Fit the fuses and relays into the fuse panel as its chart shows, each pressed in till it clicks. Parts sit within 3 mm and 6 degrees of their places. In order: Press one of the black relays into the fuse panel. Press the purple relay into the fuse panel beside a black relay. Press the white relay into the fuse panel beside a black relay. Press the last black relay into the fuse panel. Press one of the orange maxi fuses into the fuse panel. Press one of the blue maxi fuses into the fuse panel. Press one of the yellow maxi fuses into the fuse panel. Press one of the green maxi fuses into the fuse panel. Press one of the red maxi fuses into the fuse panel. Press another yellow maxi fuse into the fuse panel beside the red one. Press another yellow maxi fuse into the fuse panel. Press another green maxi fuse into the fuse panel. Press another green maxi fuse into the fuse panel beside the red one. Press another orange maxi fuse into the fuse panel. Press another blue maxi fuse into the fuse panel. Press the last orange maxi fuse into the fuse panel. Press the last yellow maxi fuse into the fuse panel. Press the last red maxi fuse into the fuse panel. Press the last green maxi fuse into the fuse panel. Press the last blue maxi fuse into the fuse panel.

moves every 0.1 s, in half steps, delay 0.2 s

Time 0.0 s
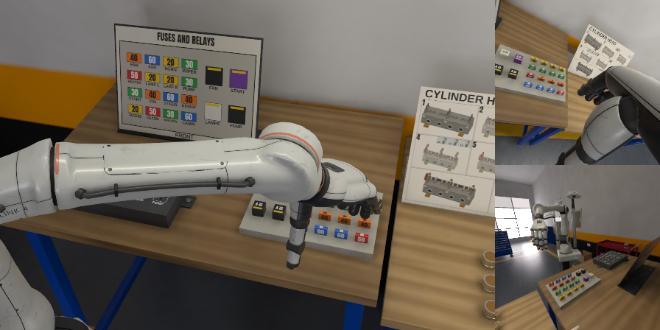C541 R517675408500600500564500577136t521485675i530648677m506649678r482650673l460647646e400604355

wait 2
Ri501500500m501500500r500485502l500497502
Ri503500500m502500500r501441491l502469509
Rm503500500r502417458l509424494
Ri502501500r503433425l510416454
Rr502471437l506449436
Rl501487453
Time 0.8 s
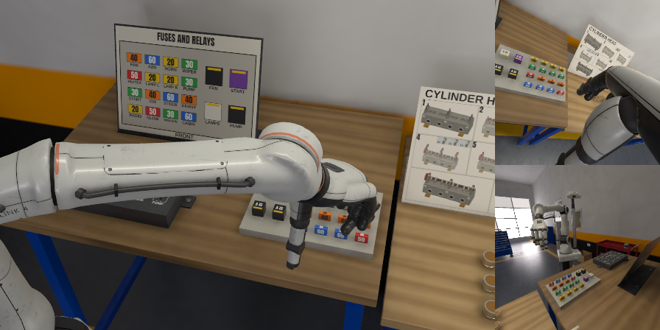C541 R517675408500600500564500577136t521485675i533648677m508649678r484571644l467584648e400604355

R500500500r501500493l500501482
Rr501500497l500502494
Rl501501496 B503497500
B510490500
Rl501500498 B519480500
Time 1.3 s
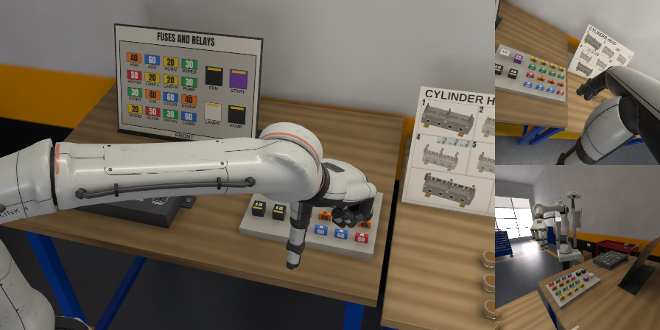C541 R517675408500600500564500577136t521484675i533648677m509649678r486557595l469555587e400604355

B528471500
B535464500
B540459500
B542457500
B541457501
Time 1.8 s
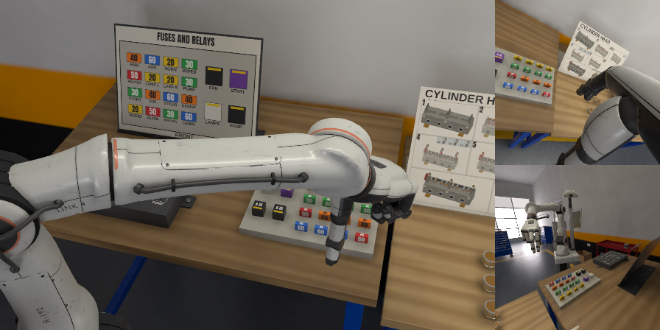C541 R537675409500600500564500577136t521484675i533648677m509649678r486557594l470555585e416604356

B540458501
B535463500
B529470500
B521479500
B511489500
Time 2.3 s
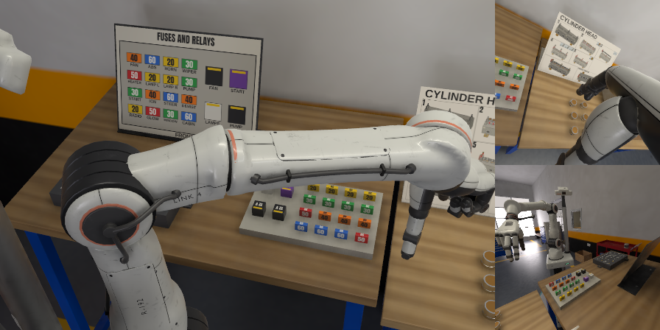C541 R568675412499600500564500577136t521484675i533648677m509649678r486557594l470555585e448604359

hold
hold
hold
hold
hold
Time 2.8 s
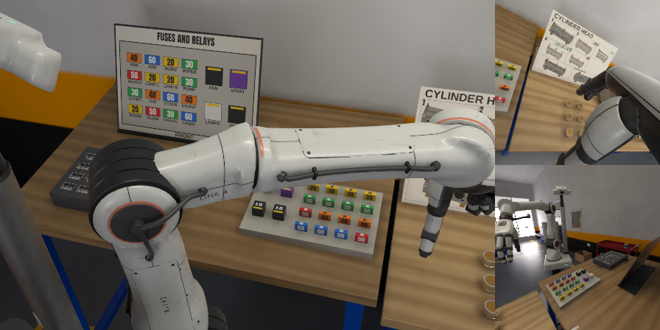C541 R573675412500600500564500577136t521484675i533648677m509649678r486557594l470555585e456604359

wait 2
R500492500e500492500
R500478500e500478500
R498464500e500464500
R498454500e500458500
R500444500e500456500
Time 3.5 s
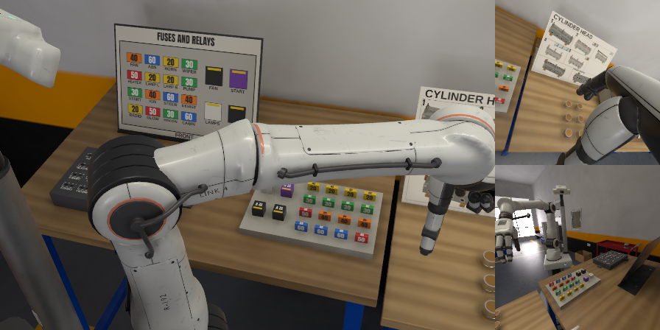C541 R573673412500600500564500577136t521484675i533648677m509649678r486557594l470555585e456602359

R500450498e500458500
R499454498e500458500
R498458500e500460500
R500460500e500460500
R500460500e502460500
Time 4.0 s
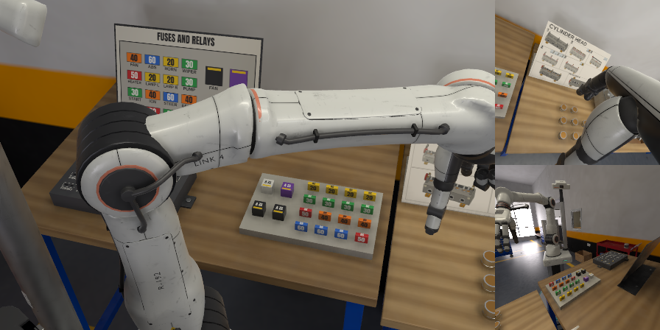C541 R573658412500600500564500577136t521484675i533648677m509649678r486557594l470555585e456588359

R500460500e502460500
R500460500e500460500
R500462500e500458500
R498472500e500460500
Re500476500
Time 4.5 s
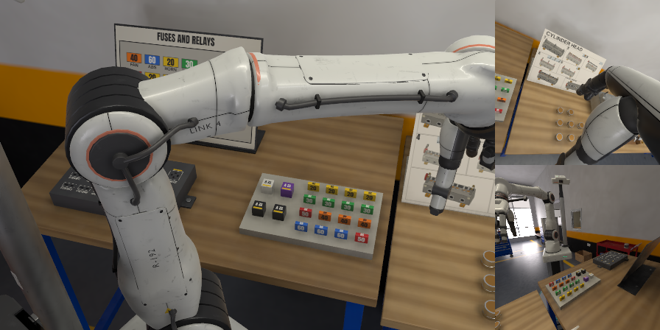C541 R573648412500600500564500577136t521484675i533648677m509649678r486557594l470555585e456579359

hold
hold
R500496498
hold
Rt500502501i501498501m500498500
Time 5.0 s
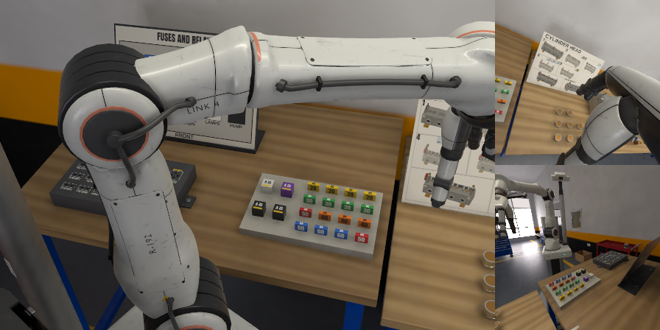C541 R573645412500600500564500577136t521484675i533648677m509649678r486557594l470555585e456574359

R495502505501502504500t500507502i501492501m500493500
R491508510500506510500t500512501i500488500m500488500
R485516517500514516500t500513501i500489500m500488500
R477522525500520525500i500490500m500488500
R474526529499522529500i500488500m500488500
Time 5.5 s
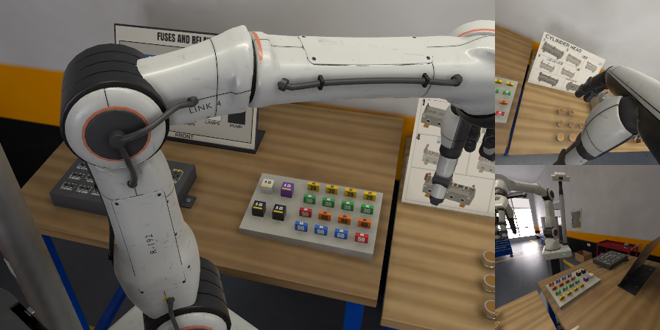C541 R571646414495600500566503575124t521493677i534636678m509639678r486557594l470555585e457574359

R477526527498524526500i500489500m500488500
R477524525496524526500t500502498i500490500m500488500
R475524527496524526500t500508499i500489500m500488500
R475526527494526523500t500510500i500489500m500488500
R477524527492526523500t500511500i500488500m500488500
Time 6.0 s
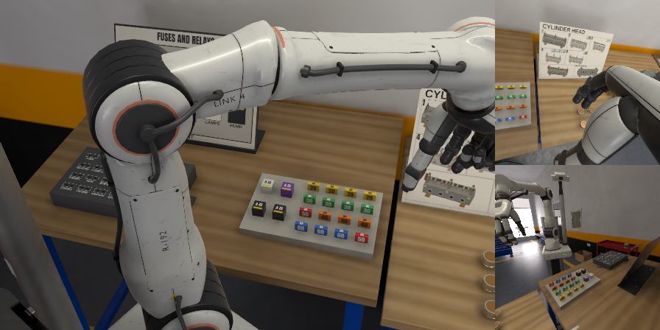C541 R564653421470595502578524558096t521502677i534619678m509620678r486557594l470555585e464573361

R477524525492526523500t500511500i500488500m500488500
R477526525491528520500t500511500i500494500m500490500
R475526525489528520500t500511500i500494500m500495500
R475524527489528520500t500511500m500497500
R475524527487528517500t500511500
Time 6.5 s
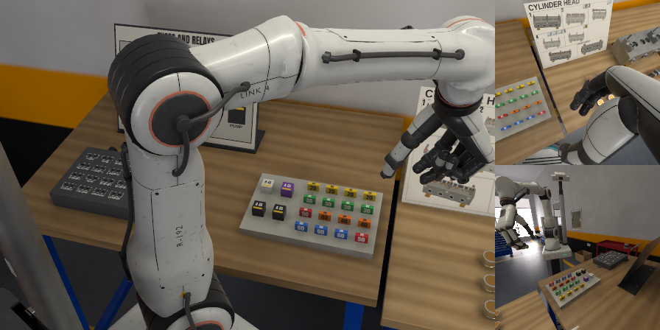C541 R557659428453588505583542536063t521518677i534603678m509602678r486557594l470555585e469574364

R475524525486528515500t500504499i500497499m500497499r499501499
R475524525486528515500t500501500i500500499m501500500r499501500
R477526525486530515500t499500500
R475526525484530513500t500509499i500497500m500497499r500500498l500500498
R475524527484530513500t501517497i499492499m499492498r500500496l501500496
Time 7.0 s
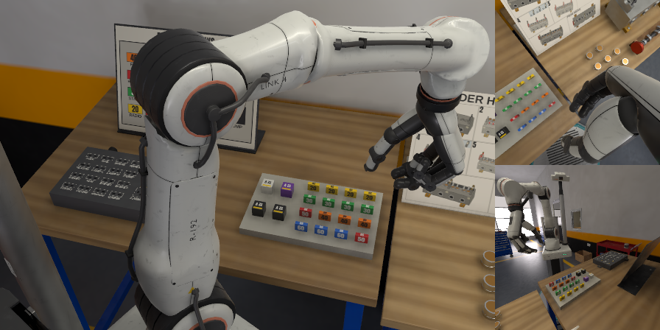C541 R550666436441580510581559507047t522530676i534598678m509598677r486557593l470555585e475575368

R475524527483530510500t500501500i500502500m500501500r500500501l500500501
R475524525483528508500i500504501l500500502
R473524524483528508500
R473524524482530506500
R473524524480530505500
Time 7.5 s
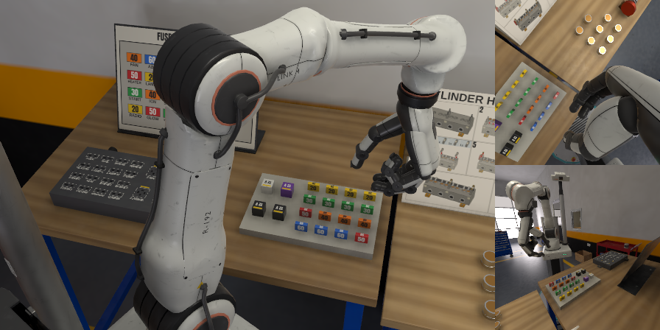C541 R543673443437576516571565474040t521536676i533598678m509598677r486557593l470555584e480576374

R473522524483528504500
R473524524483528502500
R471524524481530501500
R471522524479530501500
R469522523480530499500
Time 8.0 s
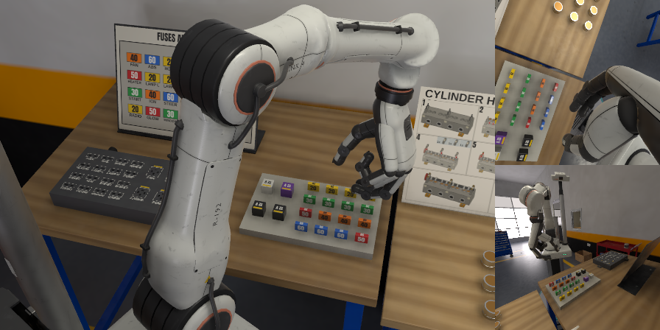C541 R536680451439577521557560444044t521534676i533599678m509599677r486557594l469555585e483578381

R469524523480530497500
R469522523481528495500
R470522521481528495500
R468522521481528495500
R468522519481528493500
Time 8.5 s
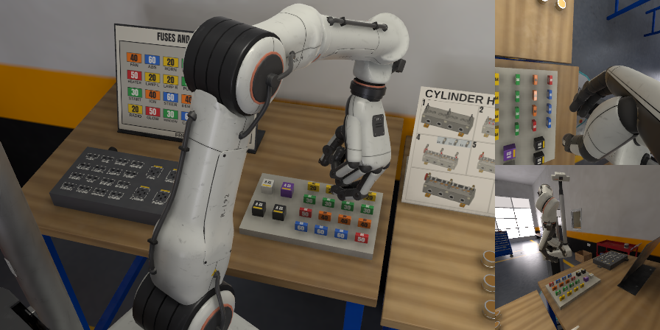C541 R527687458449583522536544418044t521534676i533599678m509599677r486557594l469555585e486582392

R466522520482528491500
R466520520480528489500
R467520518480526489500
R465520516480526489500
R465520516481526487500
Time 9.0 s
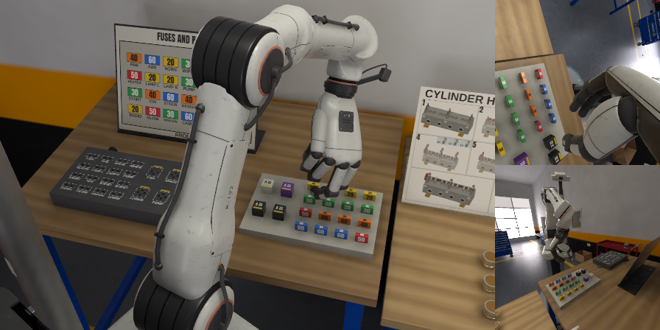C541 R519694464463591517515524404044t521534676i533599678m509599677r486557594l469555585e486587402

R463520515483524485500
R464520514481524485500
R464520512481524485500
R462520511482524483500
R461518509484524482500
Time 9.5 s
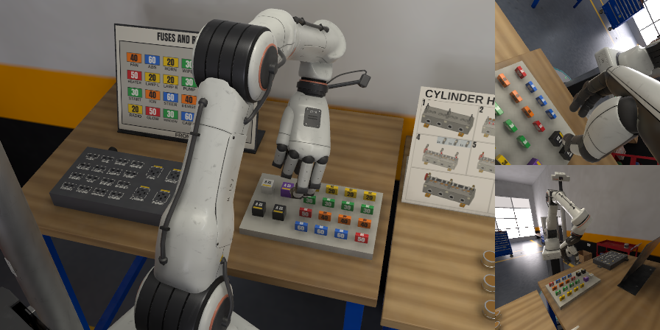C541 R510700468480598506492504400044t521534676i533599678m509599677r486557594l469555585e484593412

R461516509484522482500
R467514506487518484500
R479508503490512489500
R488504497
R497500497500502500500
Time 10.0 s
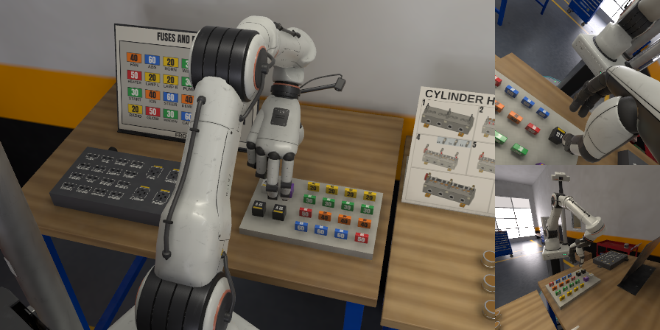C541 R502705471497600493472492404044t521534676i533599678m509599677r486557594l469555585e481599420

hold
hold
hold
R500498498
hold
R501496496
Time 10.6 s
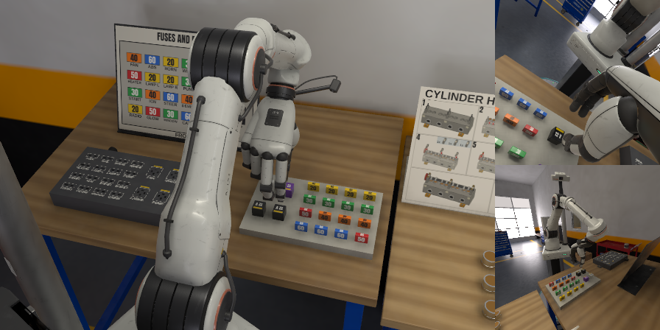C541 R501706471497600491471491405044t521534676i533599678m509599677r486557594l469555585e481599420

hold
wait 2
R499504498
R499514496
R499528496
R499538498
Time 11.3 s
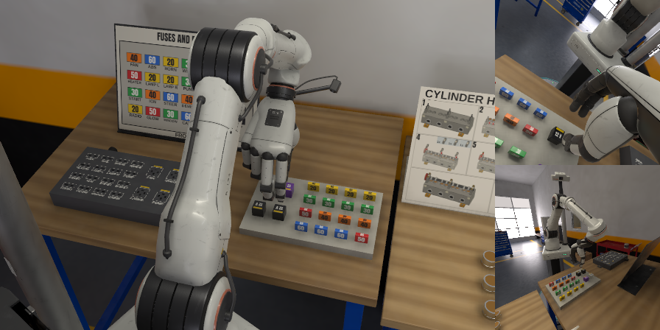C541 R501706470497600491471491405044t521534676i533599678m509599677r486557594l469555585e481599420

R499540498
R499534496
R499522496
R501512496
R500504498
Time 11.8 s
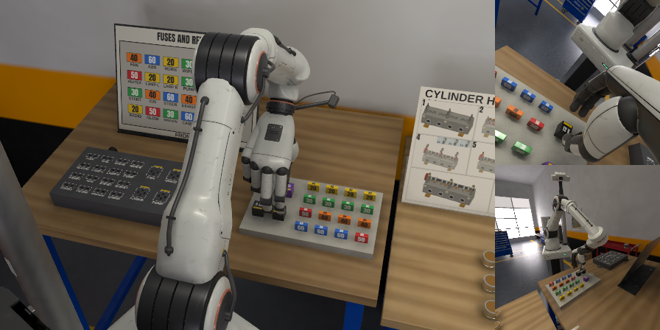C541 R500717470497600491471491405044t521534676i533599678m509599677r486557594l469555585e482603424

hold
hold
hold
R499518496t500505500i500494500m500496500
R497538497
R499536498t500505500i500494499m500496500
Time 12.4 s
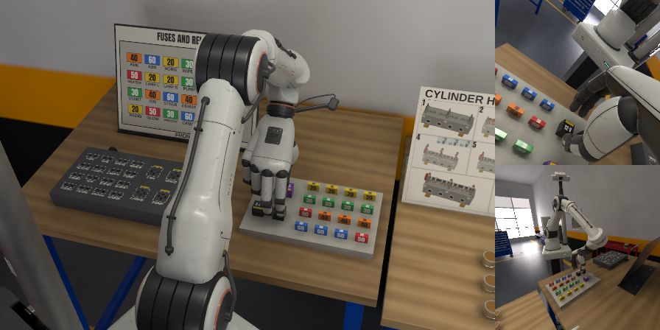C541 R500719470497600492471491405042t521535676i533597678m509598678r486557594l469555585e482603425

R500516498t500504500i500494499m500496500
R501504496t500503500i500495500m500496500
Rt500503500m500496500
Rt500504500i500496500m500496500
Rt500499500i501500500m500496500
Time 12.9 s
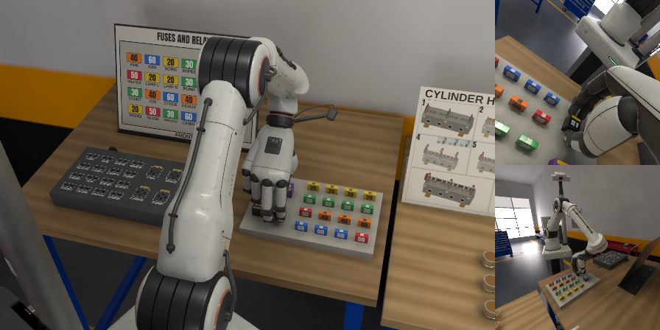C541 R500725470497600491471491405028t521541677i533588678m509591678r486557594l469555585e483606427

Rm500496500
R500496498t500506499i499497499m500499499r500500499
R500490498t502519496i498491498m499495498r500500496l501501497
R499482498t503529491i498487496m499490495l501501496
R499468496500498500500t503529490i498485495m499487495r500500496
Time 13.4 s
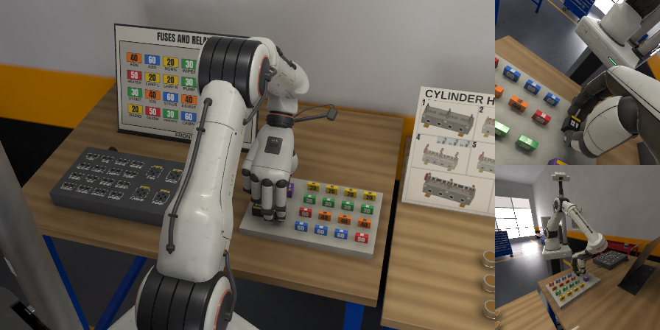C541 R500724470497600491471491405024t521543676i534588678m509588677r486557593l470556584e482605426

R500458498500494500500t503529490i498484494m499486494r500500496l501501496
R498458500500486500500r500500496
R496464499500476500500i497484495r500501496l501501497
R491466502500468498500r500501496l500501497
R486464505500464498500
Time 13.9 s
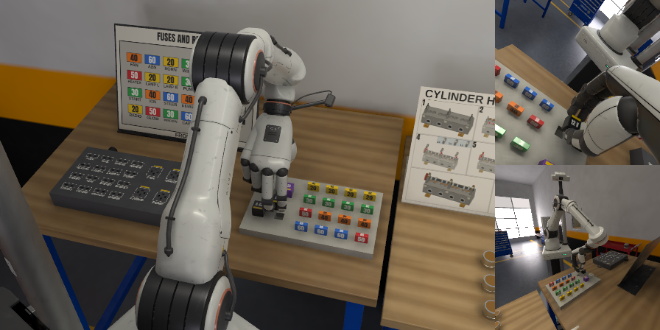C541 R500715470498600492478491403022t521544676i534587678m509588677r486557587l470557578e481602424

R478466507498462500500m500487495r500501496l500501497
R473470508498462500500
R470476511500462500500r499501497l500501497
R468480513500462498500
R464486514500462498500r499502499
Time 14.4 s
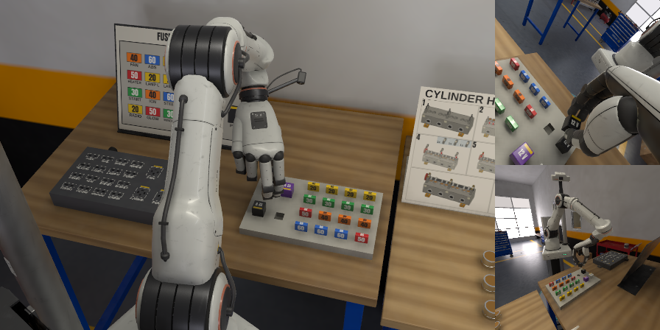C541 R495707473501600492513492401022t521544676i534587678m509588677r486559581l469559574e473597420

R462492513500464500500
R463494515500464500500
R463494515500464500500
R464496514500464500500
R464498514500462500500
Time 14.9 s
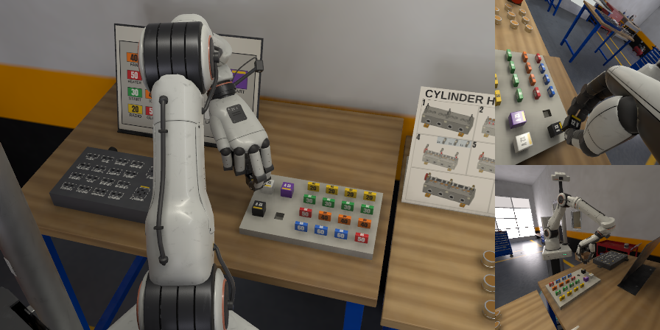C541 R485704478504600493547492412022t521544676i534587678m509588677r485560580l469560572e464594418

R464498514500464500500
R461496515502462500500
R464496514502464500500
R464498514502464500500
R464498514500462500500
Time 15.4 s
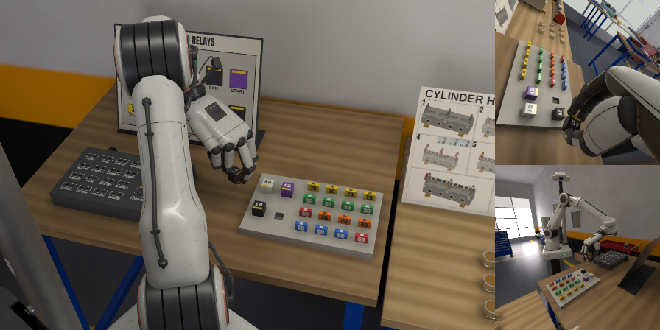C541 R474704483506600494577492437022t521544676i534587678m509588677r485560580l469560572e455592414

R463496515500462500500
R464496514502464500500
R464498514502464500500
R464498514502462500500
R463498515502462500500
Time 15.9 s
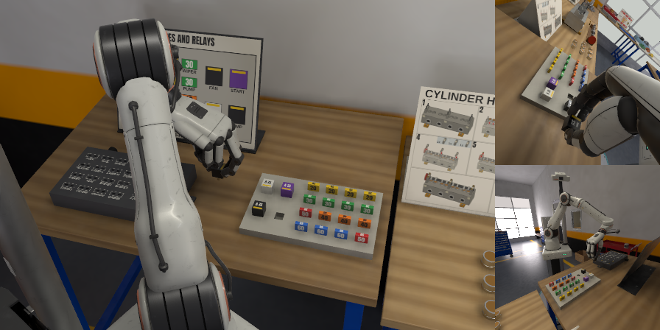C541 R463704487508600497594491468022t521544676i534587678m509588677r485560580l469560572e449589410

R464498514502464500500
R464498514502464500500
R466496514502464500500
R463496515500462500500
R463498515500462502500
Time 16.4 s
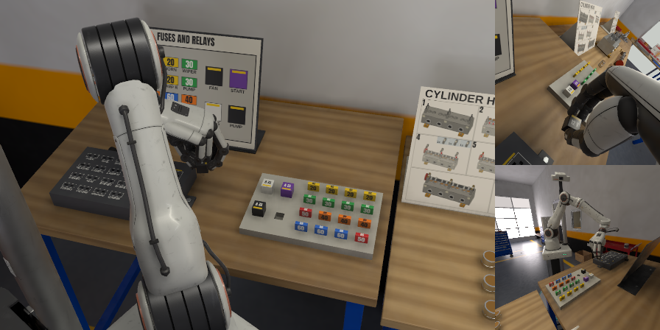C541 R453704492509600500600491503022t521544676i534587678m509588677r485560580l469560572e446587405

R464498514501462502500
R466496514502462500500
R466496514502462500500
R466498514501464502500
R466498514501464502500
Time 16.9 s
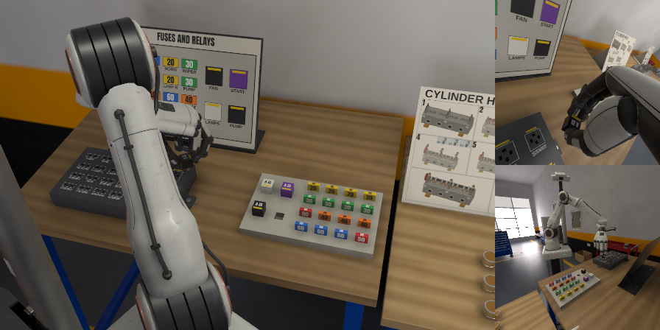C541 R444704497508600502593491535022t521544676i534587678m509588677r485560580l469560572e445585401

R465498516502462500500
R465496516502462500500
R466496514500462502500
R466498514500464502500
R465498516501464502500
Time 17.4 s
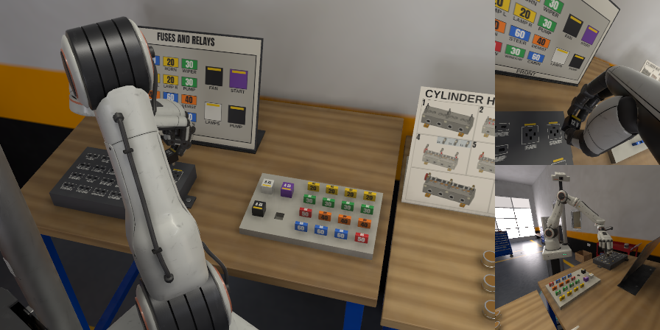C541 R434704501507600505575492566022t521544676i534587678m509588677r485560580l469560572e445583397

R467498516501462502500
R470502513501464502500
R472510512501466502500
R479516509501470502500
R488520507501472502500
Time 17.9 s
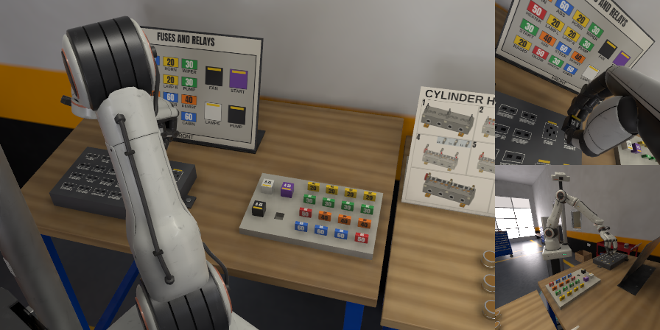C541 R424705506504600506548492588022t521544676i534587678m509588677r485560580l469560572e446582395

R495522503501480502500
R500522500501488502500
R502518499
R502514499
hold
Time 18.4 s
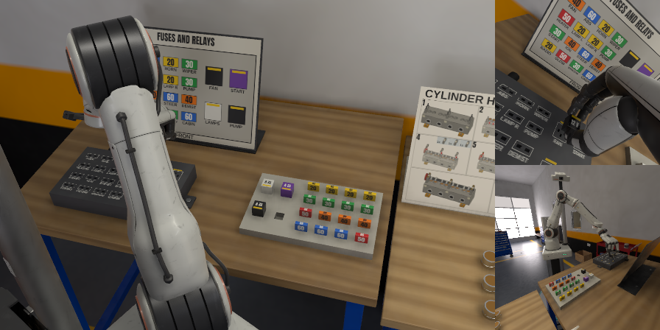C541 R421711508502600507529492595022t521544676i534587678m509588677r485560580l469560572e447583397

R502502499
hold
hold
R501506494501502502500
R502514492503504505500
R501514494
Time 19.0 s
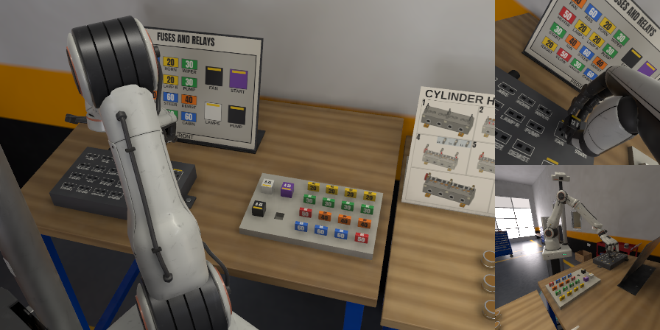C541 R421712508502600508530492595022t521544676i534587678m509588677r485560580l469560572e447583398

R500510498
R500512498
R500514498
R501518496
R501524496
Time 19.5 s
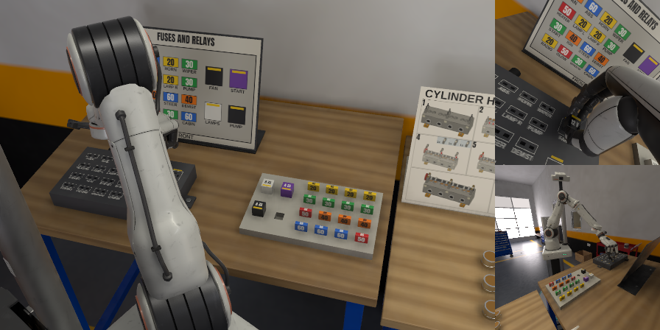C541 R421716507500600509532492595022t521544676i534587678m509588677r485560580l469560572e446584399

R501526496
R501530494
R500526494
R500524494
R499514496
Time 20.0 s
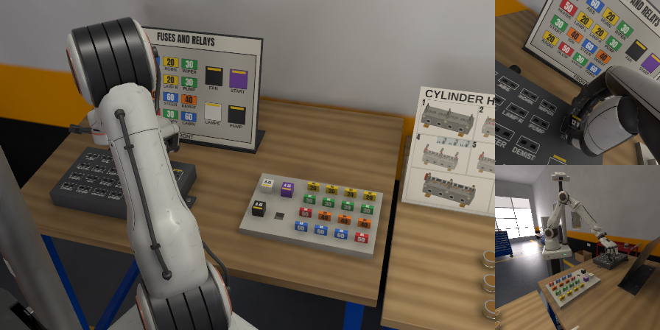C541 R421719507500600510532491594022t520545676i534587678m509588677r485560580l469560572e445585401

R501504496
R501502496
hold
hold
R499500498t503522493i498488496m499490496r500501499
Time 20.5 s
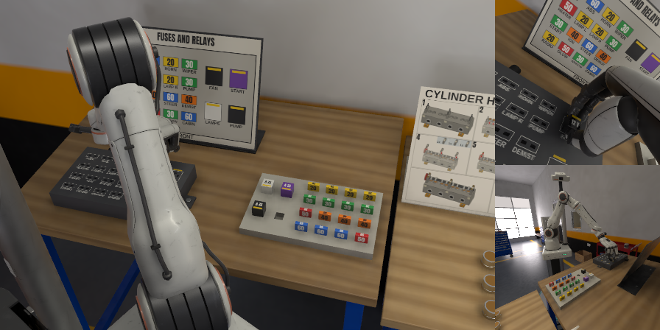C541 R421718507500600509532491594022t520544676i534587678m509588677r485560580l469559572e446585401

R499498498t501507498i499496499m500496499
R499492496t500499500i500501500m500501500r500499500
R501484496t500499500i500501500m500501500r500499500
R501474496500502500500t500499500i500501500m500501500
R503466497500508500500t500498500i500501500m500501500
R507468498500516500500t500495500i500507500m500505500r500500502l500499502
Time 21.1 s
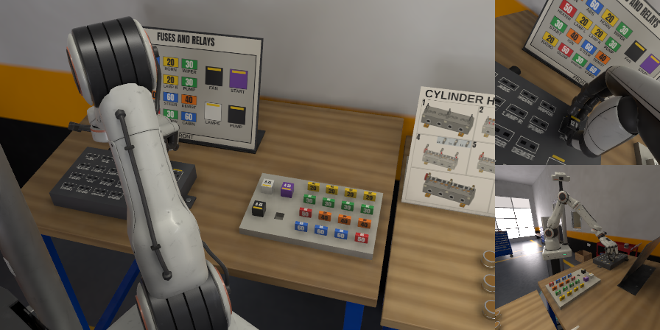C541 R421716507500600509532492594026t520542676i534589678m509590678r486560580l469560572e446584399

R515474498500524500500t501492500i500510500m500508500r500499505
R524482494498532500500l501497507
R531486491499536498500m500504500r500498509l501499504
R535494490499536498500l501498507
R537498491500536500500r500499506l501499506
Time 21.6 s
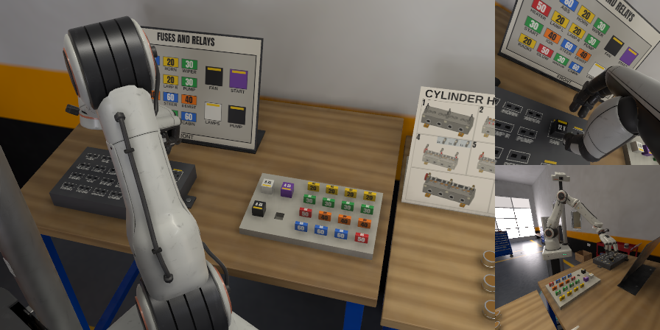C541 R425710506502600508551492585042t521535676i534599678m509598678r486559585l469557577e446583397

R539500491500538500500r500500503l501498504
R537500491499538498500r500500502l501500502
R537500491499536498500l500500501
R539500491499536498500r500500501
R539500491499538498500
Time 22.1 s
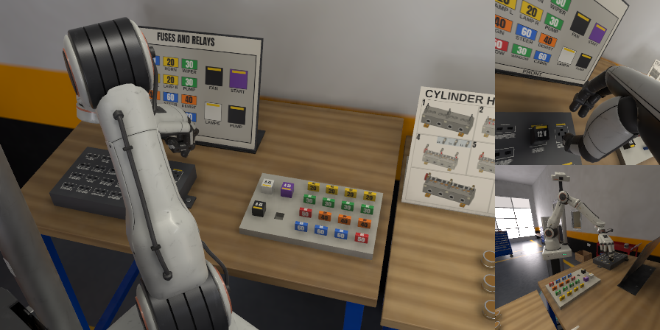C541 R435709504505600507578492563044t521534676i534599678m509599678r486557593l470555584e445584400

R539500493500538498500
R539500491500536500500
R539498491498536500500
R539500491498536500500
R537500491499536498500
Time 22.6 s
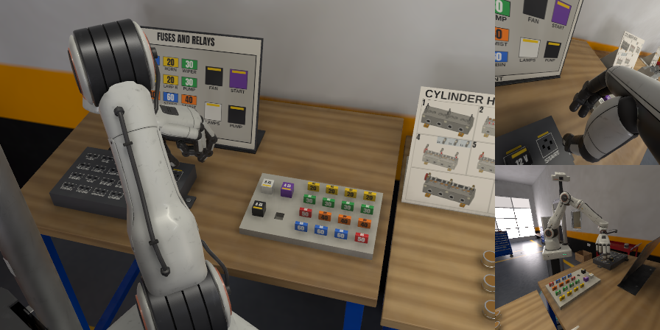C541 R446709502507600505595492532044t521534676i534599678m509599678r486557594l469555584e444587405

R537500491499536498500
R539500491500538500500
R539500491500538500500
R539498491498538500500
R539498493498536500500
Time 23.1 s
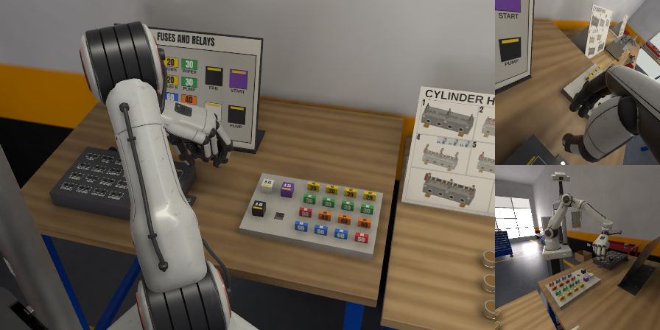C541 R456710500508600502600492497044t521534676i534599678m509599678r486557594l469555584e445591411

R539500491498536500500
R539500491498536500500
R539500491500536500500
R539500491500536500500
R539498491500536498500
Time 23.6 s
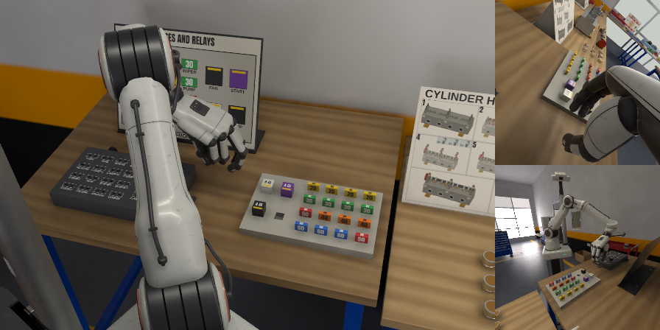C541 R468710497508600498591492460044t521534676i534599678m509599678r486557594l469555584e450597420

R540500489498538500500
R538500489498536500500
R540500489500536500500
R537498491500536500500
R539498491500536500500
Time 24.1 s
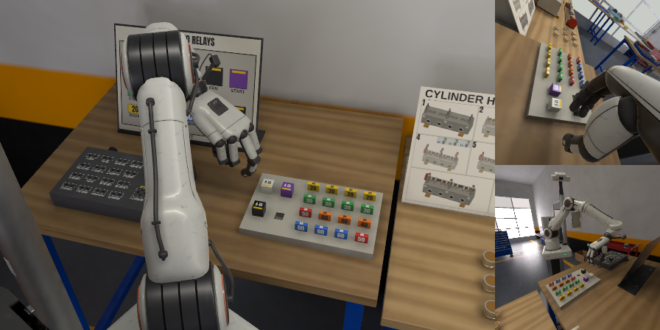C541 R478710495507600495572492431044t521534676i534599678m509599678r486557594l469555584e456602426

R539500491500536500500
R540500489500536500500
R540498489500536500500
R538498489500536502500
R538500489500536502500
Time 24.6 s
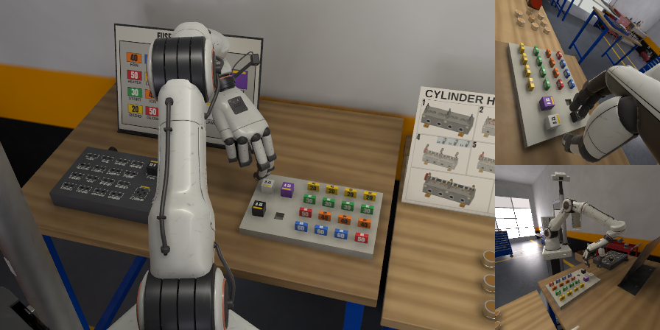C541 R487710493505600493546491412044t521534676i534599678m509599678r486557594l469555584e463606430

R540500489500538500500
R540500489500538500500
R538500489500536500500
R538504489500534500500
R535510490500534500500
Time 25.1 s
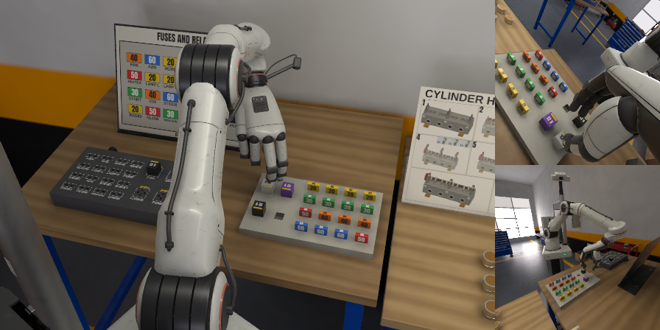C541 R499710491501600491509491401044t521534676i534599678m509599678r486557594l469555584e475612433

R529518491500534502500
R520520493502530500500
R512520495502526500500
R505518495502520500500
R503516497502516500500
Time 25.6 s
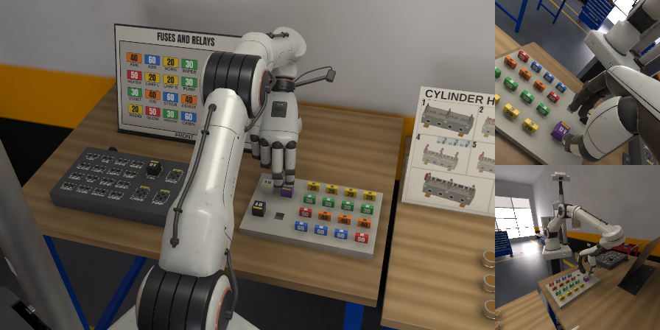C541 R505715489498600491479491403044t521534676i534599678m509599678r486557594l469555584e483618435

R502512499502510500500
R500508498
hold
R499500496500500500500
hold
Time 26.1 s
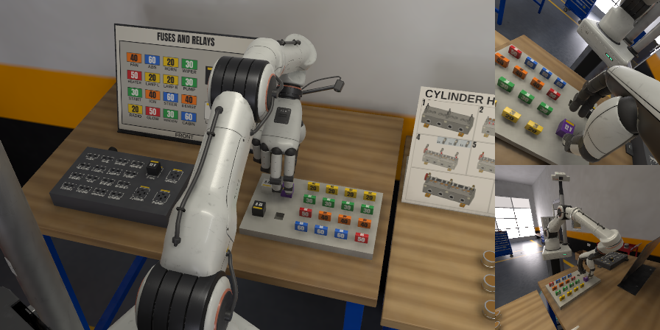C541 R506718489497600492471491405044t521534676i534599678m509599678r486557594l469555584e485619435

hold
R500516498t500502501i500496500m500497500
R500532498t500504501i500493500m500495500
R500530498t500504500m500495500
R500516498t500506500i500493500m500495500
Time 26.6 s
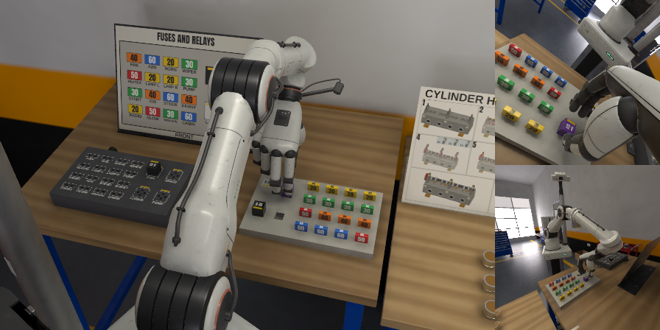C541 R506721489497600491471491405041t521535677i534597679m509597678r486557594l469555584e485620436

Rt500506500i500493500m500495500
Ri500493500m500495500
Rt500501500i500493500m500495500
Ri500499499m500495500
Rt501507498i499495498m499498499
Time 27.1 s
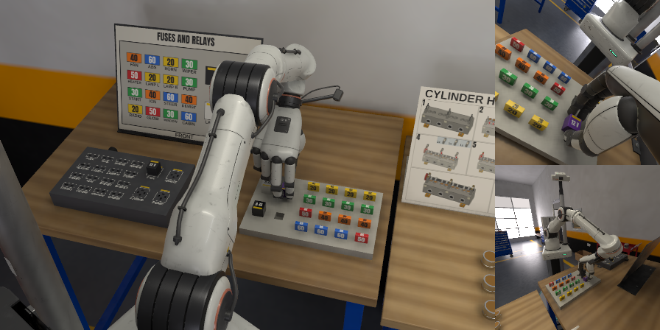C541 R506725489498600492471491405026t521541677i534587679m509589678r486557594l469555584e486622437

R499496498t502520495i498491497m499495497r500501497l501501498
R499490498t503530491i498485496m499490495r500500496l501501496
R501482496t503532489i497483494m499487494r500500496
R501470496i497482494r500500496l501501496
R500460498500496500500r500500496l501501497
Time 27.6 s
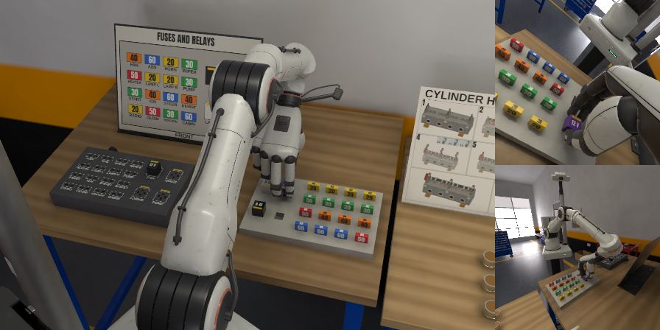C541 R506723489498600492471491405022t520543677i534586679m509588677r486557590l470556581e485621436

R498460500500484500500m500486495r500501496l501501497
R496468499500474500500r500501496l500501497
R492470498500468500500
R488468499498464500500r499501496l500501497
R482470499499464498500
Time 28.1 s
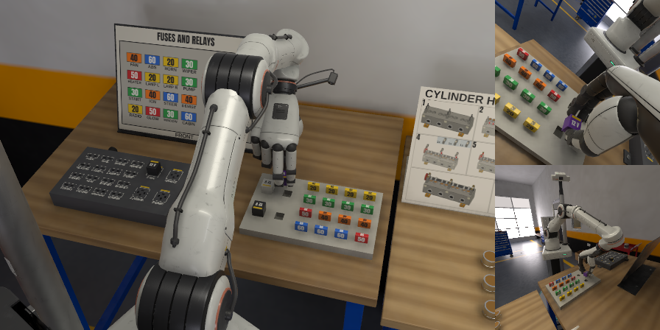C541 R505714490498600492488492401022t520543677i534586679m509587678r486558584l470558576e481616434

R477474500500462498500t504531490m499486494r500501497l500501497
R475478502500462500500
R470480503498464500500r500502498
R468484502499462498500
R468488502500462498500
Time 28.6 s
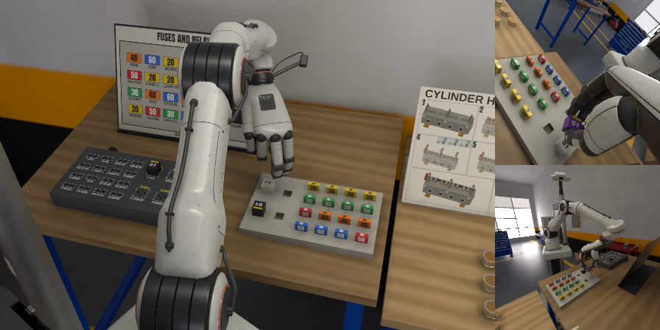C541 R500708491501600492521492402022t520543677i534585679m509587678r486559580l469559572e474610432

R466492504500464500500
R466494504500464500500
R466496504500464500500
R466496504500464500500
R466496504500462500500
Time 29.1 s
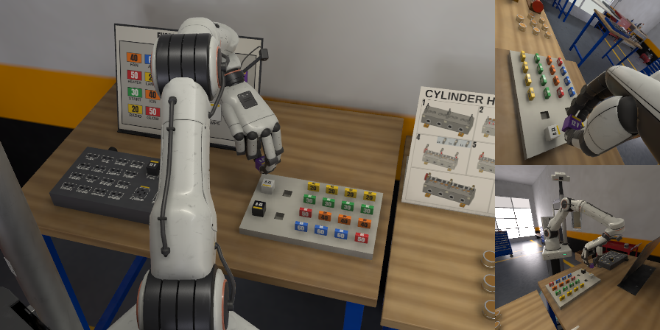C541 R491706493504600493553492416022t520543677i534585679m509587678r486560579l469559572e465604428

R464496503500462500500
R467496502502464500500
R467498502502464500500
R467498502500462498500
R466498504500462498500
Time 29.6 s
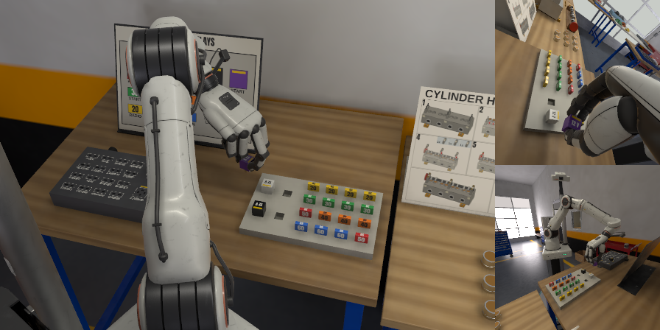C541 R482705494506600495579492440022t520543677i534585679m509587678r486560579l469559572e458598422

R466496504502464500500t505531489r499501500
R466496504501464502500
R466496504500462500500
R467498502500462500500
R467498502502464500500
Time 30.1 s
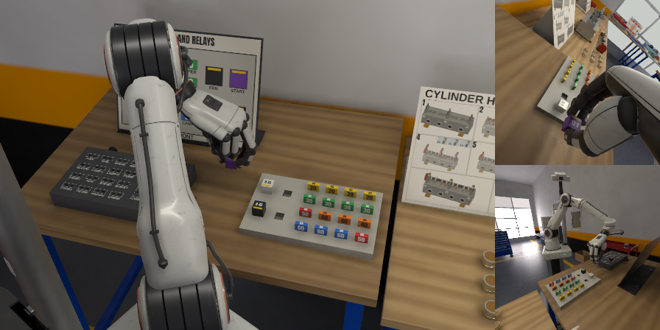C541 R472705496508600497596492472022t521543677i534586679m509587678r485561579l469559572e452593415

R466496504502464500500
R466498504502462500500
R468498504502462500500
R468496502500464502500
R468496502500464502500
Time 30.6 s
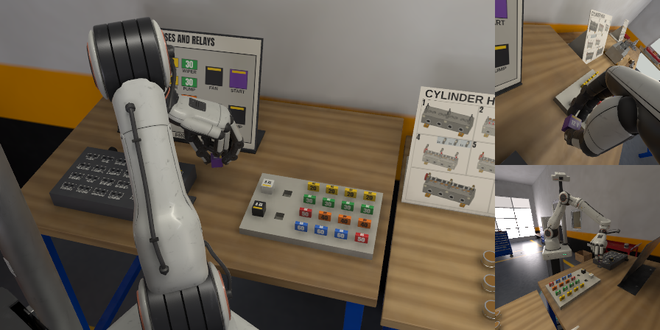C541 R463706498509600501599491508022t521543677i534586679m509587678r485561580l469559572e450588408

R468498504502462500500
R466498504502462500500
R466496504502464500500
R468498502501464502500
R468498502500462502500
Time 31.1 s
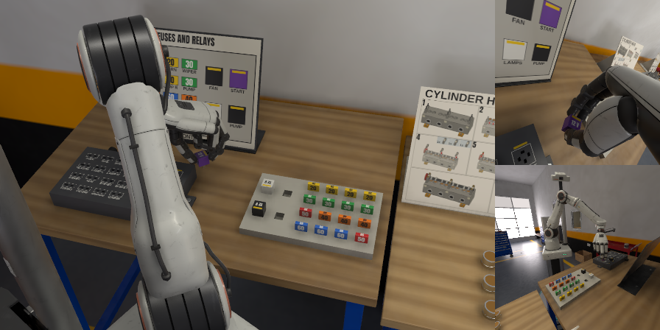C541 R453705500508600504589491545022t521543677i534586679m509587678r485561580l469559572e449583399

R470498505500462500500
R468496504502464500500
R468498502501464502500
R470498505501462502500
R470502505501462502500
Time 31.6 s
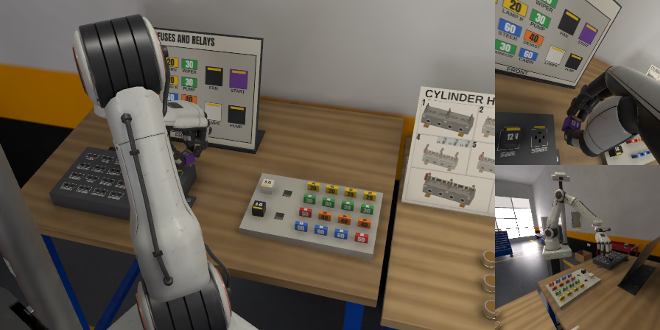C541 R443705502506600506567492573022t521543677i534586679m509587678r485561580l469559572e450581394

R472506503501464502500
R476510504501466502500
R483516502500470502500
R491518502500474502500
R498518500501482502500
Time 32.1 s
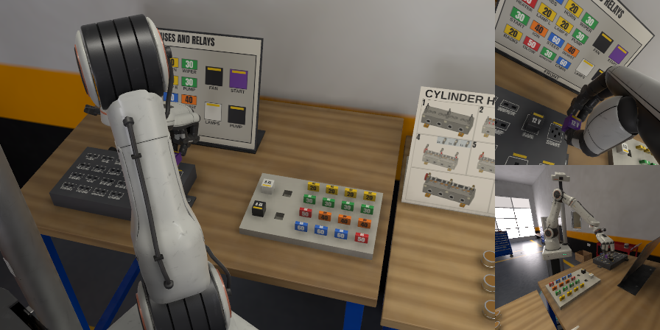C541 R436708503503600507539492592022t521543677i534586679m509587678r485561580l469559572e452580392

R500520498502488500500
R500518498502494500500
R500514498
R502508499
hold
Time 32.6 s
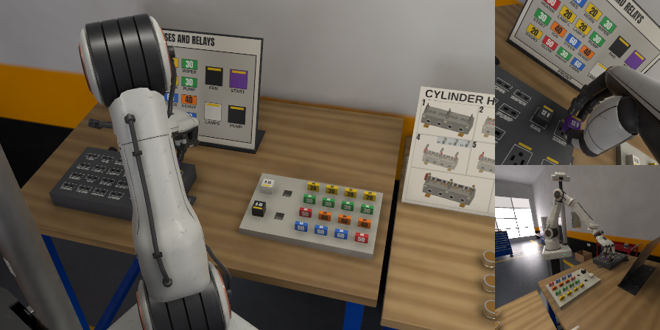C541 R435713503502600508529492595022t521543677i534586679m509587678r485561580l469559572e452581394

hold
hold
R500500498500504500500
R499502498500508500500
R499506498
R500508498
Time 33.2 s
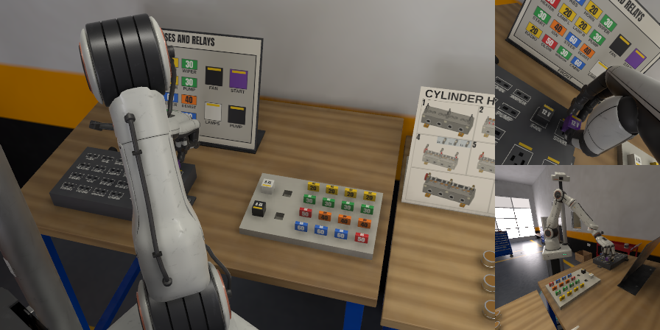C541 R435714504502600508531492595022t521543677i534586679m509587678r485561580l469559572e452581395

R502510499500502500500
R502514499
R501518496
R501524496
R501526496
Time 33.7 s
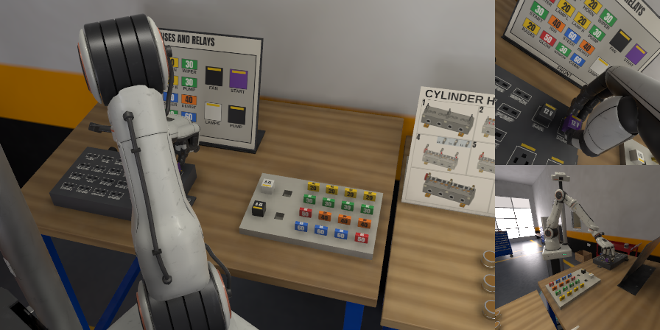C541 R435717504502600508534492594022t521543677i534586679m509587678r485561580l469559572e451582397

R501528494500500500500
R500524494
hold
R501514496
R501504496
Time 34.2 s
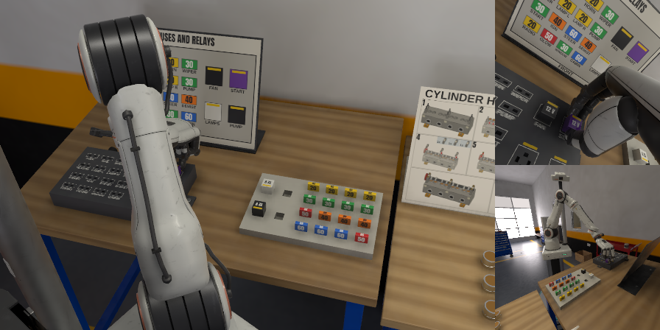C541 R435719504502600509534491594021t520543676i534585679m509587677r485561580l469559572e450583399

R500502498
hold
hold
R501500496t503524493i498487496m499490496
R501498496t501508498i499496499m500497499
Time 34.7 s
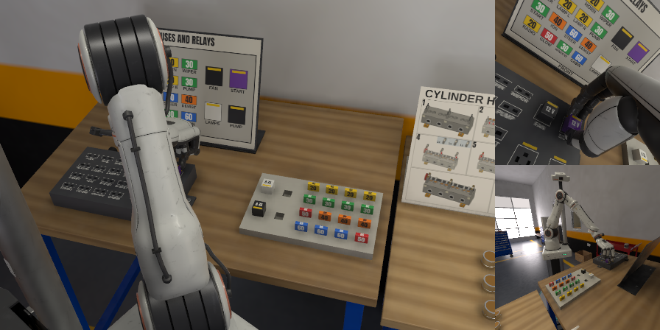C541 R435719504502600508534492594022t521543676i534585679m509587678r485561580l469559572e450583398

R500492498t500499500i500501500m500501500
R500484498t500499500
R500474498500502500500t500498500i500501500m500501500
R503468497500508500500t500498500i500502500m500502500
R505472497500516500500t500495500i500506500m500505500r500499502l500499502
R507478498500524500500t501492500i500512499m500509500r500500505
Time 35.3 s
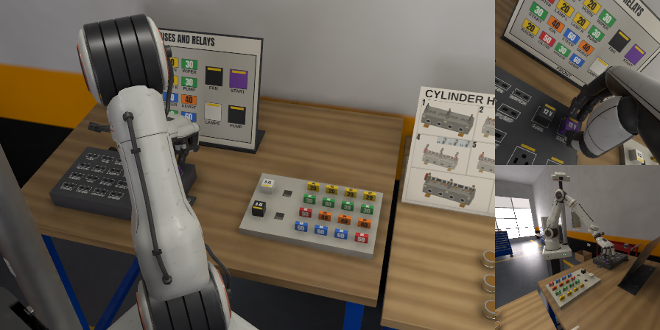C541 R435715503502600508535492593027t520540677i534588679m509589678r485561580l469559572e451582396

R513482497500532500500t501495500r500498505l501497507
R520486495498534500500i500505499r500497509l501499504
R524492494498536500500r500498507l501498507
R526496494500536498500r500499507l501499506
R528496495500538498500r500500503l501499505
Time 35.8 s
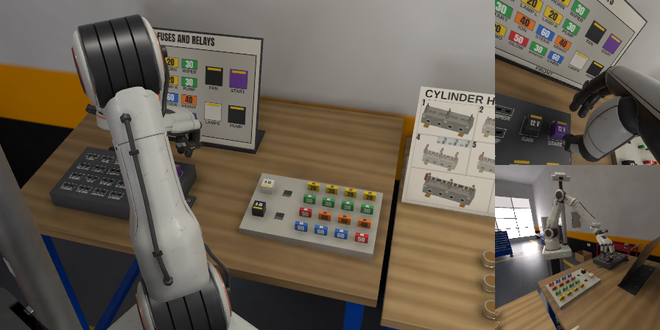C541 R438710503504600507559492581044t521534677i534599678m509599678r486558588l469557578e450581395

R528498495498536500500r500500502
R528500495498536500500
R528500495500536498500
R529500493500538498500
R529500493498538500500
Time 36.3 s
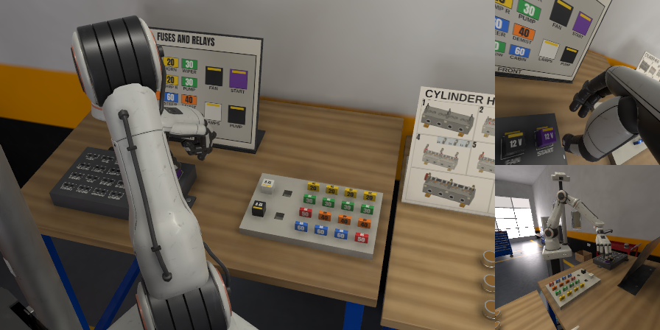C541 R447709501506600505585492553044t521534677i534599678m509599678r486557593l470555584e447584400

R528500495498536500500
R528500497499536498500
R528500495500536498500
R528500495500536500500
R528498495500536500500
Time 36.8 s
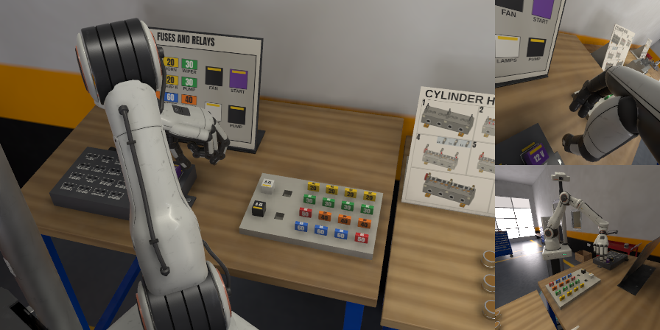C541 R453709500508600502597492523044t521534677i534599678m509599678r486557593l470555584e446588406

R528500495498536500500
R528500495498536500500
R528500495498536500500
R528500495500536500500
R529500493500536500500
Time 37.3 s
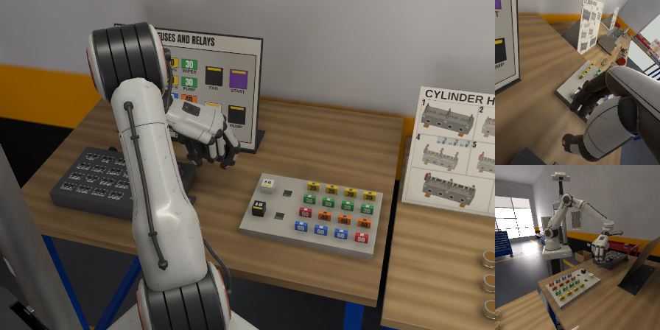C541 R461710499508600499599492485044t521534677i534599678m509599678r486557593l470555584e447593415

R529500493500536500500
R528498495500536500500
R528500495498536500500
R529500493498536500500
R529500493500536500500
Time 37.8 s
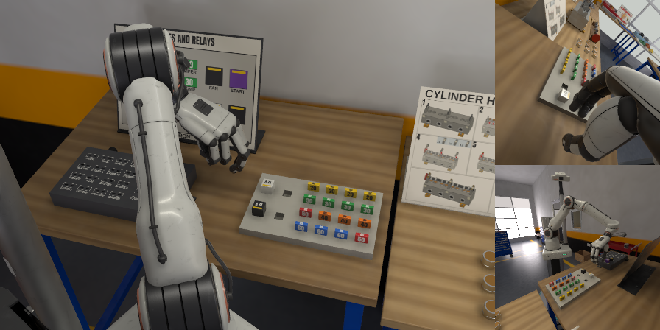C541 R469710497507600496587492452044t521534677i534599678m509599678r486557593l470555584e451599422

R529498493500536500500
R531498493500536500500
R529500493500534500500
R529500493500536500500
R529500493500536500500
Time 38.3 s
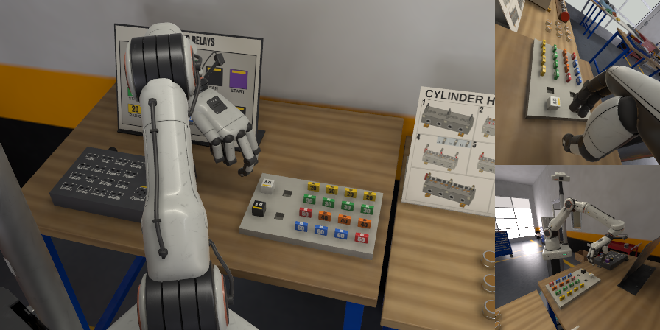C541 R476710496506600494566492425044t521534677i534599678m509599678r486557593l470555584e456604428

R528498495500536500500
R529498493500536500500
R529500493500536500500
R529500493500536500500
R529500493500536500500
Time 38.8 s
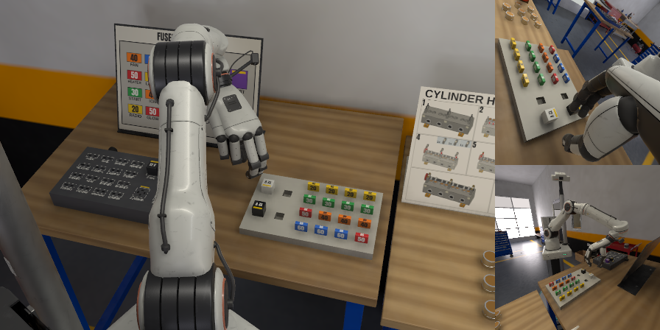C541 R483710495504600492539491408044t521534677i534599678m509599678r486557593l470555584e462609432

R527502492500534502500
R527506492500534502500
R525510492500536500500
R520514493502536500500
R516518496502534500500
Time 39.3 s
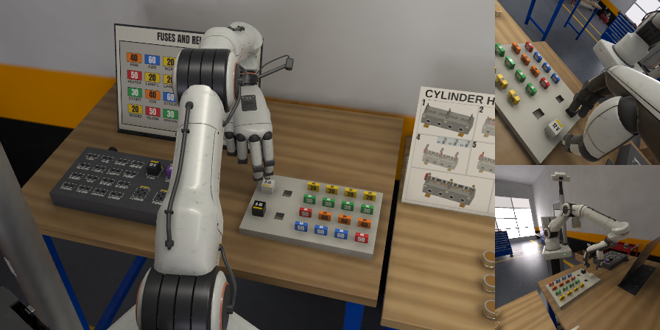C541 R491712493500600491502491400044t521534677i534599678m509599678r486557593l470555584e473615436

R511518497500530500500
R507516496500526500500
R505514495502520500500
R503510497502514500500
R500510498502510500500
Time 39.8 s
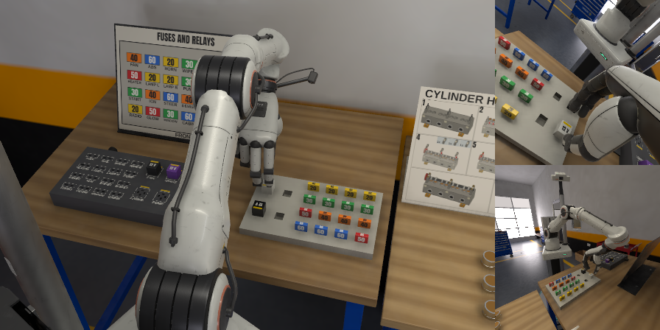C541 R494717493498600491475491404044t521534677i534599678m509599678r486557593l470555584e479619437

R500508498
hold
hold
hold
hold
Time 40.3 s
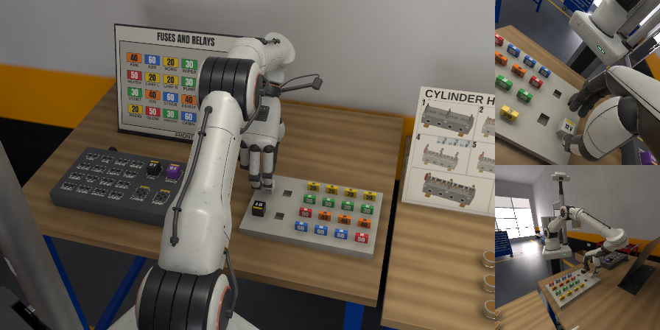C541 R494719493498600492471492405044t521534677i534599678m509599678r486557593l470555584e480620437

R499516496t500503500i500498500m500497500
R499532496t500506500i500496500m500495500
R499530496m500495500
R500514498t500505500i500496500m500495500
R501504496t500504500i500496500m500495500
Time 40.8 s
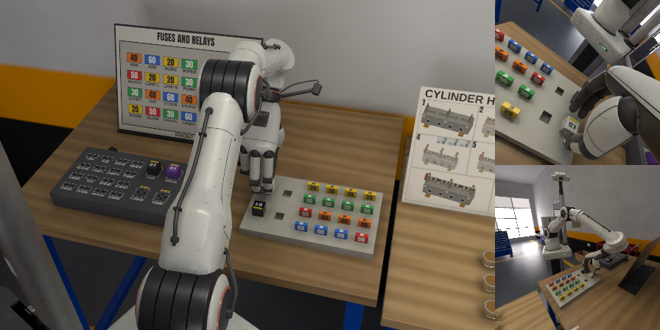C541 R494723493498600491471491405036t521538677i534596678m509595678r486557594l470555584e480622438

Rt500504500i500496500m500495500
Rt500504500i500496500m500494500
Rt500499500i500496500m500498500
Ri500496500m500500499
R500496498i500496500
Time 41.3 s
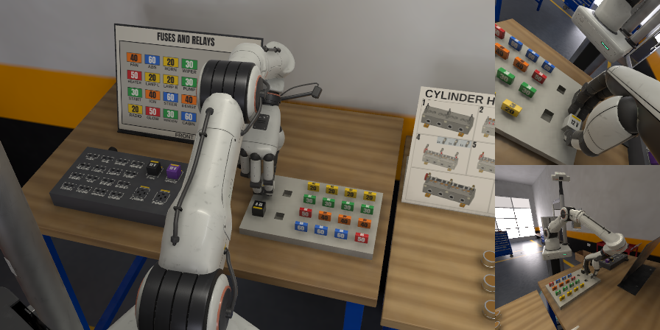C541 R494724493498600492471492405026t521542677i534590678m509588679r486557593l470555584e480622438

R500490498t500503499i499500500m500498499
R500482498t501514497i499497499m499493498r500500498l500500499
R499470498t502525493i498491497m499489496r500500496l501500496
R499460498500496500500t503531490i498486495m499486494r500500496l501501496
R499460498500484500500r500500496l501501496
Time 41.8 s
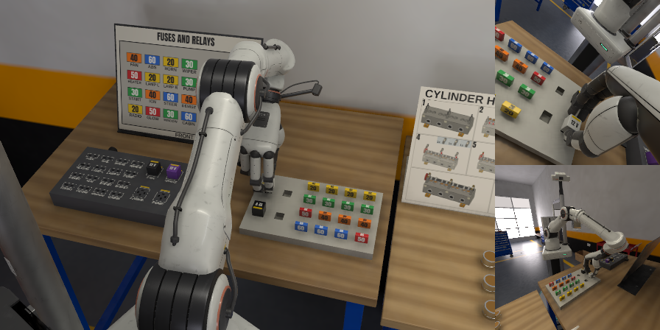C541 R494722493498600492471492405024t522543677i534588678m509587678r486557592l470555583e480621438

R497466497500474500500i498486495m499485494r500500496l501501497
R491468496498468500500r500501496l501501497
R484466496498464500500t502529490r500501496l500501497
R478468497498462500500
R474472496500462500500r500501496l500501497
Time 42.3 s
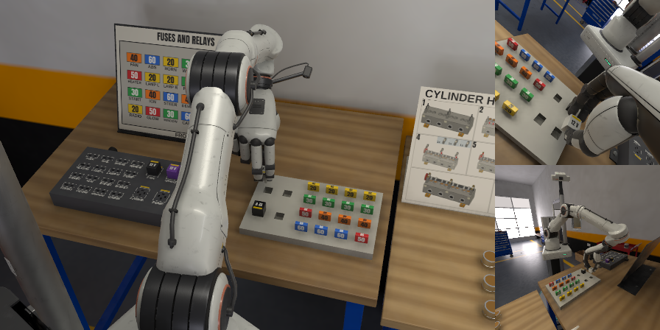C541 R492712493499600492491492401022t522543676i533587677m509586677r486558586l470557577e476616436

R470478495500464498500
R468482494499464498500
R464486495498462500500r499502498l500501498
R464490495500462500500
R462494495500462500500
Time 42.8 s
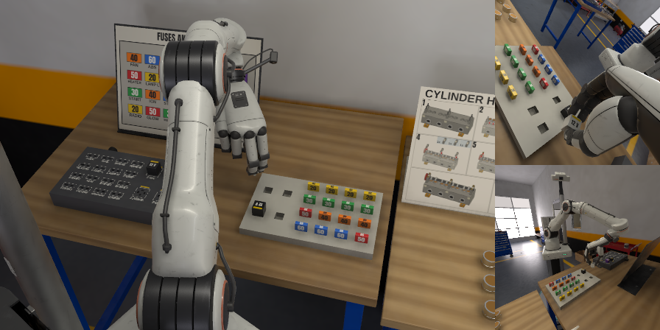C541 R484706492502600492530492405022t521544676i533587677m509587677r486559581l469559573e465608431

R462494495500462498500
R462496495500464498500
R464496495500464500500
R464498495500464500500
R463498493500464500500
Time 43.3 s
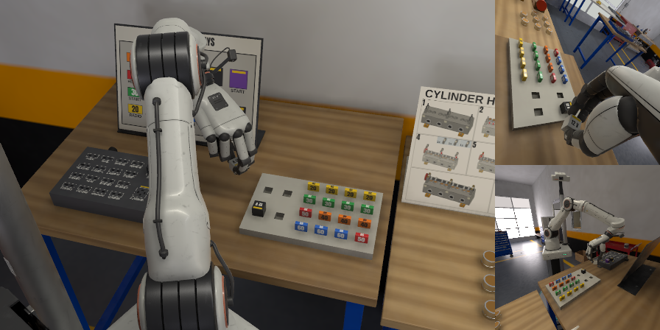C541 R475705492505600493559492420022t521544676i533587677m509587677r485560580l469559572e458602426

R462496495500462500500
R464496495500464500500
R462498495500462500500
R463498493500464500500
R465496493502464500500
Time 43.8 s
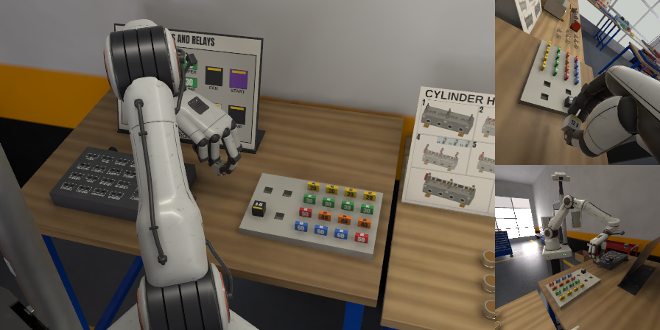C541 R465705491507600495584491446022t521544676i533587677m509587677r485560580l469559572e451597420

R464496495502462500500
R464498495500464500500
R464498495500464500500
R464498495500462500500
R462498495502462500500
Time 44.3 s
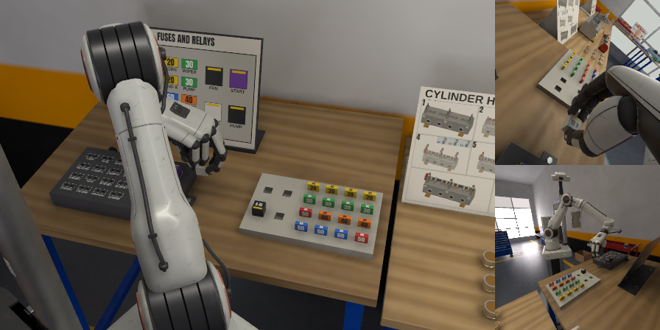C541 R455706491508600498597491478022t521544676i533587677m509587677r485560580l469559572e446591411

R464496495502464500500
R465496493500464502500
R464498495500462502500
R466498496502464500500t501529490r500501499
R464498495502464500500
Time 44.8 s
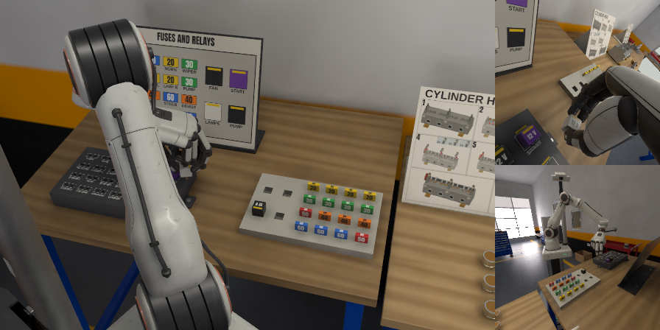C541 R444705490508600501599492514022t521544676i533587677m509587677r485560580l469559572e444586403

R464496495500464502500
R464498495500462502500
R466498496502462500500
R467498494502462500500
R466498496500464502500
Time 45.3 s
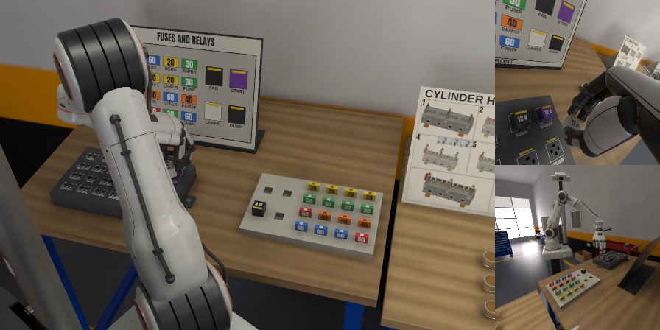C541 R434705489508600504588492548022t521544676i533587677m509587677r486561580l469559572e444583395

R466498496500464502500
R466498496501462502500
R464498495501462502500
R466500496500464502500
R468504496500464502500
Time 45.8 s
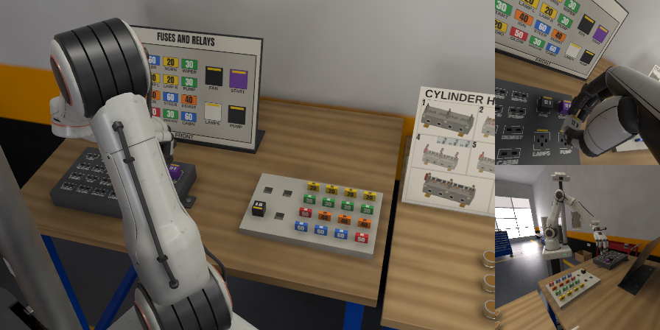C541 R424705489505600506565492575022t521544676i533587677m509587677r486561580l469559572e446580389

R472510497501464502500
R480514497501468502500
R490518498501474502500
R496520499501482502500
R500522498500488500500
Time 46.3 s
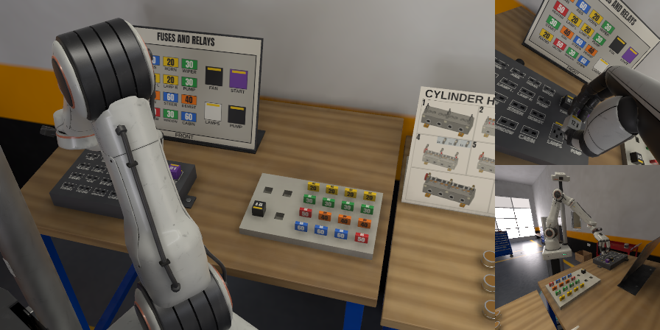C541 R416708488503600507537492592022t521544676i533587677m509587677r486561580l469559572e448578385

R500520498
R502514499
R502506499
R502500499501500502500
hold
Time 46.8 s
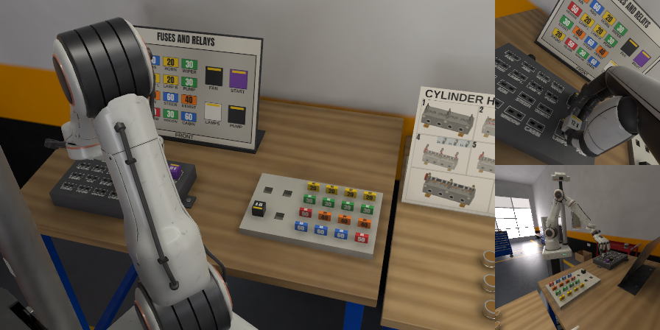C541 R416714488503600507530492595022t521544676i533587677m509587677r486561580l469559572e447579388

hold
R499500498501498496500
R499504498500494494500
R498506500
R502508500
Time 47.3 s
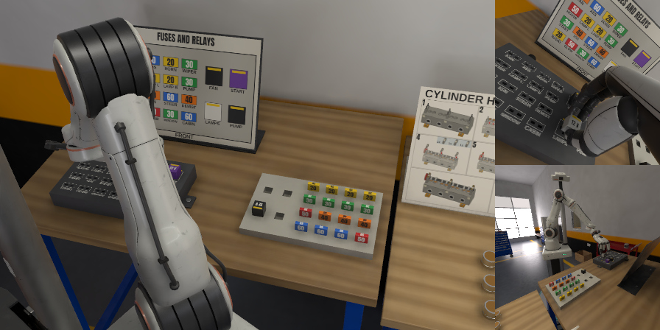C541 R416714488503600508529491595022t521544676i533587677m509587677r486561580l469559572e447579388

R502512499
R503516497
R501518496
R501524496
R501526496
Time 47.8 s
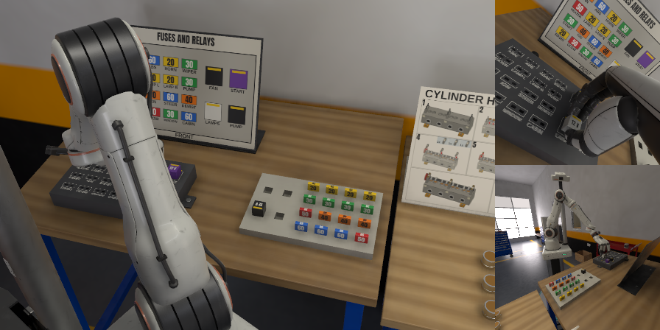C541 R416717488504600508527491596022t521544676i533587677m509587677r486561580l469559572e446580390

R501530496
R501526494t504530490
hold
R503514497
R503504497
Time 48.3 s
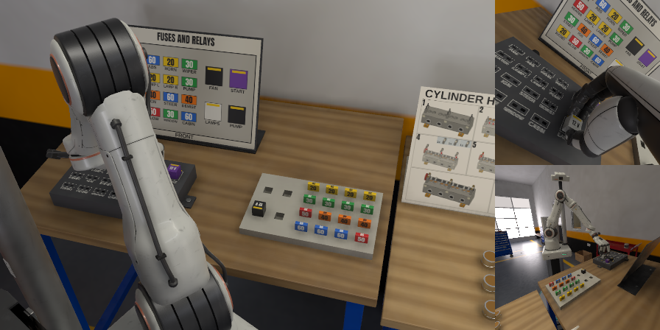C541 R415719488504600509528491596022t520544676i533587677m509587677r486561580l469559572e444581391

R503502497
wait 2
R500502498t503523493i499490497m500489496
R500500498t501508498i500497499m500496499
R500494498t500499500i500501500m500501500
R500486498t500499500
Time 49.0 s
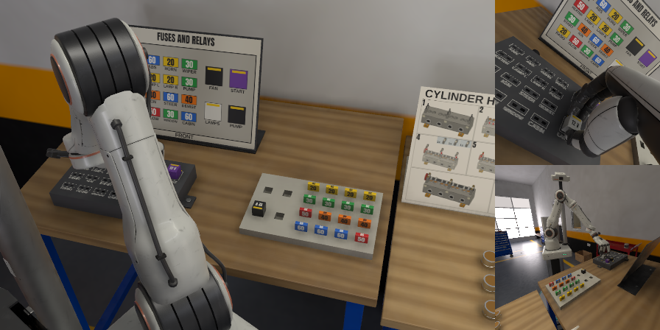C541 R416718488504600508527491596022t520543676i534587677m509587677r486561580l469559572e445581391

R502474499500504500500t500499500i499501500m500501500
R503466497500508500500t500498500i500502500m500502500
R507470498500516500500t500495500i500506500m500507500r500499502l500499502
R513478497500526500500t500493500i500509500m500509500r500500505
R519482497500532500500t501495500m500507500r500498505l501497507
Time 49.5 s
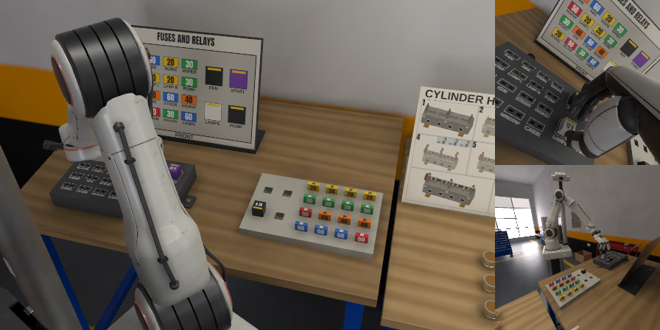C541 R416713488505600508532491594028t520540676i533590677m509590678r486561580l469559572e446579388

R524486494500534500500t501497500m500504500r500495506l501499504
R531492491500536500500i500502501r500497506l501498507
R533496492500538498500r500498505l501499506
R534500494499538498500l501499505
R533500494498538500500r500500503
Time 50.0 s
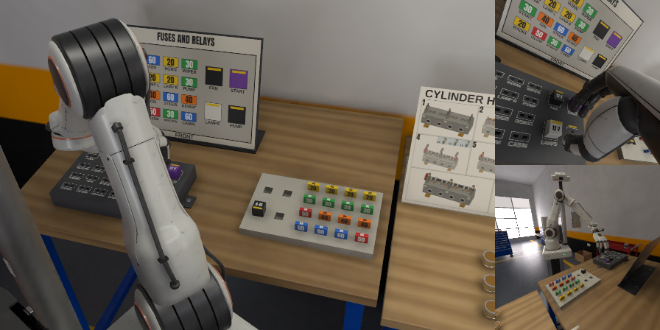C541 R422709487506600507560491580044t521534676i533599678m509599678r486556589l469556581e445579388

R534500494498538500500l500500501
R534500494500538498500r500501502
R535502492500538498500
R533500492500536500500
R533500494498536500500
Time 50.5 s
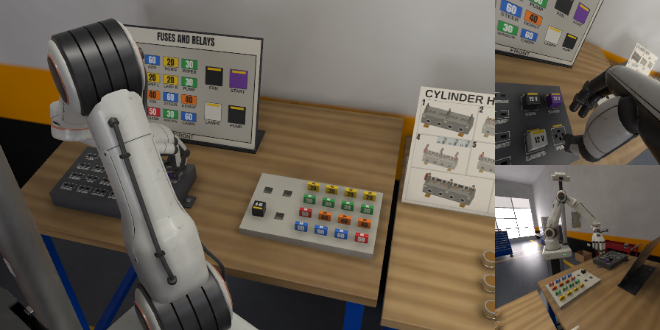C541 R431709485508600504584491553044t521534676i533599678m509599678r486557593l469555584e443582393

R534500494499538498500
R534500494500538498500
R534500494500536500500
R535500492500536500500
R533500492500536500500
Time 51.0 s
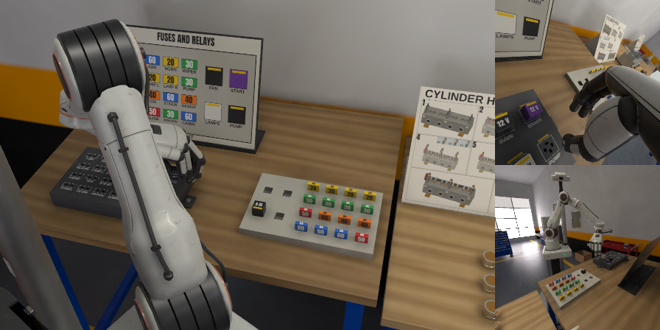C541 R440710483509600501597491520044t521534676i533599678m509599678r486557593l469555584e442584399

R533498492500536500500
R533500492498536500500
R534500494498538500500
R534500494500538500500
R535498492500536498500
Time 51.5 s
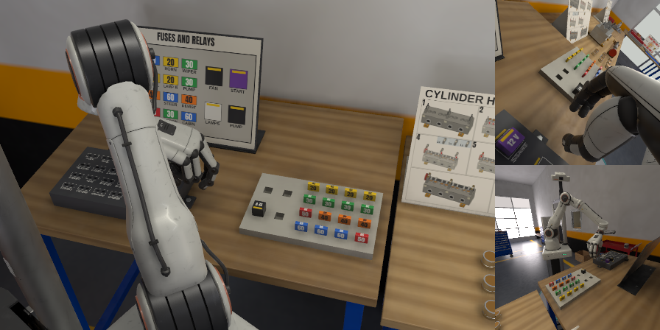C541 R449710481508600498599492485044t521534676i533599678m509599678r486557593l469555584e444587405

R535500492498536500500
R533500494500536500500
R533500492500538500500
R533500490500536500500
R535498492500536500500
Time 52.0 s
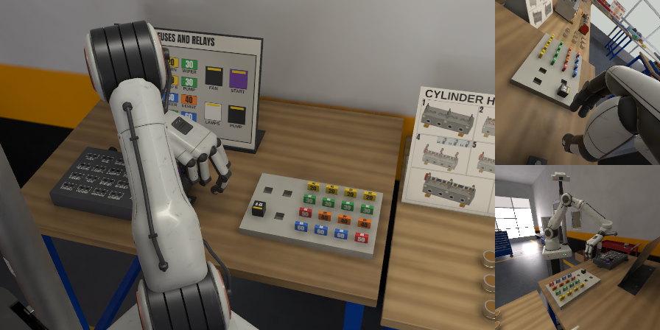C541 R458710480507600495587492452044t521534676i533599678m509599678r486557593l469555584e447591411

R535498492500538500500
R533500492500536500500
R533500492500536500500
R535500492500538500500
R535498492500538500500
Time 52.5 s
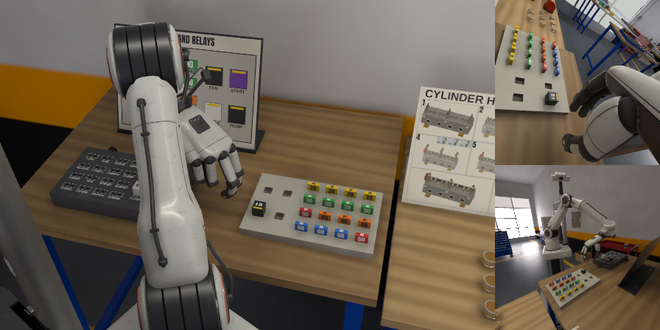C541 R467710478505600493565492424044t521534676i533599678m509599678r486557593l469555584e453594417

R533498490500536500500
R535500490500536500500
R535500490500536500500
R535498492500536500500
R533500492500538500500
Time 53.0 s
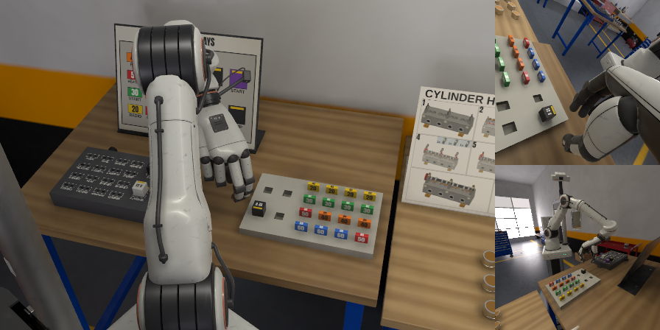C541 R476710476502600492534492406044t521534676i533599678m509599678r486557593l469555584e460597421

R531504491500536500500
R531506491500536500500
R529512491500536500500
R523518491500534500500
R516520494500532500500
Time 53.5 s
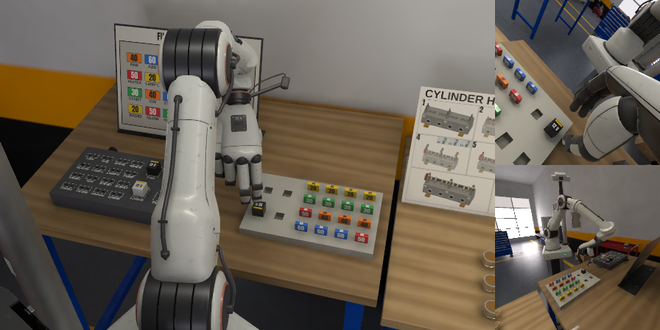C541 R485712474499600491496491400044t521534676i533599678m509599678r486557593l469555584e471600424

R509518496502526500500
R505518497502520500500
R503512497500516500500
R501510496500510500500
R501508496
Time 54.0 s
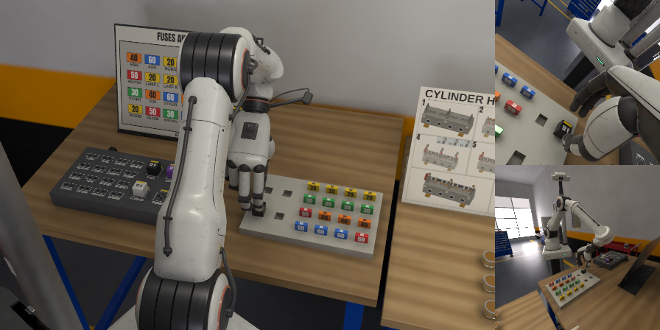C541 R488717474498600491474491404044t521534676i533599678m509599678r486557593l469555584e476603425

R501506496502500500500
R500500498
hold
hold
R501516496t500503500i500496500m500497500
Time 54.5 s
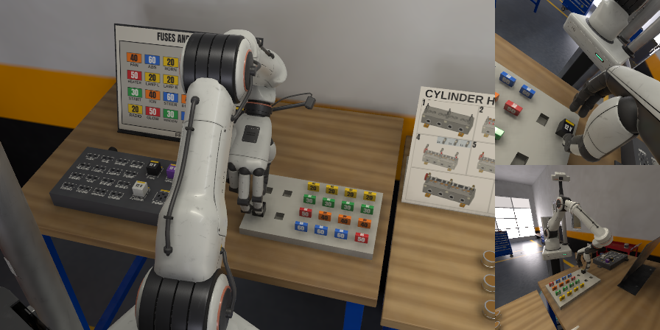C541 R488719474497600492471491405044t521534676i533599678m509599678r486557593l469555584e477603426

R501532496t500505500i500494500m500495500
R501530496i500494500m500495500
R500514498t500504500i500494500m500495500
R499504498t500504500i500494500m500495500
Rt500504500i500494499m500495500
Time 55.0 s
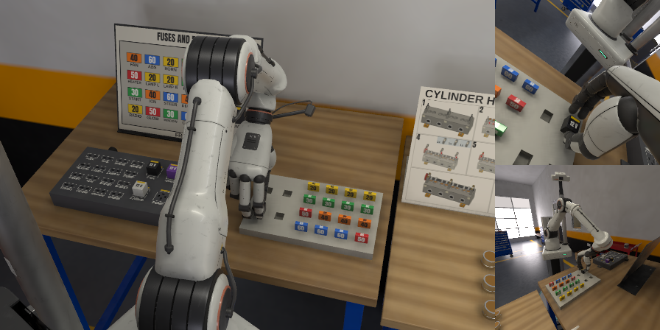C541 R488724474498600491471491405032t521539676i533592678m509593678r486557593l469555584e477606428

Rt500504500i500493499m500495500
Rt500499500i500499500m500495500
Rt500505499i500498499m500498499
R500496498t501517496i499493498m500494497r500501497l501500498
R500490498t503528491i498488496m499490495r500500496l501501496
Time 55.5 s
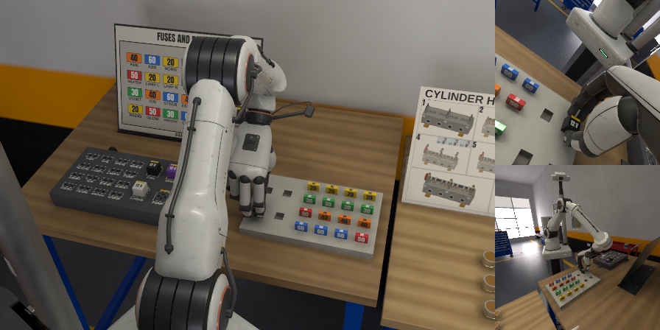C541 R488725474497600492471491405026t521540677i534587678m509587678r486557593l469555584e477606428

R501482496t503530490i498486495m499487494r500500496
R501470496t503530490i498485495m499486494r500500496l501501496
R500462498500496500500r500500496l501501497
R498462500500486500500i497485495r500501496l501501497
R496472499500474500500r500501496l500501497
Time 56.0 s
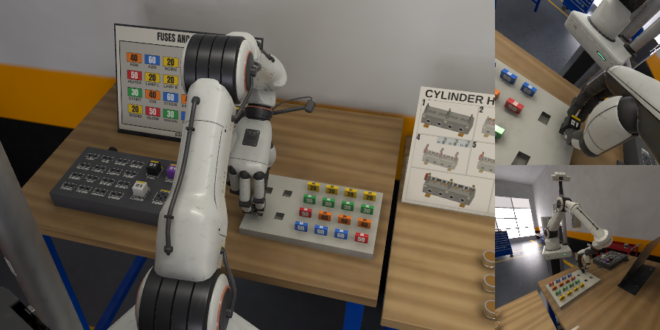C541 R488719474497600492472492404022t521543676i534586678m509587677r486557587l470557578e476603426

R494474499498468500500
R492472498498464500500r499501496l500501497
R488472499500462498500
R484474500500462498500r499501497l500501497
R479478501498462500500r500502498
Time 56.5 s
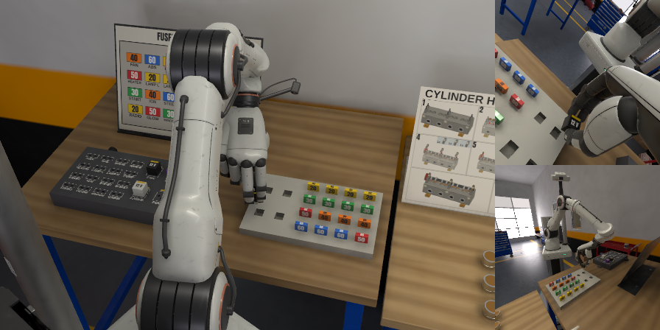C541 R486712474499600491498491400022t521543676i533586678m509587677r486558582l470558574e472600424

R477482502498464500500
R475484502500464498500
R473486501500462498500
R473488501500462500500
R473492501500464500500
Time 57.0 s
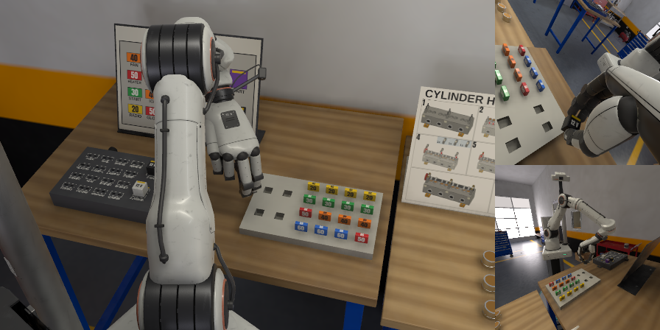C541 R481707475503600492534492406022t521543676i533586678m509587677r486560579l469559572e464596420

R472494503500464500500
R470496503500462500500
R471496501500464498500
R471496501500464498500
R470498503500464500500
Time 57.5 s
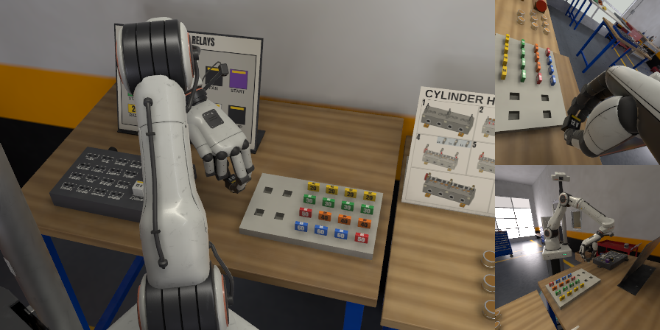C541 R473706477505600493565491424022t521543676i533586678m509587677r486560579l469559572e457592415

R470498503500462500500
R471498501500462500500
R473496501502464500500
R473498501502462500500
R470498503500462500500
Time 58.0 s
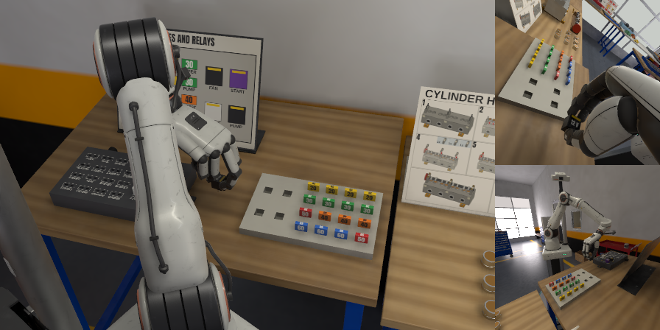C541 R465705478508600495587491451022t521543676i533586678m509587677r486560579l469559572e451589409

R470498503500462500500
R472498503500464500500
R473498501501464502500
R473496501501462502500
R473496501500462500500
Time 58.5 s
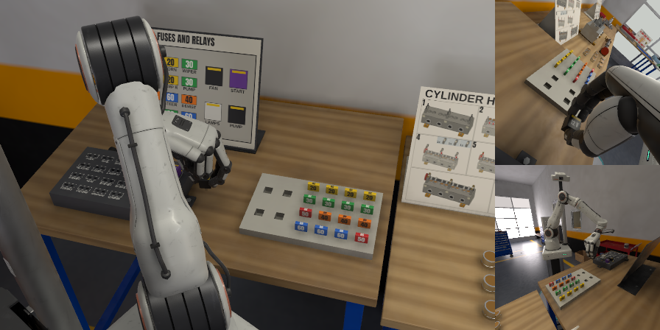C541 R457706479509600498598491485022t521543676i533586678m509587677r486560579l469559572e448585402

R471498501500462500500
R473500501502464500500
R474498504502464500500
R472498503500464500500
R473496501500464502500
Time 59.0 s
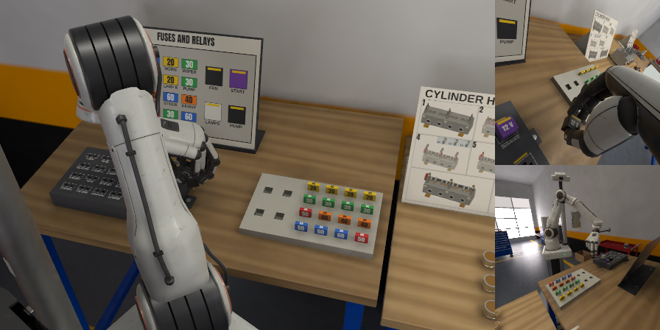C541 R449706481509600501597491521022t521543676i533586678m509587677r486560579l469559572e447581394

R475498502501464502500
R472498503501462502500
R473498501500462500500
R475496502502462500500
R475498502501464502500
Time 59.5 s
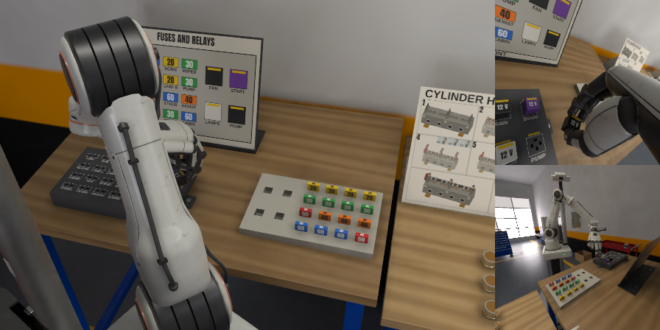C541 R441706482508600504584491554022t521543676i533586678m509587677r486560579l469559572e449579388

R474498504501464502500
R472500503500464502500
R475504502500462500500
R479508503502464500500
R481512501501464502500
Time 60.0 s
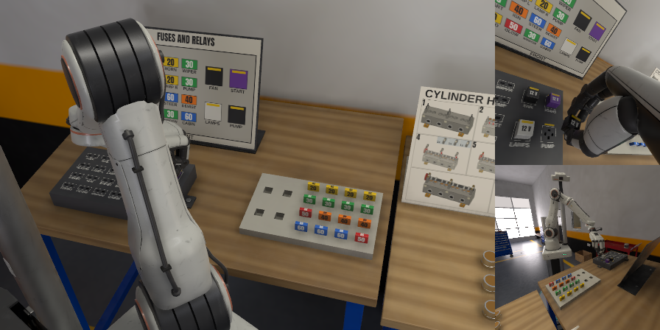C541 R433706484506600506557491582022t521543676i533586678m509587677r486560579l469559572e452576381

R487514501501470502500
R494516500501474502500
R498518500501482502500
R502518499500488502500
R502518499500494500500
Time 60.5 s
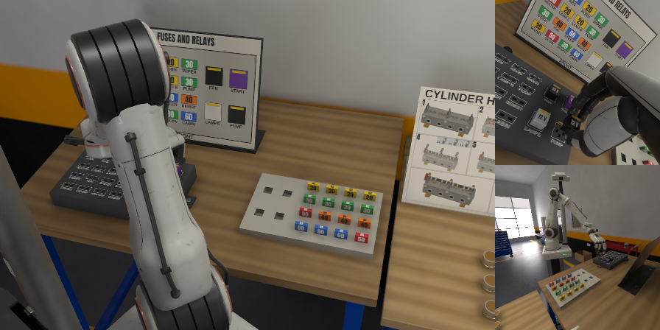C541 R429710484504600508533491594022t521543676i533586678m509587677r486560579l469559572e453576380

R502514499
R500508498
hold
hold
R502500499499502504500
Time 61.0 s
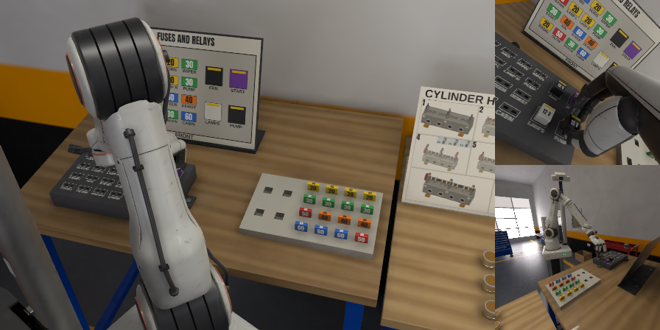C541 R429714484503600508530492595022t521543676i533586678m509587677r486560579l469559572e452577383

hold
R502504499498502501500
R501508496
R500512498
R502514499
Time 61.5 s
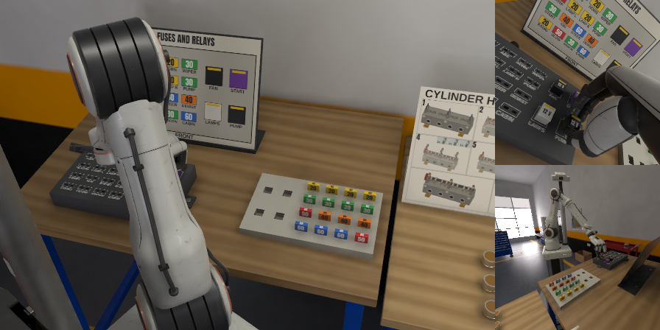C541 R429715484502600506531493595022t521543676i533586678m509587677r486560579l469559572e453577383

R503518497
R501522496
R501526496
R501528494
R501524494
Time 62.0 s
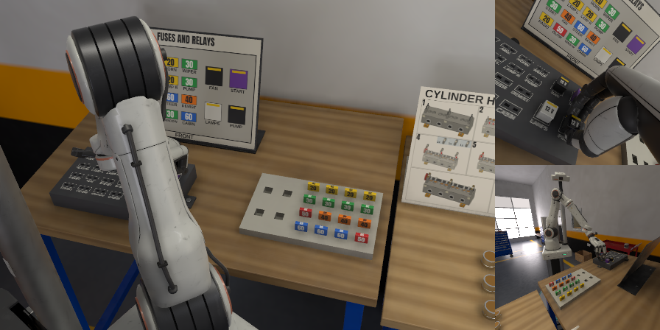C541 R429719484502600507531493595022t521544676i533586678m509587677r486560579l469559572e451578387

hold
R501512496
R501502496
R501500496
hold
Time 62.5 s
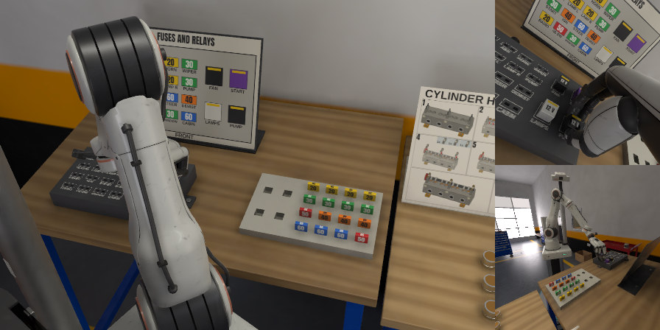C541 R429719484501600507531493595022t521544676i533586678m509587677r486560579l469559572e451578387

hold
R500500498t502522493i498489496m499489496
R500498498t501508498i500496499m500496499
R501492496t500499500i500501500m500501500
R501482496t500499500i500501500m500501500
R505462497t500498500i500501500m500501500
R515446498t500498500i500501500m500501500
R544446497t500495500i500506500m500505500r500499502l500499502
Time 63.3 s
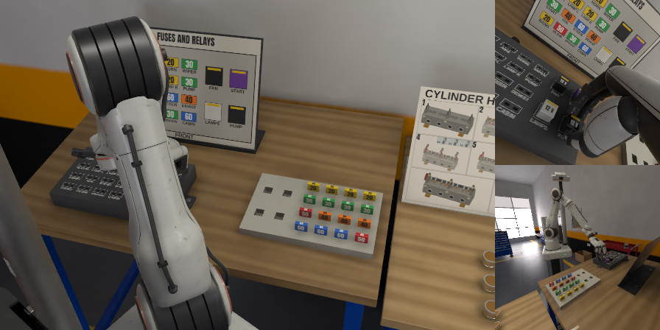C541 R429717484502600506531493595026t521542676i534589678m509590678r486560579l469559572e452578385

R575450498i500506500m500505500r500499505l500498505
R596454497i500505500m500504500r500499505l500498504
R604456495r500498509l501498507
R607458494500500500500l501500505
R606458496r500499506l501500504
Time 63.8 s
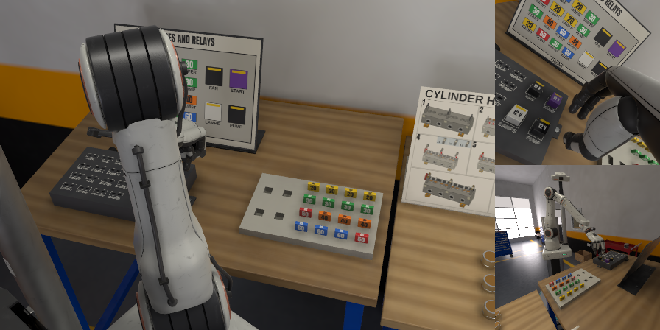C541 R446703484501600506531494595037t521537676i534595678m509595678r486559585l469557577e461574368

R598462496500500498500r500500503l500500502
R592464494r500500503l500500502
R584466494501500496500l500500502
R581466496l501499502
R577468497
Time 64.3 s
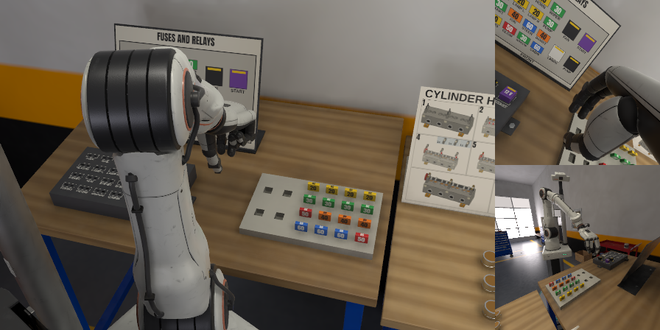C541 R471693483500600507530493595037t521537676i534596678m509595678r486557593l469556583e463573360

R577468497
R580468495
R584466494
R592466494
R602462495
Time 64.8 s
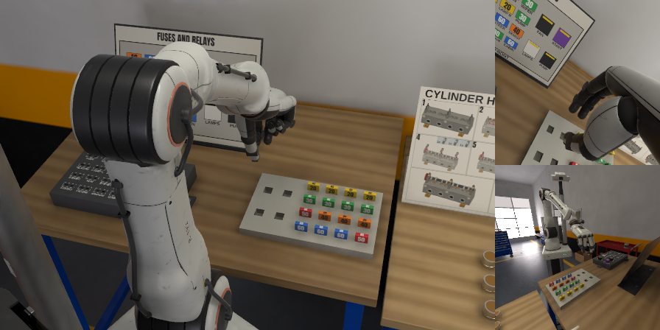C541 R492685482501600507530493595037t521537676i534596678m509595678r486557594l470556585e462573357

R605460493
R605460493500498498500
R607458494
R604460495
R606460496
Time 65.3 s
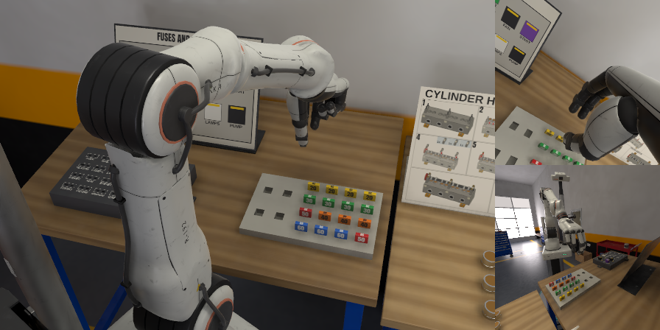C541 R522673481501600508529492595037t521537676i534596678m509595678r486557594l470556585e465573363

R605460493
R603460493
R602458495501500496500
R596462495
R581468496
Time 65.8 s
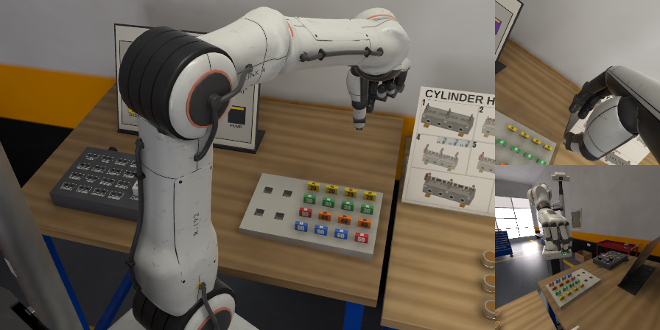C541 R547663480501600508529492595037t521537676i534596678m509595678r486557594l470556585e473575371

R567478496
R549490496
R528500497
R513506499
R502506499
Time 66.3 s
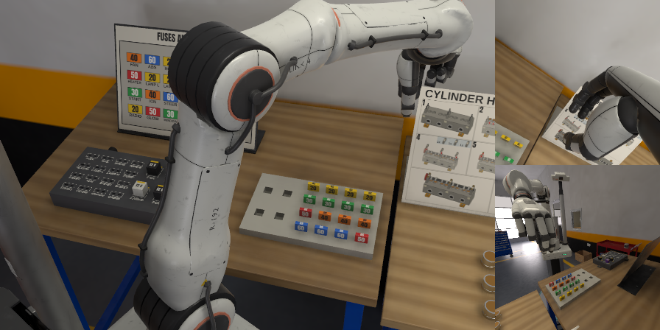C541 R568657480502600508529492595037t521537676i534596678m509595678r486557594l470556585e484577377

hold
hold
hold
hold
hold
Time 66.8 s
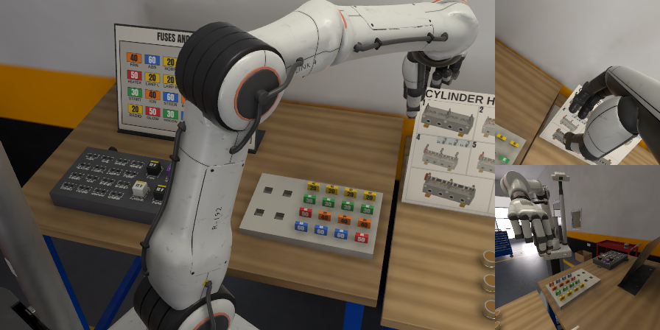C541 R570658480502600508529492595037t521537676i534596678m509595678r486557594l470556585e485578378

hold
R497498497
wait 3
B495501500
B483502500
B467504500
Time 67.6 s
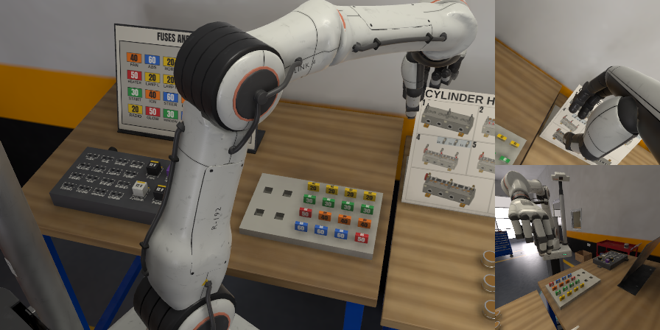C541 R570658480502600508529492595037t521537676i534596678m509595678r486557594l470556585e484578378

B455506501
B450507501
B452507500
B460505500
B475503500
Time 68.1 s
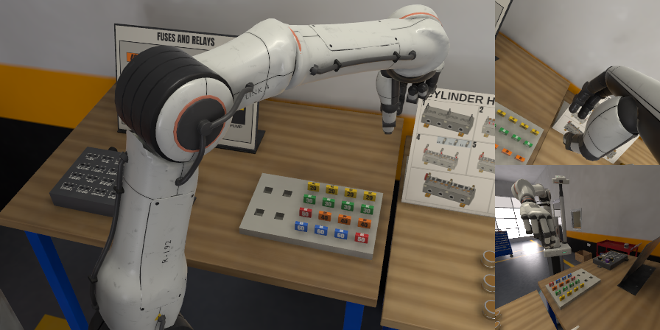C541 R554657465503600508529492595037t521537676i534596678m509595678r486557594l470556585e470578365

hold
hold
hold
hold
hold
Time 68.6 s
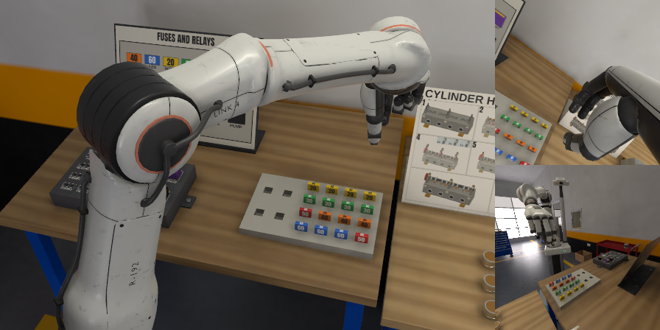C541 R548658460503600508529492595037t521537676i534596678m509595678r486557594l470556585e462578357

hold
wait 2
R499502498
R499508498e500510500
R499518498e500522500
R499528498e500532500
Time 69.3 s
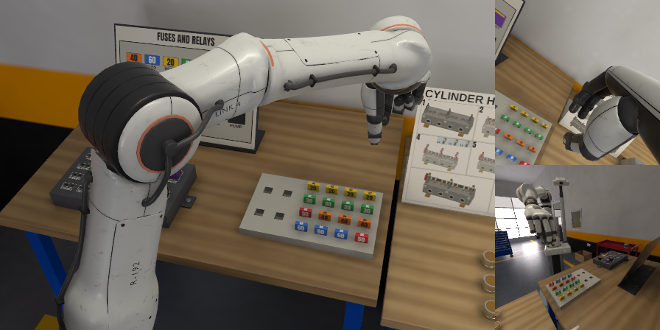C541 R548658459503600508529492595037t521537676i534596678m509595678r486557594l470556585e462578358

R499536498e500538500
R499544498e500542500
R500550498e502542500
R500546498e502542500
R499538498e500540500
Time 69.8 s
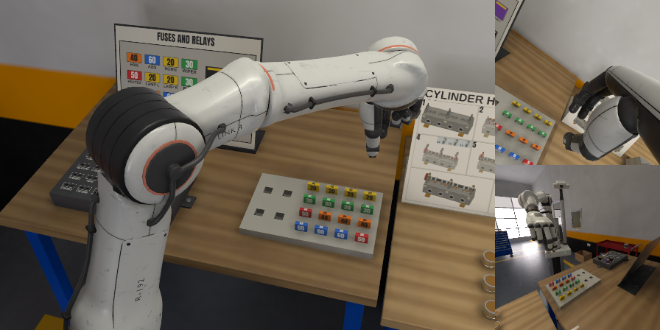C541 R548667459502600508529492595037t521537676i534596678m509595678r486557594l470556585e462586358

R499536498e498540500
R499538498e500540500
R498538500e500540500
R498540500e500540500
R499536498e500540500
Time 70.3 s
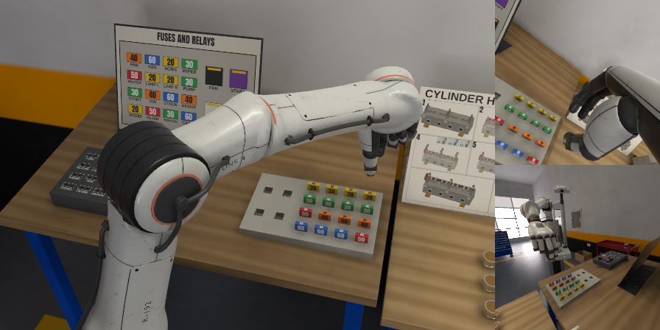C541 R548679459503600508529492595037t521537676i534596678m509595678r486557594l470556585e463598358

R499538498e500540500
R499538498e500540500
R499536498e500540500
R499536498e500540500
R500536498e500540500
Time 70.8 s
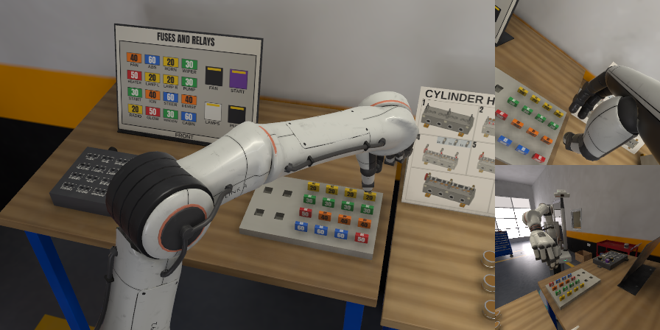C541 R548691459502600508529492595037t521537676i534596678m509595678r486557594l470556585e463609358

R500538498e500540500
R499538498e500542500
R499540498e500542500
R499540498e500542500
R499540498e500542500
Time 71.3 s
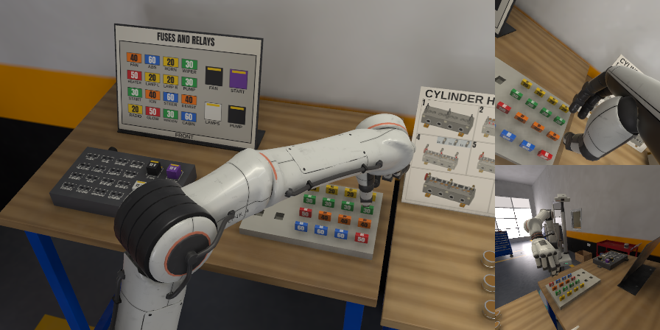C541 R548703459502600508529492595037t521537676i534596678m509595678r486557594l470556585e463622358

R499538498e500542500
R498538500e500542500
R498538500e500542500
R500530498e500540500
R500520498e498532500
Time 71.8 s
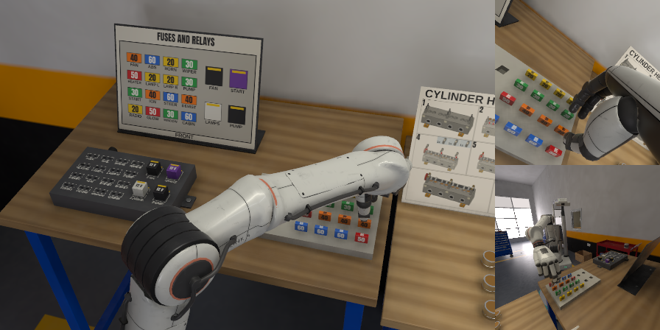C541 R548713459502600508529492595037t521537676i534596678m509595678r486557594l470556585e463631358

R499510498e498518500
hold
hold
hold
hold
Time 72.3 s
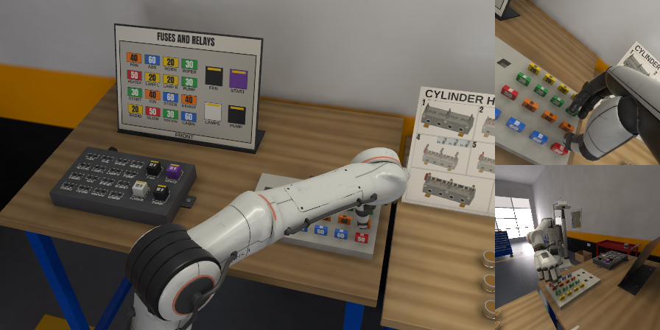C541 R548718459503600508529492595037t521537676i534596678m509595678r486557594l470556585e462638358

R505506503t501504500i500494500m500495500
R508510508
R507508506t500504501m500495500
Rt500503501m500498500
R499498498t500503499i500497499m500497499r500500499l500500499
Rt500502500i500499500m500500499r499500500l501500500
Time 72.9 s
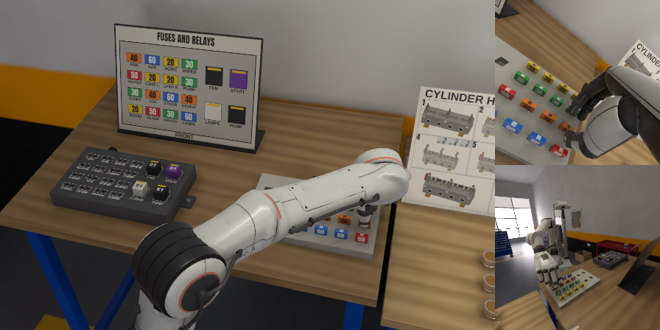C541 R549720461502600508529492595027t521541677i534590678m509590678r486557594l470556585e464639359

R498502500t500504500i500497500m500497500
R498514500502500500500t500504500i500496500m500496500l500500501
R499528498t500506500i500495500
R499528498t500505500i500495500m500495500
R499518498t500504500i500495500r501500500
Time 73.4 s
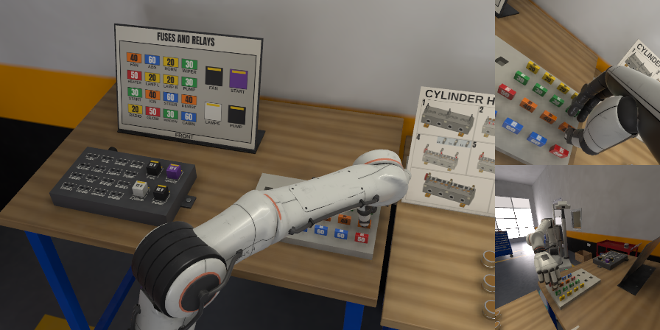C541 R549721461502600508529491595019t522546677i534586678m509586678r485557594l470556585e464639359

Rt500505500i500495500m500496500
R499500498t500505500i500495500m500495500
Rt499500500i500494500
R498496500t500506498i499497499m500499499
R498492500t501517494i498494497m500495497r500501496l501500497
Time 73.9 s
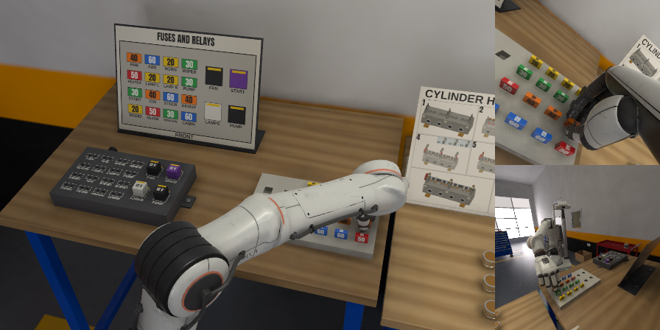C541 R549725461502600509529491595006t522552677i534579679m509580678r486557594l470556585e465639359

R499482498t503528490i497491496m499491495r500500496
R499462498t503528489i497488495m499489494r500500496l501501496
R496442499i498486495m499488494r499500496l501501496
R480426507i498486494r499500496
R457424516r500501496l500501497
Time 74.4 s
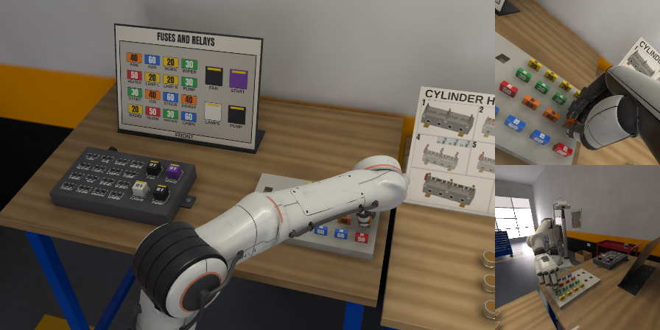C541 R549722461502600509529491595003t521554676i533579678m509579677r486557590l470556582e464639359

R430442526r500501496l500501497
R409466533
R401484535r500501496l500501497
R398494536500500500500
R398498536r500501497l500501497
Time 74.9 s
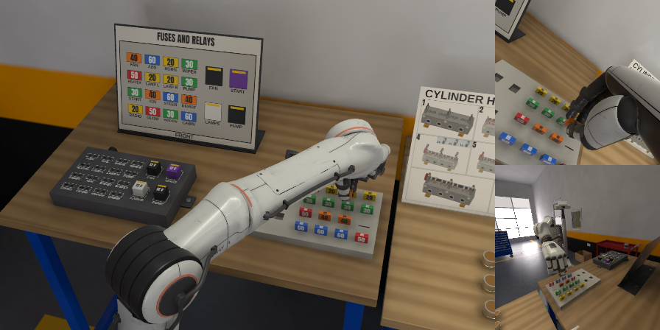C541 R532705468503600509529491595003t521554676i534578678m509579677r486558584l470558576e453636354

R398498536r499502498l500501498
R400498537
R398498538
R396498538
R398498536
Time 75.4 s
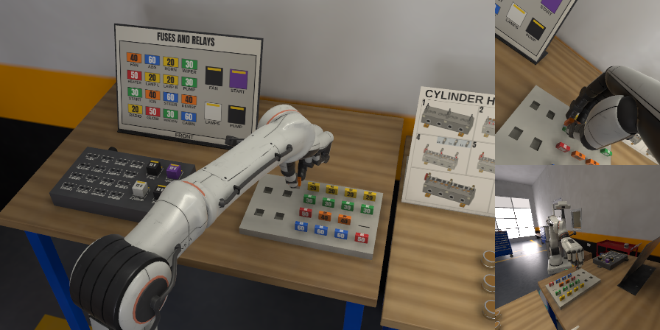C541 R504705478503600508529491595003t521554676i534578678m509579677r486560580l469559573e446634350

R401498535
R398498536
R396498538
R398498538501502502500
R400498537
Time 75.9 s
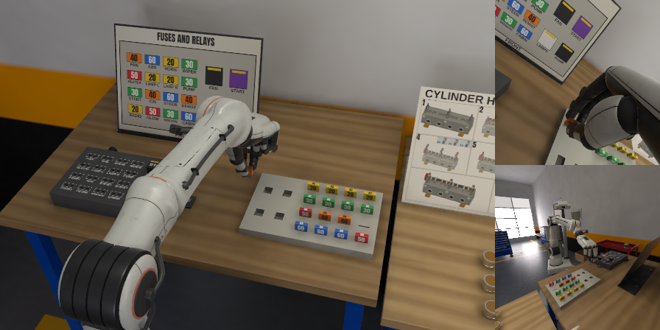C541 R476705489503600508529491595003t521554676i534578678m509579677r486560580l469560573e443634351

R398498536
R396498536
R401498535
R398498536
R398498538
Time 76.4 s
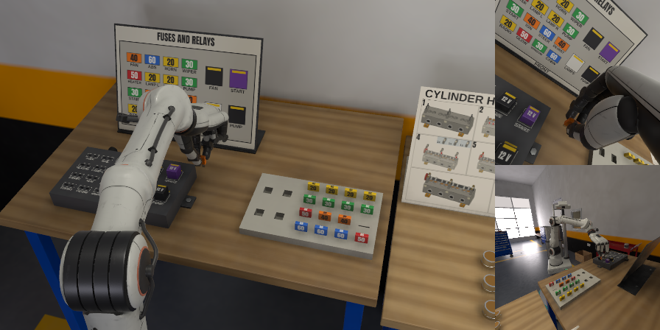C541 R450705499503600508531491595003t521554676i534578678m509579677r486560580l469560573e441635357

R400498537500500500500
R400498537t504526490r500501499
R401498535
R398498536
R398498536
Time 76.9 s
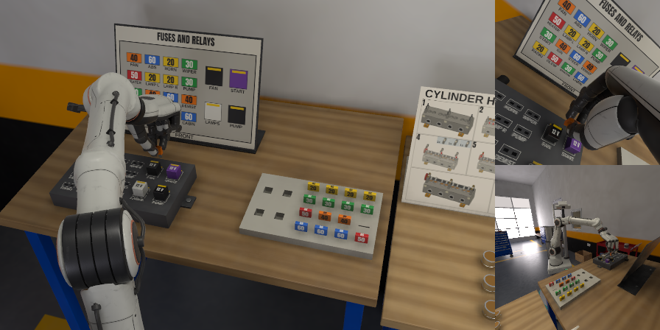C541 R422705509504600508531492595003t521554676i534578678m509579677r486560580l469560572e435639370

R398498536
R398498536
R400498537
R411504533501500502500
R423512528
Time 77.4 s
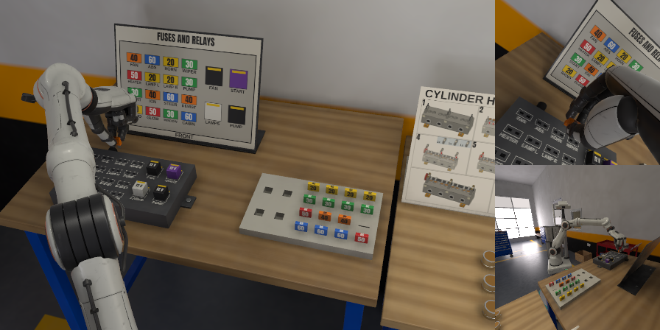C541 R394705520503600508531492595003t522554676i534578678m509579677r486561579l469560572e424648385

R452528517
R478536507
R494530500
R500518498
R502506499
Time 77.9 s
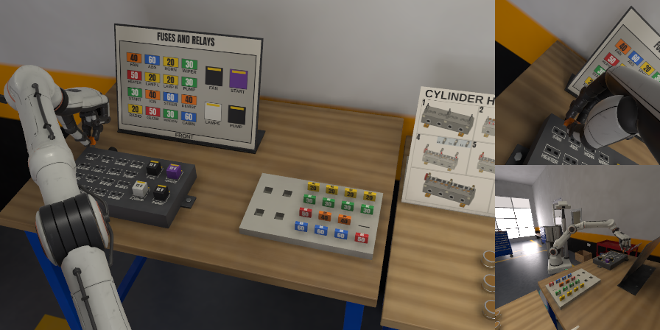C541 R377710526503600508531492595003t522554676i534578678m509579677r486561579l469560572e415658395

hold
R500498498
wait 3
R503498497
R505498497
hold
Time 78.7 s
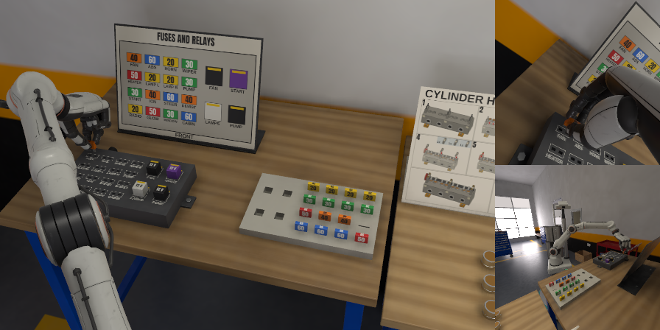C541 R377713527502600508531492595003t522554676i534578678m509579677r486561579l469560572e415657395

hold
hold
R497506495502502499500
R496514491
R496514493502502499500
R501510496
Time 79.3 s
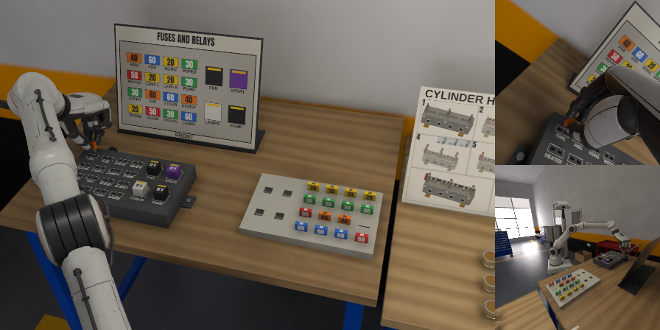C541 R377714526503600509532491594003t522554676i534578678m509579677r486561579l469560572e415657395

R500512498
R500516498
R501520496502500499500
R501526496
R501526496502500499500
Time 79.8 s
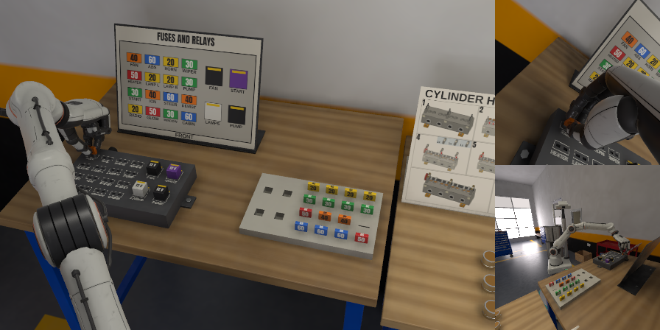C541 R376717526504599510532489594003t522554676i534578678m509579677r486561579l469560572e415656394

R501530496
R500530498
Rt503527490i497487495
R500514498
R502504499
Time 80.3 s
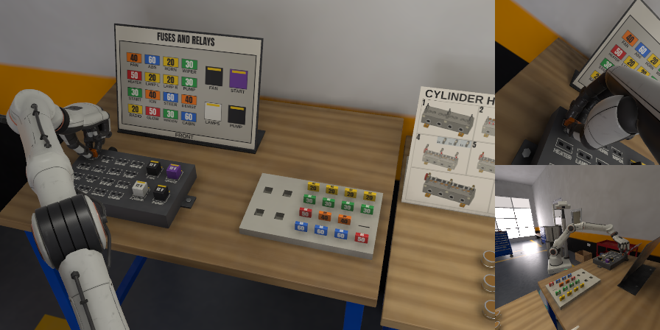C541 R376720526504599513532486594003t521555676i534578678m509579677r486561579l469560572e415655393

hold
R502504499
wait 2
R500502498t501514496i498493498m500494498
R500498498t499500500i500499500m500499500
R500494498t500499500i500501500m500501500
R502486499t500499499i500501499m500502499
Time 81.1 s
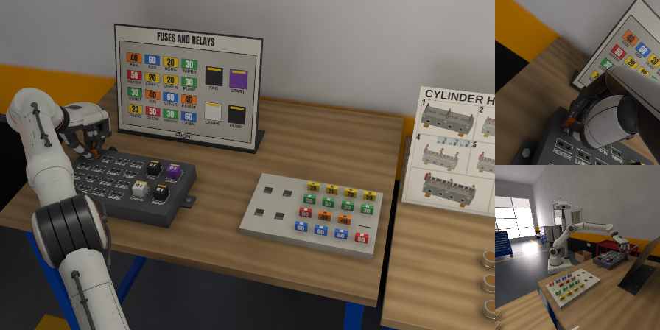C541 R376719526505599512532487594003t521554676i534578678m509580677r486561579l469560572e415655393

R505466497t500499499i500502499m500502499
R515450491t500498500i500503500m500502500
R543458478t500492500i500509500m500508500r500500504l501497503
R573476465r500498505l500498504
R593488457500500502500m500505500r500497510l501498508
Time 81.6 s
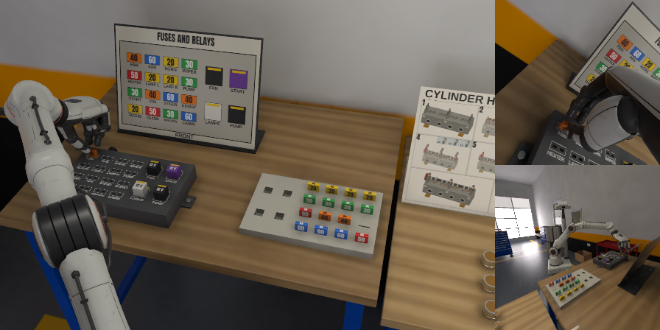C541 R378712525505599512532487594011t521551676i534582678m509583677r486561579l469559572e417652390

R596494456i500502501m500501501l501499505
R598500455498500500500r500500505
R597500452r500500503l500500502
R599498453498500500500r500500503l500500502
R600496453l500500502
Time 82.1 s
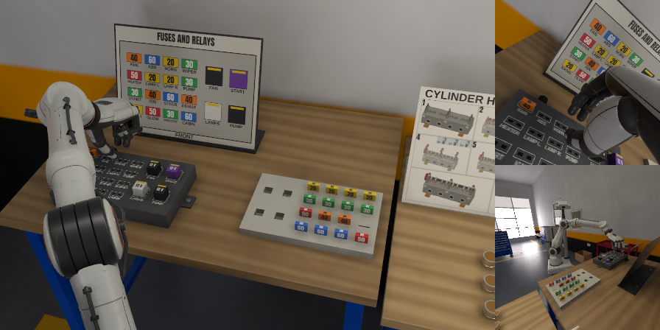C541 R401711515504599512532487594024t521544676i534590678m509590678r486558590l469556580e428642377

R598498455498500500500r500499502l501500502
R598498455l501500502
R596498454498500500500r500500501
R599498453l500499501
R598498455498500500500
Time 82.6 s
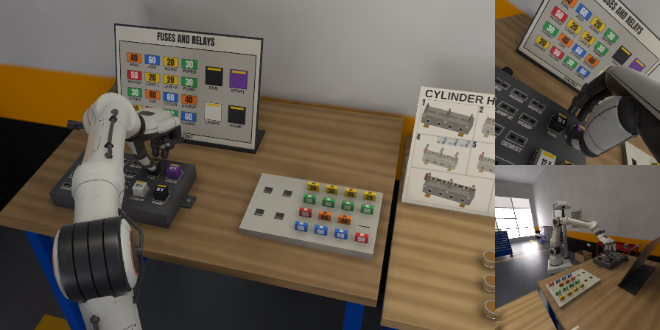C541 R430711501503599511531488594024t521544676i534590678m509589678r486557594l470556584e439635358

R596498454
R596498454
R598498455498500500500
R598498455
R599498453499500498500
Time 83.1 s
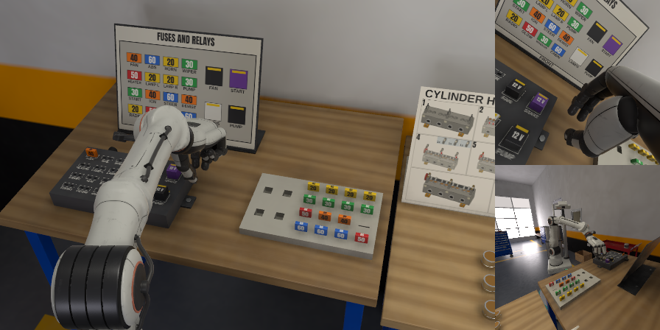C541 R454711490503599511531489595024t521544676i534590678m509589678r486557594l469555585e441634348

R599498453499500498500
R598500455
R596500454498500500500
R596498454
R599498453
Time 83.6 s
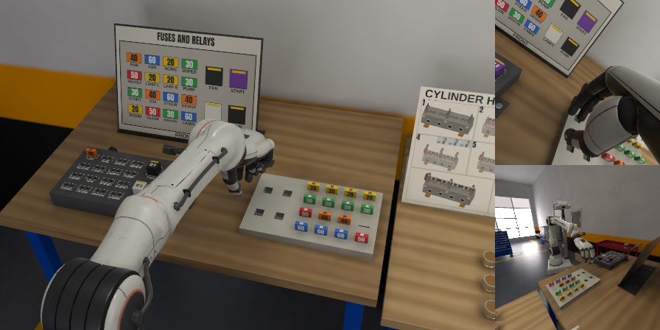C541 R481711478503599510530489595024t521544676i534590678m509589678r486557594l469555585e441634342

R600500455
R598500455
R599500453496500499500
R596500454
R596502456
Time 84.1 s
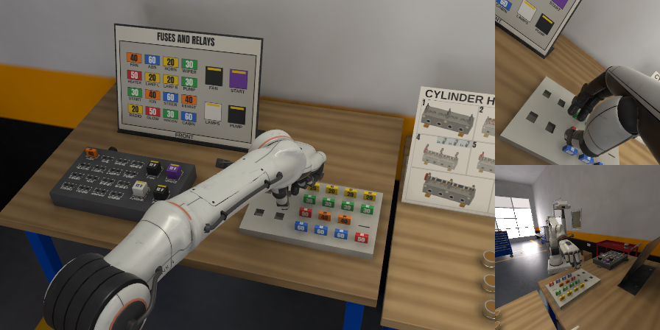C541 R510711464502599510530490595024t521544676i534590678m509589678r486557594l469555585e443634344

R586506460
R571514464
R547528477
R524538487499500498500
R508532494
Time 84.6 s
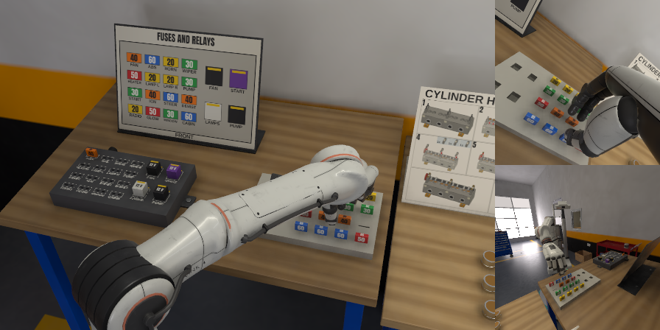C541 R531712455502600509529491595024t521544676i534590678m509589678r486557594l469555585e449634348

R501520496
hold
hold
hold
hold
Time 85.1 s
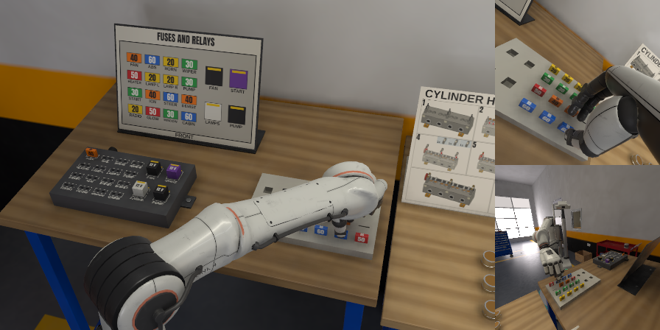C541 R535719453503600508529491595024t521544676i534590678m509589678r486557594l469555585e452635350

hold
R498500500
hold
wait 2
R499516498t500504501i500494500m500495500
R500532498
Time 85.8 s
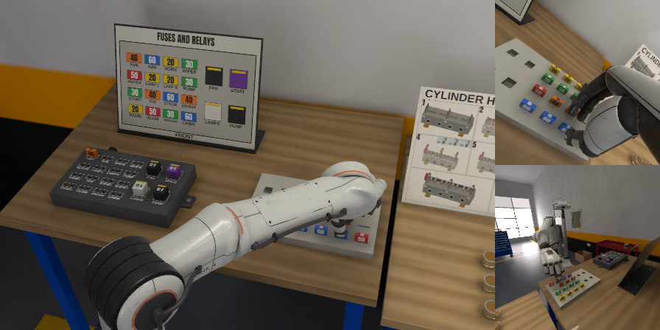C541 R535719453503600508529491595024t521544676i534590678m509589678r486557594l469555585e451635349

R500530498t500504500i500493499m500495500
R500516498t500506500i500493500m500495500
R498506500502500500500t500506500i500494500m500495500
Rt500505500i500494500m500495500
R499498498t500501500m500494500
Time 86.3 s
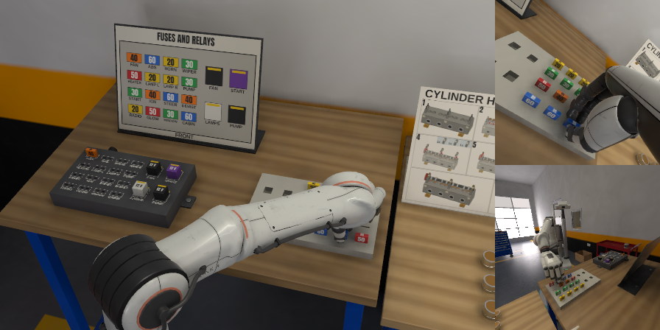C541 R535725453503600509529491595008t521551677i534579679m509581678r486557594l469555585e453635351

R499496498t501506498i499497499m500498499r500500499
R499492498t502517494i498493497m499494496r500500496l501501497
R500482498t503528490i497489495m499491494l501501496
R500462500t503529489i497486494m499488494r500500496
R496444501r500500496l501501496
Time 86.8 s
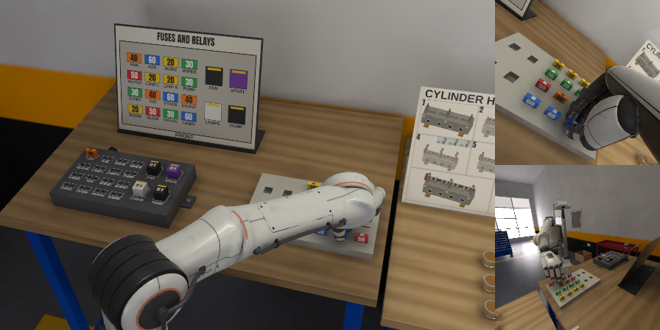C541 R535724453502600509529491595004t521553676i534577678m509579677r486557591l470556582e452635350

R475428510r500500496
R454426519r500501496l501501497
R428446531r500501496l500501497
R409470543
R402490545r499501496l500501497
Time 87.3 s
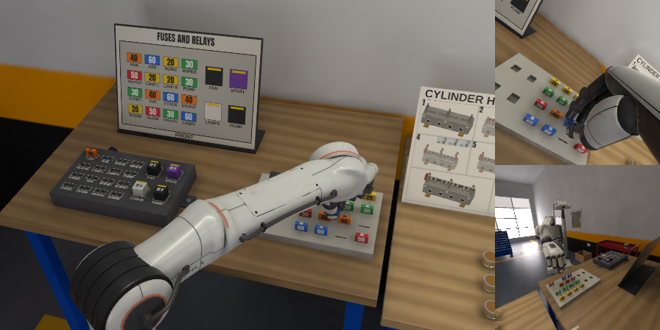C541 R528708456503600509529491595003t521553676i535577678m509579678r486558586l470557577e448634347

R400496545500500500500
R398498546r499501497l500501497
R400498545
R398500545r500502498
R400498545
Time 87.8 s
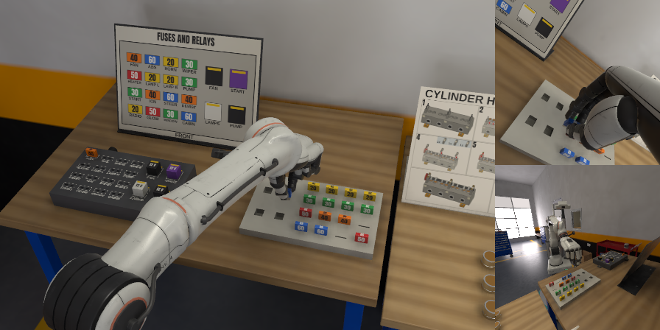C541 R501706469503600508530491595003t521553676i535577678m509579678r486559580l469559573e442634342

R400498547501500502500
R400498547
R400498547
R400500545
R402498544
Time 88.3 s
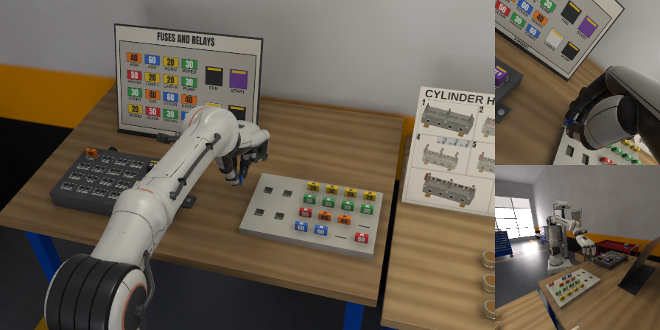C541 R473706482503600508530491595003t521553676i535577678m509579678r486560579l469559572e442634343

R400498545
R400498547502500500500
R398500546
R401498543501500502500
R402498544
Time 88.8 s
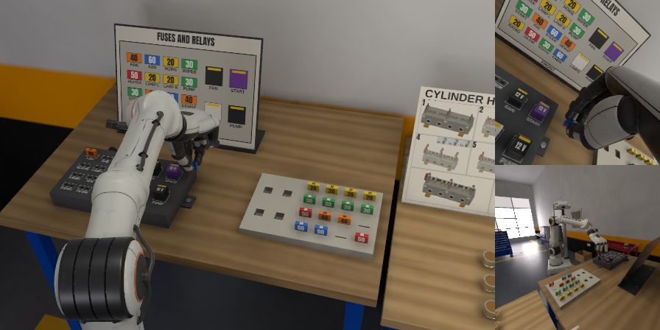C541 R445706495504600508530491595003t521553676i535577678m509579678r486560579l469559572e441635353

R402498545
R400500547
R400498545
R400498545
R401498543502502500500
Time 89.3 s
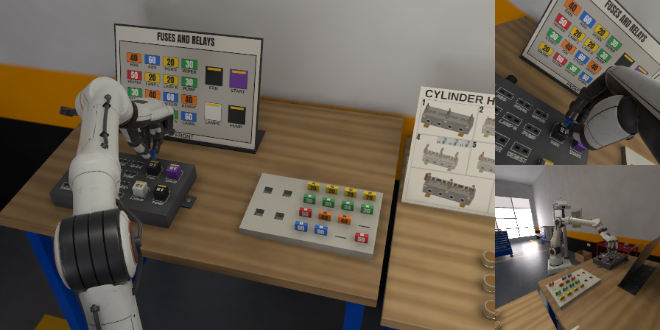C541 R418706508503600508531492595003t521553676i535577678m509579678r486560579l469559572e435638368

R402500544
R412504540
R426512533
R453526521
R477536509
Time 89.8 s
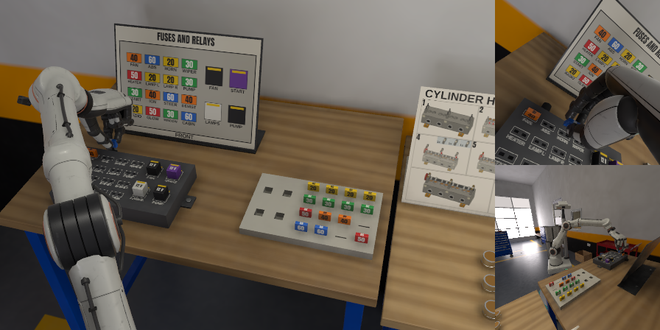C541 R392707520504600508532491594003t521553676i535577678m509579678r486560579l469559572e424647385

R495530503
R500520498
hold
hold
R500498498
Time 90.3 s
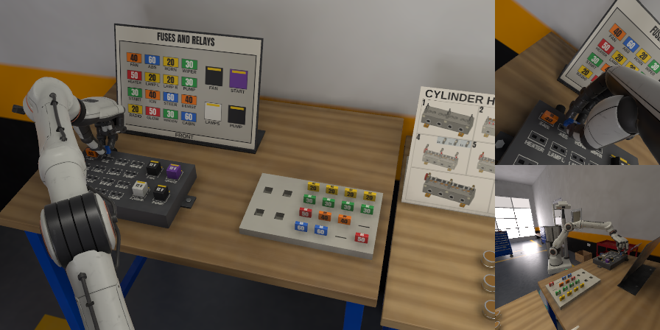C541 R387715523503600508532491594003t521553676i535577678m509579678r486560579l469559572e420651389

hold
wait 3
R503496497
hold
hold
hold
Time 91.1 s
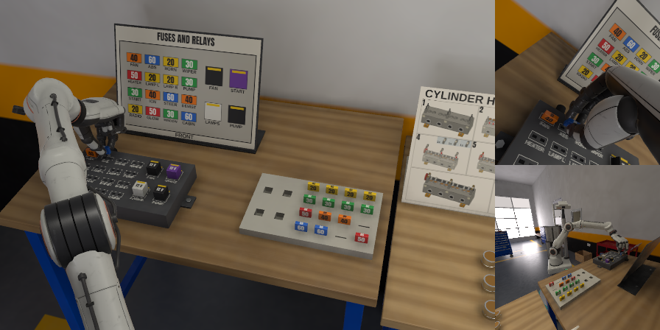C541 R387715523503600509532491594003t521553676i535577678m509579678r486560579l469559572e421651389

R500500498498504501500
R500502498497508503500
R500506498
R500508498
R500510498
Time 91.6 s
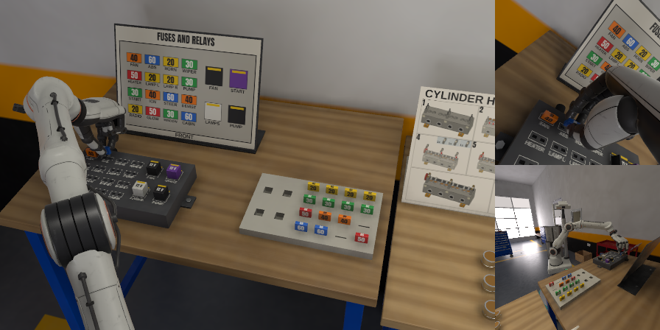C541 R387716523502600507535493593003t521553676i535577678m509579678r486560579l469559572e420652390

R500514498
R501518496505500497500
R501524494509500496500
R500526494
R501530496
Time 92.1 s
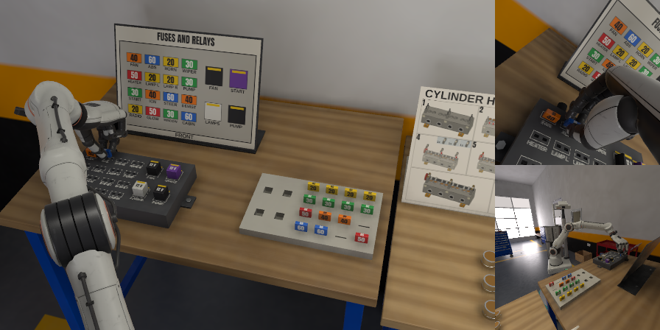C541 R387718523503600509535491593003t521554676i535577678m509579677r486560579l469559572e420651389

R500530498
hold
R500514498
R502504499
R502502499
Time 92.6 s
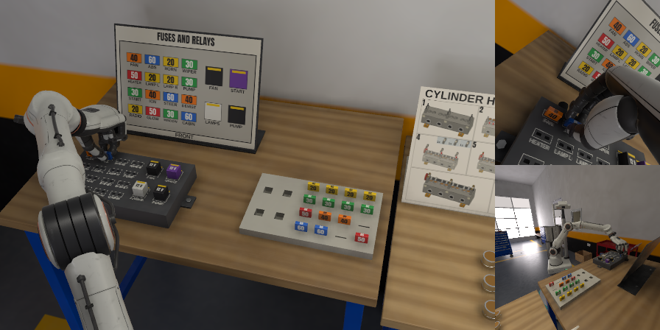C541 R387720522503599512535487593003t521554676i535577678m509579677r486560579l469559572e420650388

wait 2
R500500498t501514495i498493497m499494497
R500498498t499500500i500499500m500499500
R500492498t500499500i500501500m500501500
R502484499t500499500i500501500m500501500
R505466497t500499499i500502499m500502499
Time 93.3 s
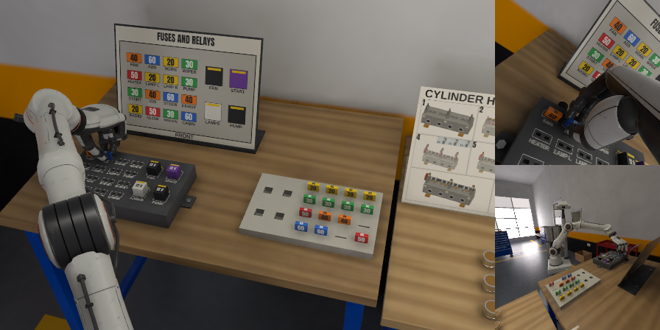C541 R387719523504599511535488593005t521552677i535578678m509580678r486560579l469559572e420650388

R516452494t500498500i500503500m500503500
R547460487t501492500i500510500m500508500r500500504l501498505
R577474480i499509500m500507500r500498505l500498504
R597488475m500505500r500498510l501498508
R601496474500498500500r500498507l500499505
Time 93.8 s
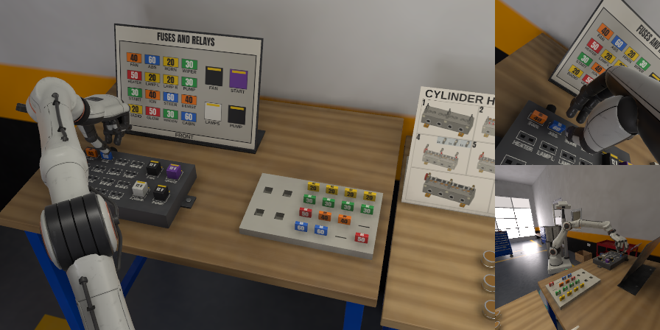C541 R396711520504599512535488593021t521545676i535587678m509588678r486559583l469557576e425646384

R606498473r500500505l500500503
R606498473498498500500r500500503l500500502
R606498473r500500503l501500502
R605500475l501500502
R603498474r500499502l500500502
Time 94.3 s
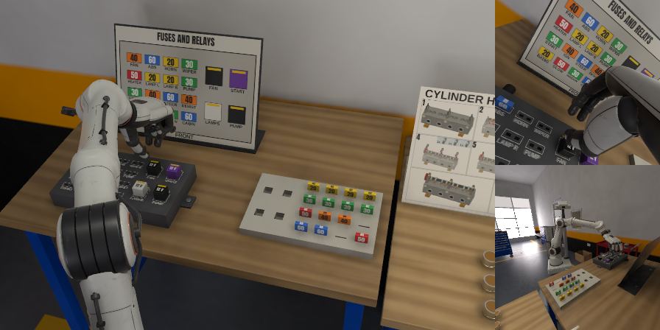C541 R424710514503599511533489594025t522543676i534589678m509589678r486558592l469556582e435640372

R604498472l500499502
R606498473498500500500
R604498472
R601498474
R604498472500500500500
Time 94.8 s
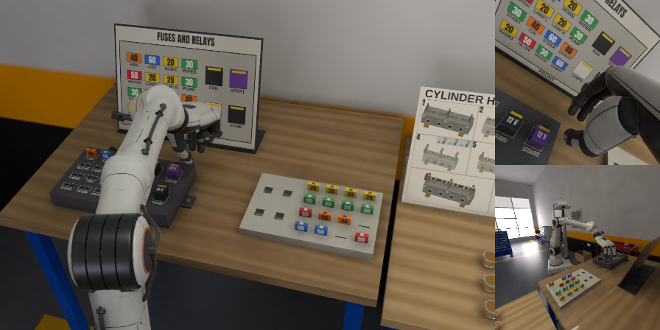C541 R453711507503599510532489594025t522543676i534589678m509589678r486557594l469555584e442637365

R604498472500498500500
R606498473
R603498474
R606498473499500498500
R601498474
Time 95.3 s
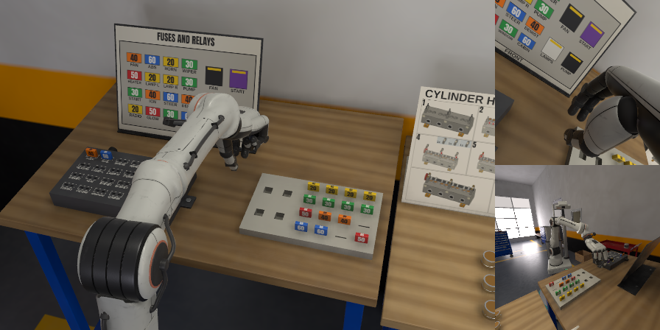C541 R478711501502599510531490594025t522543676i534589678m509589678r486557594l469555584e446636362

R603498474
R601498474500500500500
R602498472
R602500472
R603498474499500498500
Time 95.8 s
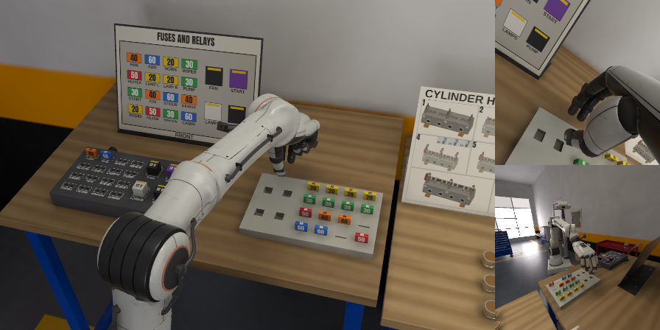C541 R507711494502600509531490595025t522543676i534589678m509589678r486557594l469555584e452637364

R601498474499498498500
R601498474
R602498472500500500500
R601500474
R593506476
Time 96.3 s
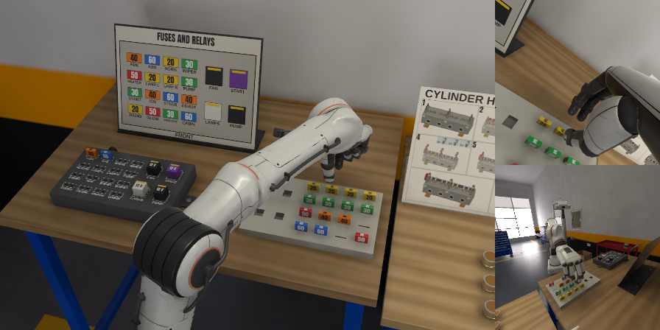C541 R535711488502600509529491595025t522543676i534589678m509590678r486557594l469555584e463641368

R575516480
R551528486500500498500
R525536492
R507530496
R500518498
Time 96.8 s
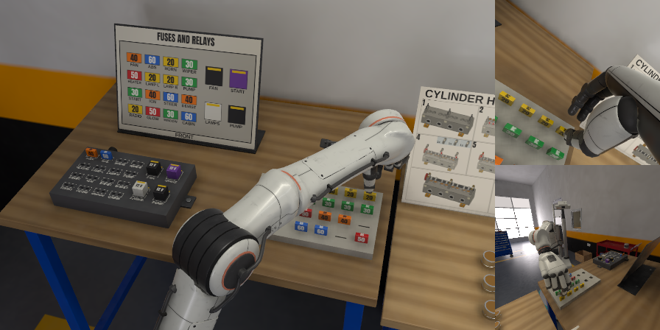C541 R556717483502600508529491595025t522543676i534589678m509590678r486557594l469555584e475647373

hold
hold
R499498498
hold
hold
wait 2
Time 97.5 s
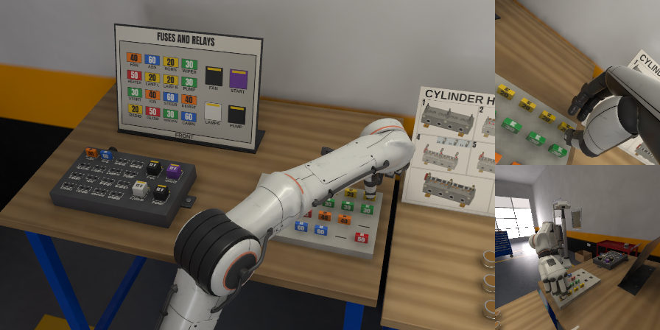C541 R556719483503600508529491595025t522543676i534589678m509590678r486557594l469555584e475647373

R498498500
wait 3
R499516498t500504500i500496500m500495500
R499532498
R498530500t500504500i500496500m500495500
R498516500t500504500i500496500m500495500
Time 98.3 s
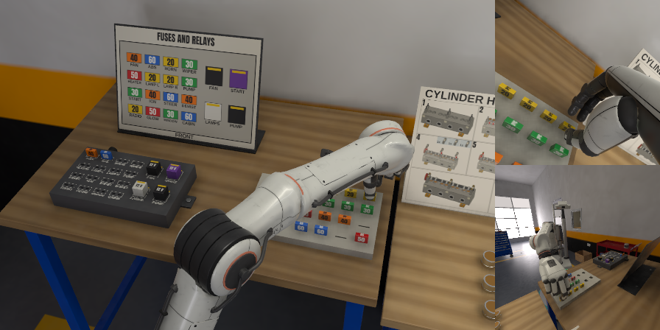C541 R556722483503600508529491595020t522545676i534587678m509587678r486557594l469555584e475647373

Ri500496500m500495500
Rt499504500i500495500m500495500
Rt499504500i500495500m500495500
Rt500504500i500495500m500495500
R499490498t500501500i499499500m500499500
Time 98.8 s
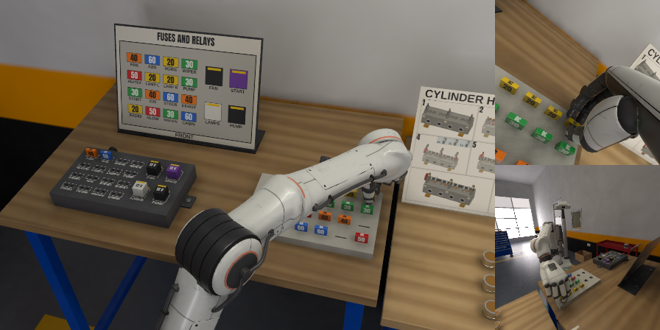C541 R555725483503600508529491595007t521551677i534580678m509579678r486557594l469555584e476648373

R499482498t501511496i498496498m499496497r500501498l501500498
R499462498t502521492i498492496m499491494r500500496l501501496
R496444499t503527489i498488495m499488493r500500496
R476428504t503525490r500500496l501501496
R450426510i497488495m499488494r500500496l501501497
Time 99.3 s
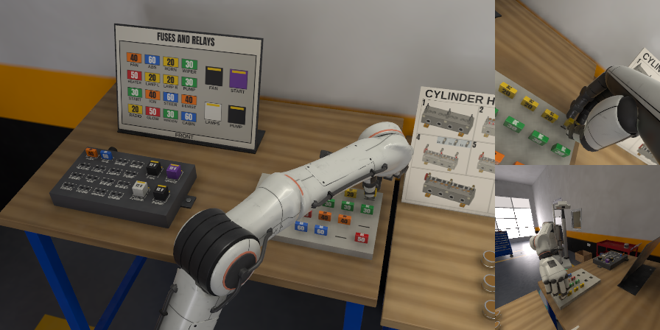C541 R555718483503600509529491595003t522553676i534579678m509577677r486557590l470556581e475647373

R422444515r500500496l501501497
R404472521r500501496l500501497
R395490523r500501496l500501497
R393496523
R393498523500500502500r499501496l500501497
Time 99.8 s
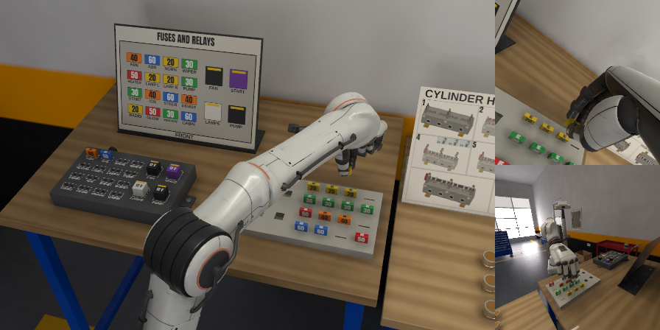C541 R537706487503600509529491595003t522554676i533579677m509577677r486557585l470558576e466642369

R391498524
R391498524
R393498523500500500500r500502499l500500499
R393498523
R394496521500500502500
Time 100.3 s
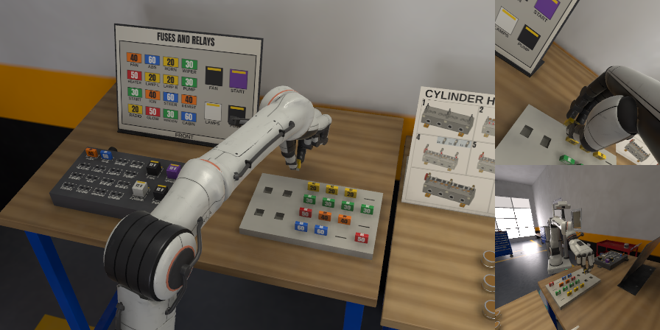C541 R504706495503600508530491595003t522554676i533579677m509577677r486559580l469559573e452637364

R391498522t502524491r499502499
R393498523
R393496523
R391498522
R396498521
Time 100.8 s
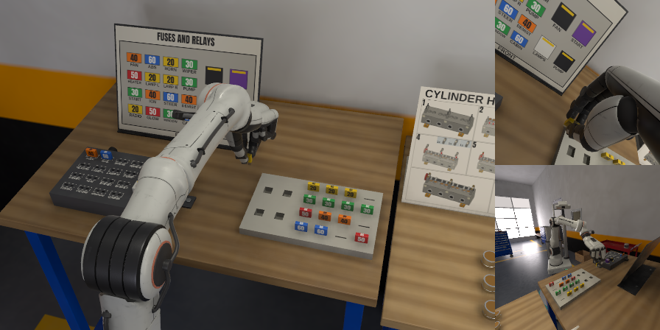C541 R475706502503600508530492595003t521554676i533578677m509577677r485561579l469559572e446637363

R393498523500502502500
R395498523
R396498521
R393498523
R393498523
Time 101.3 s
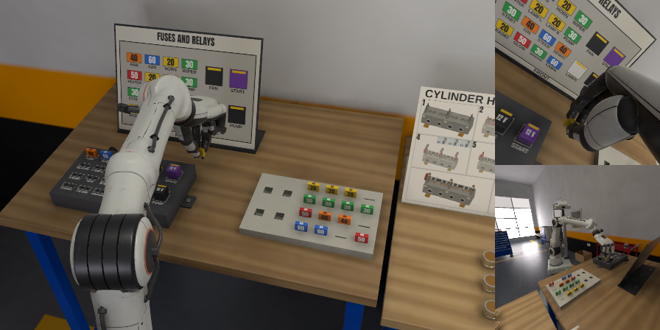C541 R446706508503600507532492595003t521554676i533578677m509577677r485561579l469559572e440638367

R391500522
R393498523
R395496523
R398498522
R402506519500500500500
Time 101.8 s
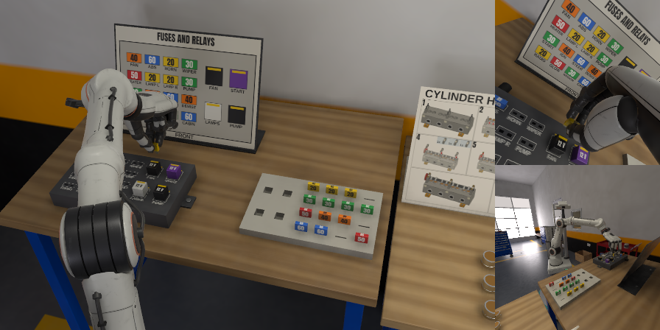C541 R419706515503600507531492595003t521554676i533578677m509577677r485561579l469559572e434641374

R419514517
R448526512501500502500
R476536504501500502500
R494532499
R499520498
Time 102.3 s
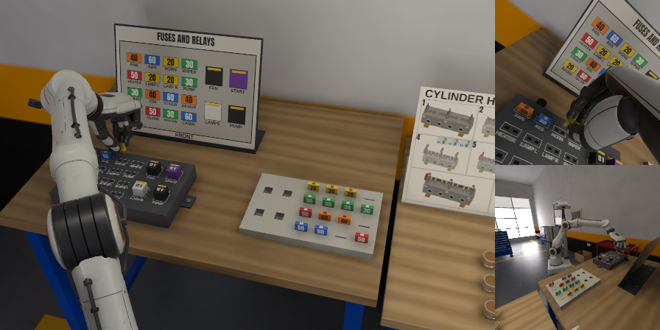C541 R398712520503600507532492594003t521554676i533578677m509577677r485561579l469559572e426647384

hold
hold
hold
hold
hold
R503498497
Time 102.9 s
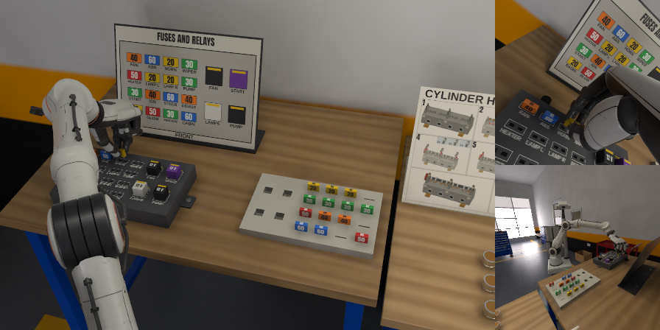C541 R398715520502600508532492594003t521554676i533578677m509577677r485561579l469559572e426647384

hold
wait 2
R500498498500492500500
R500498498500484500500
hold
hold
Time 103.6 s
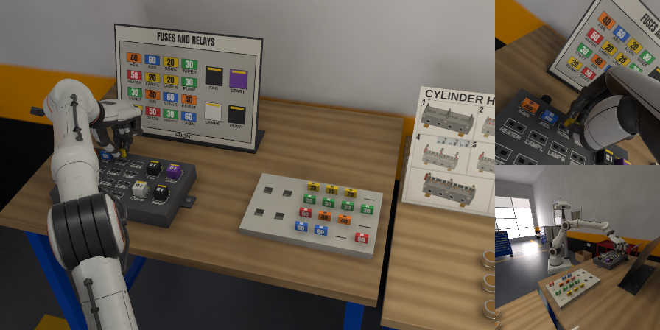C541 R398715519502600507530492595003t521554676i533578677m509577677r485561579l469559572e426646384

hold
R500500498500498502500
R500502498
R500506498t501524491i498489496m498487494
R500508498
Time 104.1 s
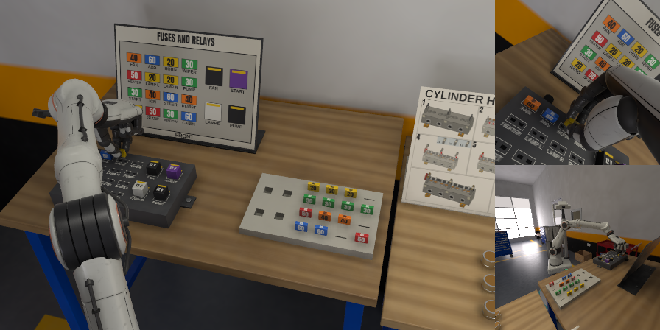C541 R398715520501600507524493597003t521554676i533578677m509577677r485561579l469559572e427646383

R500512498
R501514496502500500500
R501518496506500500500
R500524494509500498500
R500528494505500497500
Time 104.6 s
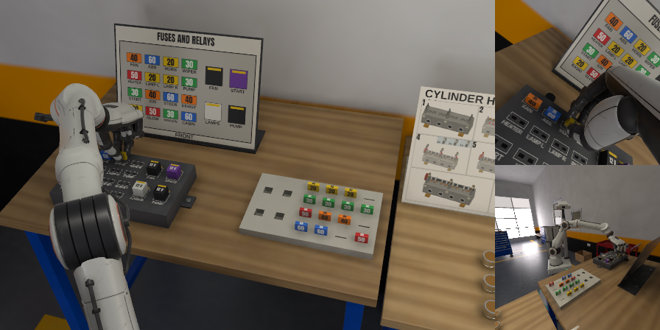C541 R398718520501600509524491597003t521554676i533578677m508577677r485561579l469559572e427645383

R501530496
R501530496
Rt504525491i498488495m500488494
R502514499
R502504499
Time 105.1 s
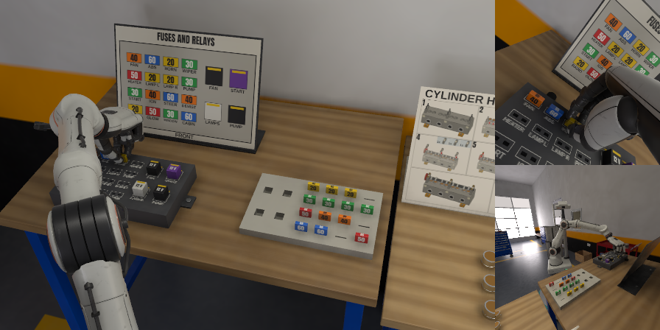C541 R398720519502599513524487596003t521554675i533579678m508577677r485561579l469559572e427645381

R500502498
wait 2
R500500498t501513496i499494498m499494497
R500498498t500499500i500499500m500499500
R500492498i500501500m500501500
R500484498t500499500i500502500m500501500
R505466497t500499499i500502499m500502499
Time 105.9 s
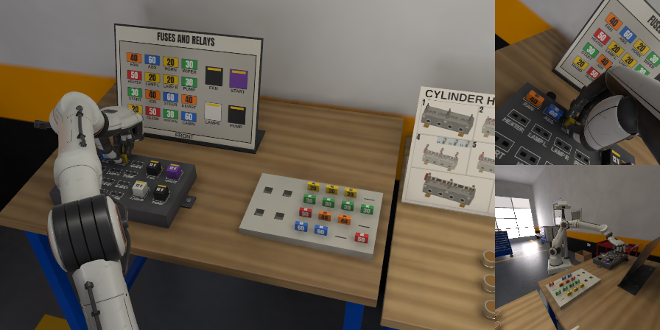C541 R398719519502599511524488596005t521553676i534579678m509578678r485561579l469559572e427645382

R516452494t500498500i500502500m500502500
R545458485t500492500i500507500m500510500r500498505l501498504
R577476474500502500500t500493501i500507501l500498505
R597488469r500497509l501498508
R601496468i500502500r500499506l501499506
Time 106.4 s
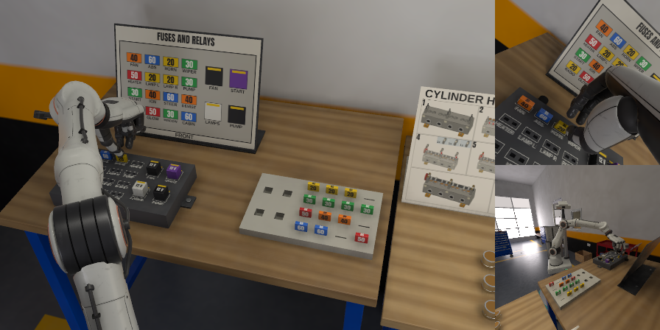C541 R402712518503599512524488596014t521549676i534584678m509583678r486560581l469558573e429643379

R599498467r500500505l500500504
R601498468498502500500r500500503l500500502
R601498468i500501500r500500503l501500502
R603500466l501500502
R603498466r500499502l501500502
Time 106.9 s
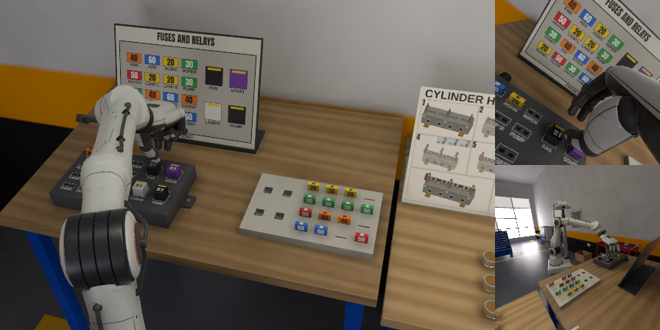C541 R431710509502599511525488596024t521544676i534589678m509590678r486558591l469556582e439637365

R601498466498502500500l501499501
R601498466
R603498468
R601500468
R601498466499502498500
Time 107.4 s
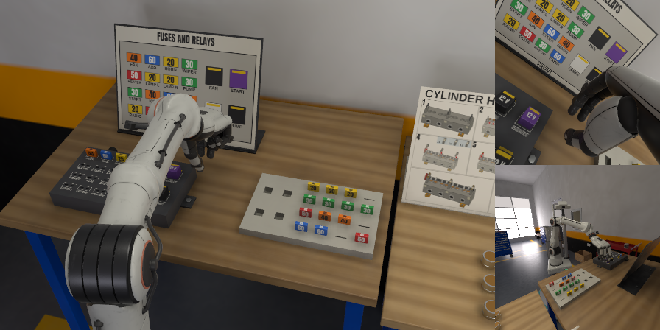C541 R457710501502599511526489596025t521544676i534590678m509590678r486557594l470555584e443636359

R601498466
R603498466498502500500
R601500468
R601500468
R601500466
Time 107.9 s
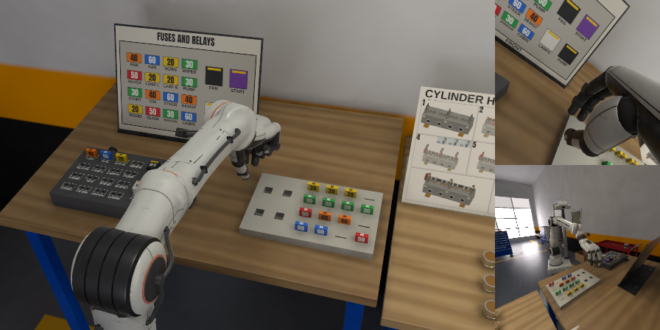C541 R485711493502599510527490596025t521544676i534590678m509590678r486557594l470555584e446635356

R601498466
R603498466499502498500
R601500468
R601498468498502500500
R601498466
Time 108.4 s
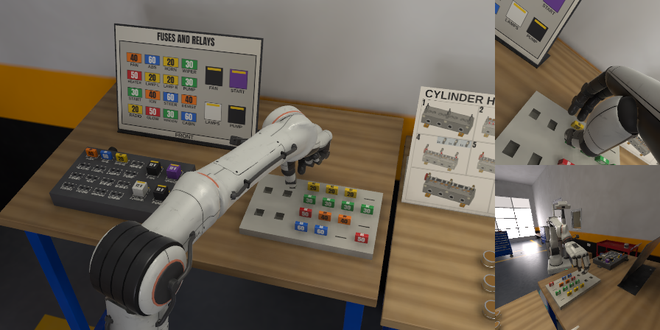C541 R513711484502600509527490596025t521544676i534590678m509590678r486557594l470555584e452636358

R601498468500502498500
R601500468500502498500
R590506469
R575514473500502500500
R550528482
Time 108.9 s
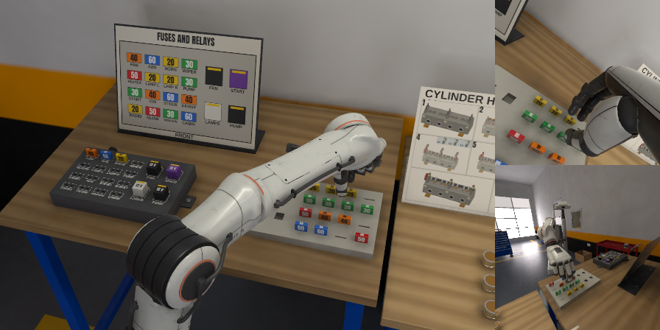C541 R543711475502600509528491596025t521544676i534590678m509590678r486557594l470555584e465640364

R525536490
R507530496
R500518498
hold
hold
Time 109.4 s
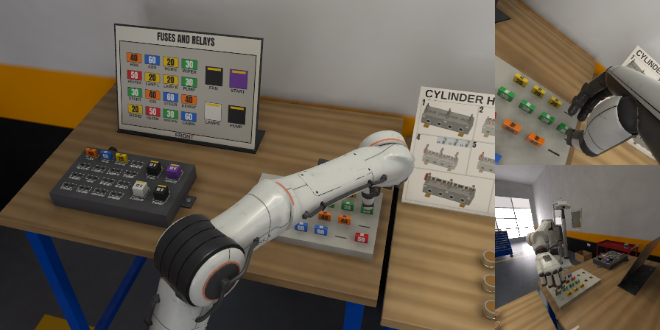C541 R552718472501600509529491595025t521544676i534590678m509590678r486557594l470555584e470642366

hold
hold
R498500500
R496500499
hold
hold
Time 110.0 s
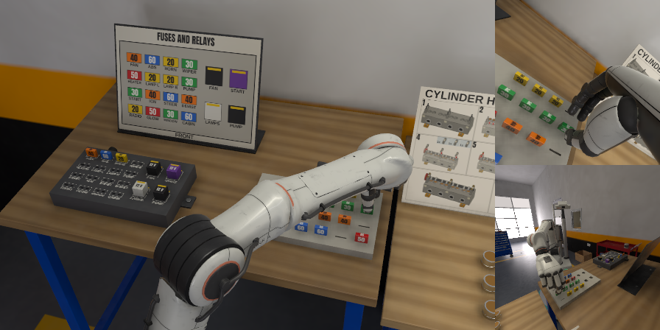C541 R552719472502600509529491595025t521544676i534590678m509590678r486557594l470555584e470642366

hold
R499514498t500502500i500498500m500498500
R499530498t500505500i500496500m500496500
R500530498i500496500m500496500
R500518500t500504500i500496500m500496500
Rt500504500i500496500m500496500
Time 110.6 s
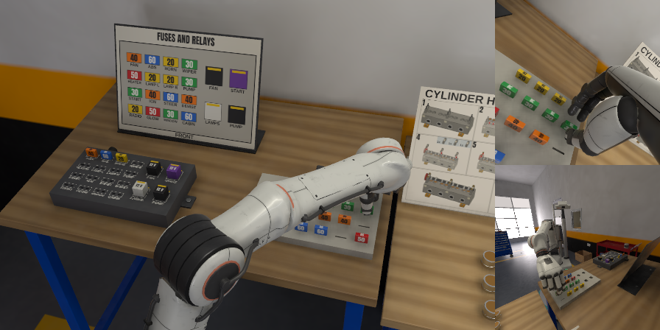C541 R552724472502600509529491595019t521547676i534587678m509587678r486557594l470555584e470643366

Rt500504500i500496500m500496500
R499496498t500504500i500495500m500495500
R499496498t500504500i500495500m500495500
R499490498t500499500i500495500m500495500
R499480498t501506498i499498499m500498499
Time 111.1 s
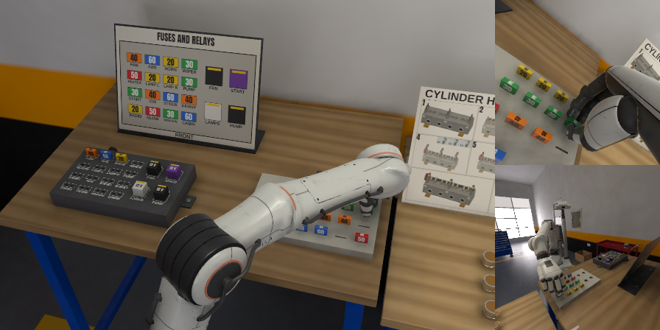C541 R552725472502600509529491595007t521552677i534581678m509580678r486557594l470555584e470643366

R499462498t502517494i498495497m500495496r500501497l500501497
R496444499t503528490i497491496m499491495r500500496l501500496
R476432506t503527490i497489496m499489495r500500496l501501496
R451426514498500500500i498488495r500500496l501501496
R422444522i498487495m499488494r500501496
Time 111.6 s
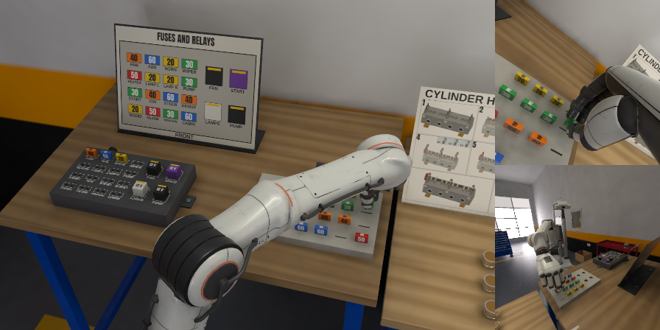C541 R552718472502600509529491595004t522554676i533579678m509579677r486557591l470556582e469642365

R404470528r500501496l500501497
R395490531500502500500r500501496l500501497
R393496533
R395498531r500501496l500501497
R393498531
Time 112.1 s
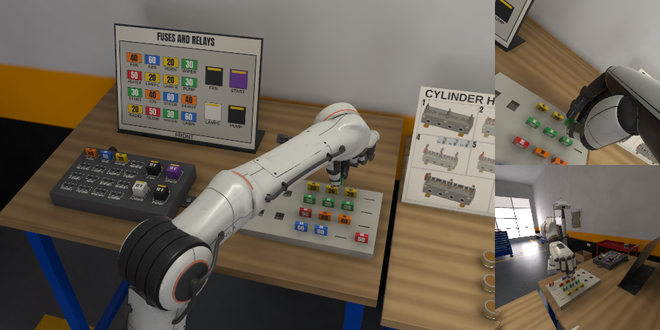C541 R531706478503600508530491595003t521555676i534579678m508579677r486558585l470558576e458638361

R394498529
R396498529t502525490r499502498l500501499
R393498531
R396498529
R393498531500500502500
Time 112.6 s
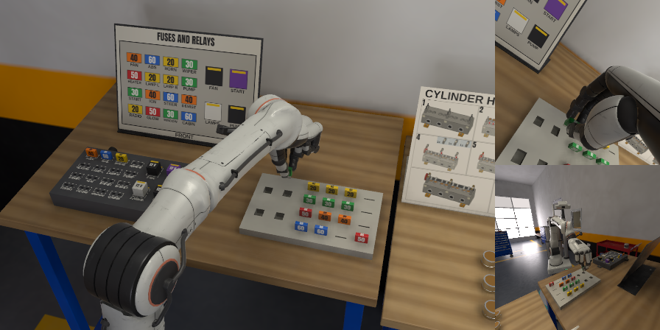C541 R502706487503600508530491595003t521555676i534579678m508579677r486559581l469559573e449636357

R395498531
R393498531
R393498531
R396498529
R394498529
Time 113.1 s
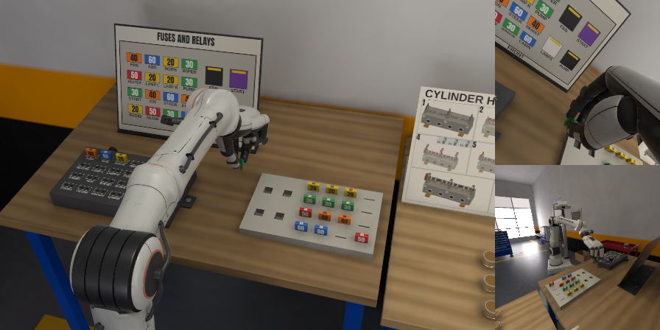C541 R473706496503600507531492595003t521555676i534579678m508579677r486560580l469560573e445635358

R396498529
R393498531
R395498531501500502500
R395498531
R393498531
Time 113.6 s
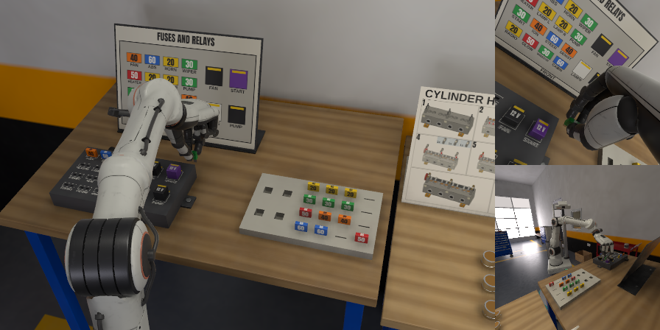C541 R444706505503600507531492595003t521555676i534579678m508579677r486560580l469560573e440637364

R398498530500500500500
R407504526
R420514521
R449526514
R476536506
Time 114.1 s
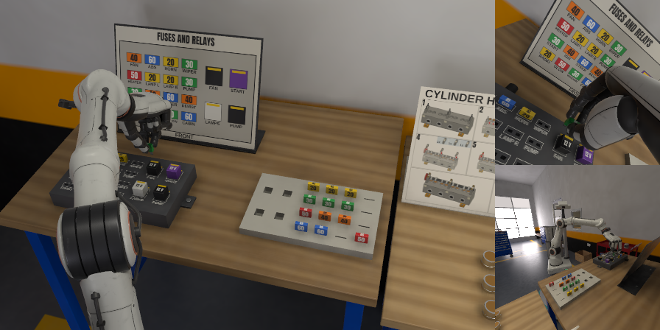C541 R416707514503600507531492595003t521555676i534579678m508579677r486560580l469560573e433641376

R494532500
R500520498
hold
hold
hold
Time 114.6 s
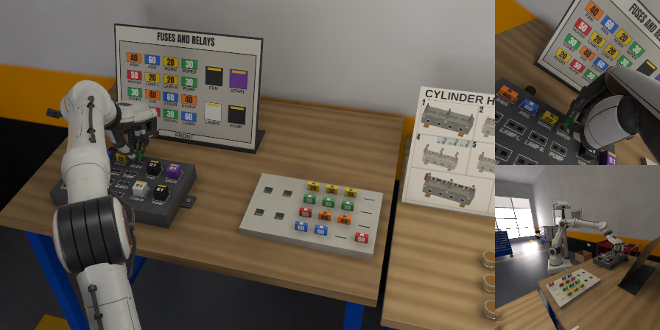C541 R408715516503600507531492595003t521555676i534579678m508579677r486560580l469560573e430643379

hold
hold
R503498497
hold
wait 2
R499500498502496500500
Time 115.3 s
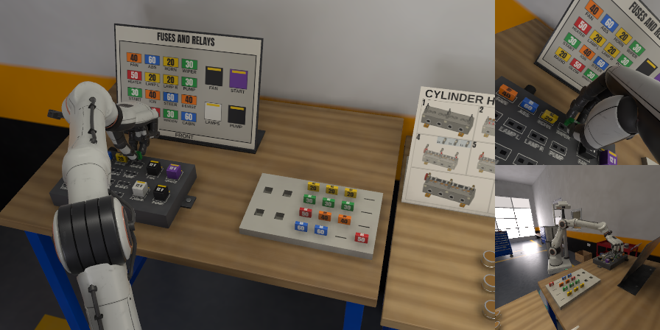C541 R409715516503600507531492595003t521555676i534579678m508579677r486560580l469560573e430643379

R499502496502494500500
R501504494502496500500
R501506496
R500510498
R500514498
R501518496502500499500
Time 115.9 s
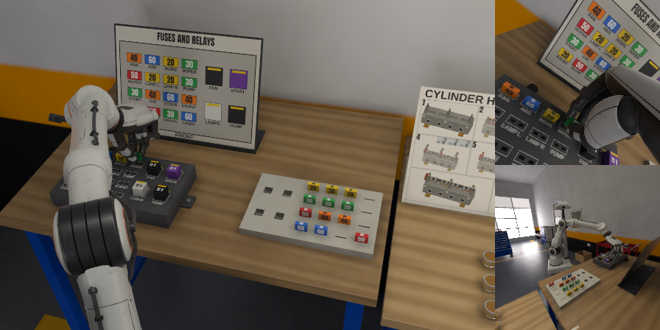C541 R408716516502600509528491596003t521555676i534579678m508579677r486560580l469560573e431643378

R501524494504500499500
R499526496504500499500
R499530496
R501530496
hold
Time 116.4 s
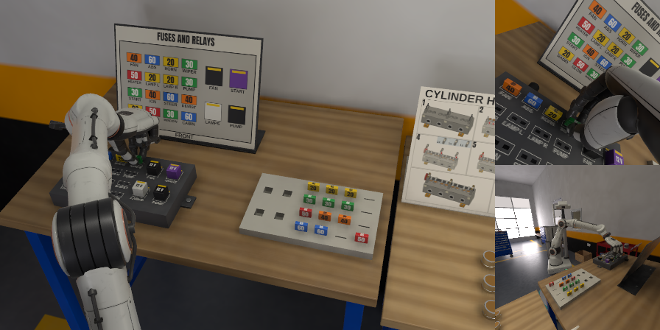C541 R408719516503599512528487595003t521555676i534579678m508579677r486560580l469560573e431642377

R500512498
R500502498
hold
R500502498
hold
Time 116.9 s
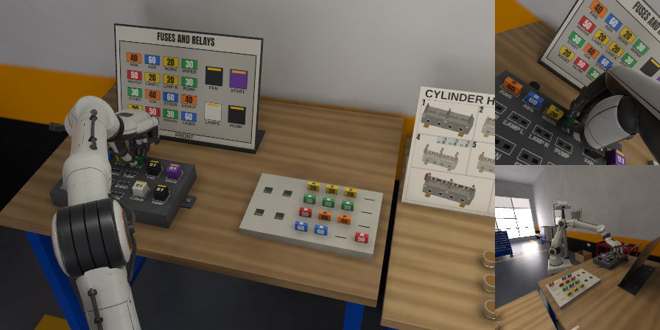C541 R408720516503599512528488595003t521555676i534579678m508579677r486560580l469560573e431642377

hold
R500500498t502513496i499494498m500494498
R500498498t499500500i500499500m500499500
R500492498t500499500i500501500m500501500
R501484496t500499500i500502500m500502500
R505464495t500499499i500502499m500502499
R515450491t500498499i500502499m500502499
R543460478t500492500i500507500m500507500r500500504l501497503
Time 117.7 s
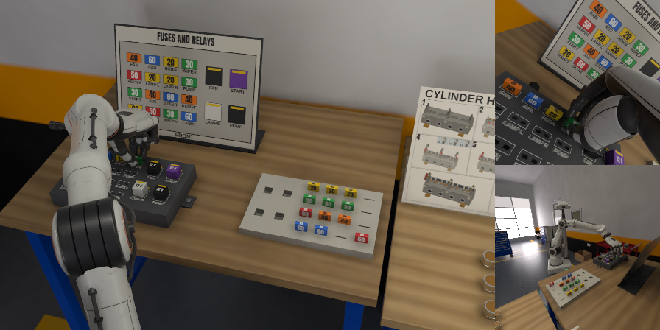C541 R408718516503599511528488595007t521553676i534581678m508581678r486560580l469560573e431642377

R573476463t500492501r500498505l500498504
R592490455i500505501r501496506l501497508
R596496454t501497501r500498507l501499505
R597500452498500500500m501501500r500499506
R597498450r500501505l500500502
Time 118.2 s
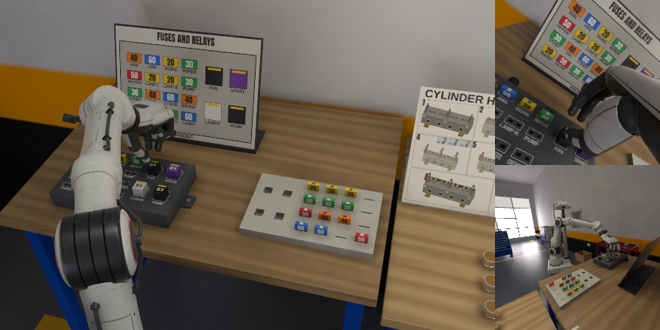C541 R422710509503599512528488595022t521545676i534589678m508589678r486558585l469557578e436638367

R597498450r500500503l501499503
R599498451r500500503l500500502
R597500452498502500500l501500502
R597500452
R599498453
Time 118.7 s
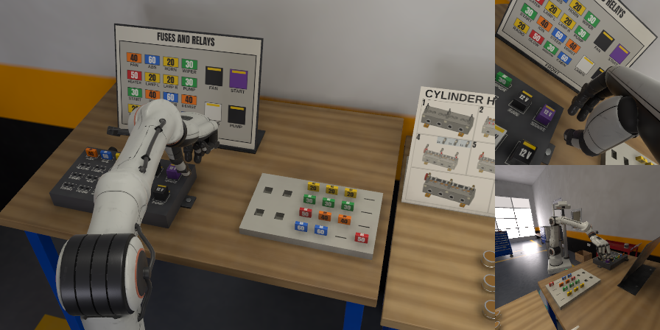C541 R449710496502599512528488595025t521543677i534589678m509589678r486557593l470556583e441635353

R597498452496500499500
R597500452
R597498452
R599498451
R599500451
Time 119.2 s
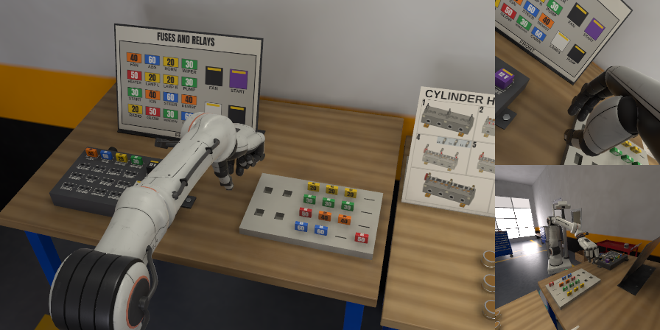C541 R475711484502599510528490595025t521543677i534589678m509589678r486557594l470556584e442634346

R597500452
R597500450
R595500452498502500500
R597500452
R597498452
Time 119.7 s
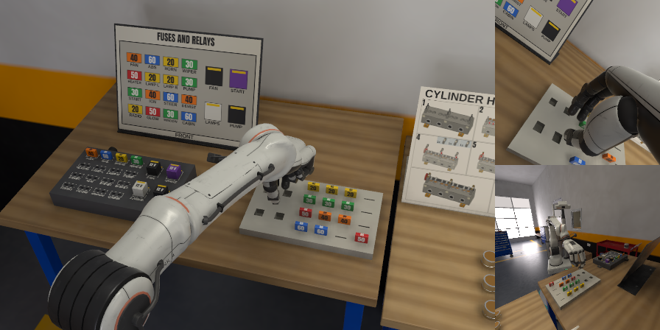C541 R505711469502599510528490595025t521543677i534589678m509589678r486557594l470556584e444634345

R599500451
R597500452
R594502454496502499500
R585506457
R573516463
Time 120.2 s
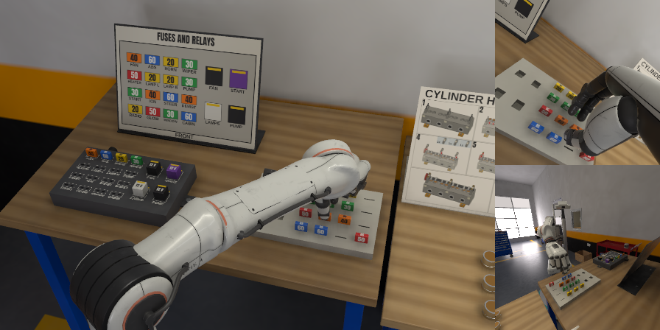C541 R531711457502600510528490595025t521543677i534589678m509589678r486557594l470556584e451635349

R548528475
R524536485
R508532494
R500520498
hold
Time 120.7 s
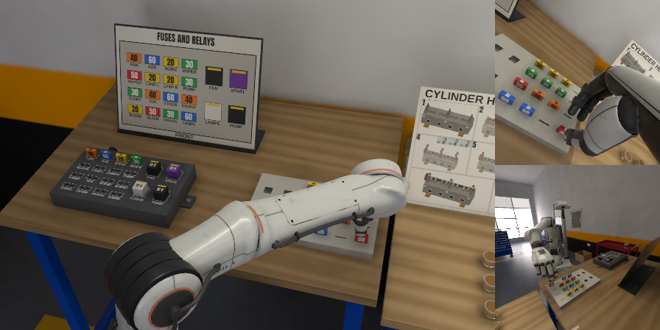C541 R545716450502600509529491595025t521543677i534589678m509589678r486557594l470556584e457636352

hold
R499498498
hold
hold
hold
R498498500
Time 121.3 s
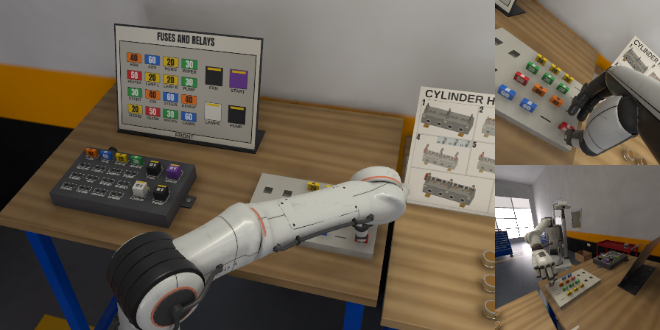C541 R546719450502600508529491595025t521543677i534589678m509589678r486557594l470556584e458636352

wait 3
R499516498t500506500i500495500m500496500
R499532498
R500532498t500506500i500494500m500495501
R500516500t500505500i500494500m500495501
R499506498t500505500i500494500m500495500
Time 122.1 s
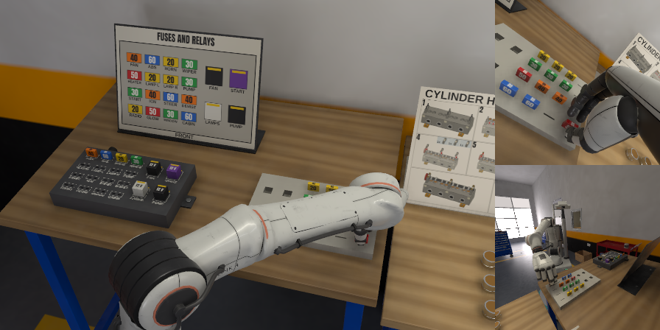C541 R546724450502600508529492595014t522549677i534584678m509585678r486557594l470556584e458636353

Rt500505500i500494500m500493500
Rt500501500m500494500
R500496500t500506497i499496498m499497498r500500499
R499492498t501518494i498493497m499494496r500501496l500500497
R499482498t503528489i497489495m499491494r500500496
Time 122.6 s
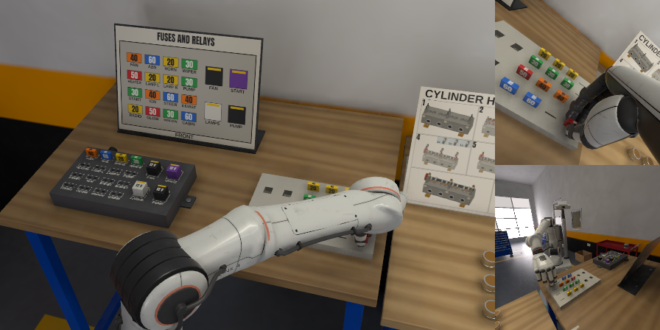C541 R546725450502600508529491595006t522551677i534578678m509579679r486557594l470556584e459636353

R499462498t503528489i497488495m499488494r500500496l501501496
R496444501i497487495r500500496l501501496
R477430509i497486495r500500496
R454426517r500501496l500501497
R427444527r499501496l500501497
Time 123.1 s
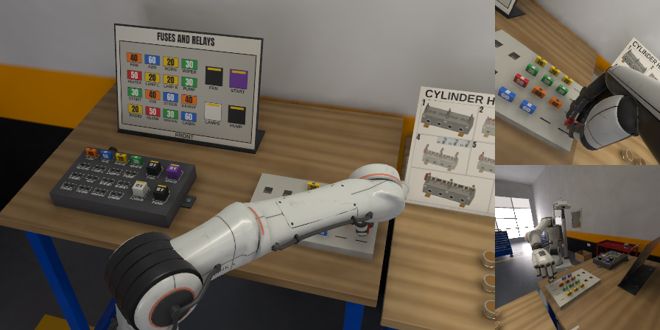C541 R545716450502600508529491595003t521555676i534578678m509579678r486557588l470557579e457636352

R407468532
R398488538r500501496l500501497
R395494540
R400500537500500500500
R398498538r499502498l500501499
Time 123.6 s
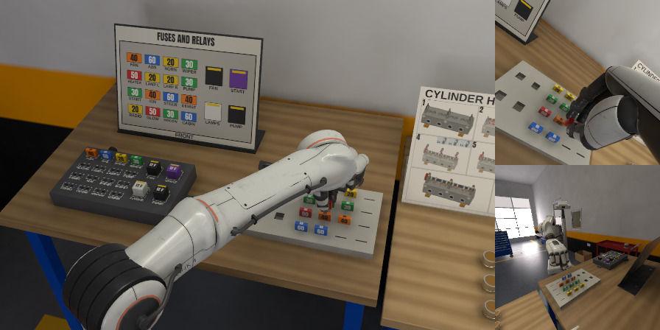C541 R522706459503600508529491595003t521554676i534578678m509579678r486558582l469558574e446634346

R398498538
R398498538
R398498538
R398500538
R398500536
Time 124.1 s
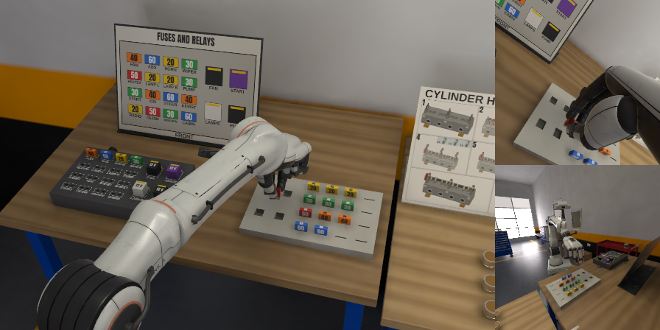C541 R494706470503600508530492595003t521554676i534578678m509579678r486560580l469560573e441634340

R400498537
R400498537
R400498537
R398500538501500502500
R398498538
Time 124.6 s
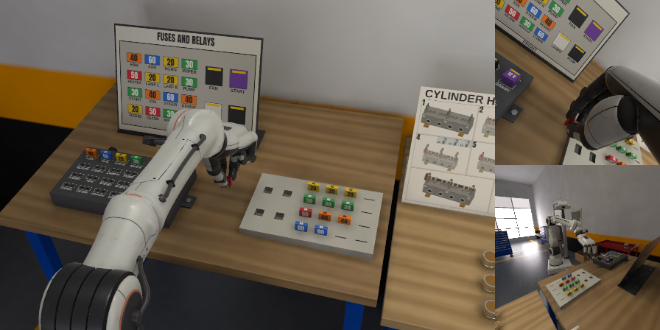C541 R464706481503600508530492595003t521554676i534578678m509579678r486560580l469560573e441634342

R398498538
R398498538
R400500537
R402500537
R400498537
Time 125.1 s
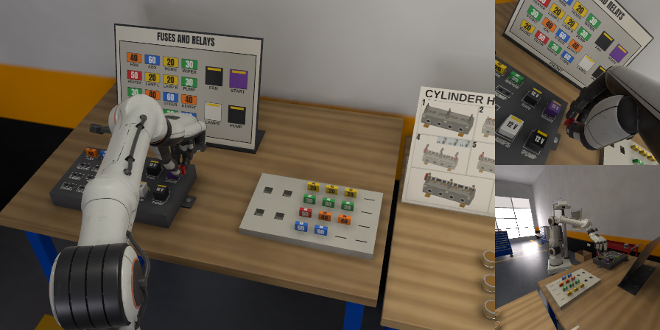C541 R438706491503600508530491595003t521554676i534578678m509579678r486560580l469560573e440634349

R398498536
R398498536
R400500537
R398498538
R400498537
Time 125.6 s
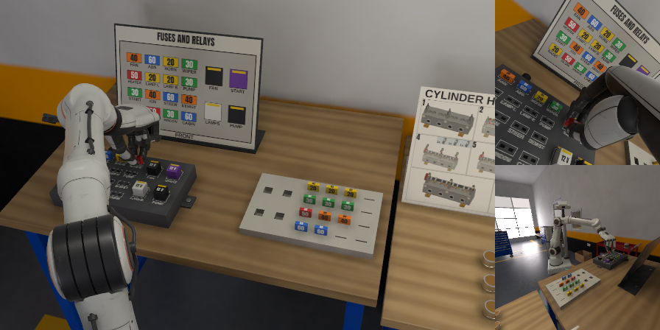C541 R407706503503600508530492595003t521554676i534578678m509579678r486560580l469560573e432638367

R400498539
R404500538
R411504533501500502500
R423512528
R452526517502500500500
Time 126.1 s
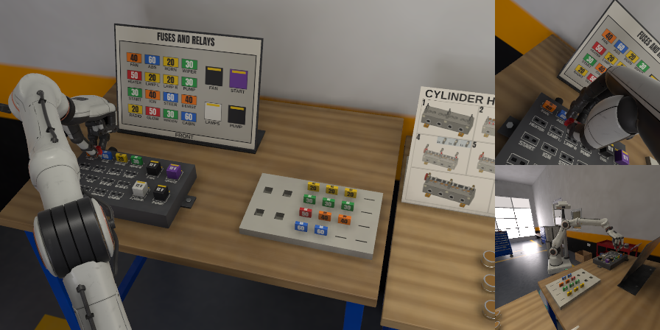C541 R383706513503600508530492595003t521554676i534578678m509579678r486560580l469560573e423645380

R478538507
R494532500
R500518498
R502506499
hold
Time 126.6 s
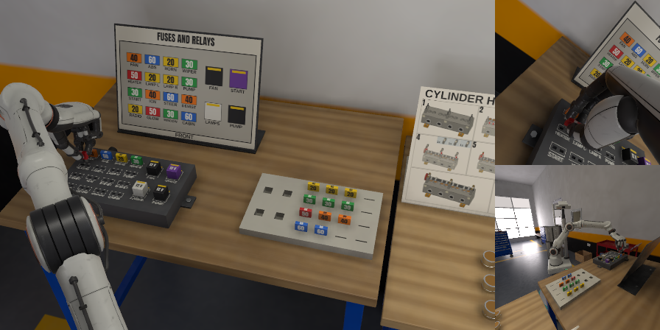C541 R373714516503600508531491595003t521554676i534578678m509579678r486560580l469560573e416651387

R500498498
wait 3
R503498497
hold
hold
R502498499
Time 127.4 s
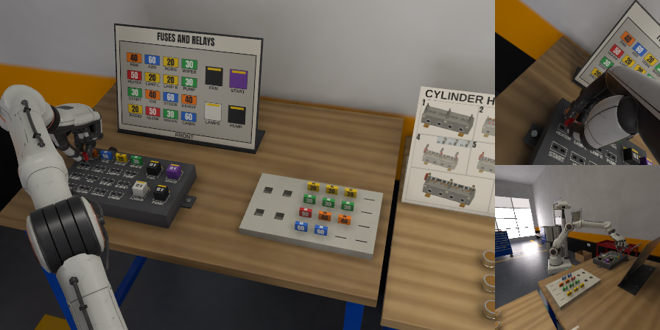C541 R373715516503600508530491595003t521554676i534578678m509579678r486560580l469560573e416651387

hold
Rt503526490i497485494r500501499
R500500498500502502500
R501504496500504502500
R501506496
R499506498
R500508498
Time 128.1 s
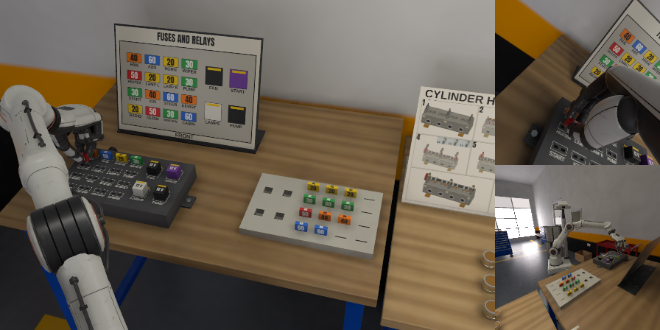C541 R373715516502600508532492594003t521554676i534578678m509579678r486561579l469560572e416651387

R500514498
R500516498504500501500
R501522496506500500500
R501526494
R501528496502500499500
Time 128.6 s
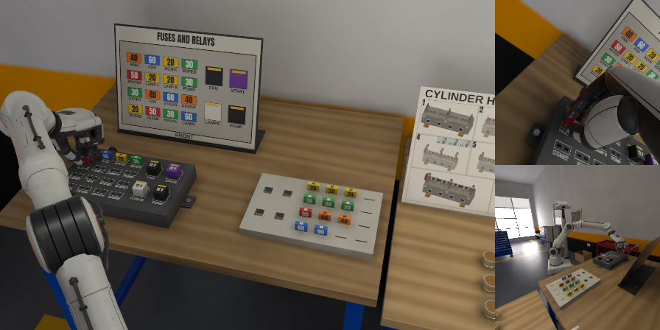C541 R373718516502599511532489594003t521554676i534578678m509579678r486561579l469560572e416650386

R501530496
R501526496t503527490i497487495
R500520498
R502508499
R502504500
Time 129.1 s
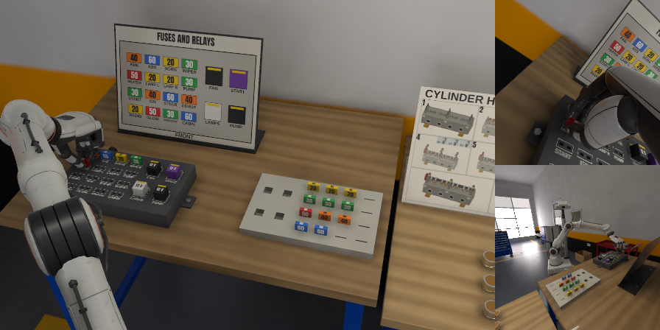C541 R373720516503599513532487594003t521555676i534578678m509579678r486561579l469560572e416650385

hold
R502504499
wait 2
R502502499t502514495i499493497m500494497
R502500499t500501500i500499500m500499500
R500494498t500499500i500501500m500501500
R502484499t500499500i499502500m500502500
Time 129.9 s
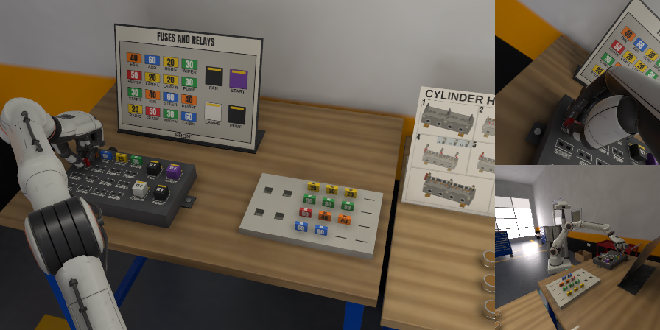C541 R373719516503599512532488594004t521554676i534578678m509579678r486561579l469560572e416650385

R505466497t500499499m500502499
R516450496t500498500i500502500m500502500
R546458491t500492500i500509500m500508500r500498505l501497503
R578478485l500498504
R599490482t500494500i500506500r500496506l501497508
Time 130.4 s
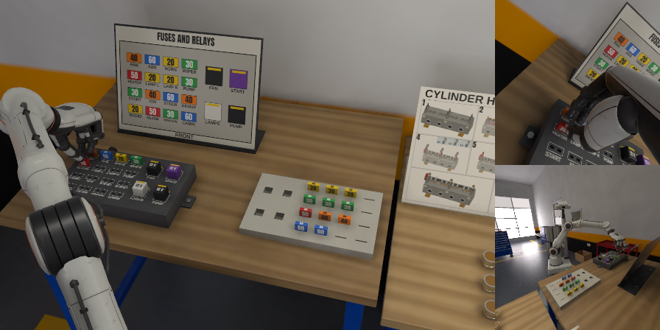C541 R376712516503599512532488594010t521551676i533582678m509583678r486561579l469560573e417649384

R606496481r500499508l500499505
R604498481498500500500r500499506l501500503
R604498479r500501505l501500502
R604498479r500500503l501500502
R606498479r500500503l500500502
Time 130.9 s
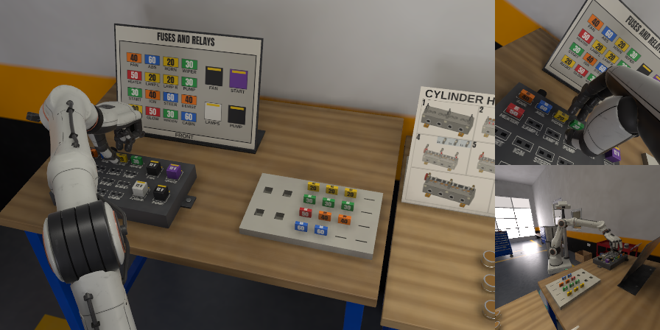C541 R406710510502599511532489594025t521543676i533589678m509590678r486557591l469556581e431640372

R604498481498500500500l500500502
R604498481
R606498479l501499501
R606498479l501499501
R604498479
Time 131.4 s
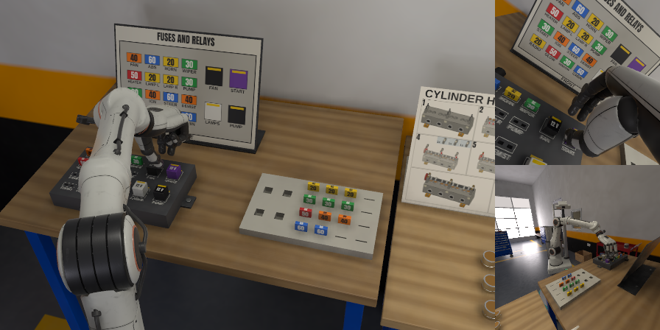C541 R431711506502599510531489594025t521543676i533589678m509590678r486557594l469556584e437637365

R606498479499500498500
R604498481
R606498481
R606500479500500500500
R607498477
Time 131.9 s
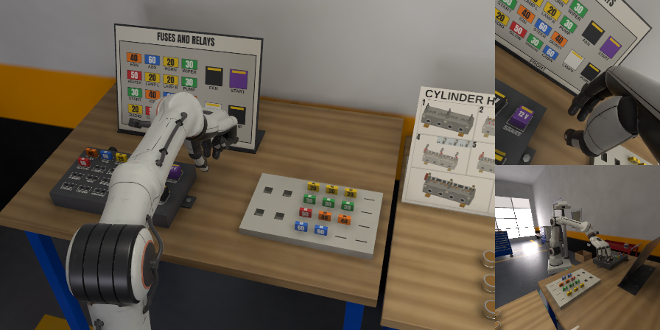C541 R460711501502599510531490595025t521543676i533589678m509590678r486557594l470555584e442636360

R606498479
R604498479499500498500
R604500479
R604498479
R604498479500500500500
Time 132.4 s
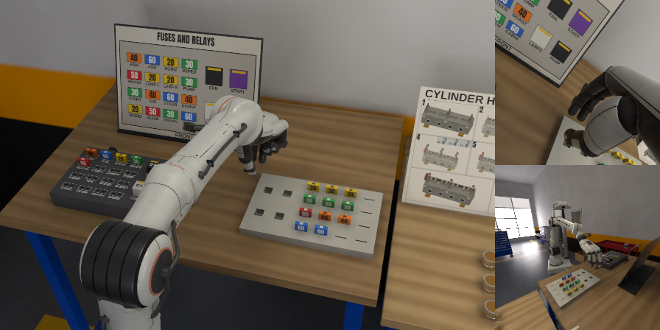C541 R489711496502600509530491595025t521543676i533589678m509590678r486557594l470555584e447636360

R606498479
R606498479
R606498479500500498500
R604498479
R600500480499500498500
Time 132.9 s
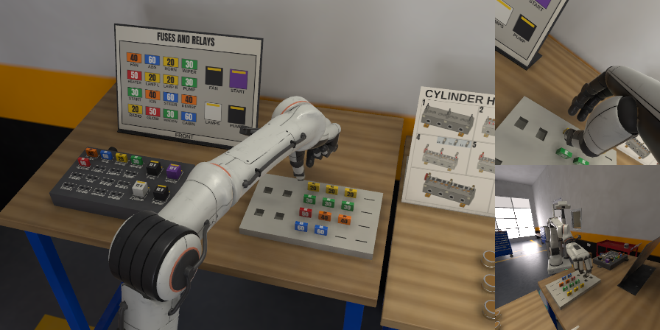C541 R518711491502600509529491595025t521543676i533589678m509590678r486557594l470555584e456638365

R594506480
R579514483
R550528488
R526536494
R509532498
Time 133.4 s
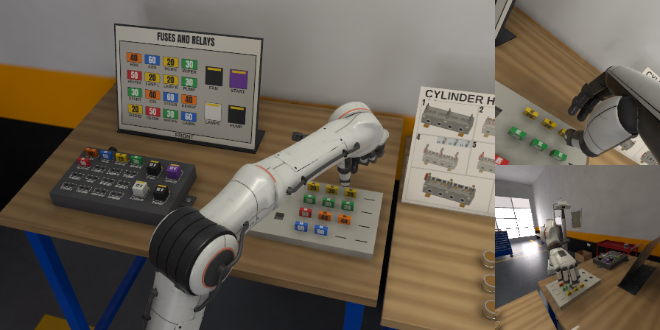C541 R543713486502600508529492595025t521543676i533589678m509590678r486557594l470555584e467643370

R500518498
hold
R499500498
hold
hold
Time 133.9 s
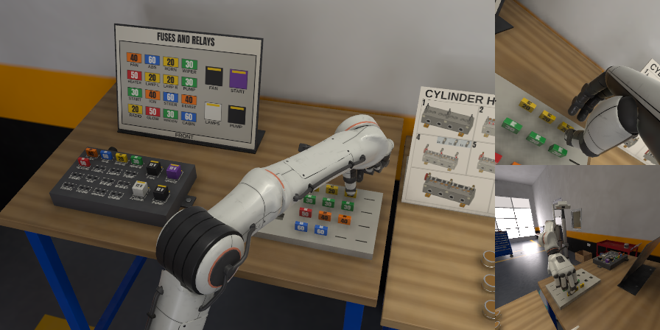C541 R545719486503600508529491595025t521543676i533589678m509590678r486557594l470555584e469644372

hold
hold
hold
R496498499
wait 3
R499514498t500504500i500494500m500495500
R499530498
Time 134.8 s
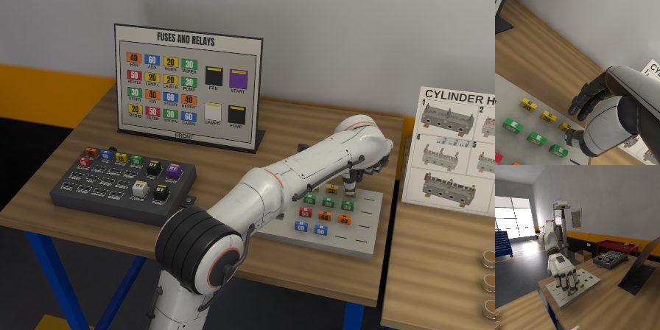C541 R544719486503600508529491595025t521543676i533589678m509590678r486557594l470555584e469644371

R499530498t500504500i500494500m500495500
R500516498t500504500i500494500m500495500
R499506498t500504500i500494500m500495500
Rt500504500i500493499m500495500
Rt500504500i500494499m500495500
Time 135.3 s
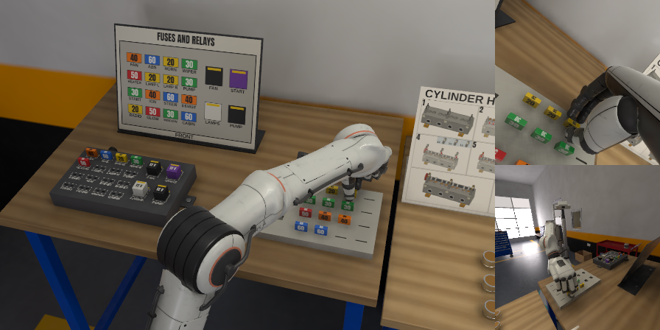C541 R544725486503600508529491595013t521548676i534582679m509583678r486557594l470555584e470645372

R500496498t500499500i500499500m500495500
R500490498t501505499i499497499m500498499
R500480498t502516495i498493497m499495496r500501496l500501497
R499462498t503527490i497488495m499491494r500500496l501500496
R494446499t503528490i497487495m499489494r500500496l501501496
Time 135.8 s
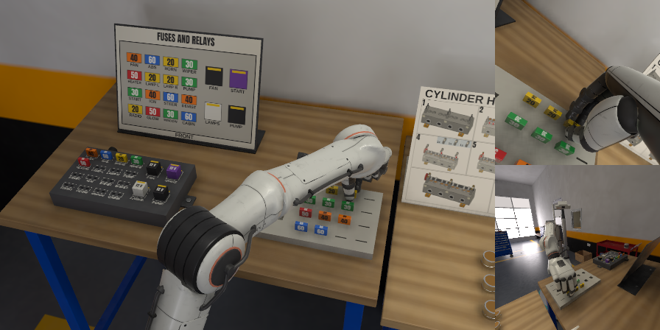C541 R544725486503600508529491595006t521549677i534577678m509577678r486557594l470555584e470645372

R475430502i497486494m499488494r500500496l501501496
R451424506r500500496
R421444511r500501496l500501497
R401472516t503526490r500501496l500501497
R392490518
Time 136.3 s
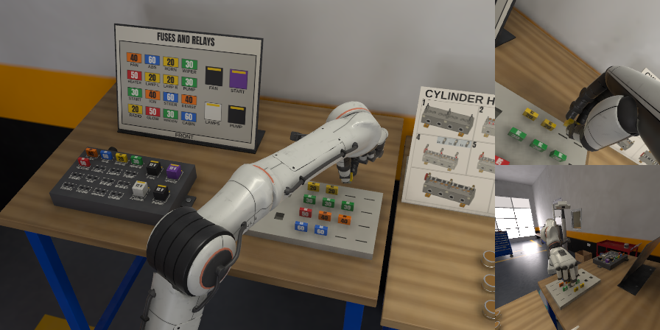C541 R537708487503600509529491595003t521553676i534576678m508578677r486557587l470557578e463641368

R391496516r499501496l500501497
R389498515500500502500
R391498516
R391498516r500502498l500501498
R391498516
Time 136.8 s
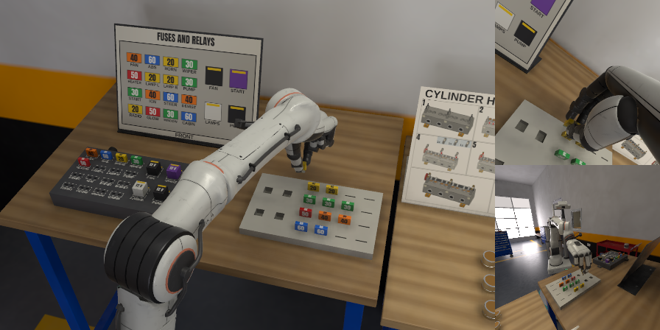C541 R510706492503600508530491595003t521553676i534576678m508578677r486559582l469558574e453637363

R391498516
R393498516
R393498514
R391498516500500502500
R390498518
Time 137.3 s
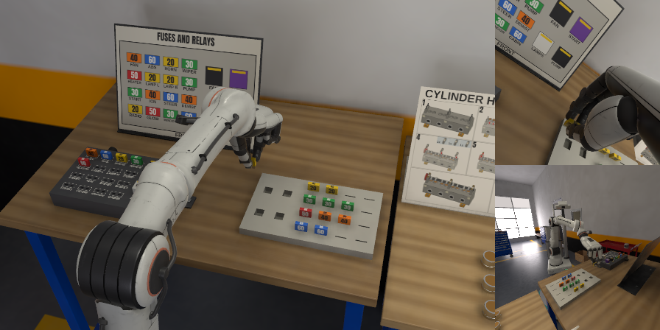C541 R478706497503600508530491595003t521553676i534576678m508578677r486560580l469560572e445636359

R390498518
R393498514
R393498514
R391498516
R393498516
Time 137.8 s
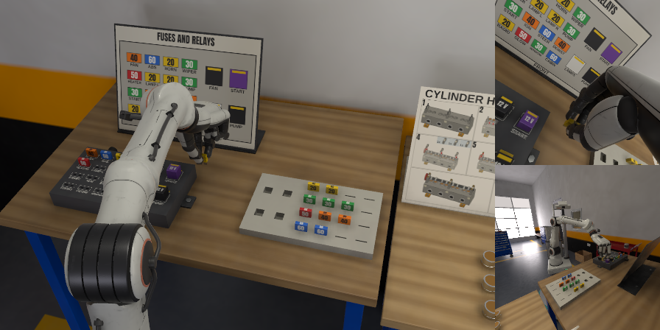C541 R451706502503600508530491595003t521553676i534576678m508578677r486560580l469560572e441636360

R393498516
R391498516
R393498514500500502500
R393498516
R393500516
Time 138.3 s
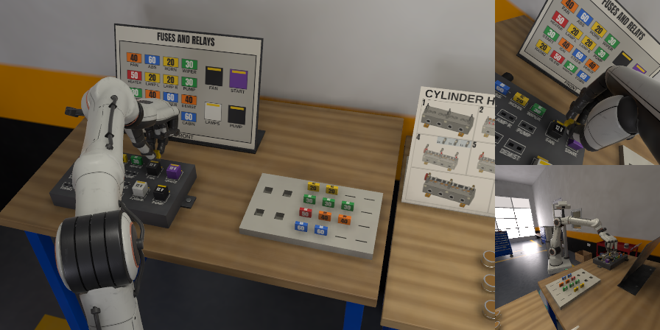C541 R418706507503600508530492595003t521553676i534576678m508578677r486560580l469560572e434639370

R395500515501500502500t502526490m500489495r499501499
R404504513
R417512512
R449528508500500500500
R477536502
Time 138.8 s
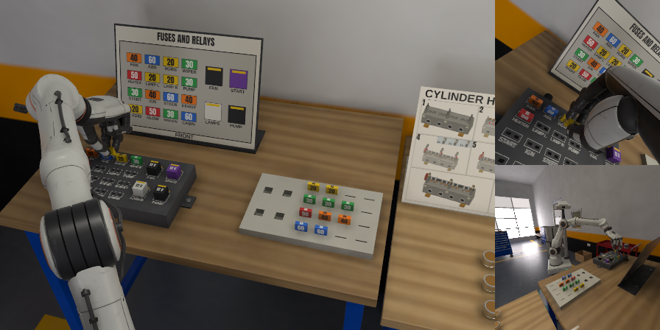C541 R389707512502600508531492595003t521553676i534576678m509578678r485561579l469560572e423645380

R494530500
R500518498
R503508497
hold
R500498498
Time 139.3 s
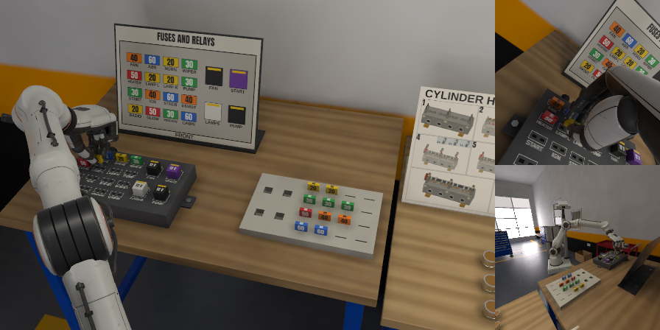C541 R384714513503600508531492595003t521553676i534576678m509578678r485561579l469560572e422646382

hold
hold
R501500502496504501500
R501502504491506502500
R501506502
R500508498
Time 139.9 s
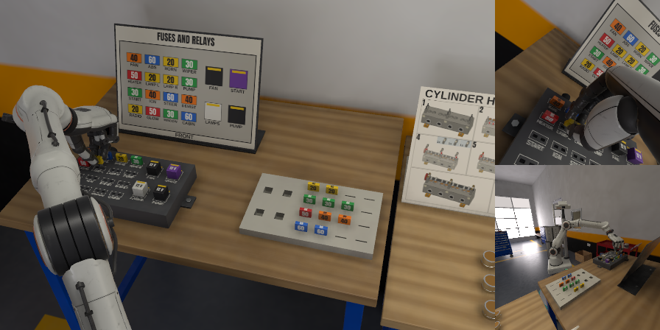C541 R384715513502600506533494594003t521553676i534576678m509578678r485561579l469560572e421647382

R501510496
R500514498
R499520496509502498500
R498526493516502496500
R498526491511500497500
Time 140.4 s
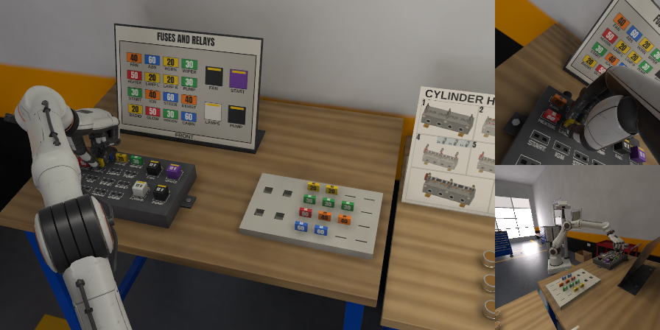C541 R384718514502600506534493594003t521553676i534576678m509578678r485561579l469560572e421647383

R499530496
R500530498
Rt504526490i497486495m499488494
R500514498498500500500
R500504500
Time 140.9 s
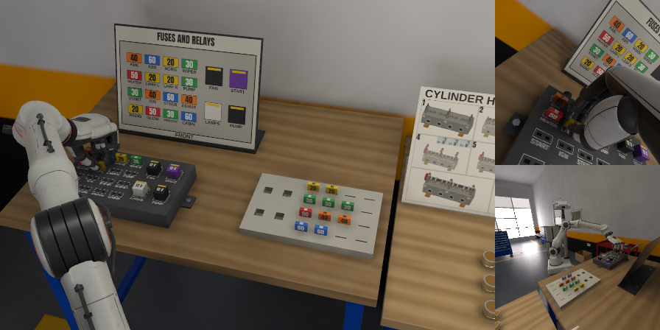C541 R384720513504599512534487593003t521553676i534577678m509578678r485561579l469560572e421646381

R500502500
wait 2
R500502498t502513496i498493497m500494497
R500498498t499500500i500499500m500499500
R500492498t500499500i500501500m500501500
R500484498t500499500i500501500m500501500
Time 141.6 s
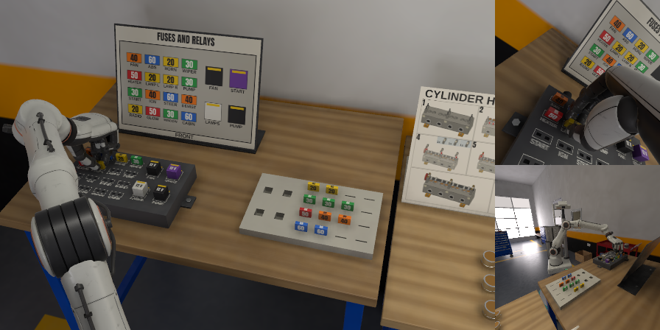C541 R384719513504599511534488593004t521553676i534577678m509579678r485561579l469560572e421646381

R505466497t500499499i500502499m500502499
R516452496t500498499i500502499m500502499
R548460491t500492500i500511500m500509500r500498505l501498505
R580476487500498500500t501493501l500498504
R599490484r501496506l501497508
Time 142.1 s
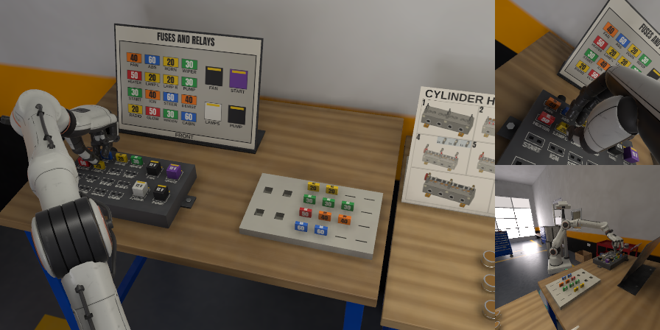C541 R386712513504599511534488593010t521549676i534580678m509582677r485561579l469559572e422645380

R606496481r500498507l501499505
R606498481498500500500r500499506l501500505
R606498481r500501505l501500502
R606498481498500500500r500500503l500500502
R606498481r500500503l500500502
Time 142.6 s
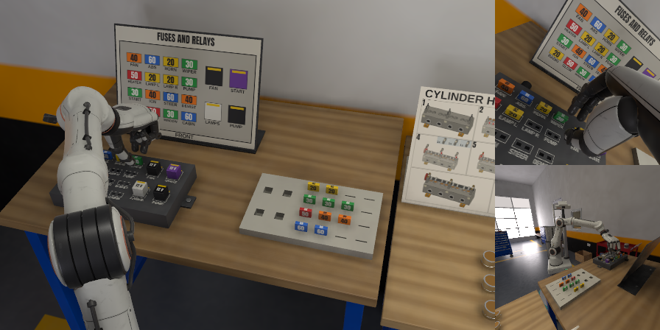C541 R417710508504599511533489594025t521543677i534590678m509589678r486557591l469557582e434638369

R608498480500500500500l500500502
R606498481500498500500
R606498481l501499501
R606498481
R606498479
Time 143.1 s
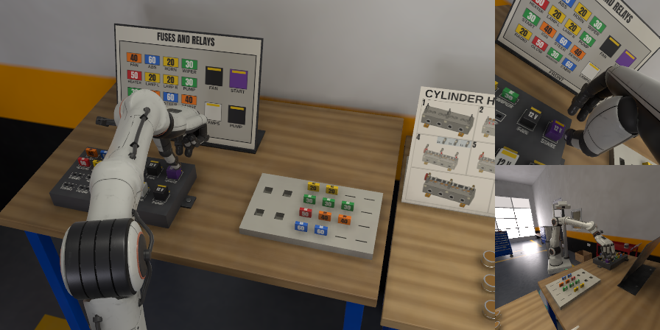C541 R445710504503599510531489594025t521543677i534590678m509589678r486557594l469556584e440636361

R604498481
R606500481498500500500
R606498481
R606498481
R606498481500500498500
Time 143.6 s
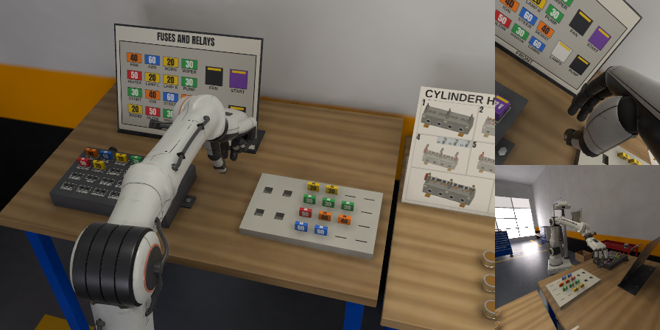C541 R472711499502600509531490595025t521543677i534590678m509589678r486557594l470555584e444636359

R606498481
R608498480500500500500
R606500481
R604500481499498498500
R606498479
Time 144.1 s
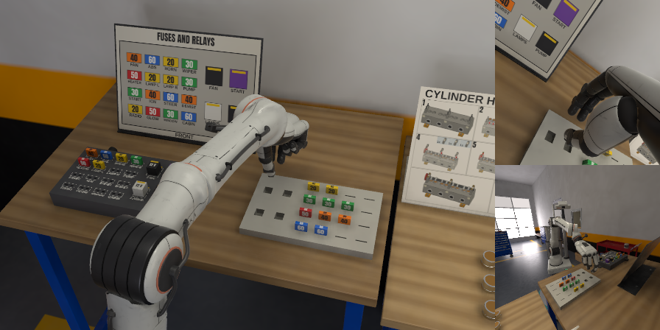C541 R501711495502600509530491595025t521543677i534590678m509589678r486557594l470555584e450637362

R606498481500500500500
R595506483
R578514485
R550526488500500498500
R526536494
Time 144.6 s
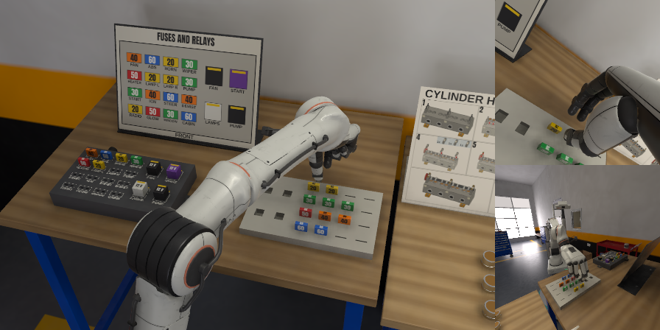C541 R528712490502600508529492595025t521543677i534590678m509589678r486557594l470555584e461640368

R509532498
R502518499
R499506496
hold
hold
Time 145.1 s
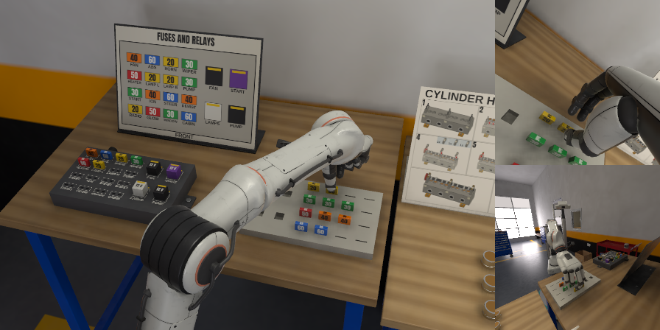C541 R534719489502600508529491595025t521543677i534590678m509589678r486557594l470555584e465642370

R500498500
R500502500t500503500i500496500m500497500
R500516498t500505500i500494500m500495500
R499530498i500494500m500495500
R499528498t500504500i500494500m500495500
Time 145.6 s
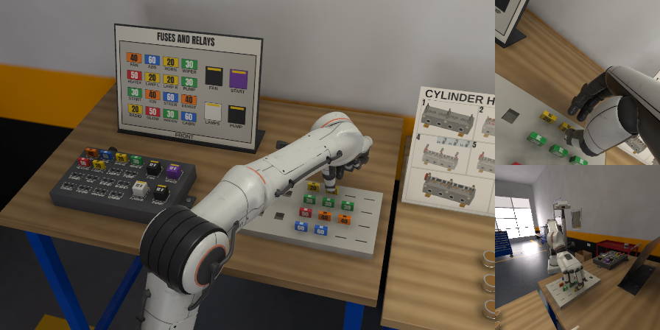C541 R533721489503600508529491595019t522546677i534586678m509587678r486557594l470555584e465642370

R499516498t500504500i500494500m500495500
R500504498t500504500i500493500m500495500
Rt500504500i500493500m500495500
Rt499500500i499498499m500495500
R499496498t500506498i498496498m500498498
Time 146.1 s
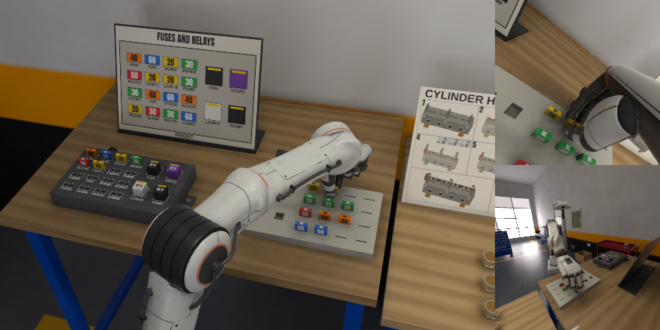C541 R533725489502600508529491595006t522551677i535577679m509579678r486557594l470555584e465643371

R499492498t501517494i498492496m499494496r500501496l500501497
R499482498t503527490i497488495m499490494r500500496l501500496
R499460498t503527490i497486495m499488495r500500496l501501496
R496442499m499488494r500500496l501501496
R475430502r500500496
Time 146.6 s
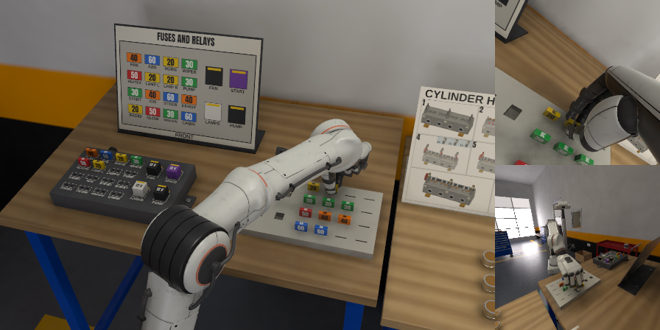C541 R533721489503600509529491595003t521553676i533576678m509578677r486557590l470556581e464642370

R449428506r500501496l500501497
R419446511r500501496l500501497
R400470514498502500500
R391490514r500501496l500501497
R389496515
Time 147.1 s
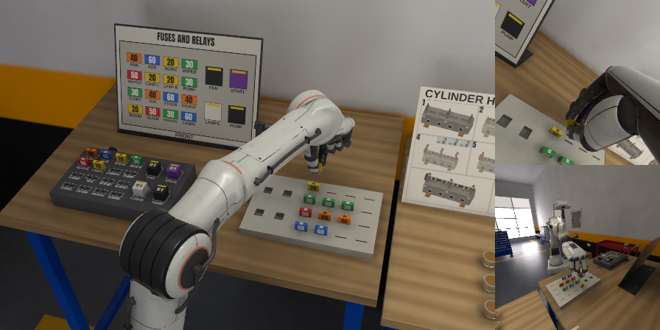C541 R517707492503600508530491595003t521552676i534576678m509578677r486558584l470558576e456639365

R389498513
R389498513r499502498l500501498
R387498513
R391498514500500502500
R389496515
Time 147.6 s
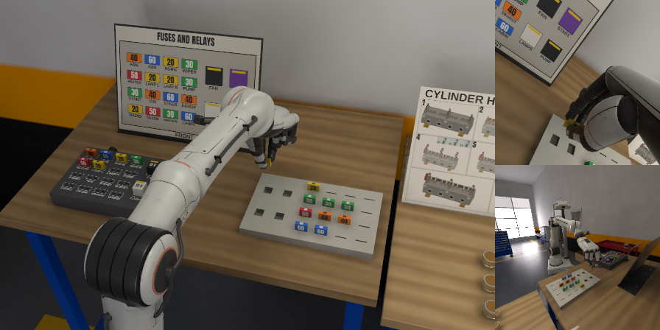C541 R490706496503600508530491595003t521552676i534576678m509578677r486560580l469560572e449636361

R391498514
R391498514
R391498514500500502500
R389498513
R389500513
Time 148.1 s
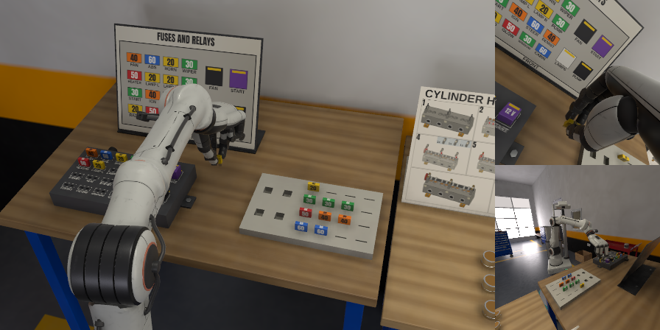C541 R459706500503600508531492595003t521552676i534576678m509578677r486560579l469560572e443636359

R389500513
R391498514500500502500
R391496514
R391498516
R391498514
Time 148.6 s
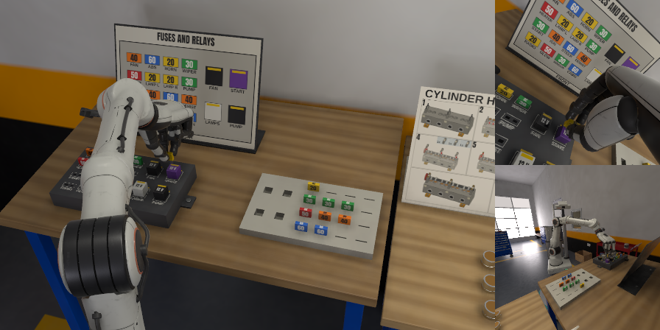C541 R429706505503600507531492595003t521552676i534576678m509578677r486560579l469560572e438637364

R391500514500500502500
R402504513
R417512510
R447526505
R475538502
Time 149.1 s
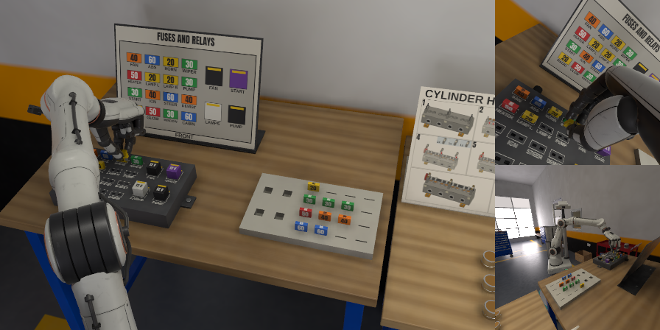C541 R400707509503600507532493595003t521552676i534576678m509578677r486560579l469560572e430641374

R494534500
R500520498
hold
hold
R500498498
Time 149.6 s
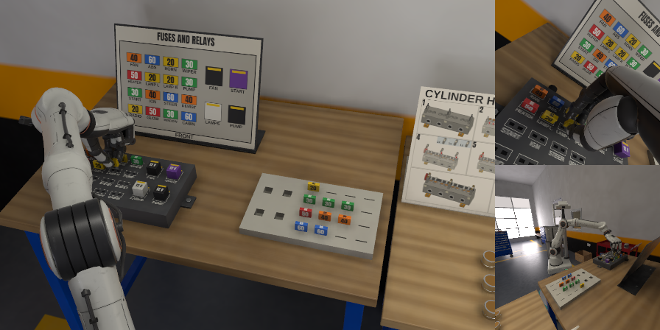C541 R395715510502600507531493595003t521552676i534576678m509578677r486560579l469560572e427643377

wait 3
R502498499
hold
R502498499
hold
Rt504527490m499489495r500501500
hold
R500498498500502500500
R502500500500506502500
R501502502500506502500
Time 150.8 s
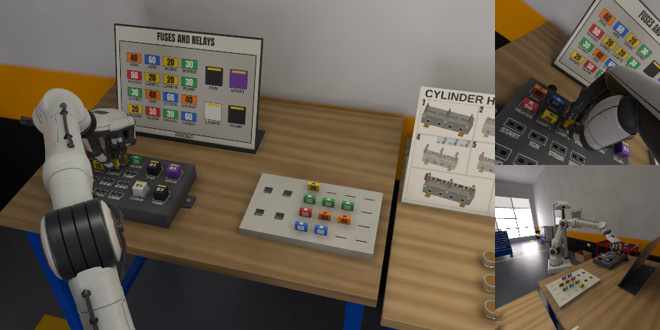C541 R395715510502600507532493595003t521553676i534576678m509578678r486561580l469560572e427643377

R500506500
R500510498
R500514498
R503516497502502499500
R501522494509502498500
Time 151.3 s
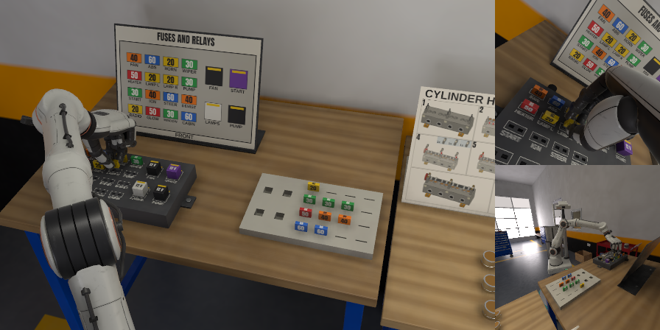C541 R395716510501600506534494594003t521553676i534576678m509578678r486561580l469560572e426643378

R500526494511500499500
R500528494
R501530496
R500526498
R500520498
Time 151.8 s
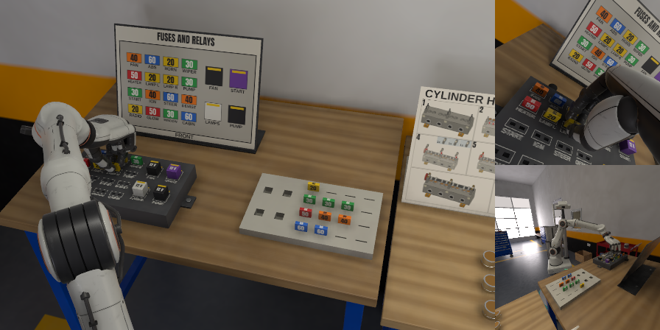C541 R395719510502599512535487593003t521553676i534576678m509578678r486561580l469560572e426642375

R502508499
R502502499
R502502499498500500500
hold
hold
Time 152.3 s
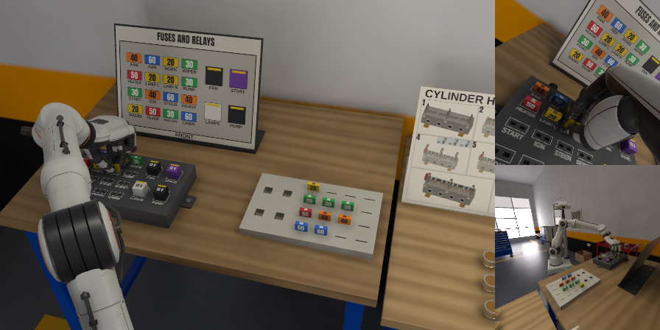C541 R395719510503599512535488593003t521553676i534576678m509578678r486561580l469560572e426642376

Rt502520493i497490496m499491495
R502498499t501507498i499496499m500497499
R502492499t500499500i500501500m500501500
R502484499t500499500i500501500m500501500
R505466497t500499500i500502500m500502500
R514450495t500499500i500502500m500502500
R546458489t500495500i500507500m500506500r500499502l500499502
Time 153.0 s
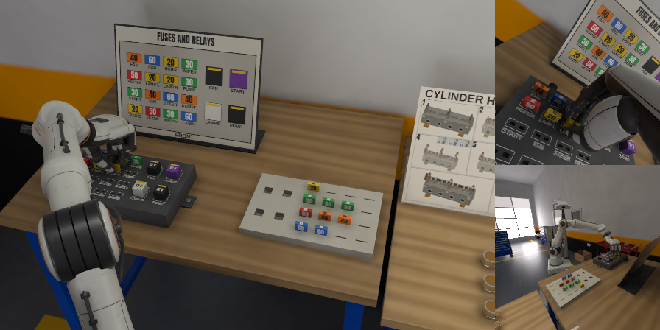C541 R395717510503599511535488593007t521550676i534578679m509580678r486561580l469560572e427642375

R579476481t500492500i500512500m500508500r500498506
R597492475500498500500t500494500i500509499m500507500r500498505l501497507
R601496474r500498509l502496506
R604498472498500500500l501498507
R606498473498500500500r500499507l501499505
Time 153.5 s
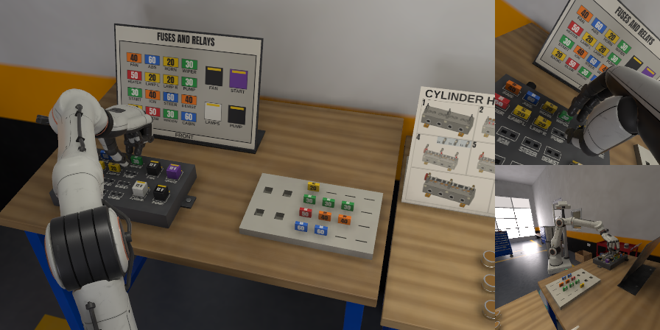C541 R410710507503599512534488593023t521544676i534589678m509588678r486559585l469558575e432638368

R603500474r500500503l500501504
R606498473498498500500r500500502l500500502
R604498472l500500501
R604498472
R604500472
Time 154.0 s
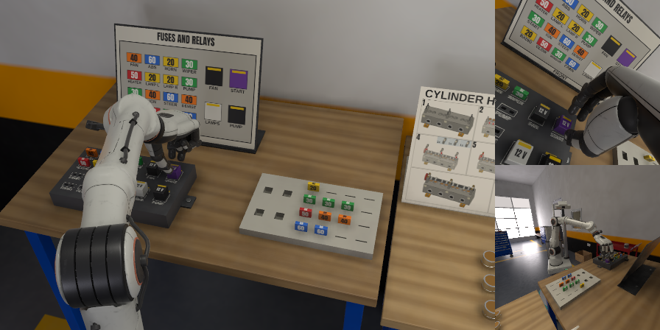C541 R438710500502599511533489594025t521543676i534590678m509590678r486557593l469556584e439635358

R601498474500500498500
R604498472
R606498473499500498500
R606498473
R601500474498498500500
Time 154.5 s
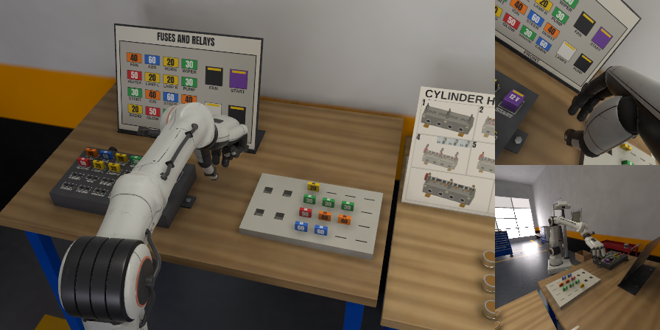C541 R466710493502599511532489594025t521543676i534590678m509590678r486557594l469555584e443634352

R604498472
R606498473
R604498472
R602500472
R606498473499500498500
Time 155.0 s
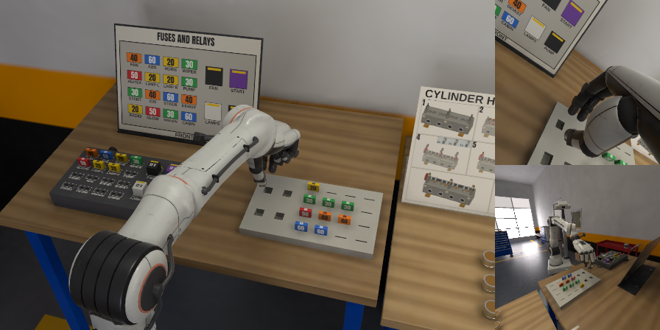C541 R495710486502600509530490595025t521543676i534590678m509590678r486557594l469555584e447635354

R601500474
R603500474500498498500
R599500473
R593506476
R578516478498500500500
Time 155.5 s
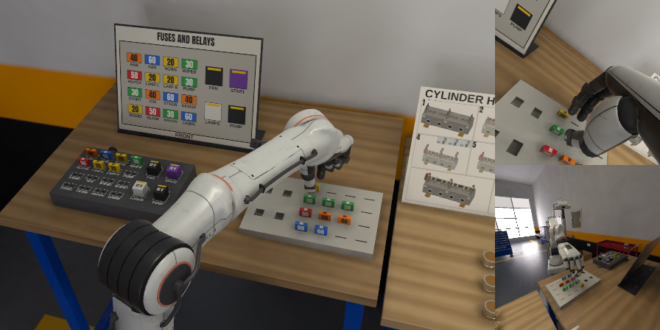C541 R523711479502600509529491595025t521543676i534590678m509590678r486557594l469555584e455637359

R551528486
R525536492
R507530496
R501518496
hold
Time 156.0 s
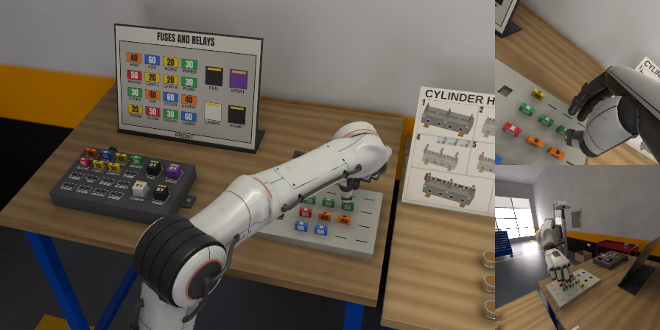C541 R541717475502600508529492595025t521543676i534590678m509590678r486557594l469555584e464640364

R499502498
hold
R498498500
R498500500t500502500i500498500m500497500
R499516498t500504500i500496500m500495500
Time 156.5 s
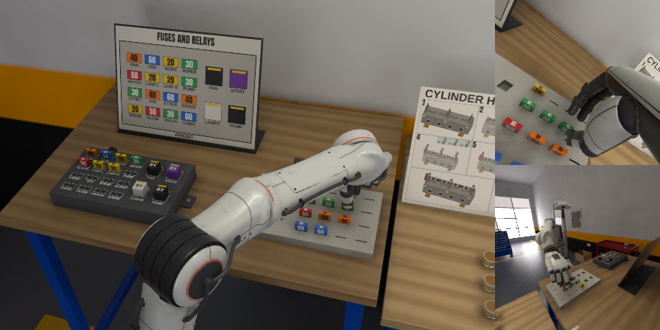C541 R541719475502600508529492595025t521543676i534590678m509590678r486557594l469555584e464640364

R500530498t500504500i500496500m500495500
R500528498t500504500i500496500m500494500
R499516498t500504500i500496500m500494500
R499506498t500504500i500496500m500494499
Rt500504500i500496500m500494499
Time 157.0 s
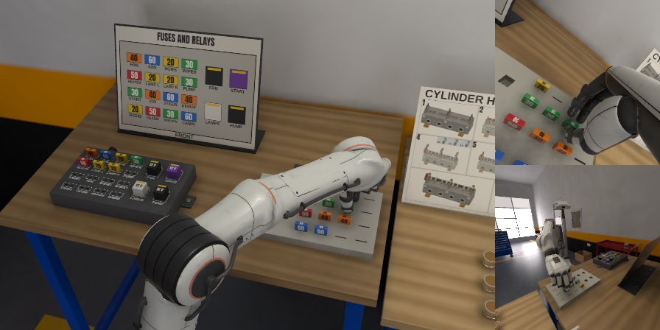C541 R541725475502600508529492595014t521548676i534585678m509582678r486557594l469555584e465640365

Rt500504500i500495500m500495500
R499494498t500499500i500495500m500501500
R499490498i500495500
R499480498t501511497i499497499m499494498r500500499l501500499
R500462500t502523493i498494497m499488496r500500496l501501496
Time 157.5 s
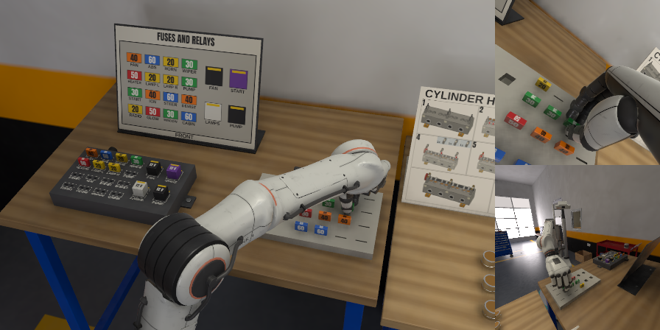C541 R541725475502600508529492595007t521550677i534579678m509578679r486557594l469555584e465640365

R496444501t503530489i497490495m499485493
R474430504i497488495r500500496l501501496
R451426508i497487495r500500496l501501497
R424444516m499486493r500500496l501501497
R402470523500502500500r500501496l500501497
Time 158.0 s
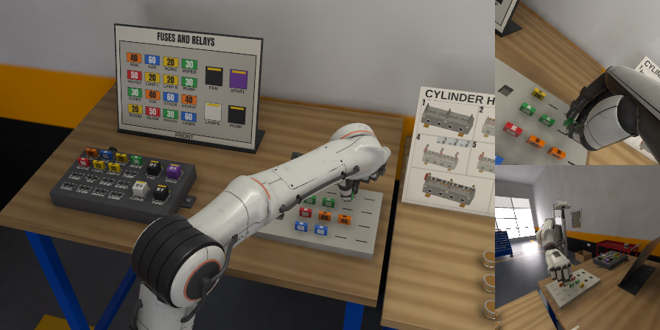C541 R538712476502600508529491595003t522553676i533578678m509577678r486557589l470557579e460638362

R391490524r500501496l500501497
R391496522
R391498524r499501496l500501497
R393498523
R391498522498500501500
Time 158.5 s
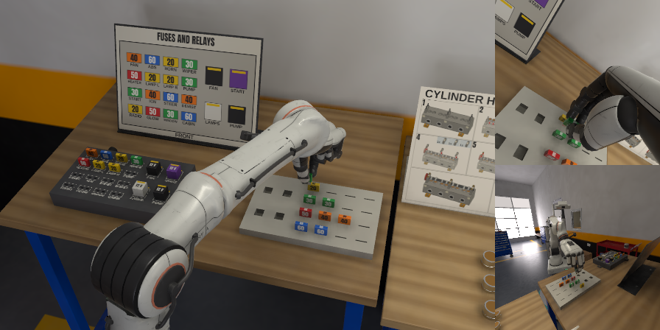C541 R513706482503600508530491595003t522553676i533578678m509577678r486558583l470558575e451636356

R393498523t502526490r500502499
R393498525
R391498524
R391498522501500502500
R391498522
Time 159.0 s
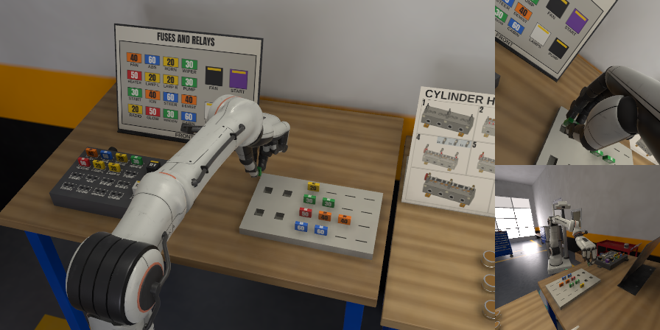C541 R481706489503600507531492595003t522553676i533578678m509577678r486560580l469559573e444635353

R393498523500500502500
R395498523
R393498523500500502500
R391498524
R393498523
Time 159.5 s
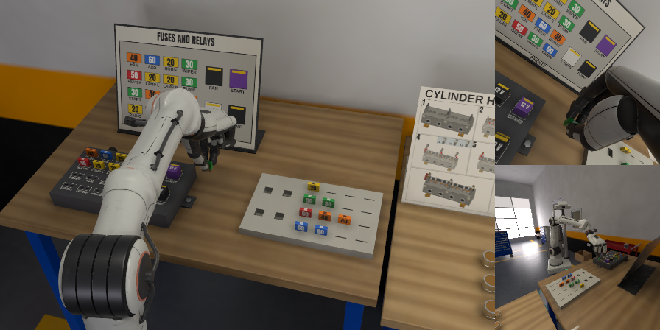C541 R454706495503600507531492595003t522553676i533578678m509577678r486560580l469559573e442635355

R393498523500500502500
R393498523
R393500523
R404506521
R421512517501500502500t501526490i498488495m498485492r499501499l500500499
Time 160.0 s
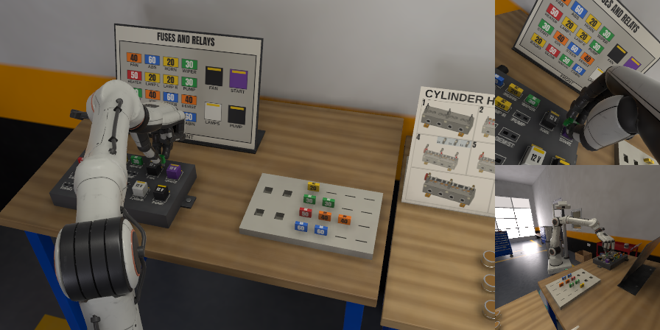C541 R425706502503600507532493594003t522553676i533578678m509577678r486560580l469559573e437637364

R448526510
R476536504
R494532500
R499520498
R501508496
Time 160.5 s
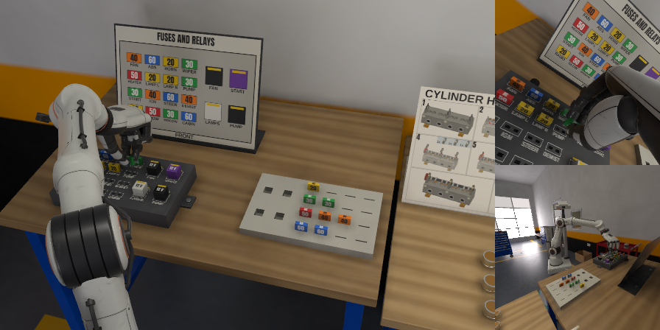C541 R406712507502600507532493594003t521553676i533578678m508577678r485561579l469559572e431640371

hold
hold
hold
R502498499498490500500
R502498500498482500500
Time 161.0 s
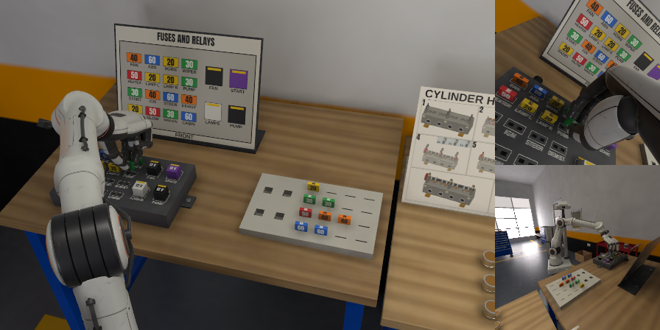C541 R406715507502600507532493594003t521553676i533578678m508577678r485561579l469559572e431640371

R502496500500486500500
hold
hold
hold
R500500498
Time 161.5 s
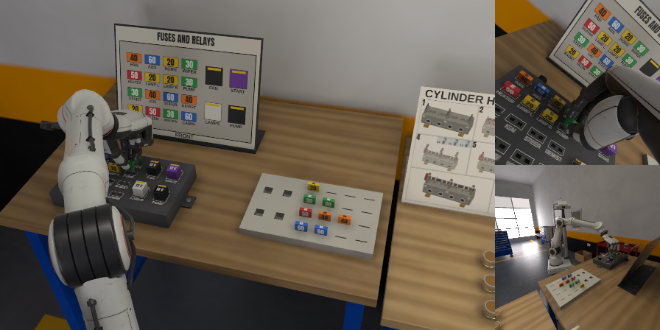C541 R406715507502600506523494597003t521553676i533578678m508577678r485561579l469559572e432640371

R500504498t500526491
R500506498
R501508496
R501510496
R500514498500502498500
R501518496505502497500
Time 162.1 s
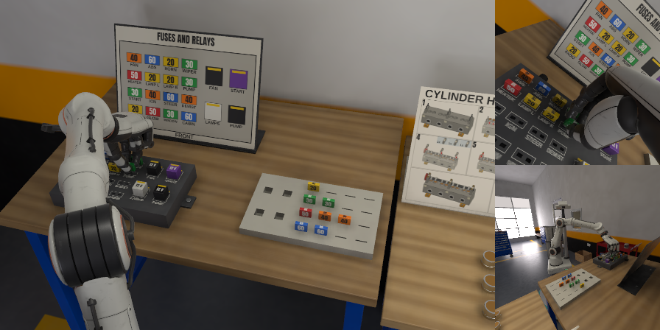C541 R406717507502600506523494597003t521553677i533578678m508577678r485561579l469559572e432640371

R500526494509500496500
R500526494509500498500
R501530496502500499500
R502528499
Rt504527489m500486493
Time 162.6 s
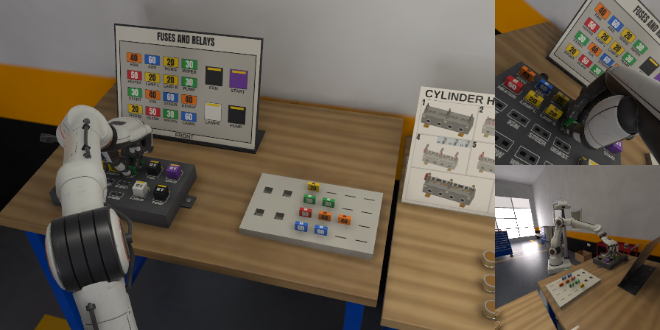C541 R406719507504599512524487596003t521553677i533578677m508576678r485561579l469559572e432639369

R502514499
R502504499
R500502498
R500502498
hold
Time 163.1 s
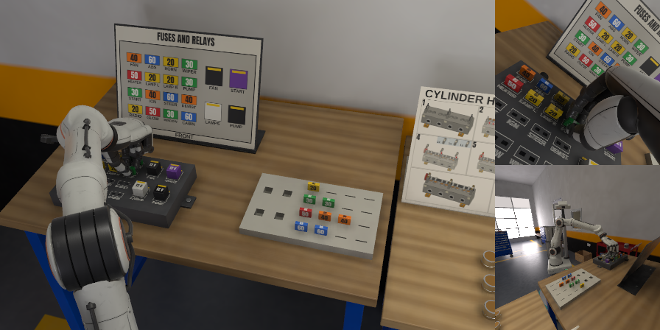C541 R406719507504599511524488596003t522553676i533578678m510577678r485561579l469559572e432639369

hold
R500500498t501514496i499494498m499493497
R500498498t499500500i500499500m500499500
R500492498t500499500i500501500m500501500
R500484498t500499500i500502500m500501500
R505466497t500499499i500502499m500502499
R516452496t500498499i500502499m500502499
R546460489t500492500i500508500m500511499r500498505l501498505
R577476480t500493501i500508501l500498504
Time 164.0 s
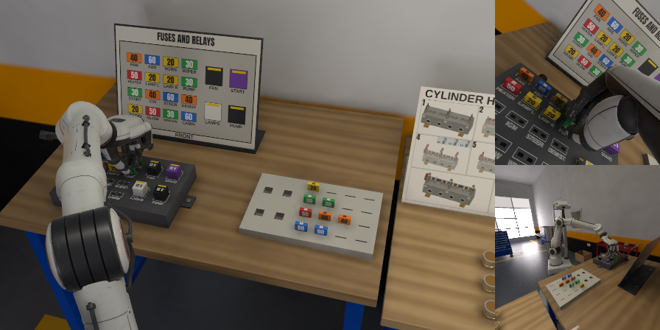C541 R406716507504599511524488596008t522551676i534581678m510579678r485561579l469559572e432639369

R597490477500502502500r501496506l501498508
R603496474t500499500r500498507l501499504
R605500475m499500501r500499506
R608498473498502500500r500501505l500500502
R603498474r500500503
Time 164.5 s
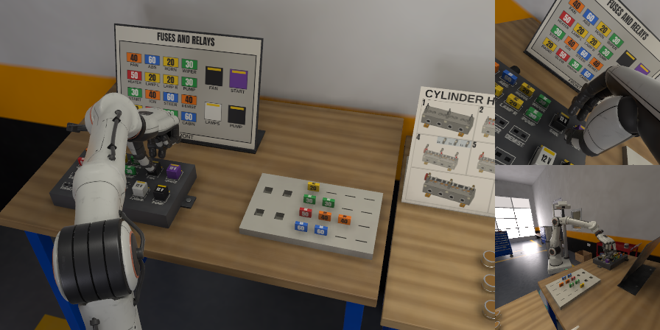C541 R426710502503599511524488596024t521543677i534589678m510590677r486557587l469556580e438636360

R605500475r500500503l500500502
R603500474l501500502
R606498473498504500500l501500502
R605498475l501500502
R603498476l501499502
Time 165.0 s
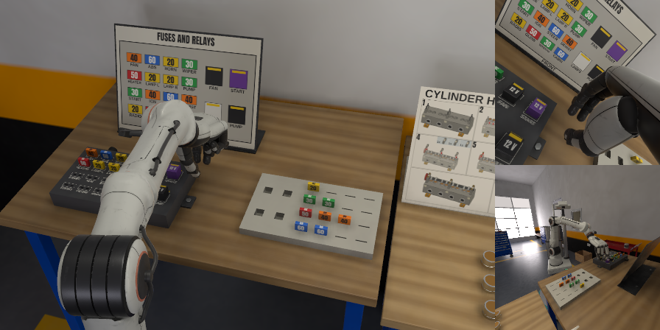C541 R455711496503599510525489596024t522544676i534589678m509590678r486557593l469556582e442635353

R605498475
R608498473500502498500
R604500472
R604500472498504500500
R606498473
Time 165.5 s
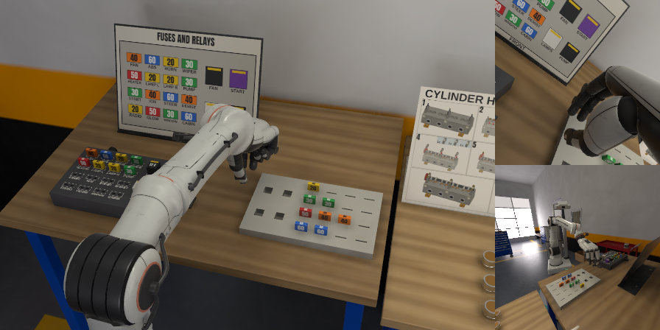C541 R486711488502599510526490596024t522544676i534589678m509590678r486557594l470555585e446635353

R603500476
R603500474
R601502474
R595506476498502500500
R577514480
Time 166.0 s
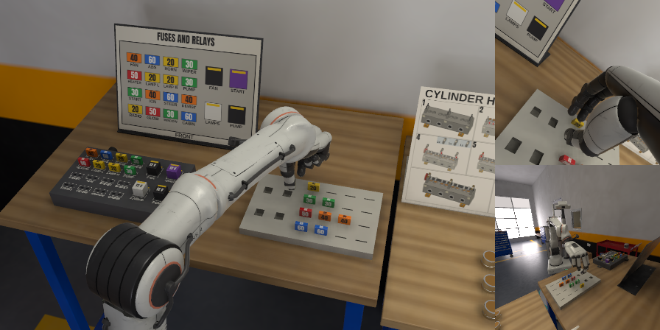C541 R512711483502600509528491596024t522544676i534589678m509590678r486557594l470555585e452636357

R551528486500502498500
R525536492
R507530496500502498500
R500518498
R499506498
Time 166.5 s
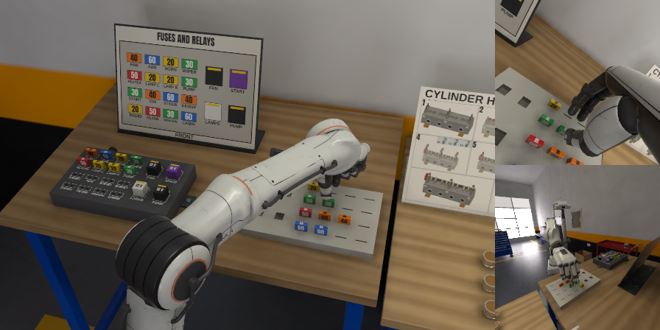C541 R530718478502600508528491595024t522544676i534589678m509590678r486557594l470555585e459638362

hold
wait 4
R499498498
hold
hold
R499516498t500504500i500495500m500494499
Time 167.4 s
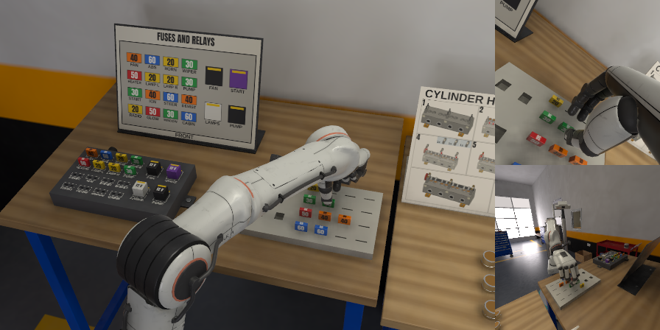C541 R530719478503600508529491595024t522544676i534589678m509590678r486557594l470555585e459638362

R499530498
R499530498t500504500i500495500m500495500
R499516498t500504500i500495500m500496500
R500504498t500504500i500495500m500496500
Rt500504500i500494500m500495500
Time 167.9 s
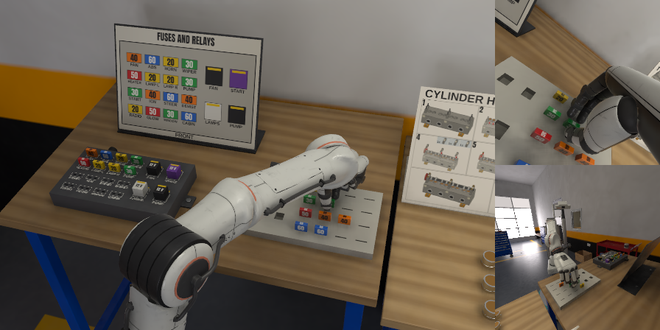C541 R530725478503600508529491595014t522548676i534583678m509583678r486557594l470555585e459638363

Rt499504500i500494500m500495500
R499496498t499499500i500499500m500499500
R499492498t501510497i498495498m500497498r500500498l500500498
R499482498t502521493i497492496m499492496r500500496l500500496
R499462498t503528490i497488495m499488494r500500496l501500496
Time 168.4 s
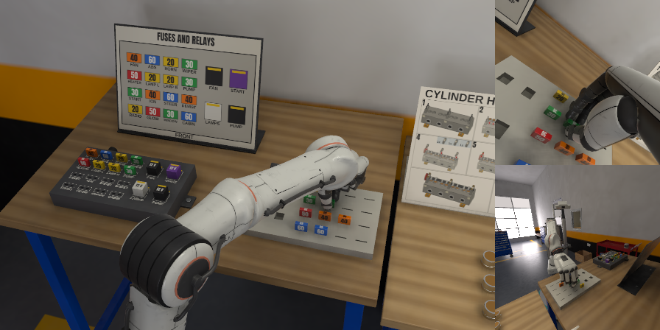C541 R530725478503600508529491595006t521551677i534578678m509579678r486557594l470555584e460639363

R496442499t503526490r500500496l501501496
R475428502t503526490i498486495m499488494r500500496l501501496
R451426506r500500496
R420444513m499487494r500501496l500501497
R403470517r500501496l500501497
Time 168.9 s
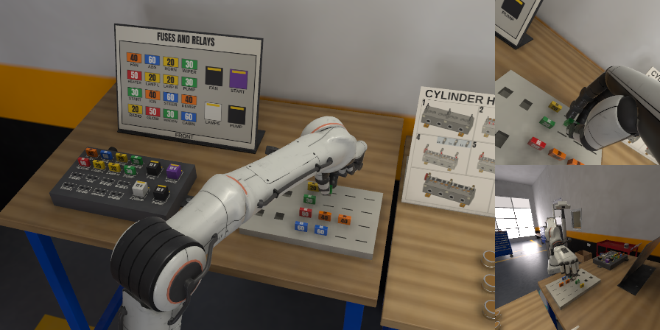C541 R525710479503600509529491595003t521553676i534577678m508578678r486557587l470556578e455637359

R392488518
R390496518r499501497l500501497
R390498518500500502500
R393498516r499502498l500501498
R393498516500500502500
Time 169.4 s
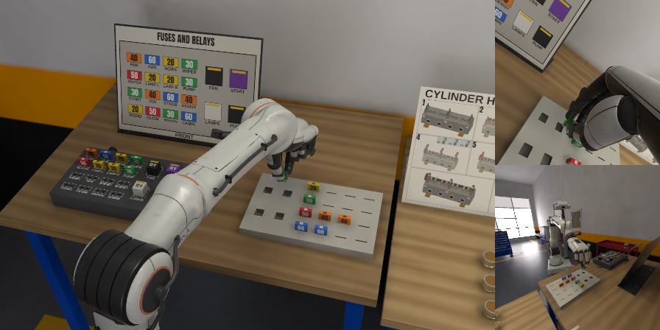C541 R499706484503600508529491595003t521553676i534577678m508578678r486558582l469558574e448635354

R390498518
R392498518500500502500r500502499l500501499
R393500516
R393498516500500502500
R390498518
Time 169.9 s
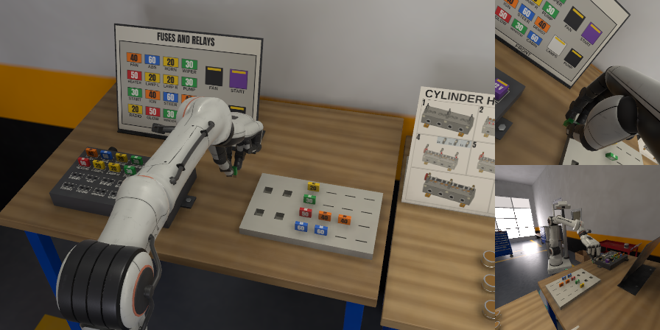C541 R470706489503600508530492595003t521553676i534577678m508578678r486560580l469559572e443634350

R390498518
R395500517500500502500
R392498518
R390498518
R392498518
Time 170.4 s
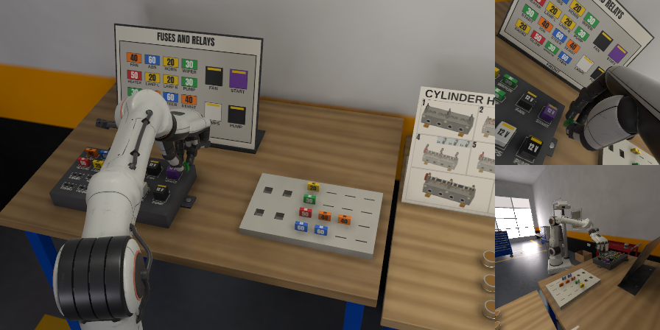C541 R440706494503600507531492595003t521553676i534577678m508578678r486561580l469560572e440635353

R393500516500500502500
R390500518
R390498518
R392498518
R392498518
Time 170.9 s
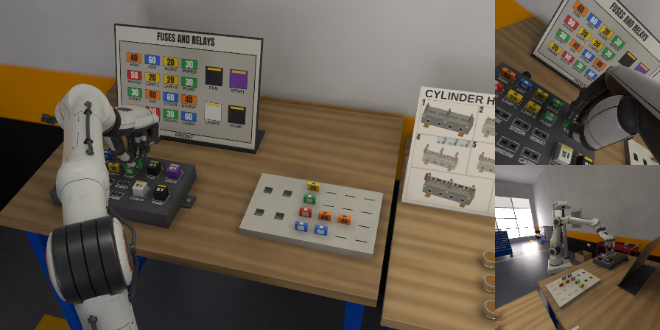C541 R410706500503600507531493595003t521553676i534577678m508578678r486561580l469560572e435637363

R395498517
R393500516500500502500
R405506515
R418514514
R449526508
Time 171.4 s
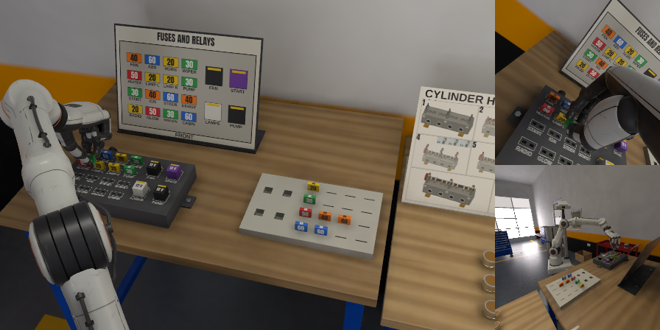C541 R380706505503600506532493595003t521553676i534577678m508578678r486561580l469560572e423643375

R477536502
R494532500501500502500
R500518498
R502506499
hold
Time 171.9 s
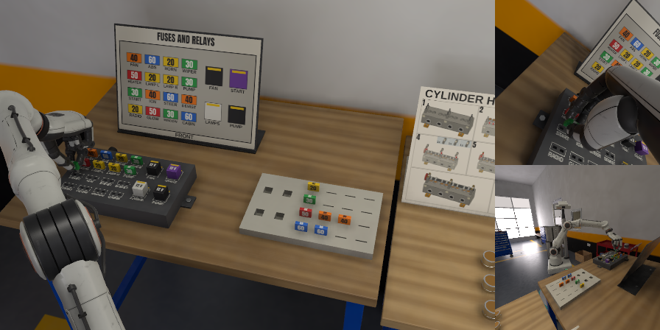C541 R370714507502600506532493594003t521553676i534577678m508578678r486561580l469560572e417647381

R502498499
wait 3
R502498499
hold
R502498499
Ri496486494r500501499
hold
hold
R500500498
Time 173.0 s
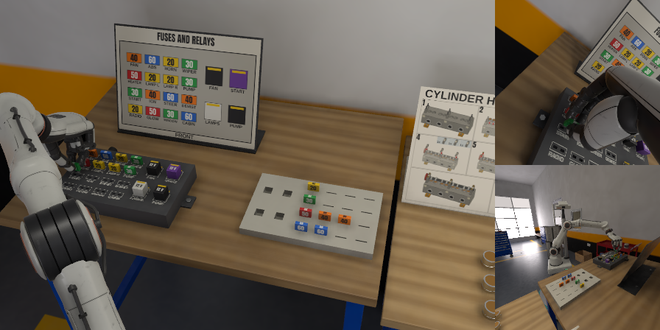C541 R371715507502600507532493595003t521553676i534577678m508578678r486561579l469560572e417647381

R500502498498498500500
R500504498
R500506498500500500500
R500512498
R500516498502500500500
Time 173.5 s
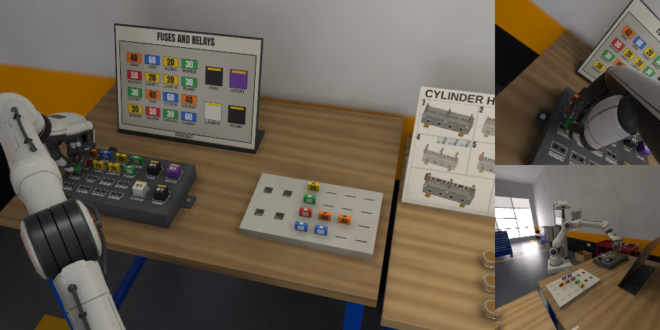C541 R371715507502600506531494595003t521553676i533577678m508578678r486561579l469560572e417647381

R501518496507500498500
R501524494509500496500
R501526494507500498500
R501530496
R503530497
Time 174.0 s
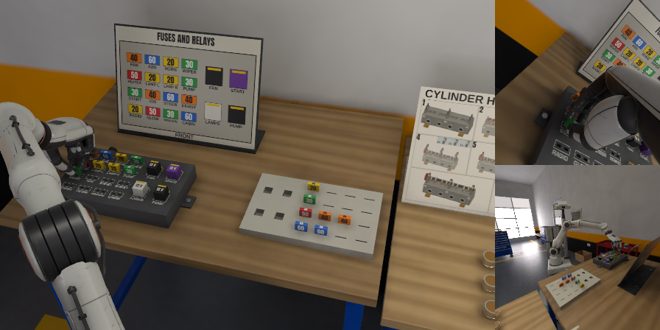C541 R370718507503599510531489594003t521553676i533577678m508578678r486561579l469560572e417646380

hold
R502512499
R502504499
R502502499
R502502499
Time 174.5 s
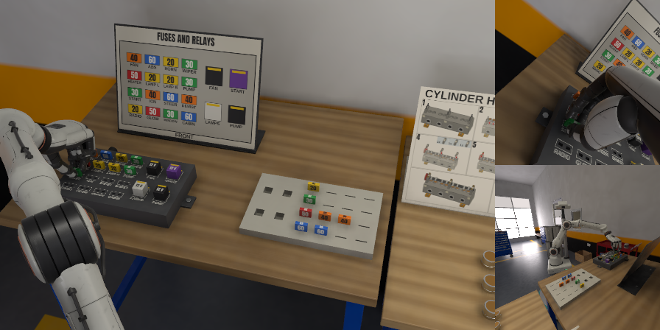C541 R370719507504599512531488594003t521554676i533577678m508578678r486561579l469560572e417646379

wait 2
R502500499t501513496i499493498m500494497
R502498499t499500500i500499500m500499500
R502492499t500499500i500501500m500501500
R502484499t500499500i500501500m500501500
R505466497t500499499i500502499m500502499
R516452494t500498499i500503499m500502499
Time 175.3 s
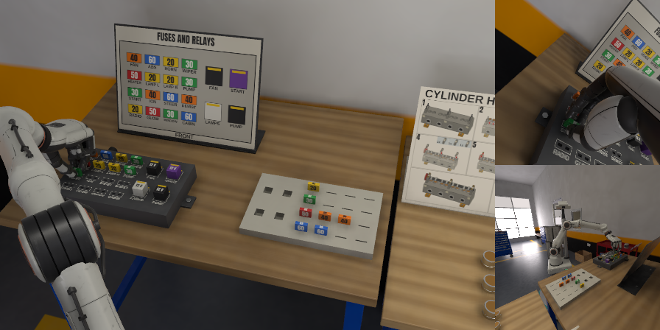C541 R370719507504599511531488594006t521551677i534579679m508580678r486561579l469560572e417646379

R547460487t500492500i500510500m500509500r500498505l501498505
R577476480t500493501l500498504
R595490474r500497509l501497508
R602494472r500499506l501499505
R602498472m501501500r499501505l501500504
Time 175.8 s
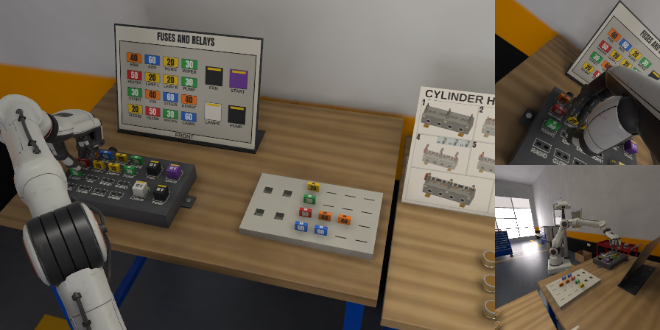C541 R380710504504599511531488594021t521545676i534588678m508588678r486560583l469558575e423642374

R604498472498500500500r500500503l500500502
R602500472r500500503l500500502
R606500473r500499502l500500502
R602498472r500499502l501500502
R602498472
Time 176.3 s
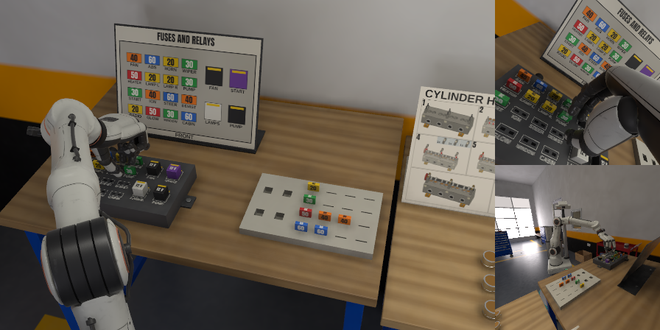C541 R408710497503599511531489595025t521543677i534589678m509590678r486558591l469556582e434636360

R604498472498500500500r500499501l501499501
R604498472
R604498472
R602500472
R602500472
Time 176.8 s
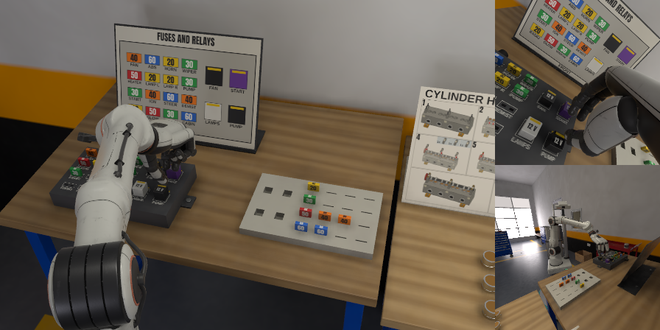C541 R436710490503599510530490595025t521543677i534589678m509590678r486557594l470556584e440634349

R604498472
R604498471
R602498472498500500500
R604498472
R606498473
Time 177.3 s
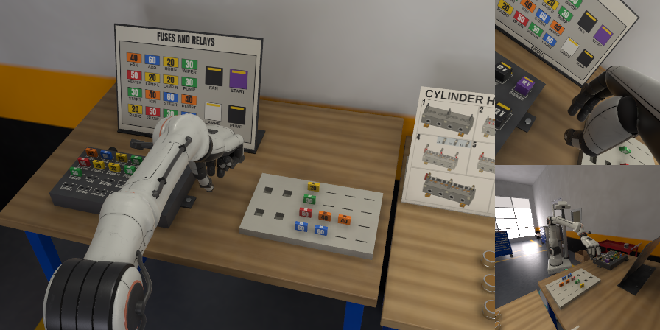C541 R464710483502599510530490595025t521543677i534589678m509590678r486557594l470555584e441634342

R604500472
R602500472
R602500472499500498500
R604500471
R606500471
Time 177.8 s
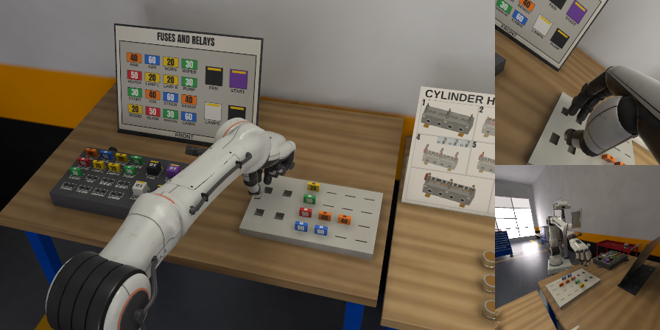C541 R495710475502600509530490595025t521543677i534589678m509590678r486557594l470555584e443634345

R602500472
R602498472
R602500472
R589508475498500500500
R575516480
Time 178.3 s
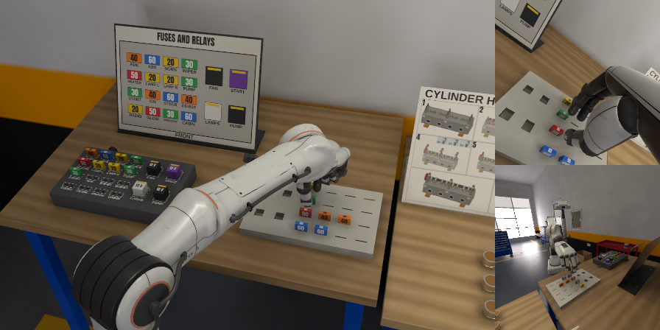C541 R523710468502600509529491595025t521543677i534589678m509590678r486557594l470555584e451635352

R551528486
R523536491
R507530496
R500518498
R499506498
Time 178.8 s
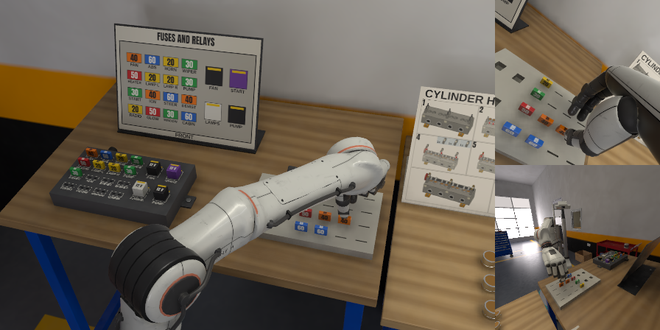C541 R538717464502600508529492595025t521543677i534589678m509590678r486557594l470555584e458637356

hold
hold
hold
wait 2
R498498500
hold
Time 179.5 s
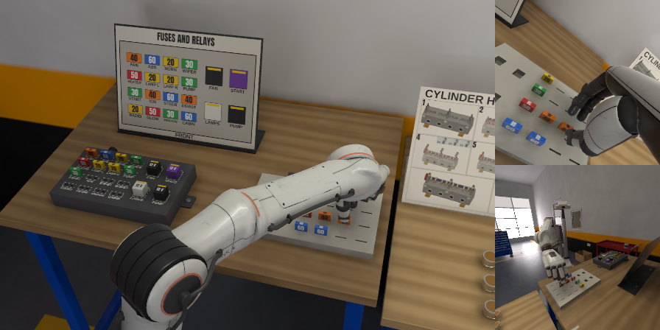C541 R538719464503600508529492595025t521543677i534589678m509590678r486557594l470555584e458637356

hold
R499498498
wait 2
R499516498t501506500i500494500m500495500
R499532498
R499530498t500505500i500494500m500495500
R500518498t500505500i500494500m500495500
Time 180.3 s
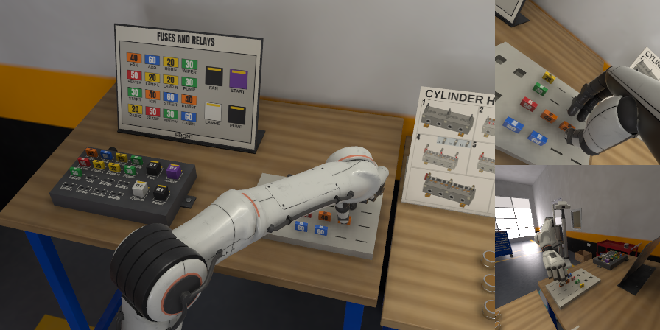C541 R538722464503600508529492595019t521547677i534586678m509587678r486557594l470555584e458637357

Rt500504500i500494500m500495500
R499502498t500505500i500494500m500495500
Rt500500499i500498500m500494500
R498498500t500506498i499496498m499497498
R498492500t501516494i498492496m499494496r500501497l500501498
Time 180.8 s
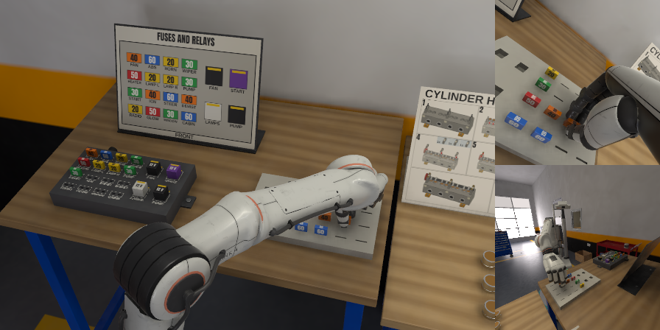C541 R538725464503600508529492595006t521552677i534578679m509580678r486557594l470555584e459637357

R499480498t503527491i497488495m499491495r500500496l501500496
R499460498t503528490i497487495m499489495r500500496l501501496
R496444499r500500496l501501496
R476428504i497486495m499488494r500500496l501501497
R452426511r500501496l500501497
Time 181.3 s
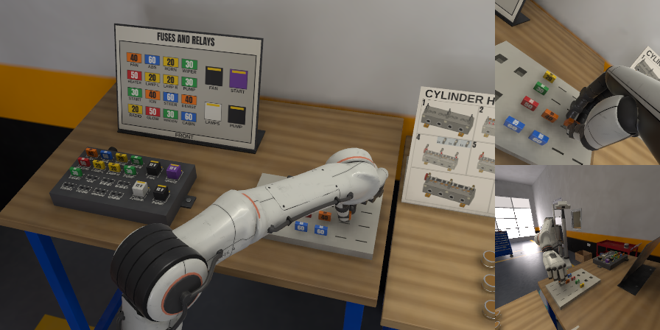C541 R538718464503600508529491595003t521554676i533578678m508579678r486557589l470557579e457637356

R423446518r500501496l500501497
R403470523
R395490525r500501496l500501497
R393496525
R395498525
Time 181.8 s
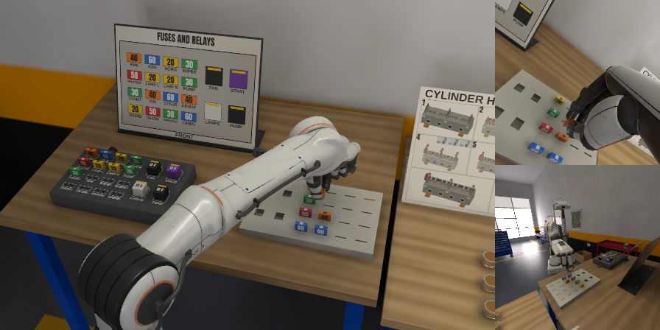C541 R519706469503600508529491595003t521554676i533578678m508579677r486558584l470558575e450635351

R392498527r499502498l500501498
R395498525500500502500
R395498523
R393498525
R393498525
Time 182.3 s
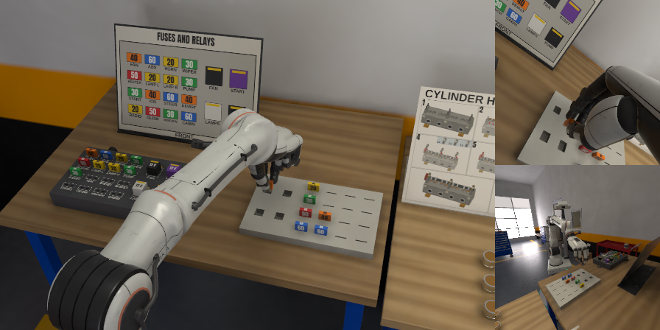C541 R490706476503600507530492595003t521554676i533578678m508579677r486560580l469560572e443634344

R392500527500500502500
R393498525
R395498525
R395498525501500502500
R392500527
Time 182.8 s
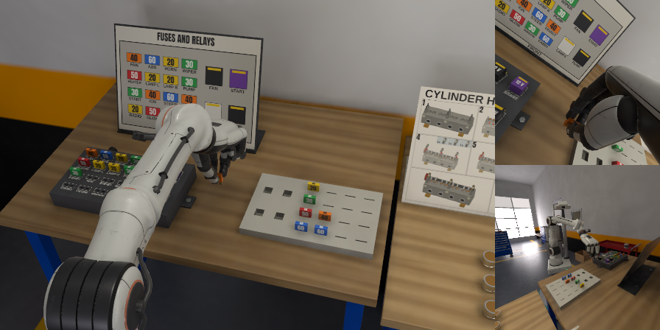C541 R458706484504600507530492595003t521554676i533578678m508579677r486560580l469560572e441634344

R395498525
R393500525500500502500
R395498523
R395498525
R397498526
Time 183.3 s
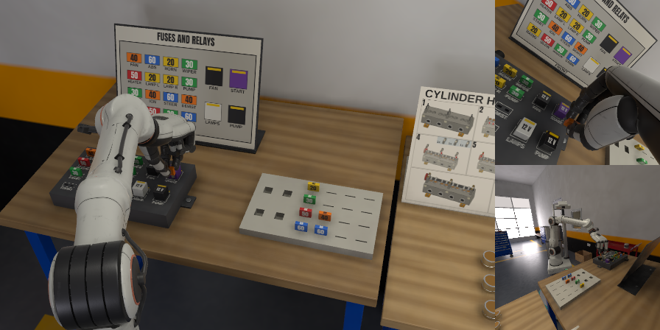C541 R428706491503600507531492595003t521554676i533578678m508579677r486560580l469560572e439634352

R395500525
R393500525500500502500
R397498526
R397498526
R408506522
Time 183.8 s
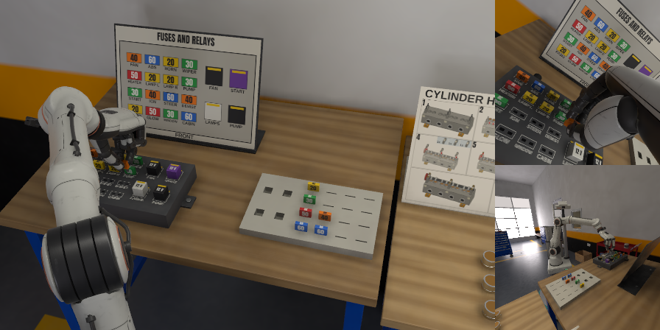C541 R402706498503600507532493595003t521554676i533578678m508579677r486560580l469560572e433637363

R421514517
R450526510
R476536504
R496532501501500502500
R500520500
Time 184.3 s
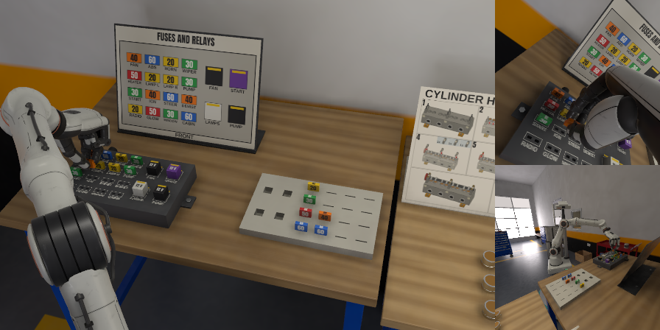C541 R381712503503600506532493595003t521554676i533578678m508579677r486560580l469560572e423643375

R502506499
hold
hold
hold
hold
hold
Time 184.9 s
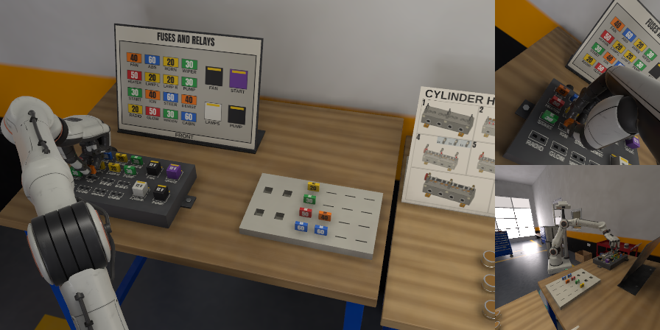C541 R381715504502600507532493595003t521554676i533578678m508579677r486560580l469560572e423643375

R503498497
hold
Rt503525490i497485494r500501499
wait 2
R500500498500502500500
R500502498
R500504498500502502500
R500508498
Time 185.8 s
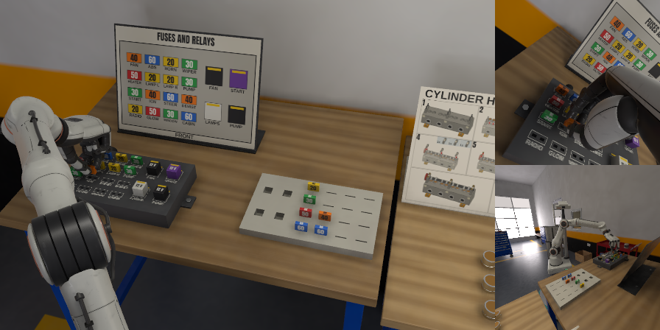C541 R381715503502600507532493594003t521554676i533578678m508579677r486561579l469560572e423643375

R502512499
R502514499502500499500
R501518496507500498500
R500526494509500498500
R500528494507500498500
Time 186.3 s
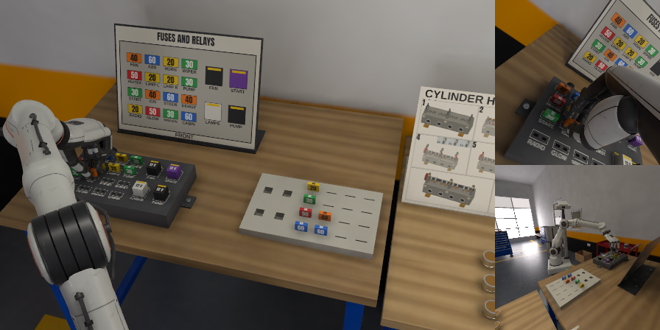C541 R381717504502600507533492594003t521554676i533577678m508579677r486561579l469560572e423643375

R501530496
R500528498
hold
R500514498
R502504499
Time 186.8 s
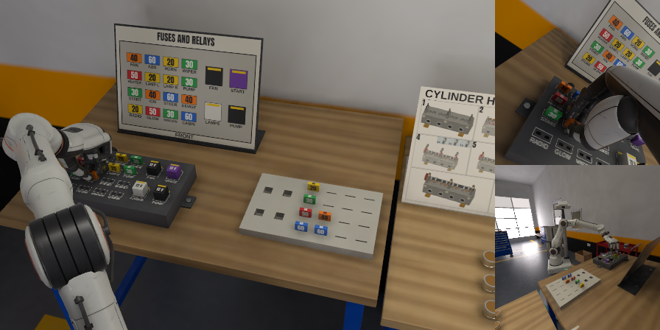C541 R381720503503599513533487593003t521554676i533577678m508579677r486561579l469560572e423642373

R502502499
Rt504526490i497486494
R500502498
hold
Rt502520493i498490496m500491496
R500500498t501507498i500496499m500497499
R500498498t500499500i500501500m500501500
R500492498t500499500
R502484499t500498500i499502500m500501500
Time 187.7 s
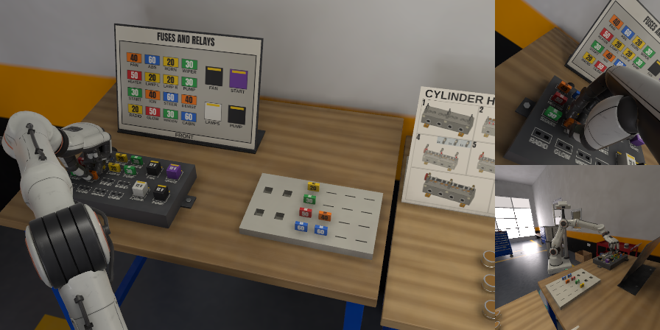C541 R381719503504599512533488594004t521553676i534578678m509580678r486561579l469560572e423642374

R505466497t500498500i500502500m500502500
R514454493t500495500i500507500m500506500r500499502l500499502
R543460484t500493500i500509500m500508500l501496504
R577476474t501494500i500507500r500497509l501498505
R595488468r500498506l501498508
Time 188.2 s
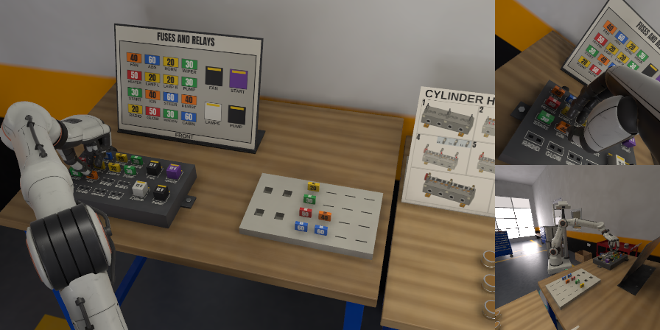C541 R384712502503599512533487594015t521548676i533584678m509585678r486560580l469559573e424641372

R599494467498498501500l501499507
R601498466r500498504l501499505
R601500466r500498505
R601500466l500500502
R604498464r500500502l500500502
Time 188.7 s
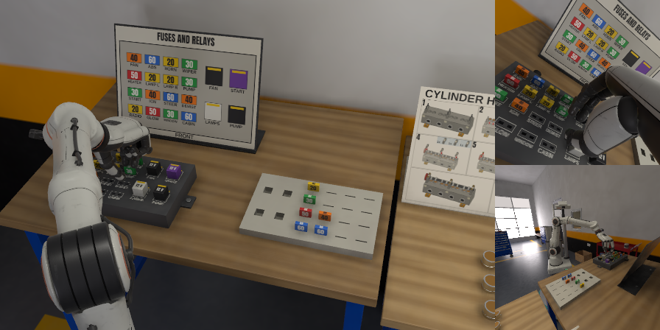C541 R409710494502599511532489594024t521544676i533589678m509589678r486556589l470555583e435636358

R602498464499500498500r500501502
R599498465
R601500466498500500500
R604500464498500500500
R604498464
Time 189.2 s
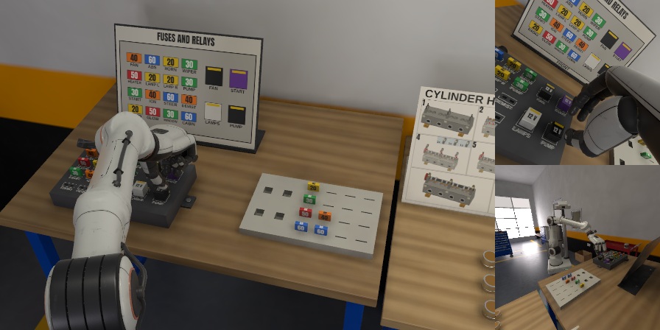C541 R437710485502599511531489594024t521544676i533589678m509589678r486557593l469555585e440634345

R599498465
R601498466499500498500
R599498465
R601500466
R601500466
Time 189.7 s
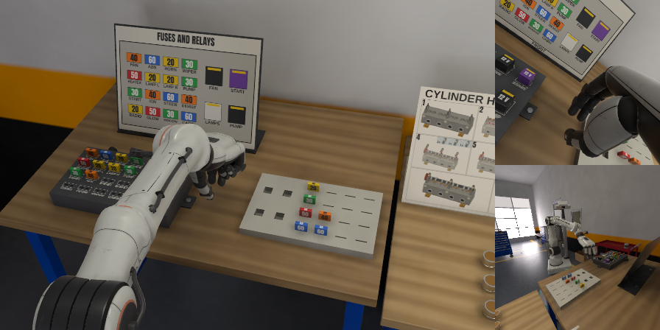C541 R465710476502599510530490595024t521544676i533589678m509589678r486557593l469555585e440634336

R604500464498500500500
R601498466
R601500466499500498500
R602500464
R602500464499498498500
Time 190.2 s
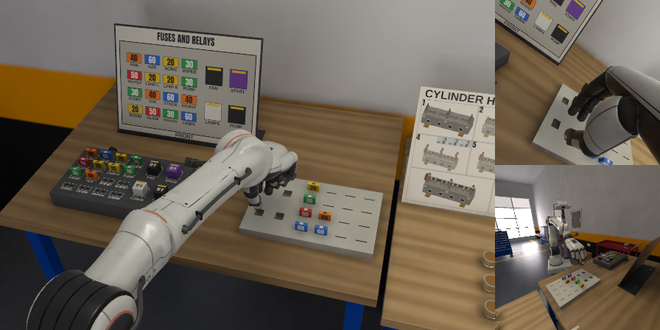C541 R495711466502600509530491595024t521544676i533589678m509589678r486557593l469555585e439634338

R597500467
R590508469
R577516474
R552530482
R525536490
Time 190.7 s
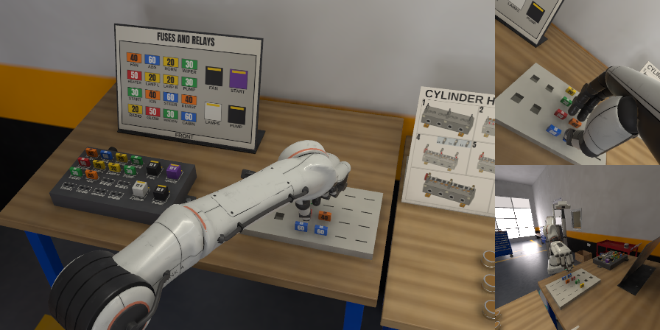C541 R520712457502600509529491595024t521544676i533589678m509589678r486557593l469555585e445634345

R508532494
R500520498
hold
hold
hold
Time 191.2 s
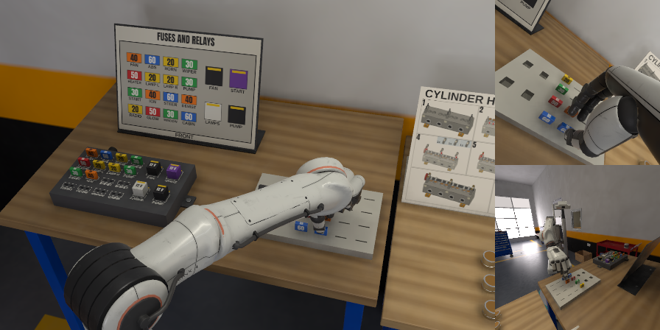C541 R524719456502600509529491595024t521544676i533589678m509589678r486557593l469555585e447634346

hold
hold
R499500498
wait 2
R498498500
hold
R499502498t500501501i501496500m500497500
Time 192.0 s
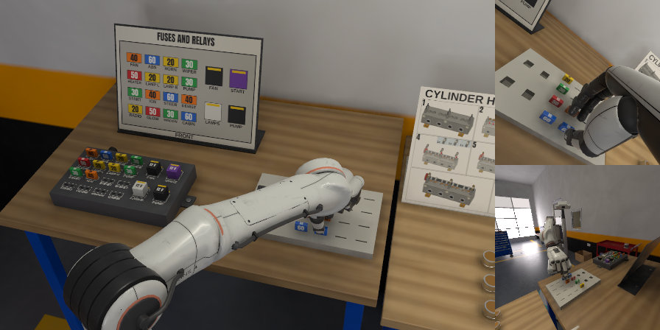C541 R524719456503600509529491595024t521544676i533589678m509589678r486557593l469555585e447634346

R500516498t500504501i501494500m500495500
R500530498i500494500m500495500
R500528498t500506500i500494500m500495500
R500516498t500506500i500494500m500495500
Rt500506500i500493500m500495500
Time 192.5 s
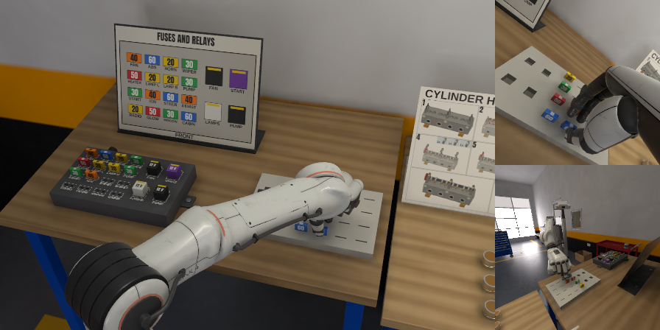C541 R523723456502600509529491595016t522547677i534584678m509585678r486557593l469555585e447634347

R499500498t500506500i500493500m500495500
Rt500503499i499497499m500499500
Rt501513495i498494497m500496497r500501498l501500498
R500492498t502523491i497490495m499491495r500500496l501501496
R500480500t503529489i497486494m499488494r500500496
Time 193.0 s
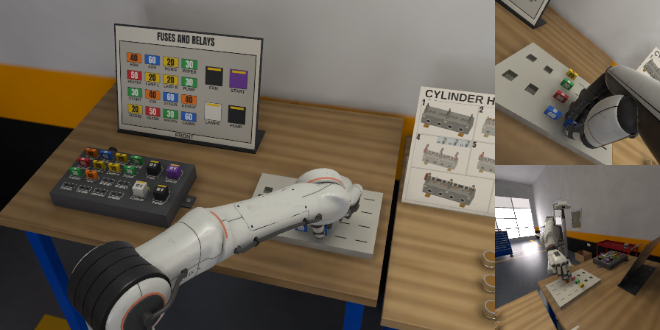C541 R524725456503600509529491595006t521551678i535577679m509580679r486557593l469555585e448634347

R498462500r500500496l501501496
R494446500m500488494r500500496l501501497
R476430506r500501496l501501497
R453426515498500500500r500501496l500501497
R426444525
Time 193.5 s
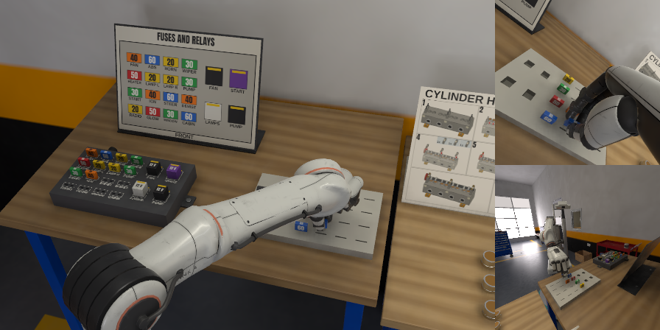C541 R523718456503600509529491595003t521554676i534577678m509579678r486557587l470557579e446634346

R406472530r499501496l500501497
R395490533
R393496533500500502500r499501497l500501497
R397498532
R397500534r500502498
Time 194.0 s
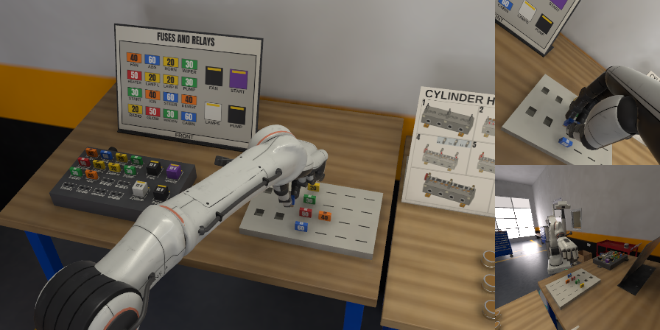C541 R499706464503600508529492595003t521554676i534577678m510579678r486558581l469559574e439634338

R392498535501500502500
R394498535
R395498533
R395500533500500502500
R397498534
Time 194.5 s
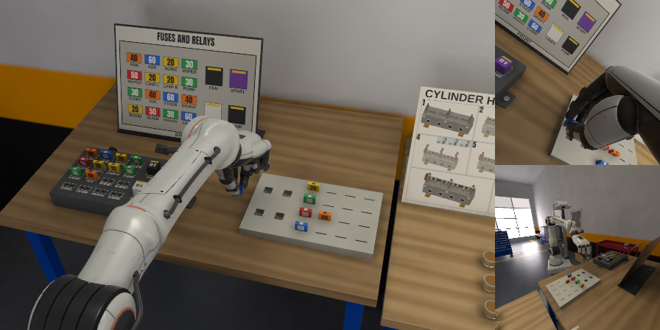C541 R471706474503600508530492595003t521554676i534577678m510579678r486560579l469559573e440634336

R394500535
R397500534501500502500
R397498532
R397498532500500502500
R395500533500500502500t504527490m498487494r499501500
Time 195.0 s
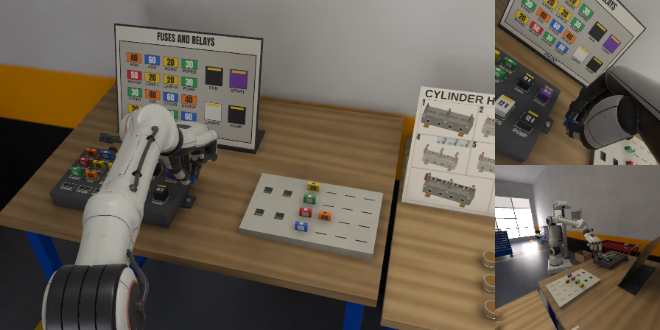C541 R442706484503600507531492595003t521554676i534577678m510579678r486560579l469559573e441634344

R397500534
R397498532
R395498533
R397500534500500502500
R406506530
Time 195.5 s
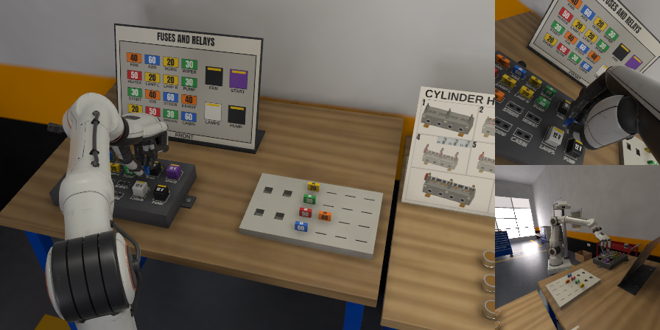C541 R416706492503600507531492595003t521554677i534577678m508579678r485561580l469559573e437635356

R424512524501500502500
R451526514
R476538506
R494534500
R500518498
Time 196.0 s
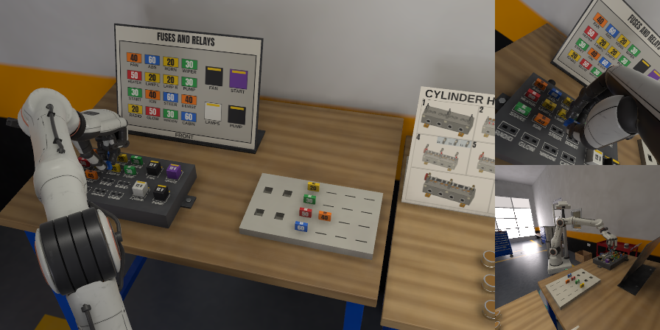C541 R392711500503600506532493594003t521554677i534577678m508579678r485561580l469559573e428639369

R502504499
hold
hold
hold
hold
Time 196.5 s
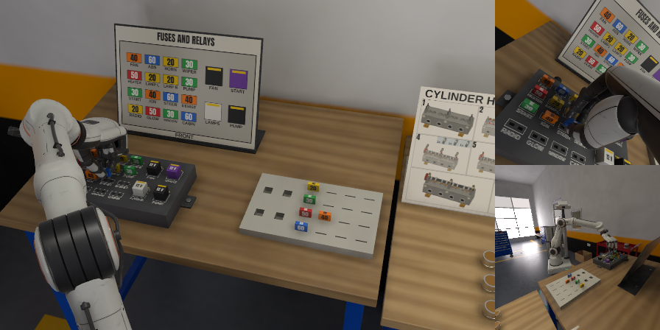C541 R392715500502600507532493595003t521554677i534577678m508579678r485561580l469559573e428639369

hold
R503498497
hold
R502498499
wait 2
R500500498498504500500
R500502500498506500500
R500506500
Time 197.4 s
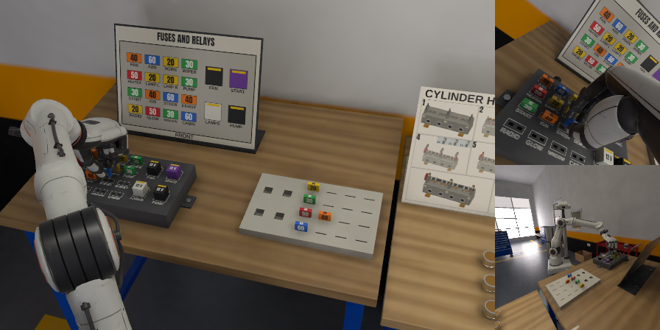C541 R392715500502600507532493594003t521554677i534577678m508579678r485561580l469559573e428639369

R500508498
R500512498
R500514498500500498500
R501518496505500497500
R500526494511500497500
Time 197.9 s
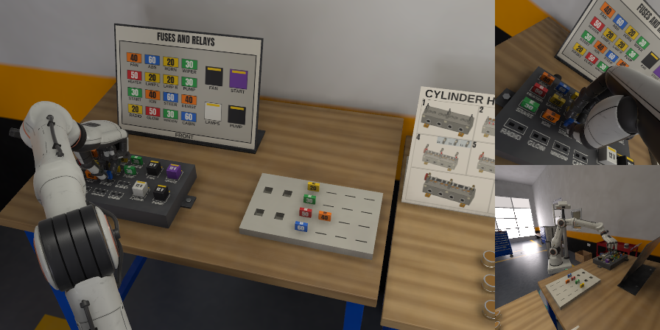C541 R392717500503600506534493594003t521554677i534577678m508579678r485561580l469559573e427640371

R500528494
R501530496t505527490i496485494
R502524499
Rt503527489i497486494m500488494
R502514499
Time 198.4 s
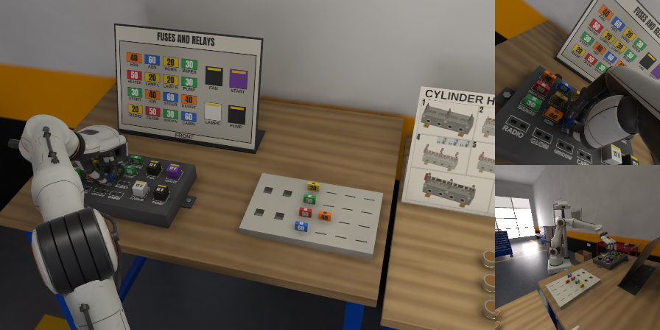C541 R392720500504599512534487593003t521554676i534577678m508579677r485561580l469559573e427639369

R502504499
R502502499
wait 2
R500500498t501514496i498493498m499494498
R500498498t499500500i500499500m500499500
R502492499t500499500i500501500m500501500
R502484499t500499499i500501499m500501499
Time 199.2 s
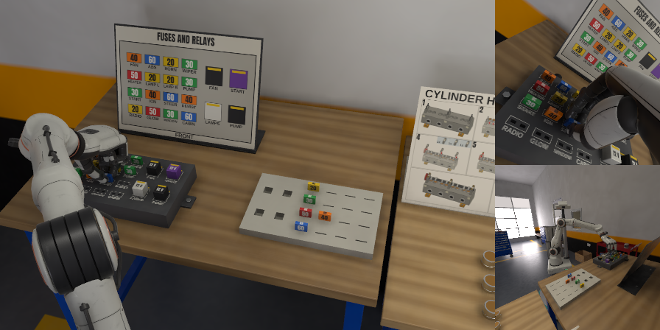C541 R392719500505599511534488593004t521553677i535578678m510579678r485561580l469559573e427639369

R505466497t500499499i500502499m500502499
R516452496t500498500i500503500m500503500
R547458487t500492500i500510500m500508500r500499502l501498503
R577476480i499509500r500497509l501496505
R595490476t500495500m499505500r500499507l501497508
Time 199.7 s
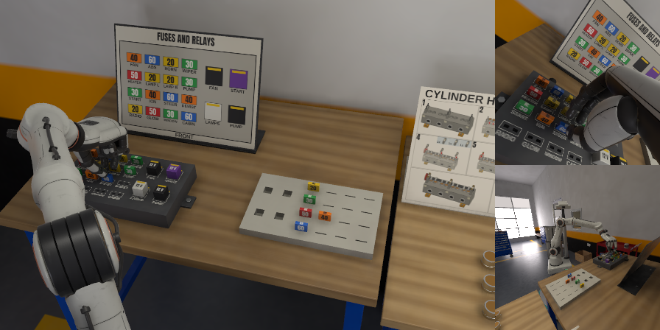C541 R395712500505599511534488593011t521550676i535581678m510583677r485561580l469559573e428639367

R603496474500498500500r500499504l500500505
R606498473498498500500r500500503l501500503
R606498471r500500503l501500502
R602500472r500500503l501499503
R606500473500500500500r500500503
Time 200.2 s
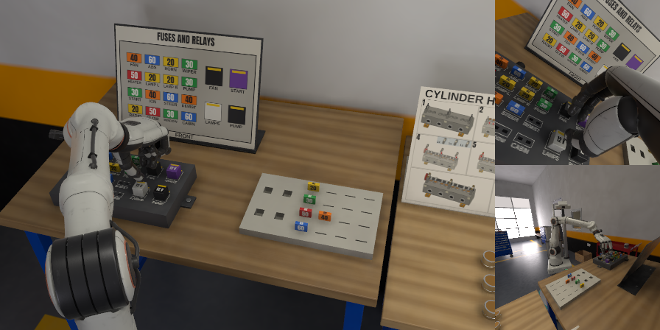C541 R421710493504599511533489594025t521543676i534589678m509590677r486558589l469556581e437635355

R603498474r500500503l500500502
R601498474498500500500r500499502
R604498472r500499502
R606498473
R606498471500498498500
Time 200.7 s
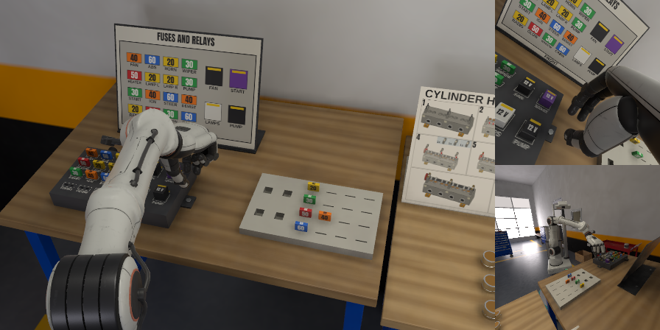C541 R452710486503599510532490594025t521543676i534589678m509590677r486557593l469555584e441634344

R606500473
R606500473
R604500472498500500500
R604498472
R604498472
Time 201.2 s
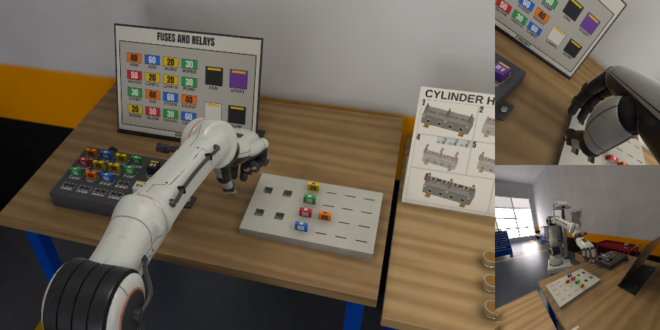C541 R478711479503599510531490595025t521543676i534589678m509590677r486557594l469555584e441634342

R604500472499500498500
R606500473499498498500
R603498474
R601500474
R593508474498500500500
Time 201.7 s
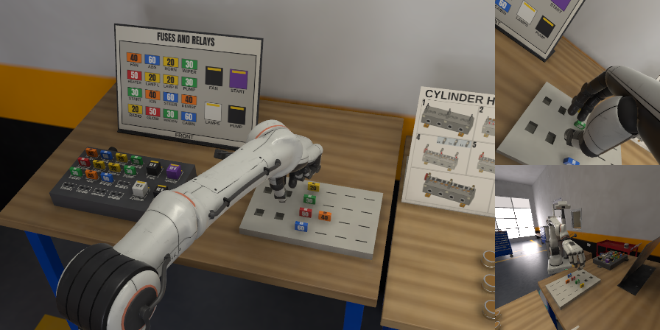C541 R506711472502600509529491595025t521543676i534589678m509590677r486557594l469555584e445634347

R578516478
R551528486
R527536492
R509532496
R501518496
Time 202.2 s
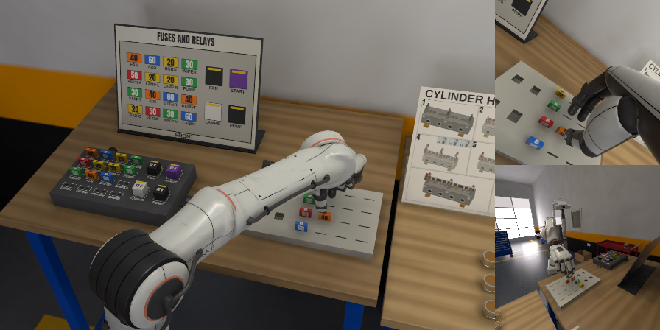C541 R527716467502600508529492595025t521543676i534589678m509590677r486557594l469555584e453636354

R499506498
hold
hold
hold
hold
hold
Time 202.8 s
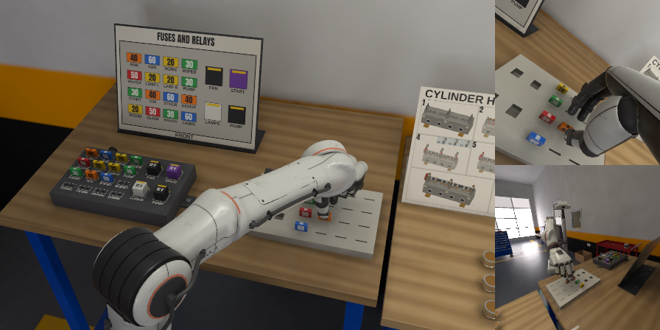C541 R527719467503600508529492595025t521543676i534589678m509590677r486557594l469555584e453636354

R497498497
hold
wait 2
R500516498t500504500i499496500m500496500
R500532498
R500532500t500504500i500496500m500496500
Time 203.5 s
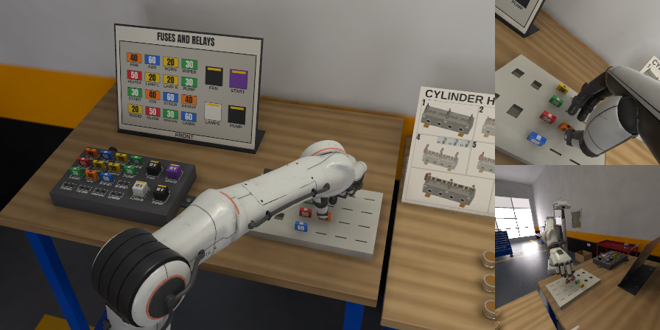C541 R527719467503600508529491595024t521544676i534589678m509590677r486557594l469555584e453636354

R500516500t500503500i500496500m500496500
R499506498t500503500i500496500m500496500
Rt500503500i500495500m500496500
Rt500503500i500495500m500496500
R500496498t500503500i500495500m500496500
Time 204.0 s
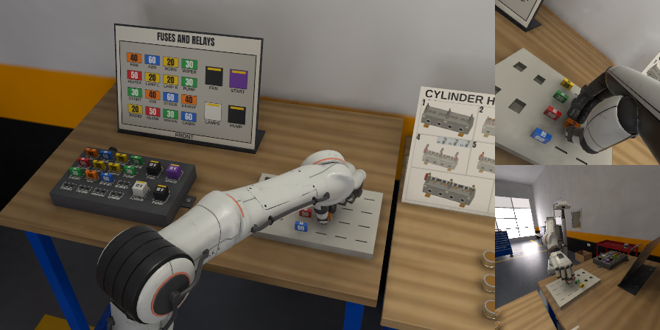C541 R527725467502600508529492595012t522549676i534583678m509583677r486557594l469555584e454636355

R500490498t500504500i500495500m500496500
R499482498t500504499i499498499m500499499
R499462498t501515495i498494497m500495497r500501496l501500497
R494444500t502524491i497490496m499490495r500500496l501501496
R474428504t503526490i498488495m499488494r500500496
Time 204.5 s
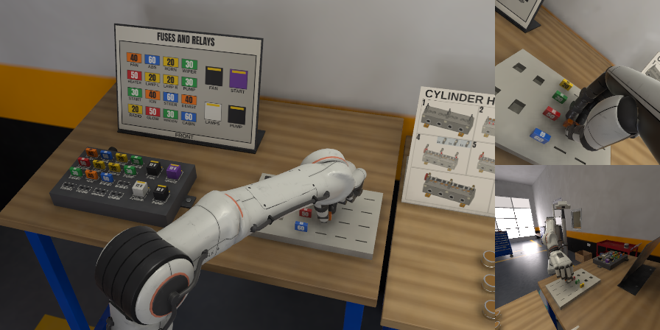C541 R527723467503600508529492595006t521551677i534578678m509579678r486557594l469555584e454636355

R450426510i498486495m499487494r500500496l501501496
R421444517r500500496
R402470523r500501496l501501497
R391490524r500501496l500501497
R391496524500502500500
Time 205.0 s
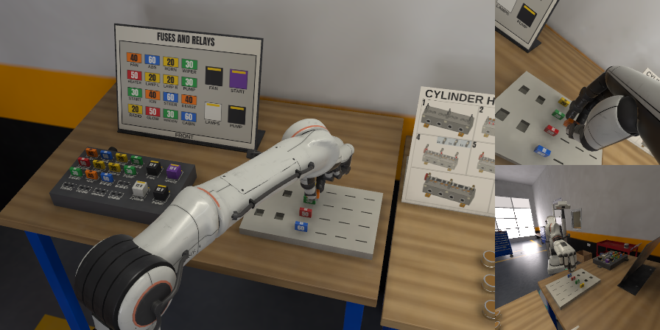C541 R517707470503600508529491595003t522553676i534577678m509578677r486557587l470557578e448634350

R391498524r500501496l500501497
R392498527500500502500
R391498524r499501497l500501497
R391500524
R391498524r499502498
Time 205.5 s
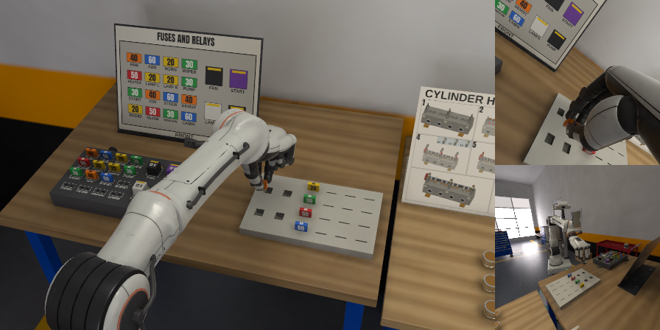C541 R484706478504600507531492595003t522553676i534577678m509578677r486559581l469559574e442634343

R393498525500500502500
R393498525
R393500525
R393500525500500502500
R393498525
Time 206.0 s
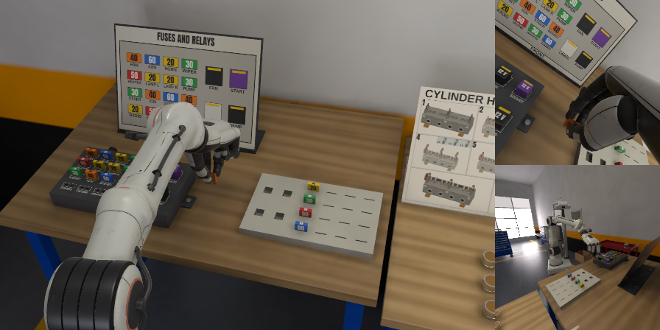C541 R457706484504600507531492595003t522553676i534577678m509578677r485560579l469559572e441634344

R393498523501500502500
R393498523
R393498525500500502500
R395500523
R402506521500500502500
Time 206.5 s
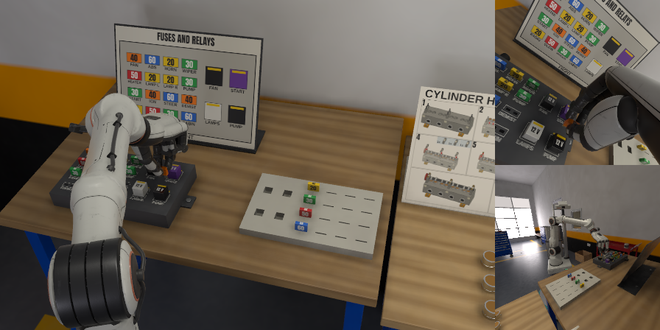C541 R425706492504600507532492594003t522553676i534577678m509578677r485560579l469559572e438635355

R419512517
R450526512
R476538504
R494534500
R500518498501500502500
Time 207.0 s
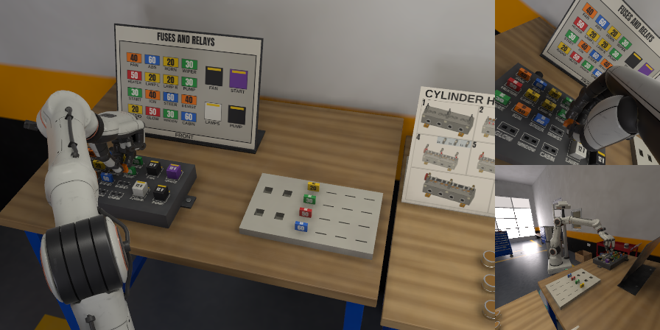C541 R403711497504600506532493594003t522553676i534577678m509578677r485560579l469559572e432637364

R502506499
hold
hold
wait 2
R503500497
hold
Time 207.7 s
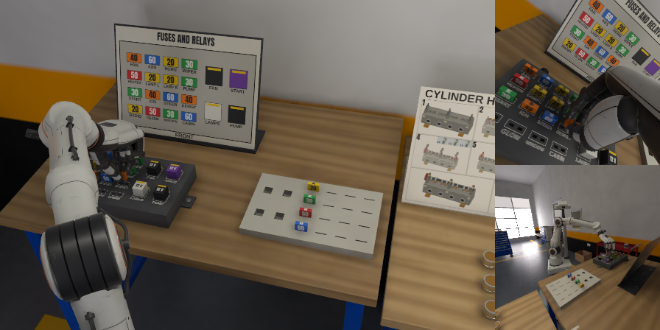C541 R403715497502600507533493594003t522553676i534577678m509578677r485560579l469559572e432637364

R502498499
hold
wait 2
R502500499
R502502499501500502500t504526490m499488494r500501500
R500504498
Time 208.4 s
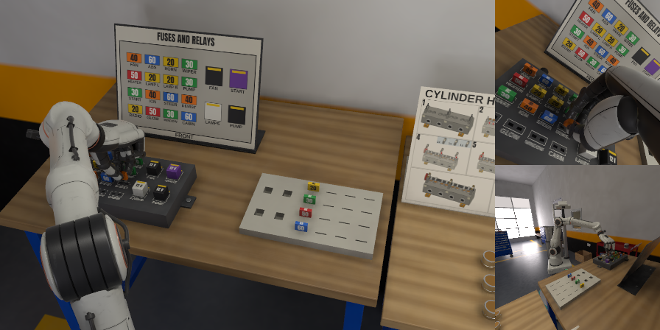C541 R403715497502600507533493594003t522553676i534577678m509578677r485560579l469559572e432637364

R500506498
R500510498
R500516498
R501520496504502499500
R501526494509500496500
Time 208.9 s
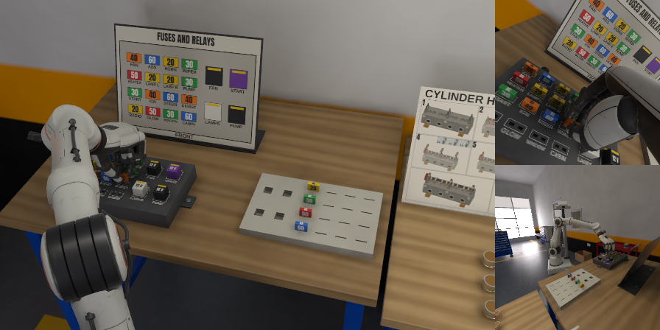C541 R403717497501600507533493594003t522553676i534577678m509578677r486561580l469559572e432637364

R500526494507500498500
R501530496
R500526498
R501524496t503525491
R500514498
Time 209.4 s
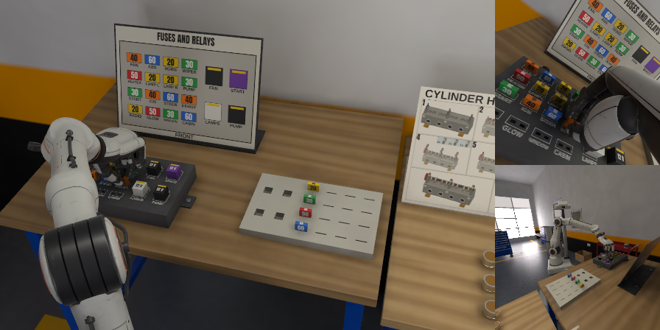C541 R403719497503599513533487594003t522554676i534577678m509579677r486561580l469559572e432637363

R502504499
R502502499
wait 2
R502502499t501513496i498494498m500494498
R502498499t499500500i500499500m500499500
R500494498t500499500i500501500m500501500
R502484499t500499500i500501500m500501500
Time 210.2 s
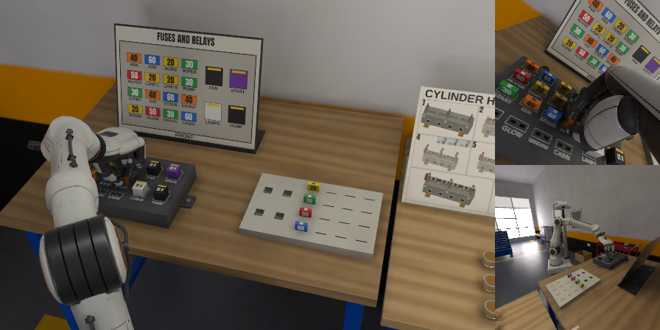C541 R403719497503599512533488594003t522553676i534577678m509579677r486561580l469559572e432637363

R507466498t500499499i500502499m500502499
R517450498t500498499i500503499m500503499
R549460496t500492500i500510500m500508500r500497504l501498505
R581478496t500493501m500507501r501495505l500498505
R604490495498498500500m500505501r500498508l501498508
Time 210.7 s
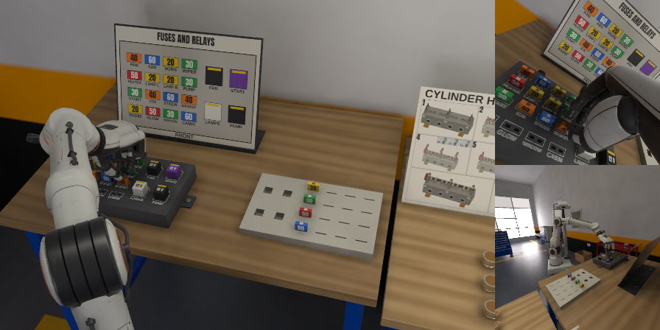C541 R406712497503599512533488594011t521550676i534581677m509583677r486561580l469559572e434636360

R611498495i499502500r500499505l501499506
R611500495r500499504l500500504
R609500492500500500500r500500503l500500502
R611498493r500500503l500500502
R613498493r500500503
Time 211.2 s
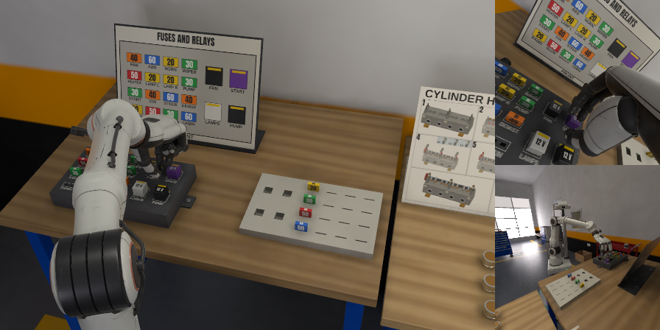C541 R431710496503599511532489594024t521544677i534589678m509589678r486557589l469556581e439635355

R609498494500500498500r500500503l501499502
R609498494
R611498495498500500500
R611498493
R611500493500500498500
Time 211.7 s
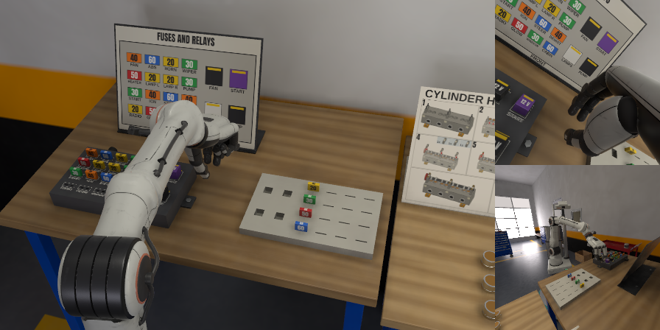C541 R461710495502599510531489595024t521544677i533589678m509589678r486556593l470555584e442635354

R609500494500498498500
R609500492
R613500493
R611498495
R609500494499500498500
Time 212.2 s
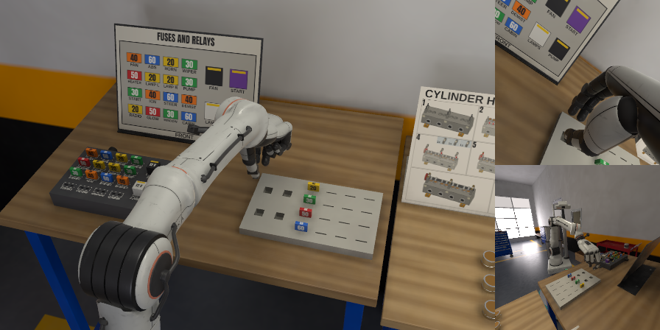C541 R491711494502600509529491595024t521544677i533589678m509589678r486557594l470555585e448636359

R598504494
R580512493
R555526493
R528538497
R509532498
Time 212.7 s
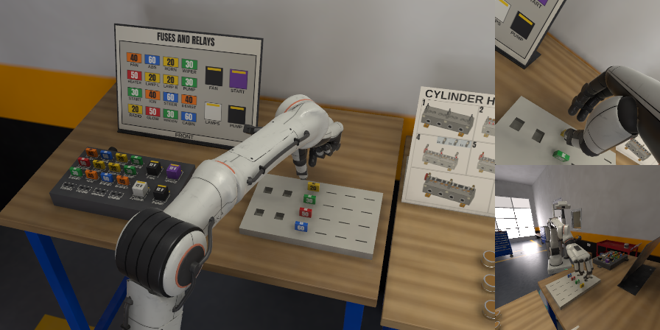C541 R521713493502600508529492595024t521544677i533589678m509589678r486557594l470555585e459640368

R502518499
R499506498
R499502498
hold
hold
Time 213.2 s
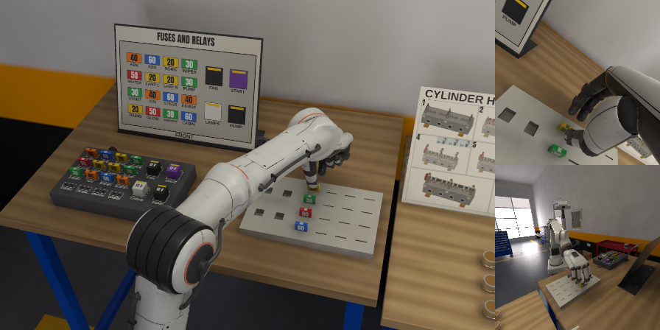C541 R523719493503600508529491595024t521544677i533589678m509589678r486557594l470555585e460641369

hold
hold
R499498498
R497498497
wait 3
R500514498t500505500i500495500m500495500
R500530498
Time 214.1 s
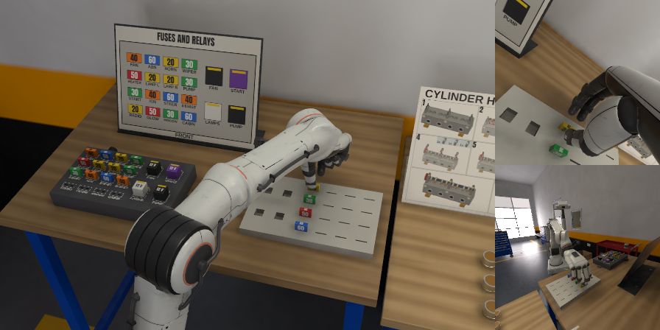C541 R522719493503600508529491595024t521544677i533589678m509589678r486557594l470555585e460640369

R499530498t500505500i500495500m500494500
R499516498t500505500i500495500m500494500
R499506498t500504500i500495500m500494500
Rt500505500i500495500m500494500
Rt500502500i500495500m500494500
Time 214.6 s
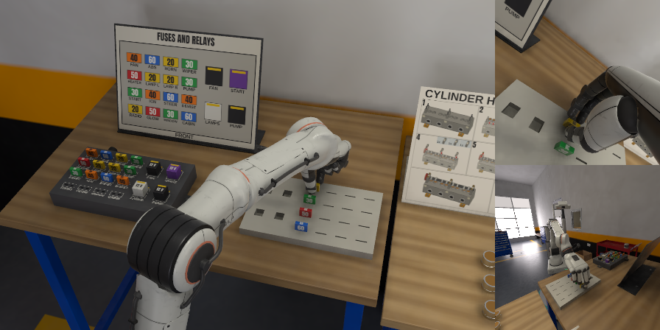C541 R522725493503600508529491595011t522550677i533583678m509582678r486557594l470555585e460641370

R500496498t500505498i500498499m499497498
R500492498t501516494i499494497m499494496r500501497l500501497
R500482498t503526490i498490496m499490494r500500496l501500496
R499462498t503527490i497488496m499488494r500500496l501501496
R497446497i497487495m499487493r500500496l501501496
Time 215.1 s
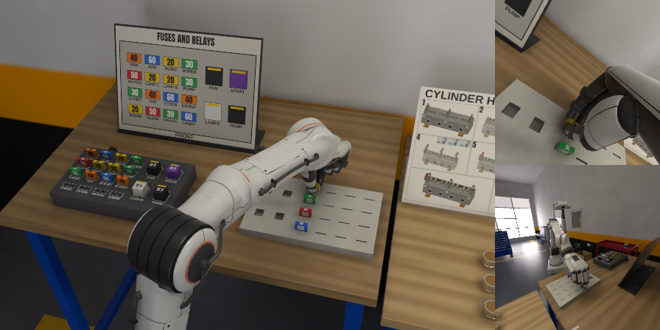C541 R522725493503600508529491595005t521552676i534579678m509578678r486557593l470556584e460641370

R478432499r500500496
R455424499r500501496l500501497
R428442500r500501496l500501497
R407468501
R394488502r499501496l500501497
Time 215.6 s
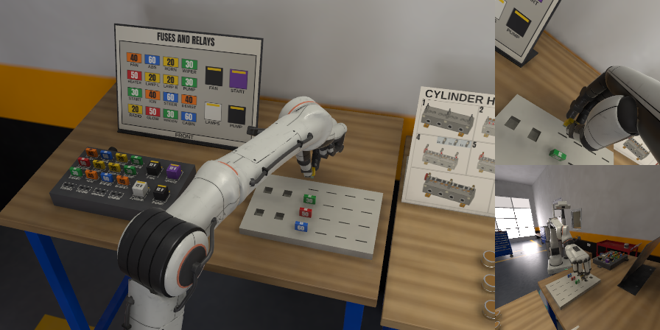C541 R517710493503600509529491595003t521554676i533578678m509578678r486557586l470557578e457639366

R392494502
R395498500498500501500
R393498500r500502498l500501498
R395498500500500502500
R394498502
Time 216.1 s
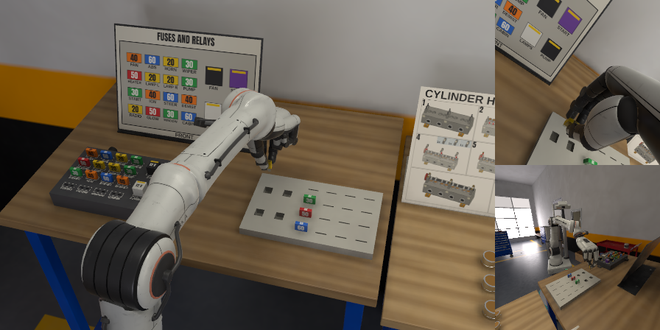C541 R490706494503600508530491595003t521554676i533578678m509578678r486558581l469559574e448636358

R394498502500500502500r499502499
R393498500
R397498501500500502500
R397500501
R395500500
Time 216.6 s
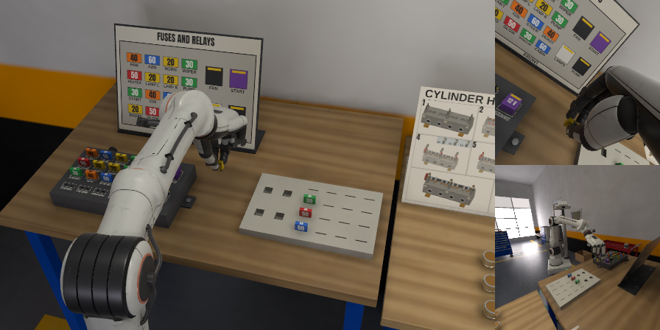C541 R461706494503600508530491595003t521554676i533578678m509578678r486561579l469560572e442635354

R392498502500500502500
R394498502
R397498501498500501500
R395498500
R397498501500500502500
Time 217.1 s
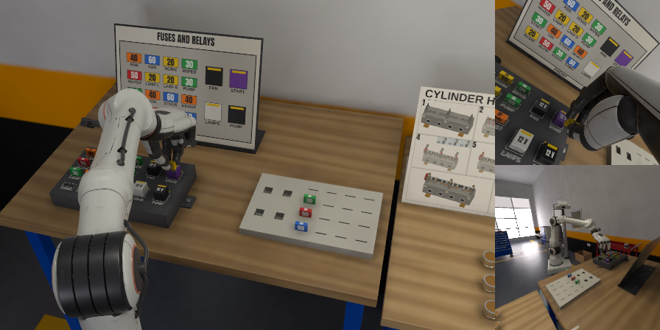C541 R429706495503600508531492595003t521554676i533578678m509578678r485561579l469560572e438635356

R395500500
R394498502500500502500
R396500503
R397500501
R395498500500500502500
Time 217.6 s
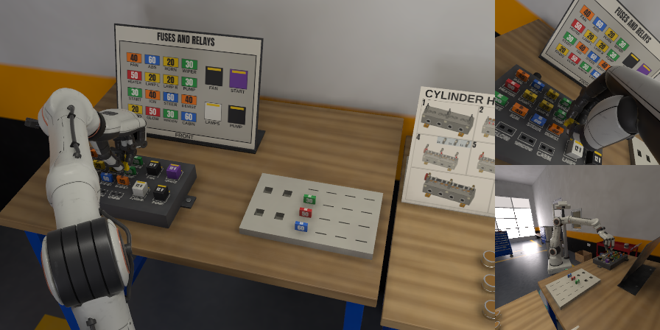C541 R400706496503600507532493594003t521554676i533578678m509578678r485561579l469560572e431637364

R399498501
R406506503
R421514501
R451528500500500502500
R478538499
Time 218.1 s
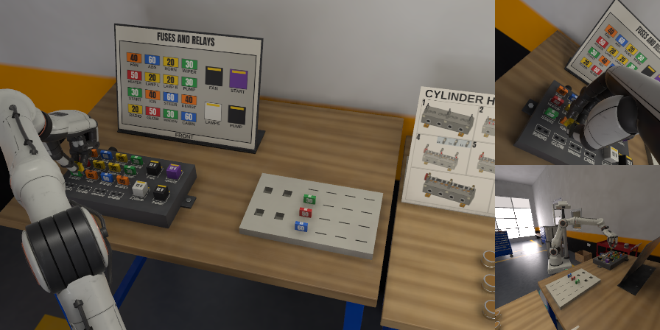C541 R375707497503600507533493594003t521554676i533578678m509578678r485561579l469560572e422641372

R496532499
R500518498
R502506499
hold
hold
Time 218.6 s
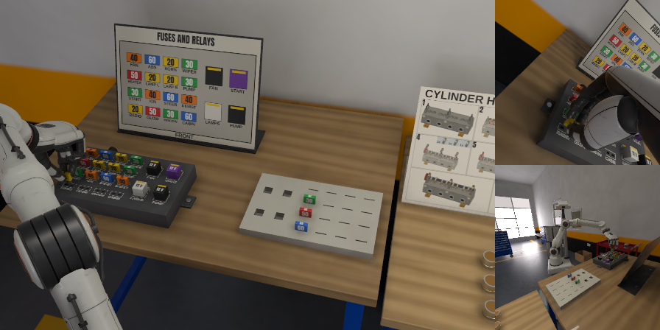C541 R367714497502600506533493594003t521554676i533578678m509578678r485561579l469560572e418644375

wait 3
R502498499
hold
hold
R502498499
hold
hold
R500500498502492500500
R500504498502484500500
R501506496
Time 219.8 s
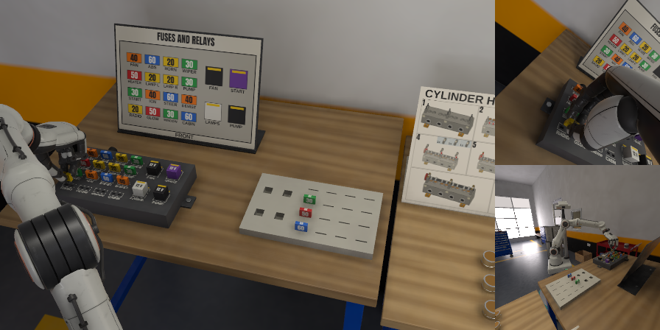C541 R368715497502600507532493595003t521554676i533578678m509578678r485561579l469560572e419643374

R503508497
R500510498
R502514499502500500500
R501520496504500499500
R501524496507500498500
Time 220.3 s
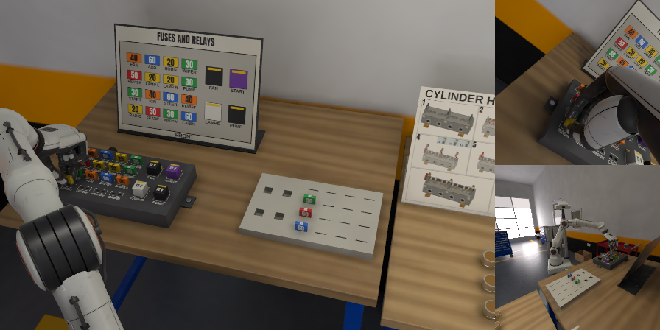C541 R368717497501600507526492596003t521554676i533578678m509578678r485561579l469560572e420642373

R501526496507500498500
R501530496m499488495
R501528496
hold
R502514499
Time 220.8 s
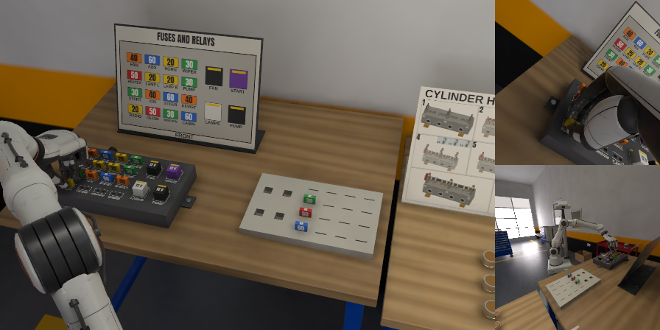C541 R368719497502599513525487596003t521554676i533578678m509577677r485561579l469560572e420642371

R502504500
R502502500
hold
hold
R502502499t501513496i499494498m499493497
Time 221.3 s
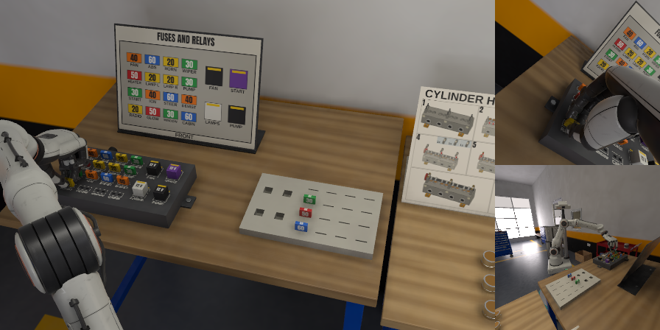C541 R368719497503599512525488596003t521553676i534579678m509578678r485561579l469560572e420642372

R502498499t499500500i500499500m500499500
R502494499t500499500i500501500m500501500
R502486499t500499500i500502500m500502500
R505466497500500500500t500499499i500502499m500502499
R516452496t500498500i500503500m500502500
R546460491t500492500i500508500m500510500r500498505l501498504
R578478485t500493500l500498504
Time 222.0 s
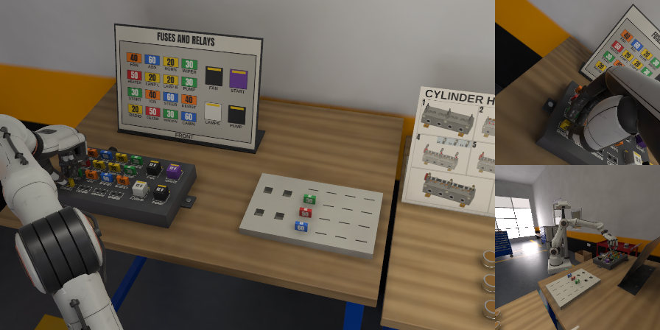C541 R368714497503599512525488596008t521551676i534581677m509580678r485561579l469560572e421642371

R598488481t500495500i500505500r500498510l501497508
R604494481498502500500r500498507l500499505
R606498481498502500500r500500505l500501504
R608500480r500500503l501500502
R606500479r500500503l501500502
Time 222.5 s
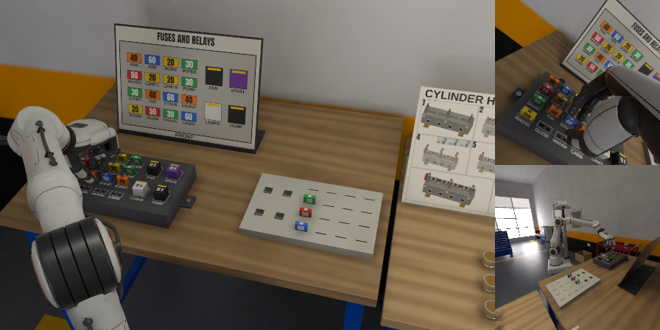C541 R391710493503599511526488596025t521543676i534589678m509590678r486558590l469557580e430637361

R604498481498502500500
R604498481r500499502l500499502
R604498481
R604500479l501499501
R606498479l501500501
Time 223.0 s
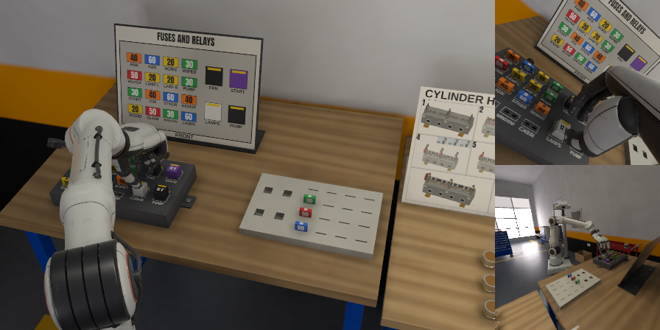C541 R423710487502599510526489596025t521543676i534589678m509590678r486557594l469556584e439634347

R608498480499502498500l501500501
R608498480
R604500479
R607500477500502500500
R604498481
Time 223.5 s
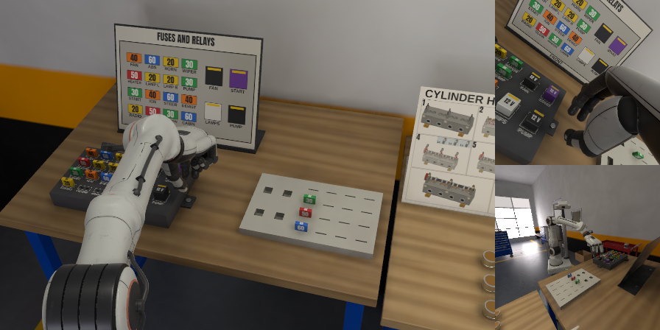C541 R452711482502599510527490596025t521543676i534589678m509590678r486557594l470556585e441634340

R604498481499502498500
R604498479
R608500480
R606500481500502498500
R606500479
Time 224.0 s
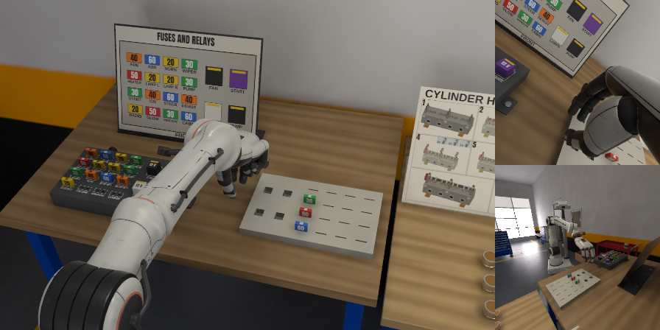C541 R480711477502600509527491596025t521543676i534589678m509590678r486557594l470556585e441634341

R602498478499502498500
R602500480
R593508482498502500500
R581516483
R552528488
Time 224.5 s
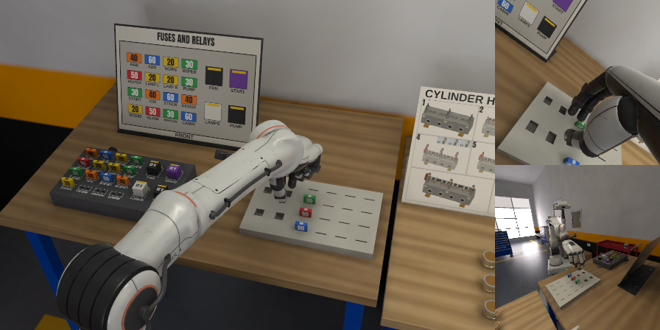C541 R506711472502600509528491596025t521543676i534589678m509590678r486557594l470556585e445634347

R527536492
R509532496
R502518499
R499508498
hold
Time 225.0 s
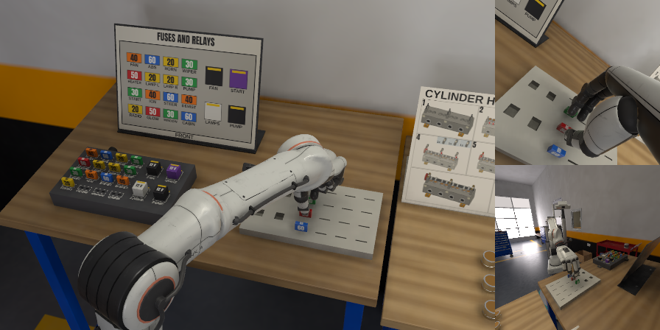C541 R516719470502600508529492595025t521543676i534589678m509590678r486557594l470556585e449635352

hold
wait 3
R498498500
R496498499
hold
hold
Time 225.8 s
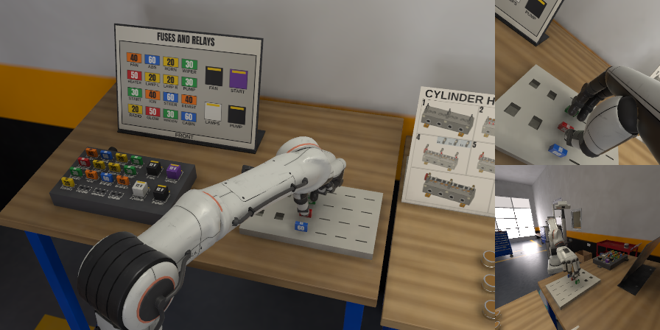C541 R516719471502600508529492595025t521543676i534589678m509590678r486557594l470556585e449635352

hold
R500516498t500504500i500496500m500495500
R500532498
R501530496t500504500i500496500m500494500
R501516496t500504500i500496500m500494500
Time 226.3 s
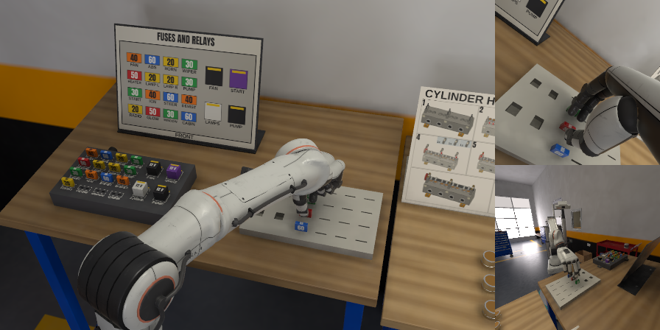C541 R516723471502600508529492595019t521546676i534586678m509586678r486557594l470556585e450635352

R500504498t500504500i500496500m500494500
Rt500504500i500495500m500494499
Rt500504500i500495500m500494499
Rt500504500i500495500m500498500
R500490498t500501500i500499500
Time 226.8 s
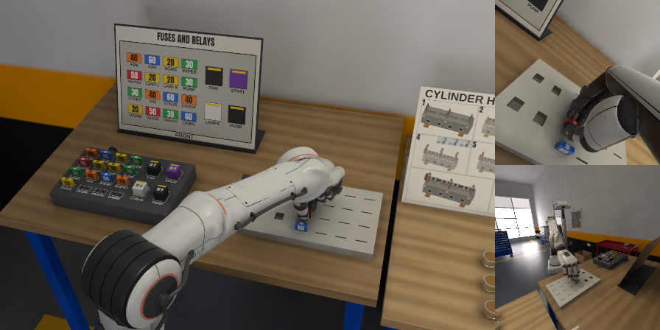C541 R516725470502600508529492595007t521551677i534580678m509578678r486557594l470556585e450635353

R499482498t501511496i499496498m499495497r500501498l500500498
R499462498t502521492i498492496m499490494r500500496l500500496
R496444499t503527489i497488495m499487493r500500496l501501496
R477428502t503526490r500500496l501501496
R449426508i497488495r500500496l501501497
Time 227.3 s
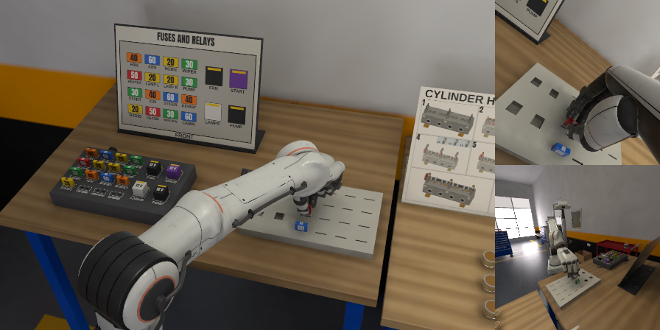C541 R516718471503600508529491595003t522553676i534579678m509577677r486557590l470556581e449635351

R420442513r500501496l501501497
R399470516500502500500r500501496l500501497
R391490516
R390496518r500501496l500501497
R390498518
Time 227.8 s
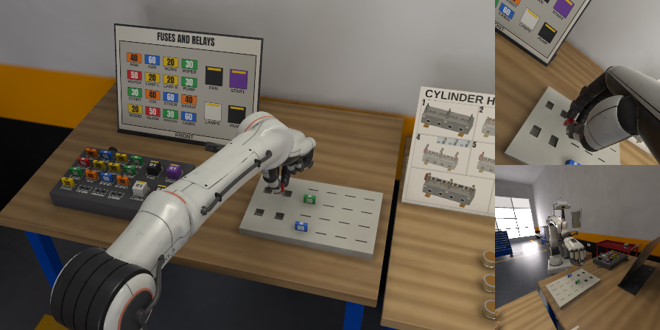C541 R497706474503600508530491595003t521553676i533579677m509577677r486558585l470558576e443634345

R390500518r500501497l500501497
R390498518500500502500r499502498
R393500516
R389500515
R391498516t502525491r500502499
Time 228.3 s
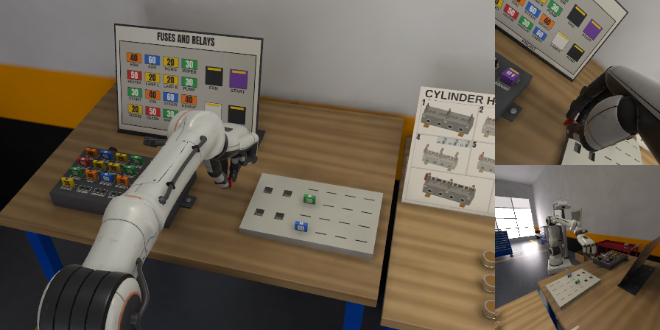C541 R467706479504600508530491595003t521553676i533579677m509577677r486560580l469559573e441634340

R390498518
R393500516
R393500516499500504500
R390498518
R390500518500500502500
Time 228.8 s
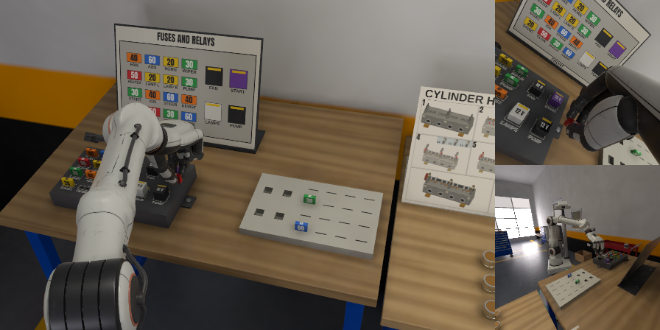C541 R436706484503600508531491595003t521553676i533578677m509577677r486561580l469559572e441634343

R393500516
R393498516
R393498516
R393500516500500502500
R393500516
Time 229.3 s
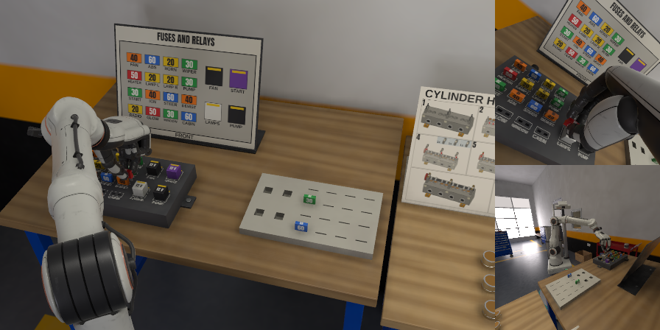C541 R406706489503600507531492595003t521553676i533578677m509577677r486561580l469559572e436635354

R401504516
R417512512
R449528508
R477538502
R494532500
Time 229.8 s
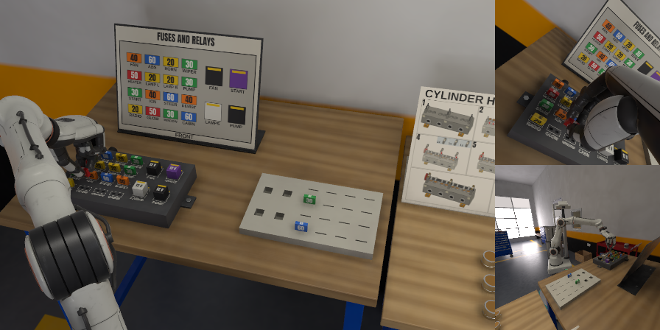C541 R379710494503600507532492595003t521553676i533578677m509577677r486561580l469559572e425639368

R500518498
hold
R502500499
hold
hold
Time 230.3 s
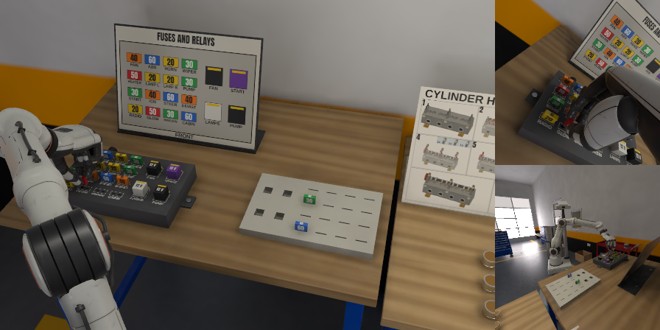C541 R378715494502600507531493595003t521553676i533578677m509577677r486561580l469559572e424640368

hold
hold
R502498499
hold
R502498499
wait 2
R502498499498492501500
R502498500496484501500
R502498500498486501500
hold
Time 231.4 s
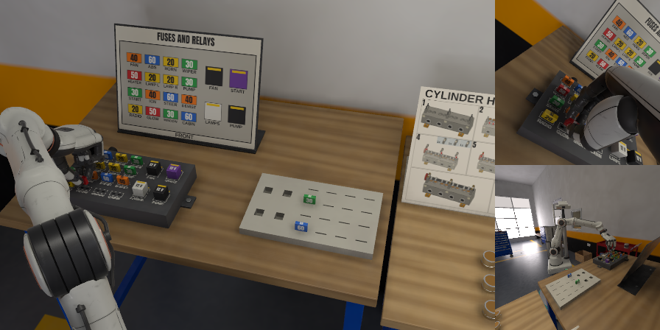C541 R379715494502600506528494596003t521553676i533578677m509577677r486561580l469559572e425639368

R500498498500500500500
R500498498
hold
hold
R500500498
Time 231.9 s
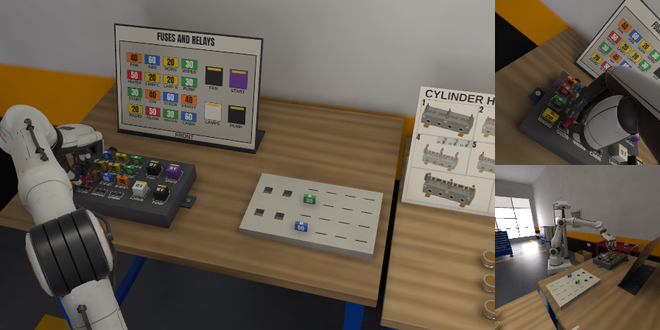C541 R379715494502600505524495597003t521553676i533578677m509577677r486561580l469559572e426639368

R500502498
R500506498
R502508499
R502512499
R502514499502500500500
R501518496507500498500
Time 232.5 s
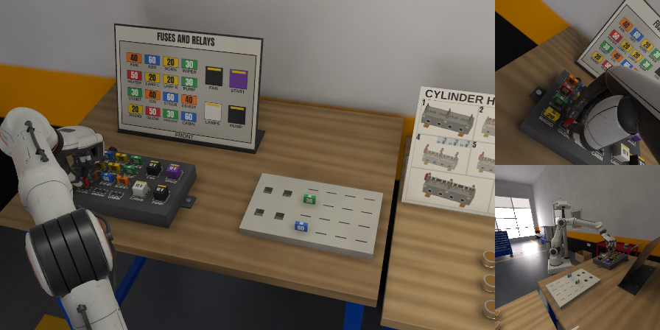C541 R379717494502600505524495597003t521553676i533578677m509577677r486561580l469559572e425639368

R500526494512500495500
R500528494509500496500
R501530496
R500526498500500500500
hold
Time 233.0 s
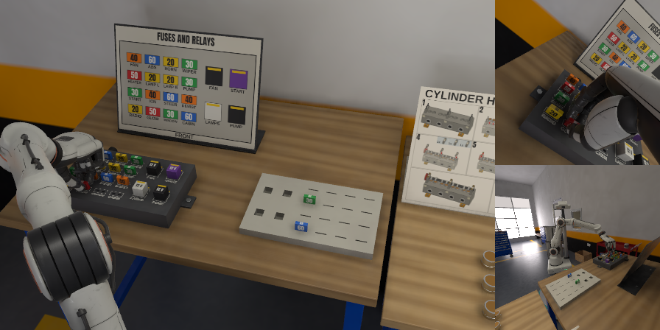C541 R378720494504599512523487596003t521553676i533578677m509577677r486561580l469559572e426639366

R502514499
R502504499
R502502499
hold
hold
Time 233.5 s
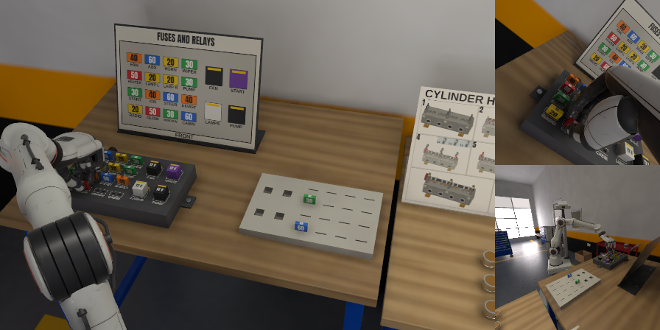C541 R378719494504599512523488596003t521553676i533578677m509577677r486561580l469559572e426639366

R502502499t501513496i499494498m500494497
R502498499t499500500i500499500m500499500
R500492498t500499500i500501500m500501500
R502484499t500499500i500501500m500501500
R507466498t500499499i500502499m500502499
R517452498t500498499i500503499m500502499
R547460495t500493500i500508500m500510500r500497504l501498504
R581478491i500507501r500498504l500498504
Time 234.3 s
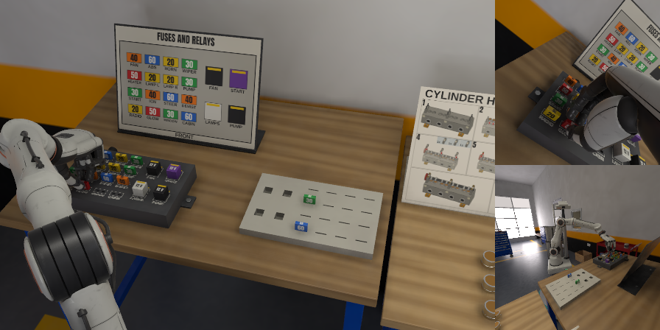C541 R379716494504599512523488597007t521551676i533580677m509579678r486561580l469559572e426638365

R601490490500502502500t500495501i500505501r500497509l501497508
R608496490r500499506
R608500488498502500500l500500504
R608500488r500500503l500500503
R610498488r500500503
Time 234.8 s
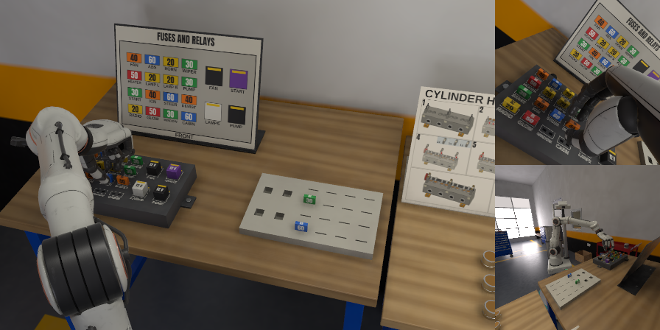C541 R400710492503599511524488596024t521544677i533589678m509589678r486558588l470556580e434635357

R610498488r500500503l501500502
R608498490500504500500r500500502l501500502
R610498488r500499502
R610498488499502498500
R610498488499502498500
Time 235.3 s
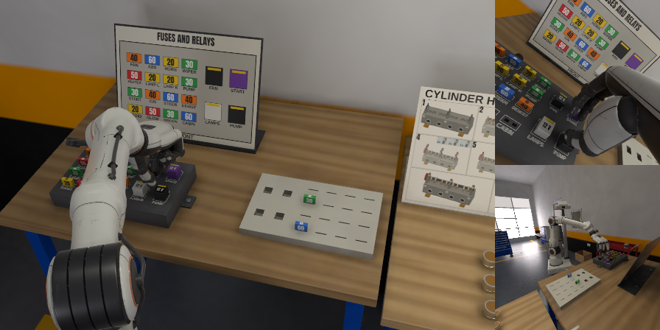C541 R429710489502599511525489596024t521543677i533589678m509589678r486558593l470556584e440634348

R610500488
R610500488
R610498488500502500500
R608498488
R608498488499504498500
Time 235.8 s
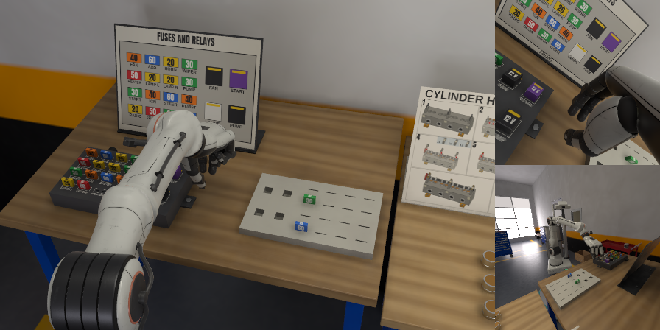C541 R459711487502600510526490596024t521543677i533589678m509589678r486557594l470556585e441634346

R608500488
R608500490
R610500488
R606498488500502500500
R606500488
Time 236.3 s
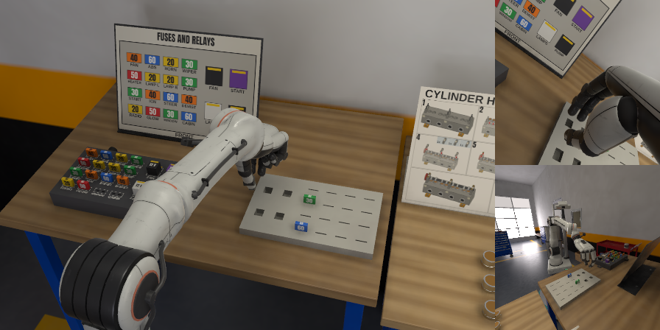C541 R489711484502600509527491596024t521543677i533589678m509589678r486557594l470556585e445634351

R598506489500502498500
R581514491
R553528493500502498500
R528536495
R509532496
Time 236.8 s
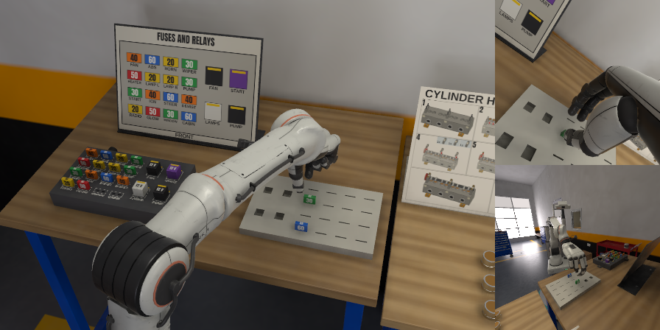C541 R516712482502600508528491596024t521543677i533589678m509589678r486557594l470556585e453636358

R500518498
hold
hold
hold
hold
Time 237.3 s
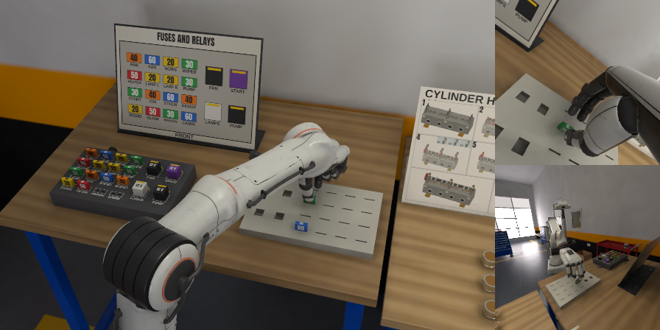C541 R520719481502600509529491595024t521543677i533589678m509589678r486557594l470556585e455637360

hold
hold
R499498498
hold
R499498498
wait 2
R499514498t500505500i500496500m500496500
R499530498
R499530498t500505500i500495500m500495500
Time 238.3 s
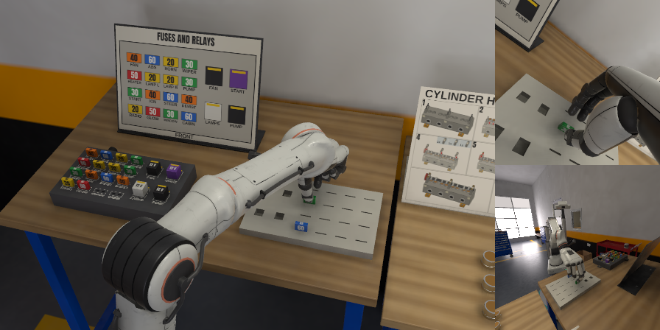C541 R519719481503600509529491595024t521543677i533589678m509589678r486557594l470556585e455637360

R499518498t500505500i500495500m500495500
R500506498500502500500t500505500i500495500m500495500
R500500498t500505500i500495500m500495500
R500498498500500500500t500505500i500495500m500495500
R499496498t500501500i500499500m500499500
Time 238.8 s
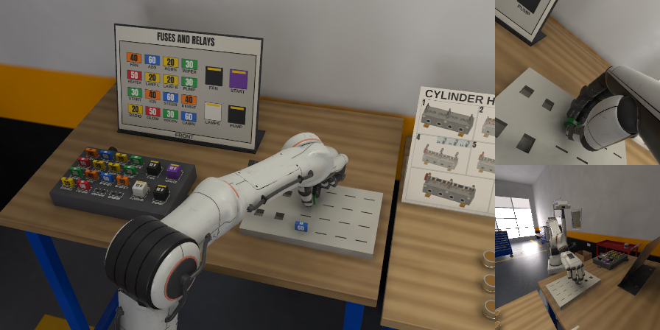C541 R519725481503600508529491595008t521552677i534581678m509581678r486557594l470556585e455637361

R499490498t501511496i499496498m499496498r500500498l500500498
R499482498t502522492i498491496m499492495r500500496l501500496
R500464498t503528489i497488495m499488494r500500496
R497446497t503526490r500500496l501501496
R480432499t503526490i497487495m499487494r500500496l501501496
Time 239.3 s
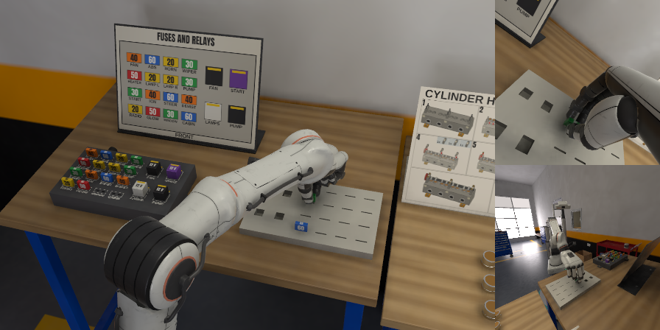C541 R519721481503600508529491595003t521554676i533579678m509579678r486557590l470556581e455637360

R456426501r500500496
R427446502r500501496l500501497
R406466505r500501496l500501497
R395486507
R395494507m500488494r499501497l500501497
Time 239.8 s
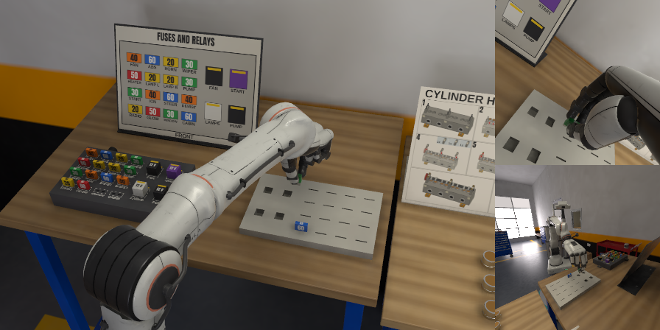C541 R507707482503600508529491595003t521554676i533579678m508579677r486557585l470557576e450635356

R398498505498500501500
R398498505
R393500506r500502498l500501499
R396498505
R398498505500500502500
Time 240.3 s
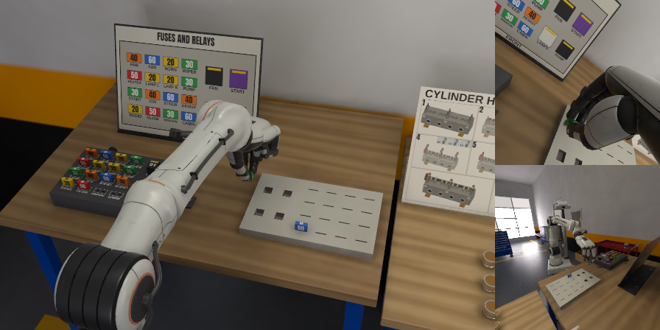C541 R479706484503600508530492595003t521554676i533579678m509579677r486558581l469559573e443634348

R398498505r499502499
R396500505
R396498505
R398498505500500502500
R395500507
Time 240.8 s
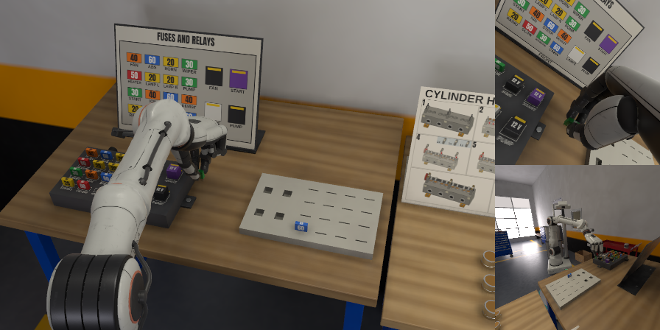C541 R450706486503600507530492595003t521554676i533579678m509579677r485561579l469560572e441634345

R397500507
R395498507
R396498505
R398498505
R398500505498500501500
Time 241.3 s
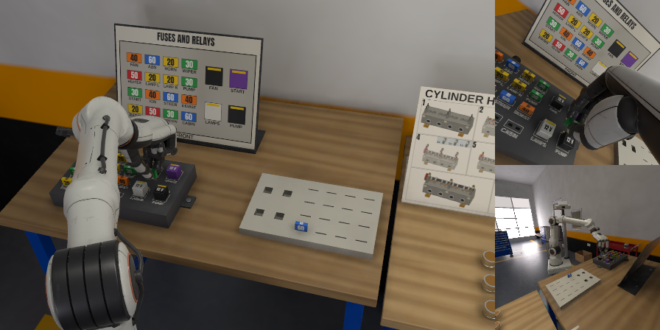C541 R421706488503600507531492595003t521554676i533579678m509579677r485561579l469560572e439634350

R398500505
R408506506
R423514503
R452528502
R477538500
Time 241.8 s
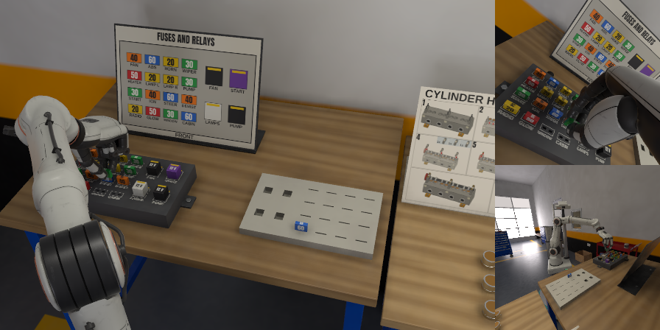C541 R392708490503600506531493595003t521554676i533579678m509579677r485561579l469560572e431637361

R496532499
R502518499
hold
R502502499
hold
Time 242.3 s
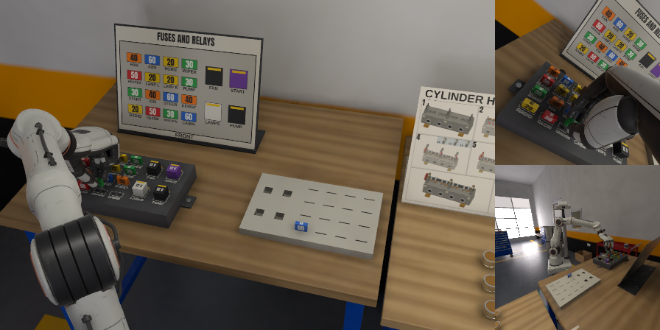C541 R389715491503600506531493595003t521554676i533579678m509579677r485561579l469560572e429637363

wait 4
R502498499
hold
hold
hold
R500500498500498500500
R500502498500494500500
R500506498
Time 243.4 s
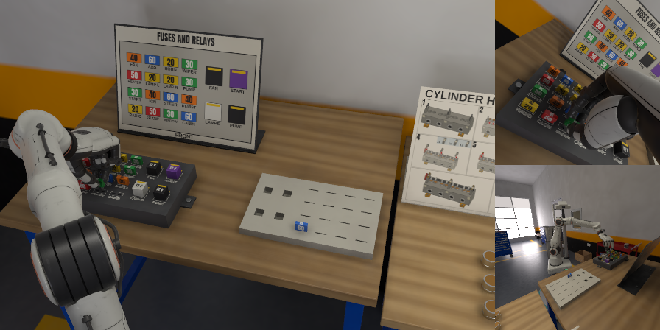C541 R389715491503600506531493595003t521554676i533579678m509579677r485561579l469560572e430637363

R500508498
R500512498
R503514497
R503520497506500500500
R501526494511500497500
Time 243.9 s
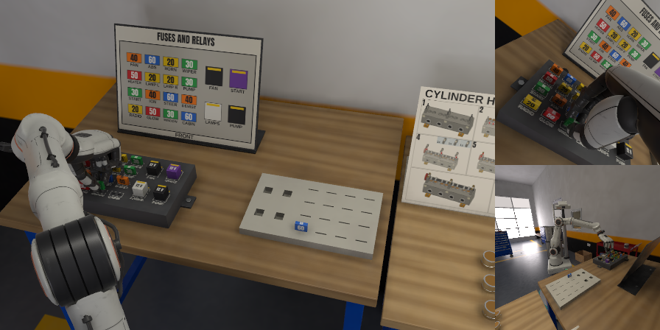C541 R389717491502600506528493596003t521555676i533579678m509579677r485561579l469560572e430637362

R500526494
R501530496
R502526499
hold
R502514499
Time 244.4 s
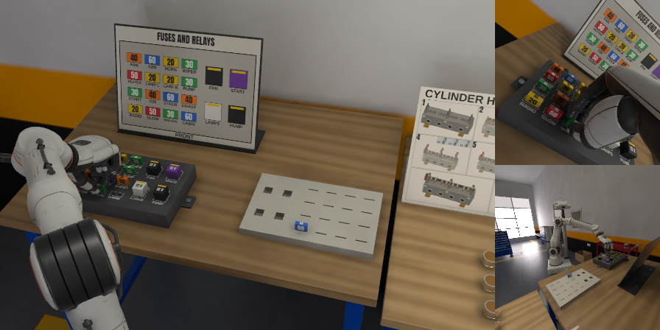C541 R389720490504599512528487595003t521555676i533579678m509579677r485561579l469560572e430637361

R502504499
R502502499
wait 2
R502502499t502513496i499493498m499494498
R502498499t499500500i500499500m500499500
R502494499t500499500i500501500m500501500
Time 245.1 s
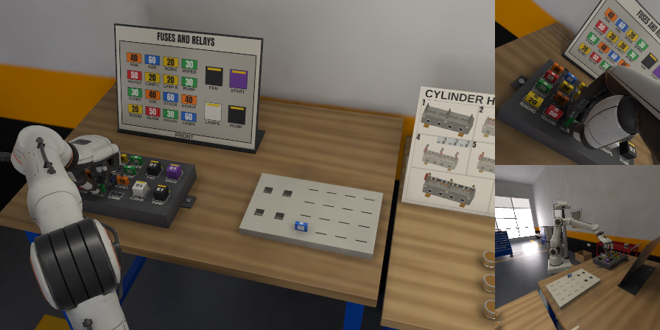C541 R389719490504599511528488595003t521555676i533579678m509579677r485561579l469560572e430637361

R502486499t500499499i500501499m500501499
R507466498t500499499i500502499m500502499
R516452496t500498500i500503500m500502500
R547460487t500491500i500508500m500508500r500498505l501497503
R577476480l500498504
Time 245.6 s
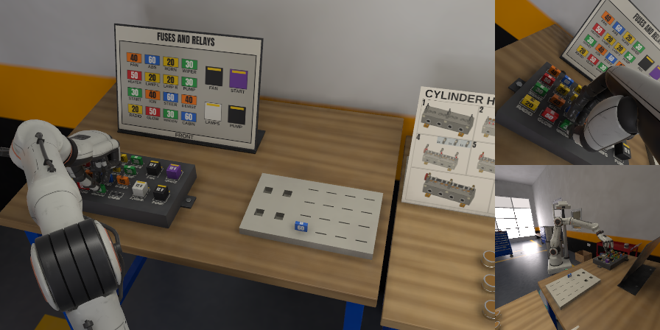C541 R390714490504599511528488595008t521552676i533582677m509582677r485561579l469560572e431636360

R595490474t500494500i500505500m500505500r500498510l501498508
R601496474r500498507l501499505
R606498473r500500505
R606498473498502500500r500500503l500500502
R604500472498502500500r500500503l500500502
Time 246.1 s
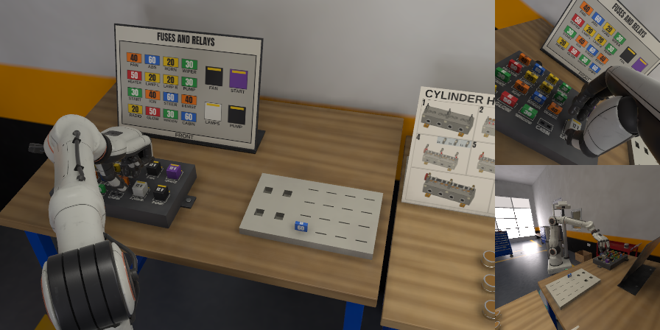C541 R413710485503599511528488595024t521543676i533589678m509589677r486558590l469556580e438634349

R602500472l500500502
R604500472r500499502l501500502
R604498472
R604498472498502500500l501499502
R606498471
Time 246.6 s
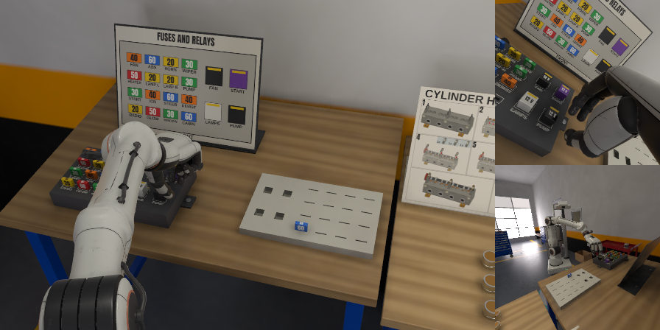C541 R441710478503599511528489595025t521543676i533589678m509589677r486557593l469556583e441634337

R604500472
R606500473
R606498473499500498500
R604498472
R602500472
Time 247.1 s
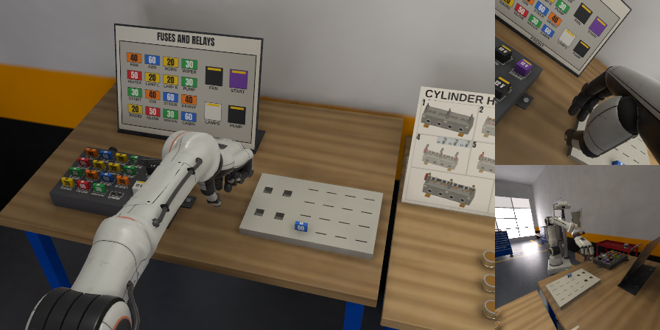C541 R469711470502599510529490595025t521543676i533589678m509589677r486557594l470555585e439634332

R604500472498502500500
R606500473
R601502474
R593508474
R580514479
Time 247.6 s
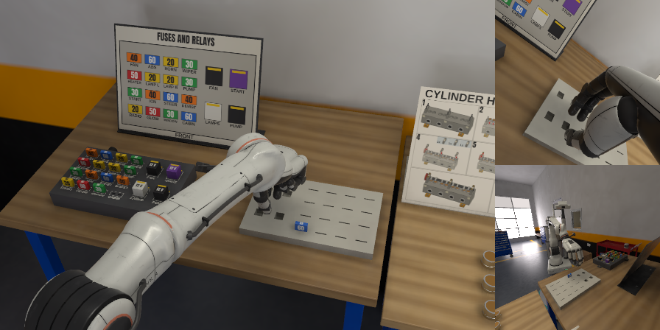C541 R500711463501600509529491595025t521543676i533589678m509589677r486557594l470555585e439634338

R553528485
R525538492
R507532496
R500520498
hold
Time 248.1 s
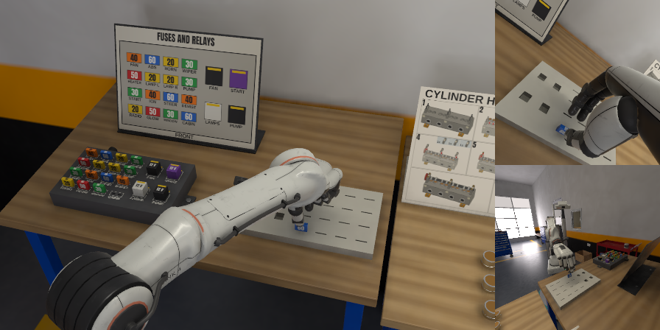C541 R513717459502600509529491595025t521543676i533589678m509589677r486557594l470555585e443634343

R499502498
hold
hold
hold
hold
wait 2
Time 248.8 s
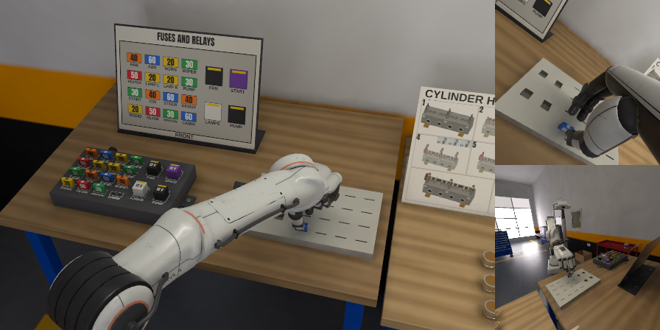C541 R513719459502600509529491595025t521543676i533589678m509589677r486557594l470555585e443634343

hold
R498516500t500504500i500496500m500496500
R500532500
R500532498i500496500m500496500
R500516498t500503500i500496500m500496500
Ri500496500m500496500
Rt500503500i500496500m500496500
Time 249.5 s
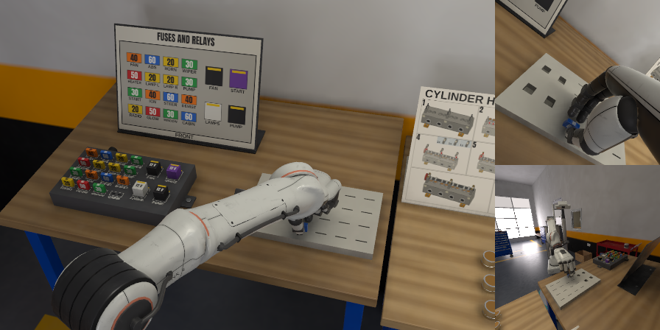C541 R513725459502600509529491595015t521547676i533584678m509584678r486557594l470555585e444634344

Rt500503500i500496500m500496500
Rt500503500i500496500m500496500
R500492498t500503500i500496500m500495500
R500480498t500499500i501500500m499500500
R500462498t501510497i499496498m499497498r500501498l500501498
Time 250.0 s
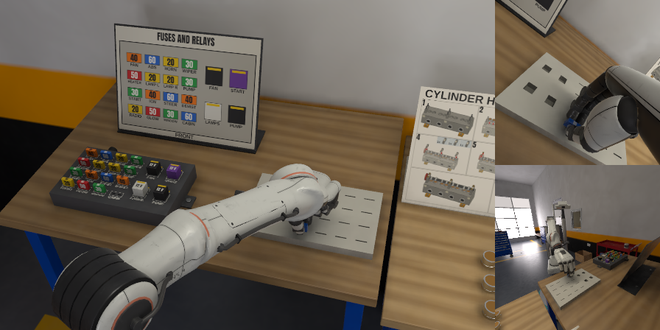C541 R512725459502600509529491595007t521551676i533579678m509579678r486557594l470555585e444634344

R494444499t502520493i498492496m499492495r500500496l501500496
R474428506498500500500t503526490i497488495m499488494r500500496l501501496
R450426512r500500496l501501496
R423446518t503524491r500500496l501501496
R402472523r500501496
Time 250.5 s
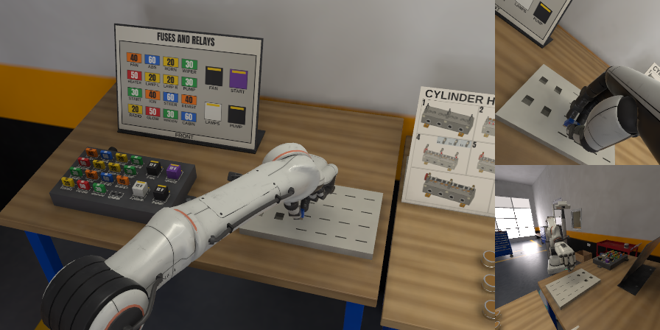C541 R509712460503600508529491595003t521553675i533578677m509577677r486557590l470556581e441634341

R392490527r500501496l500501497
R390496526r500501496l500501497
R393500525500500502500
R393498525r500501496l500501497
R390500526
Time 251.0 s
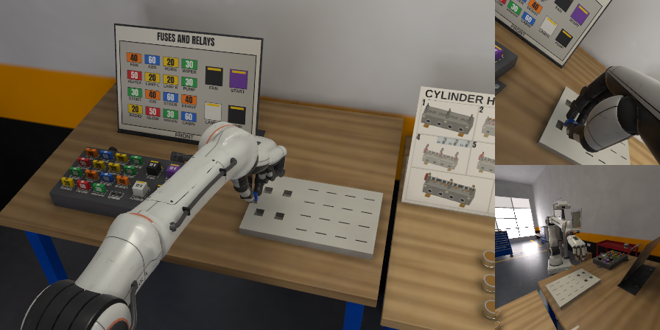C541 R479706468504600508530492595003t521553675i533578677m508577677r486558583l470558575e438634333

R388500526
R392500527r499502499l500501499
R390498528
R395498525499500504500
R393500525r500502499
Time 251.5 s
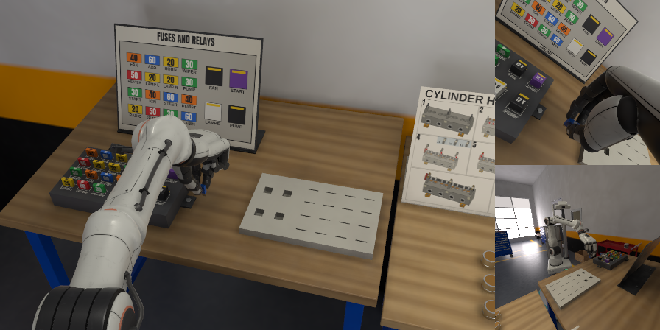C541 R452706475504600507530492595003t521553675i533578677m508577677r486559580l469559572e440634333

R393500525500500502500
R390500526
R392498527
R395500525
R402504523
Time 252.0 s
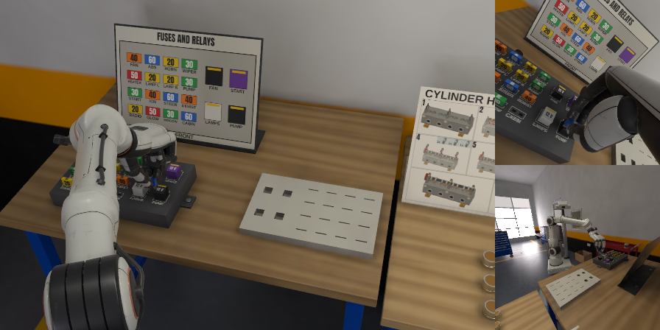C541 R419706483503600507531493595003t521553675i533578677m508577677r486561579l469560572e439634346

R417514518
R450528512
R476538504
R494530500
R500520498
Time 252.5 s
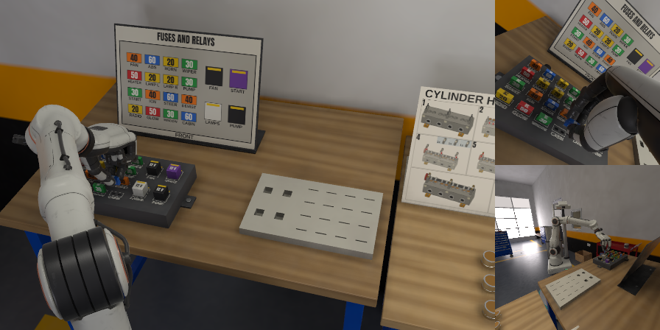C541 R400711487503600506531493595003t521553675i533578677m508577677r486561579l469560572e434635355

R502508499500500502500
R502500499
hold
hold
hold
hold
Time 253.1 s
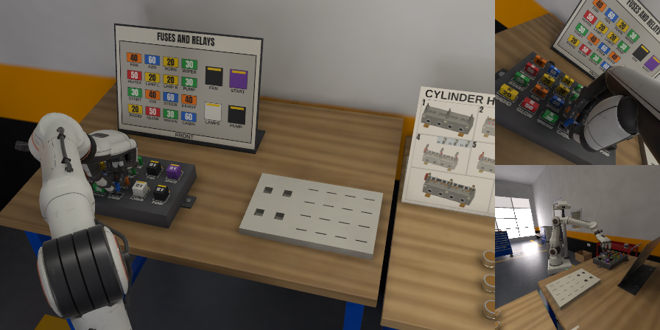C541 R400715487502600506531493595003t521553675i533578677m508577677r486561579l469560572e434635357

R502498499
hold
hold
Rt502523491
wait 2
R500500498500496500500
R500502500500492500500
R502506500
R502508499
R500512498
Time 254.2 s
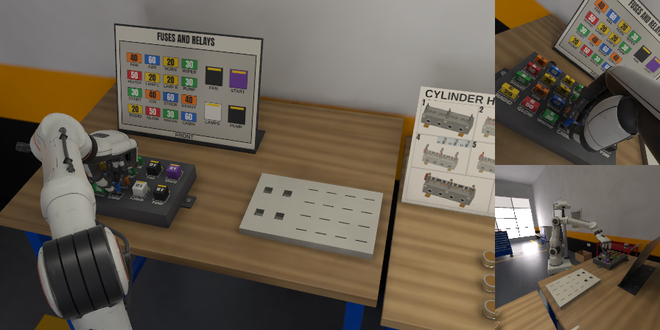C541 R400715488502600506527493596003t521553675i533578677m508577677r486561579l469560572e434635356

R500514498502500500500
R501520496506500500500
R501524494511500499500
R500526494507500498500
R499530496
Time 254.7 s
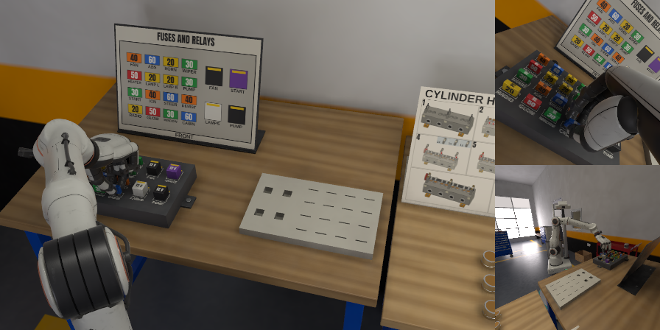C541 R400718488502599510527490596003t521554675i533578677m508578677r486561579l469560572e435635355

R500526498
Rt504523492
R502514499
R502504499
R502502499
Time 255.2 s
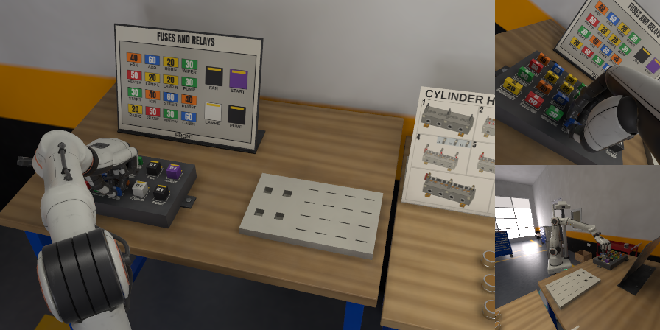C541 R400720487503599513527487595003t521554675i533578677m508578677r486561579l469560572e435635355

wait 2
R502502499t501512496i499494498m500494497
R502498499t499500500i500499500m500499500
R502492499t500499500i500501500m500501500
R500486498t500499500i500502500m500501500
R500472498t500499499i500502499m500502499
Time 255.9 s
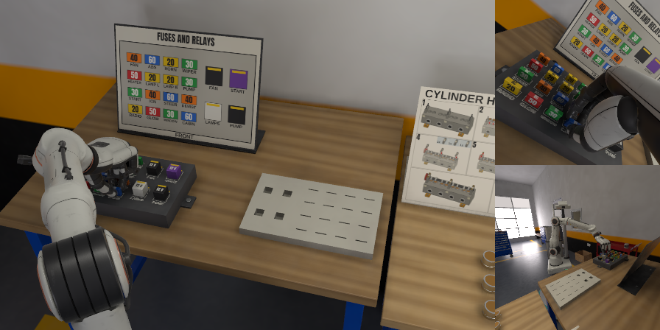C541 R400719488503599511527488596005t521553676i533579678m509578678r486561579l469560572e435635355

R503460497t500498500i500503500m500503500
R506448491t500491500i500509500m500511500r500498505l501498504
R513438483t500485501i500514501m500515501l500498504
R523430467t501483501i500517501m500517501r500497509l501497508
R535428451m500511500r500499506l500499505
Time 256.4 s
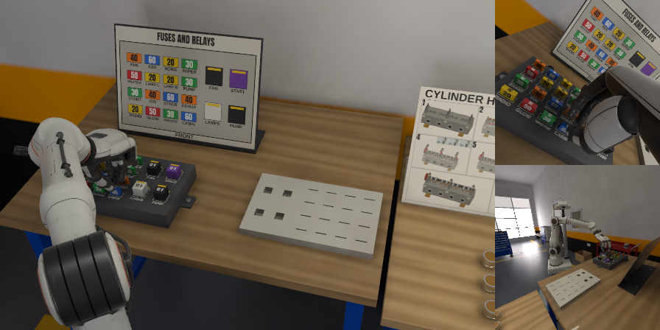C541 R400711487503599512527488596015t521548676i533584677m509584677r486561581l469559573e436635353

R545434437r500500505l500500504
R551446430r500500503l500500502
R547460436r500500503l501500502
R538474446l501500502
R526486461r500499502l501500502
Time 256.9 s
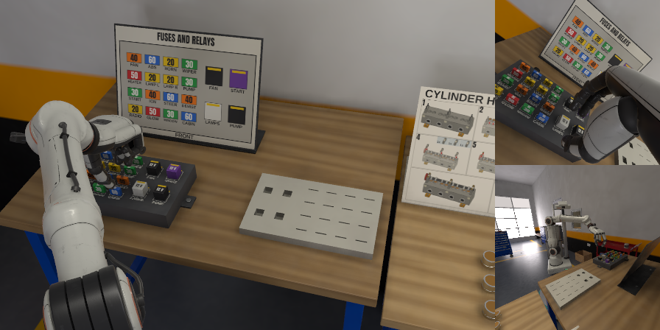C541 R410694473503599513527487595048t521531677i533601678m509601678r486558590l469557581e443634336

R518492476l500499502
hold
R503500497
Rl501500500
R502498499
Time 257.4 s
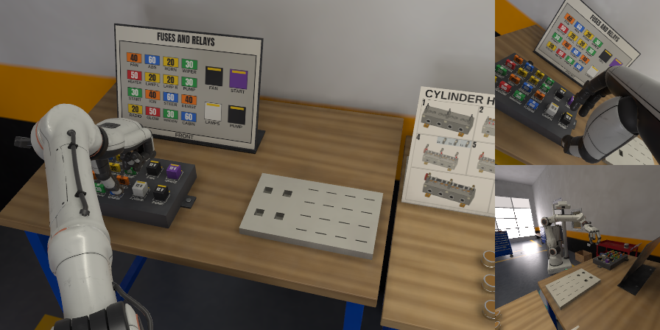C541 R416689464503599512527488596049t521531677i533601678m509601678r486557593l469556584e446635326

hold
hold
hold
hold
hold
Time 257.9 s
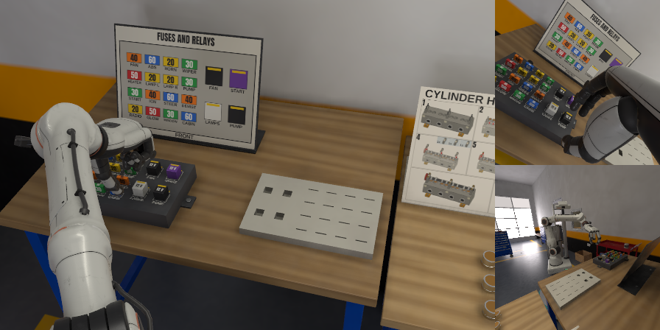C541 R416689464503599511527488596049t521531677i533601678m509601678r486557593l470556584e446635327

hold
hold
hold
hold
hold
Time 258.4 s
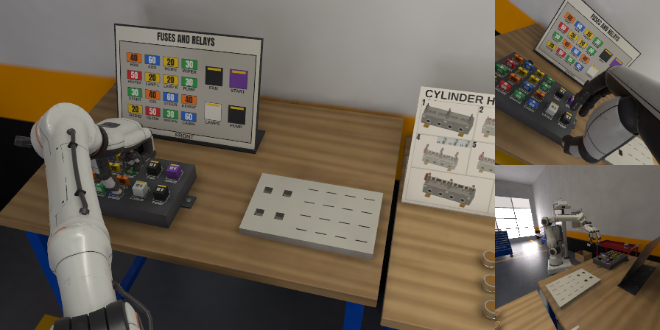C541 R416689464503599511527488596049t521531677i533601678m509601678r486557593l470556584e446635327

done
